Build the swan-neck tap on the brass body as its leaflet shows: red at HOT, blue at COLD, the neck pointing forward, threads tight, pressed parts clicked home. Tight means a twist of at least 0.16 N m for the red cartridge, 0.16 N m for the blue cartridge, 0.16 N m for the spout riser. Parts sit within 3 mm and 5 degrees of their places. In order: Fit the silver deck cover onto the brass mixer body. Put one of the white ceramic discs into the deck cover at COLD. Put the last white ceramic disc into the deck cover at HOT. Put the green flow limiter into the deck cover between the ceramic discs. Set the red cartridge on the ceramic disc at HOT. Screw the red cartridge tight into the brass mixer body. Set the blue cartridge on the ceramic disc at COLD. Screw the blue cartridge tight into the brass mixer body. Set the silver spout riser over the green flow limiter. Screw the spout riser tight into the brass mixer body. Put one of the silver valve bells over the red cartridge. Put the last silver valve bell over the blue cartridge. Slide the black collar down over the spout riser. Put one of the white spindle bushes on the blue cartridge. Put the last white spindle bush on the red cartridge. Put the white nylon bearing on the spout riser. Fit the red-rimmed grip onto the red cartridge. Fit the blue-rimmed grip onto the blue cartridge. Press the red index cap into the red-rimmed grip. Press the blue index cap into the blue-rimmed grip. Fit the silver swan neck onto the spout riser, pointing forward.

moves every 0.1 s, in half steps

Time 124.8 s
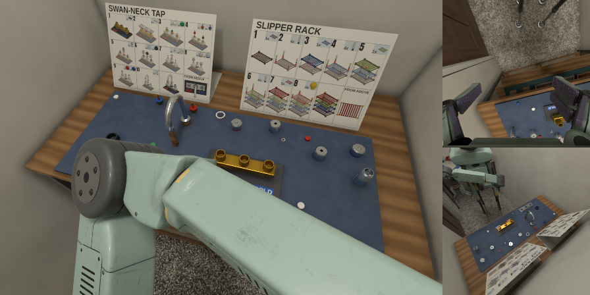C556 R538597235500600500416500554120e467564284

hold
R500494500
R500480500e500482500
R500466500e500464500
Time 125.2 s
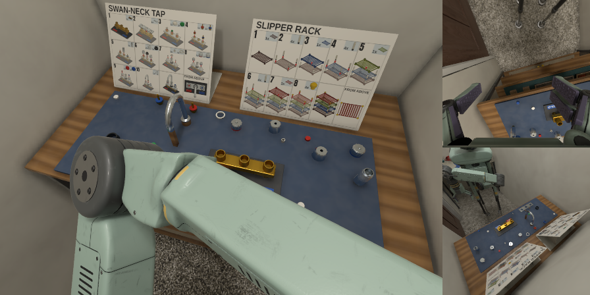C556 R538595235500600500416500554120e467563284

R500458500e499454502
R500466500e499462502
R500480500
R500494500
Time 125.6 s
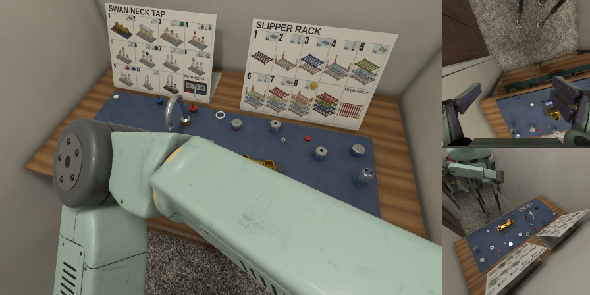C556 R538588235500600500416500554120e467556284

hold
hold
hold
B501501501
B508506504
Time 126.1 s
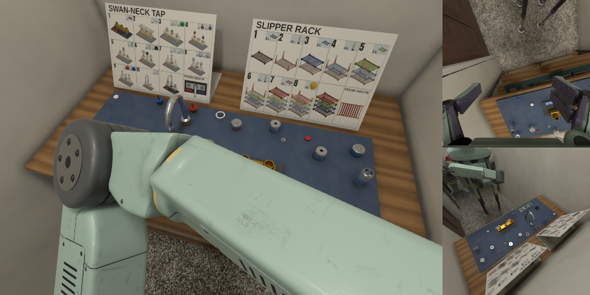C556 R538588236500600500416500554120e467556284

B519513508
B531522514
B541529519
B548535522
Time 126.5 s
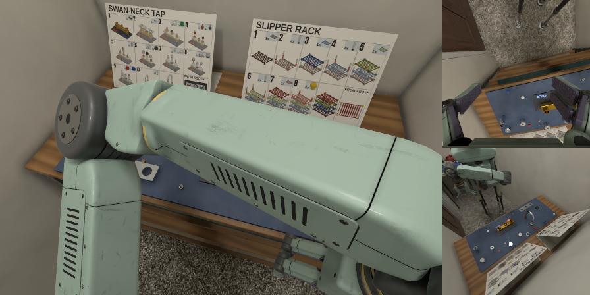C556 R533588257500600500413500550120e461556299

B550536523
B550537523
B547534522
B541530519
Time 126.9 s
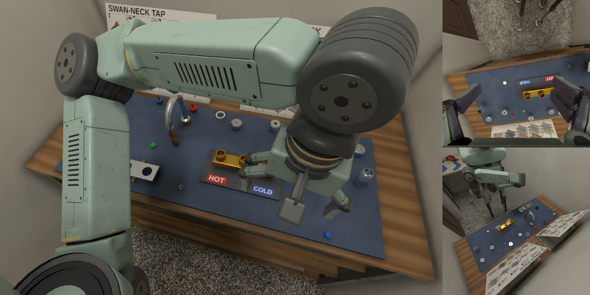C556 R524588289500600500410500544120e450556326

B533523515
B522516510
B510507505
hold
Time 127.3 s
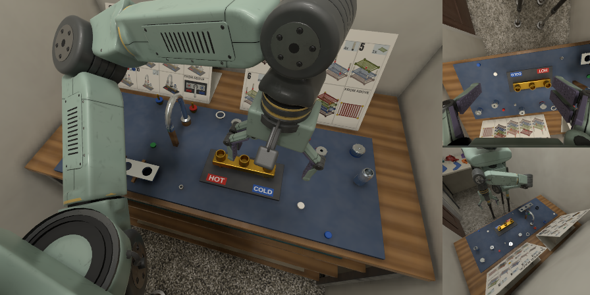C556 R520588301500600499409501542120e443556339

hold
hold
hold
hold
hold
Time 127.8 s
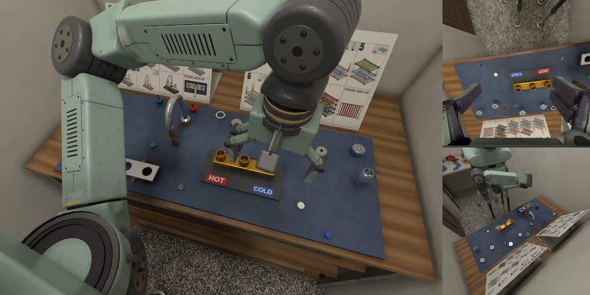C556 R521588300500600500409500542120e444556338

R473512510500482500500
R441526521500464500460
R417538532500454500460
R406544535500454500460
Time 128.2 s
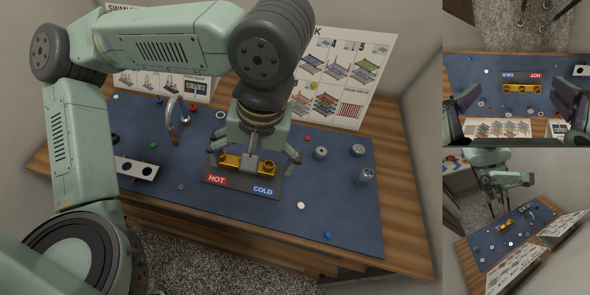C556 R510593304500600500402500522117e431559337

R402546535500454500460
R399546536499454502461e376540459
R398546538499454502500e370524434
R401546537499456502500e372514415
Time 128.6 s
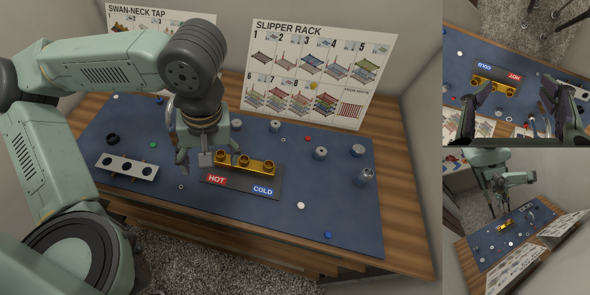C556 R490603312501600500401501489084e404567329

R402546535501456503500e382522412
R399548536502454501500e391516393
R399548536500454500500e404520389
R400548535499454502500e420524394
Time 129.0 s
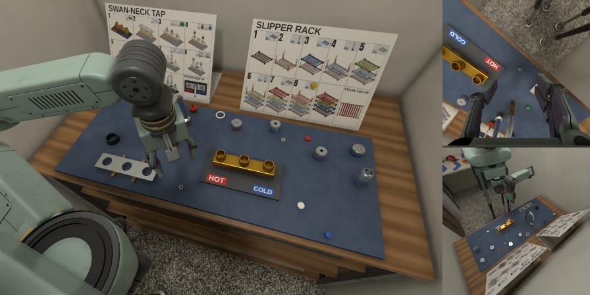C556 R469613319501600500410501457072e381571307

R402548535499454502500e435512390
R401550537501454503500e445510390
R401550537502454501500e457524403
R401552537502454501500e465536415
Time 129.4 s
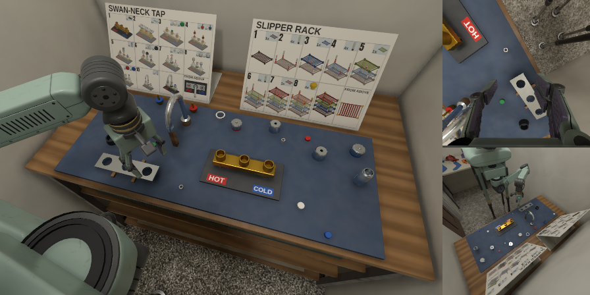C556 R448623326501600500428500430072e369576285

R401552537501454503500e471536425
R404554534501454503500e479532433
R416552533501454503500
R432548528501456503500
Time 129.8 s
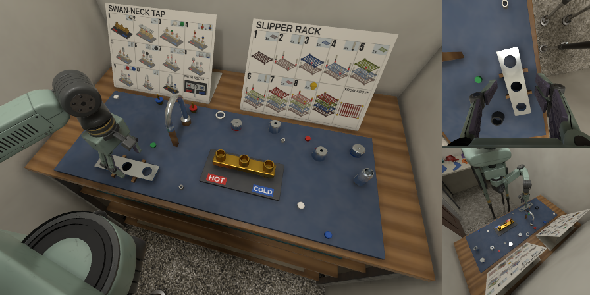C556 R429634333500600500455500411072e364583271

R458542518502466501500
R485534508502476501500
R496520503
R502508501
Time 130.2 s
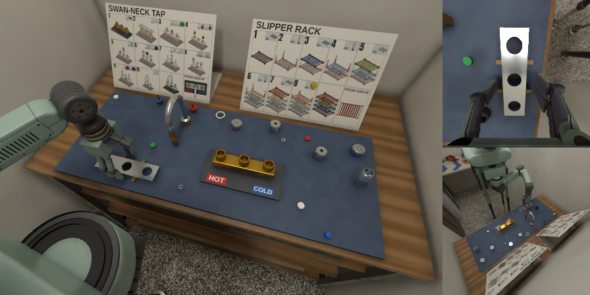C556 R423642335500600500473500404072e363586268

R502502501500500500500
hold
hold
hold
R500512504
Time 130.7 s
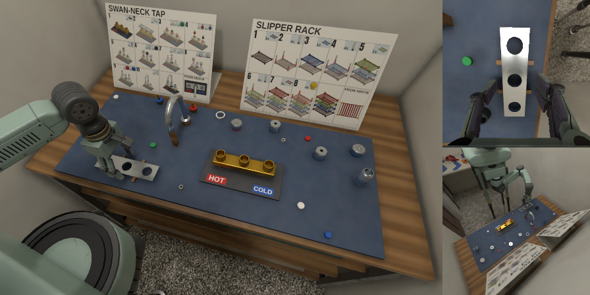C556 R423642336500600500473500404072e363586268

R501524507
R502528505
R502522501500500500466
R501514498
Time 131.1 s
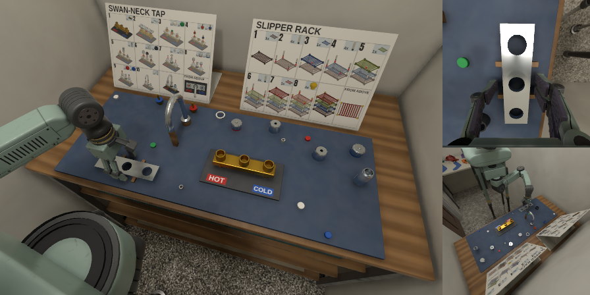C556 R423647336500600500473500404068e363588269

R500508500
hold
hold
hold
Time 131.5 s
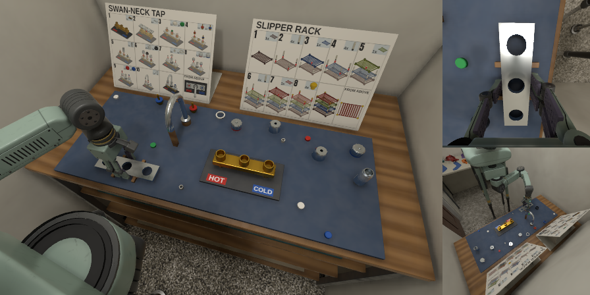C556 R423648337500600500473500404051e363589269

hold
hold
R507476499
R519452498
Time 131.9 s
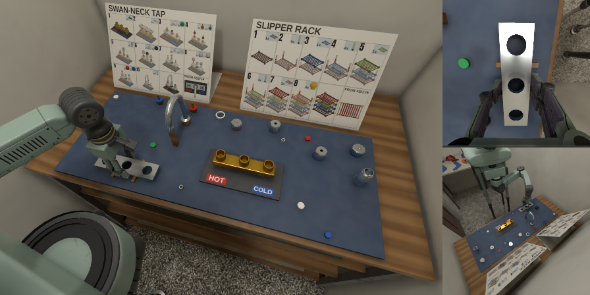C556 R424646337500600500473500404051e363588270

R550438497
R580442495
R599450496
R606460495
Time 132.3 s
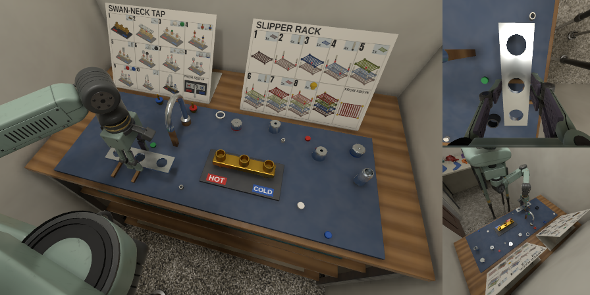C556 R441633336499600500473500404051e367579281

R609466494
R611470495
R609474494
R613476496
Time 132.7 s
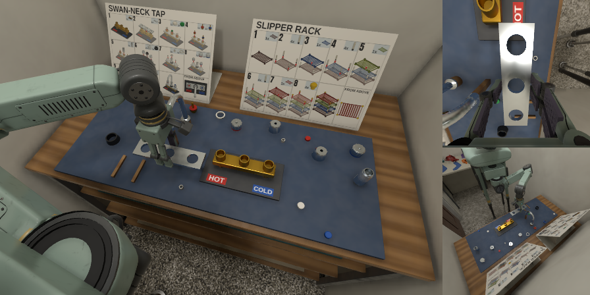C556 R464627334499600500473500404051e378570301

R611480495
R613482494e586490598
R613486496e593500594
R614490496e601496585
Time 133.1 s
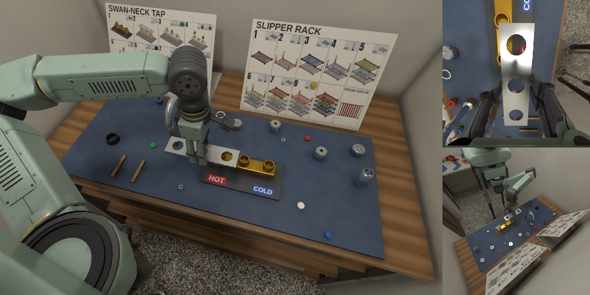C556 R488624333500600500473499404051e395566321

R613494496e606508581
R612500493e607514573
R602516495e600510556
R584528495e582502537
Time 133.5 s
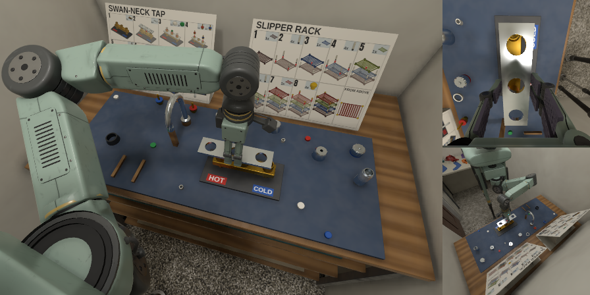C556 R510626332499600499473499404051e418566336

R547532498e545508521
R515530501
R499522502
hold
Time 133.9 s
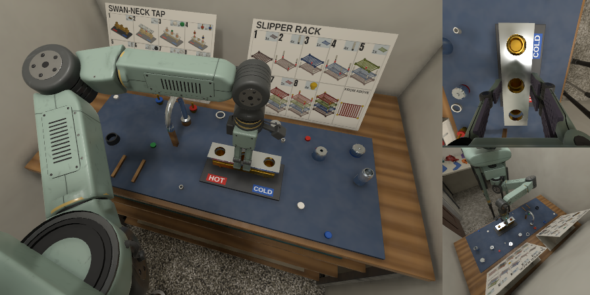C556 R514631332500600500473500404051e424568339

hold
R500500500
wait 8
R502500501
hold
R502500501
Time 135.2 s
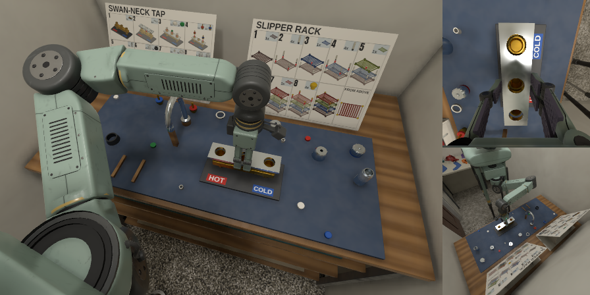C556 R514631332500600500473500404051e424568339

R502502501
R500504500
R500504500
R500504500
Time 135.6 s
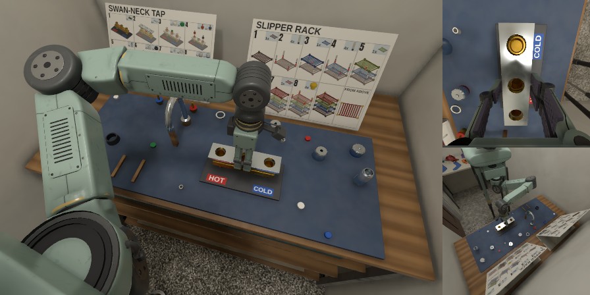C556 R514632332500600500473500404051e424569339

hold
hold
hold
hold
R500516500
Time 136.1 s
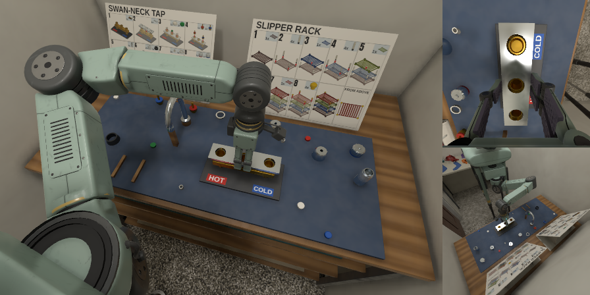C556 R514632332500600500473500404051e424569340

R498532499
R500530500
R500518500
hold
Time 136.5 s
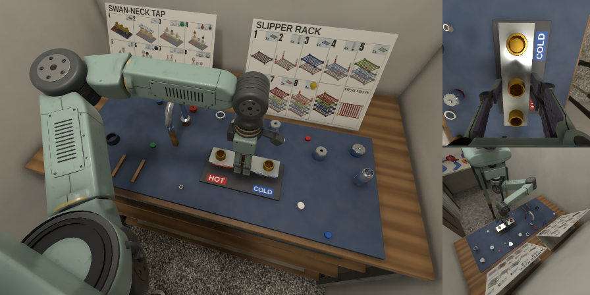C556 R514638332500600500473500404051e424571340

hold
R500500500502500501500
hold
hold
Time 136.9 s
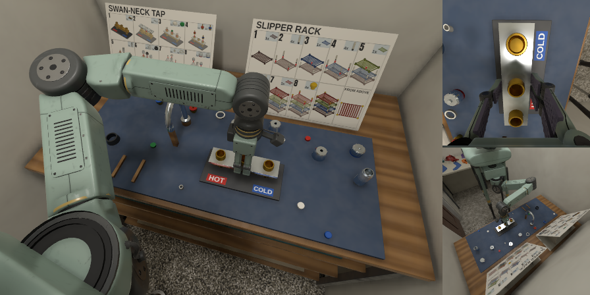C556 R514638332500600500473500404051e424571340

R500500500500500500510
R500500500500500500508
hold
hold
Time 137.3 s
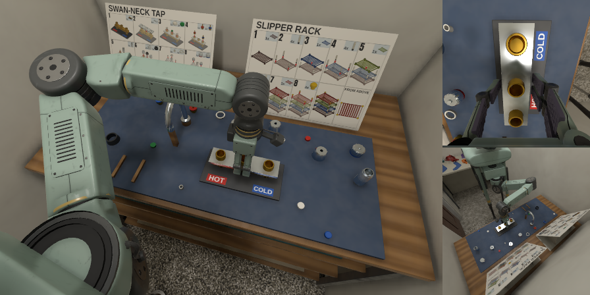C556 R514638332500600500473500404059e424571340

hold
hold
R500474500
R504448495
R525438481
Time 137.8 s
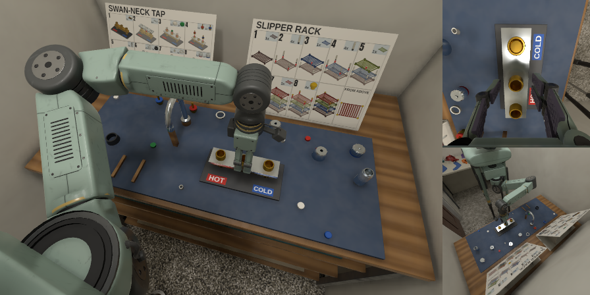C556 R515631331500600501473501404059e424569340

R548450463499500502479e556476509
R571474447e584508524
R582494439e601516525
R586512434e605506516
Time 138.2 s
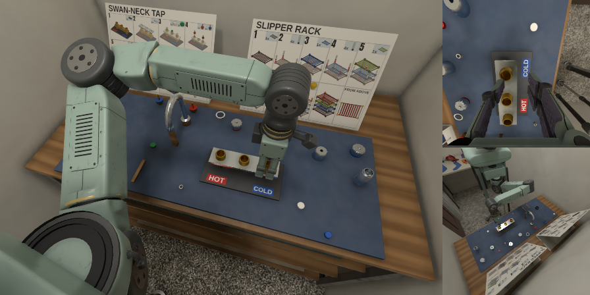C556 R529626321499600500473500404041e440568343

R587522433e608496506
R583534435e605506503
R582544439
R569556446
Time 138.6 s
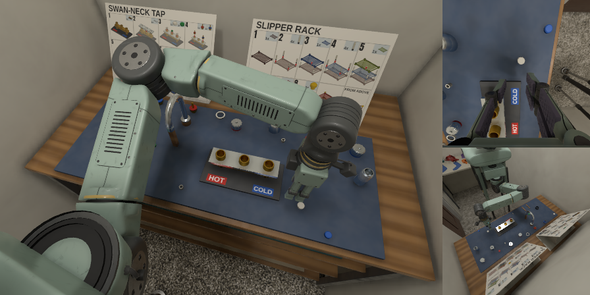C556 R545632309499600500473500404038e462569344

R552562460
R528556478
R510540494
R500522500
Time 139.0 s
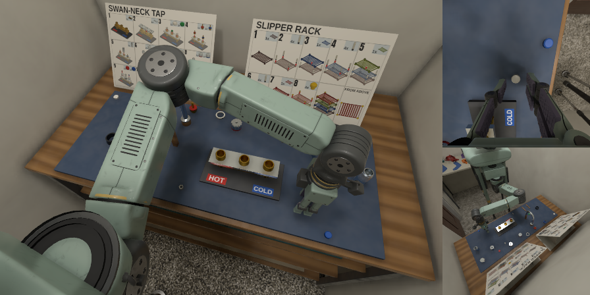C556 R552644303499600500473500404038e472573343

hold
hold
hold
hold
R500510500
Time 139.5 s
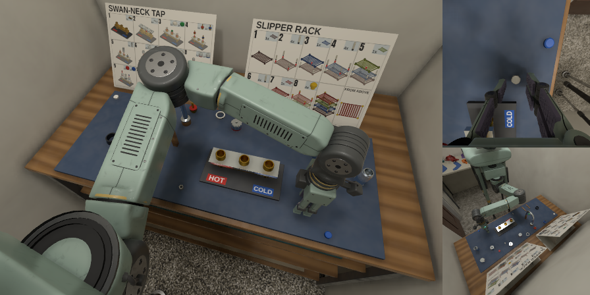C556 R552645303500600500473500404038e472574344

R500520500
R500522500
R502516501501500498475
R500510500
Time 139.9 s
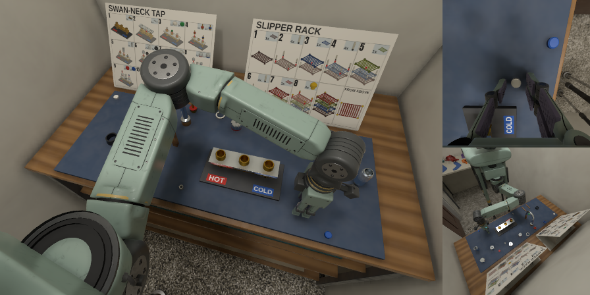C556 R552649303500600500473500404036e472575344

R500506500
hold
hold
hold
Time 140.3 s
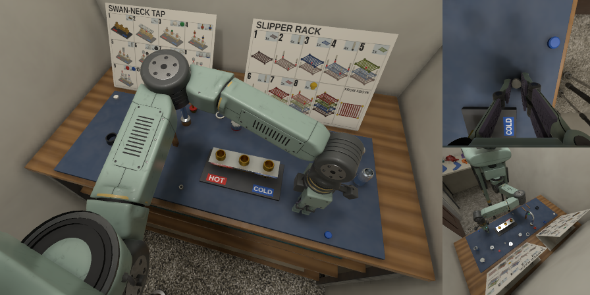C556 R552649303500600500473500404018e472576344

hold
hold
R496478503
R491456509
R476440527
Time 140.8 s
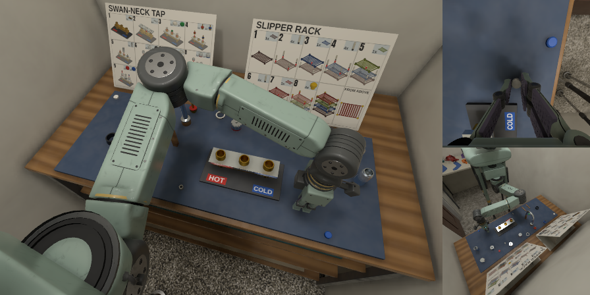C556 R551645304500600500473500404018e471574344

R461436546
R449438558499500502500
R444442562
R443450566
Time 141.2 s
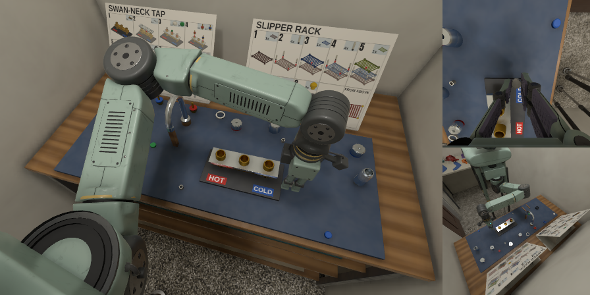C556 R542632315500600500473500404018e456568344

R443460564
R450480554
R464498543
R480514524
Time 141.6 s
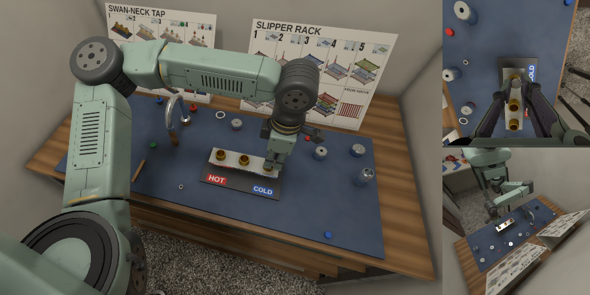C556 R531627326500600500473500404018e443568344

R494522508
R500518500
R500508500
R500502500
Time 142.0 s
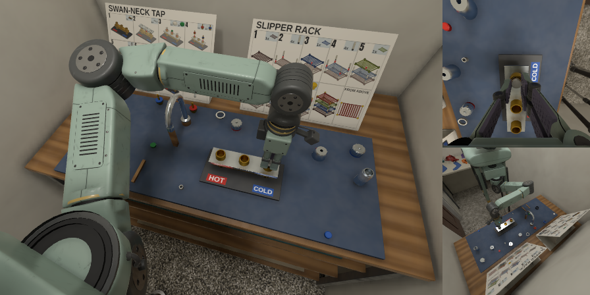C556 R531630327500600500473500404018e442569344

hold
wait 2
R500500500
R500502500
R500504500
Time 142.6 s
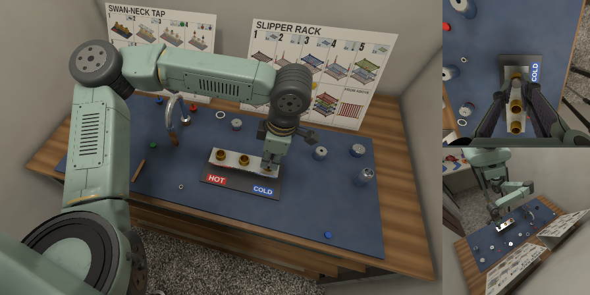C556 R531630327500600500473500404018e442570344

R500504500
R500504500
R500504500
hold
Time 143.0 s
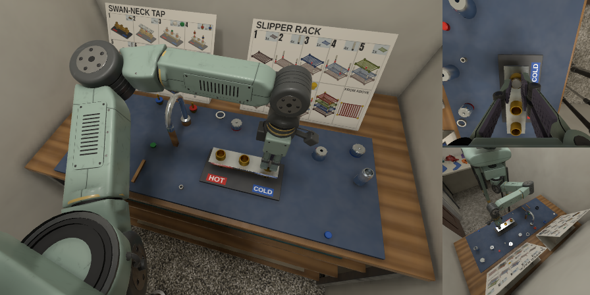C556 R531631327500600500473500404018e442570344

hold
hold
R500500500500500500510
R500500500500500500509
hold
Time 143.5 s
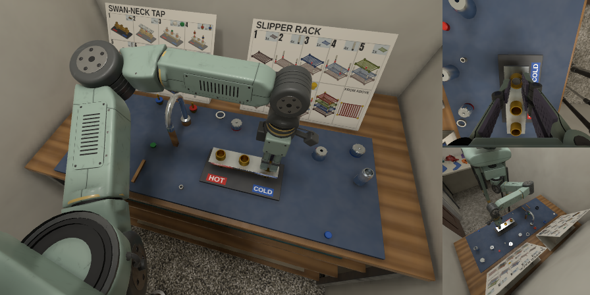C556 R531631327500600500473500404024e442570344

hold
hold
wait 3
R496470503
R490440506500498500511
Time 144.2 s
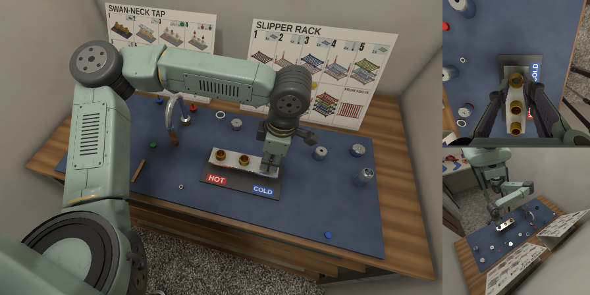C556 R530629328500600500473500404027e442569344

R468422520500494500500
R447426533500492500500
R430436546500492500500
R420446553500492500500
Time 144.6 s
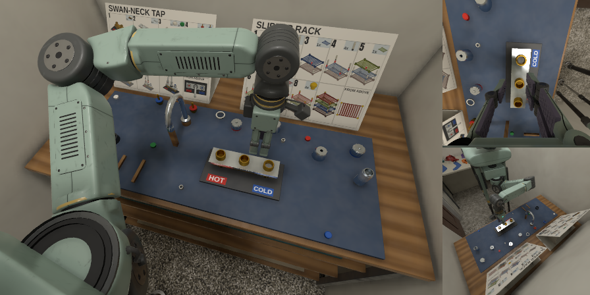C556 R521614334500600500477501403038e431564340

R415460555499492502500
R411468558499490502500
R410474559499490502500e429512473
R410478559500492500500e433518473
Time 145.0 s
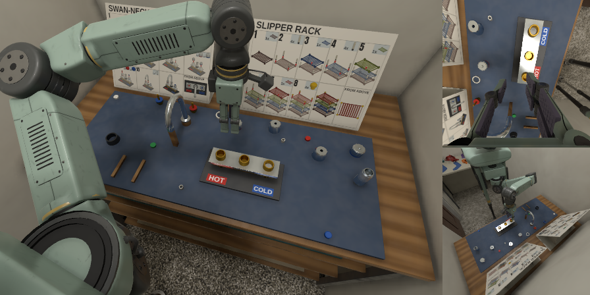C556 R502607346500600500484500401038e415565334

R407482560500492500500
R408486559501492503500
R407490560501490503500
R407494560501490503500e450484456
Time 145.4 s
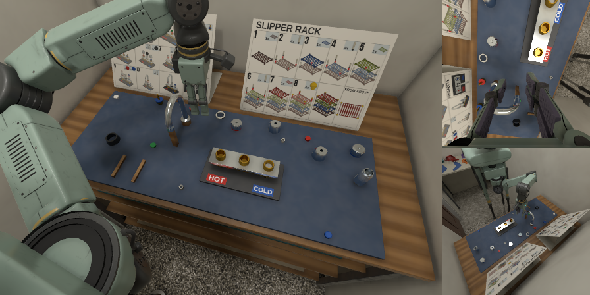C556 R486603356500600500489500401038e402568328

R407496560500492500500e453480454
R405496561502492501500
R407502562500492500500
R409504561499492502500
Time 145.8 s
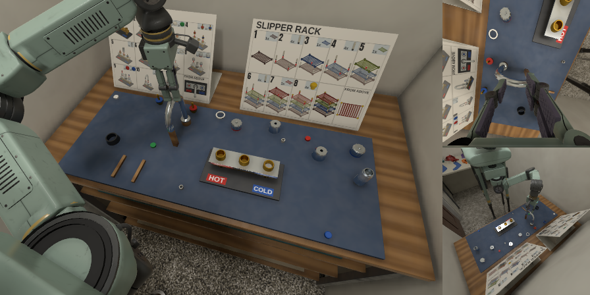C556 R464603371501600500496500400038e393567320

R407506560501490503500
R408508559502492501500e480488473
R408512559502492501500e485484475
R407514562502490501500
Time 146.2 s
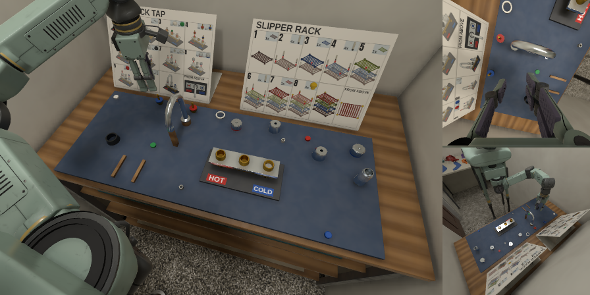C556 R444604383500600499502499400038e389566315

R409520561502492501500
R409524561502492501500
R410528559502492501500
R411530558502490501500
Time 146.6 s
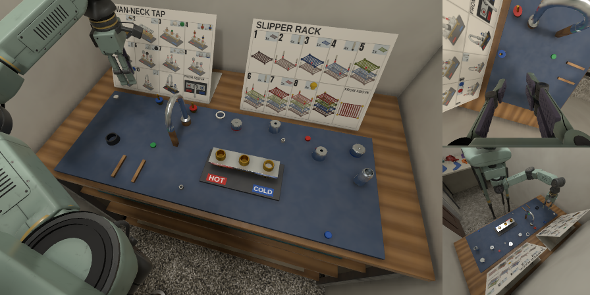C556 R428608394501600500507500400038e388570316

R413536558501490503500
R418542557501492503500
R422550554502492501500
R423560552502492501500
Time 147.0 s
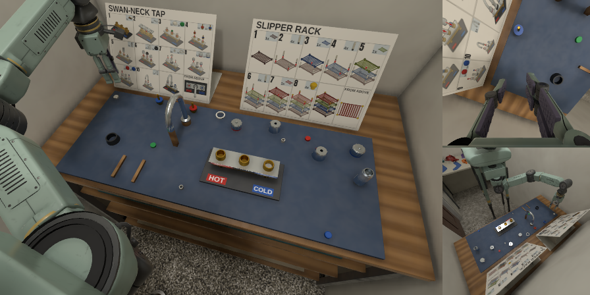C556 R407617407500600500515500401038e390575320

R429572548502492501500
R440580543502492501500
R459588531502492501500
R475588521501492503500
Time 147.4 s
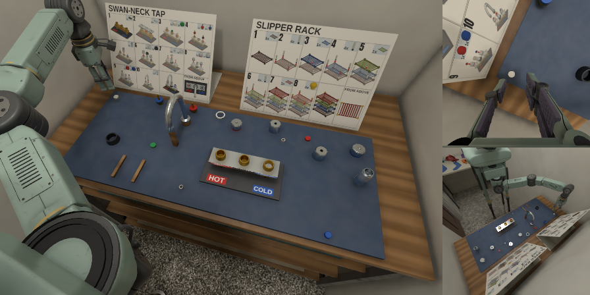C556 R394633415501600500520500402038e393583326

R490570511501492503500
R498546504
R502522501
R502508501
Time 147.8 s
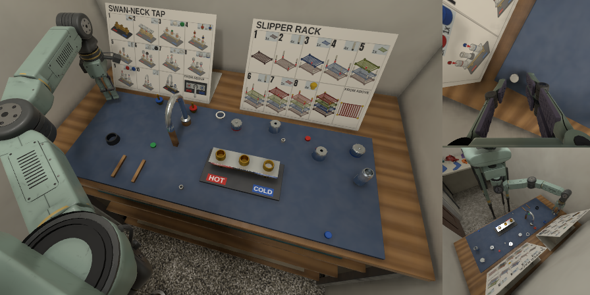C556 R393644416500600500524500403038e393589326

R502502501
hold
hold
R502508505
R505518509
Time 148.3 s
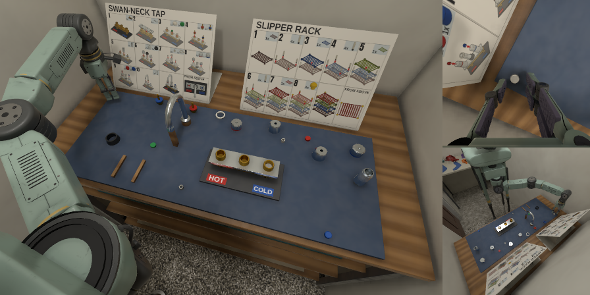C556 R393645417500600500524500403038e393589326

R506522507
R503518504500500500476
R500510500
R500506500
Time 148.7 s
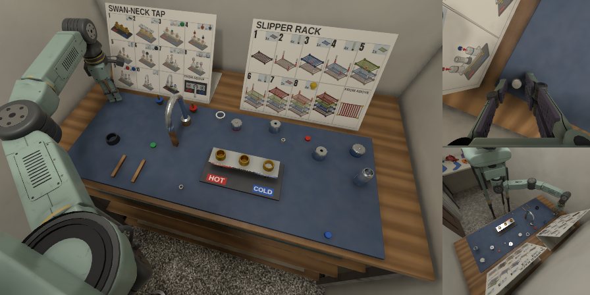C556 R393648418500600500524500403035e394591327

R500504500
hold
hold
hold
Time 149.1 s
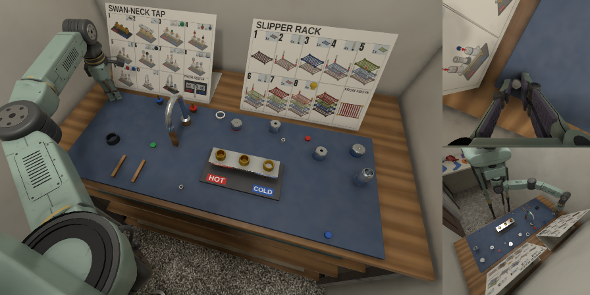C556 R393649418500600500524500403018e394591327

R500502500500500500495
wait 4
R503470499500502500500
R508438493500504500500
R525412481500506500500
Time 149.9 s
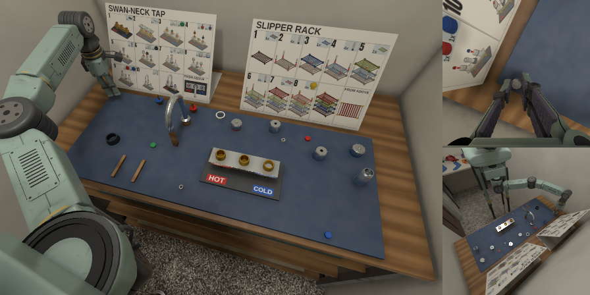C556 R395641417499600500522500402018e394588327

R542408467500508500500
R556416456498510499500
R567424447498510499500
R574432442498510499500
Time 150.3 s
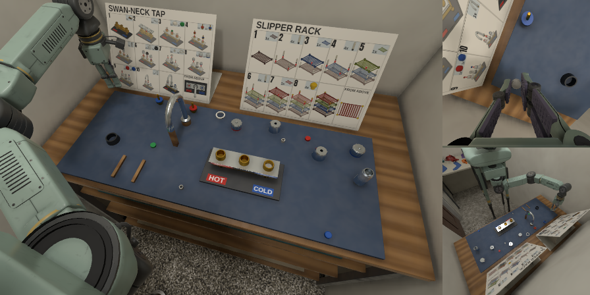C556 R407624407499600501515501401018e389579321

R577440439499510497500
R583444437499512497500
R583450435498512499500
R584458434498510499500
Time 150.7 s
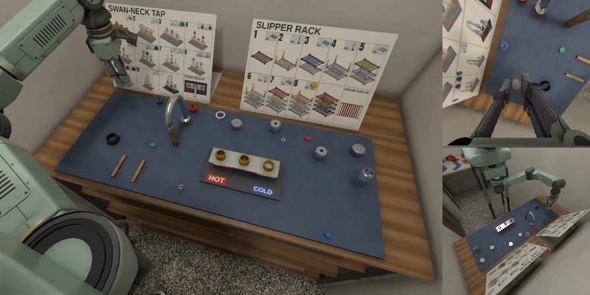C556 R424612394499600501507501400018e386572315

R587462433498510499500
R587464433498510499500
R590468432496510498500
R590472430497510496500
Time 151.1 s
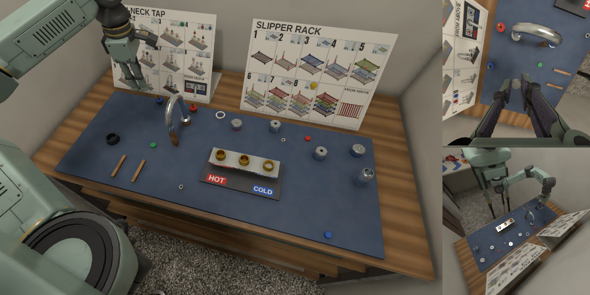C556 R442605380499600500500500400018e386567312

R593476429499510497500
R590482430498510499500
R593486429498512499500
R590492430498512499500
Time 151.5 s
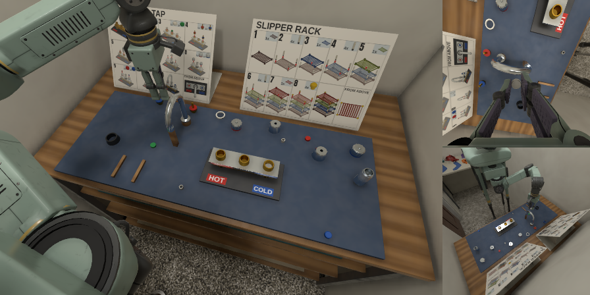C556 R460602366499600500492500400018e389563313

R593496429499510497500
R593504429499510497500
R593512429498510499500
R590524432498510499500
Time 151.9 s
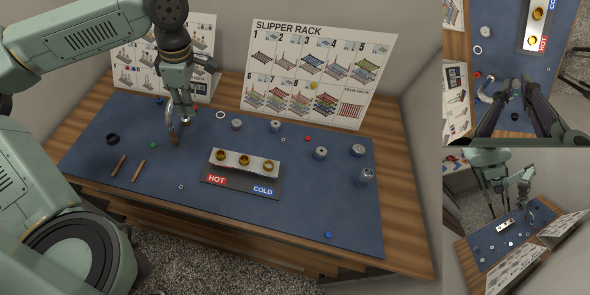C556 R479603351499600500485500401018e396559318

R587536433498510499500e545510545
R579554440499512497500e542536555
R569572448499512497500e540542552
R548586463501510498500
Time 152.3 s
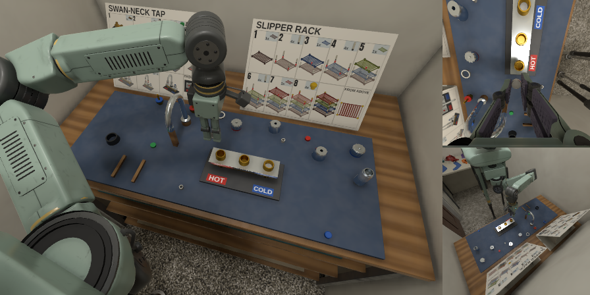C556 R495616339500600500477500403018e405563328

R531588477500510500500
R514570489498508499500
R504550495499506497500
R500526500501502498500
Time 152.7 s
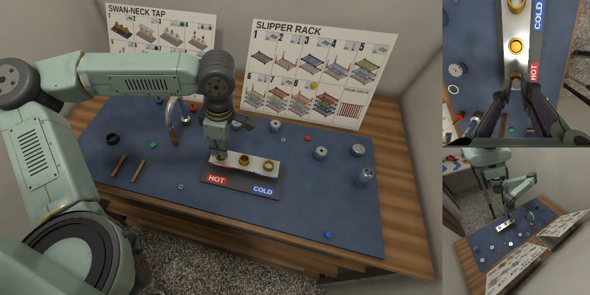C556 R497629337500600500472500404018e407569332

hold
hold
R500500500
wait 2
R500502500
hold
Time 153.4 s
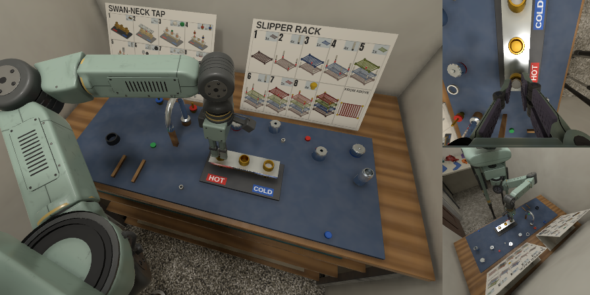C556 R497630337500600500473500404018e407570332

R500504500
R500506500
R500506500
R500504500
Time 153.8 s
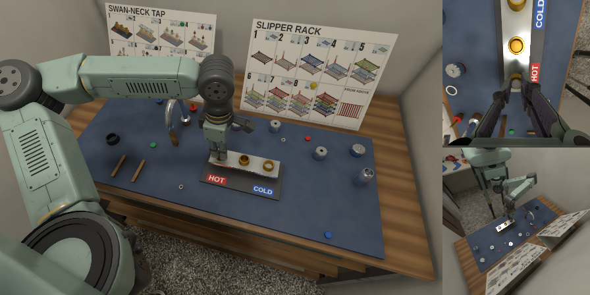C556 R497631337500600500473500404018e407570332

R500502500
hold
hold
R500500500500500500510
R500500500500500500509
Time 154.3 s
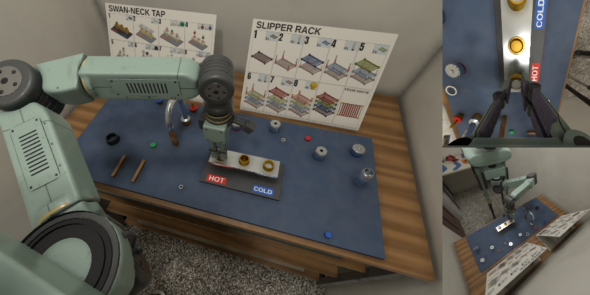C556 R497631337500600500473500404019e407571332

hold
hold
hold
hold
R500488500
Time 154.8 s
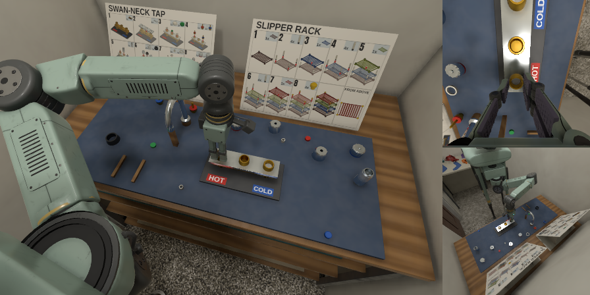C556 R497631337500600500473500404027e407571332

R500476500
R500474500
R500482500
R500490500
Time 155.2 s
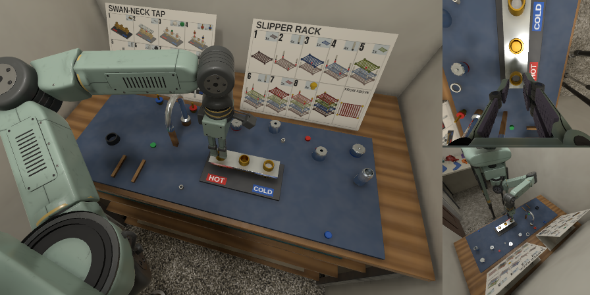C556 R497626337500600500473500404027e407569331

hold
hold
hold
B499497500
B496490500
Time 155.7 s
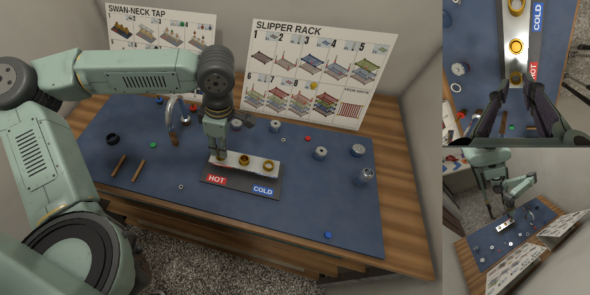C556 R498626337500600500473500404027e407568331

B493481501
B490472501
B488467501
B487465501
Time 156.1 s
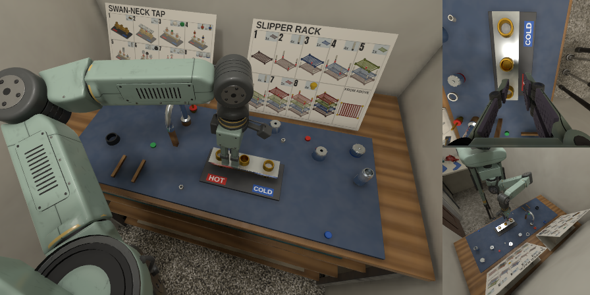C556 R506626328500600500473500404027e415568323

B488469501
B490474501
B494483501
hold
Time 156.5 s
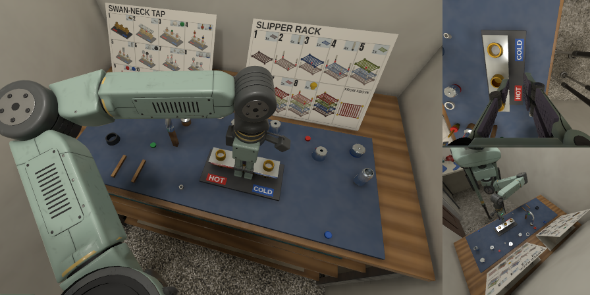C556 R513626321500600500473500404027e423568315

hold
hold
hold
hold
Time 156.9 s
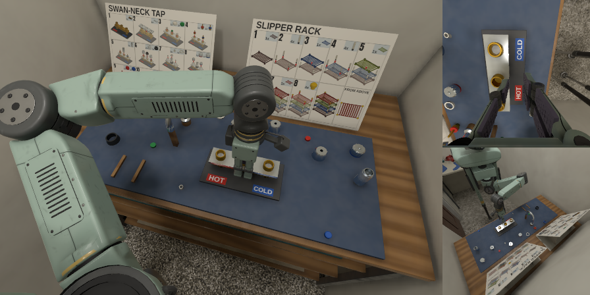C556 R513626321500600500473500404027e423568315

hold
R500496500
R500478500
R495458502
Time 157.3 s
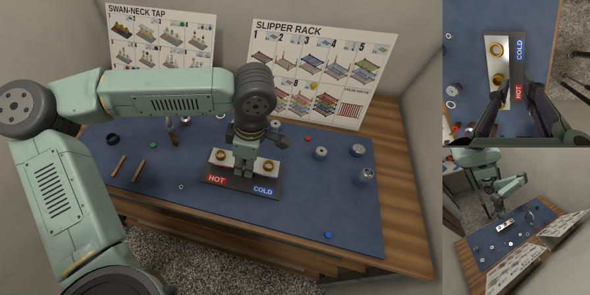C556 R513624321500600500473500404027e423568315

R472454513500502500500
R443462528500504500511
R420468539500506500500
R410468546500506500500
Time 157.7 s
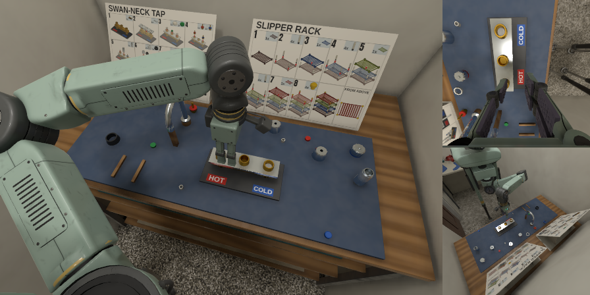C556 R500615327500600500470500405038e415567309

R405470548499506502500
R404472550499504502500
R402476549499504502500e451500448
R402478549500506500500e457482440
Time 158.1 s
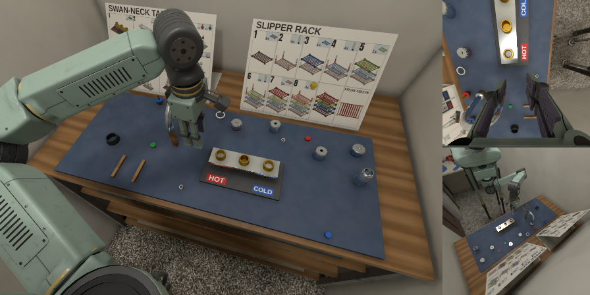C556 R480609337500600499467500406038e403570299

R402480549502506501500
R402484549502506501500e469498457
R405492548499506502500e476488458
R402500549499506502500e478488461
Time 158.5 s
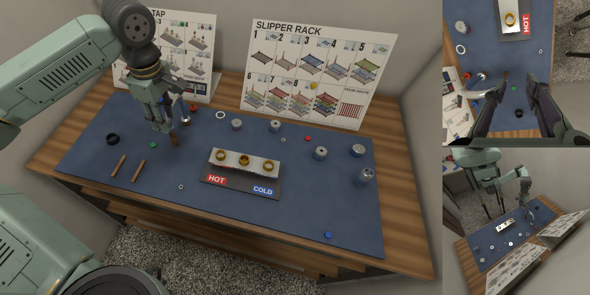C556 R462607346501600499463500407038e396568288

R403512547501506503500
R405526548502504501500
R421554540502504501500
R444578529502506501500e486516482
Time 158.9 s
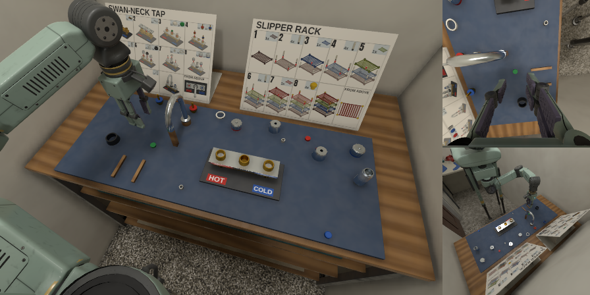C556 R442614356501600500459500409038e392572284

R468600516501506503500e487516485
R486604507501506503500e488528492
R500606500e488548501
R503598499
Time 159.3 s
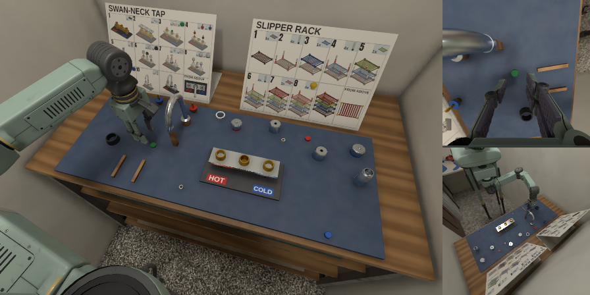C556 R439636357500600500456500410038e389579282

R503570499
R500544500
R500522500
hold
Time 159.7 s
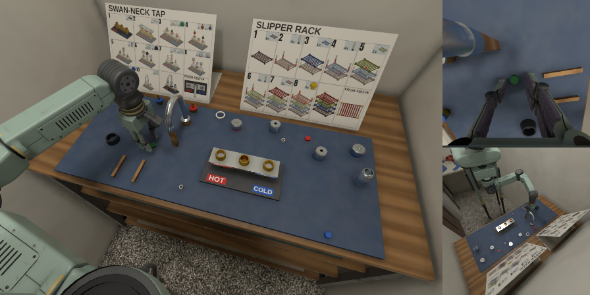C556 R439644357500600500456500410038e389584283

hold
hold
R500500500
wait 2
R503510504
R505518504
R503520504
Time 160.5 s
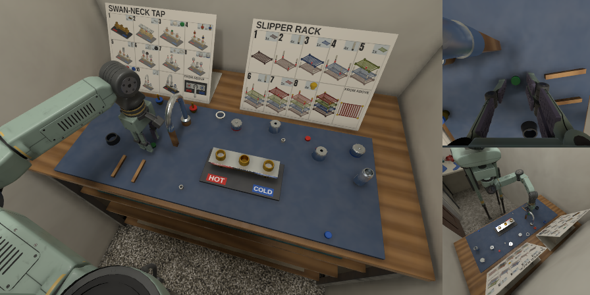C556 R440646358500600500456500410038e389585283

R501518503501502498475
R500512500
R500508500500500500500
hold
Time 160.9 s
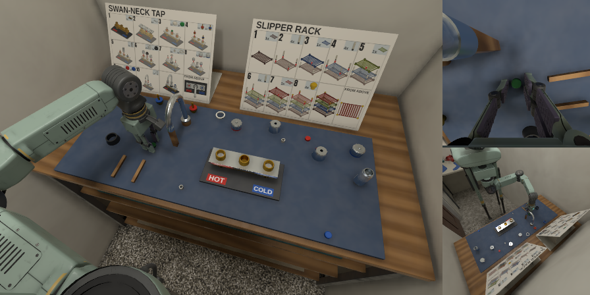C556 R440649358500600500456500410026e389587283

hold
hold
hold
hold
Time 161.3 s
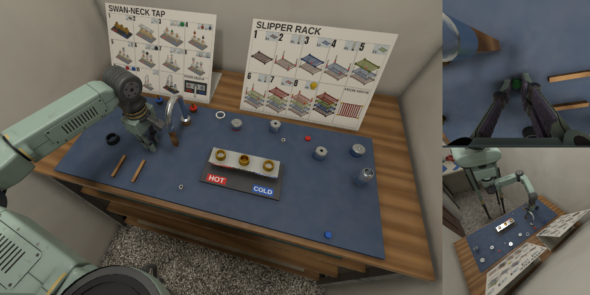C556 R440649358500600500456500410018e389587283

R500470500
R500438500
R500410500500498500500
R500396500498496499500
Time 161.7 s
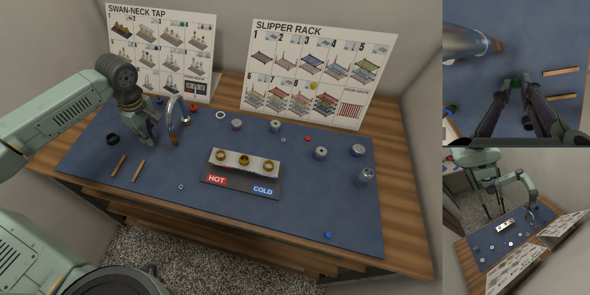C556 R440638358500600501456501410018e389581283

R505388498498496499500
R513390495500496500500
R529396489500496500500
R547408485500494500500
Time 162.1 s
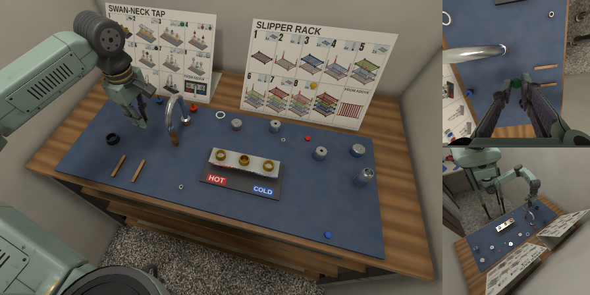C556 R443615357500600500459501409018e392570283

R570426478
R587446470497496501500
R598474465498496499500
R604494463500494500500
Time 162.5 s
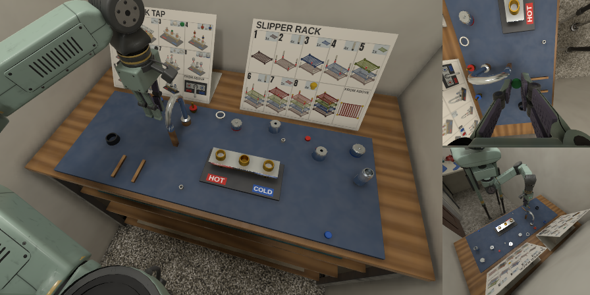C556 R459604351500600500462500408018e399561287

R606510463500494500500
R603520464e534500545
R603530464499496497500e534520556
R598536465499494497500
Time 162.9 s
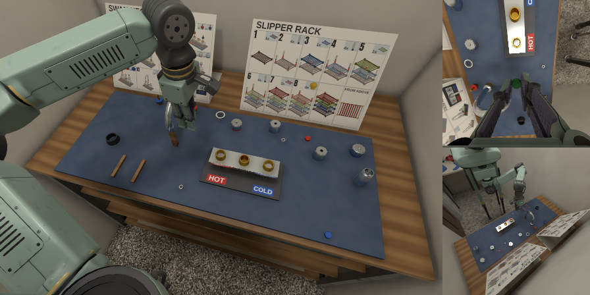C556 R481607344499600500465500406018e406561296

R600542465
R596546466501496498500e550516554
R592550468501496498500e551536561
R590554469501494498500e554532559
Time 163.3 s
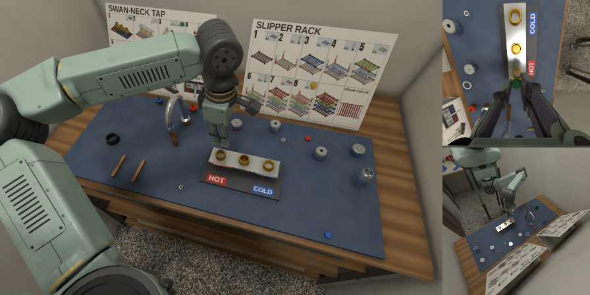C556 R501616337500600500468500405018e416564308

R579556473e553518547
R561552478500496500500
R533544487
R513534495501498498500
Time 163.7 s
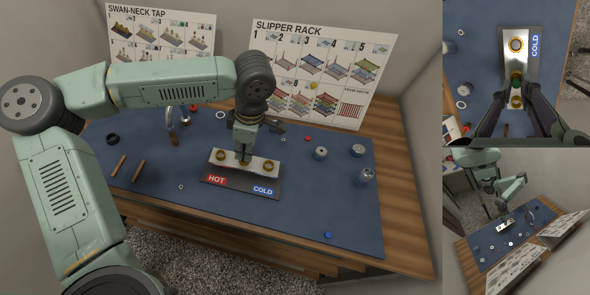C556 R514627332499600500471500404018e425567316

R500518500501498498500
R497506501
hold
R500502500
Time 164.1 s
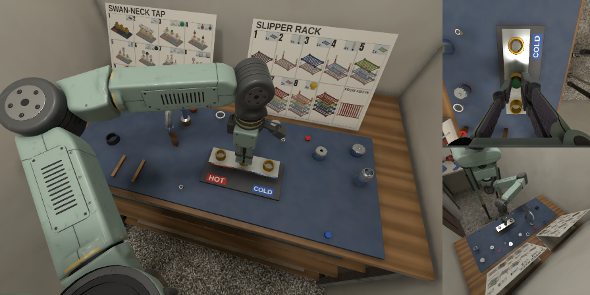C556 R514630332500600500472500404018e425568316

hold
R500500500
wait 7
R500502500
R499504502
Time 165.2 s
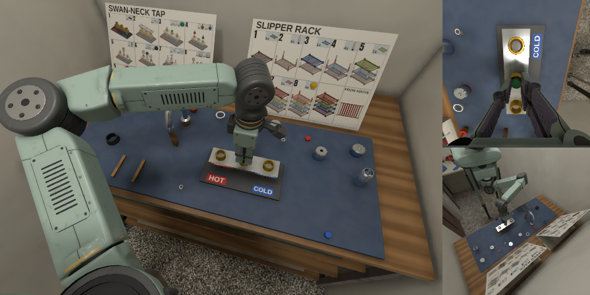C556 R514630332500600500472500404018e425568316

hold
R500504500
hold
R500504500
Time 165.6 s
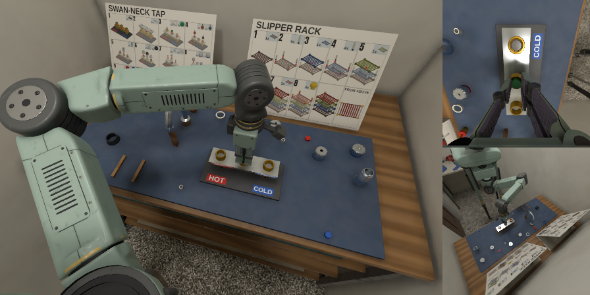C556 R514631332500600500472500404018e425569316

hold
hold
hold
R500500500500500500510
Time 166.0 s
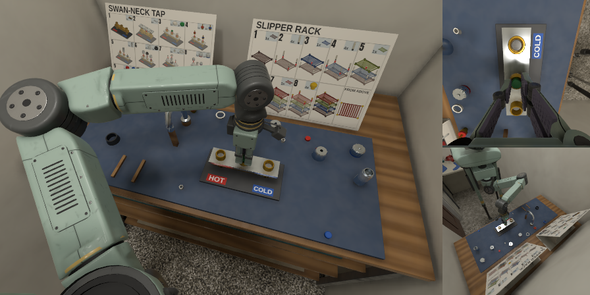C556 R514631332500600500472500404018e425569316

R500500500500500500509
hold
hold
hold
hold
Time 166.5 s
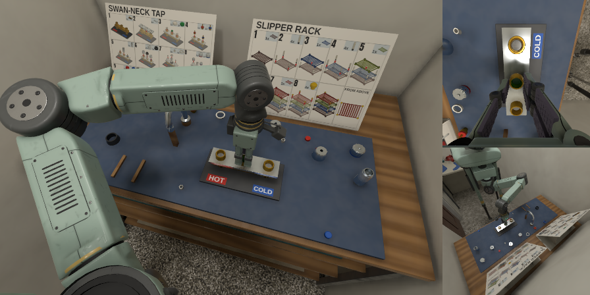C556 R514631332500600500472500404027e425569316

R498482504500496500500
R492466512500490500500
R472462540500480500500
R453472566500472500519
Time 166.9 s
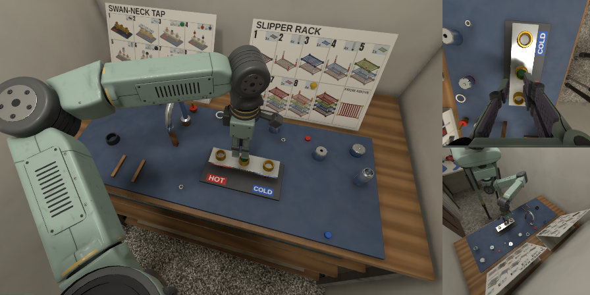C556 R510625338500600500482500402027e424567315

R442480585500468500500
R440486589500468500500
R440492591500470500500
R438498590500470500500
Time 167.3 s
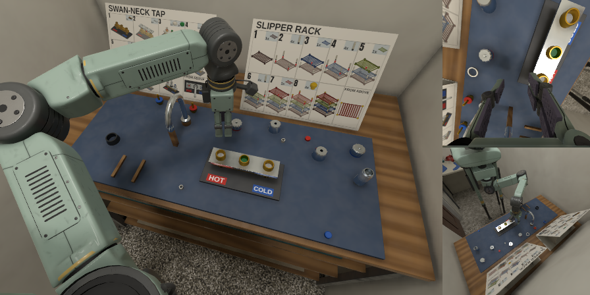C556 R498622356501600499504499400046e419567312

R437500592502468501500
R438502590502468501500
R440506591502468501500
R440510589502470501500
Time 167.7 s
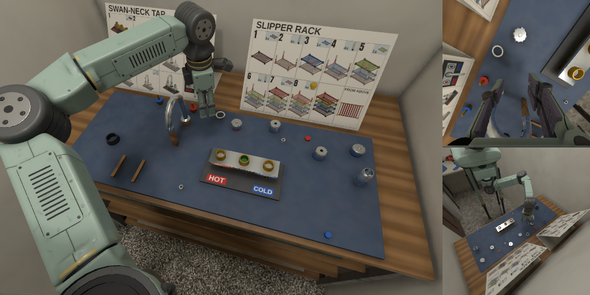C556 R485623375501600499527499404046e419569312

R442516590502470501500
R440522589502468501500
R448534577502468501500
R459542563502470501500
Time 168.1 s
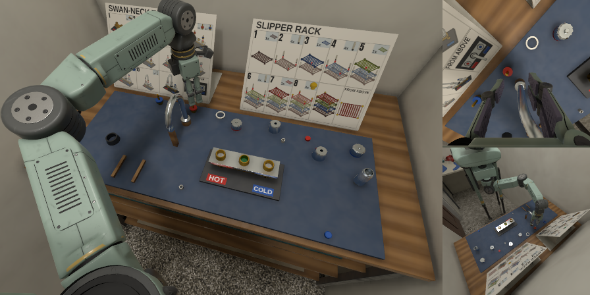C556 R473629392501600499548499412046e423573316

R478544536502476501500
R493536514502484501500
R499522502
R502508501502498501500
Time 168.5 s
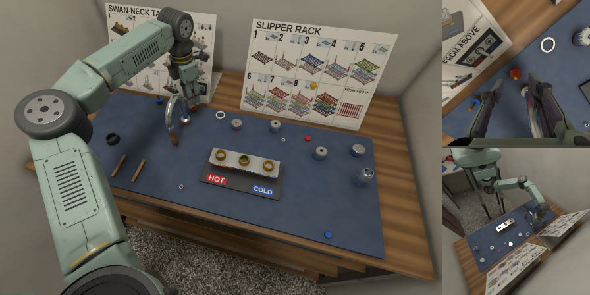C556 R471635395500600500556499417046e424576318

hold
hold
hold
R504526502
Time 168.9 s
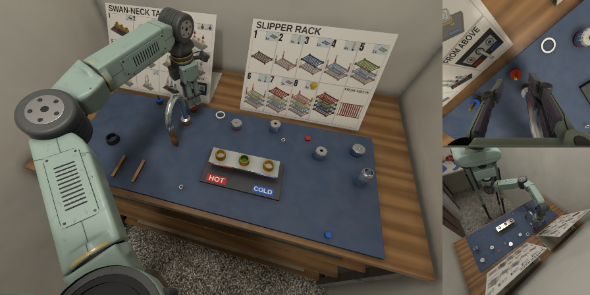C556 R471635395500600500556500417046e424576318

R506552505
R506558505
R504544502500500500460
R500526500500500500460
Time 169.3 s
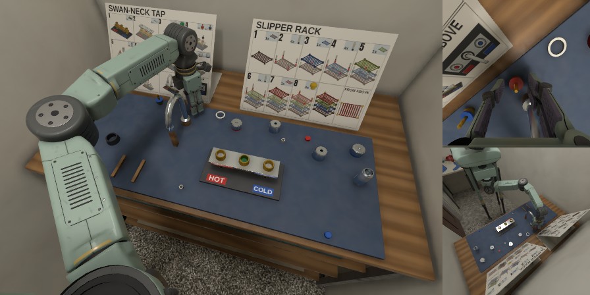C556 R472645396500600500556500417045e424581319

R500512500500500500460
R500504500500500500460
hold
hold
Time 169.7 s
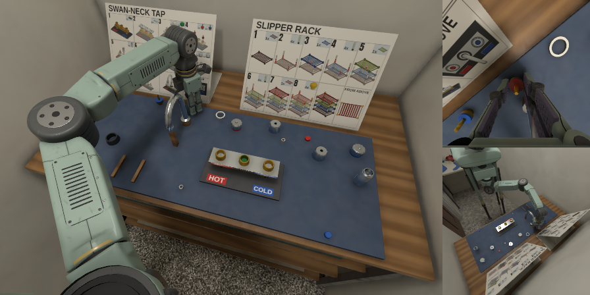C556 R472646396500600500556500417027e424582320

hold
hold
R500472500
R503444495500498500500
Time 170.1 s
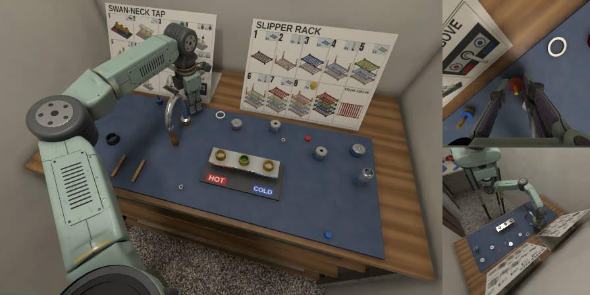C556 R472643396500600500556500417026e424581319

R513428468500492500500
R524430440500488500500
R535440417500486500500
R540452406498486499500
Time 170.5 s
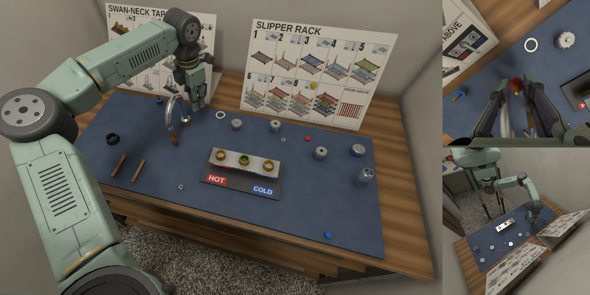C556 R478630383500600501563501422026e420572314

R543464399498486499500
R542470396497486501500
R543478394497486501500e478486476
R544482392498486499500e479502484
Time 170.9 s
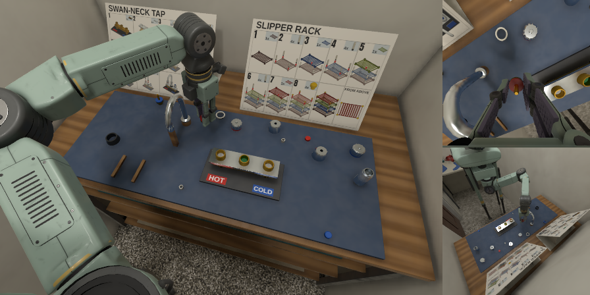C556 R487624361500600501570501429026e415565308

R543486394498486499500e484498486
R545490395498486499500e491490487
R541500404498486499500e494510499
R533510420498486499500e497522507
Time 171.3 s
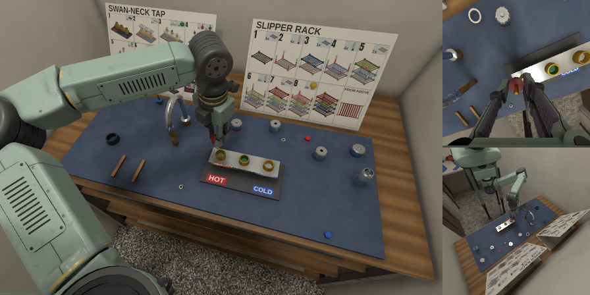C556 R495623341500600501577501436026e412565305

R519520456496490498500
R509526480498494499500
R504520497498496499500
R502510501
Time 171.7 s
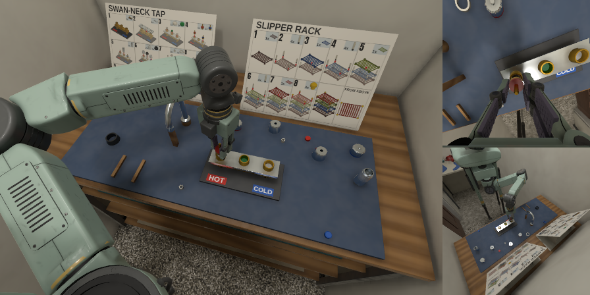C556 R497627337500600500580500440026e412568307

hold
hold
hold
R498504499
R498508499
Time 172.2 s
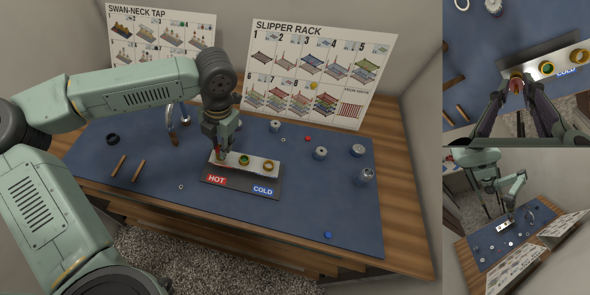C556 R497627337500600500580500440026e412569307

R500510500
R500508500
R500508500
R498510499
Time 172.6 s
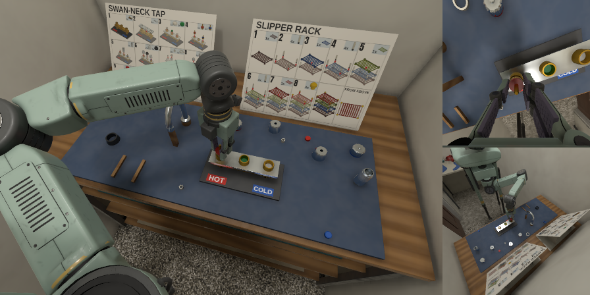C556 R497629337500600500580500440026e412569307

hold
hold
R498504499500544500500
R498504499500588500500
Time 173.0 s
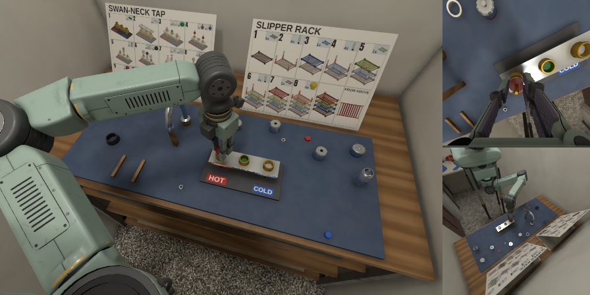C556 R497629337500600500573500432026e411570307

R498504499499610502500
R498504499499610502500
R498504499499612502500
R498504499500610500500
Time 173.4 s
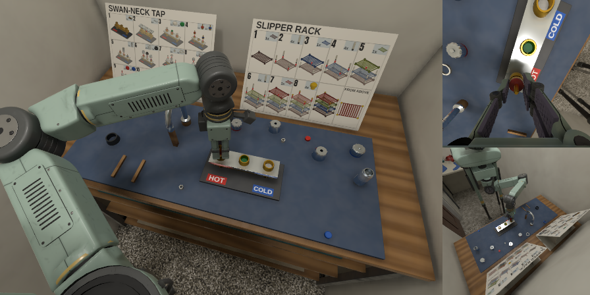C556 R497629337500600500504500400026e411578310

R498504499500612500500
R498504499499612502500
R498504499499614502500e501506503
R498504499500610500500e499496497
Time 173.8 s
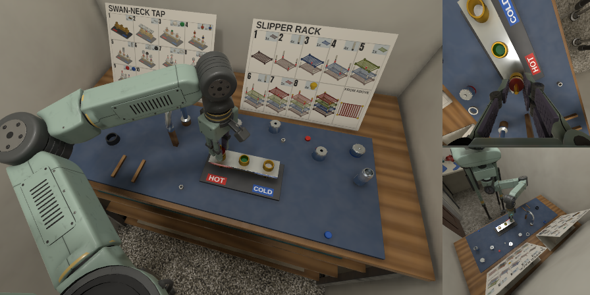C556 R497629337500600500424500435026e412582311

R497504501500612500500
R497502501499610502500e500498500
R499502502500610500500e501490498
R499502502500612500500
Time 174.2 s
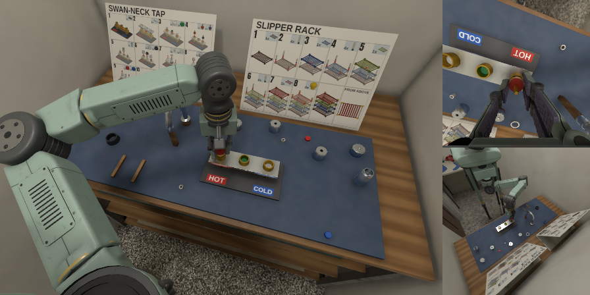C556 R497629337500600500400500507026e411582311

R499502502500612500500e502500501
R499500502500612500500e499492497
R499500502500612500500
R499500502500606500510
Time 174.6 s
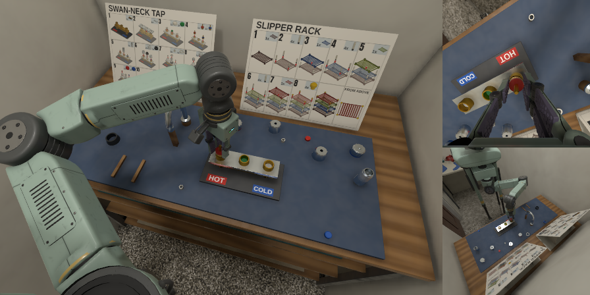C556 R497629337500600500436500577026e411582311

R500500500500570500509
R500500500500530500500
R500500500500508500500
hold
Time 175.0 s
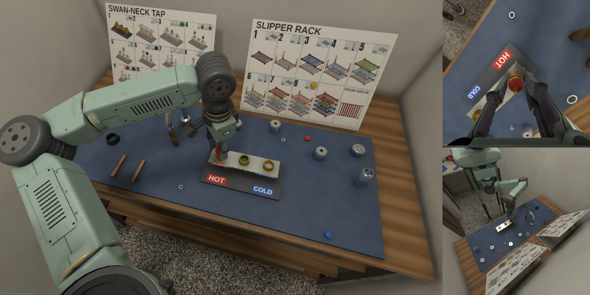C556 R497629337500600500454500589035e412585312

hold
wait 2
R500500500500454500500
R500500500500408500500
R500500500500388500500
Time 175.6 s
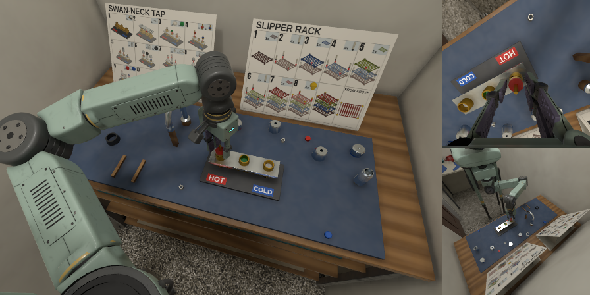C556 R497629337500600500423500563035e411582311

R500500500500388500500
R500500500500386500500
R500498500500386500500e500456487
R500500500500388500500
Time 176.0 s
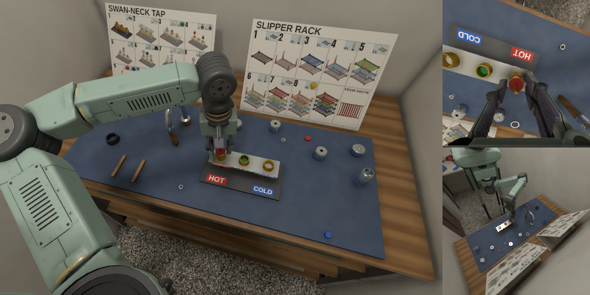C556 R497629337500600500401500487035e411575309

R500500500500384500500
R500500500500386500500
R500500500500388500500e502470490
R500500500500384500500e499494497
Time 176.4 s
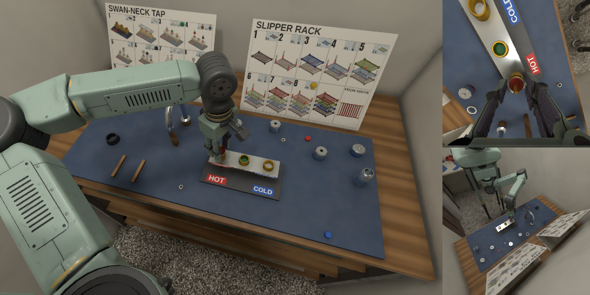C556 R497629337500600500433500425035e412567306

R500500500500384500500
R500500500500388500500e499508502
R498498499502384501500e500502500
R500500500500384500500e499506502
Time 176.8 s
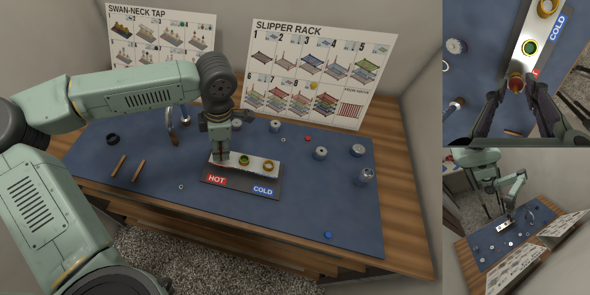C556 R497629337500600500509500400035e412568306

R500500500500386500500e500500500
R500502500500384500500e500498500
R500500500502386501500e499504502
R500500500500388500500
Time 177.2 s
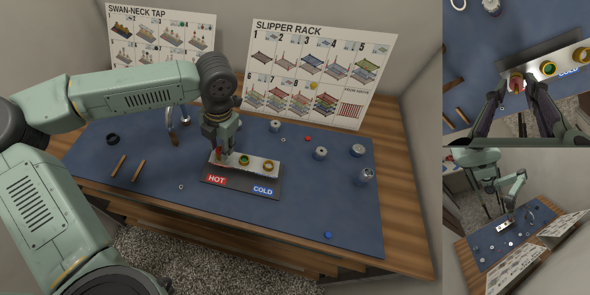C556 R497629337500600500584500446035e412568306

R500500500500384500500e501498498
R499500502500384500500e501496498
R500500500500386500500e498510504
R500500500500386500500e499504502
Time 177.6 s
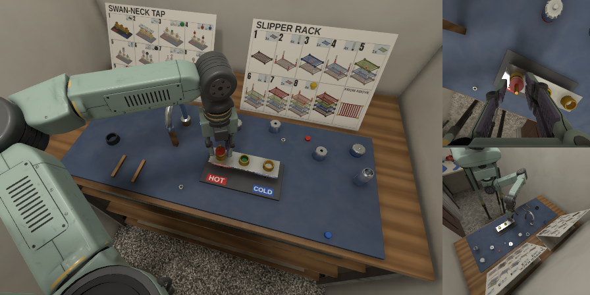C556 R497629337500600500599500516035e412567306

R500500500500386500500
R500500500500388500500e501496498
R500498500500386500500e500500500
R500500500500384500500
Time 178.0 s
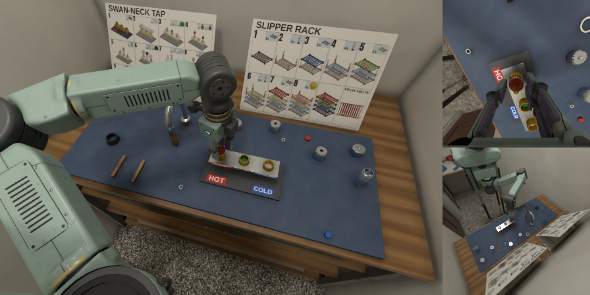C556 R497629337500600500548500588035e412567306

R500500500499392502465
R501500498500428500500
R500500500500468500500
hold
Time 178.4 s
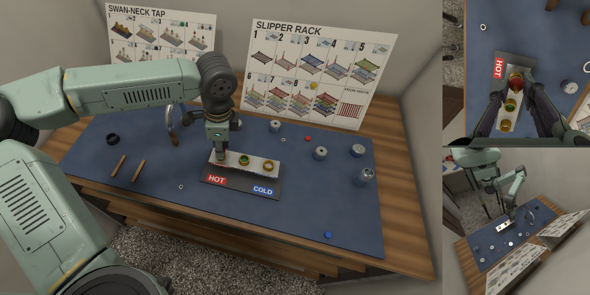C556 R497629337500600500506500600027e413561304

hold
hold
hold
R500500500500546500500e494524508
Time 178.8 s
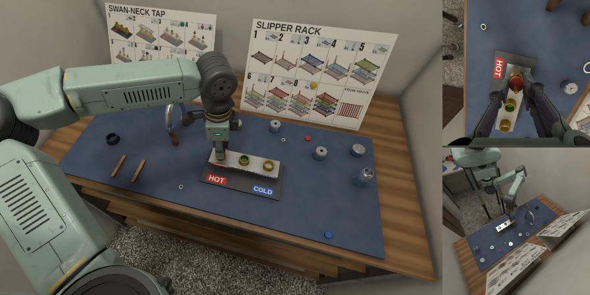C556 R497629337500600500508500600026e413561304

R500500500500592500500
R500500500500614500500
R500500500500612500500
R500500500500616500500
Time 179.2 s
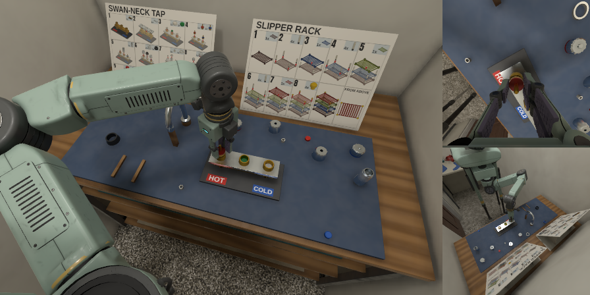C556 R497629337500600500570500571026e412569307

R500500500500614500500e496544514
R500500500500614500500
R500500500500614500500
R500500500500616500500
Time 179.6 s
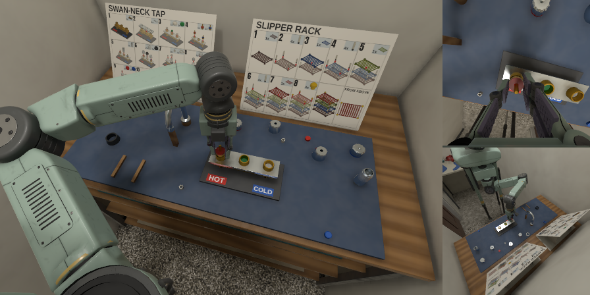C556 R497629337500600500600500498026e411577309

R500500500498614499500
R500500500498616499500
R500500500500616500500e501508503
R500500500500614500500e500500500
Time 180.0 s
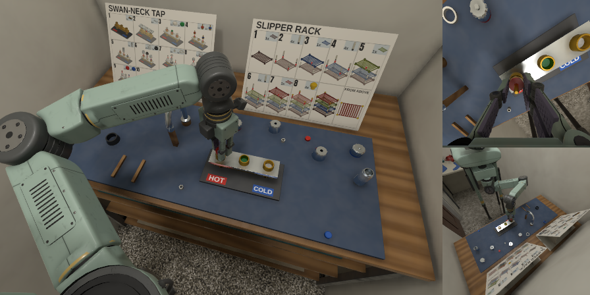C556 R497629337500600500566500425026e411582311

R500500500500614500500
R500500500500614500500e501494498
R500500500500612500500
R500500500500614500500
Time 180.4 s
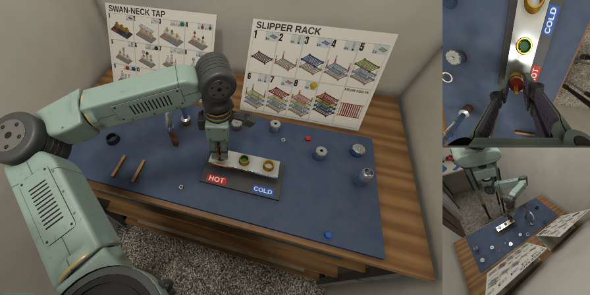C556 R497630337500600500481500402026e411582311

R500500500499616502500e501504503
R500500500500614500500e499488497
R500500500500614500500
R500500500499612502500e502496501
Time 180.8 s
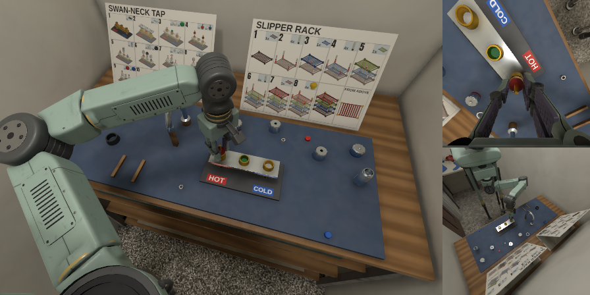C556 R497630337500600500421500439026e411583311

R500500500499612502500e501488498
R500500500500616500500
R500500500499614502500e500496500
R500500500499612502500e501488498
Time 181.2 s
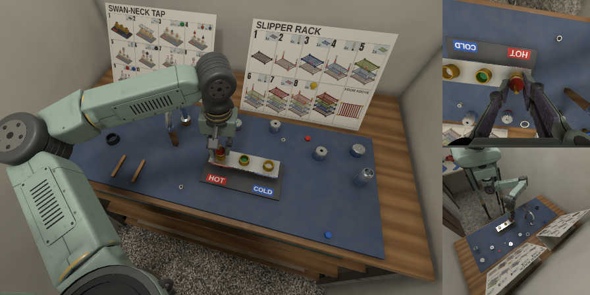C556 R497630337500600500403500526026e411582311

R500500500500614500500
R500500500500614500500
R500500500500608500510
R500500500500570500509
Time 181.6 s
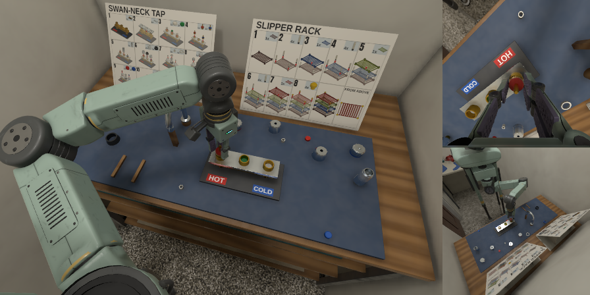C556 R497630337500600500448500585031e412586312

R500500500500532500500
hold
hold
hold
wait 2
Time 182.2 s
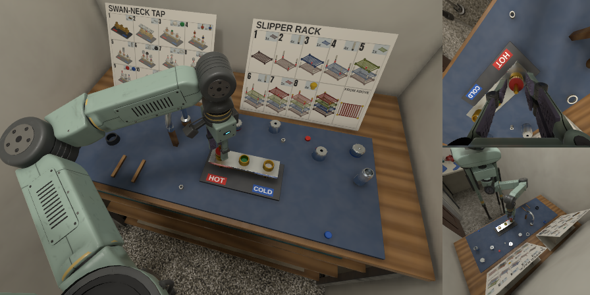C556 R497630337500600500454500589035e412587312

R500500500500454500500
R500500500500408500500
R500500500500388500500
R500500500500388500500
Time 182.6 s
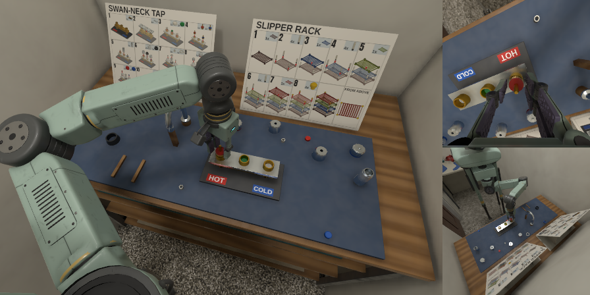C556 R497630337500600500416500555035e411583311

R500500500500386500500
R498500499500384500500
R500500500500384500500e499460488
R500500500500386500500
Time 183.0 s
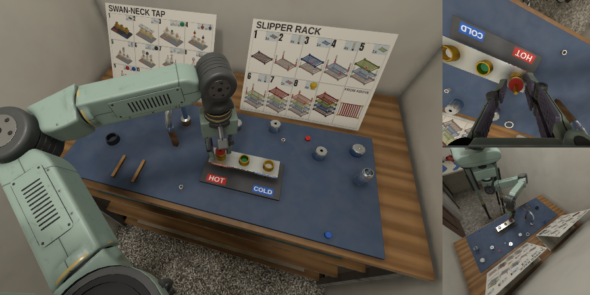C556 R497630337500600500403500477035e411576309

R500500500500386500500
R500500500500386500500
R499500502500384500500
R500498500500384500500e501484494
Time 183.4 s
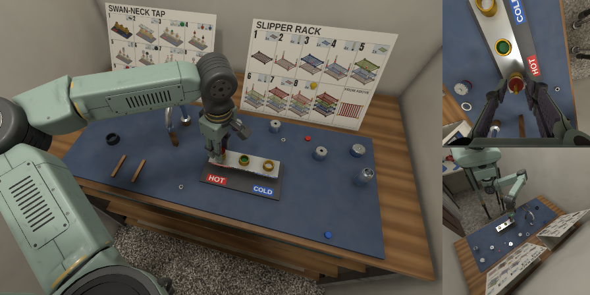C556 R497630337500600500450500413035e412568307

R500500500500386500500e499494497
R500500500500388500500e497506501
R500500500500386500500e498500499
R500500500502384501500e501496498
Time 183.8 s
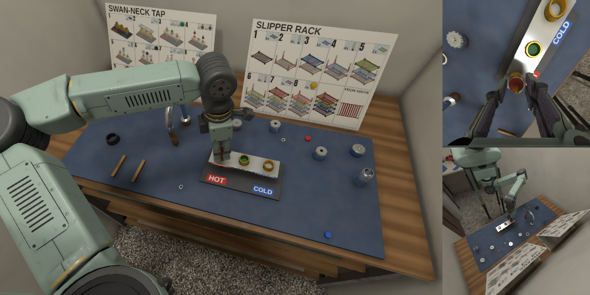C556 R497630337500600500519500402035e412568306

R500500500502386501500e500500500
R500500500500388500500
R500500500500384500500e499506502
R500500500500386500500e500500500
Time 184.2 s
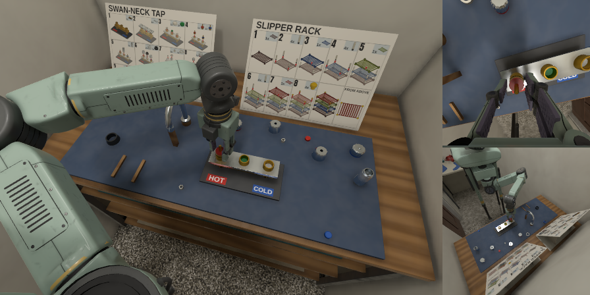C556 R497630337500600500585500447035e412567306

R500500500500388500500e499506502
R499500502500386500500e500500500
R500500500500386500500e500498500
R500500500500388500500e499504502
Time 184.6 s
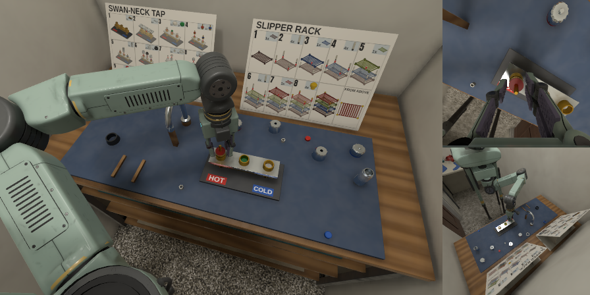C556 R497630337500600500594500535035e412567306

R500500500500386500500e501496498
R500500500500388500500e499506502
R500500500500384500500e501496498
R501500498500392500465
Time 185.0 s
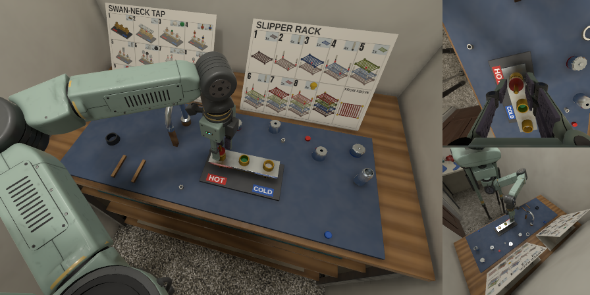C556 R497630337500600500548500587035e412567306

R500500500499428502500
R500498500500470500500
hold
hold
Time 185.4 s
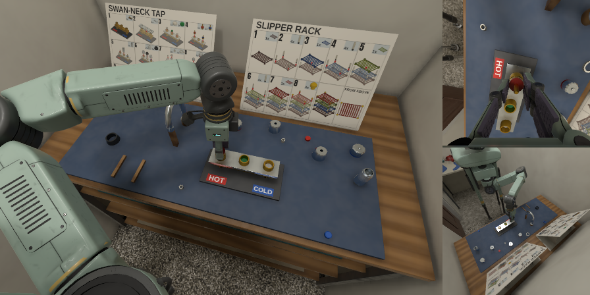C556 R497630337500600500507500600027e412564305

hold
hold
R500500500500544500500e498524510
R500500500500590500500
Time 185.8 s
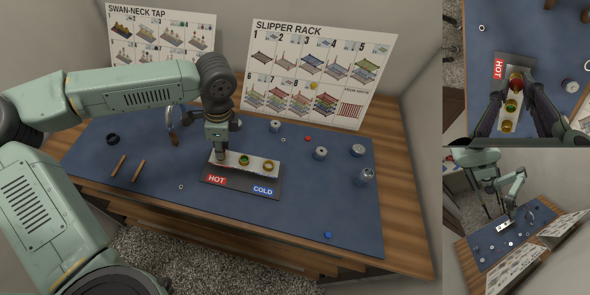C556 R497630337500600500518500598026e412565306

R500500500500614500500
R500500500500616500500
R500500500500612500500
R500500500500612500500e499540513
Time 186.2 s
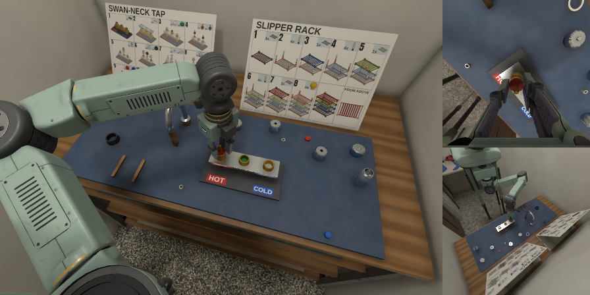C556 R497630337500600500583500555026e411573308

R500500500500614500500
R500500500500616500500
R500500500500616500500
R500500500500614500500
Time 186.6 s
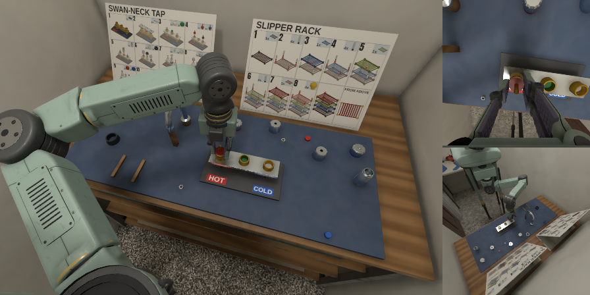C556 R497630337500600500599500486026e411580311

R500500500498614499500e499508502
R500500500498614499500e500500500
R500500500500614500500
R500500500500612500500e500504500
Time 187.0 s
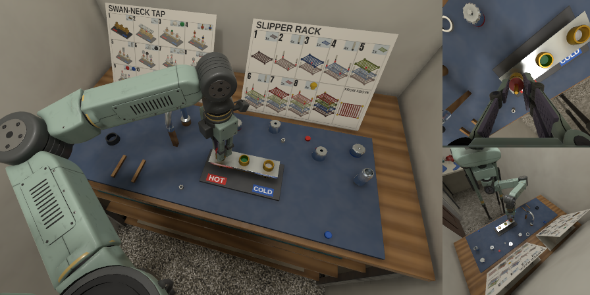C556 R497630337500600500549500413026e412583311

R500500500498614499500e499494497
R500500500500614500500
R500500500500614500500e500500500
R498500499498614499500e499492497
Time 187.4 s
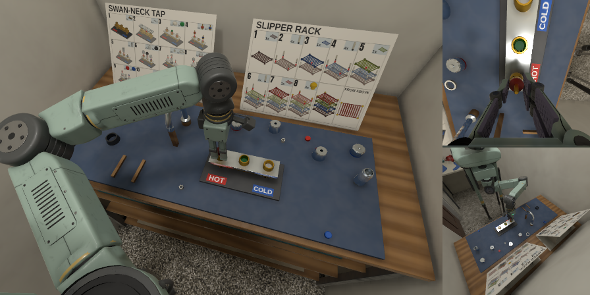C556 R497630337500600500470500405026e411583311

R498500499500612500500
R500500500499612502500e502514505
R500500500499614502500e502496501
R500500500500616500500
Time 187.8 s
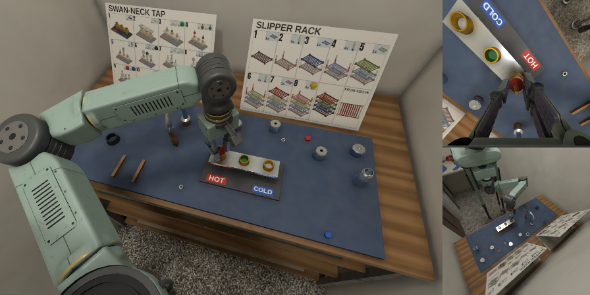C556 R497630337500600500411500455026e411583311

R500500500499616502500e501502503
R500500500499616502500e503486499
R500500500500614500500
R500500500500616500500
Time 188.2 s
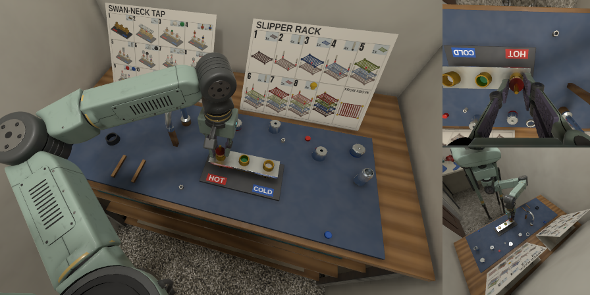C556 R497630337500600500407500536026e411582311

R500500500500614500500
R500500500500606500510
R500500500500572500509
R500500500500530500500
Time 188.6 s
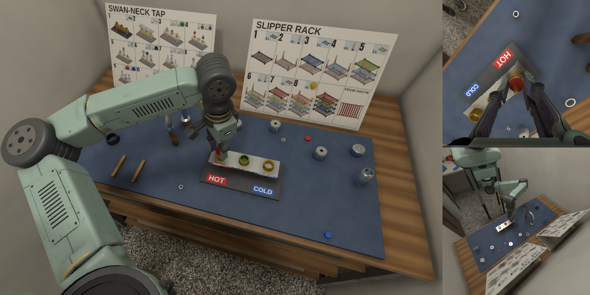C556 R497630337500600500449500586027e412588312

hold
hold
hold
hold
R500500500500456500500
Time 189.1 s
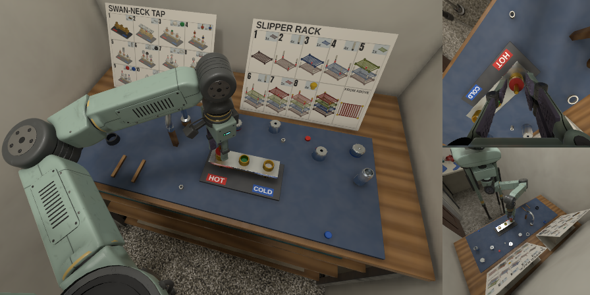C556 R497630337500600500454500589035e412588312

R500500500500410500500
R499500502500386500500
R500500500500388500500e498462490
R500500500500386500500
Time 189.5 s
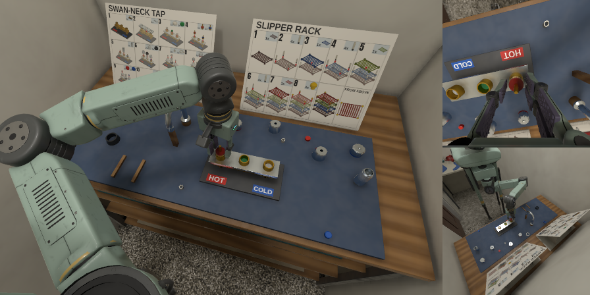C556 R497630337500600500408500538035e411582311

R500500500500384500500
R500500500500388500500
R498500499500386500500
R500500500500384500500
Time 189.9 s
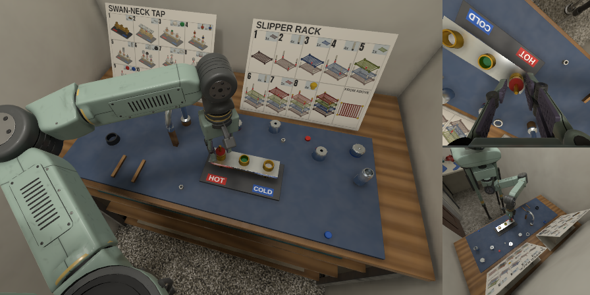C556 R497630337500600500409500458035e411575309

R500498500500388500500
R500500500500386500500
R500500500500384500500
R500500500500386500500e500488496
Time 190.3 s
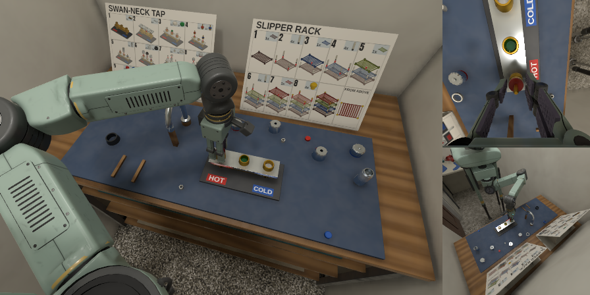C556 R497630337500600500468500405035e412567306

R499500502500388500500e499496497
R500500500500388500500e499504502
R500500500502386501500e499504502
R500500500502388501500e501496498
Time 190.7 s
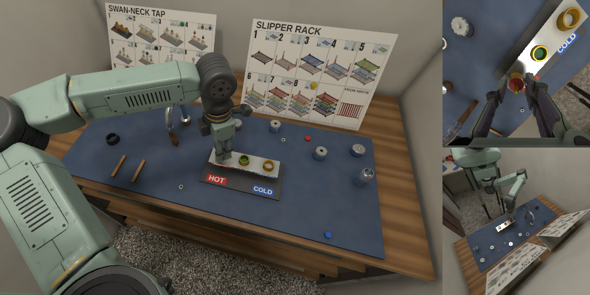C556 R497630337500600500547500411035e412567306

R500500500500386500500e500502500
R500498500500386500500e501494498
R500500500500386500500e499506502
R500500500500384500500e500500500
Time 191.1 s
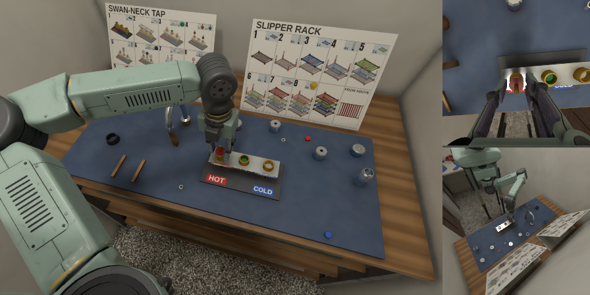C556 R497630337500600500596500474035e412567306

R500500500500386500500e499504502
R500500500502386501500e500498500
R500502500500386500500e501496498
R500500500500386500500e500502500
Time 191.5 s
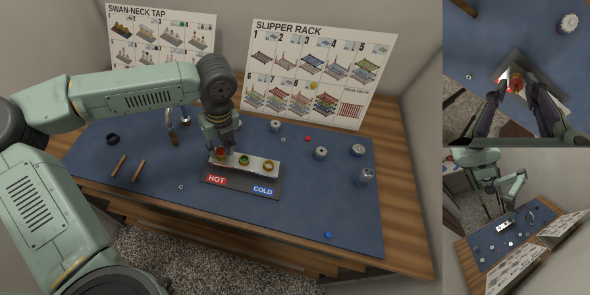C556 R497630337500600500586500552035e412567306

R500498500500386500500e501494498
R500500500500386500500
R500500500500392500465
R500500500500430500500
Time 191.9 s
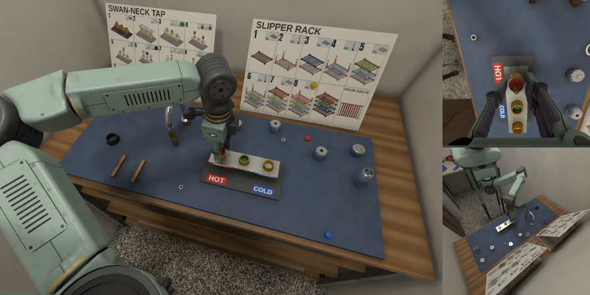C556 R497630337500600500522500598035e413563305

R500500500500468500500
R500500500
hold
hold
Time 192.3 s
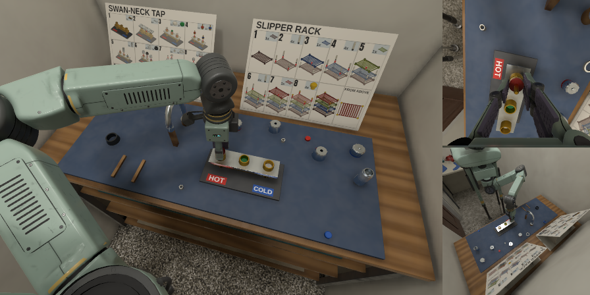C556 R497630337500600500508500600026e413561304

hold
hold
R500500500500546500500
R500500500500590500500e493540514
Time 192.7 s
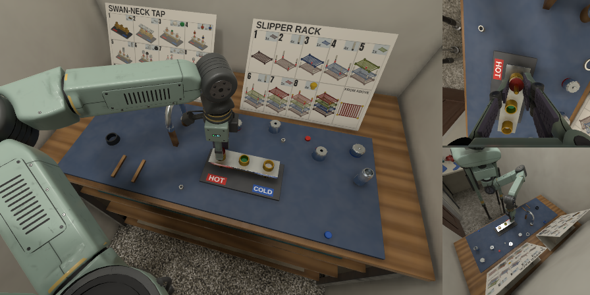C556 R497630337500600500511500599026e413562304

R500500500500612500500
R500500500500614500500
R500500500500612500500
R500500500500614500500
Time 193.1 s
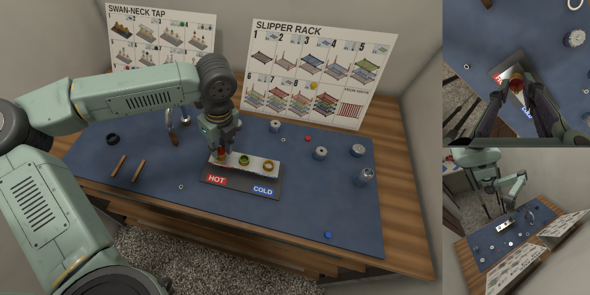C556 R497630337500600500584500554026e411571307

R500500500500612500500
R500500500500612500500e500542513
R500500500500616500500
R500500500500616500500
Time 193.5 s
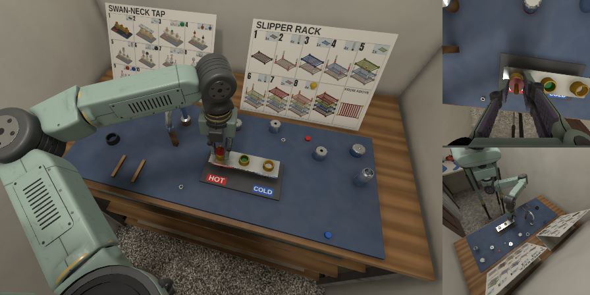C556 R497630337500600500597500476026e411579310

R500500500500612500500
R500500500500614500500
R500500500500616500500e502500501
R500500500499614502500
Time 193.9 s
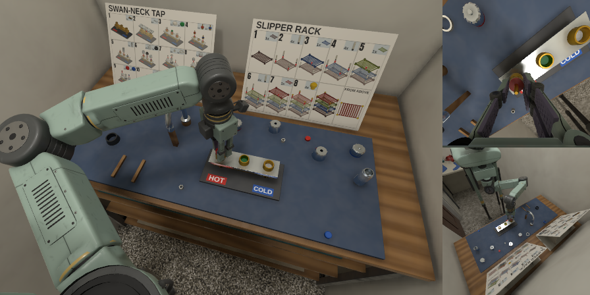C556 R497630337500600500550500413026e411583311

R498500499499614502500
R498500499500614500500e499496497
R498500499500614500500e500486496
R498500499500614500500
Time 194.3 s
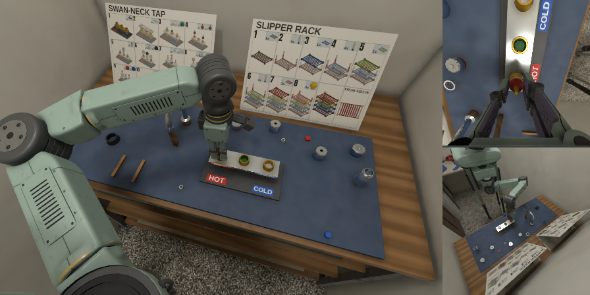C556 R497630337500600500471500404026e411582311

R498500499499614502500e500496500
R500500500499614502500e500492500
R500500500500614500500
R500500500499616502500e500498500
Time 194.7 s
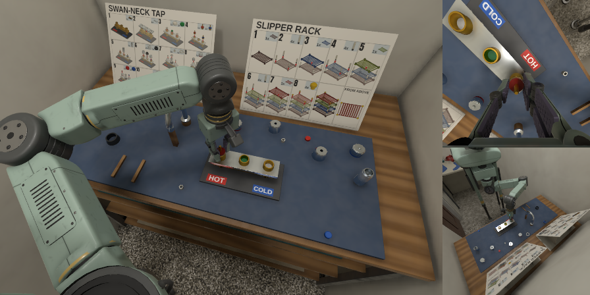C556 R497630337500600500410500456026e411583311

R500500500499614502500e501486498
R499500502500614500500
R499500502500614500500e501510503
R499500502499614502500e500494500
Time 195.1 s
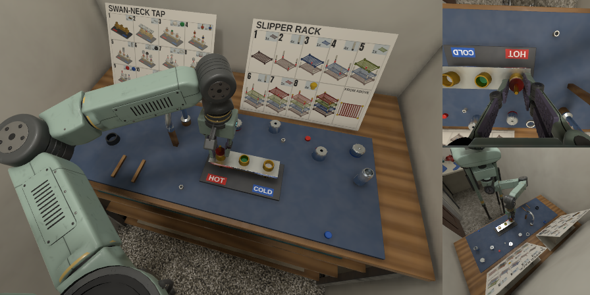C556 R497630337500600500403500525026e411584311

R500500500500614500500
R500500500500608500510
R500500500500572500509
R500500500500530500500
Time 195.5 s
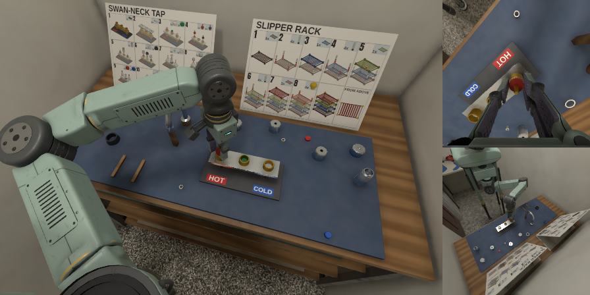C556 R497630337500600500451500587030e412586312

R500500500500508500500
hold
hold
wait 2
R500500500500454500500e498480495
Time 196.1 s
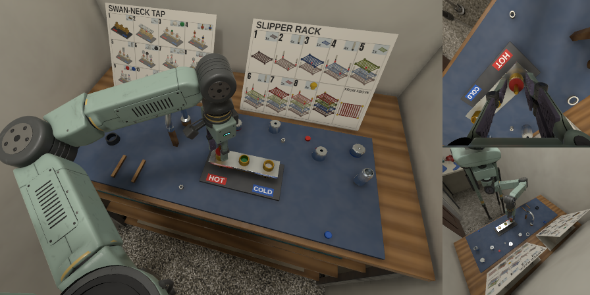C556 R497630337500600500454500589035e412586312

R500500500500410500500
R500498500500386500500
R500500500500384500500
R499500502500384500500
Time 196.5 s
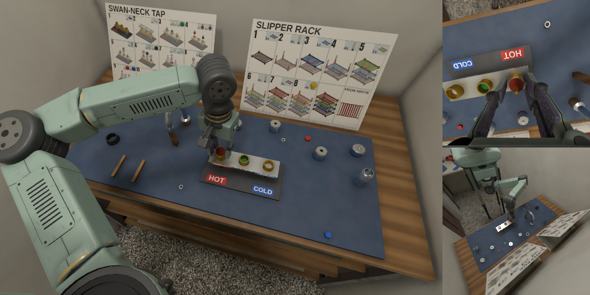C556 R497630337500600500407500537035e411579310

R500500500500386500500
R500500500500388500500
R500500500500388500500
R500500500500384500500
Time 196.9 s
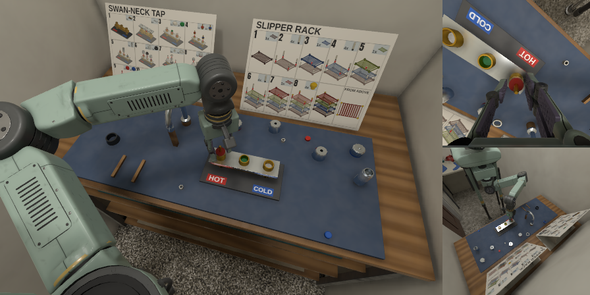C556 R497631337500600500406500467035e411572308

R500500500500388500500
R500498500500386500500e501484494
R498498499500384500500e500492496
R500500500500384500500e500490496
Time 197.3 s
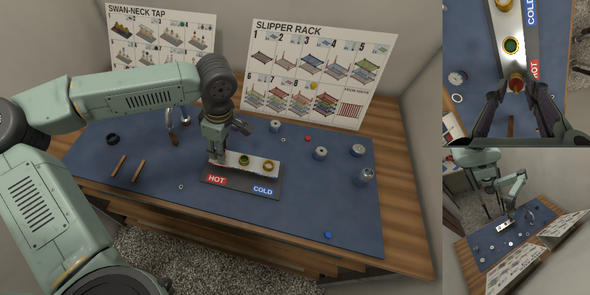C556 R497630337500600500469500405035e412568306

R500500500502386501500e500498500
R500500500502386501500
R500500500500384500500e499506502
R500500500500386500500e500500500
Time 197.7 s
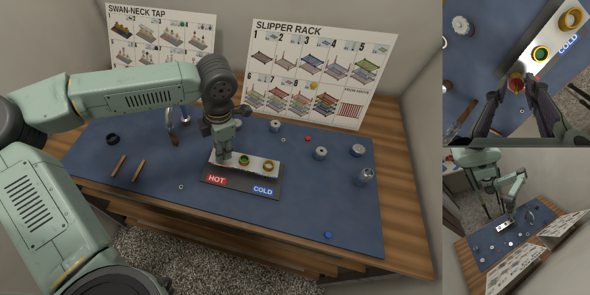C556 R497630337500600500539500408035e412567306

R500500500500386500500e499506502
R500500500500386500500e500500500
R500500500500386500500e500500500
R500500500500384500500e499504502
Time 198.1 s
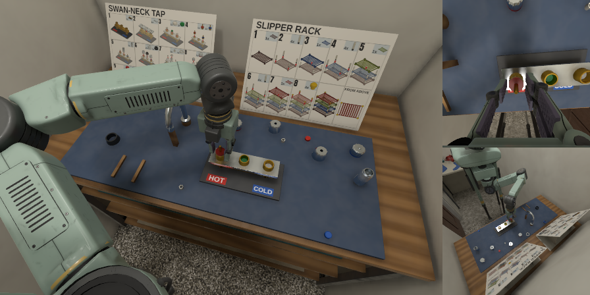C556 R497630337500600500594500465035e412567306

R500500500500384500500e501496498
R500500500500388500500e499506502
R500500500502386501500e500500500
R500500500500386500500e502500501
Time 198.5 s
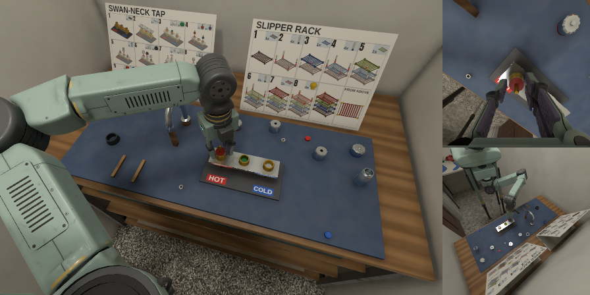C556 R497630337500600500585500553035e412568306

R500500500500386500500e500500500
R500500500500386500500
R500500500500392500465
R500500500500426500500
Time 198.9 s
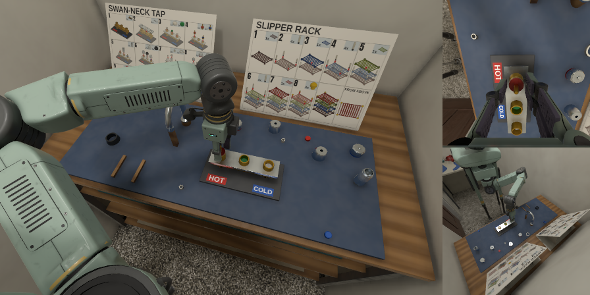C556 R497630337500600500520500598035e412564305

R500500500500468500500
hold
hold
hold
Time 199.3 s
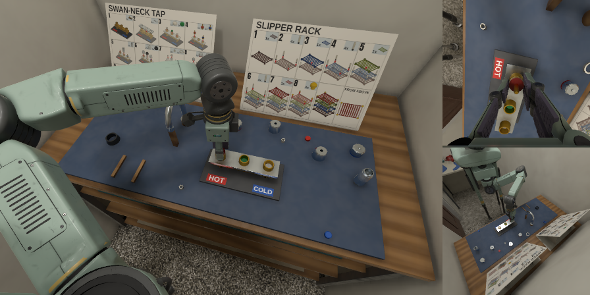C556 R497630337500600500506500600026e413562304

hold
R500500500500546500500e496526509
R500500500500592500500
R500500500500612500500
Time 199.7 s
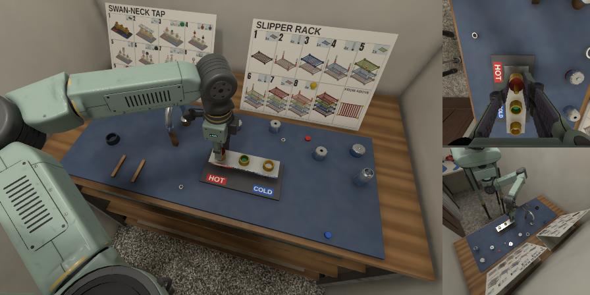C556 R497630337500600500527500596026e412566306

R500500500500614500500
R500500500500614500500
R500500500500616500500
R500500500500616500500e500542513
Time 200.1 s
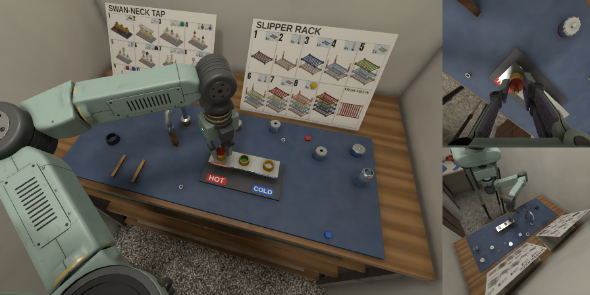C556 R497630337500600500593500538026e411574308

R500500500500616500500
R500500500500614500500
R500500500500616500500
R500500500499616502500
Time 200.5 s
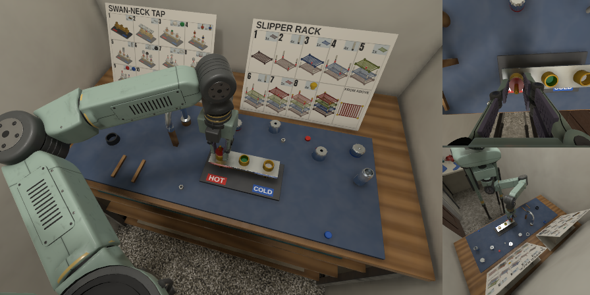C556 R497630337500600500595500468026e411581310

R500500500499616502500e501504503
R500500500500616500500e500500500
R500500500500614500500
R500500500500614500500e502500501
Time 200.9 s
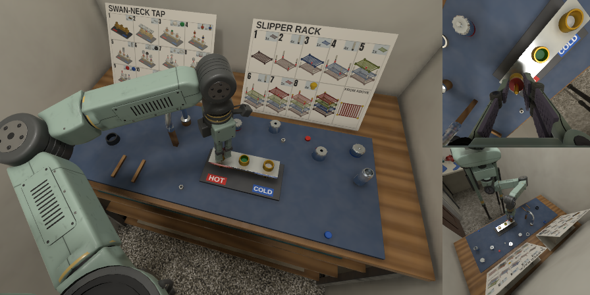C556 R497631337500600500540500408026e411584311

R500500500500614500500e499490497
R500500500500616500500
R500500500500616500500e500500500
R500500500500616500500e499492497
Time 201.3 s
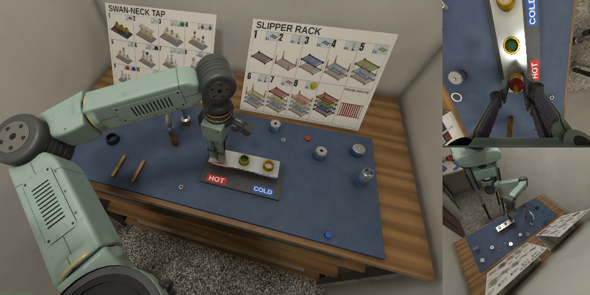C556 R497631337500600500451500413026e411583311

R500500500500616500500
R500500500500614500500e501510503
R500500500500614500500e501490498
R500500500500616500500
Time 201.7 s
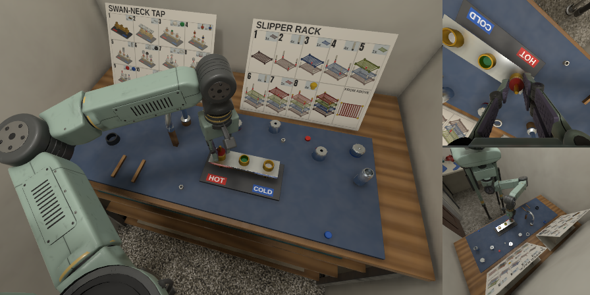C556 R497631337500600500406500466026e411583311

R500500500500614500500
R500500500500616500500e500498500
R500500500500616500500e501488498
R500500500500616500500
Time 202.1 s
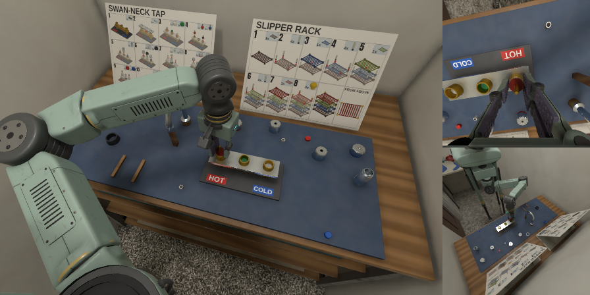C556 R497631337500600500415500553027e411583311

R500500500500612500500
R500500500500574500500
hold
hold
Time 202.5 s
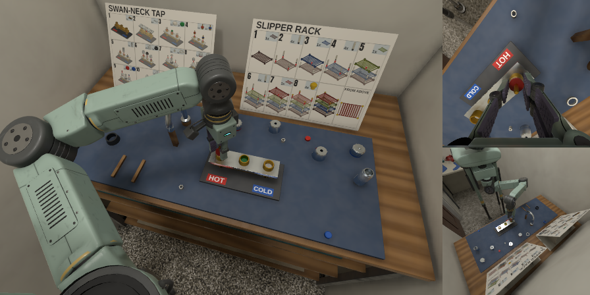C556 R497631337500600500452500588026e412586312

R500500500500504500500
hold
R500500500500504500510
R500500500500504500509
hold
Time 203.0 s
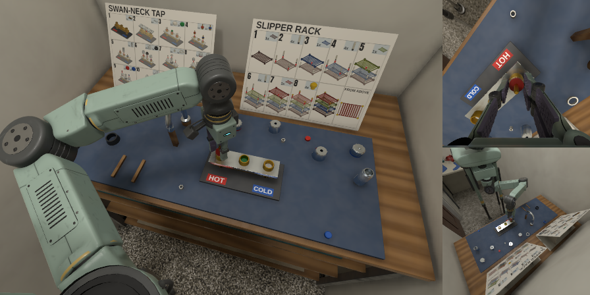C556 R497631337500600500453500588031e412586312

hold
hold
hold
R500470500
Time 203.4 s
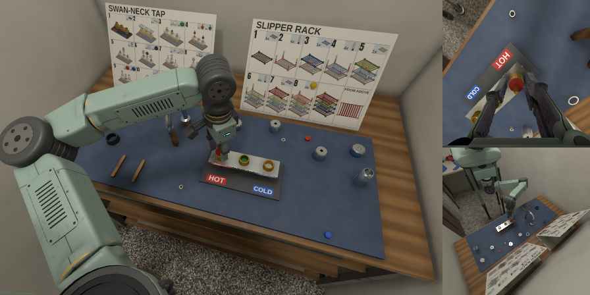C556 R497630337500600500454500589035e412586312

R499440502500496500500
R490428511500472500500
R480434524500444500511
R465442541500426500500
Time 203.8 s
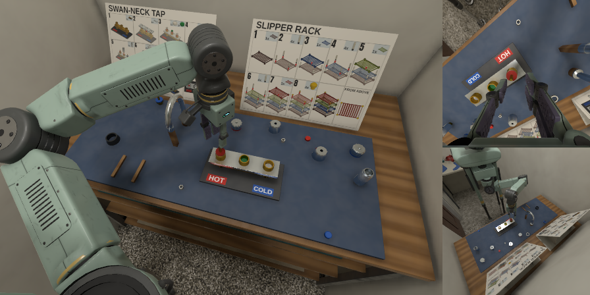C556 R494616340500600500432500574035e412578310

R454448556499420502500
R446458563499420502500
R443464568500418500500e491460476
R442470568502418501500
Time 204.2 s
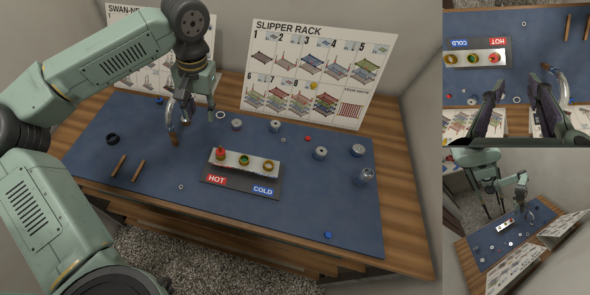C556 R483608353500600499403501524046e410570306

R441474569502418501500
R441480569502420501500
R437484572502418501500
R441488569502420501500
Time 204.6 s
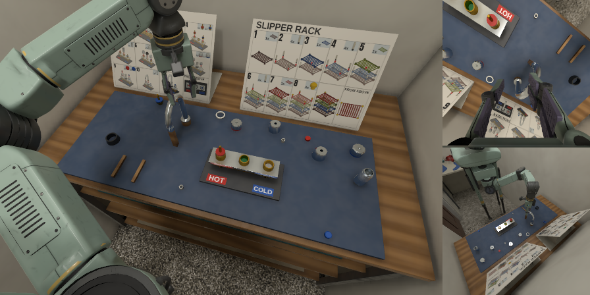C556 R470603368500600500406500466046e411565304

R440490571502418501500
R441496569502420501500
R441500569502422501500
R440508571502420501500
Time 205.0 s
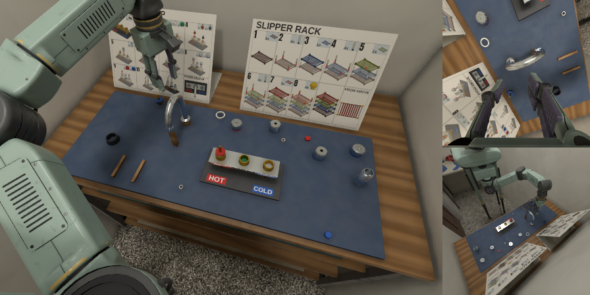C556 R458602383501600500440500420046e414563306

R443516570501420503500
R443526568501420503500
R447534566502420501500
R450546560502420501500
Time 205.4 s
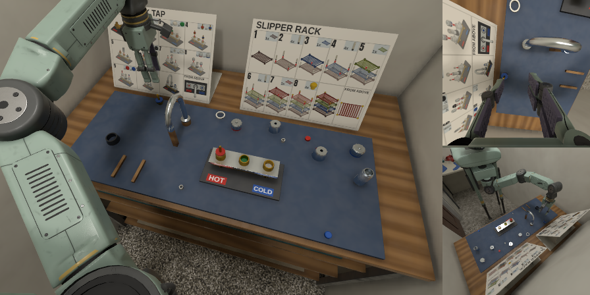C556 R446608397500600499495499400046e420565311

R454558556502420501500
R463574547502420501500
R474582536502422501500
R485584522501422503500
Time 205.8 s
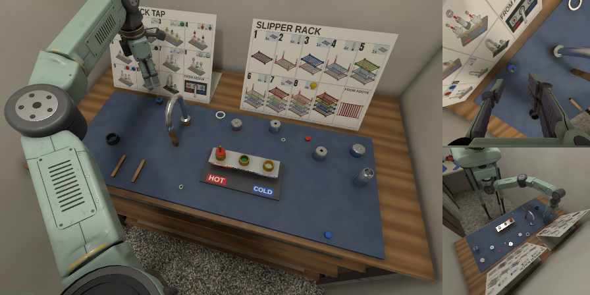C556 R438623405500600499551499414046e424572317

R492578512501422503500
R497560505502438501500
R497542501502456501500
R500522500500478500500
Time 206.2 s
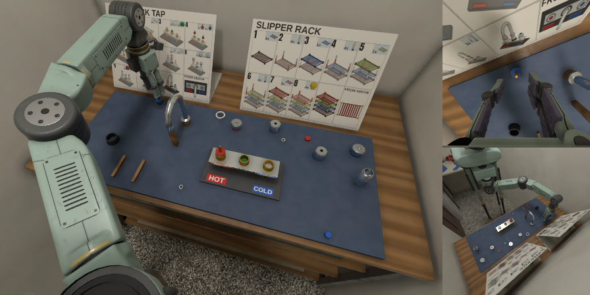C556 R437634406500600500580500441046e422578318

hold
hold
hold
hold
R505514504
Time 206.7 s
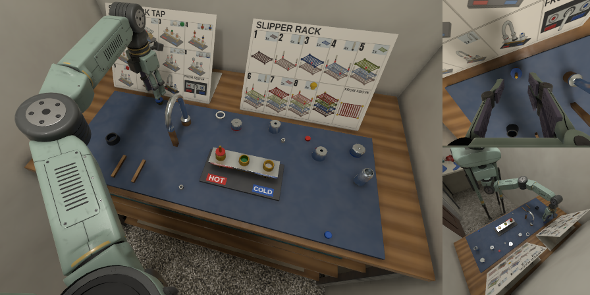C556 R438635406500600499581500441046e422578318

R507528508
R507544508
R503548504
R502538501
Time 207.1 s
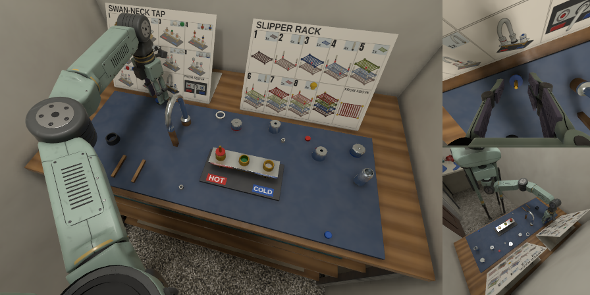C556 R439642408500600499581500441046e423582319

R500526500503500499460
R500514500502500501460
R498508499500498500460
R500502500500500500462
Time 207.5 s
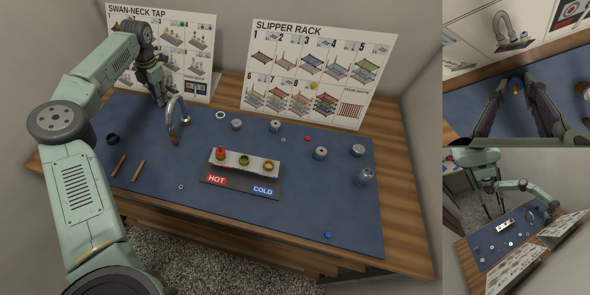C556 R439646408500600500581500441027e422584319

R500500500500500500500
R500500500
hold
hold
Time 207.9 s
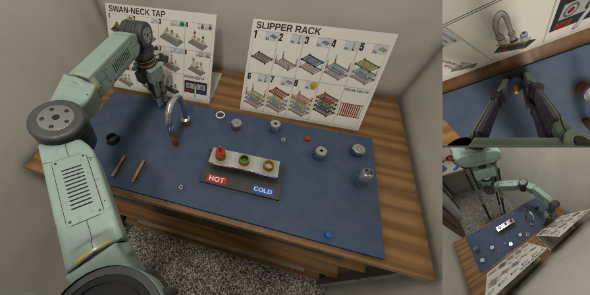C556 R439646408500600500581500441026e422584319

R500470500
R500438500
R503406499500502500500
R504392495500504500500
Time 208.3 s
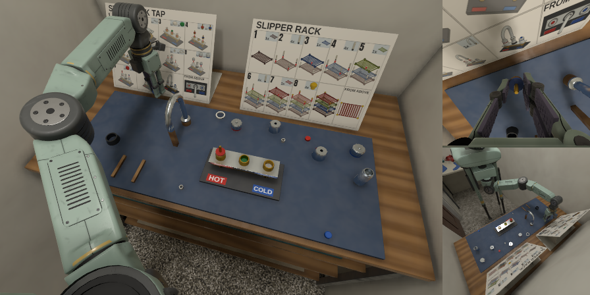C556 R439632407500600500580500441026e424579319

R515392487500506500500
R529396476500506500500
R547410460500508500500
R557422449498508499500
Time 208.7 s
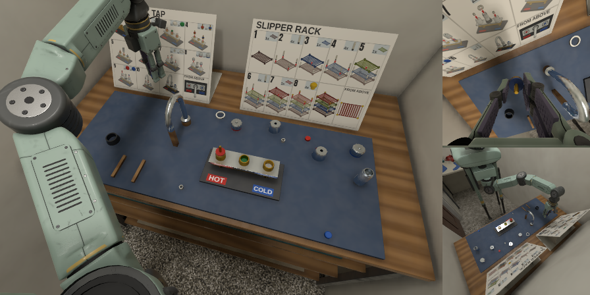C556 R446612401500600501577501436026e424568316

R567436438498506499500
R573450435498506499500e488454470
R579466431498506499500
R582474428498506499500
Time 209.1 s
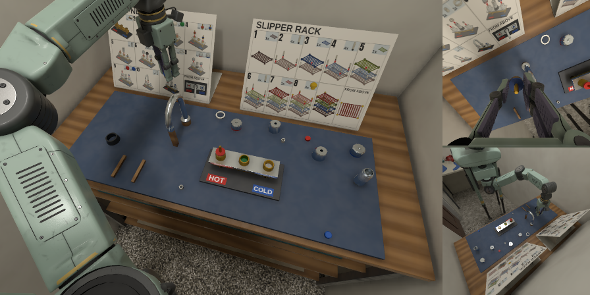C556 R459603390500600501575501433026e421558309

R585484427498506499500e489496490
R583488426498506499500e489504495
R583496426498506499500
R587500424498506499500e501504503
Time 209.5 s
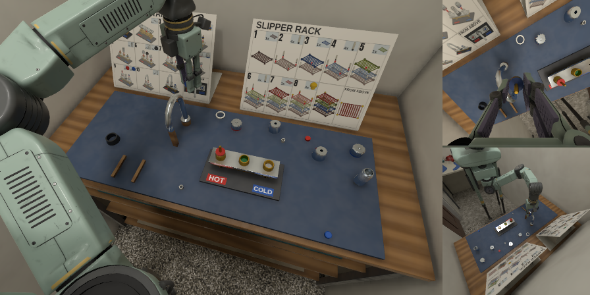C556 R477600374499600501572501430026e420556307

R585506427499506497500e503518512
R585510427499508497500e509512513
R585514427498508499500e516500512
R586516425498506499500
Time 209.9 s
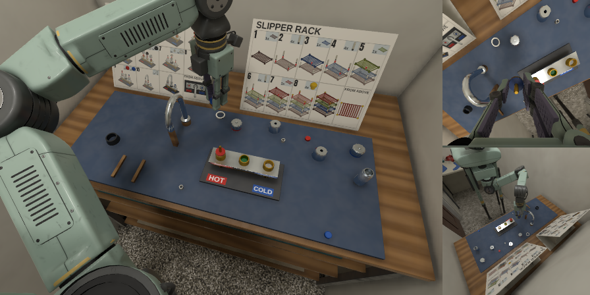C556 R497602357499600500568501426026e421558309

R585522427498506499500e526514525
R582526428498506499500e530528534
R582532428498506499500e537522533
R582536428501506498500e543508527
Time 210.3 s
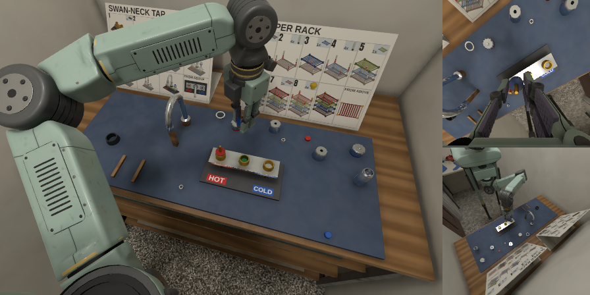C556 R514608342499600500564500424026e428561314

R579542431501508498500
R575548436498508499500
R563560446498506499500e546534535
R548566459500506500500e536556537
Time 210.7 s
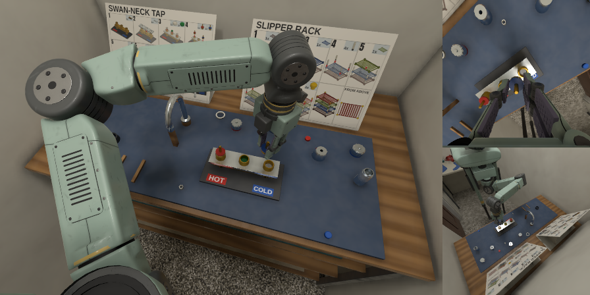C556 R529619329499600500561500420026e438563320

R527560475e519550526
R509540491499504497500
R501520498
R497508501500500500500
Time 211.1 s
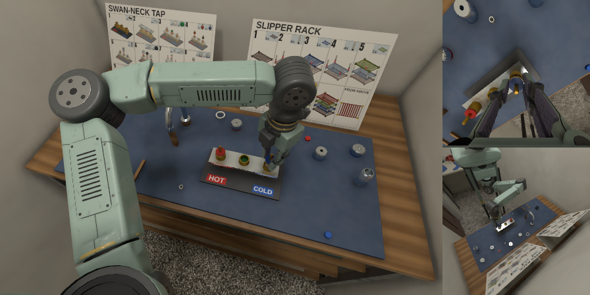C556 R531627327500600500559500419026e440571324

R499502502
hold
hold
R500504500
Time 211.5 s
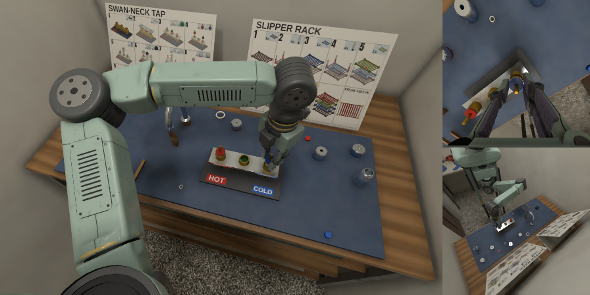C556 R531627327500600500559500419026e441570324

R500508500
R500510500
R500508500
R500508500
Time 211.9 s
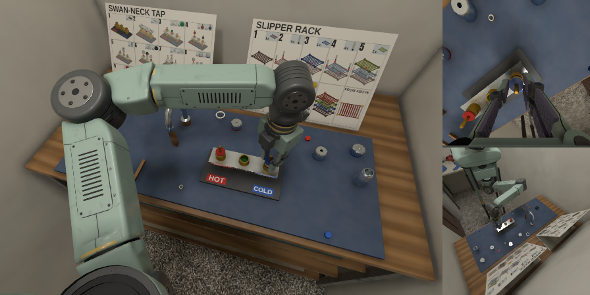C556 R531629327500600500559500419026e441571324

R500506500
hold
R500506500
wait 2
R500506500500544500500
R500506500500588500500
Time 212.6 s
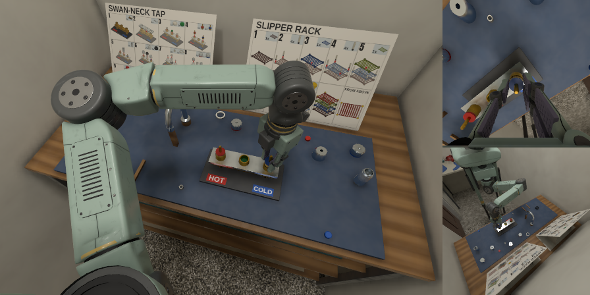C556 R531629327500600500551500414026e441572325

R500506500500612500500
R500506500500614500500
R500506500500614500500
R500506500500612500500
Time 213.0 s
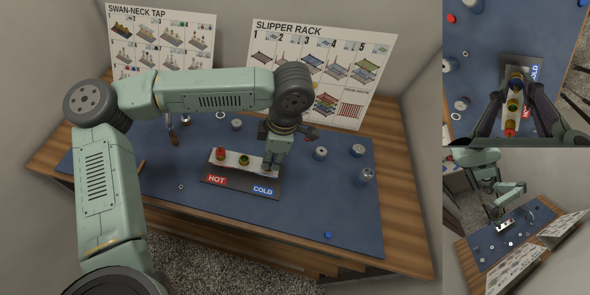C556 R531629327500600500474500403026e441578326

R500506500500614500500
R500506500500614500500
R500506500500614500500e500502500
R500504500499612502500
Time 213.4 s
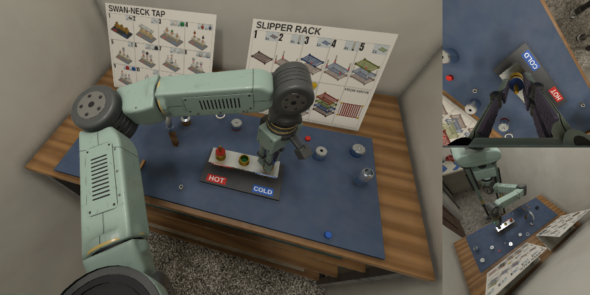C556 R531629327500600500413500452026e441582327

R499504502499610502500
R499504502499614502500e500500500
R499504502499614502500e499486497
R501502503499616502500
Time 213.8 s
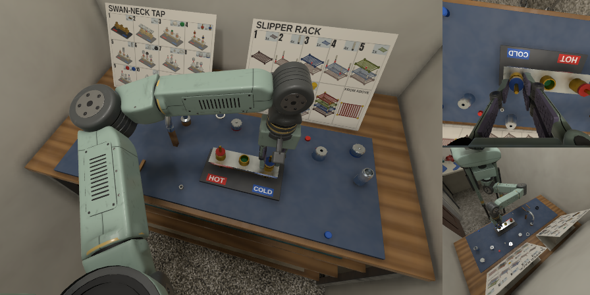C556 R531629327500600500402500518026e441582327

R501502503499614502500
R502502501500610500500e503494499
R502500501500614500500e495488497
R501500503500606500510
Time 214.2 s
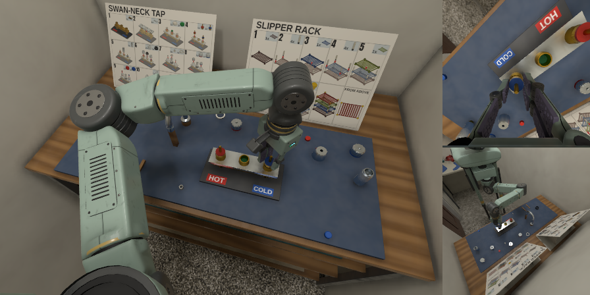C556 R531629327500600500452500588026e441582327

R501500503500572500509
R502500501500530500500
hold
hold
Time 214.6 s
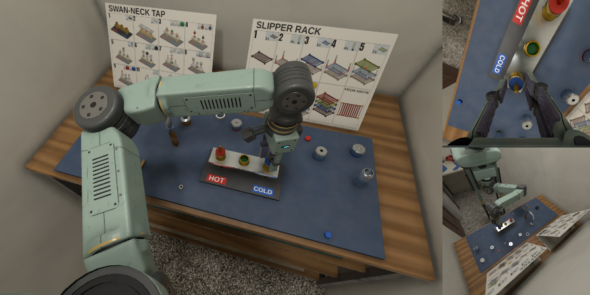C556 R531629327500600500484500599035e442583328

hold
hold
hold
R500500500500454500500
R500500500500410500500
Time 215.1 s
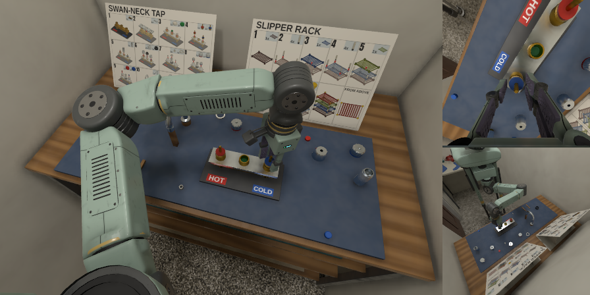C556 R531629327500600500473500596035e442583327

R497500501500388500500
R500500500500384500500
R500500500502386501500
R500500500502386501500
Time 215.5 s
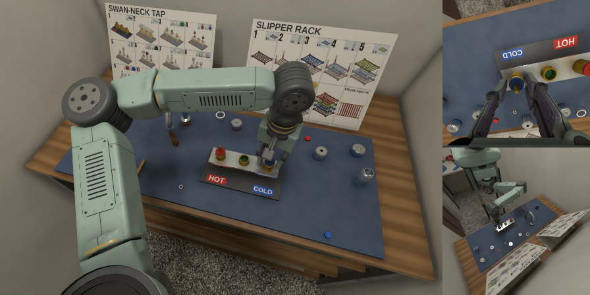C556 R531629327499600500407499537035e441577326

R500500500501386498500
R500500500501388498500
R500500500500386500500
R500500500500384500500
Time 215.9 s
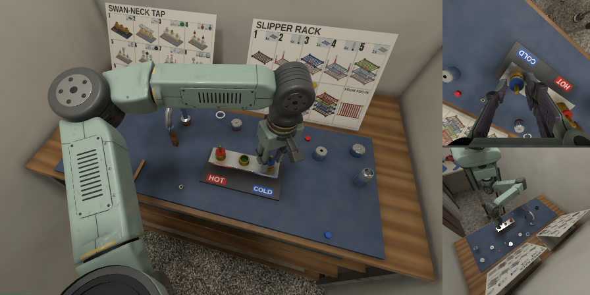C556 R531629327500600500405500467035e441570324

R500500500500386500500e498486495
R500498500500388500500e499492497
R500500500500386500500e497502501
R500500500500386500500e497502501
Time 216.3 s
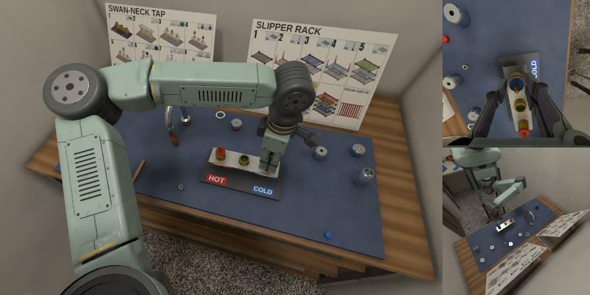C556 R531629327500600500468500405035e441567323

R500500500500384500500
R500500500500384500500e500502500
R500500500502386501500e498500499
R500502500500386500500e499508502
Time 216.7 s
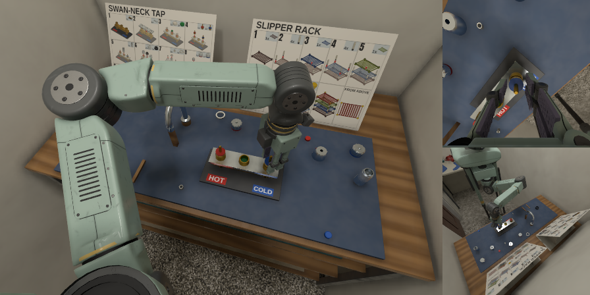C556 R531629327500600500540500408035e440567323

R500500500502388501500e499502502
R500500500500386500500e500500500
R500500500500384500500e499504502
R500500500500384500500
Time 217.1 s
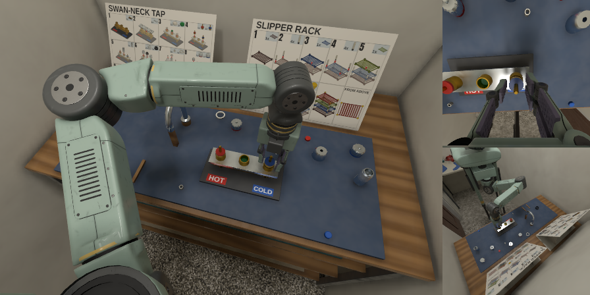C556 R531629327500600500594500466035e440568323

R500500500502386501500e500498500
R500500500502384501500e500502500
R500500500500388500500e498500499
R500500500500386500500e499504502
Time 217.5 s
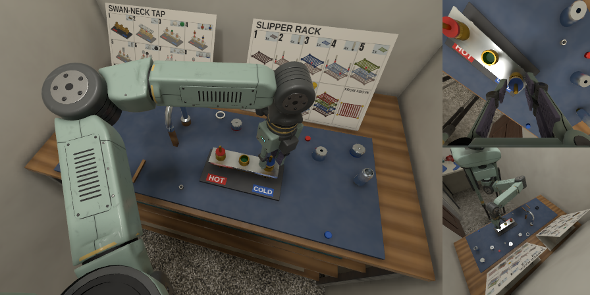C556 R531629327500600500585500553035e440567323

R500498500500384500500
R500500500500392500465e501482494
R499500502500428500500
R500500500500468500500
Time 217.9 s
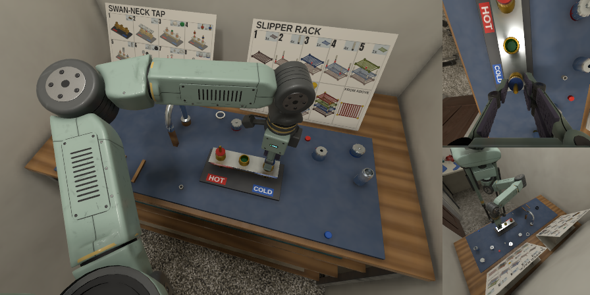C556 R531629327500600500537500593027e441564322

hold
hold
hold
hold
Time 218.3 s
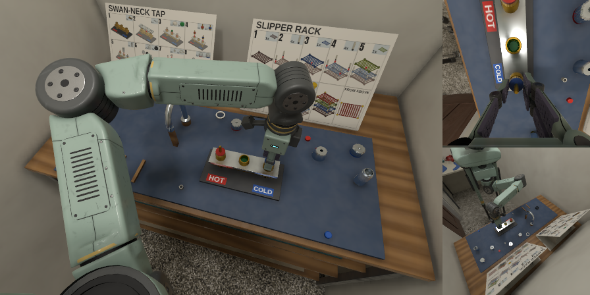C556 R531629327500600500535500594026e441564322

R502500501501546498500
R502500501500592500500
R502500501500614500500
R502500501501614498500
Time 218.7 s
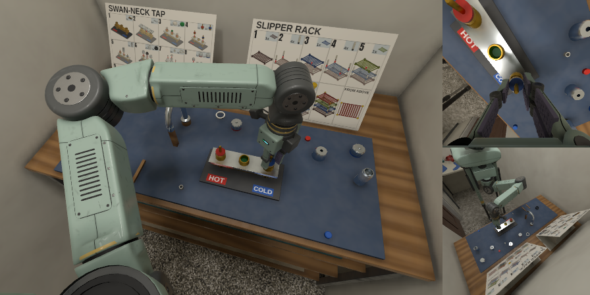C556 R531629327500600500583500556026e441568323

R502500501498614499500e500542513
R502500501500616500500
R502500501498614499500
R502500501498616499500
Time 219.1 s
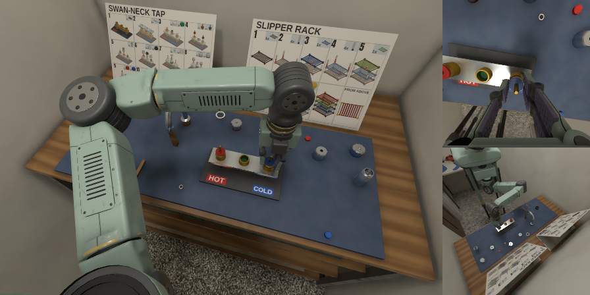C556 R531629327500600500599500488026e441576326

R500500500500616500500
R500500500500614500500e503536508
R500500500498614499500
R500500500498614499500e500502500
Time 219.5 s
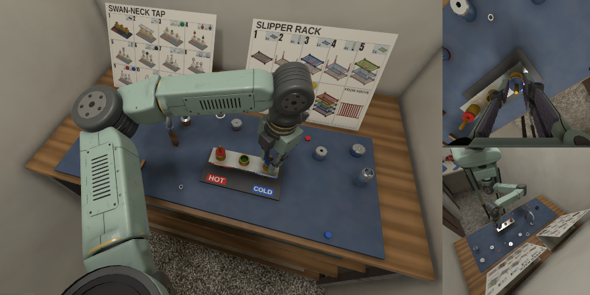C556 R531629327500600500550500413026e442583327

R500500500500614500500
R500500500498614499500
R500500500498616499500e500500500
R500500500500614500500e497484496
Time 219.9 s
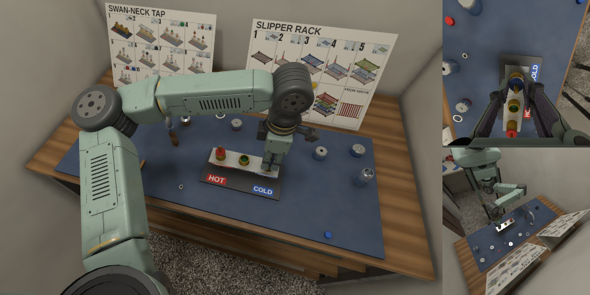C556 R531629327500600500470500404026e441582327

R500500500500614500500
R500500500499614502500e505508503
R500500500499616502500e503492499
R500500500499614502500
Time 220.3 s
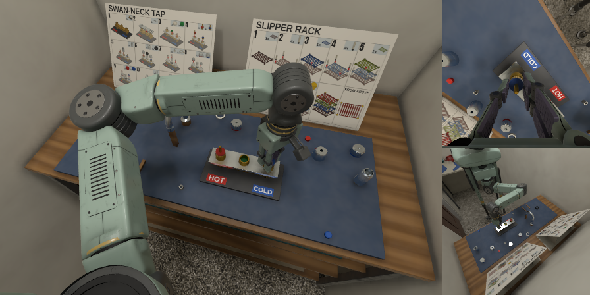C556 R531629327500600500410500456026e441582327

R500500500499616502500
R500500500499616502500e502500501
R500500500499612502500e501486498
R499500502499616502500
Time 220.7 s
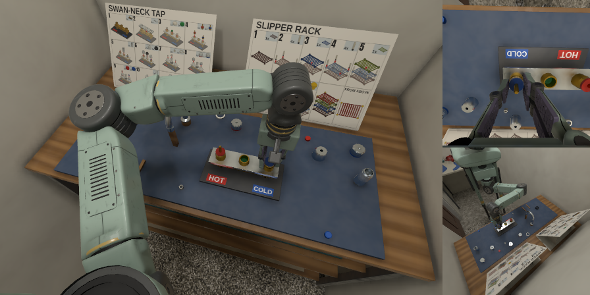C556 R531629327501600500406501535026e441582327

R499500502499614502500e504504502
R502500501499614502500e503488499
R502500501500614500500
R502500501500610500510
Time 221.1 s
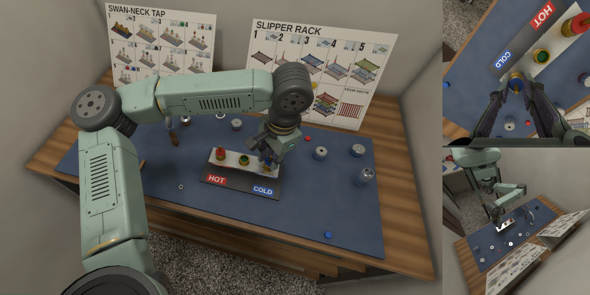C556 R531629327500600500453500588026e441582327

R502500501500570500509
R502500501500530500500
R500500500500508500500
hold
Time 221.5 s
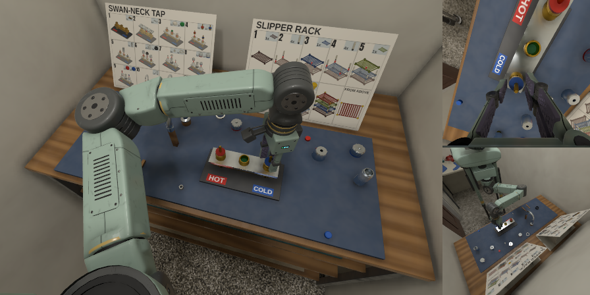C556 R531629327500600500484500599035e442584328

hold
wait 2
R500500500502454501500
R500500500502408501500
R498500499500388500500e493468492
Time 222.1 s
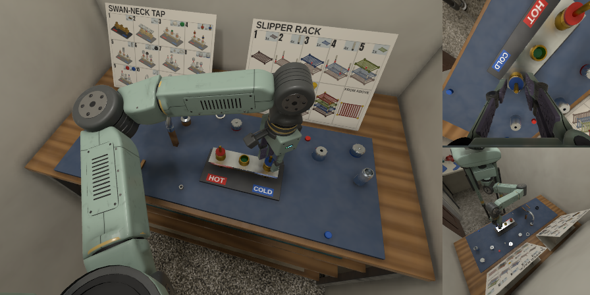C556 R531630327500600500455500589035e442582327

R500500500501386498500
R500500500500388500500
R500500500500384500500
R499500502500384500500
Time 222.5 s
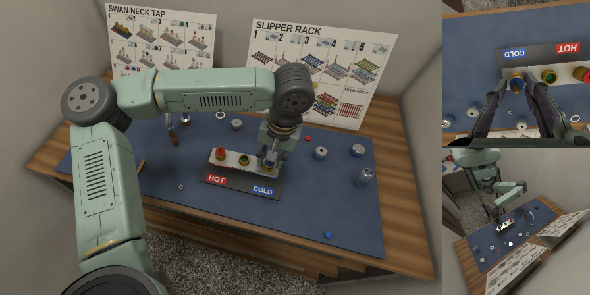C556 R531630327500600500407500537035e441575326

R497500501500388500500
R500498500501386498500
R500500500501384498500
R500500500500386500500e501480494
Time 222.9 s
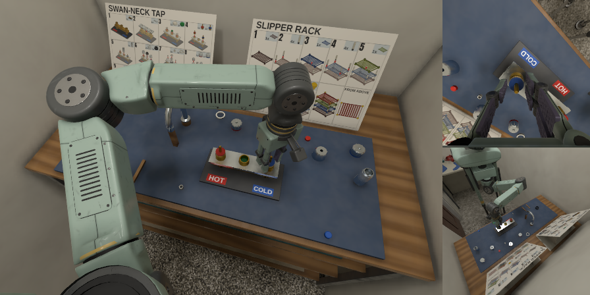C556 R531630327500600500414500449035e440569323

R500500500500384500500e501494498
R500500500500386500500e501496498
R500500500500386500500e499506502
R500498500500384500500
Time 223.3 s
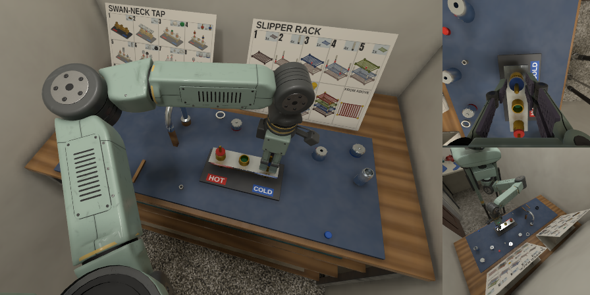C556 R531629327500600500478500403035e440568323

R500500500500384500500e500498500
R500500500500384500500e500502500
R500500500500386500500e500500500
R500500500502386501500e499504502
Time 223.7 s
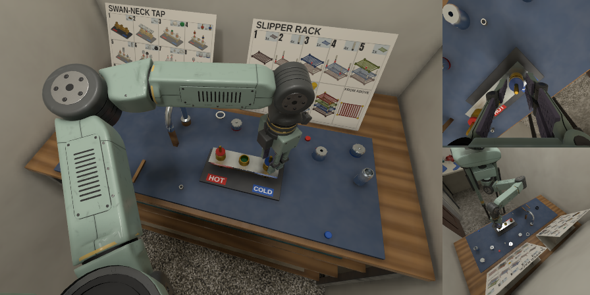C556 R531630327500600499556500417035e440567323

R500500500502386501500
R500502500500388500500e499508502
R500500500500384500500e499506502
R500500500500384500500e500500500
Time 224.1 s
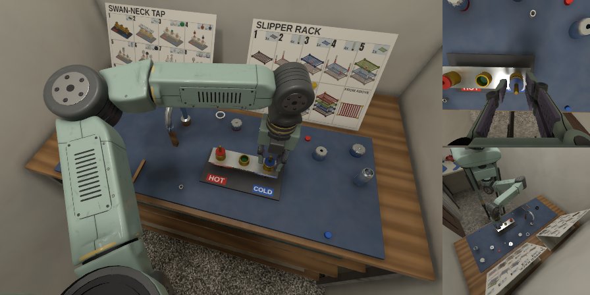C556 R531630327500600500599500484035e440568323

R500498500500384500500e500498500
R500500500500384500500e499494497
R500500500500388500500e499506502
R500500500502386501500e500500500
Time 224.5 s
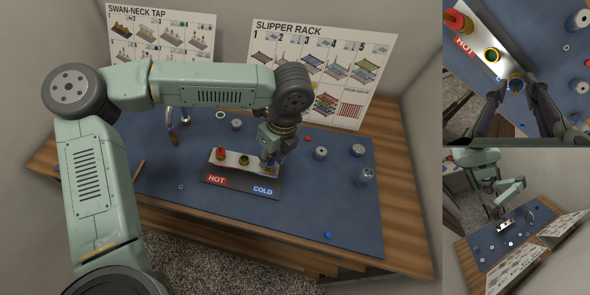C556 R531629327500600500578500562035e440567323

R500500500500394500465
R500500500500428500500
R500500500500470500500
R500500500500492500500
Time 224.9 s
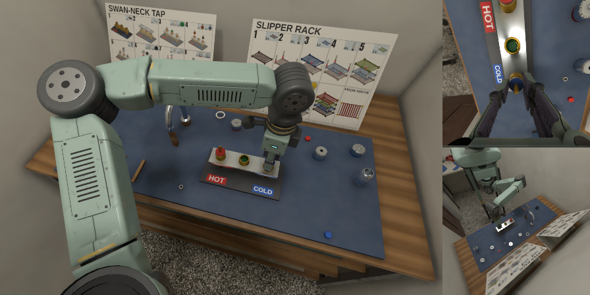C556 R530629327500600500537500593027e440565322

R502500501
hold
hold
hold
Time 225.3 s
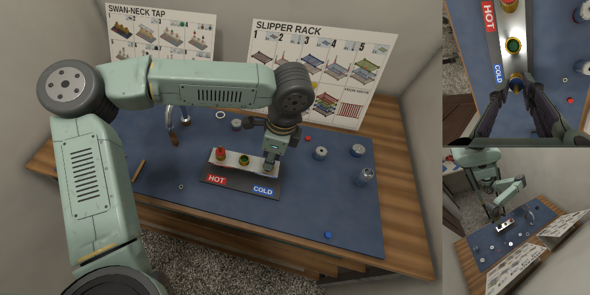C556 R530629327500600500536500593026e440565322

hold
R502500501500546500500
R502500501500592500500
R502500501500616500500e499544515
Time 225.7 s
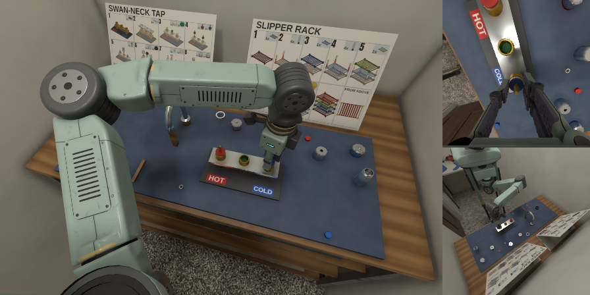C556 R530629327500600500562500579026e440567323

R502500501500618500500
R502500501498616499500
R502500501498616499500
R502500501500618500500
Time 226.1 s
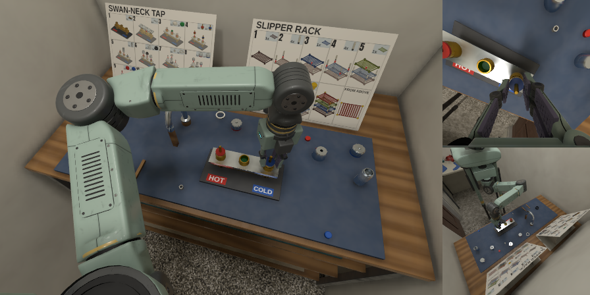C556 R531630327500600500600500508026e441575325

R500500500500614500500
R500500500500616500500
R500500500500616500500e505536509
R500500500500614500500e504526506
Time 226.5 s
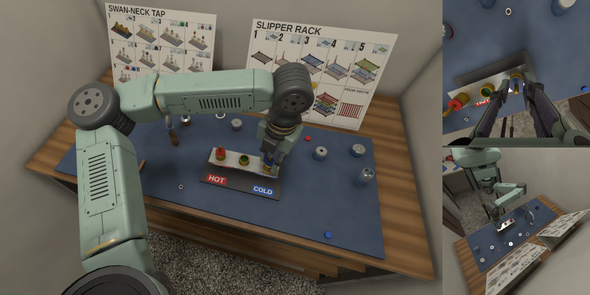C556 R531630327500600500573500432026e441581327

R500500500500612500500e498496499
R500500500500612500500
R500500500499614502500
R500500500499614502500e502502501
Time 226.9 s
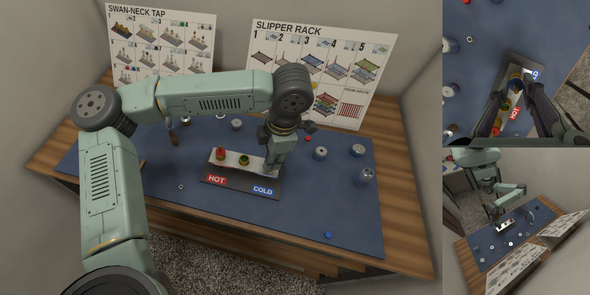C556 R531630327500600500502500400026e441583327

R500500500500616500500e499488497
R500500500500616500500
R500500500499616502500e501508503
R499500502499612502500e501490498
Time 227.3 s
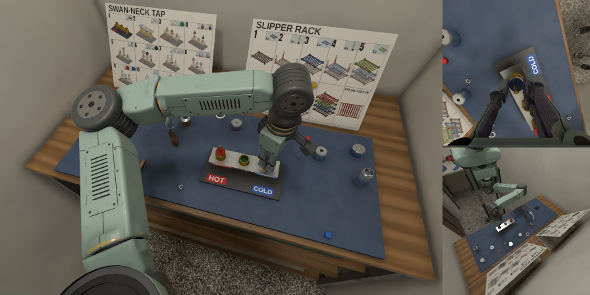C556 R531630327500600500435500424026e441583327

R499500502499614502500
R499500502499616502500
R499500502499614502500e502500501
R499500502499616502500e501486498
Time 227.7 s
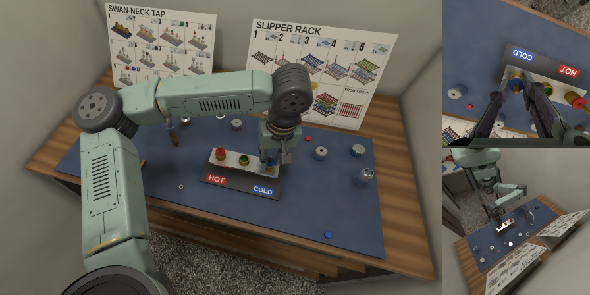C556 R531630327500600500400500506026e441583327

R501500503500614500500
R501500503500612500500
R501500503500614500500e503492499
R501500503500616500500
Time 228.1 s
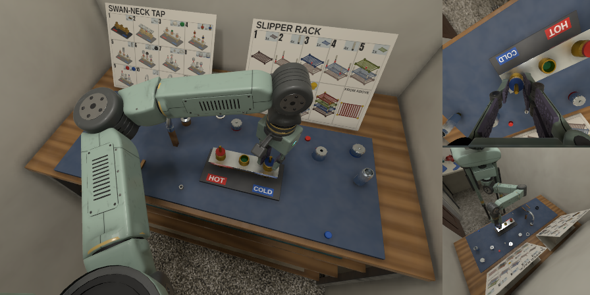C556 R530630327500600500428500569026e441583327

R501500503500608500510e500500500
R502500501500570500509
R502500501500530500500
R500500500500508500500
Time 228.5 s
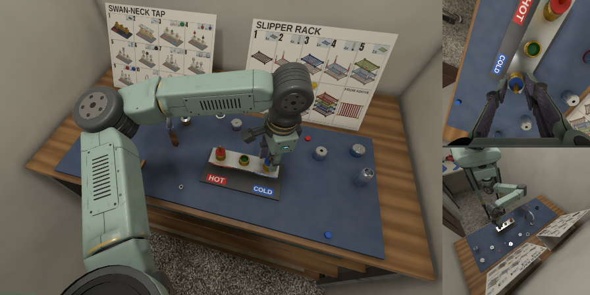C556 R531630327500600500483500599035e442584328

hold
hold
hold
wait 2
R500500500500454500500
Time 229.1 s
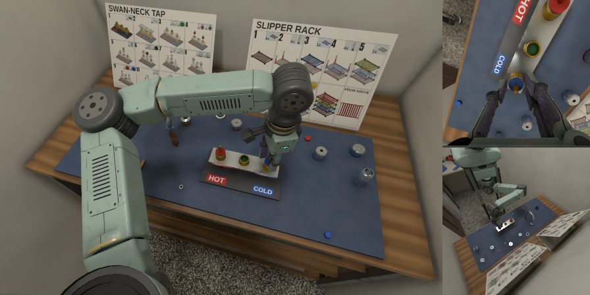C556 R531630327500600500484500599035e441584327

R500500500502410501500
R500500500502388501500
R500500500500386500500
R500500500501386498500
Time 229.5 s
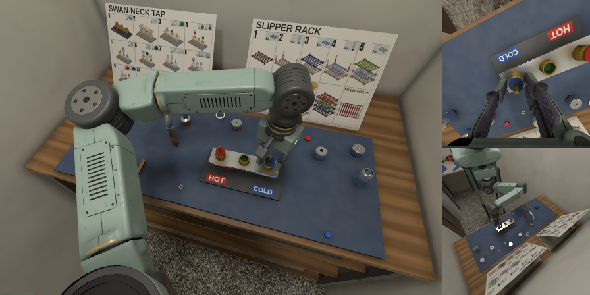C556 R531630327500600500417500556035e441578326

R500500500501384498500
R500500500500386500500
R500500500500386500500
R500498500500386500500
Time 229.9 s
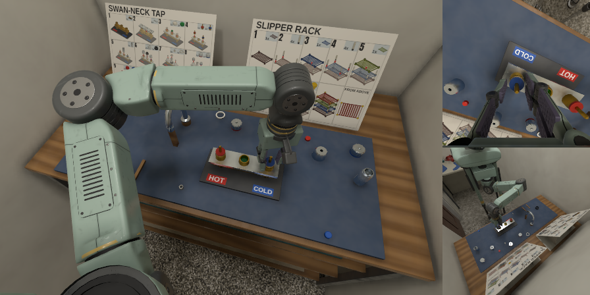C556 R531630327500600500402500478035e441572325

R498500499500388500500
R500500500500384500500e498484495
R500500500501386498500e496498498
R500500500501386498500
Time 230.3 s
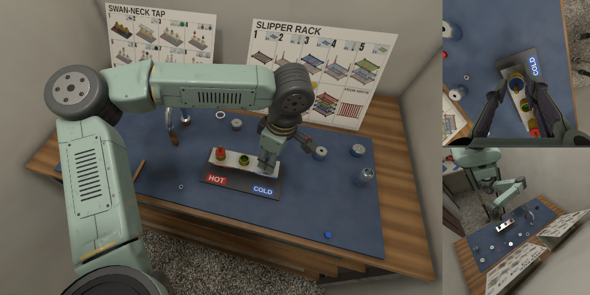C556 R531630327500600500442500419035e440568323

R500500500500388500500e500500500
R500500500500386500500e502500501
R502500501500386500500e501506503
R500500500500386500500e500502500
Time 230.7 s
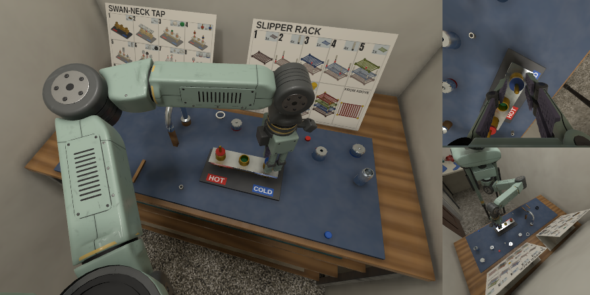C556 R531630327500600500528500404035e440567323

R500500500500386500500
R500500500500384500500e500500500
R500498500500386500500e499502502
R500500500500388500500e496508503
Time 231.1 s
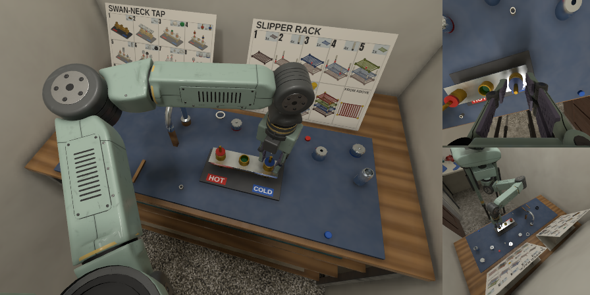C556 R531630327500600500584500446035e440567323

R500500500502386501500e500500500
R500500500502388501500e500500500
R500500500500388500500e499506502
R500500500500386500500
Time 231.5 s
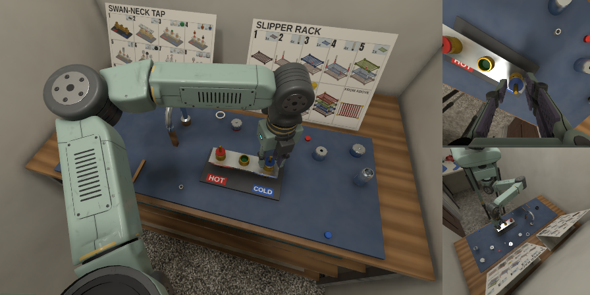C556 R531630327500600500594500535035e440568323

R500500500500386500500e500498500
R500500500500386500500e499504502
R500502500500394500465
R500502500500430500500
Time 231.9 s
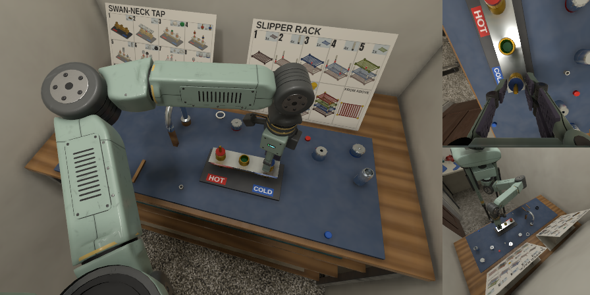C556 R531630327500600500550500587035e440567323

R500498500500470500500
R500498500500492500500
hold
hold
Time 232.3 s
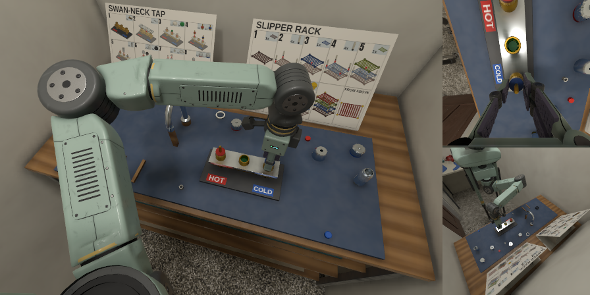C556 R531630327500600500537500593026e441565322

hold
hold
R500500500500546500500
R500500500500592500500e499536513
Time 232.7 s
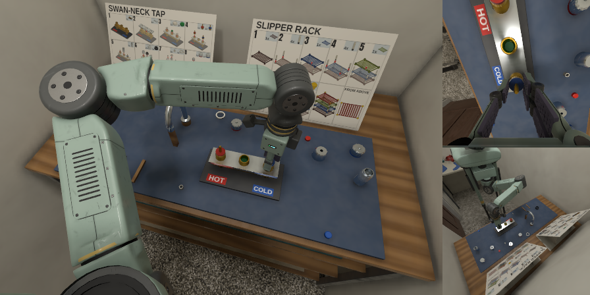C556 R531630327500600500555500583026e441566322

R500500500500616500500
R502500501500614500500
R502500501500614500500
R502500501498614499500
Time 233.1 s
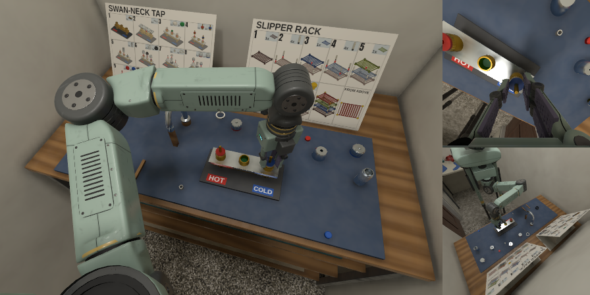C556 R531630327500600500598500517026e440573325

R502500501498616499500e502536510
R502500501500616500500
R502500501500614500500
R502500501500614500500e503534508
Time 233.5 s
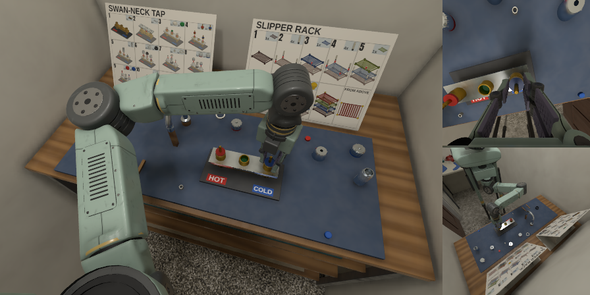C556 R531630327500600500580500440026e441580327

R502500501500614500500e504526506
R502500501500614500500e498496499
R502500501500614500500
R502500501500614500500
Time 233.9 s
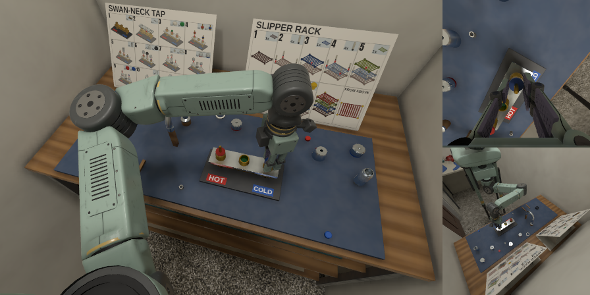C556 R531630327500600500510500400026e441582327

R500500500500616500500e500502500
R500500500500612500500e499488497
R500500500499614502500
R500500500499614502500
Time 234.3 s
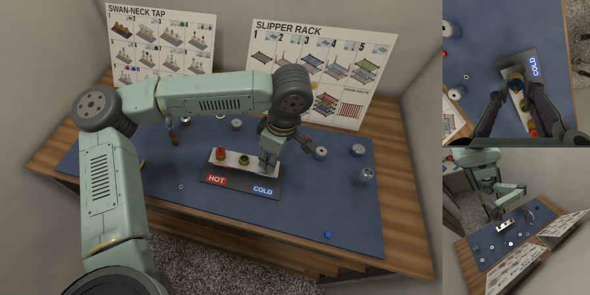C556 R531630327500600500435500424026e441583327

R500500500500614500500e501492498
R500500500499616502500
R500500500499614502500
R500500500499614502500e500496500
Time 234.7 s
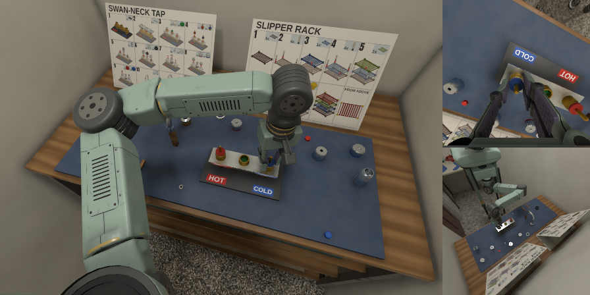C556 R531630327500600500400500497026e441584327

R500500500499614502500e499482497
R500500500499612502500
R500500500499614502500
R500500500500614500500
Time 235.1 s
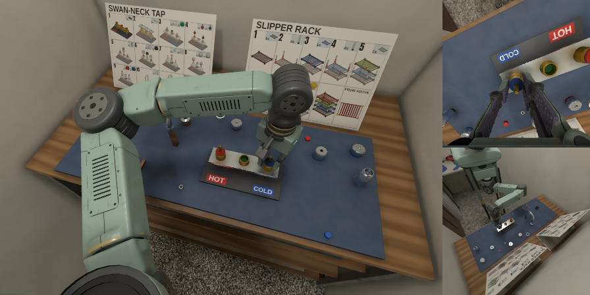C556 R531630327500600500429500570026e441584328

R500500500500614500500
R500500500500606500510
R500500500500572500509
R500500500500532500500
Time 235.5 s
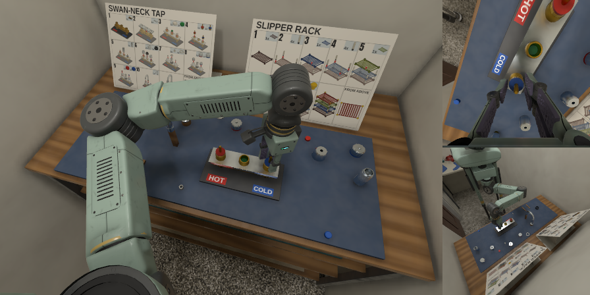C556 R531630327500600500483500598035e442588328

hold
hold
hold
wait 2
R500500500500456500500
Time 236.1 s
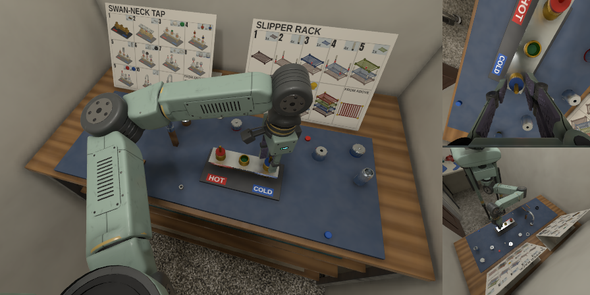C556 R531630327500600500484500599035e442588328

R500500500502410501500e494458493
R500498500502390501500e491434487
R500498500500386500500
R499500502498386499500
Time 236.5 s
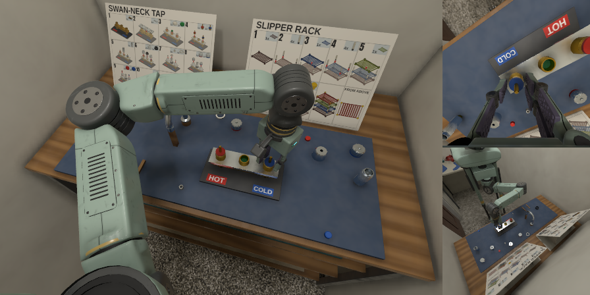C556 R531630327500600500424500565035e441579326

R499500502500388500500
R500500500500386500500
R501500498500386500500e498480495
R500500500501388498500
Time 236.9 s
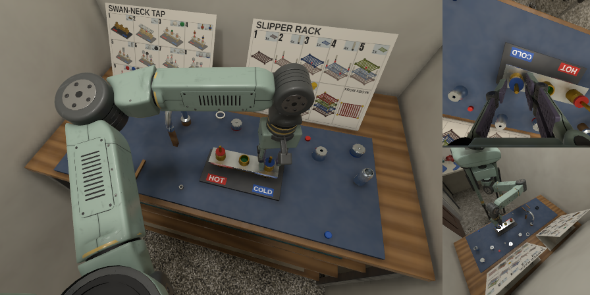C556 R531630327500600500401500489035e441573325

R500500500500388500500
R500500500500388500500
R500500500500386500500e500474491
R500500500500384500500e499482493
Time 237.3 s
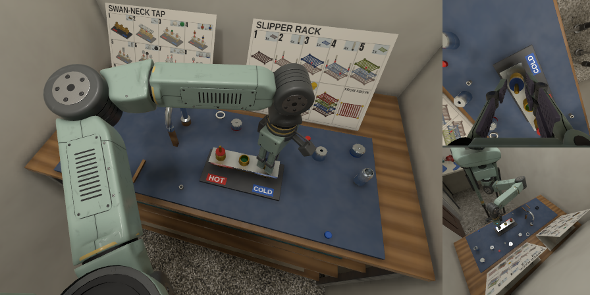C556 R531630327500600500440500420035e440567323

R500500500500388500500e499506502
R500498500502390501500e499504502
R500500500500386500500e500498500
R500500500500386500500e500500500
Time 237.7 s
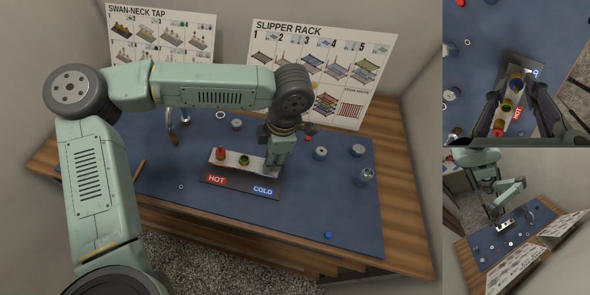C556 R531630327500600500516500401035e440567323

R500500500500386500500e501496498
R500500500502386501500e501508503
R500500500502386501500e499504502
R500500500500388500500e496496498
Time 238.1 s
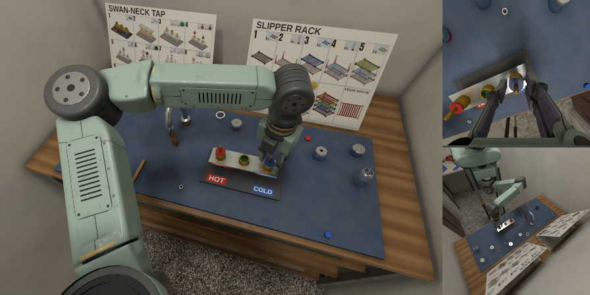C556 R531630327500600500583500444035e440568323

R500500500500386500500e500500500
R500500500500386500500
R502500501500386500500e496508503
R499500502500386500500e499504502
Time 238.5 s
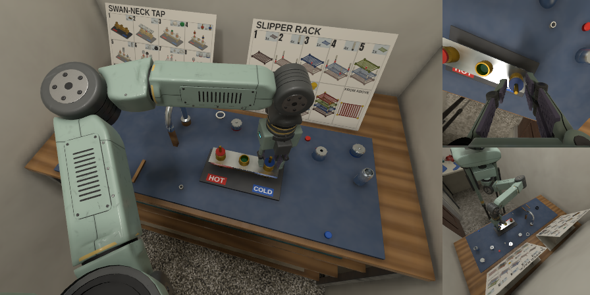C556 R531630327500600500598500521035e440567323

R500500500500388500500
R500500500502386501500e501496498
R500498500502394501465e499506502
R500502500500432500500
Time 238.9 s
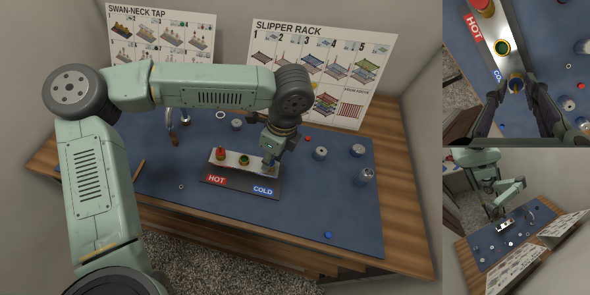C556 R531630327500600500554500584034e440567323

R500500500500468500500
hold
hold
R502500501500546500500
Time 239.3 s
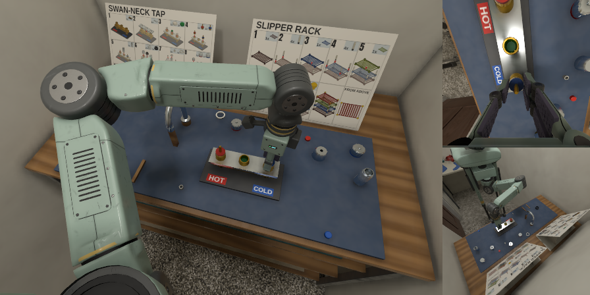C556 R530630327500600500541500591027e440566323

R502500501500590500500
R502500501498610499500
R502500501498616499500
R502500501500616500500
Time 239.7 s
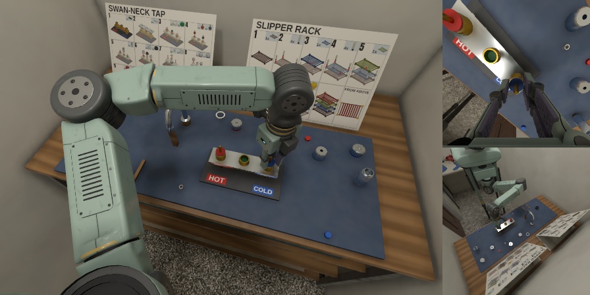C556 R530630327500600500590500543026e440572325

R503500499500616500500e501540512
R501500498498616499500
R500500500498618499500
R500500500500614500500
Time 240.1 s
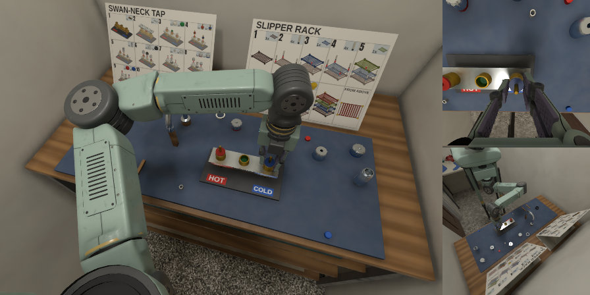C556 R531630327500600500596500473026e441579326

R500500500500614500500
R500500500498612499500
R500500500500614500500e498496499
R500500500500614500500
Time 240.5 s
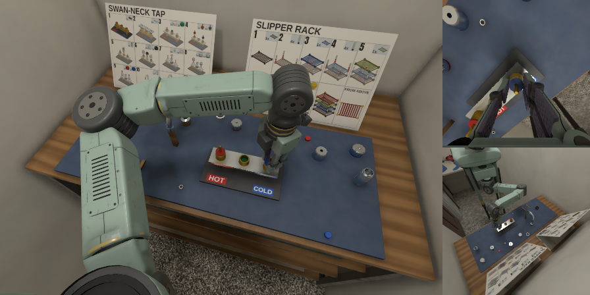C556 R531630327500600500537500407026e441582327

R500500500499612502500
R500500500499614502500e502502501
R500500500500616500500e499490497
R500500500498612499500
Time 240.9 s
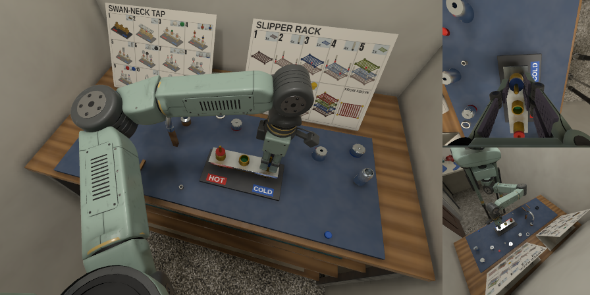C556 R531630327500600500458500409026e441582327

R499500502499612502500
R499500502499612502500e500496500
R499500502500616500500e499488497
R499500502500616500500
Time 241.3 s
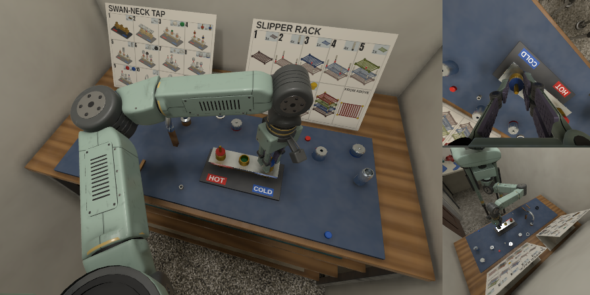C556 R531630327500600500405500467026e441583327

R499500502499614502500e505508503
R501500503499612502500e503488499
R501500503500612500500
R501500503500614500500
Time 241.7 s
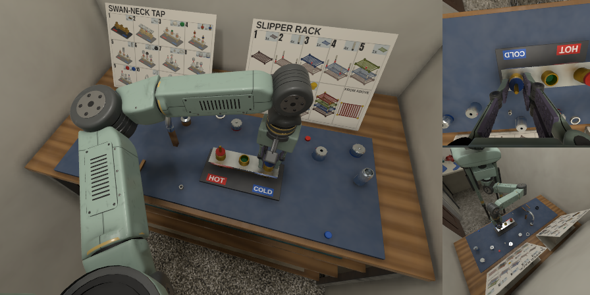C556 R531630327500600499411500545026e441583327

R501500503500616500500
R500500500500614500500
R500500500501608498500
R500500500501570498500
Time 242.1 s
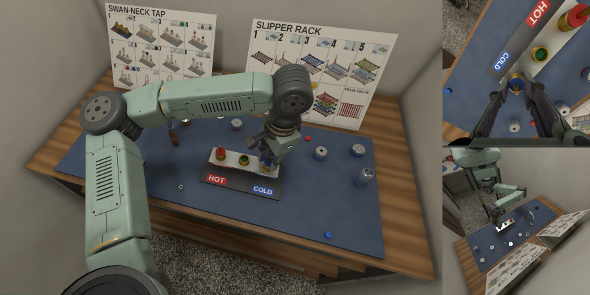C556 R531630327500600500469500595027e442588328

R500500500500530500500
hold
R500500500500504500500
R500500500500504500510
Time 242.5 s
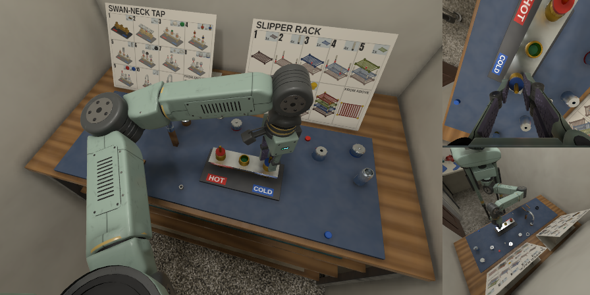C556 R531630327500600500481500598026e442588328

R500500500500504500509
hold
hold
hold
hold
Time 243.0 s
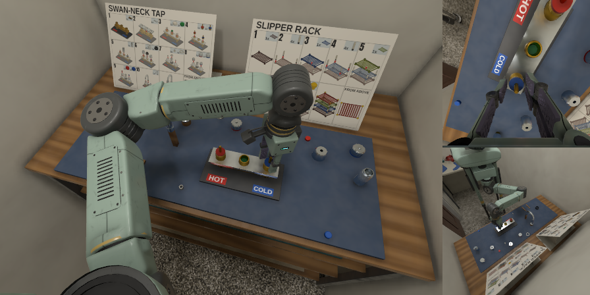C556 R531630327500600500483500599035e442588328

R500474500
R502450501500496500500e501450494
R512442499500478500500e507424490
R528450498500458500513e521430492
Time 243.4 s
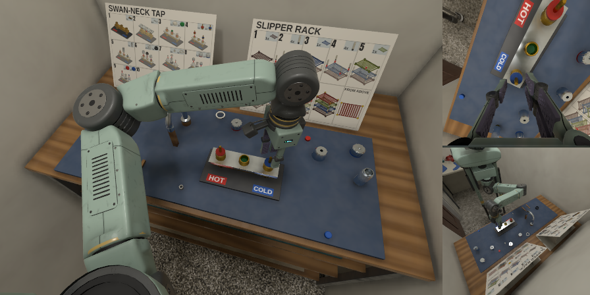C556 R532622327500600500477500597035e443579327

R561470493500440500500
R590484492500428500500
R606496490500424500500
R612500488500422500500
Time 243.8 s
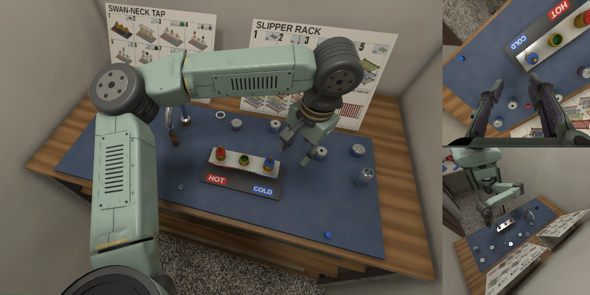C556 R548618326500600500435500576048e459570328

R610504488503424499500
R610508488503424499500
R607512488501424498500
R607516488501424498500
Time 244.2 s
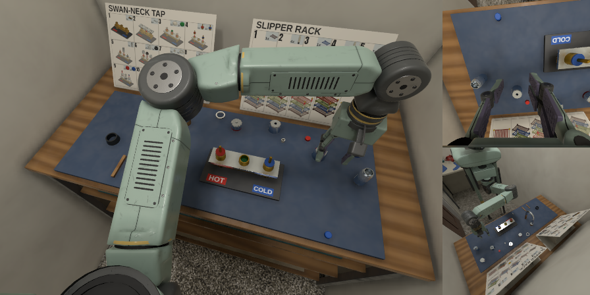C556 R570619323499600500405499530048e481567327

R606518490501424498500
R604522489503424499500
R590528492503424499500
R570532493501428498500
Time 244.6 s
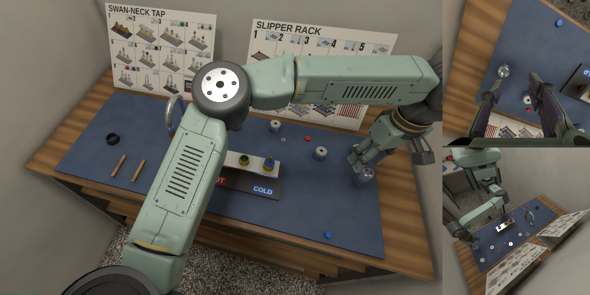C556 R591624321499600500403499477048e502567321

R541534497501440498500
R515532501501460498500
R500520500501480498500
R497508501
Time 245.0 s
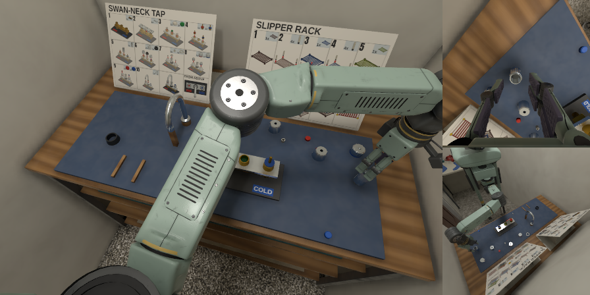C556 R597629321500600500415499448048e506570320

hold
R500502500
hold
hold
hold
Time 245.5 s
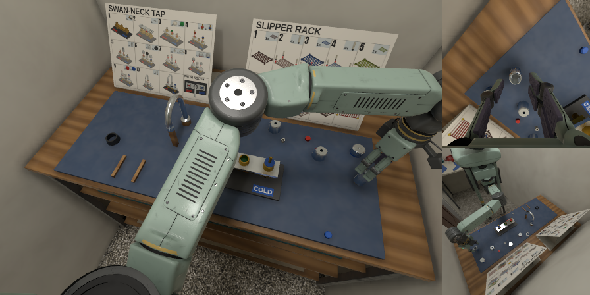C556 R597630321500600500415500447048e506570320

R504524497
R506546496
R504552495
R501538498500500500468
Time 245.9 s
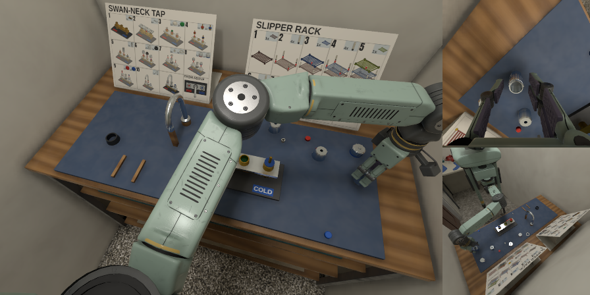C556 R597638320500600500415499448048e507573320

R500522500
hold
R500502500
hold
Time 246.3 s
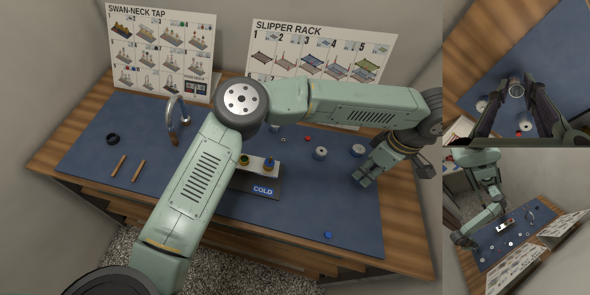C556 R597640320500600499415499448029e507575321

hold
hold
hold
R495480502500492500500
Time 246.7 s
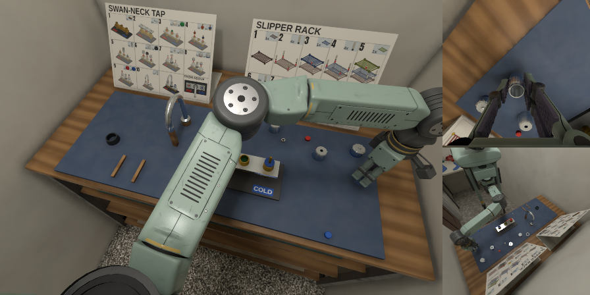C556 R597640320500600500415500447028e507575321

R483458503502480501500
R455438507501464498500
R424434511500452500500
R406434516500444500500e407464520
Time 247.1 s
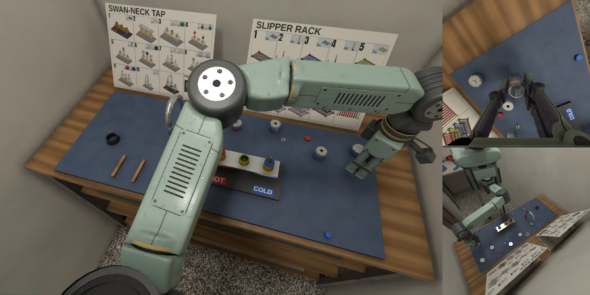C556 R586628322500600501433501426028e498567322

R403440514499444502500e406486522
R399444517499444502500e405492519
R395448517499442502500e400486510
R393450516499442502500e399494508
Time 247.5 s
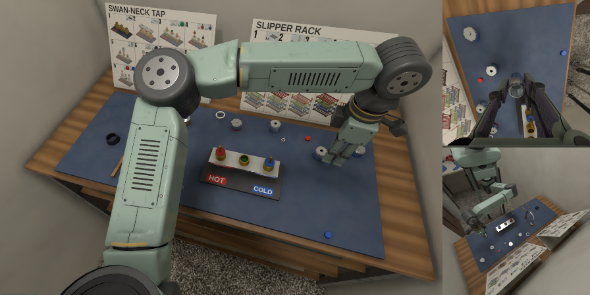C556 R565616325500600501468501405028e478564326

R391454515497442501500e398494501
R390458519497442501500e394484490
R388462518499442502500e393474478
R389470516499444502500
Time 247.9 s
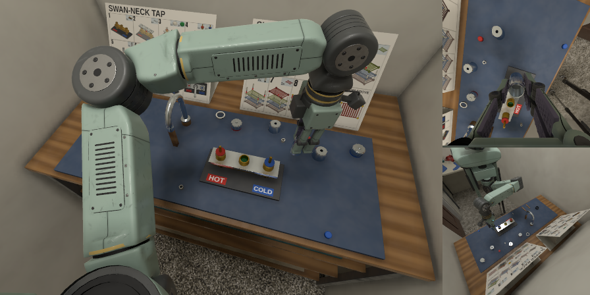C556 R543608328500600500508500400028e456561324

R386478517499442502500
R385494519499442502500e395514475
R390512519499444502500e400532477
R414542515499444502500e418528477
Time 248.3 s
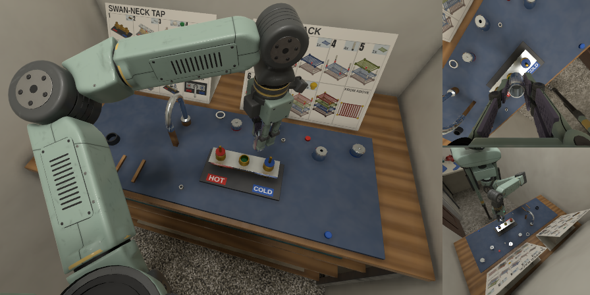C556 R520608332500600500547500412028e434562318

R440564509499446502500
R467564504500456500500
R488546503500472500500
R498524499500486500500
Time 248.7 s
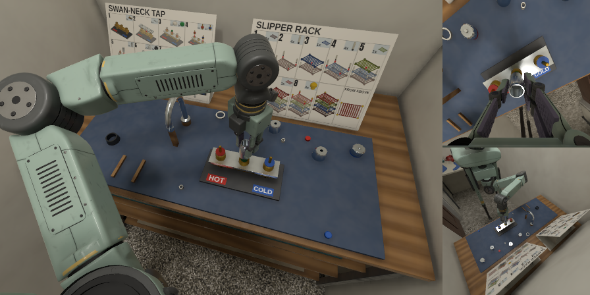C556 R514619333500600500568500427028e425565315

hold
R500500500
R499500502500500500500
hold
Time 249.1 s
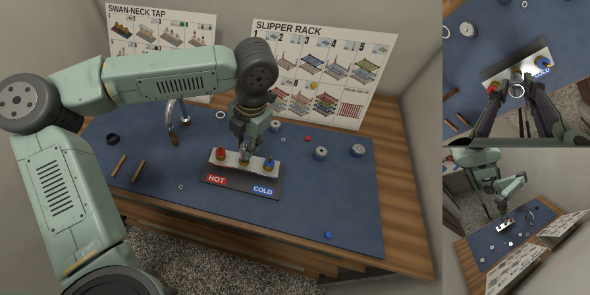C556 R514621333500600500570500428028e425565315

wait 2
R501502498
R501506498
R500508500
R500508500
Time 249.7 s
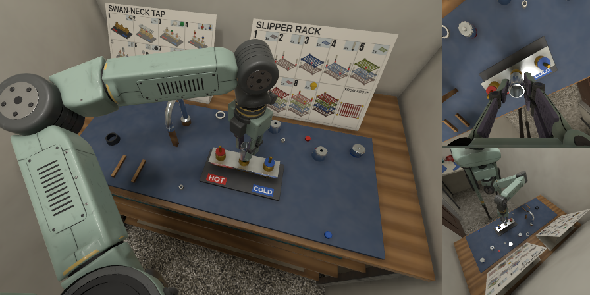C556 R514622332500600500570500428028e425566315

R500508500
R500508500
hold
hold
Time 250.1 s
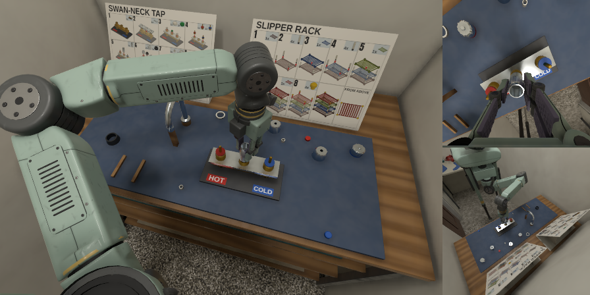C556 R514623332500600500570500428028e425566316

R500504500500544500500
R500504500500588500500
R500504500500610500500
R500504500500610500500
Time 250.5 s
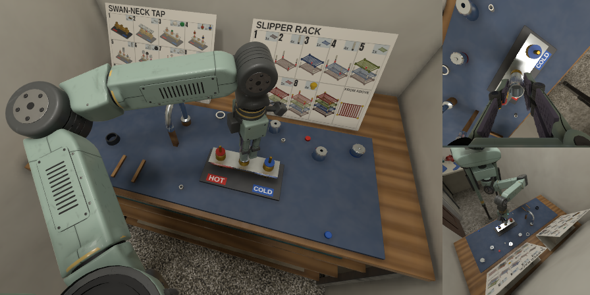C556 R514623332500600500519500402028e425571317

R500504500500612500500
R499504502500612500500
R499504502500612500500e499508502
R499504502500612500500
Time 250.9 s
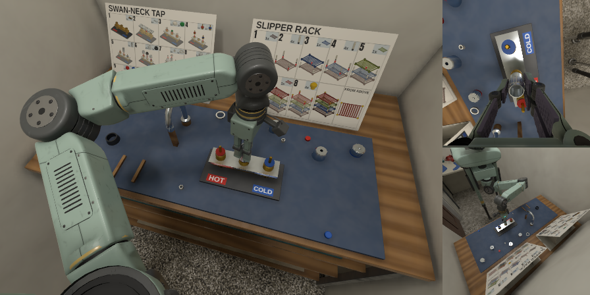C556 R514623332500600500443500418028e426577319

R499504502500612500500e498500499
R501504503500612500500e496498498
R500504504500610500500
R500502504500612500500e501494498
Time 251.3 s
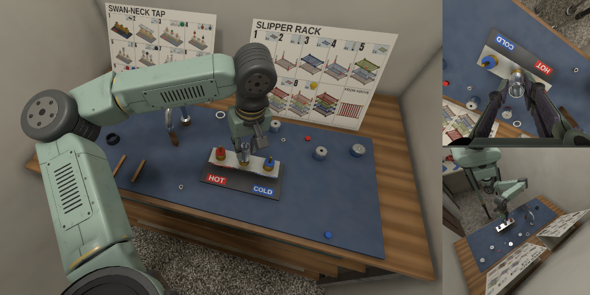C556 R514623332500600500402500482028e426577319

R500502504500612500500
R500502504500612500500e502502501
R500500504500612500500e501492498
R503500504500612500500
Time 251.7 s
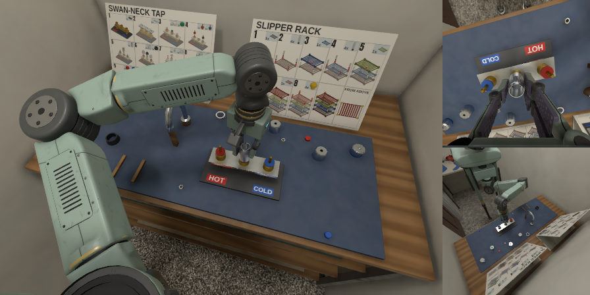C556 R514623332499600499419500558028e426576319

R503500504501612498500
R503500504501604498510
R503500504501572498509
R503500504501532498500
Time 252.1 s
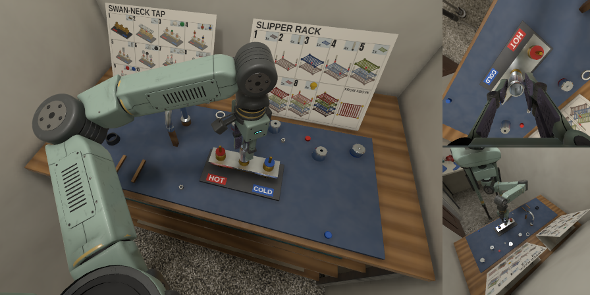C556 R514623333500600500466500594036e427581321

hold
hold
hold
hold
R498500499500456500500e496480494
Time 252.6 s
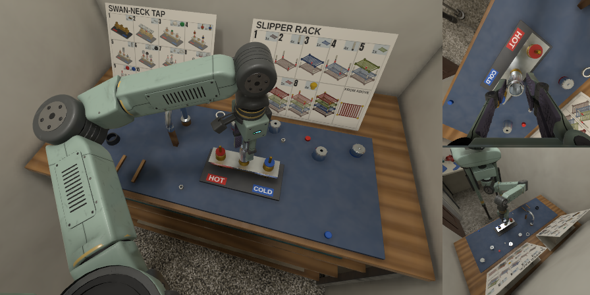C556 R514623333500600500467500595037e427582321

R500500500500410500500
R500500500500388500500
R500500500500386500500
R500500500500386500500
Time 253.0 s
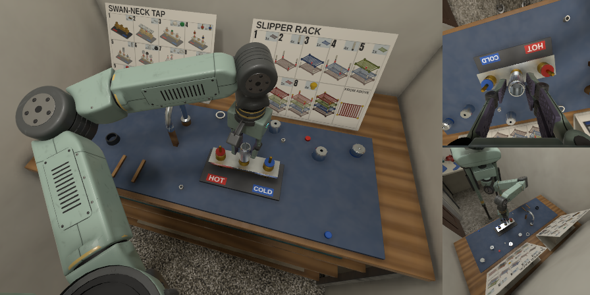C556 R514623332500600500409500542037e426575319

R500498500500386500500
R500500500500384500500e498452481
R500500500500386500500
R500500500500386500500e499484493
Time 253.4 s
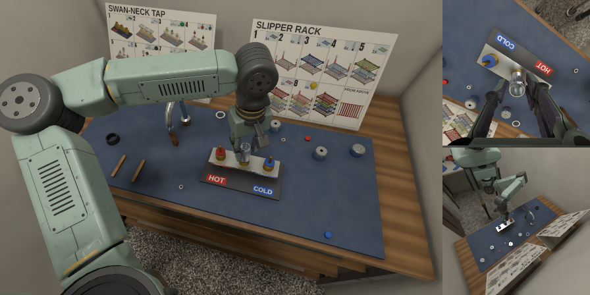C556 R514623332500600500404500471037e426566315

R500498500501388498500e496500498
R500500500501386498500e498512504
R500500500502384501500e501494498
R500500500500386500500e500500500
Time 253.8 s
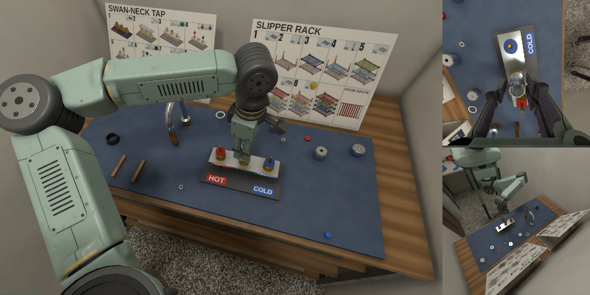C556 R514623332500600500464500407037e425566315

R500500500500388500500e500498500
R500500500500386500500e499506502
R500500500500388500500e500502500
R500500500500386500500e499494497
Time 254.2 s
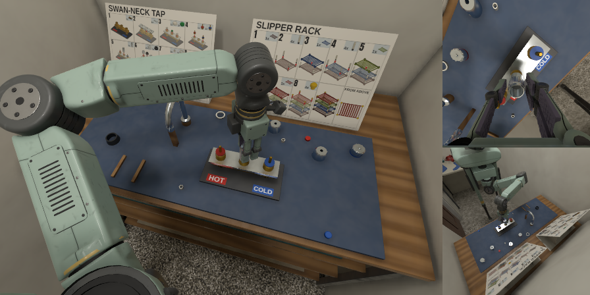C556 R514623332500600500543500410037e425566316

R499500502500386500500e500498500
R500500500500388500500e500500500
R500500500500386500500e499508502
R500500500502388501500
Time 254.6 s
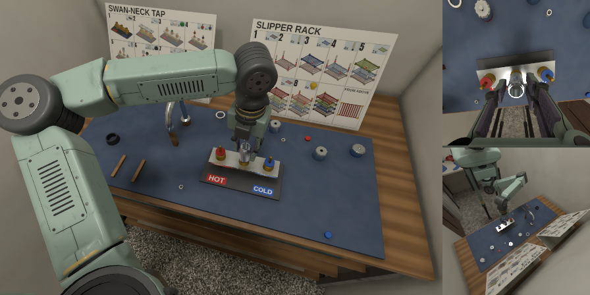C556 R514623333500600500595500469037e425566315

R500500500502386501500e499504502
R500500500500386500500
R500500500500386500500e497514505
R500500500500384500500
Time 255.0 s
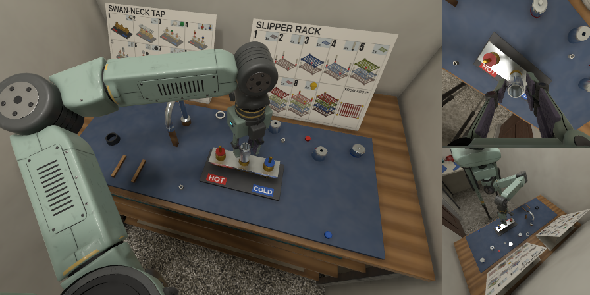C556 R514623332500600500588500548037e425565315

R501500498500384500500e502500501
R500500500500386500500e499494497
R500500500500394500479e500490496
R500500500500430500500
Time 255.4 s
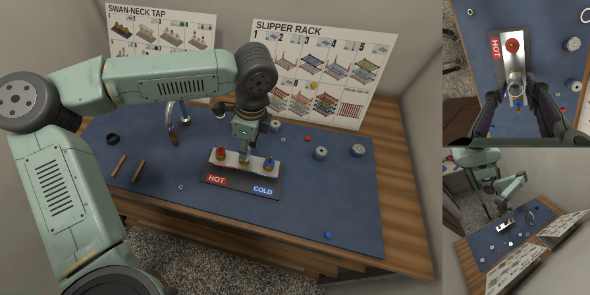C556 R514623332500600500537500593037e425564315

R500500500500468500500
R500500500500492500500
hold
hold
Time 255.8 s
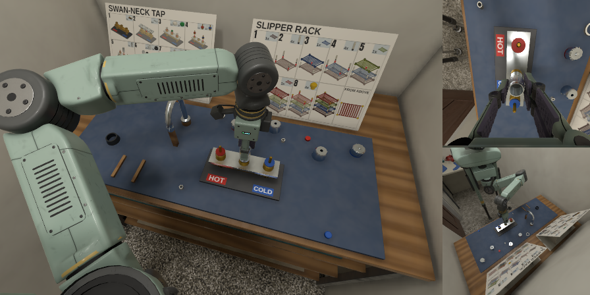C556 R514623332500600500522500597028e426563314

hold
hold
R501500503500546500500
R501500503500592500500
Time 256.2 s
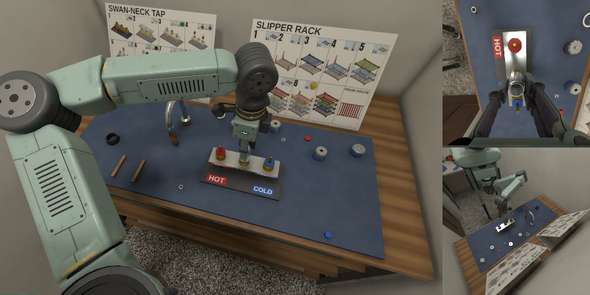C556 R514623332500600500532500595028e426564315

R501500503500616500500
R501500503500616500500e500550520
R501500503500618500500
R501500503498616499500
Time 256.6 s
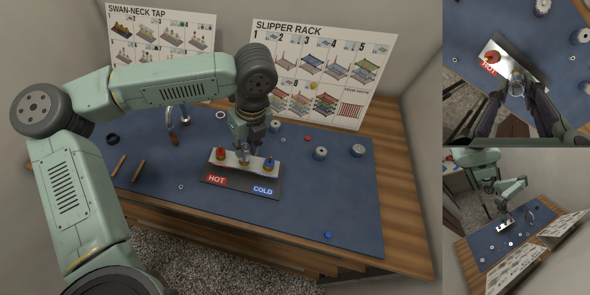C556 R514623332500600500595500532028e426573318

R501500503498618499500
R501500503500618500500e501508503
R501500503500618500500
R503500504500618500500e500498500
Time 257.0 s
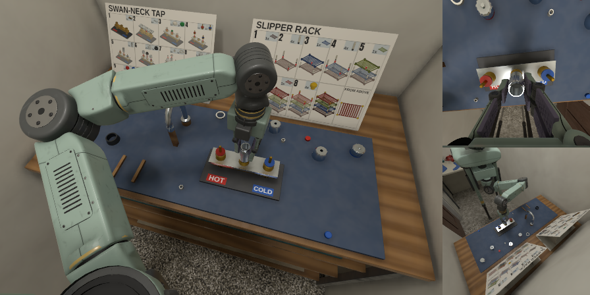C556 R514623332500600500588500453028e426577319

R503500504501616498500e501494498
R503500504501618498500e500500500
R503500504501616498500e499494497
R503500504501616498500
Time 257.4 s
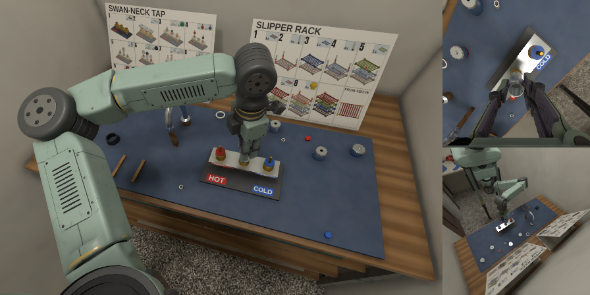C556 R514623332499600500526500403028e426576319

R503500504498618499500e502500501
R504500502498618499500e499504502
R504500502498616499500
R504500502498616499500e500500500
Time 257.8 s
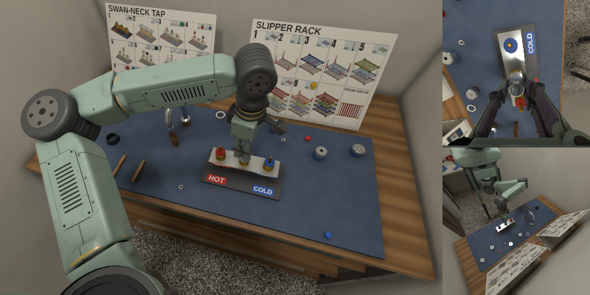C556 R514623332499600501447500415028e426577320

R502500501498618499500e498500499
R502500501498616499500e499494497
R502500501498618499500e500500500
R502500501497616501500
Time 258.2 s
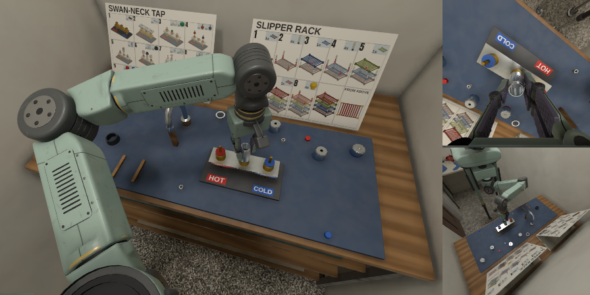C556 R514623332500600500402500481028e425576319

R502500501499616502500e502496501
R502500501500614500500e503494499
R502500501500616500500e502500501
R502500501500616500500e502498501
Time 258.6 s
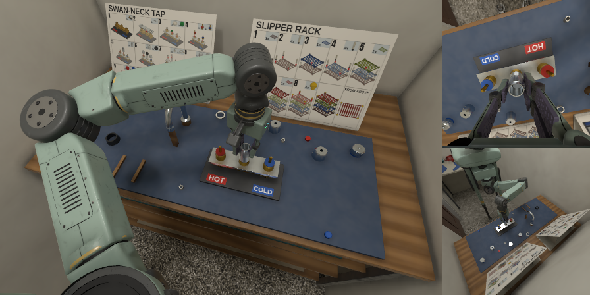C556 R514623332500600500420500560028e426577319

R502500501500616500500
R502500501500606500510
R501500503500570500509
R499500502500530500500
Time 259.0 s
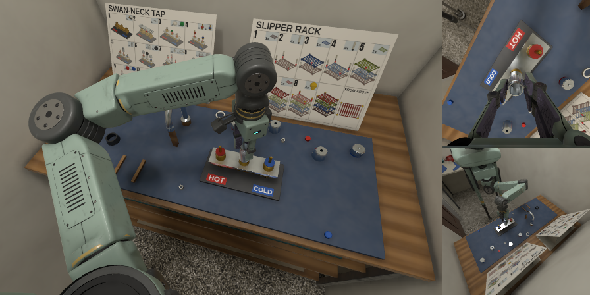C556 R514623333500600500469500595035e426580320

hold
hold
hold
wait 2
R500500500500454500500e499476493
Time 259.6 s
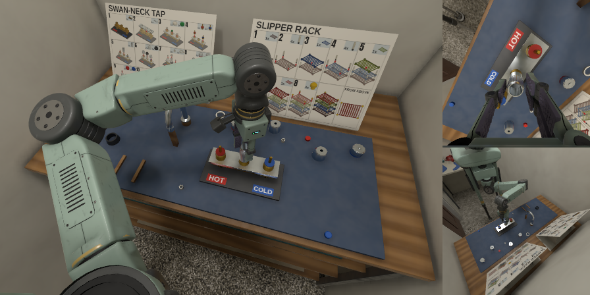C556 R514623332500600500468500595037e426580320

R500500500500410500500
R500500500502388501500
R500500500500384500500
R500500500500384500500
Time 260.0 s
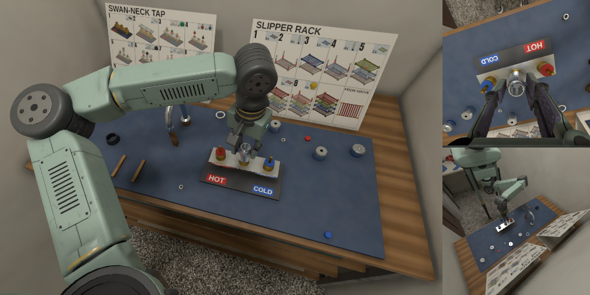C556 R514623332500600500415500553037e425573318

R500500500500384500500
R500500500500384500500
R500500500501384498500e499484493
R500500500500386500500
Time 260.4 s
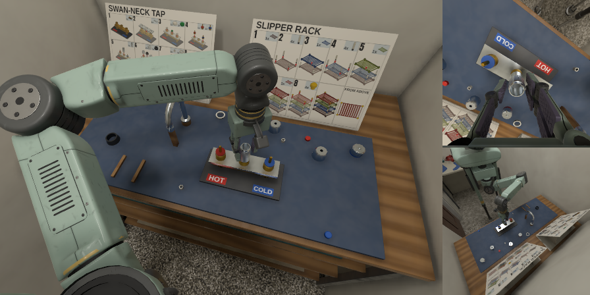C556 R514623332500600500404500473037e425566316

R500500500500386500500e498500499
R500498500502384501500e500500500
R500500500500384500500e498510504
R502500501500386500500e500500500
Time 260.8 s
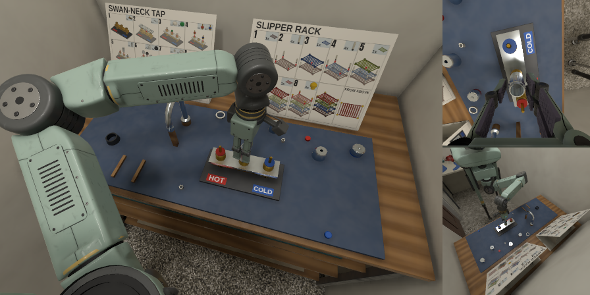C556 R514623332500600500463500407037e425566316

R500500500500386500500e499494497
R500500500502386501500e500498500
R500500500502384501500e498498499
R500500500500384500500e499508502
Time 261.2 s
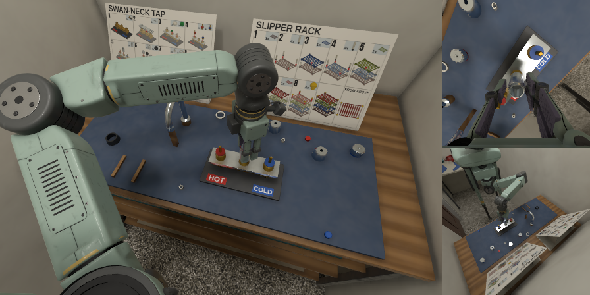C556 R514623332500600500543500410037e425566315

R500500500500384500500
R500500500500386500500e500500500
R500500500502386501500e498498499
R500500500500384500500e497514505
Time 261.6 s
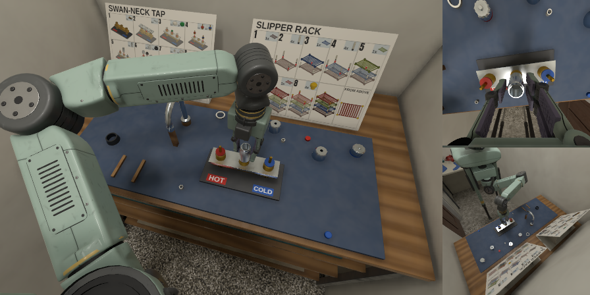C556 R514623333500600500595500469037e425565315

R500500500500386500500e498500499
R500500500500386500500e498508504
R500500500502384501500e501496498
R500500500500384500500e500500500
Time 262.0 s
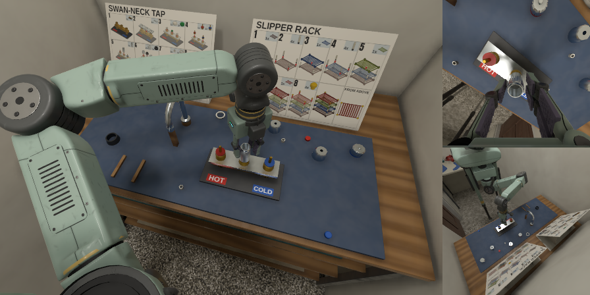C556 R514623332500600500588500548037e425566316

R500500500500384500500e499496497
R500500500500384500500
R500500500502390501479e504466486
R500498500500428500500
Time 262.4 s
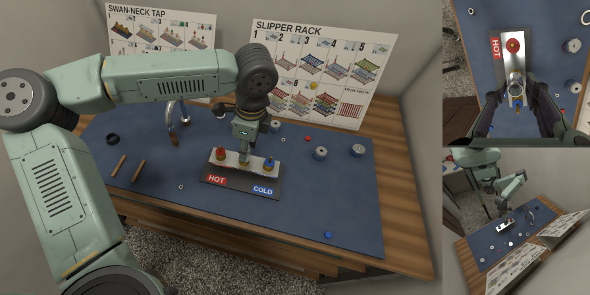C556 R514623332500600500529500596034e426562314

R500500500500470500500
hold
hold
hold
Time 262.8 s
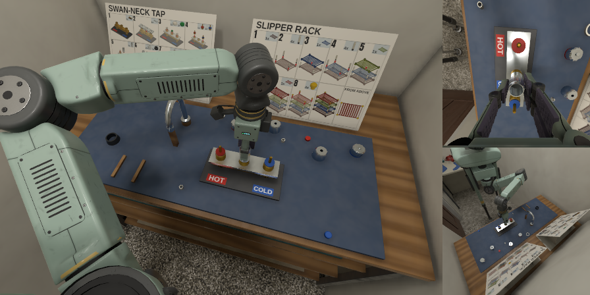C556 R514623332500600500522500598028e426561313

R501500503501546498500
R501500503501592498500
R501500503500616500500
R501500503500616500500e500548520
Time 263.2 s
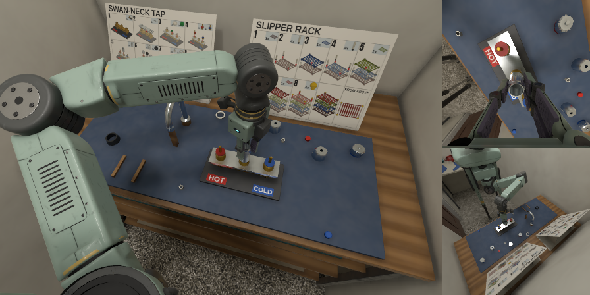C556 R514623332500600500574500568028e425566315

R501500503500618500500
R501500503500616500500
R501500503500616500500
R501500503498618499500
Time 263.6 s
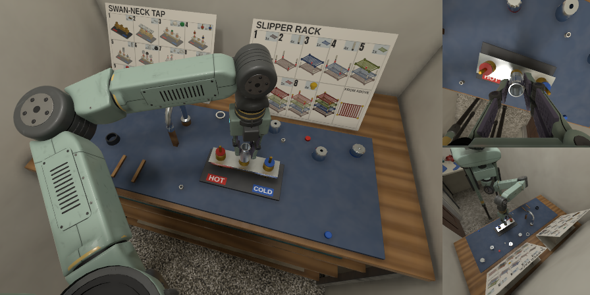C556 R514623332500600500600500494028e425574319

R501500503498618499500e503510504
R501500503500620500500
R501500503501616498500e500502500
R501500503500616500500e500498500
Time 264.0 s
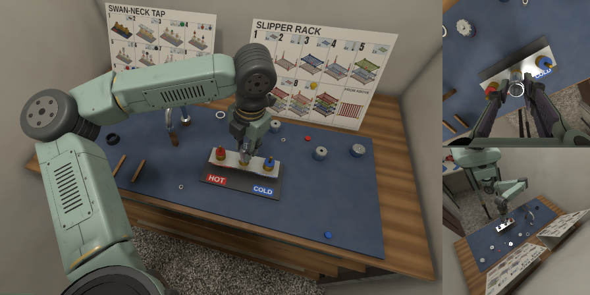C556 R514623332500600500570500429028e426577319

R502500501500616500500e500498500
R502500501500616500500e501492498
R502500501500616500500
R502500501498616499500e500500500
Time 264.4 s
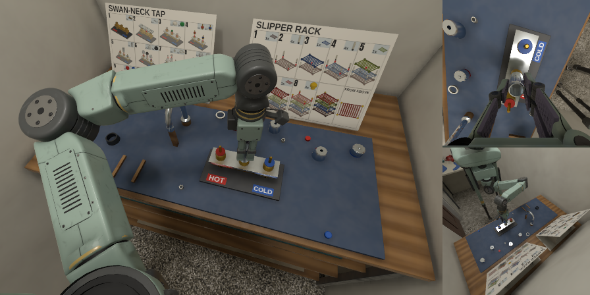C556 R514623332500600500486500401028e426576319

R501500503498618499500e500500500
R502500501498616499500
R502500501500614500500e500498500
R502500501500616500500e500500500
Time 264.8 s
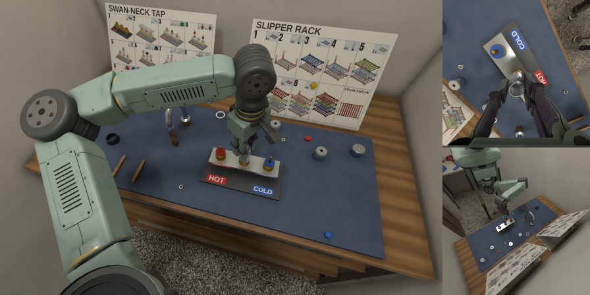C556 R514623332500600500424500435028e426577319

R502500501500614500500e502502501
R502500501499616502500e502498501
R502500501499614502500e505500503
R501500503499616502500e502498501
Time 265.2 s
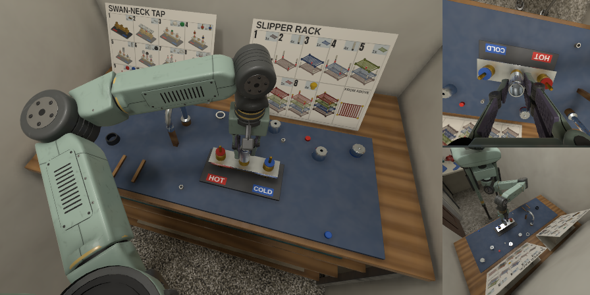C556 R514623332500600500402500521028e426577319

R501500503499614502500e502496501
R501500503500614500500
R501500503500614500500
R501500503500608500510
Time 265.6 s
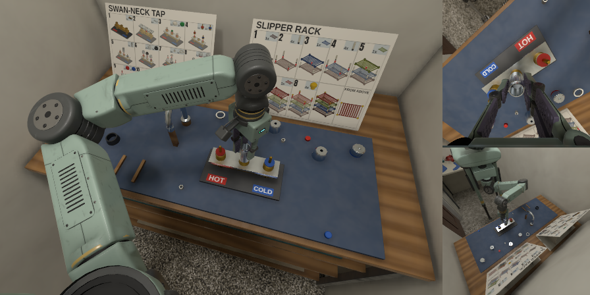C556 R514623332500600500440500580028e426580320

R501500503500572500509
R501500503500532500500
hold
hold
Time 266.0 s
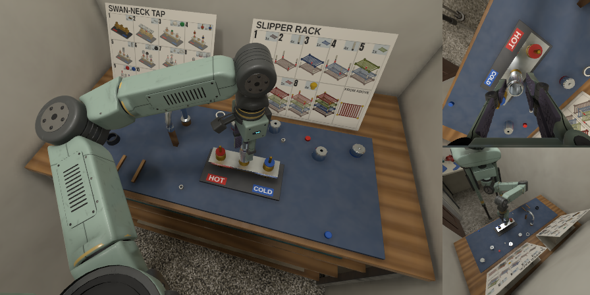C556 R514623333500600500469500595037e427583321

hold
hold
R500500500500454500500
R500500500500410500500e494468490
R500500500502388501500
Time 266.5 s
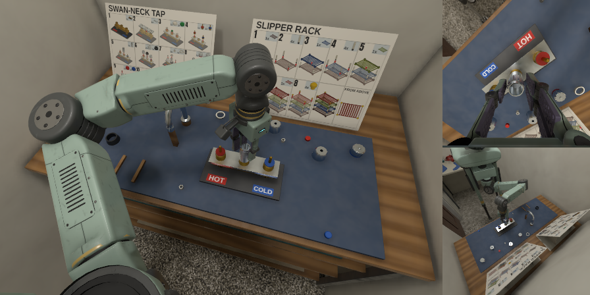C556 R514623333500600500434500575037e426580320

R500500500502386501500
R501500498500386500500
R500500500501388498500
R500500500501386498500
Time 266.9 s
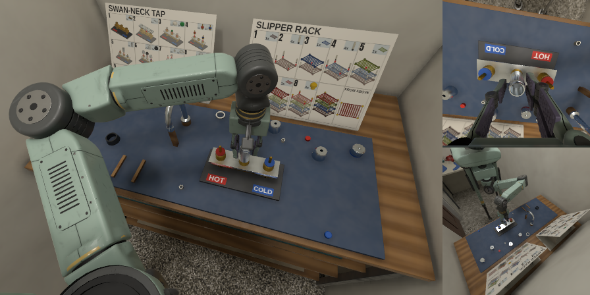C556 R514624333500600500400500504037e426572318

R498500499500384500500
R500498500500384500500
R500500500500386500500e499484493
R500500500501388498500e499498497
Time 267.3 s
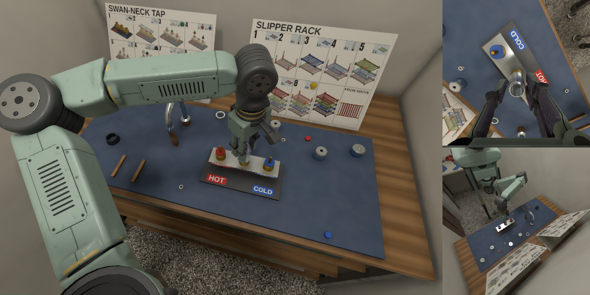C556 R514624332500600500429500429037e425566315

R500500500500386500500e498510504
R500498500500388500500
R500500500500386500500e499504502
R499500502502384501500e498500499
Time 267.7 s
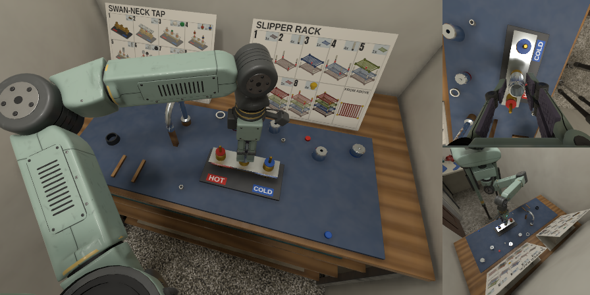C556 R514623332500600500502500400037e425566315

R500502500500384500500e500502500
R500500500500386500500e499494497
R500500500500388500500e499504502
R500500500500386500500e500502500
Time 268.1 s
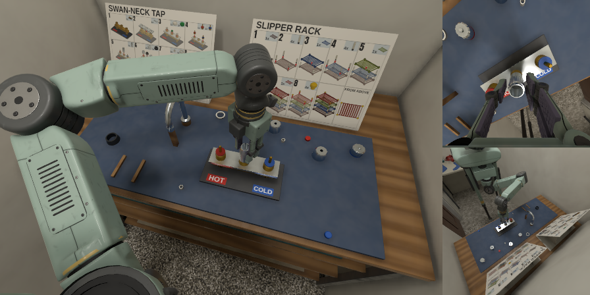C556 R514624332500600500575500433037e425566315

R500500500500386500500e499496497
R500498500502386501500e500500500
R500500500502386501500e500498500
R500502500500386500500e501506503
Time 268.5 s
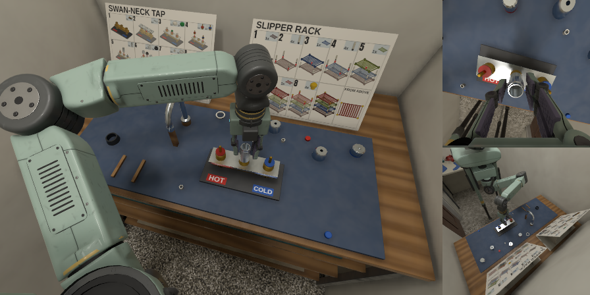C556 R514624333500600500600500508037e425566315

R500500500500386500500e500500500
R500500500500384500500e501506503
R500500500500386500500e501494498
R500500500500388500500
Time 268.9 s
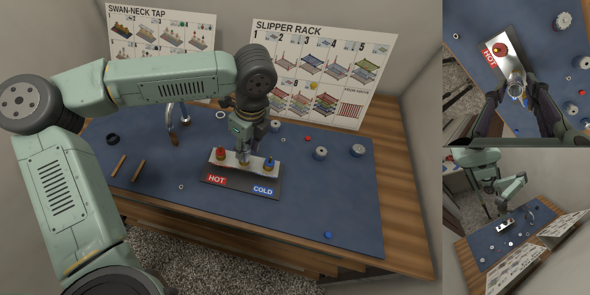C556 R514624333500600500562500578037e425566315

R500500500500394500479e500488496
R500500500500426500500e499506502
R500500500500468500500
hold
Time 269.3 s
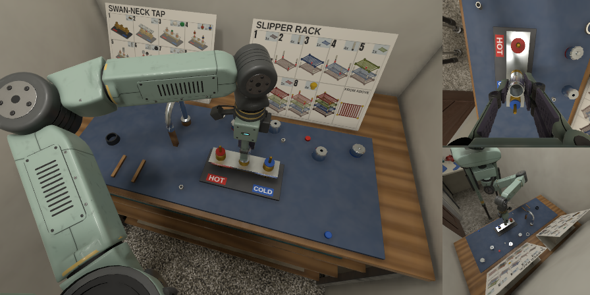C556 R514624332500600500523501597028e425564315

hold
R501500503500546500500
R501500503501592498500e499538515
R501500503501616498500
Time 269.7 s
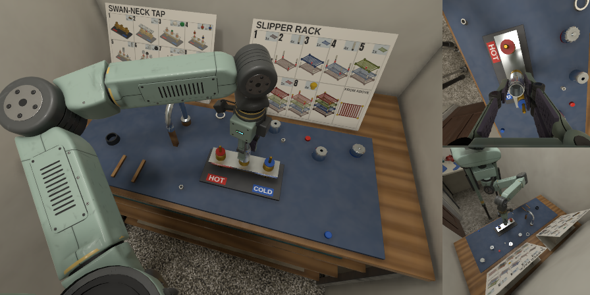C556 R514624332500600500560500580028e425568316

R501500503500616500500
R501500503500616500500e504544515
R501500503500618500500
R501500503500618500500e501522507
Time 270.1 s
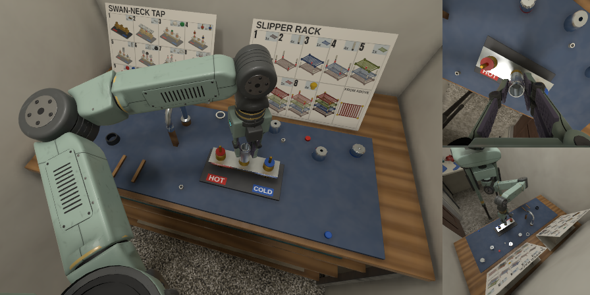C556 R514624332500600500599500512028e426576319

R501500503500616500500e497504501
R502500501500618500500e500500500
R501500503498618499500e501492498
R502500501498620499500
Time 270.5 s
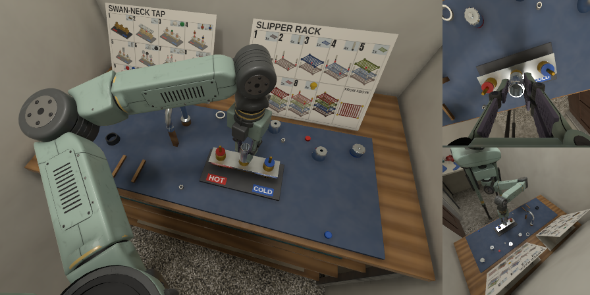C556 R514624332500600500577500436028e426576319

R502500501500618500500e500500500
R502500501500618500500e500500500
R502500501500616500500
R501500503500618500500e498498499
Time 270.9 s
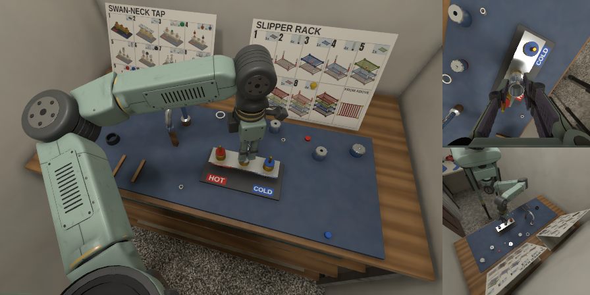C556 R514624332500600500506500400028e426578320

R501500503498616499500e501494498
R502500501498618499500e502502501
R502500501498616499500e500498500
R502500501500618500500
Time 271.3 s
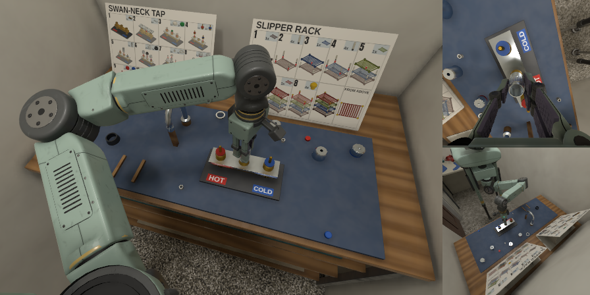C556 R514624332500600500438500422028e425577319

R501500503499616502500e502498501
R501500503499614502500e504494500
R501500503500616500500
R501500503500616500500e500498500
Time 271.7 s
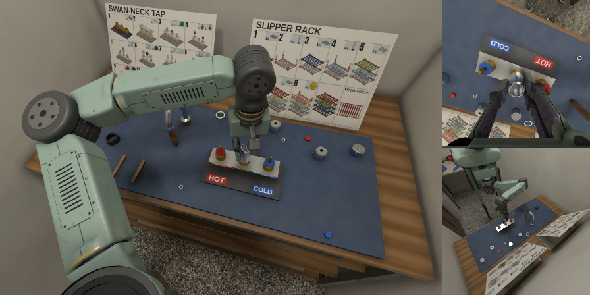C556 R514624332500600500400500503028e425578320

R501500503500614500500e500498500
R501500503500612500500e504502502
R501500503500614500500e503494499
R501500503500614500500
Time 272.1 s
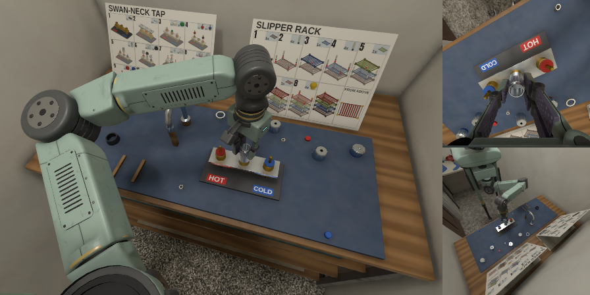C556 R514624332500600500433500574028e426577319

R501500503500610500510
R501500503500572500509
R502500501500532500500
R500500500500508500500
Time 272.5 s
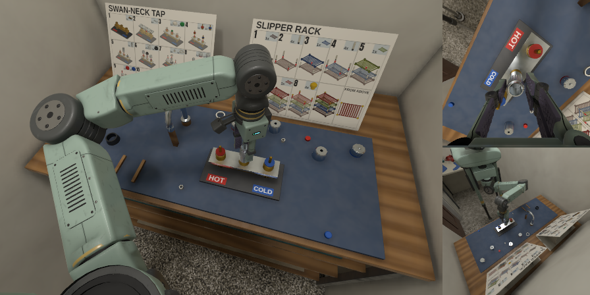C556 R514624332500600500470500595037e426581321

R500500500
hold
hold
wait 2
R500500500500454500500
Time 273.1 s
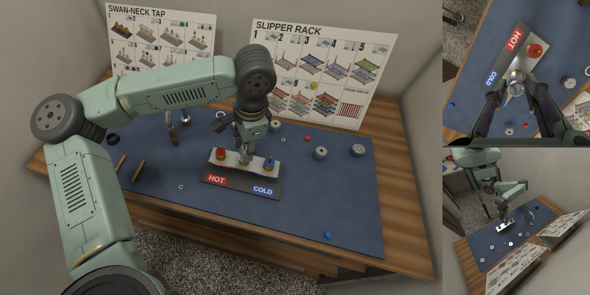C556 R514624333500600500468500595037e426581321

R500500500502410501500
R500500500502388501500e495456487
R498500499500386500500
R498500499501386498500
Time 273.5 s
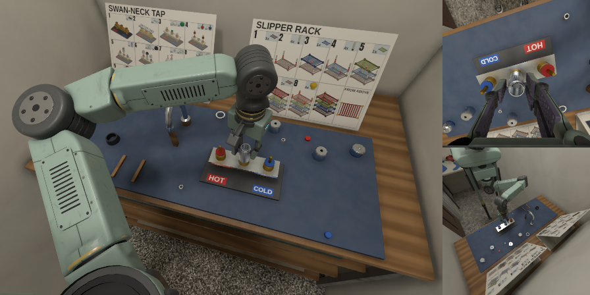C556 R514624332500600500415500553037e426573318

R500500500501386498500
R500498500500386500500
R500498500500386500500e502476492
R500500500500386500500e500490496
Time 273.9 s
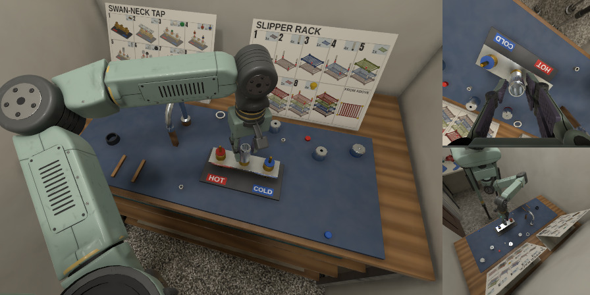C556 R514624332500600500403500474037e425567316

R500502500501386498500e500492496
R500500500500386500500e500500500
R500498500500386500500e500500500
R500500500500388500500e501508503
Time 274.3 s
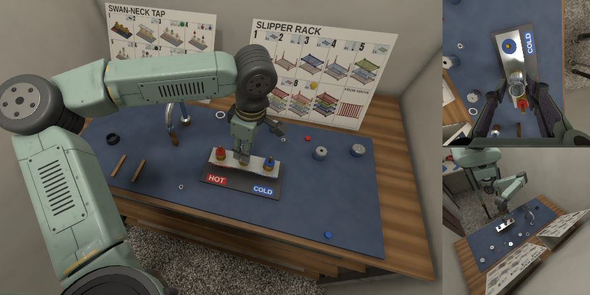C556 R514624332500600500453500412037e425566316

R500500500500386500500
R500500500500386500500e499504502
R499500502502384501500e500498500
R500502500500386500500e497504501
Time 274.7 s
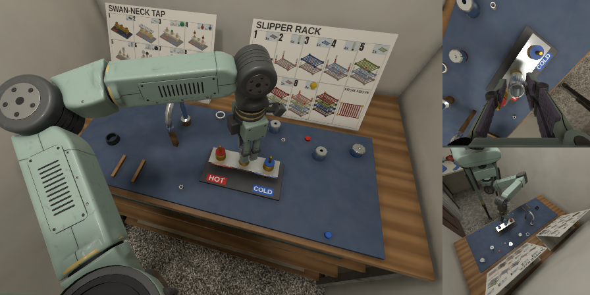C556 R514624333500600500541500409037e425566316

R500500500500386500500e501496498
R500500500500386500500e499504502
R500500500502386501500e499504502
R500500500502386501500e501494498
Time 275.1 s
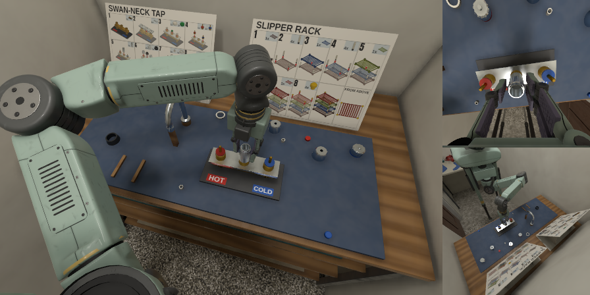C556 R514624332500600500595500467037e425566316

R500500500500388500500e501496498
R500498500500386500500e500500500
R500500500500386500500e498510504
R500500500500384500500
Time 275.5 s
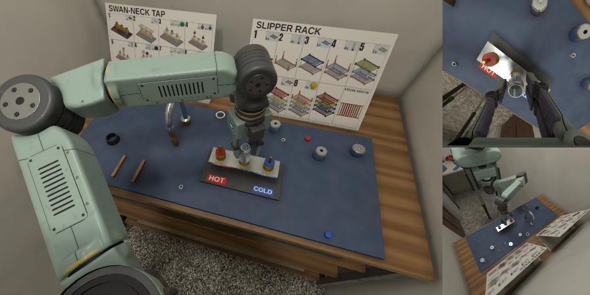C556 R514624332500600500588500547037e425566316

R500500500500386500500e500500500
R500500500500388500500e501496498
R500502500500392500479
R500500500502428501500
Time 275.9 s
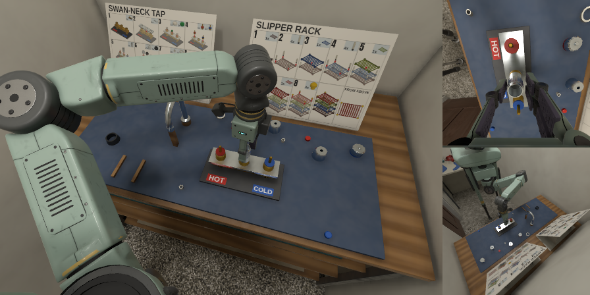C556 R514624333500600500531500595033e425564314

R501498498500468500500
hold
hold
R501500503500546500500e497528512
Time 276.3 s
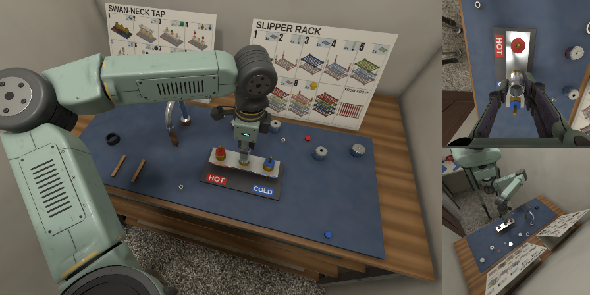C556 R514624332500600500526500597028e426562314

R501500503500592500500
R501500503500616500500
R502500501500618500500
R502500501500616500500
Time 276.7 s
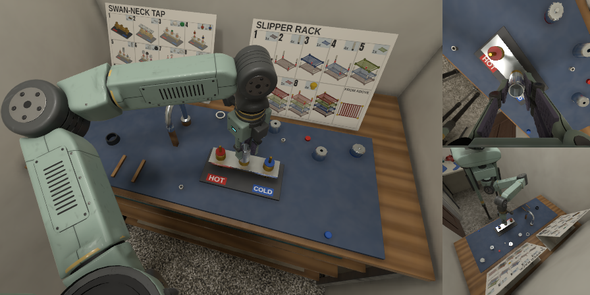C556 R514624332499600500587500549028e425570317

R502500501498618499500
R501500503498616499500e504546515
R502500501498616499500e503524508
R502498501500616500500e501504503
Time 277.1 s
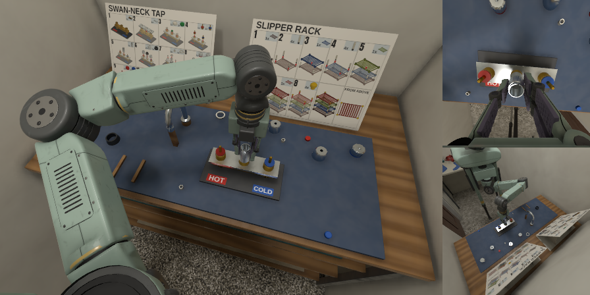C556 R514624332500600500596500471028e426577319

R502498501500618500500
R502498501500616500500e500498500
R502498501500614500500e500500500
R502498501498614499500e502502501
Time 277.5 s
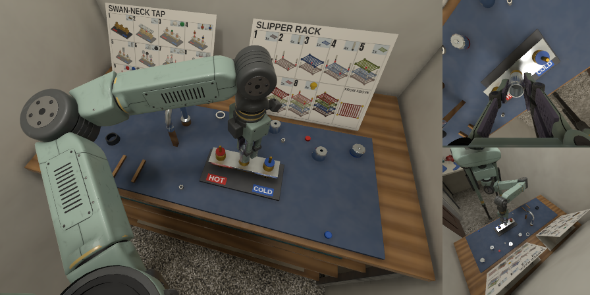C556 R514624332500600500544500410028e426577319

R501498503498616499500e501494498
R502498501498616499500
R502498501498612499500e502500501
R502498501498612499500e500498500
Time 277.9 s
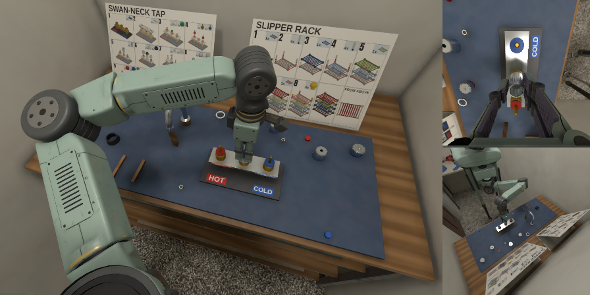C556 R514624332500600501464500407028e426577319

R501498503498612499500
R501498503497616501500e500498500
R501498503499614502500e502498501
R501498503499616502500e504498502
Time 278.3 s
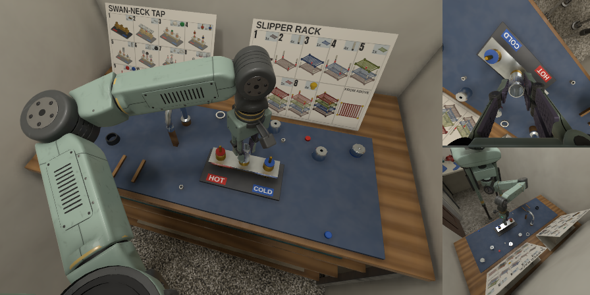C556 R514624332500600500407500462028e425578319

R501498503499616502500e502496501
R501498503500614500500e504500502
R501498503500614500500e503494499
R501498503500614500500e503492499
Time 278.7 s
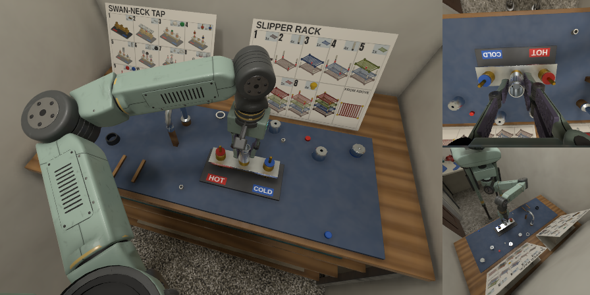C556 R514624332500600500405500532028e425578319

R501498503500614500500
R501498503500614500500
R501498503500612500500
R501500503503572499500
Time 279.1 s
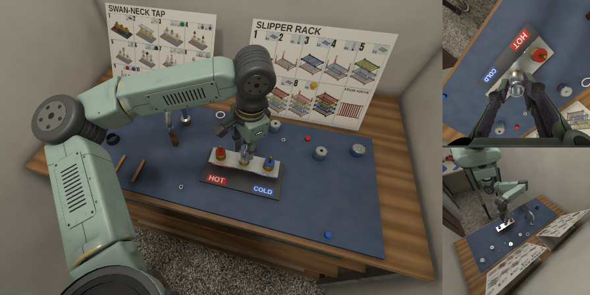C556 R514624332500600499462501593028e426582321

R501500503503530499500
hold
R501500503500504500500
R501500503500504500510
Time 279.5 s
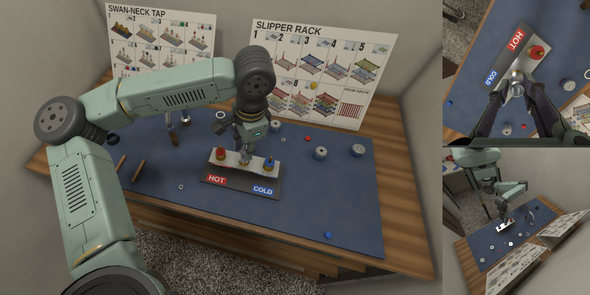C556 R514624332500600500467500594028e426583321

R501500503500504500509
hold
hold
hold
hold
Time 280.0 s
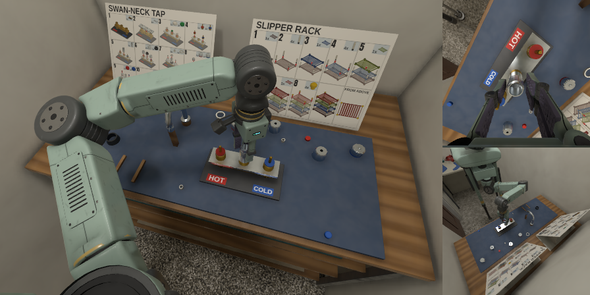C556 R514624333500600500468500595038e427583321

hold
hold
hold
hold
R500474500
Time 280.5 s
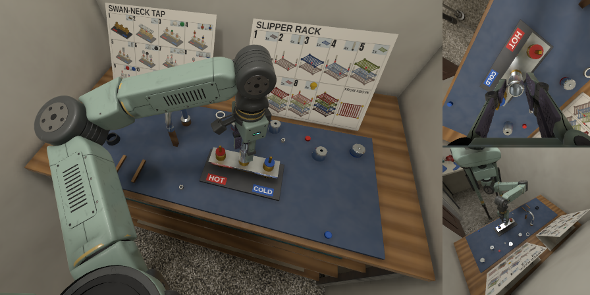C556 R514624333500600500468500595037e427583321

R502450501500496500500
R506444507500482500500
R515460520500464500520
R533486547500448500500
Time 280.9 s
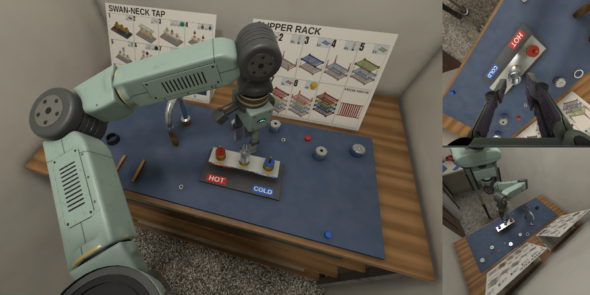C556 R515615334500600500456500590037e429577321

R552510569500436500500
R558528578502432501500
R560536584502432501500
R561542582503432499500
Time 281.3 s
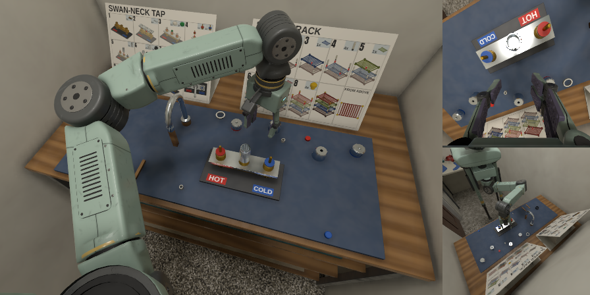C556 R527619350499600499420500560057e442575326

R558546578503432499500
R556550577503432499500
R555554577503430499500
R546554566503430499500
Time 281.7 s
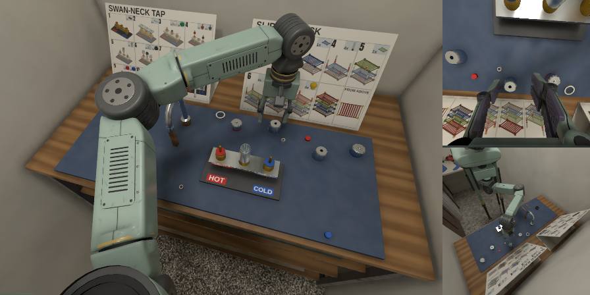C556 R537627364500600499402500522057e456578330

R537552548503434499500
R522544528503448499500
R508536511503466499500
R499520502502484501500
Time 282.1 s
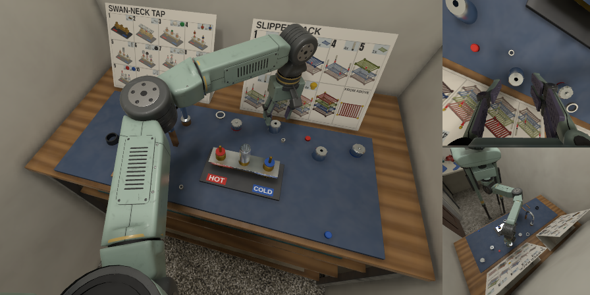C556 R543637372500600500402500480057e463581331

R500508500
hold
R500502500501500498500
hold
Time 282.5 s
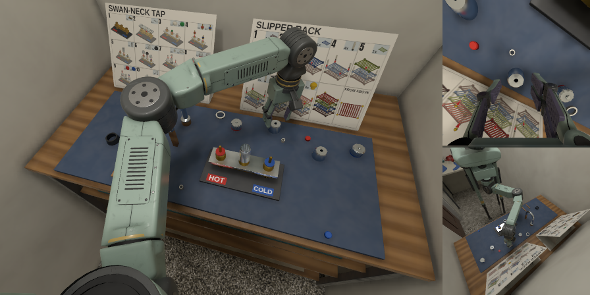C556 R543639372500600500403500476057e463582331

hold
hold
R500518500
R502534501
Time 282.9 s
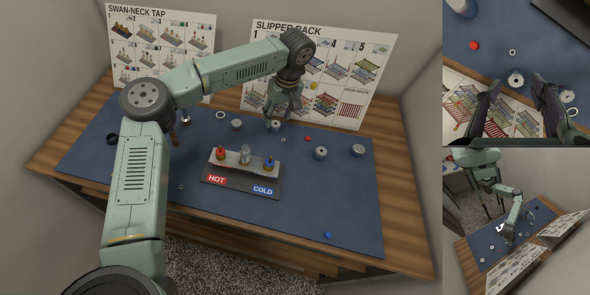C556 R543640372500600500403500476057e463582331

R500540500
R500530500500500500474
R500516500
R500508500
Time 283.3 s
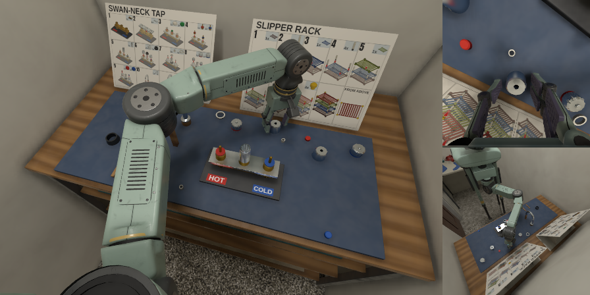C556 R543646372500600500403500476052e463585332

hold
hold
hold
hold
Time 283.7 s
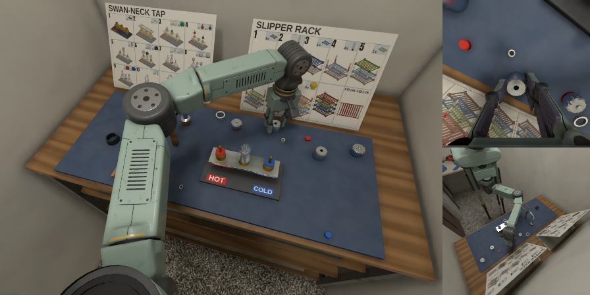C556 R543646372500600500403500476037e463586332

R500500500500500500493
R500500500500500500504
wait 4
R500472500500498500500
R495442497500492500500
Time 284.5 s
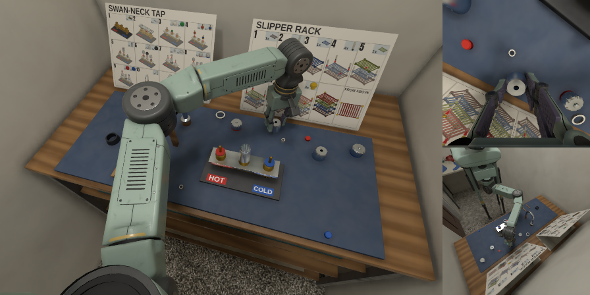C556 R543643372500600500403500475037e463585332

R477420483500478500500
R456416466500464500500
R436422452498458499500
R426432445497456501500
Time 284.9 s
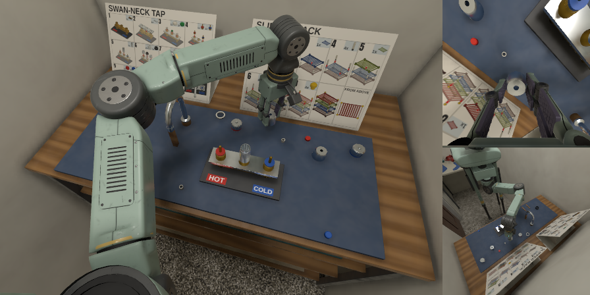C556 R534627365501600501412501452037e453575329

R420442440497454501500
R419446438497454501500
R416452434497454501500e412454452
R414458433497456501500
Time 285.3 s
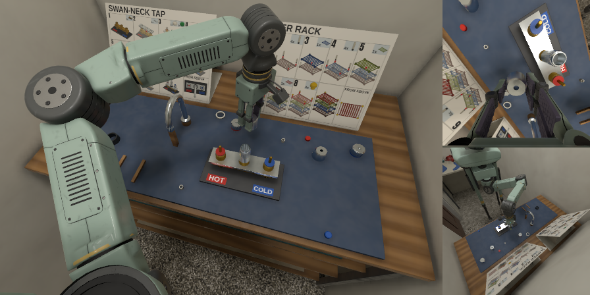C556 R517616352500600501432501427037e435566321

R414466433497456501500
R412474432498454499500
R423496442498456499500e424494445
R438516453497458501500e439524465
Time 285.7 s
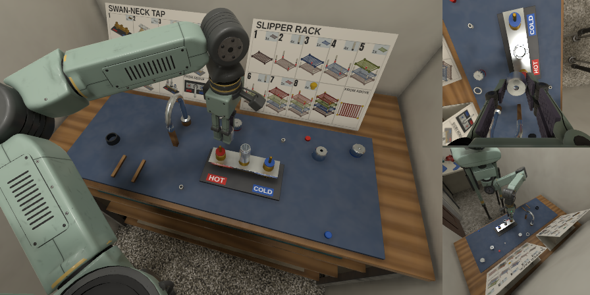C556 R500613339501600501458501409037e417561308

R466528473497466501500e466532488
R487532490499476502500
R499522497499488502500
R500510500
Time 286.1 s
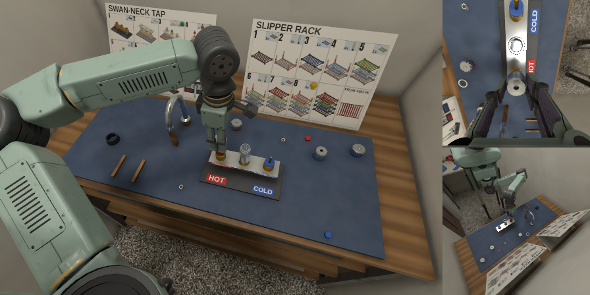C556 R497618337500600500472500404037e413566306

hold
hold
hold
R500506500
R500516500
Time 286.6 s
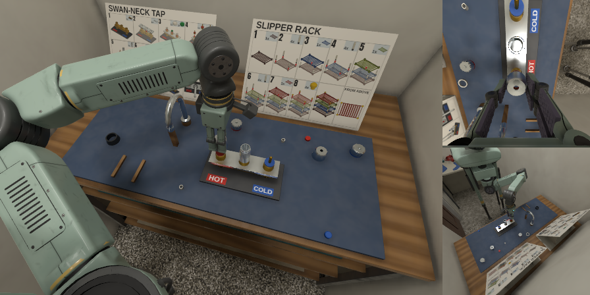C556 R497618337500600500472500404037e413566306

R501532498
R501544498
R500552500
R500550500
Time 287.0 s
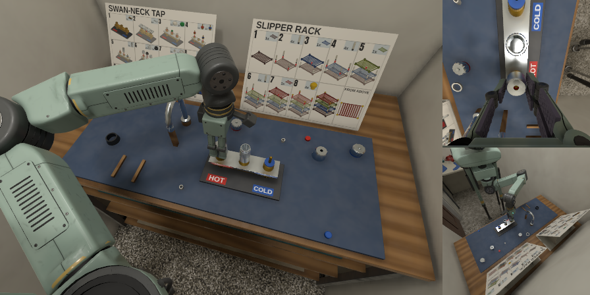C556 R497627337500600500472500404037e412570308

R500536500
R500520500
hold
hold
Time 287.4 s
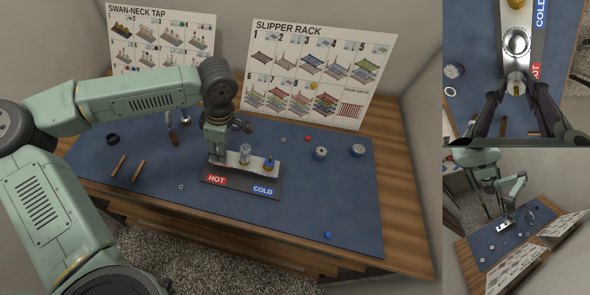C556 R497632337500600500472500404037e412572308

hold
R500500500500500500510
R500500500500500500509
hold
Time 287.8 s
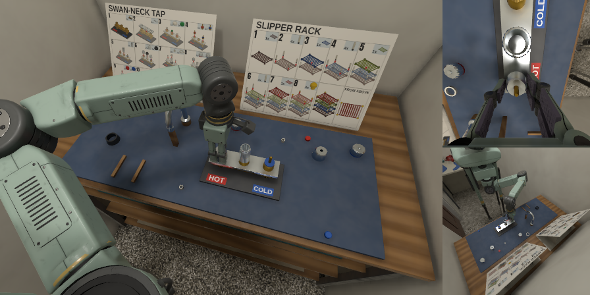C556 R497632337500600500472500404044e412572308

hold
hold
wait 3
R500470500
R503438499
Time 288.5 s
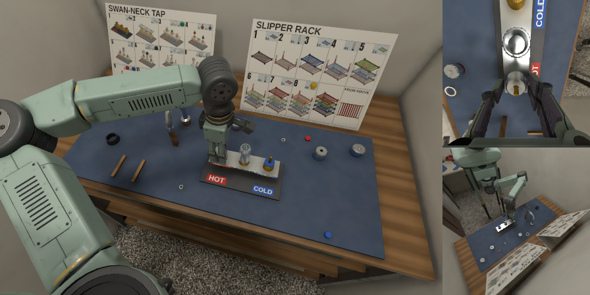C556 R497630337500600500472500404046e412571308

R519414502
R542412504500500500511
R572432507
R596460508
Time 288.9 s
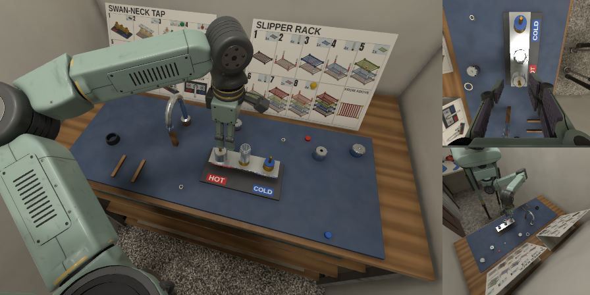C556 R503614338500600500472500404048e420563310

R609488507
R611506508e599518558
R612518511e600532556
R608528511e599526544
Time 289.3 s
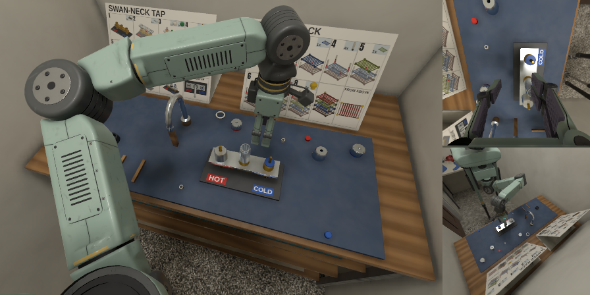C556 R528613340499600499472499404057e441564322

R610534510
R607538508
R602544508
R604548509
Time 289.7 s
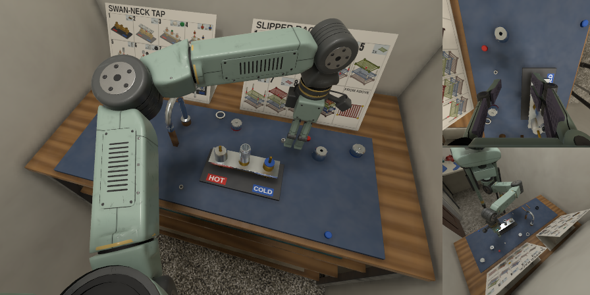C556 R550620342499600499472499404057e462567327

R604552509
R596554508
R583556506
R567556507
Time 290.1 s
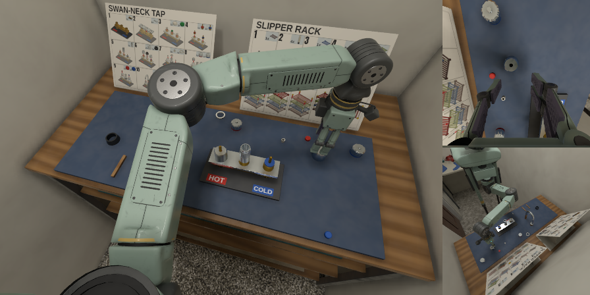C556 R570631343499600499472499404057e481574329

R537546506
R514536502
R502520501
R500510500
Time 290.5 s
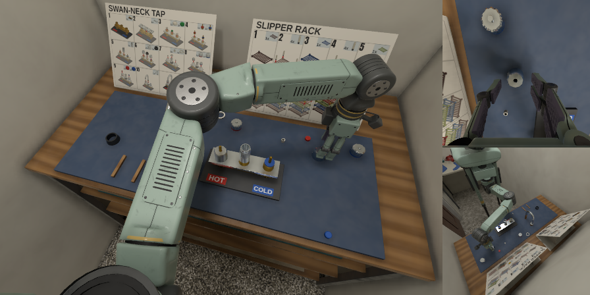C556 R575638344499600500472499404057e486578329

hold
hold
hold
R499518502
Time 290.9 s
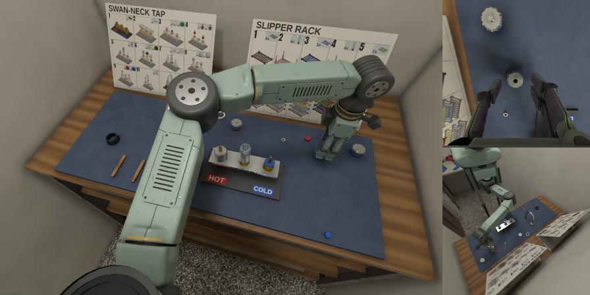C556 R575639344500600500472500404057e486578329

R499534502
R499538502
R499528502500500500474
R500518500
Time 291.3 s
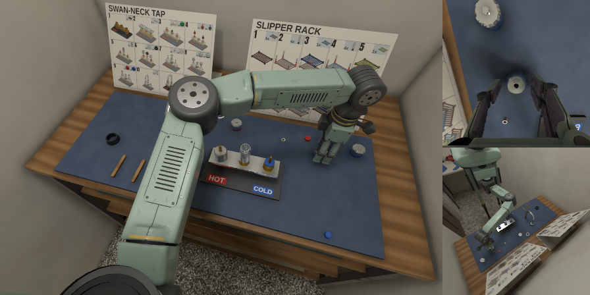C556 R575645344500600500472500404057e486581330

hold
hold
R500500500
hold
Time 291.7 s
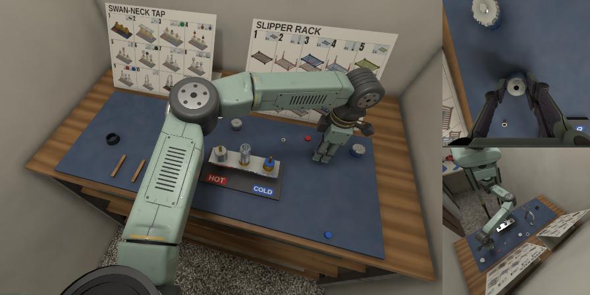C556 R575646344500600500472500404037e486582330

hold
R500500500500500500493
R500500500500500500504
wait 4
R496478498
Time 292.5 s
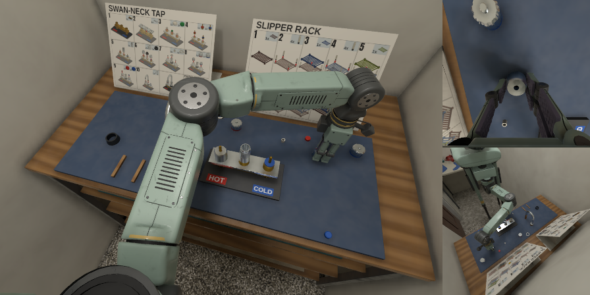C556 R575646344500600500472500404037e486582330

R486454496
R460436486
R434430476500500500500
R421432471
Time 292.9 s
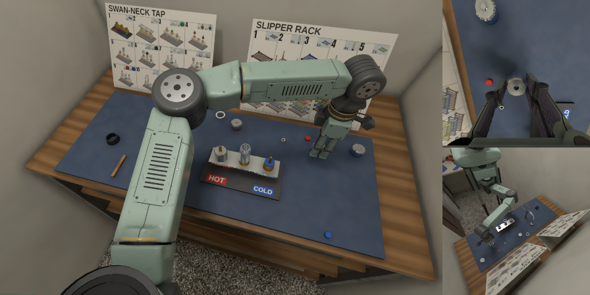C556 R568635341500600501472501404037e478575329

R415434469
R412440467
R410444466
R408448466
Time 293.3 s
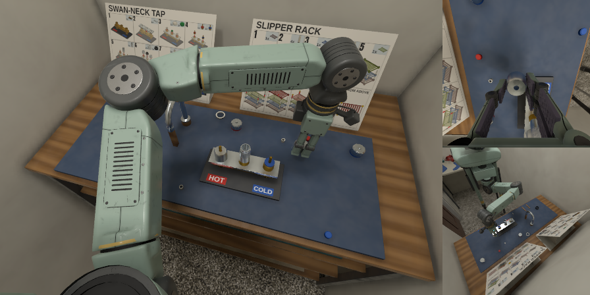C556 R552623335501600501472501404037e459567327

R410454466
R418466468
R432482475
R460504486
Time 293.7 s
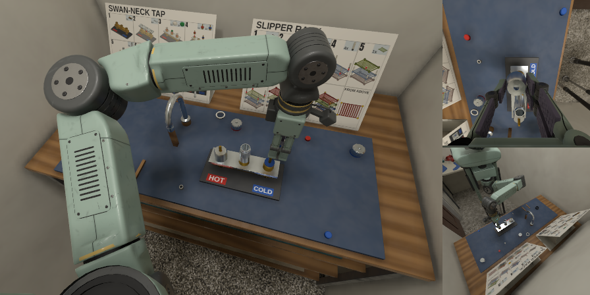C556 R533615328501600501472501404037e443563322

R485520495
R498520499
R500510500
hold
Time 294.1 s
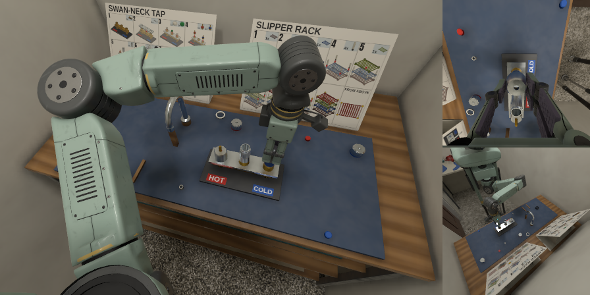C556 R531618327500600500472500404037e441564322

hold
hold
R500506500
R501516498
R501532498
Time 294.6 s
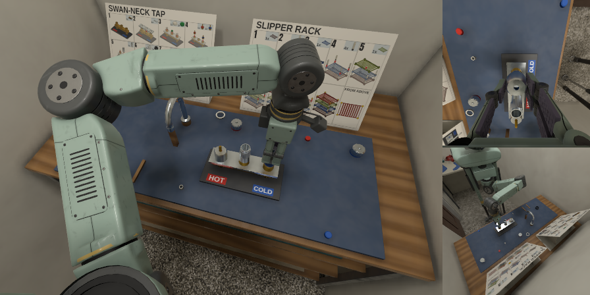C556 R531619327500600500472500404037e441565322

R500544500
R499550502
R500550500
R500536500
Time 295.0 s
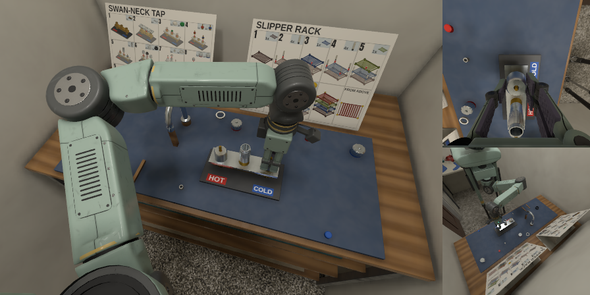C556 R531629327500600500472500404037e441569324

R500518500
R500508500
hold
hold
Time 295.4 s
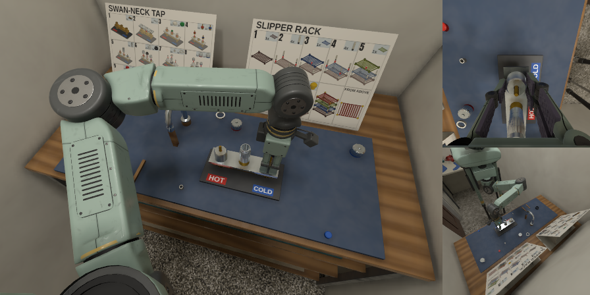C556 R531632327500600500472500404037e441571324

R500500500500500500510
R500500500500500500509
hold
hold
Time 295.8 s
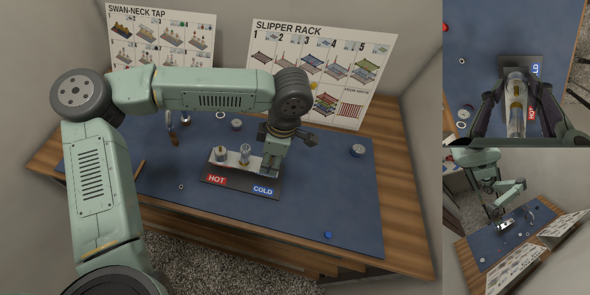C556 R531632327500600500472500404046e441571324

hold
hold
R500468500
R497436501
R485412504
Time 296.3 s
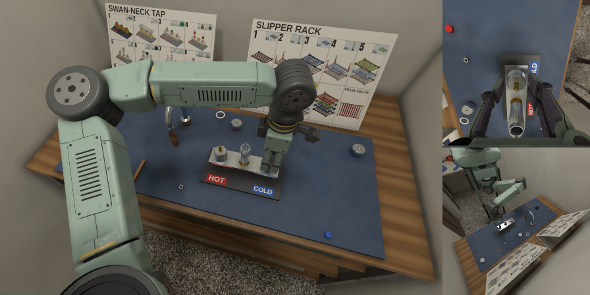C556 R531626327500600500472500404046e440568323

R469404510500500500513
R441416517
R416434524
R400456528
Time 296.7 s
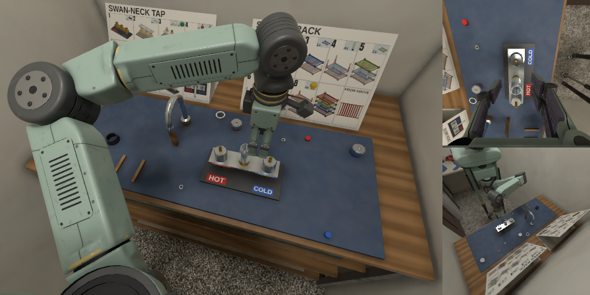C556 R520608330500600500472501404059e431562317

R395470530
R390482532
R391490530
R388496531
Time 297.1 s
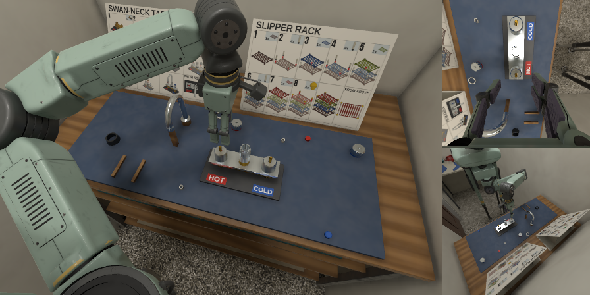C556 R497604337501600500472500404059e414566308

R390500532e434500438
R392504533e440494434
R392508531
R391514530e451510444
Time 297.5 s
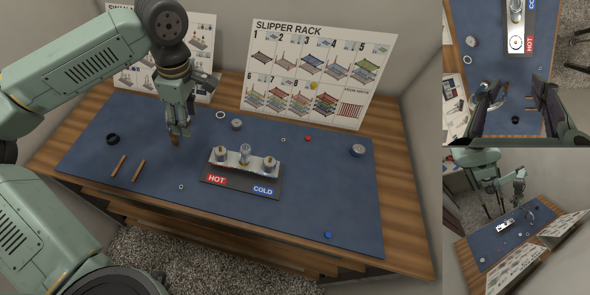C556 R474604343501600500472500404059e401568295

R390516532e459498441
R392518531e465504448
R392522531e467522458
R392526531e473510459
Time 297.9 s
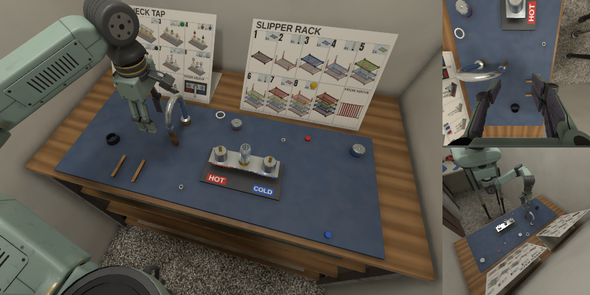C556 R451608350501600500472500404059e393570284

R395530530e480494458
R393532529e481504465
R395538530e482522476
R400544530
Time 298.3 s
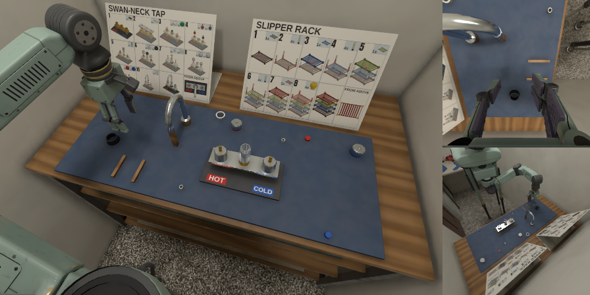C556 R429615356501600500472500404059e389572277

R402550529
R406558526
R416568524
R433580521
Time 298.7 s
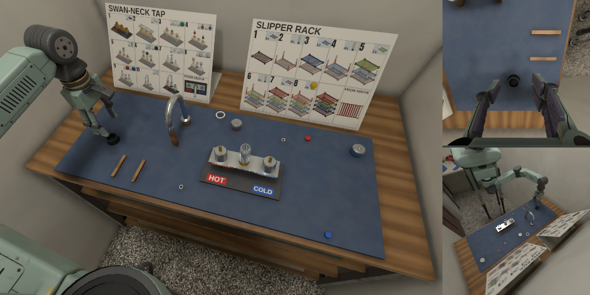C556 R410627361500600500472500404059e386579275

R453584515
R476566509
R492544503
R500524500
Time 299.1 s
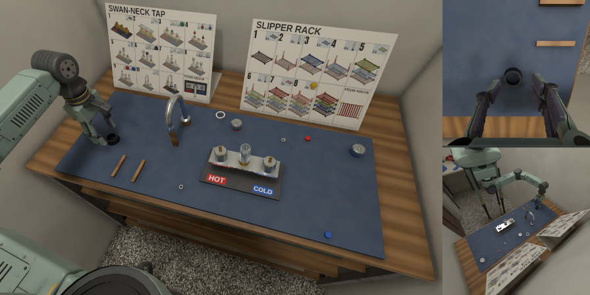C556 R403641363500600500472500404059e385586275

hold
hold
hold
hold
R501514507
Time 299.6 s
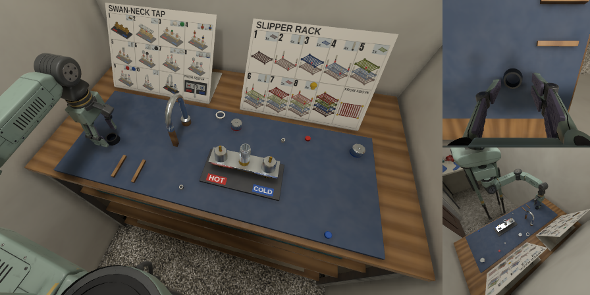C556 R403642363500600500472500404059e385587275

R502528514
R503534512
R502528505500500500474
R502516501
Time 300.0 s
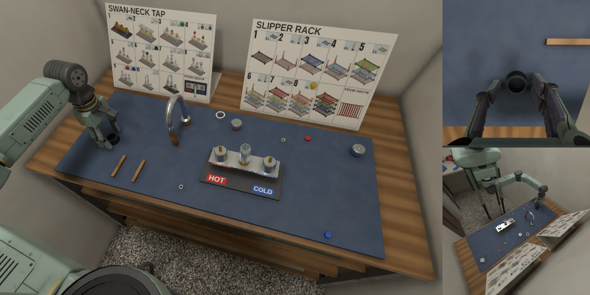C556 R403648365500600500472500404059e385590277

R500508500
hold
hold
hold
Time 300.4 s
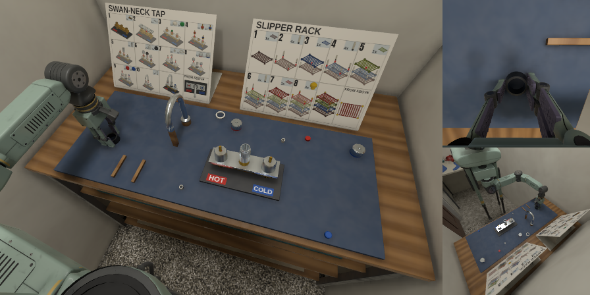C556 R403649365500600500472500404039e385590277

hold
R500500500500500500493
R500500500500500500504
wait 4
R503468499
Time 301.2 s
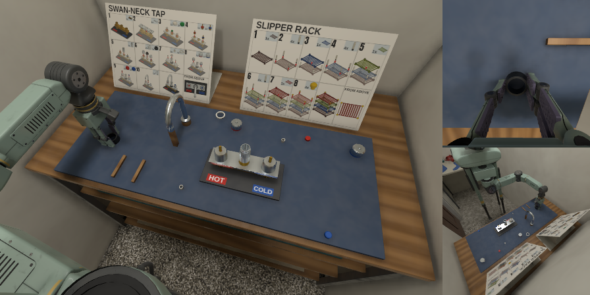C556 R403649365500600500472500404039e385590277

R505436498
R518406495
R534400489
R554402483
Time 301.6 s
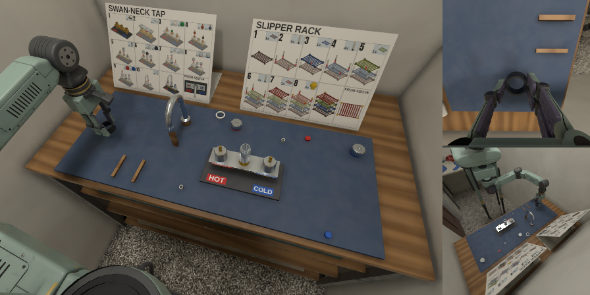C556 R408630364500600501472501404040e386582277

R569414480
R584426476
R592440473
R599452469
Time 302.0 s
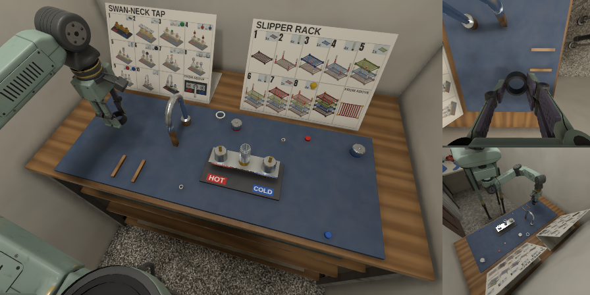C556 R426615358499600501472500404039e389573277

R603460469
R608468469
R606476468
R610480468
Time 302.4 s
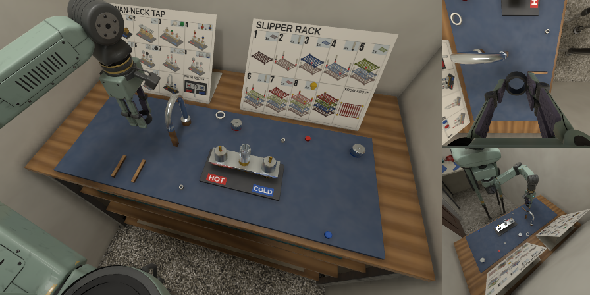C556 R448609352499600500472500404039e393567281

R610484468
R610490468
R610494468
R613496467
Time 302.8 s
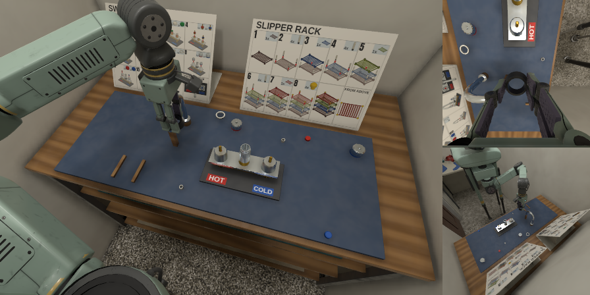C556 R471606345499600500472500404039e400561289

R610500468
R611504466e551502561
R611508466e555508566
R610512468e563504563
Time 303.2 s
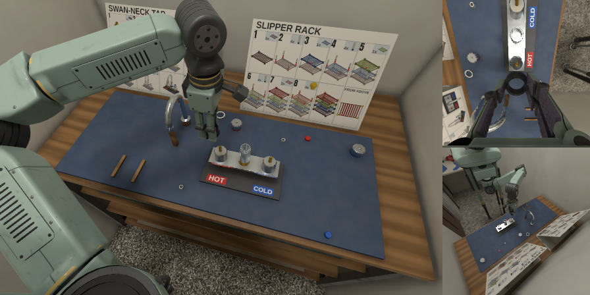C556 R494608338499600500472500404039e411560301

R605516470e567514565
R598520471e567520560
R582526477
R547528485
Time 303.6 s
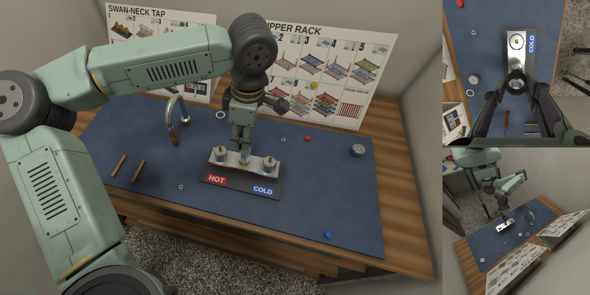C556 R513612333499600500472500404039e424562313

R519528493
R503520499
R499510502
hold
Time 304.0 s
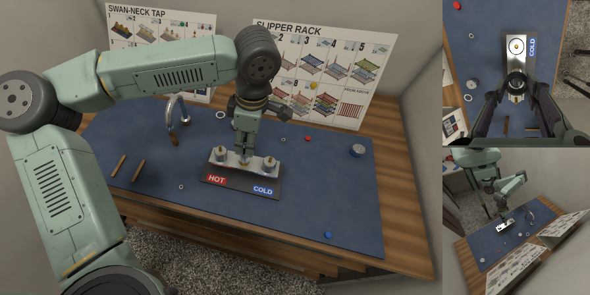C556 R514616332500600500472500404039e426563314

hold
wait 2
R500506500
R500514500
R500514500
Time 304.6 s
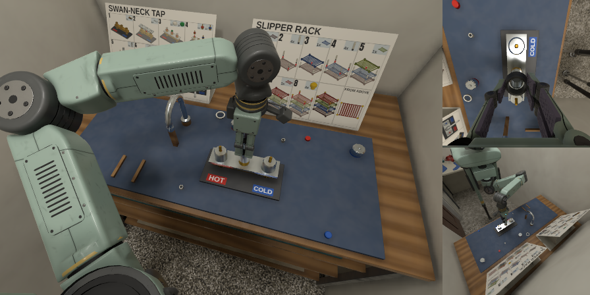C556 R514617332500600500472500404039e426564315

R500508500
R500504500
R500504500
hold
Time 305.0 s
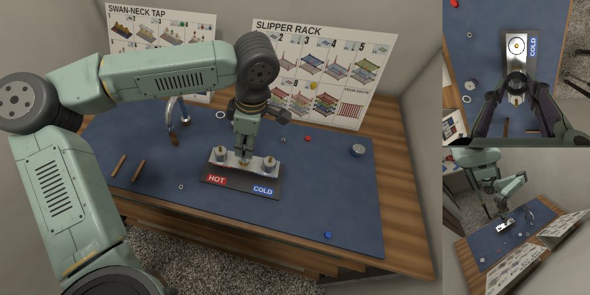C556 R514618332500600500472500404039e426564315

hold
hold
R500518500
R500538500
R500548500
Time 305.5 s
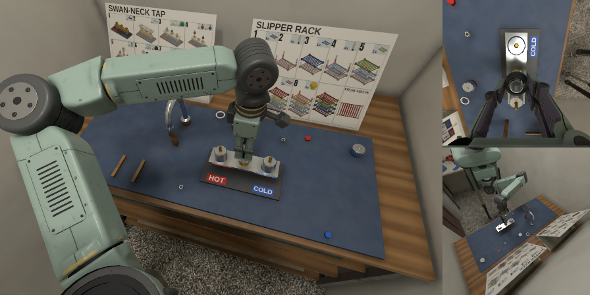C556 R514622332500600500472500404039e425566315

R500546500
R500546500
R500544500
R500532500
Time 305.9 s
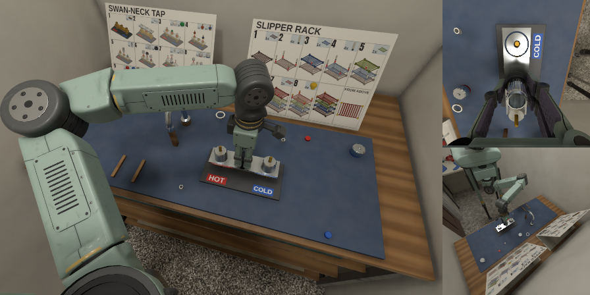C556 R514631332500600500472500404039e425570317

R500520500
hold
hold
hold
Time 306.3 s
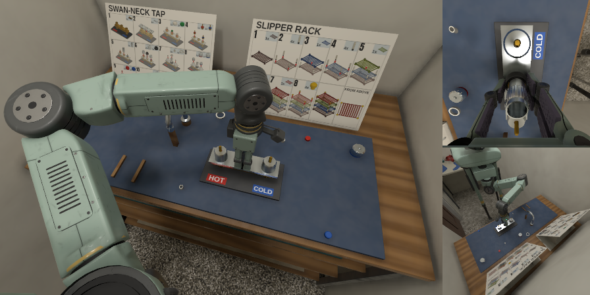C556 R514634332500600500472500404039e425571317

R500500500500500500510
R500500500500500500509
hold
hold
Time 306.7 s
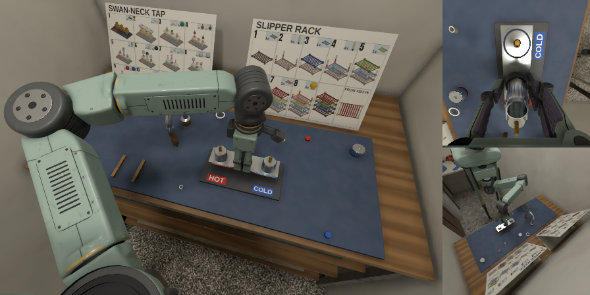C556 R514634332500600500472500404048e425571317

hold
hold
R500470500
R500436500
R500408500
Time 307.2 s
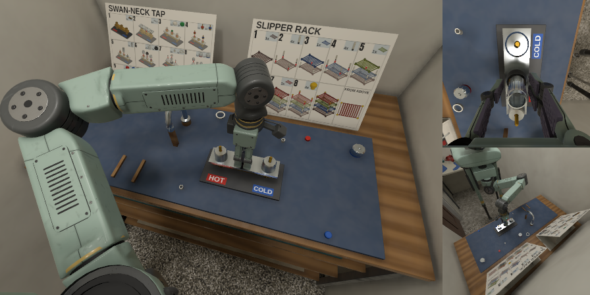C556 R514630332500600500472500404048e425569316

R502402501
R515416511
R531444523500500500482
R556484542
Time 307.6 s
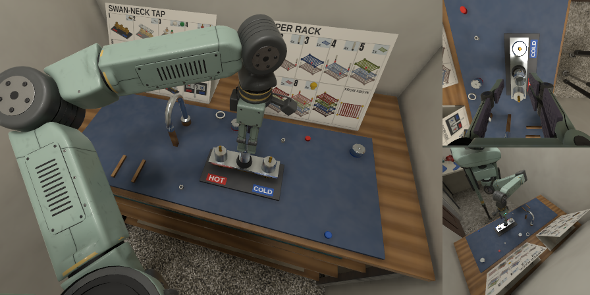C556 R516612334500600500472500404048e429561315

R575516557
R585540564
R583550563
R580558560
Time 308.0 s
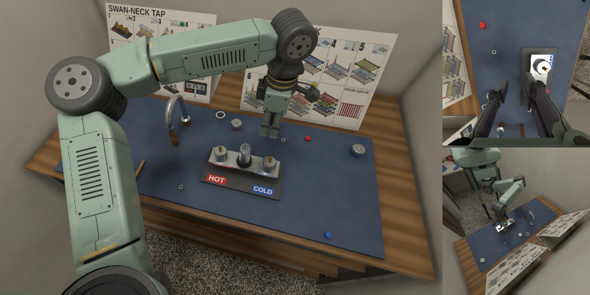C556 R533617347500600499472499404030e446565324

R575562557
R567566551
R558570545
R536572528
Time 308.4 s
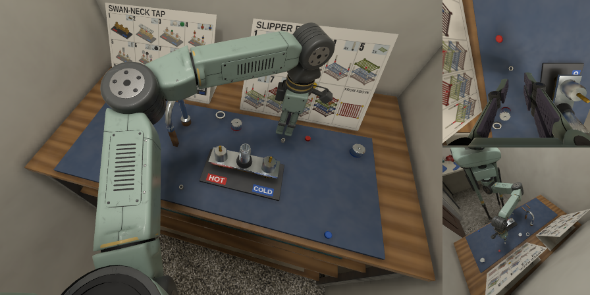C556 R547630357500600499472499404030e461572329

R516574512
R503564504
R500546500
R500524500
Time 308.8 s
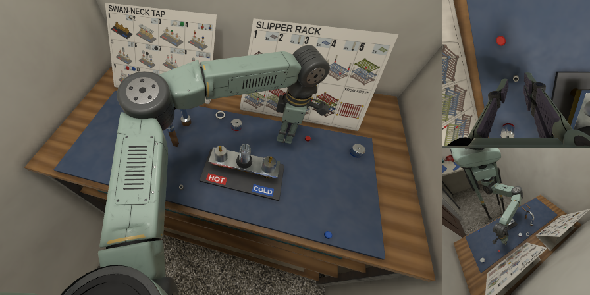C556 R549643359500600500472500404030e463579331

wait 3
R500500500
hold
hold
R500512500
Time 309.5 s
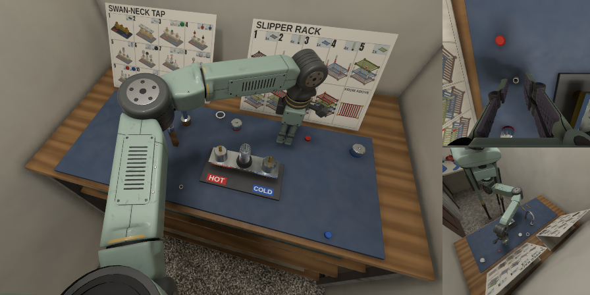C556 R549644359500600500472500404030e463579331

R499524502
R499526502
R500518500500500500470
R501512498
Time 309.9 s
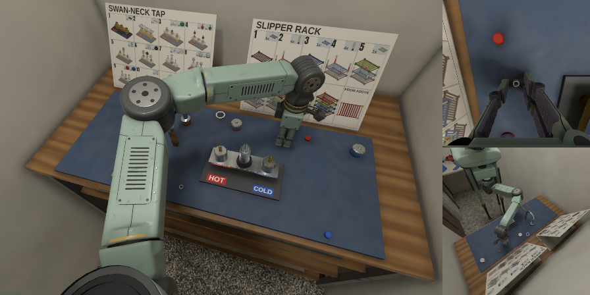C556 R549649359500600500472500404025e463581331

hold
R502502501
hold
hold
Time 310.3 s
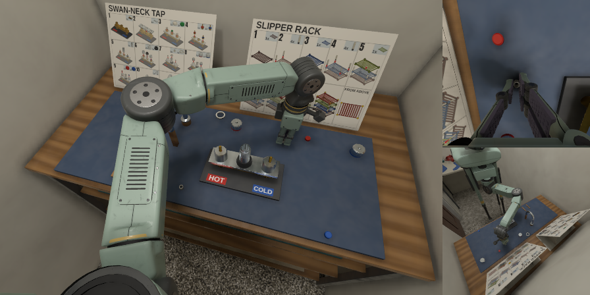C556 R549649359500600500472500404010e463582331

hold
hold
R495476496
R491448487
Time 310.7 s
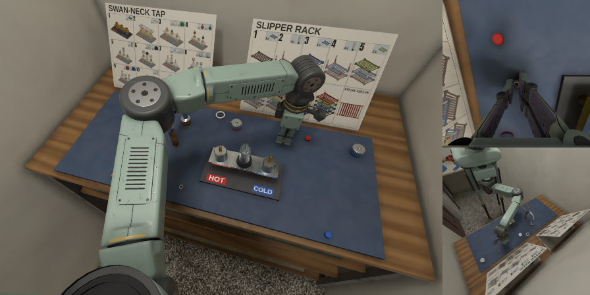C556 R548646359500600500472500404009e463581331

R479426464
R467420443
R460422430
R454424423
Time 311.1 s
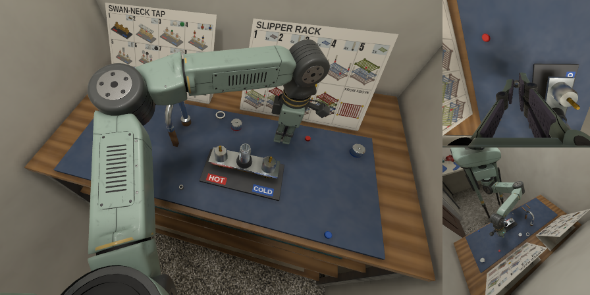C556 R542630347501600501472501404009e454571328

R452428418
R452434418
R458452425e458478480
R465474437e467512495
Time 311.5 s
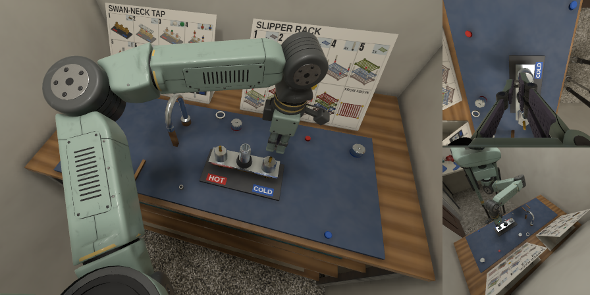C556 R533618331501600501472501404009e444564323

R478500461e480526504
R492520485e493522506
R499520497e500514504
hold
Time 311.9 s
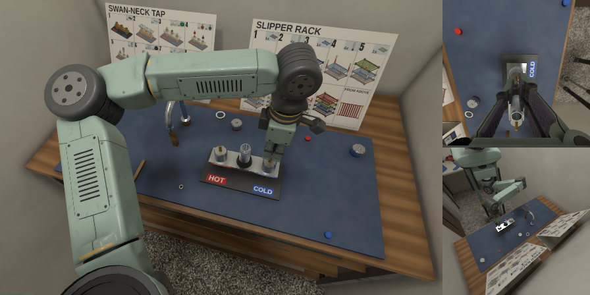C556 R531621328500600500472500404009e441568323

R500502500
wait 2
R500502500
R500504500
R500506500
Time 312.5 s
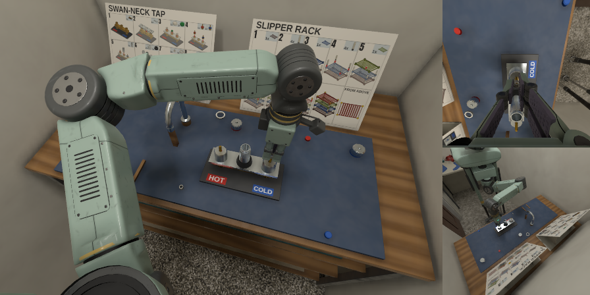C556 R531621328500600500472500404009e441568323

hold
R500504500
R500504500
hold
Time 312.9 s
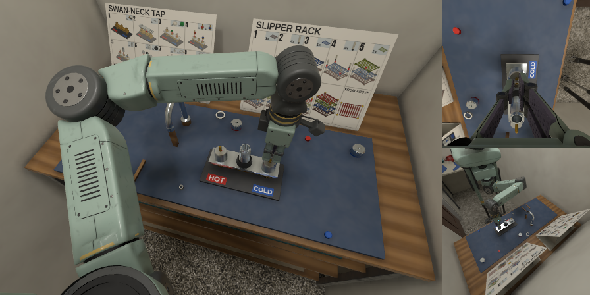C556 R531622328500600500472500404009e441569323

hold
hold
R500514500
R500526500
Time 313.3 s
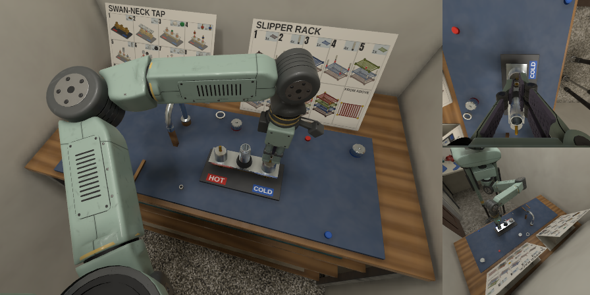C556 R531623328500600500472500404009e441569324

R500524500
R500516500
hold
hold
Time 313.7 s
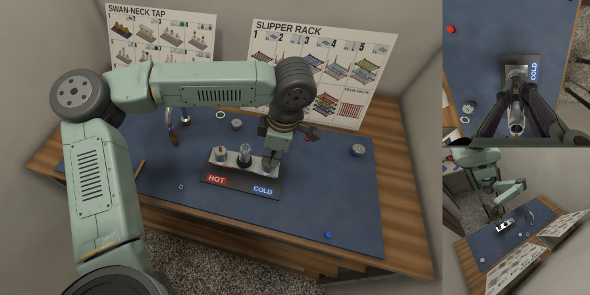C556 R531627328500600500472500404009e441571324

R500500500
hold
R500500500500500500510
hold
hold
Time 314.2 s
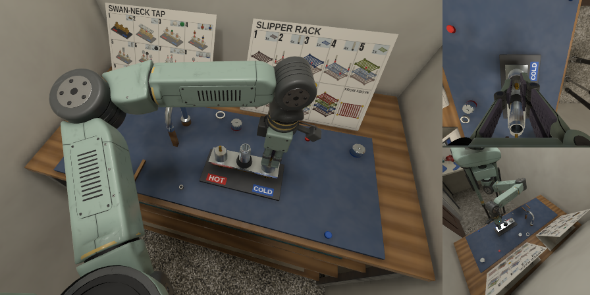C556 R531627328500600500472500404019e440571324

hold
hold
hold
R498470499
R492440498500500500510
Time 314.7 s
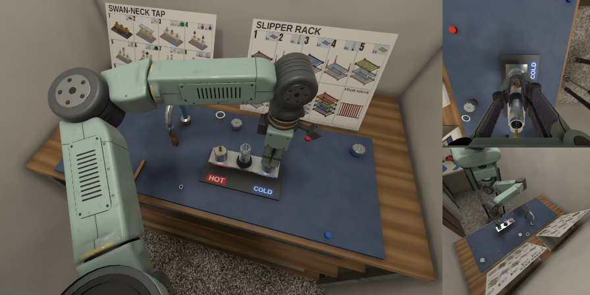C556 R531623327500600500472500404020e440570324

R471422495
R446426492
R417448489
R400480486
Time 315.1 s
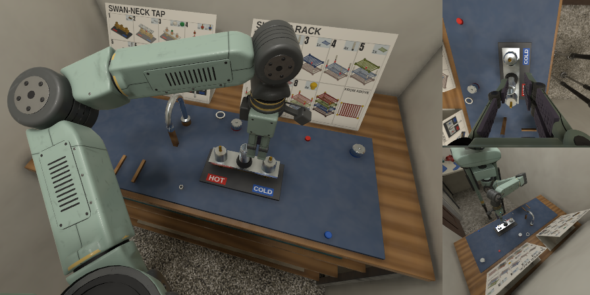C556 R518610326501600501472501404030e431565318

R393510487
R394528486
R396540486
R399546485
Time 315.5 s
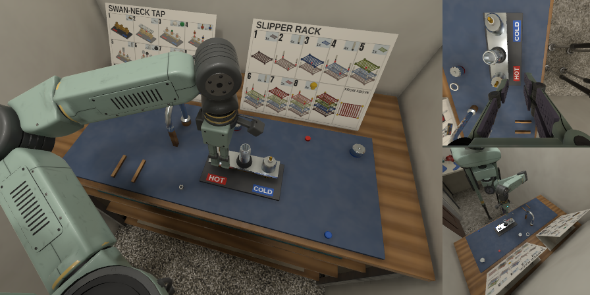C556 R496616323501600501472501404030e411571307

R402554487e416520421
R407558487e423516415
R411562487e432532419
R415568489
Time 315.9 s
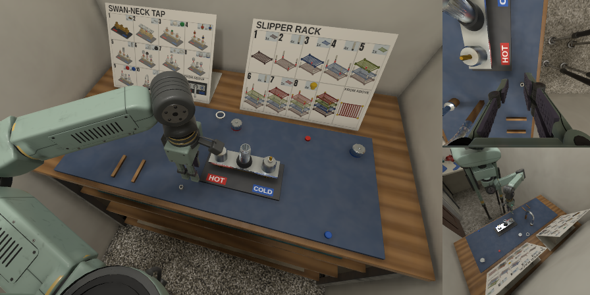C556 R477628320501600500472501404030e394578290

R427574490
R442574492
R469558496
R487540499
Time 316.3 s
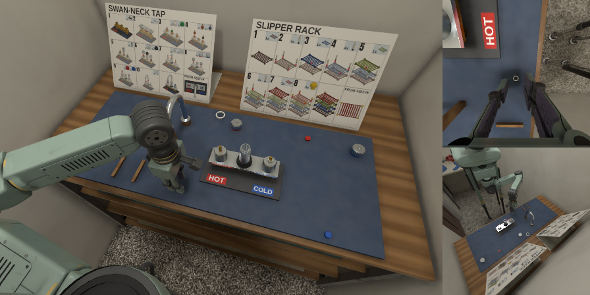C556 R467642319501600500472500404029e386588279

R500520500
R500508500
hold
R500500500
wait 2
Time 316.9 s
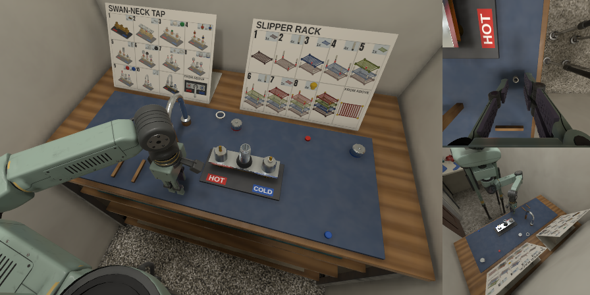C556 R467644319500600500472500404029e386589279

R502512501
R502522501
R502524501
R500518500500500500470
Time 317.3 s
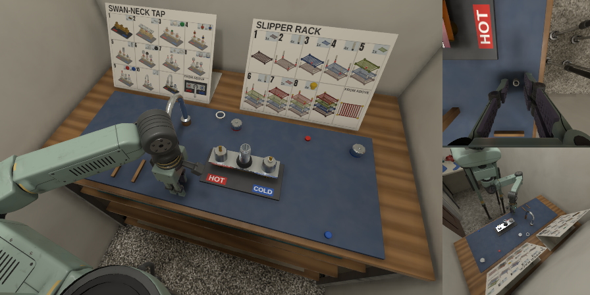C556 R467648319500600500472500404029e386591279

R500512500
R500508500
hold
hold
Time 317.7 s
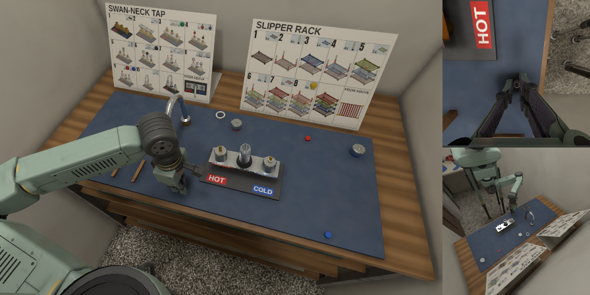C556 R467649319500600500472500404010e386592279

hold
hold
hold
R505474504
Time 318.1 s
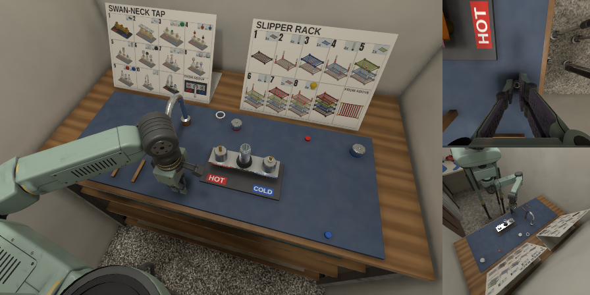C556 R467649319500600500472500404009e386592279

R514448509
R533428520
R554422532
R569420541
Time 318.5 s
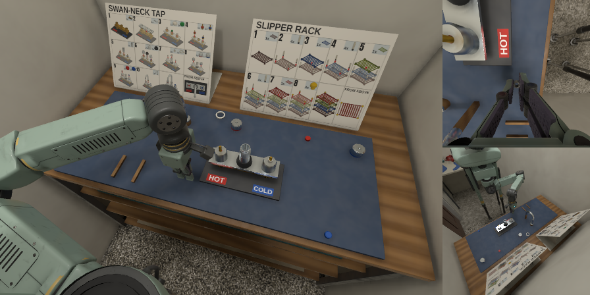C556 R473636323500600500472500404009e391584287

R574428546
R575432547
R575438547
R569454541
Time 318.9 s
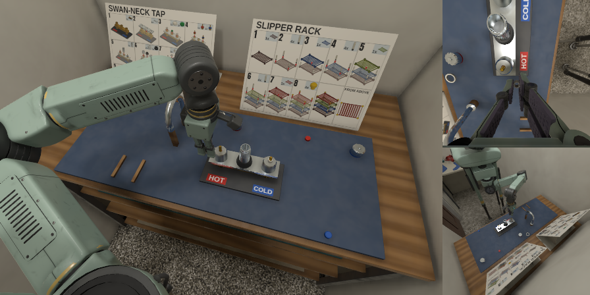C556 R491620333500600500472500404009e405574302

R561472535
R536500522
R514520509
R499520502
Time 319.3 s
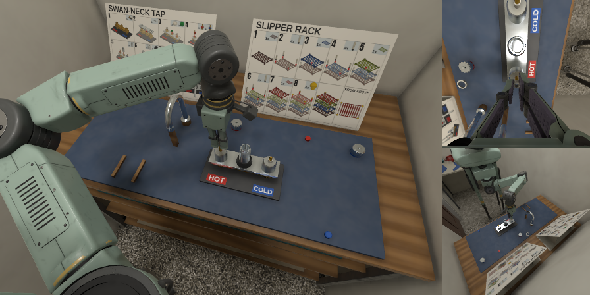C556 R497620337500600500472500404009e413572309

R498510499
hold
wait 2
R500502500
R500504500
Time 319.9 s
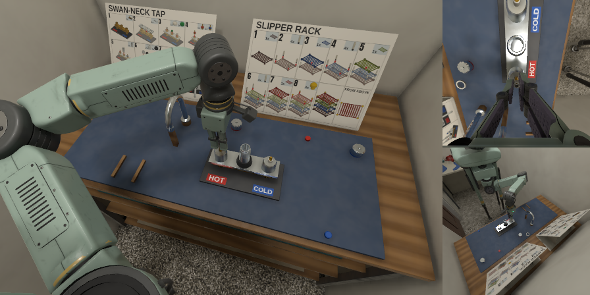C556 R497621337500600500472500404009e412572309

R500504500
R499504502
R499504502
R500504500
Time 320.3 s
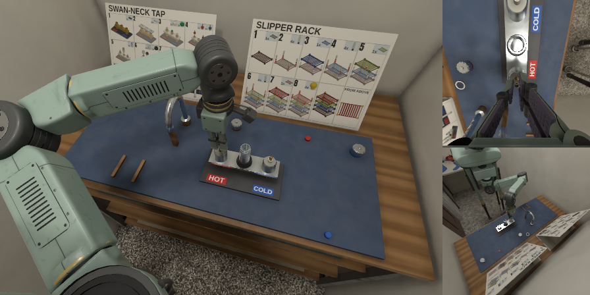C556 R497622337500600500472500404009e412573309

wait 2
R500500500
hold
R500502500
R500514500
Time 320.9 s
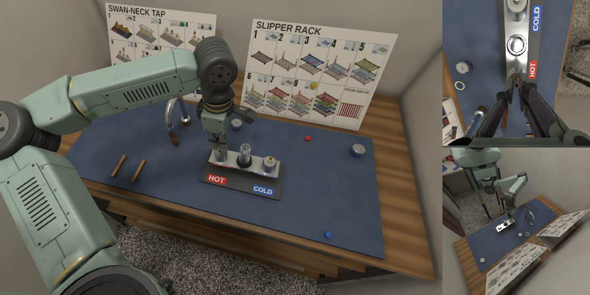C556 R497623337500600500472500404009e412573309

R500524500
R500524500
R500516500
R500508500
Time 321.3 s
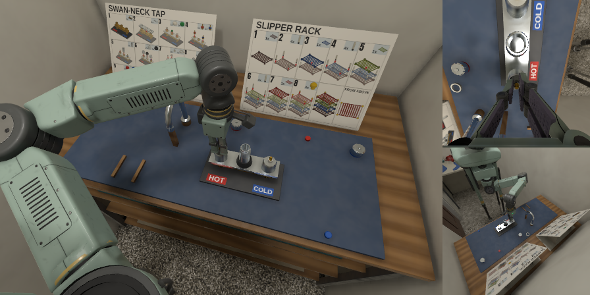C556 R497627337500600500472500404009e412575309

hold
hold
hold
R500500500500500500510
hold
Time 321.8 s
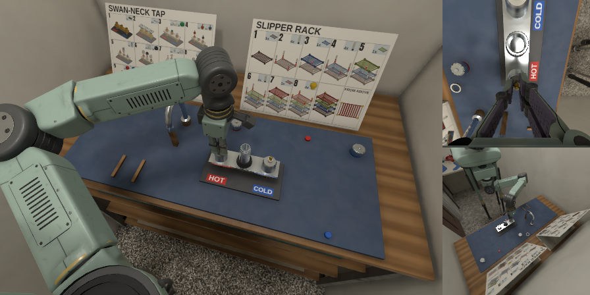C556 R497627337500600500472500404013e412575309

hold
hold
hold
hold
R499474502500510500500
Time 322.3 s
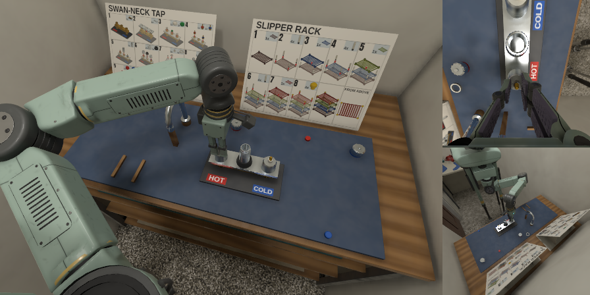C556 R497627337500600500472500404019e412575309

R500450509500520500532
R499446535500536500500
R501460563500550500500
R501490587499556502500e531500523
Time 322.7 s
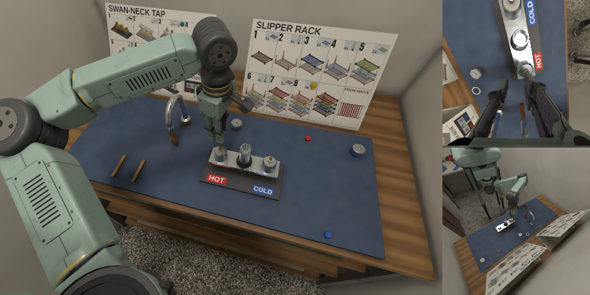C556 R497617344500600500450500413030e414574311

R501514598499558502500e532496522
R500532599500558500500
R500542599503558499500
R500550595502556501500
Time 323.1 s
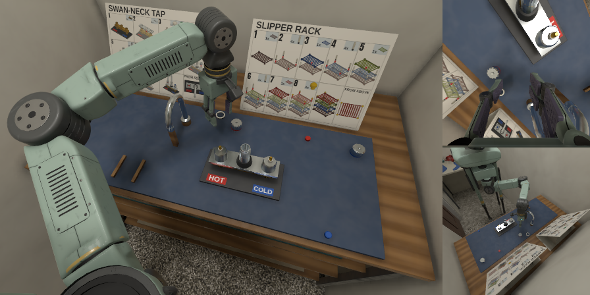C556 R497622364500600499419500441051e422577317

R499554590502556501500
R500560589502558501500
R500564584503558499500
R500560571503558499500
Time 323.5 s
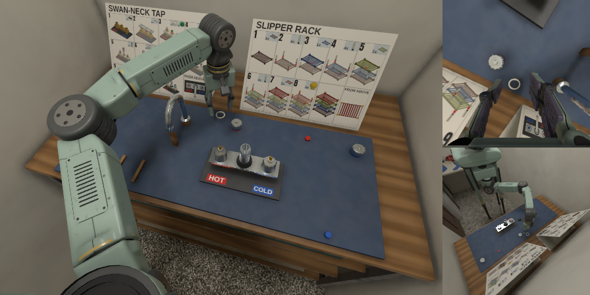C556 R497634382500600499403500478051e430584323

R499558555503556499500
R501546531502542501500
R501536512502526501500
R501520503503514499500
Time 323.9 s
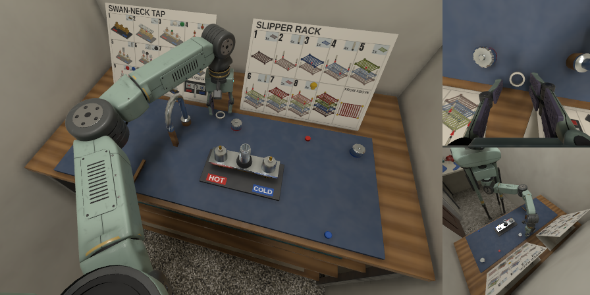C556 R497645390500600499400500510051e435590326

hold
R500502500
hold
hold
hold
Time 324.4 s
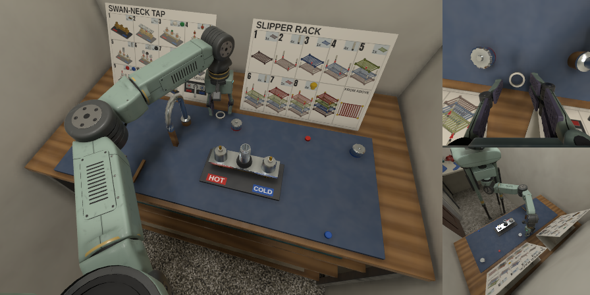C556 R497645390500600500401500511051e434590325

R499508497
R499518497
R498520499
R500516500499500502475
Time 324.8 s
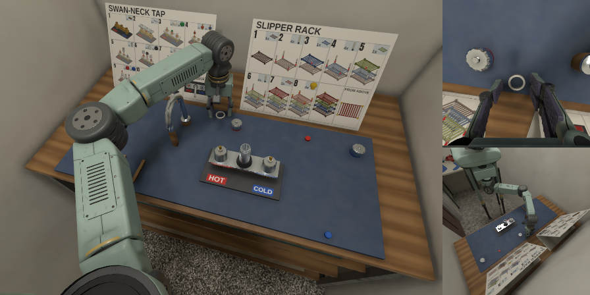C556 R497648390500600500401500511051e433592325

R500508500
R500506500500500500500
hold
hold
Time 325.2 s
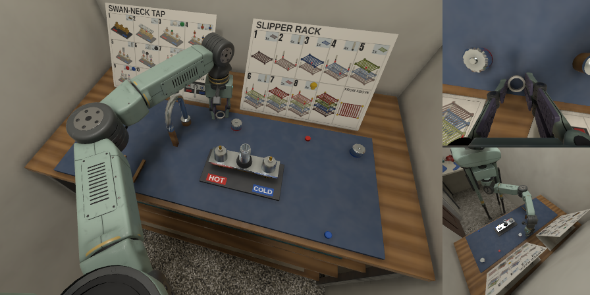C556 R497649390500600500401500511032e433592325

hold
hold
R500500500500500500493
R500500500500500500504
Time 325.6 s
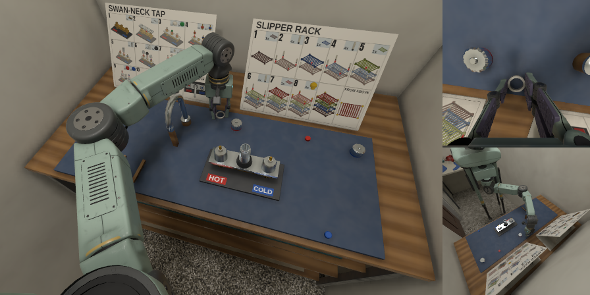C556 R497649390500600500401500511032e433592325

hold
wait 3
R503476495500490500500
R506452483500480500500
R513432458500464500500
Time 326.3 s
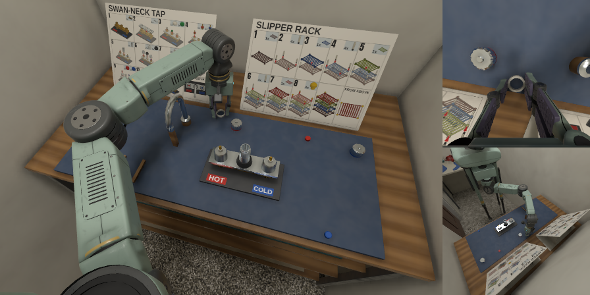C556 R497645388500600500400500504032e433590325

R521428432500450500500
R525426414500444500500
R525430410498444499500
R526434406498442499500
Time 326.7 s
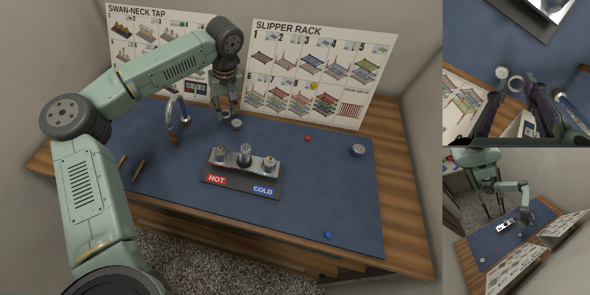C556 R502630373500600501405500468032e428581322

R528438403497442501500
R528440403497444501500
R530444404498444499500
R530448399498442499500
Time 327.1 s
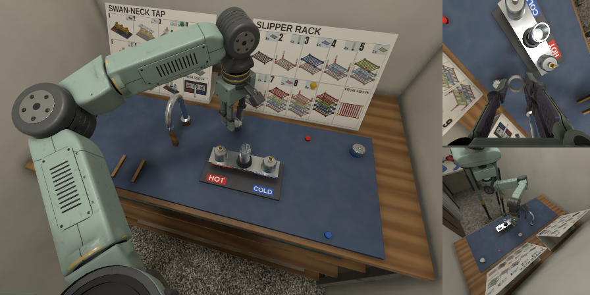C556 R508617353500600501426500433032e426572318

R530456399498442499500
R527476411498444499500
R522500431498446499500
R513520458498456499500
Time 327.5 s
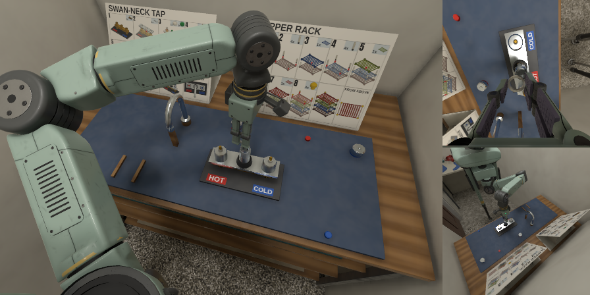C556 R513612334500600501459501409032e426562314

R505528485498470499500
R501522498498484499500
R500510500
hold
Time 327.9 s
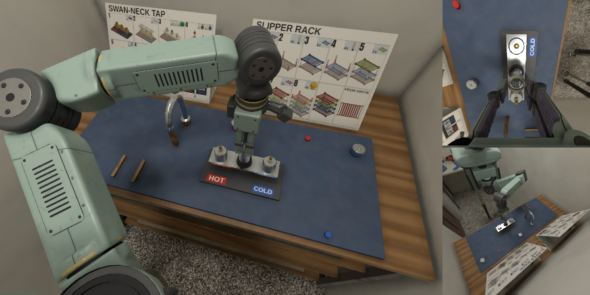C556 R514616332500600500472500404032e426562314

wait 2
R500502500
hold
R500504500
R500504500
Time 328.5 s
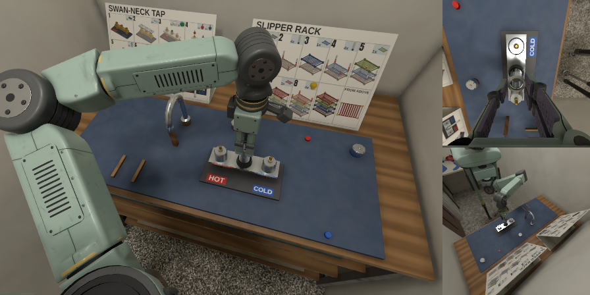C556 R514616332500600500472500404032e426562314

R500504500
R500504500
hold
hold
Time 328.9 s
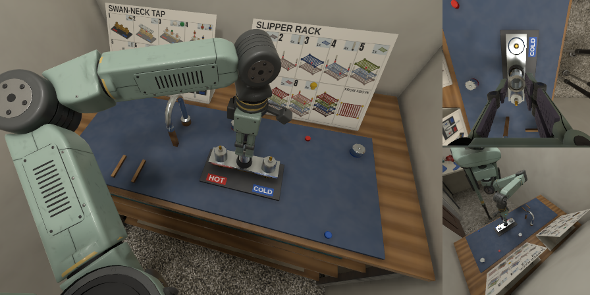C556 R514617332500600500472500404032e426563314

hold
R500504500
R500508500
hold
hold
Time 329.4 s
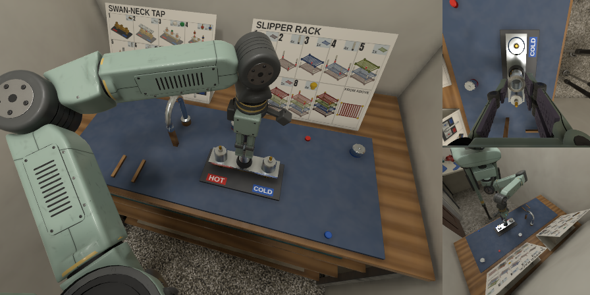C556 R514618332500600500472500404032e426563314

hold
R500500500500500500510
R500500500500500500509
hold
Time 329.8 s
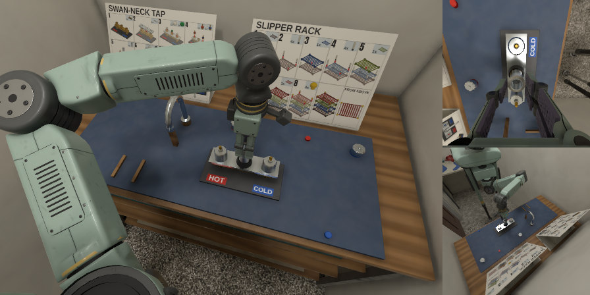C556 R514618332500600500472500404038e426563314

hold
hold
hold
R500482504
R499466513
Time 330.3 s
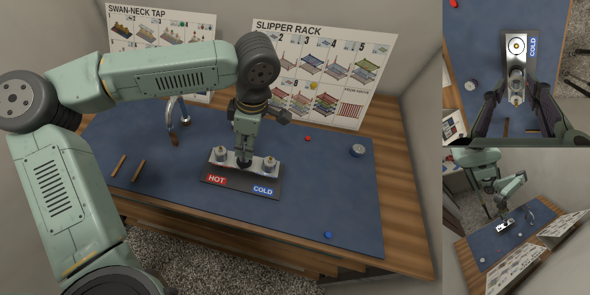C556 R514617333500600500472500404041e426563314

R497468543
R495484577500500500514
R495502599
R494516603
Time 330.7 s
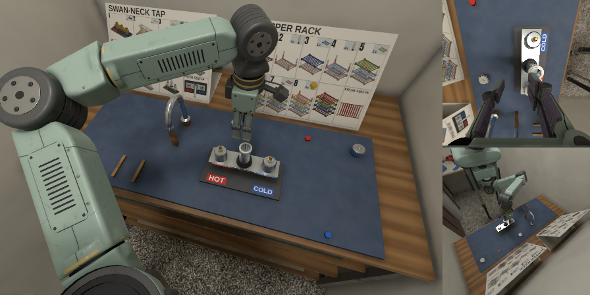C556 R513613346500600499472499404048e429563316

R493528605
R493540600
R494554592
R495566586
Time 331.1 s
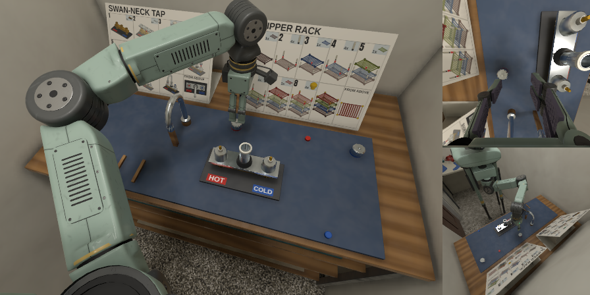C556 R512621367500600499472499404055e434570321

R497576563
R498582541
R500564520
R499544506
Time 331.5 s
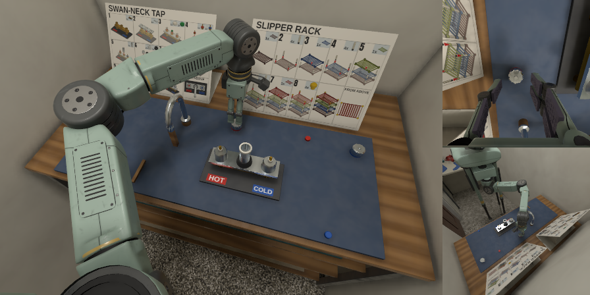C556 R511636376500600499472499404055e437578325

R500522500
R500508500
hold
hold
hold
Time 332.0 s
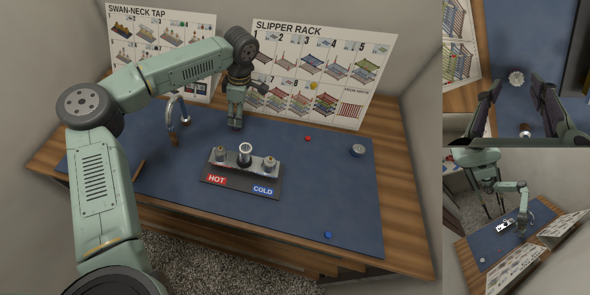C556 R511639376500600500472500404055e437579325

R498522499
R498542499
R498546499
R500536500500500500468
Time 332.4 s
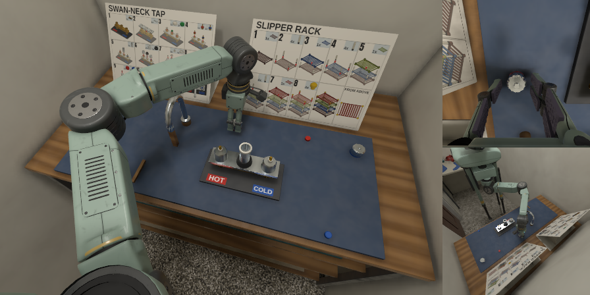C556 R511646376500600500472500404055e436582325

R500520500
R501510498
hold
R500502500
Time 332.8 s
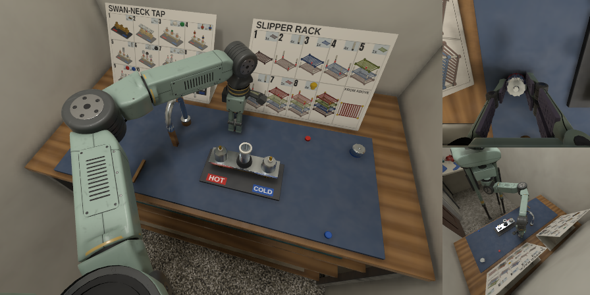C556 R511648376500600500472500404036e436584326

hold
hold
hold
R499474497
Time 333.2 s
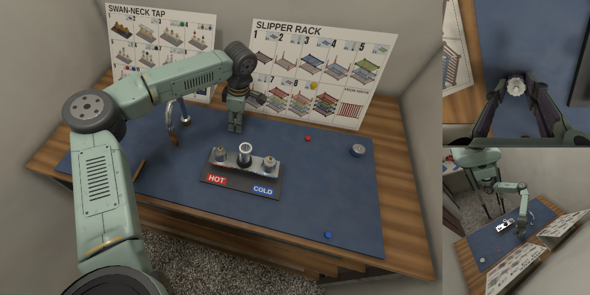C556 R511648376500600500472500404035e436584326

R496446489
R489426471
R482422449
R476424433
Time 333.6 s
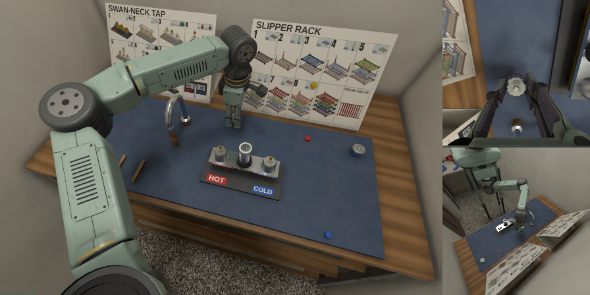C556 R508633369500600501472501404035e432576322

R474430424
R471440420
R470446418
R468452412
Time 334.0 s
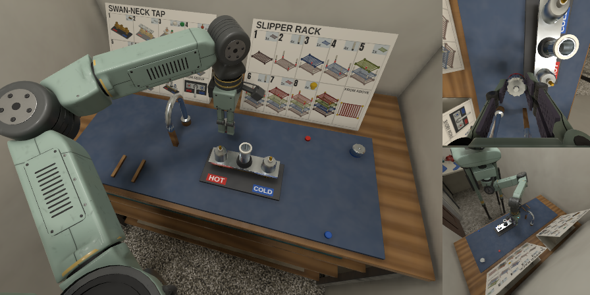C556 R502620352500600501472501404035e422568314

R470460413
R474476424
R479492441
R489512466
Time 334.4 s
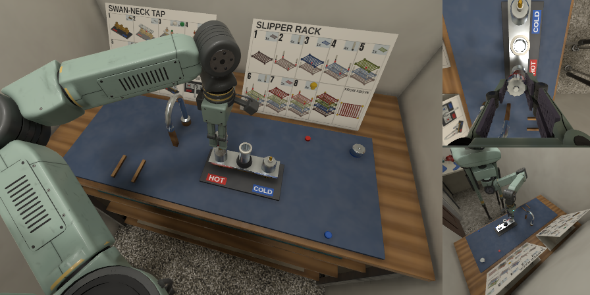C556 R497616338500600501472501404035e414565307

R497522488
R500518500
R500508500
hold
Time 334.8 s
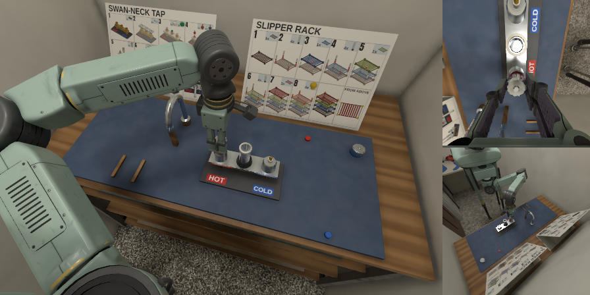C556 R497619337500600500472500404035e413566307

hold
hold
R500514500
R500524500
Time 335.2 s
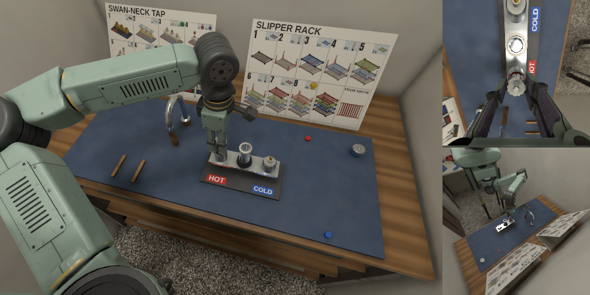C556 R497621337500600500472500404035e413567307

R500522500
R500510500
R500504500
hold
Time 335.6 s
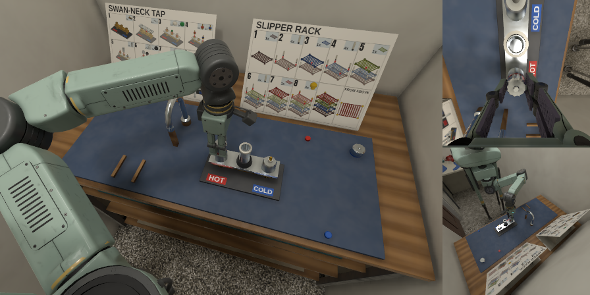C556 R497624337500600500472500404035e412568307

R500502500
hold
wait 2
R499504502
R499508502
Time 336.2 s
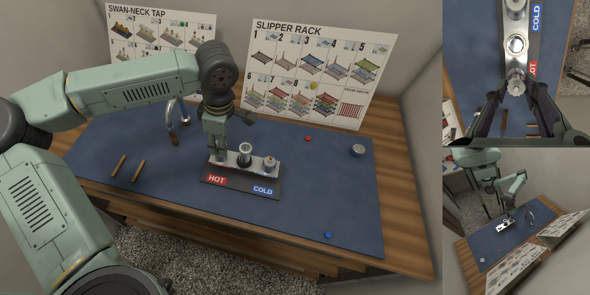C556 R497624337500600500472500404035e412568307

R500512500
R501514498
R500518500
R500524500
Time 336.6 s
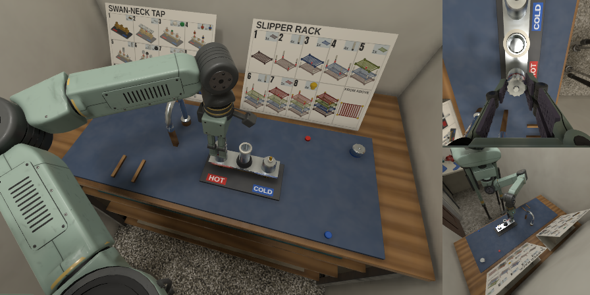C556 R497625337500600501472501404035e412569307

R500530500
R500532500
hold
R503528499
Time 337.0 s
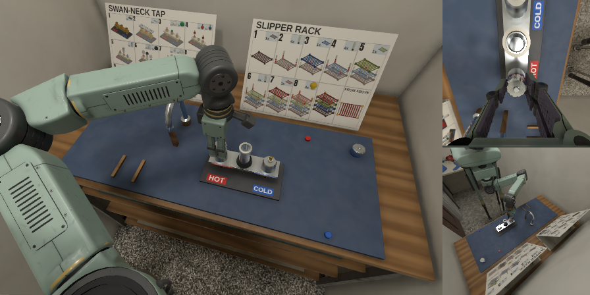C556 R497626337500600501472501404035e412569307

hold
R503526499498500499500
hold
R503518499
R503508499
R503502499
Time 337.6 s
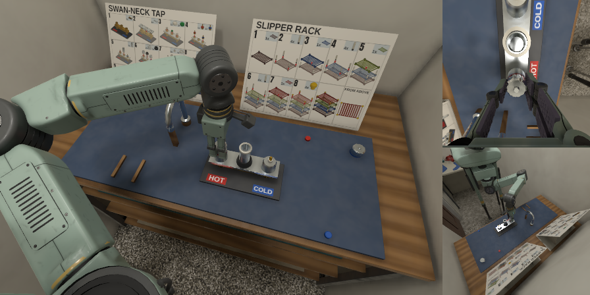C556 R497626337500600501472501404034e412569307

R503496499
hold
hold
R503496499498500499510
hold
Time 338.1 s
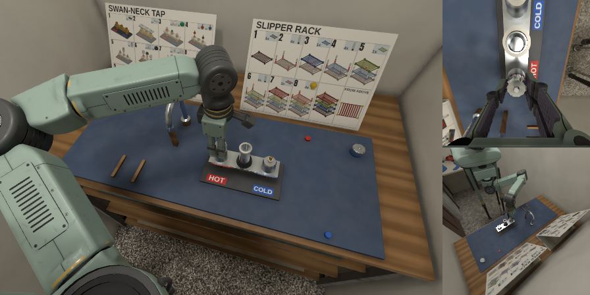C556 R497626337500600501472501404034e412569307

hold
hold
hold
hold
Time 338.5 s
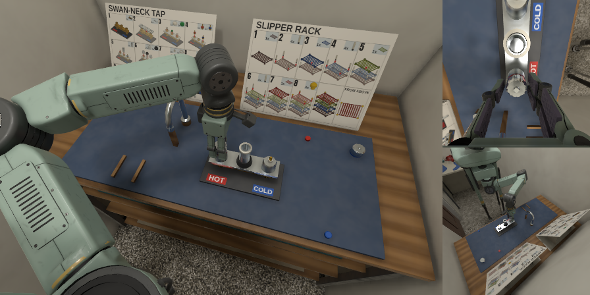C556 R497626337500600500472500404044e412569307

R500472500
R504446500
R520436500
R543448503500500500510
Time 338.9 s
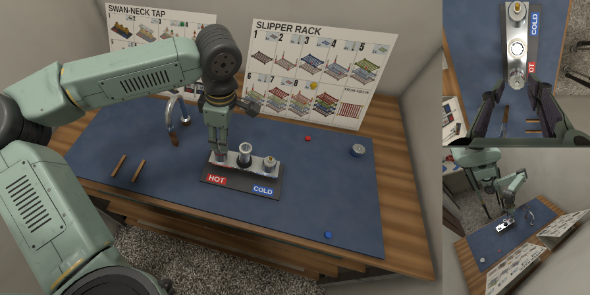C556 R500616337500600500472500404045e414565307

R576466507
R601486510
R612500511e601502558
R615506510e604522560
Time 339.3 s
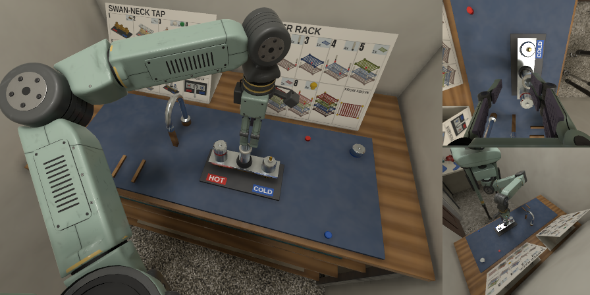C556 R518612339500600500472500404055e431562317

R612510511e604522551
R615514510
R613516509
R610518510
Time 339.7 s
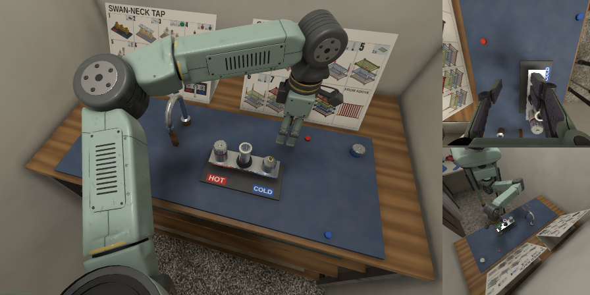C556 R544615341500600499472499404055e453565325

R612520511
R615524510
R614526512
R612528511
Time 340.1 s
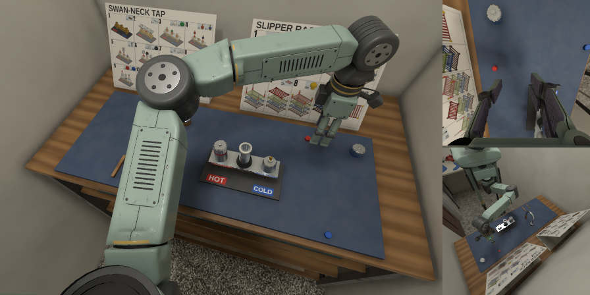C556 R567620343499600499472499404055e477568328

R610530510
R610534510
R608538511e611524471
R605540512e614526461
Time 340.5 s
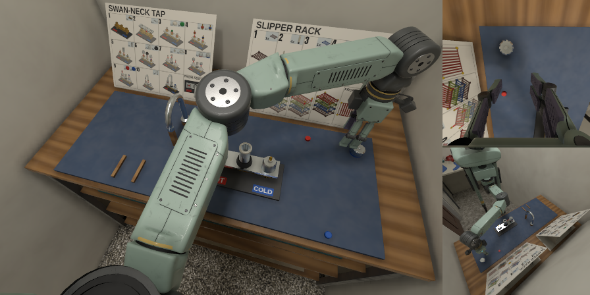C556 R587626345499600499472499404055e500573323

R597546510
R580552509
R548552507
R515540505
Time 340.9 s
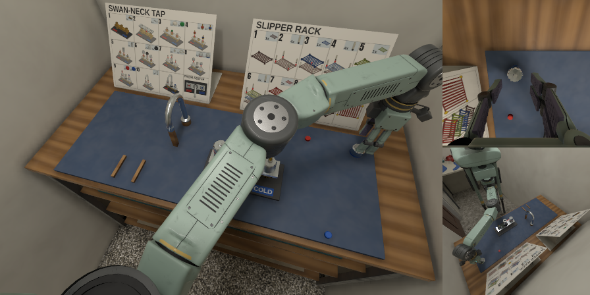C556 R604636346499600499472499404055e519580315

R500522504
R498510504
hold
hold
hold
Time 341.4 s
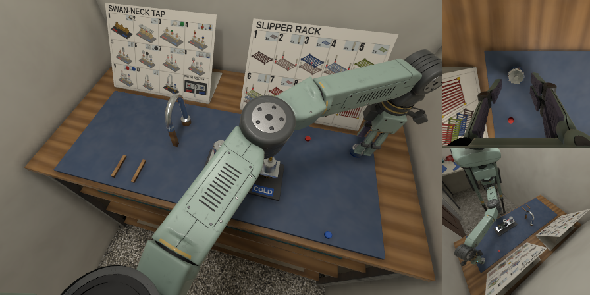C556 R604639347500600500472500404055e519582316

hold
hold
R505520498
R510540498
R507548499
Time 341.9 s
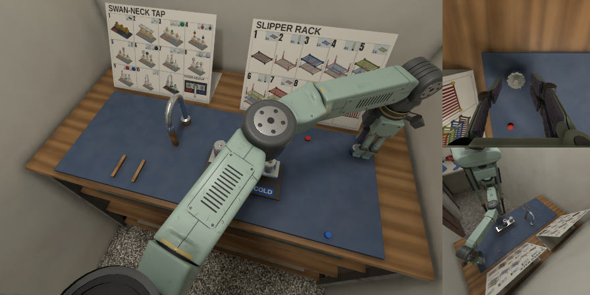C556 R605644346500600500472500404055e520584316

R504536500500500500468
R500522500
hold
R500502500
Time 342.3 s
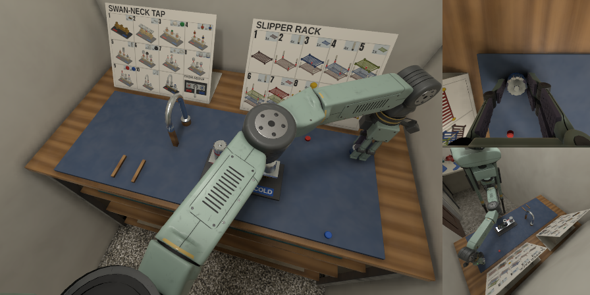C556 R605648346500600500472500404038e520586316

hold
R500502500
hold
hold
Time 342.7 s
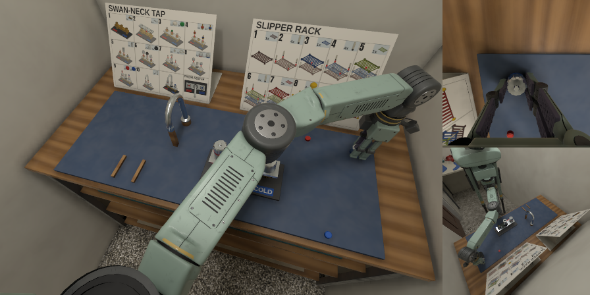C556 R605648346500600500472500404035e520586316

hold
R494482499
R484460497
R454442489
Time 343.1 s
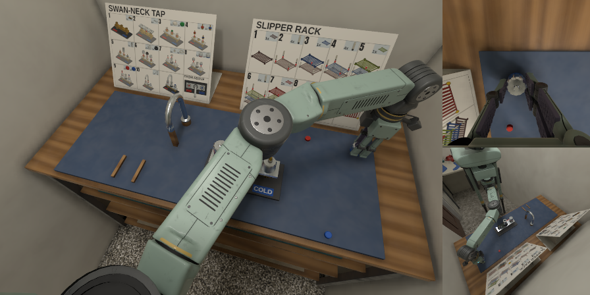C556 R603643346500600500472500404035e518584317

R422440479
R403446476
R395450475
R395454475
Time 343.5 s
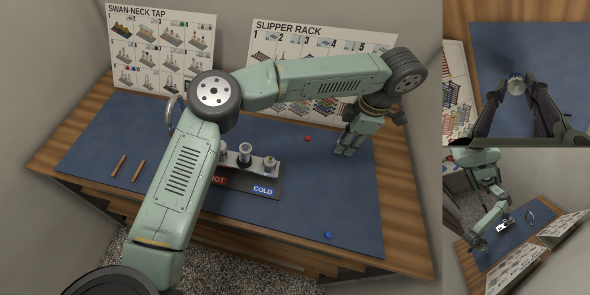C556 R583632341501600501472501404035e496574325

R395456475
R396458473
R393460474
R391462473
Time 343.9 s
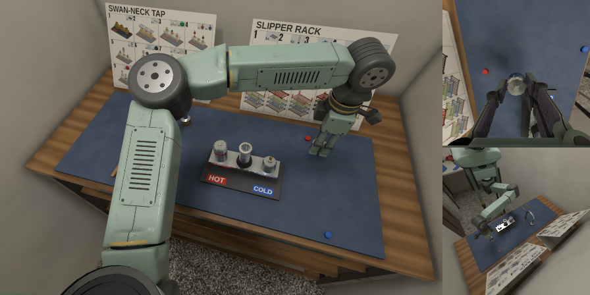C556 R564624336501600501472501404035e474567327

R394464472e397486494
R389466472e396508495
R391470473
R405480477
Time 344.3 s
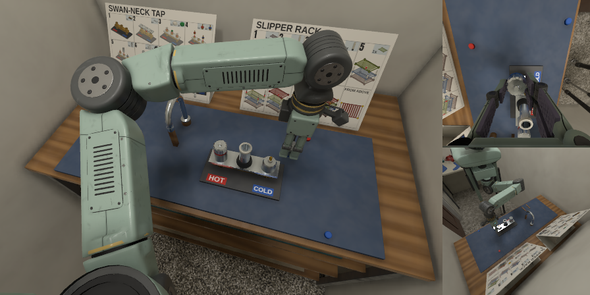C556 R542617330501600501472501404035e452566326

R421492480
R452508489
R480522495
R496520500
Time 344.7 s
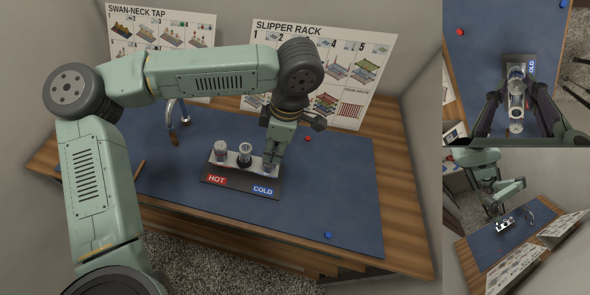C556 R531618327500600500472500404035e441567323

hold
R500500500
hold
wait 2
R500514500
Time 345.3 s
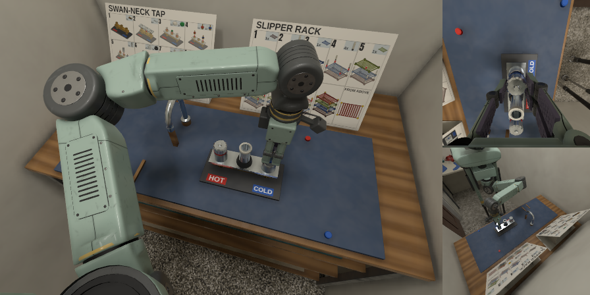C556 R531619327500600500472500404035e441567323

R500524500
R500522500
R500510500
R500504500
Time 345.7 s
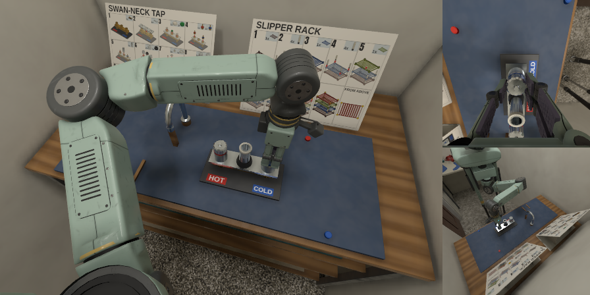C556 R531623327500600500472500404035e441569324

R500502500
R500502500
hold
hold
R500504500
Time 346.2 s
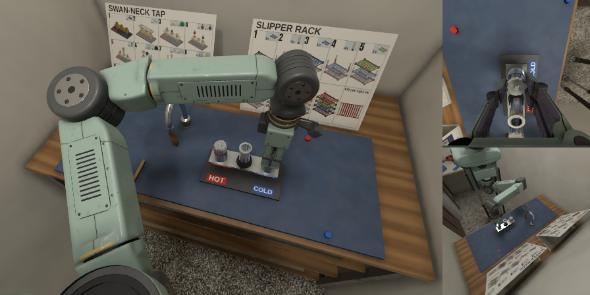C556 R531624327500600500472500404035e441569324

R500508500
R500512500
R500514500
R500518500
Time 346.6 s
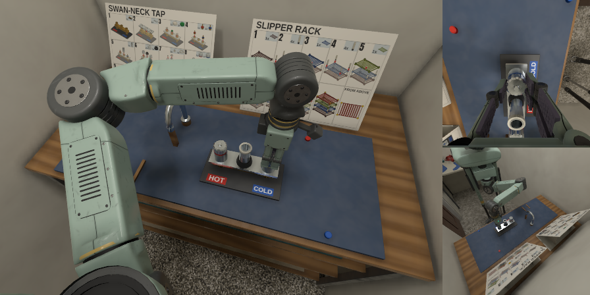C556 R531625327500600500472500404035e441570324

R500524500
R500530500
R500534500
hold
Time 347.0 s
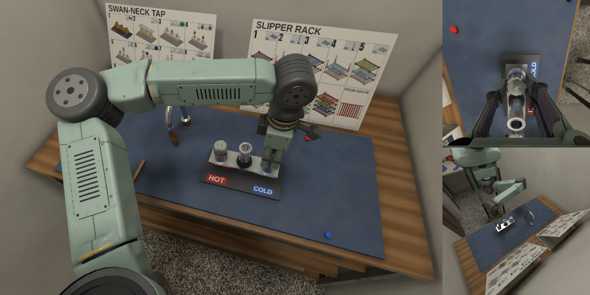C556 R531625327501600501472501404035e440570324

hold
R500522500
R500512500
R500504500
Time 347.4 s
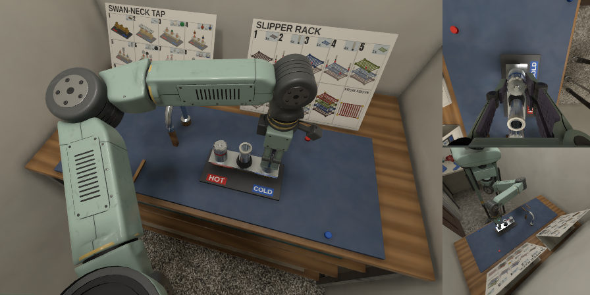C556 R531625327501600501472502404034e440570324

R500498500
R500496500
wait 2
R500496500496500503510
R500496500496500503509
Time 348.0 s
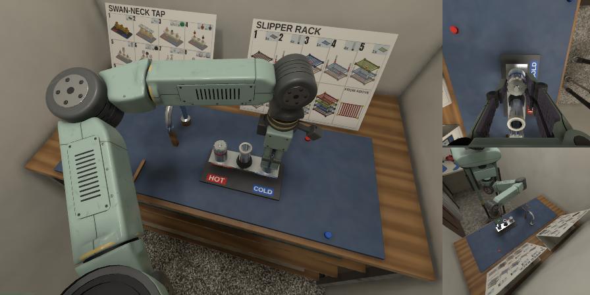C556 R531625327501600501472501404035e440569324

hold
hold
hold
hold
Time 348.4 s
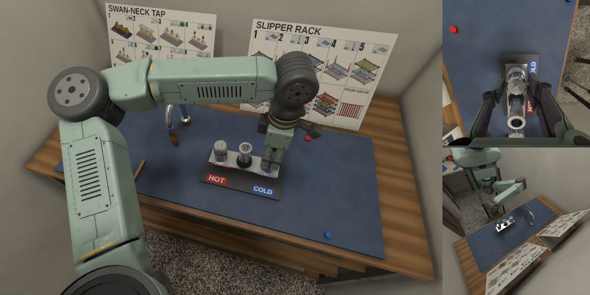C556 R531624327500600500472500404044e441569324

hold
hold
R500470500
R504440502
R516426512
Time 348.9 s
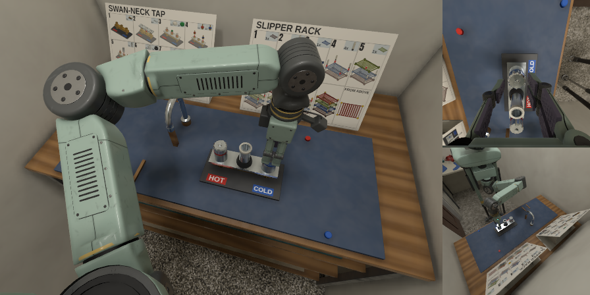C556 R531619328500600500472500404044e441567323

R534440527500500500492
R555478548
R573512561
R579540566
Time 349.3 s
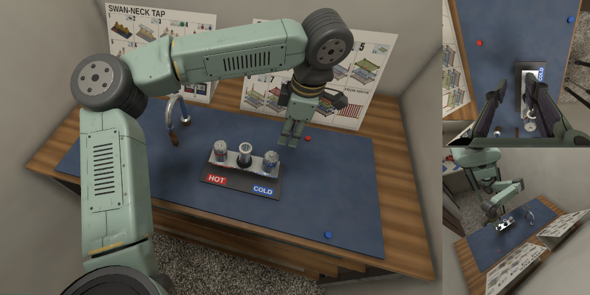C556 R543613338499600499472499404036e453565325

R579554566
R574562564
R572566563
R569570559
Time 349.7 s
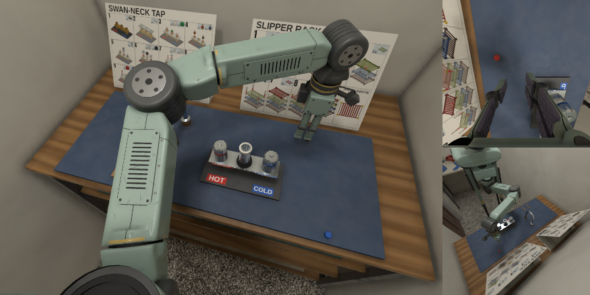C556 R558625351499600499472499404036e470572329

R567574556
R559574548
R546572539
R527560524
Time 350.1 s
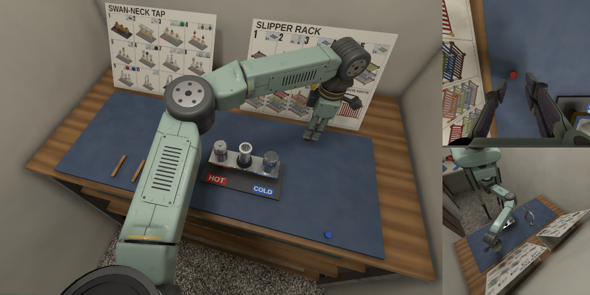C556 R569640360499600499472499404036e484580330

R509542509
R501522503
R502510501
hold
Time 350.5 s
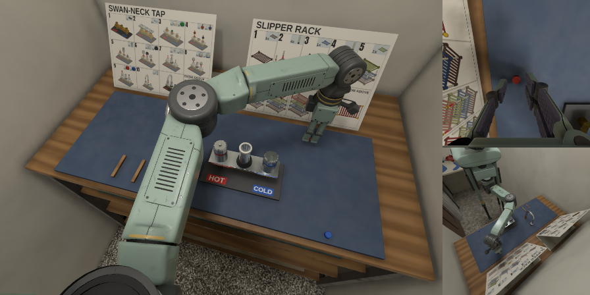C556 R570644361500600500472500404036e485583330

R500502500
hold
hold
R500510500
R500520500
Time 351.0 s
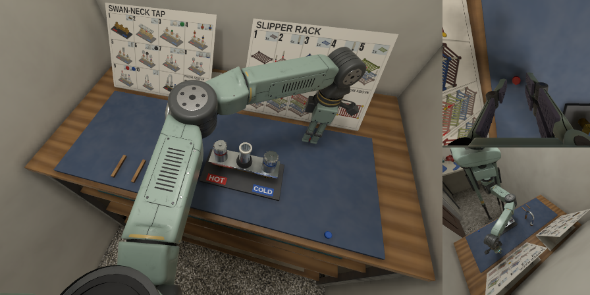C556 R570645361500600500472500404036e485584330

R500524500
R500518500501500498471
R500510500
R499506502500500500500
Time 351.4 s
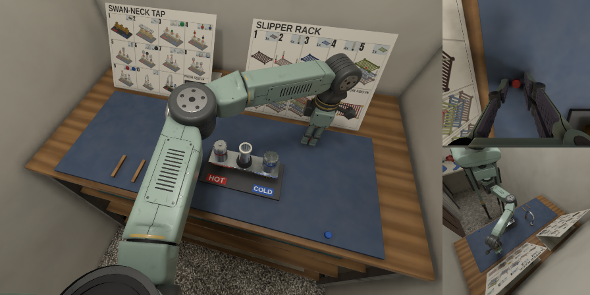C556 R570649361500600500472500404025e485586331

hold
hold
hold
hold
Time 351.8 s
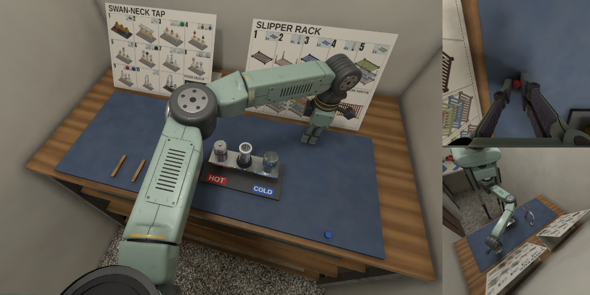C556 R570649361500600500472500404016e485586330

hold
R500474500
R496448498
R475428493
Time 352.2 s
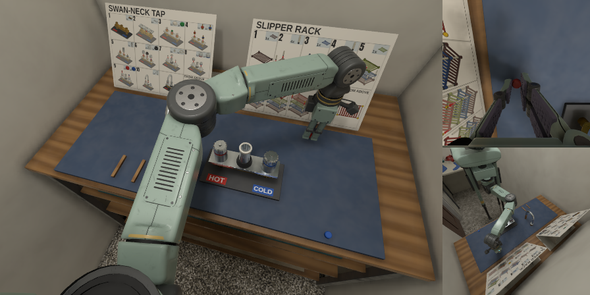C556 R569642361500600500472500404017e485583330

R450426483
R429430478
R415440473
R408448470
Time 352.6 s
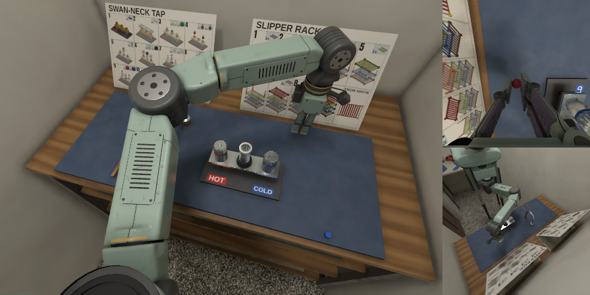C556 R554629356500600501472501404016e470575330

R406452469
R404454468
R402458469
R400462468
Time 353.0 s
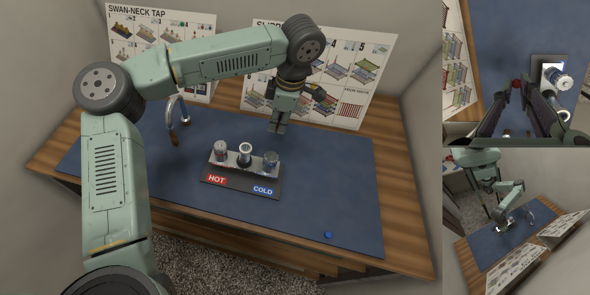C556 R537620350501600501472501404016e450569326

R401466467
R401468467
R400472468
R400478468
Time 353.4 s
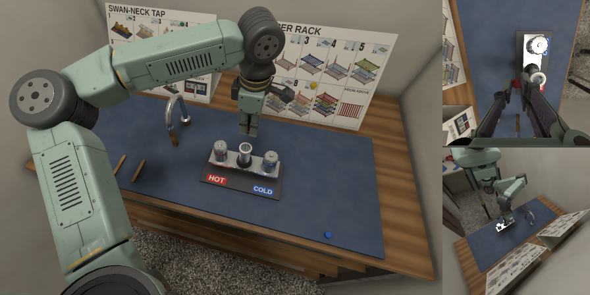C556 R514613343500600501472501404016e431566318

R400486468
R413502473
R431518478
R464528487
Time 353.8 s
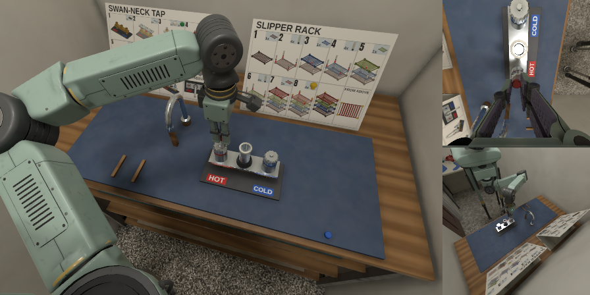C556 R499613338500600500472501404016e415568309

R486530496
R498520499
R500510500
hold
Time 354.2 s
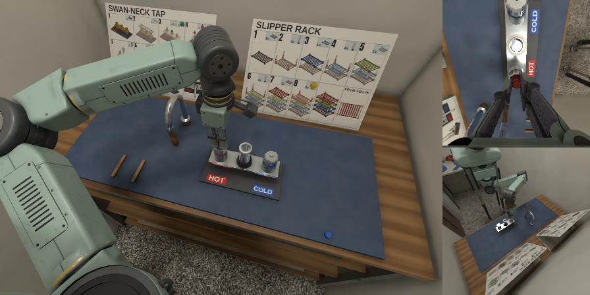C556 R497618337500600500472500404015e413570308

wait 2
R500502500
R500504500
R500504500
R500504500
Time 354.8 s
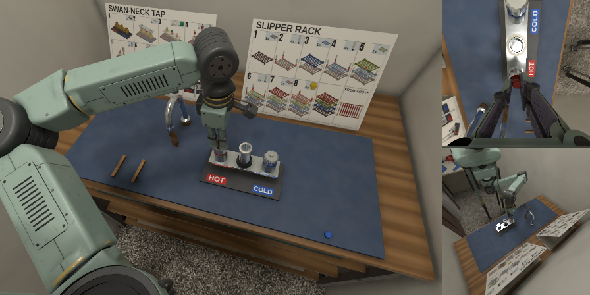C556 R497618337500600500472500404015e413570308

R500504500
R500504500
hold
hold
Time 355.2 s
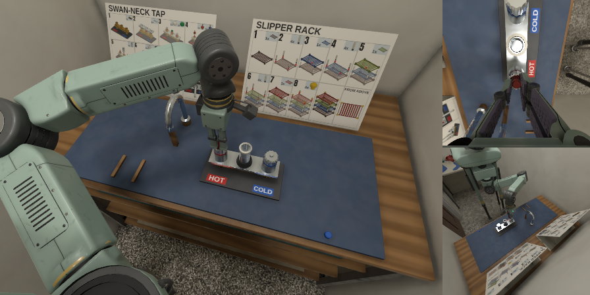C556 R497619337500600500472500404015e413571308

R500502500
R500504500
R500508500
R500512500
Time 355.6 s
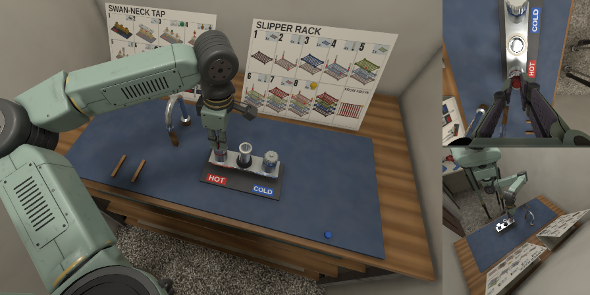C556 R497620337500600500472500404015e413571308

R500518500
R500522500
R500528500
R500532500
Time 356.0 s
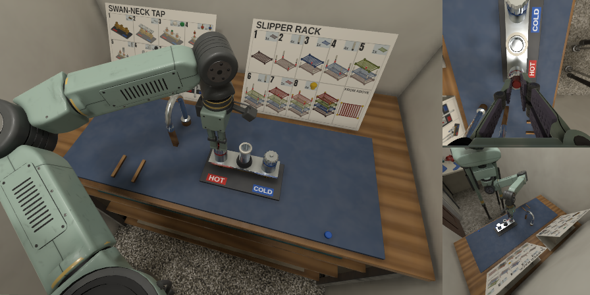C556 R497620337500600501472501404015e412571308

R500534500
hold
hold
hold
R502520501
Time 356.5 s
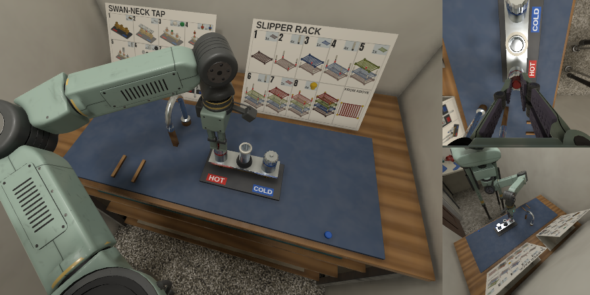C556 R497620337500600501472501404015e412572308

R502510501
R502502501
R500498500
R500496500
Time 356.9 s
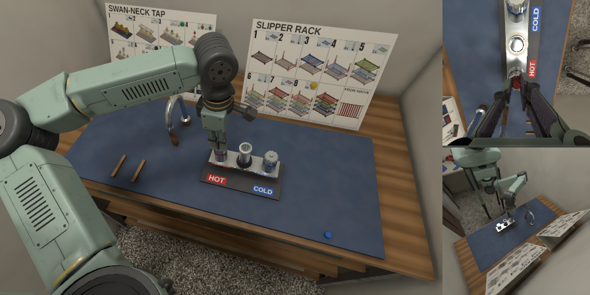C556 R497620337500600500472500404015e412571308

hold
hold
R503496499500500500510
R503496499500500500509
hold
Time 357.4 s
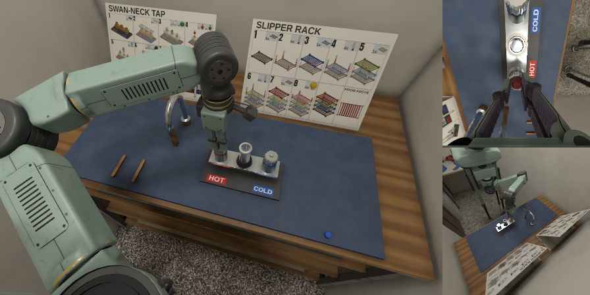C556 R497620337500600501472501404023e412571308

hold
hold
hold
R504478497
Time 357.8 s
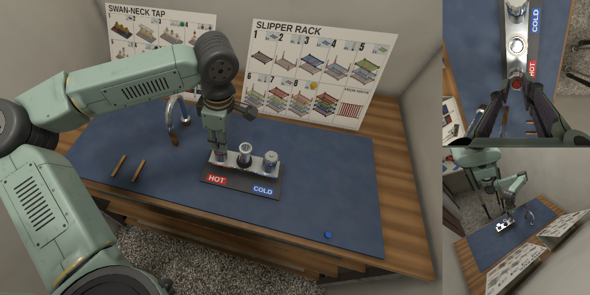C556 R497620337500600500472500404025e412571308

R511458490500500500511
R539456468
R568474446
R587490433
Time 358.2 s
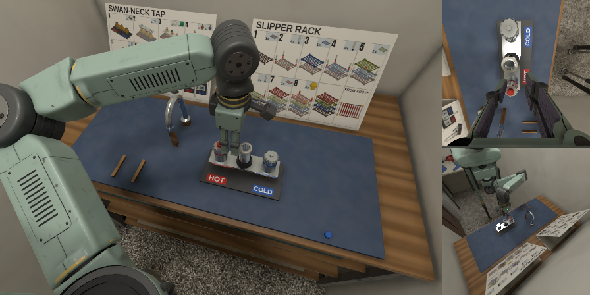C556 R507612329500600501472501404036e418566311

R590502430
R591510428
R591518428e585504544
R590522430e592522550
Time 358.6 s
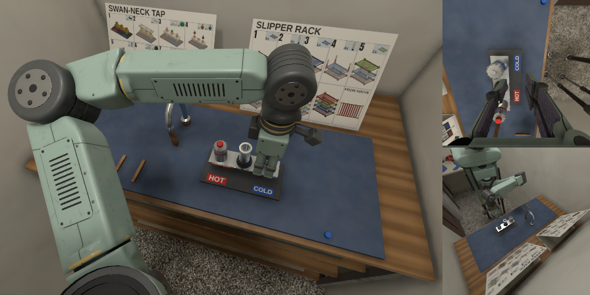C556 R526614314500600501472500404036e434561318

R590526432e596516541
R588528431e599502529
R586532430e607524531
R584536434e607530526
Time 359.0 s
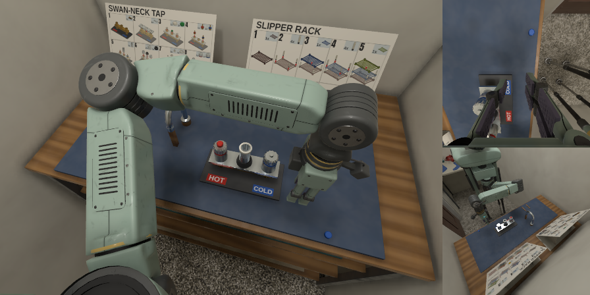C556 R544621300499600500472500404036e456565326

R583544435
R583550437
R575558440
R563570450
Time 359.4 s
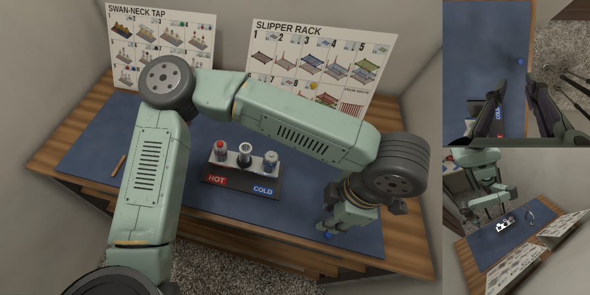C556 R561632287499600500472500404036e478568327

R548576463
R527564480
R510546494
R502524501
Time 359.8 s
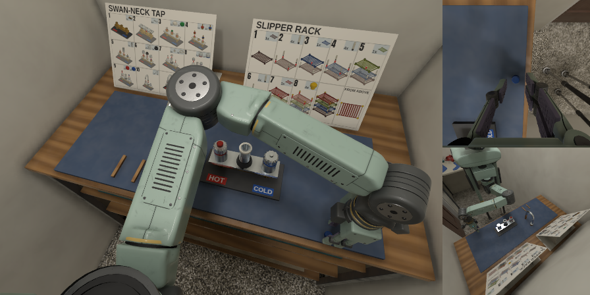C556 R566644283500600500472500404036e488573327

R499508502
hold
hold
hold
R499510502
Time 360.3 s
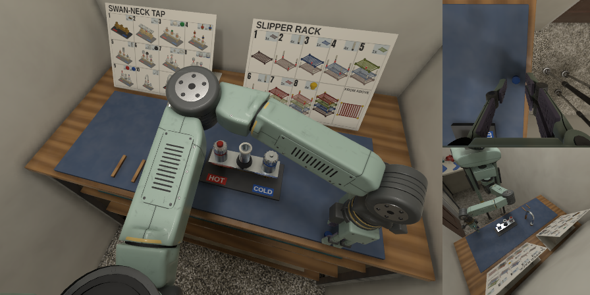C556 R566644284500600500472500404036e487574328

R497520501
R497524501
R500518500500500500471
R501510498
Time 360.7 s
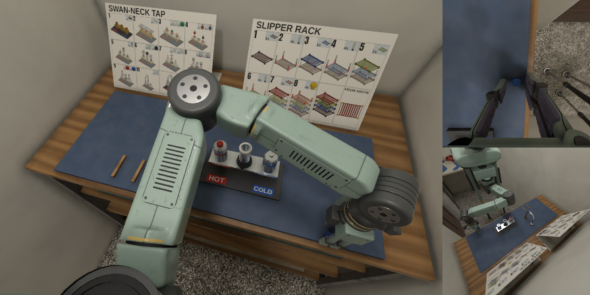C556 R566648284500600500472500404036e488576328

R500506500
R500504500
hold
hold
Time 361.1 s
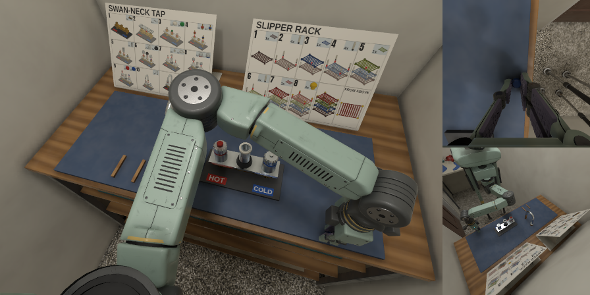C556 R566649284500600500472500404017e488576328

hold
hold
R497474505
R492448512
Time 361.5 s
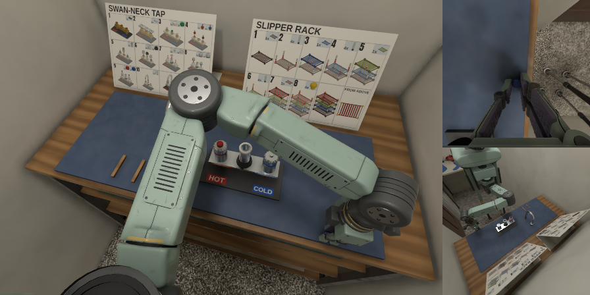C556 R566649284500600500472500404016e487575328

R477430529
R460428547
R448428564
R445436569
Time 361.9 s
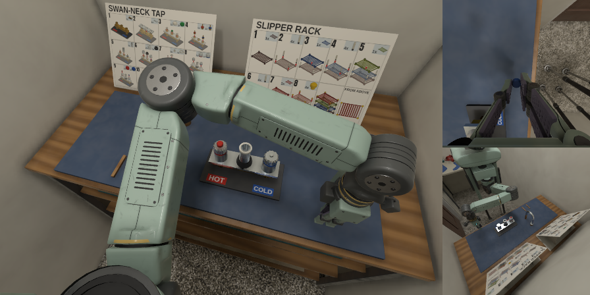C556 R558633293501600500472500404016e475569328

R444444571
R442450572
R440452576
R440456576
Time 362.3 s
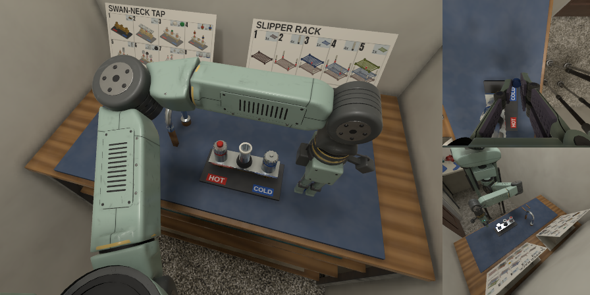C556 R546621308501600500472500404016e458567327

R438462579e434506491
R439468577
R448480568
R457492555
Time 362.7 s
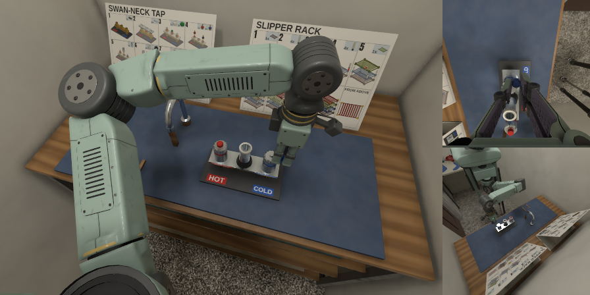C556 R534615323501600500472500404016e444568325

R475510530
R490522513
R499520502
hold
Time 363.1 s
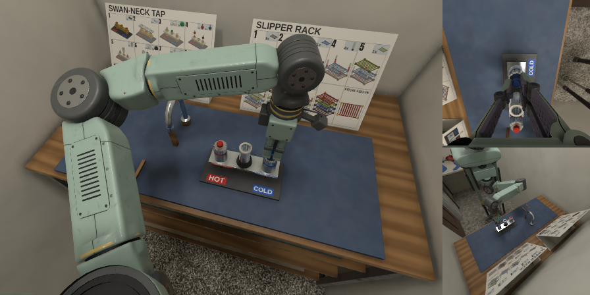C556 R531617328500600500472500404016e441570324

hold
R500500500
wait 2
R500502500
R502504501
R502504501
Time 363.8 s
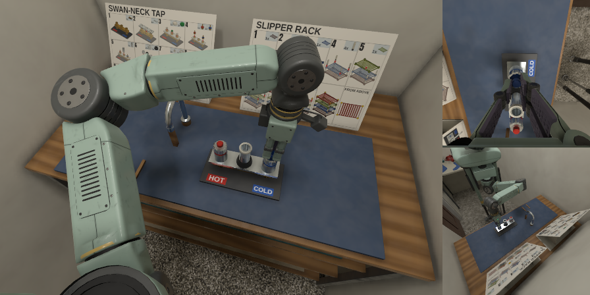C556 R531618327500600500472500404016e441571324

R500504500
R500504500
R500504500
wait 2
R500502500
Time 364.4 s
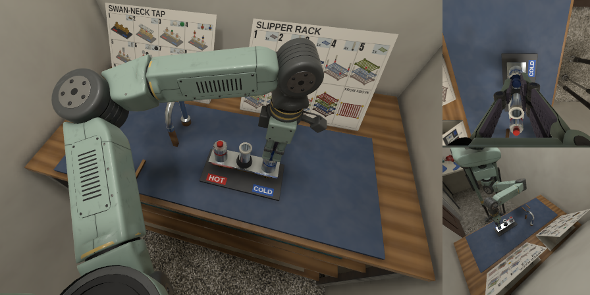C556 R531619327500600500472500404016e441571325

hold
R501500498
hold
hold
R502500501
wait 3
R499500502
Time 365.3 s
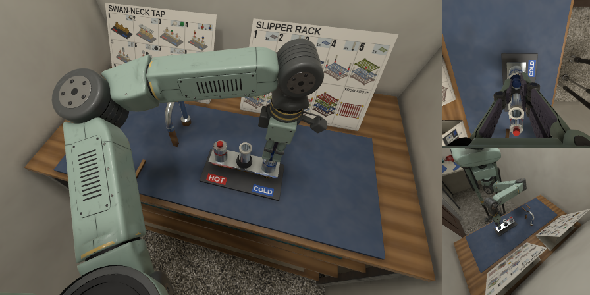C556 R531619327500600500472500404016e441571325

hold
R500500500
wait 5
R500502500
R500504500
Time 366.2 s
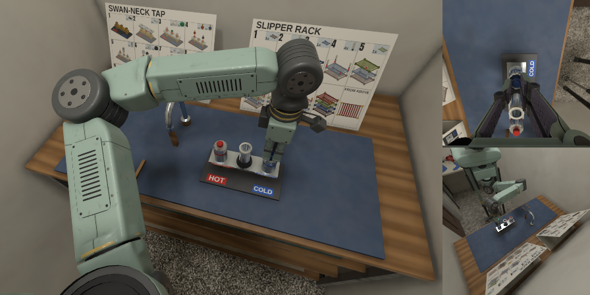C556 R531619327500600500472500404016e441571325

R500508500
R500512500
R500518500
R500524500
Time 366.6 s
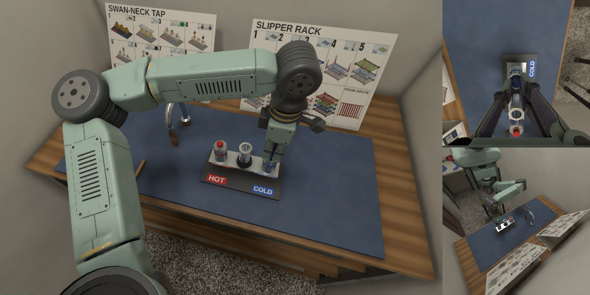C556 R531619327500600501472501404016e441571325

R500530500
R500534500
R502534501
hold
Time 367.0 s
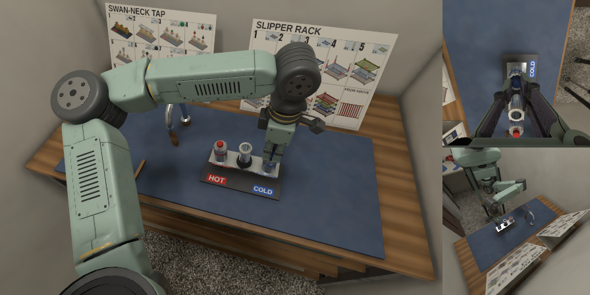C556 R531620327501600501472501404016e441572325

hold
hold
R500520500
R500510500
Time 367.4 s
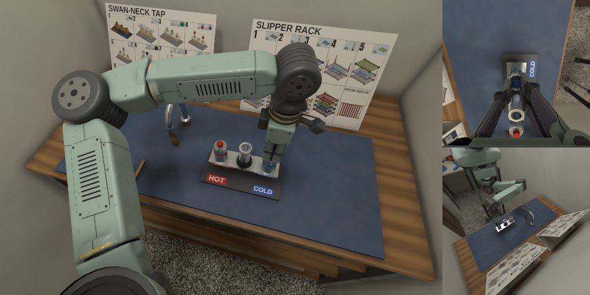C556 R531620327501600501472501404015e441572325

R500502500
R500496500
hold
hold
R500496500500500500510
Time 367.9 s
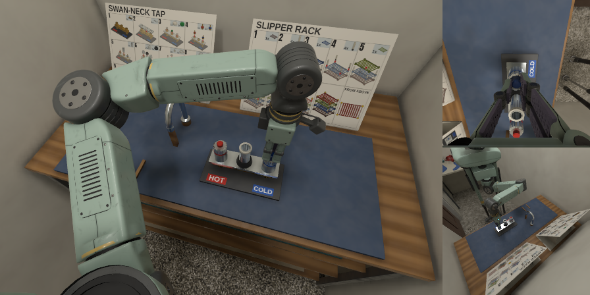C556 R531620327500600500472500404015e441572325

R500496500500500500509
hold
hold
hold
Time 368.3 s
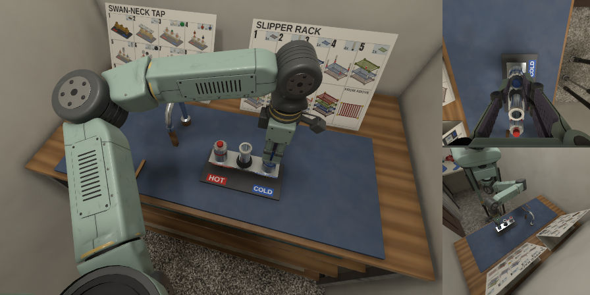C556 R531620327500600500472500404025e441571325

hold
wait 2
R498482504500494500500
R491464509500484500500
R467458529500470500500
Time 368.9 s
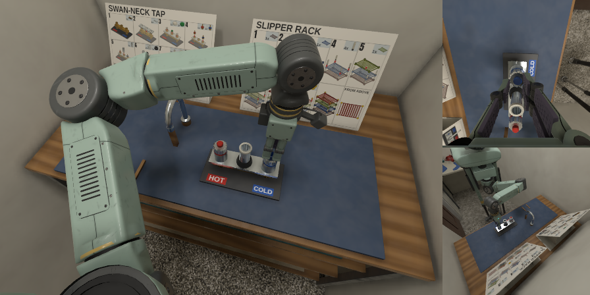C556 R530616328500600500477500403025e441569324

R442462548499458502527
R425466564500450500500
R422470567500450500500
R418474570500448500500
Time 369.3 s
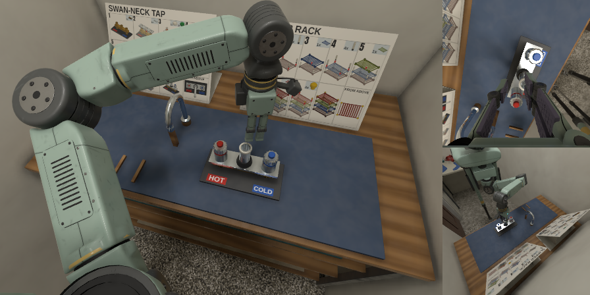C556 R516609340500600500510500400036e430566318

R419478568500450500500
R419480568500450500500
R419480568501450503500
R419482568501450503500
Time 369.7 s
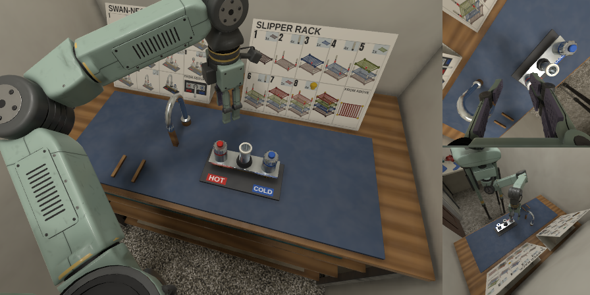C556 R499604354500600499544499410052e422564312

R418484572502450501500
R418486572502450501500
R420488571502450501500
R418490570500450500500
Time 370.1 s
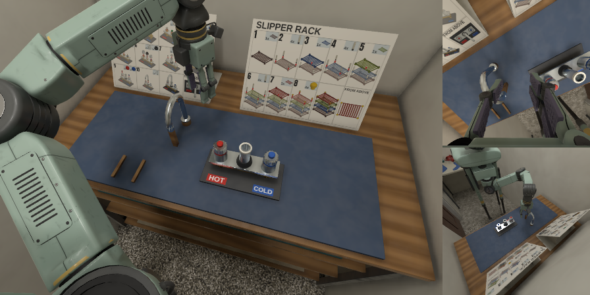C556 R482601369500600500573500432052e418562309

R419494568500450500500
R431502558501450503500
R445510547501452503500
R471520528502462501500
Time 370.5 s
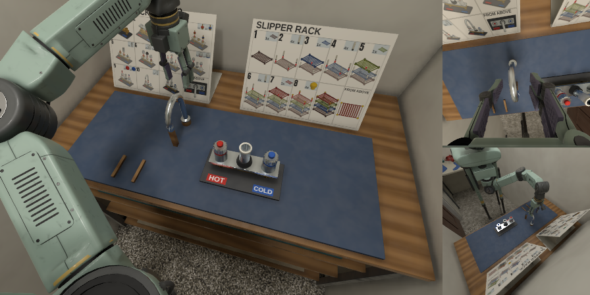C556 R468601381500600499593500462052e418562309

R490526511502476501500
R500520500502488501500
hold
hold
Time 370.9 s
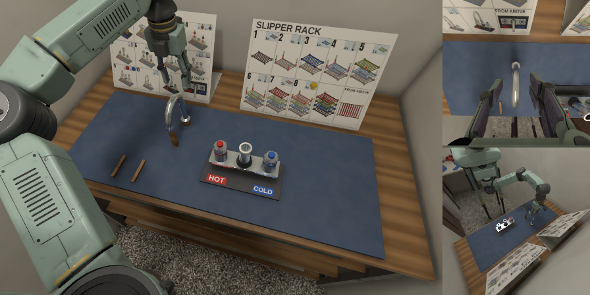C556 R466605382500600500597500474052e417563309

R500500500
hold
hold
R500524500500502500500
R499552502500504500500
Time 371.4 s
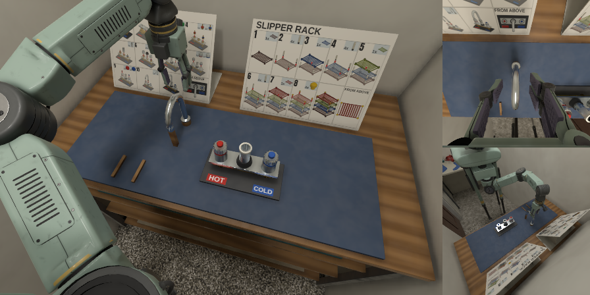C556 R466606382500600500596500473052e417564309

R499578502500506500500
R500588500
R500590500
R500580500
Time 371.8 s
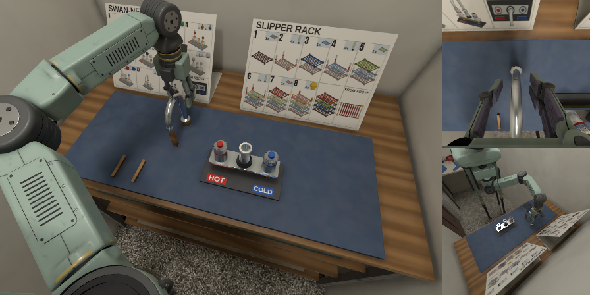C556 R466625383500600500596500471052e414571310

R500560500
R500538500500500500460
R500518500500500500460
R500508500500500500460
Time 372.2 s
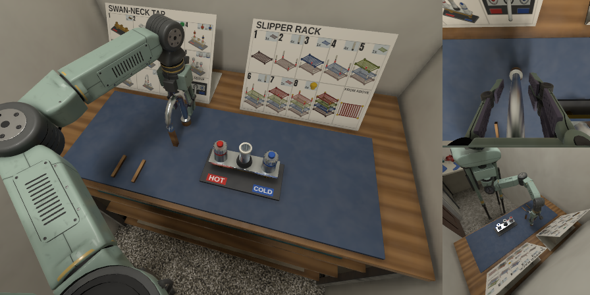C556 R466633383500600500596500471044e412576310

R500502500500500500460
hold
hold
R500500500
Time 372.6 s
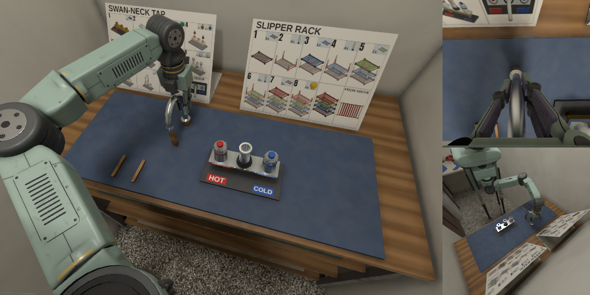C556 R466633383500600500596500471019e412576310

hold
hold
R500470500
R504440497
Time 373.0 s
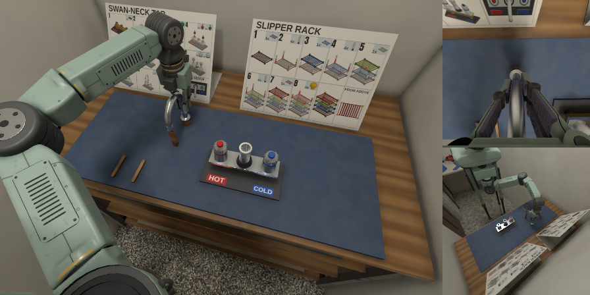C556 R466632383500600500596500471018e413575310

R517420483
R531420466
R548428450
R561436436e507468490
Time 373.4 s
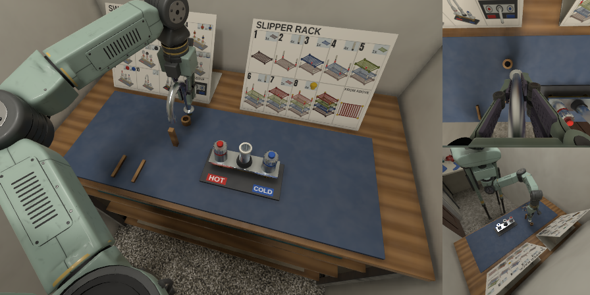C556 R474614375500600501596500471018e414566308

R570444427
R572452423
R574456422
R575460420498498499500
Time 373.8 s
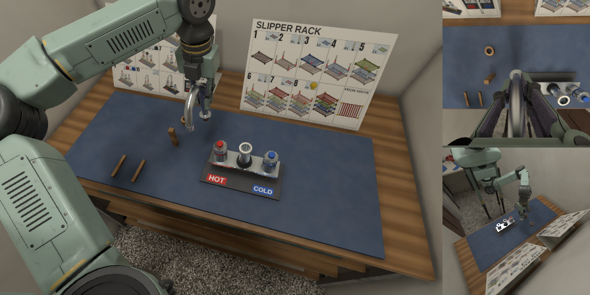C556 R489604359500600501596501471018e416560306

R577464421e524484509
R577466421e528498520
R578470419e533494520
R578476419e537482515
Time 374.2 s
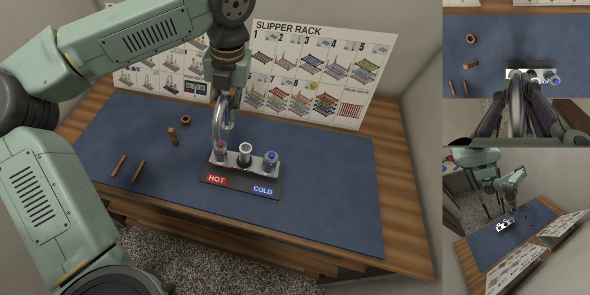C556 R504597342500600501596501471018e422557309

R566486430e537500524
R556498442e533514529
R532514469
R513522486
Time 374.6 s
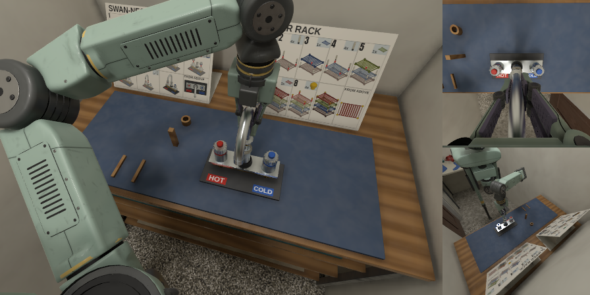C556 R514598333500600500596501471018e428557313

R501518498
hold
R500502500
hold
hold
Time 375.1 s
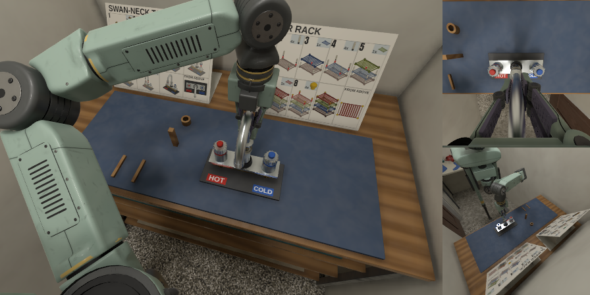C556 R514600332500600500596500471018e428558313

hold
R500502500
R500504500
R498504499
R498504499
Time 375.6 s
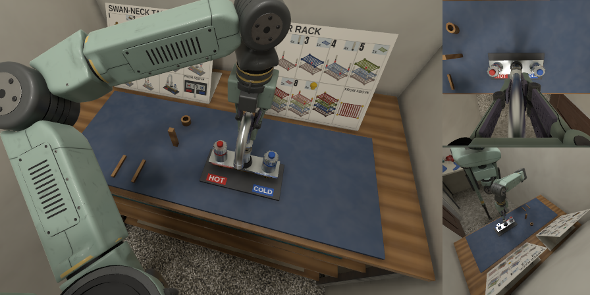C556 R514601332500600500596500471018e428558313

R500504500
R500504500
hold
R500500500
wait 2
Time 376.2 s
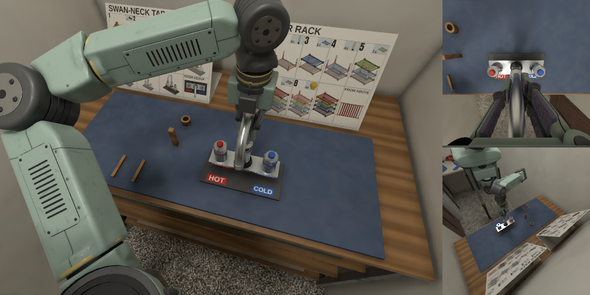C556 R514601332500600500596500471018e428559313

R500516500
R500530500
R500530500
R500518500
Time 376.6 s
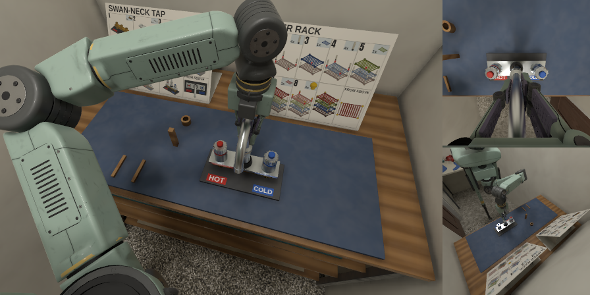C556 R514605332500600500596500471018e427560314

R500516500
R500522500
R500528500
R500534500
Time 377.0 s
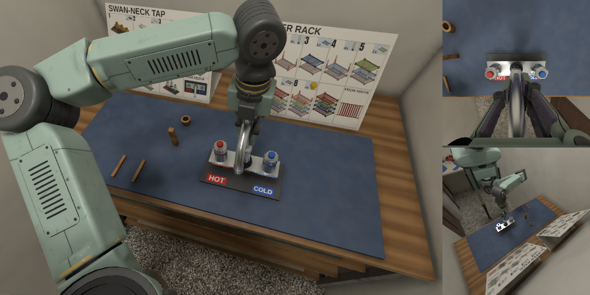C556 R514606332500600501596500471018e427560314

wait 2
R502530501
hold
R502528501
R502520501
R502510501
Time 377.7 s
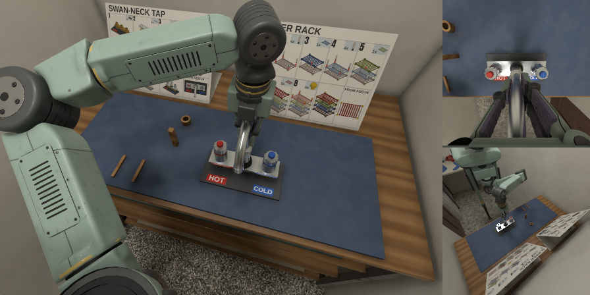C556 R514606332500600501596500471017e427561314

R502502501
R502496501
hold
hold
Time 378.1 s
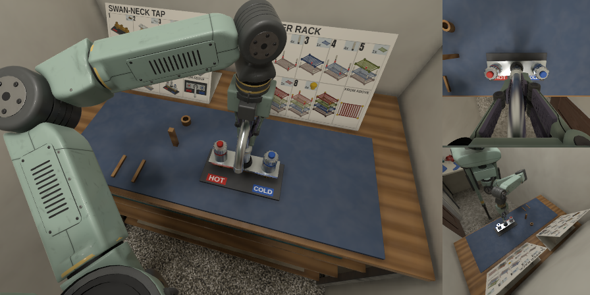C556 R514606332500600500596500471017e427561314

R502496501500500500516
hold
hold
hold
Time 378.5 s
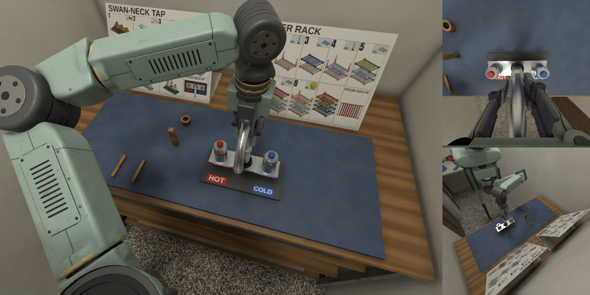C556 R514606332499600500596501471033e427560314

hold
hold
hold
hold
hold
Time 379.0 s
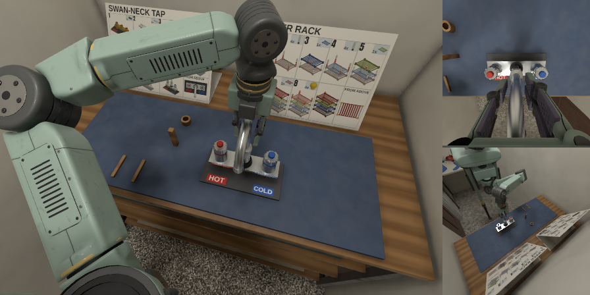C556 R514606332500600500596500471033e427560314

R501476503500500500540
R502450505500500500540
R505424513500500500540
R506414520500500500540
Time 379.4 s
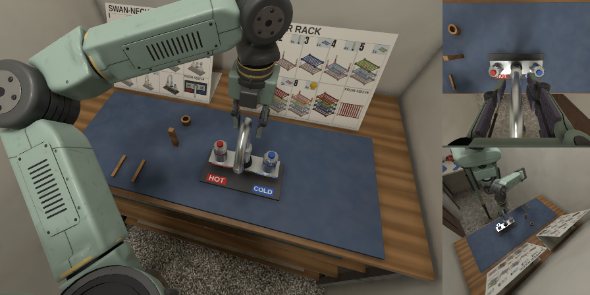C556 R514597334500600500596500471044e429557313

R508408526500500500536
R509410528
R509416528
R506426525
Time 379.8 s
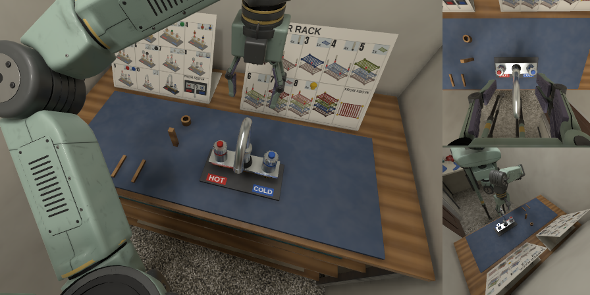C556 R516578339500600500596500471079e436549312

R503446517
R502466510
R502484505
hold
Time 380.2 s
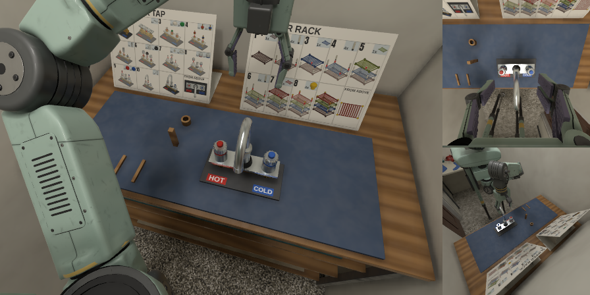C556 R517569342500600500596500471080e440546311

hold
hold
hold
hold
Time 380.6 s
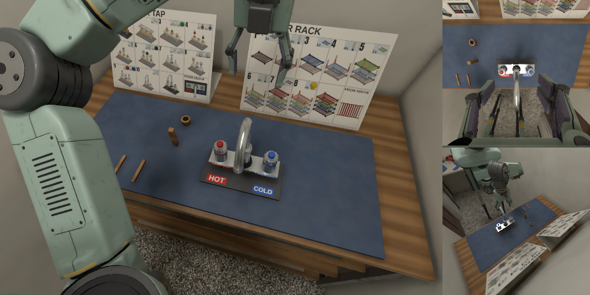C556 R517570342500600500596500471080e440546311

hold
hold
hold
hold
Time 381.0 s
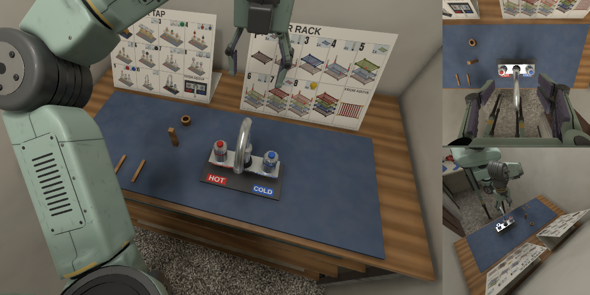C556 R517570342500600500596500471080e440546311

done
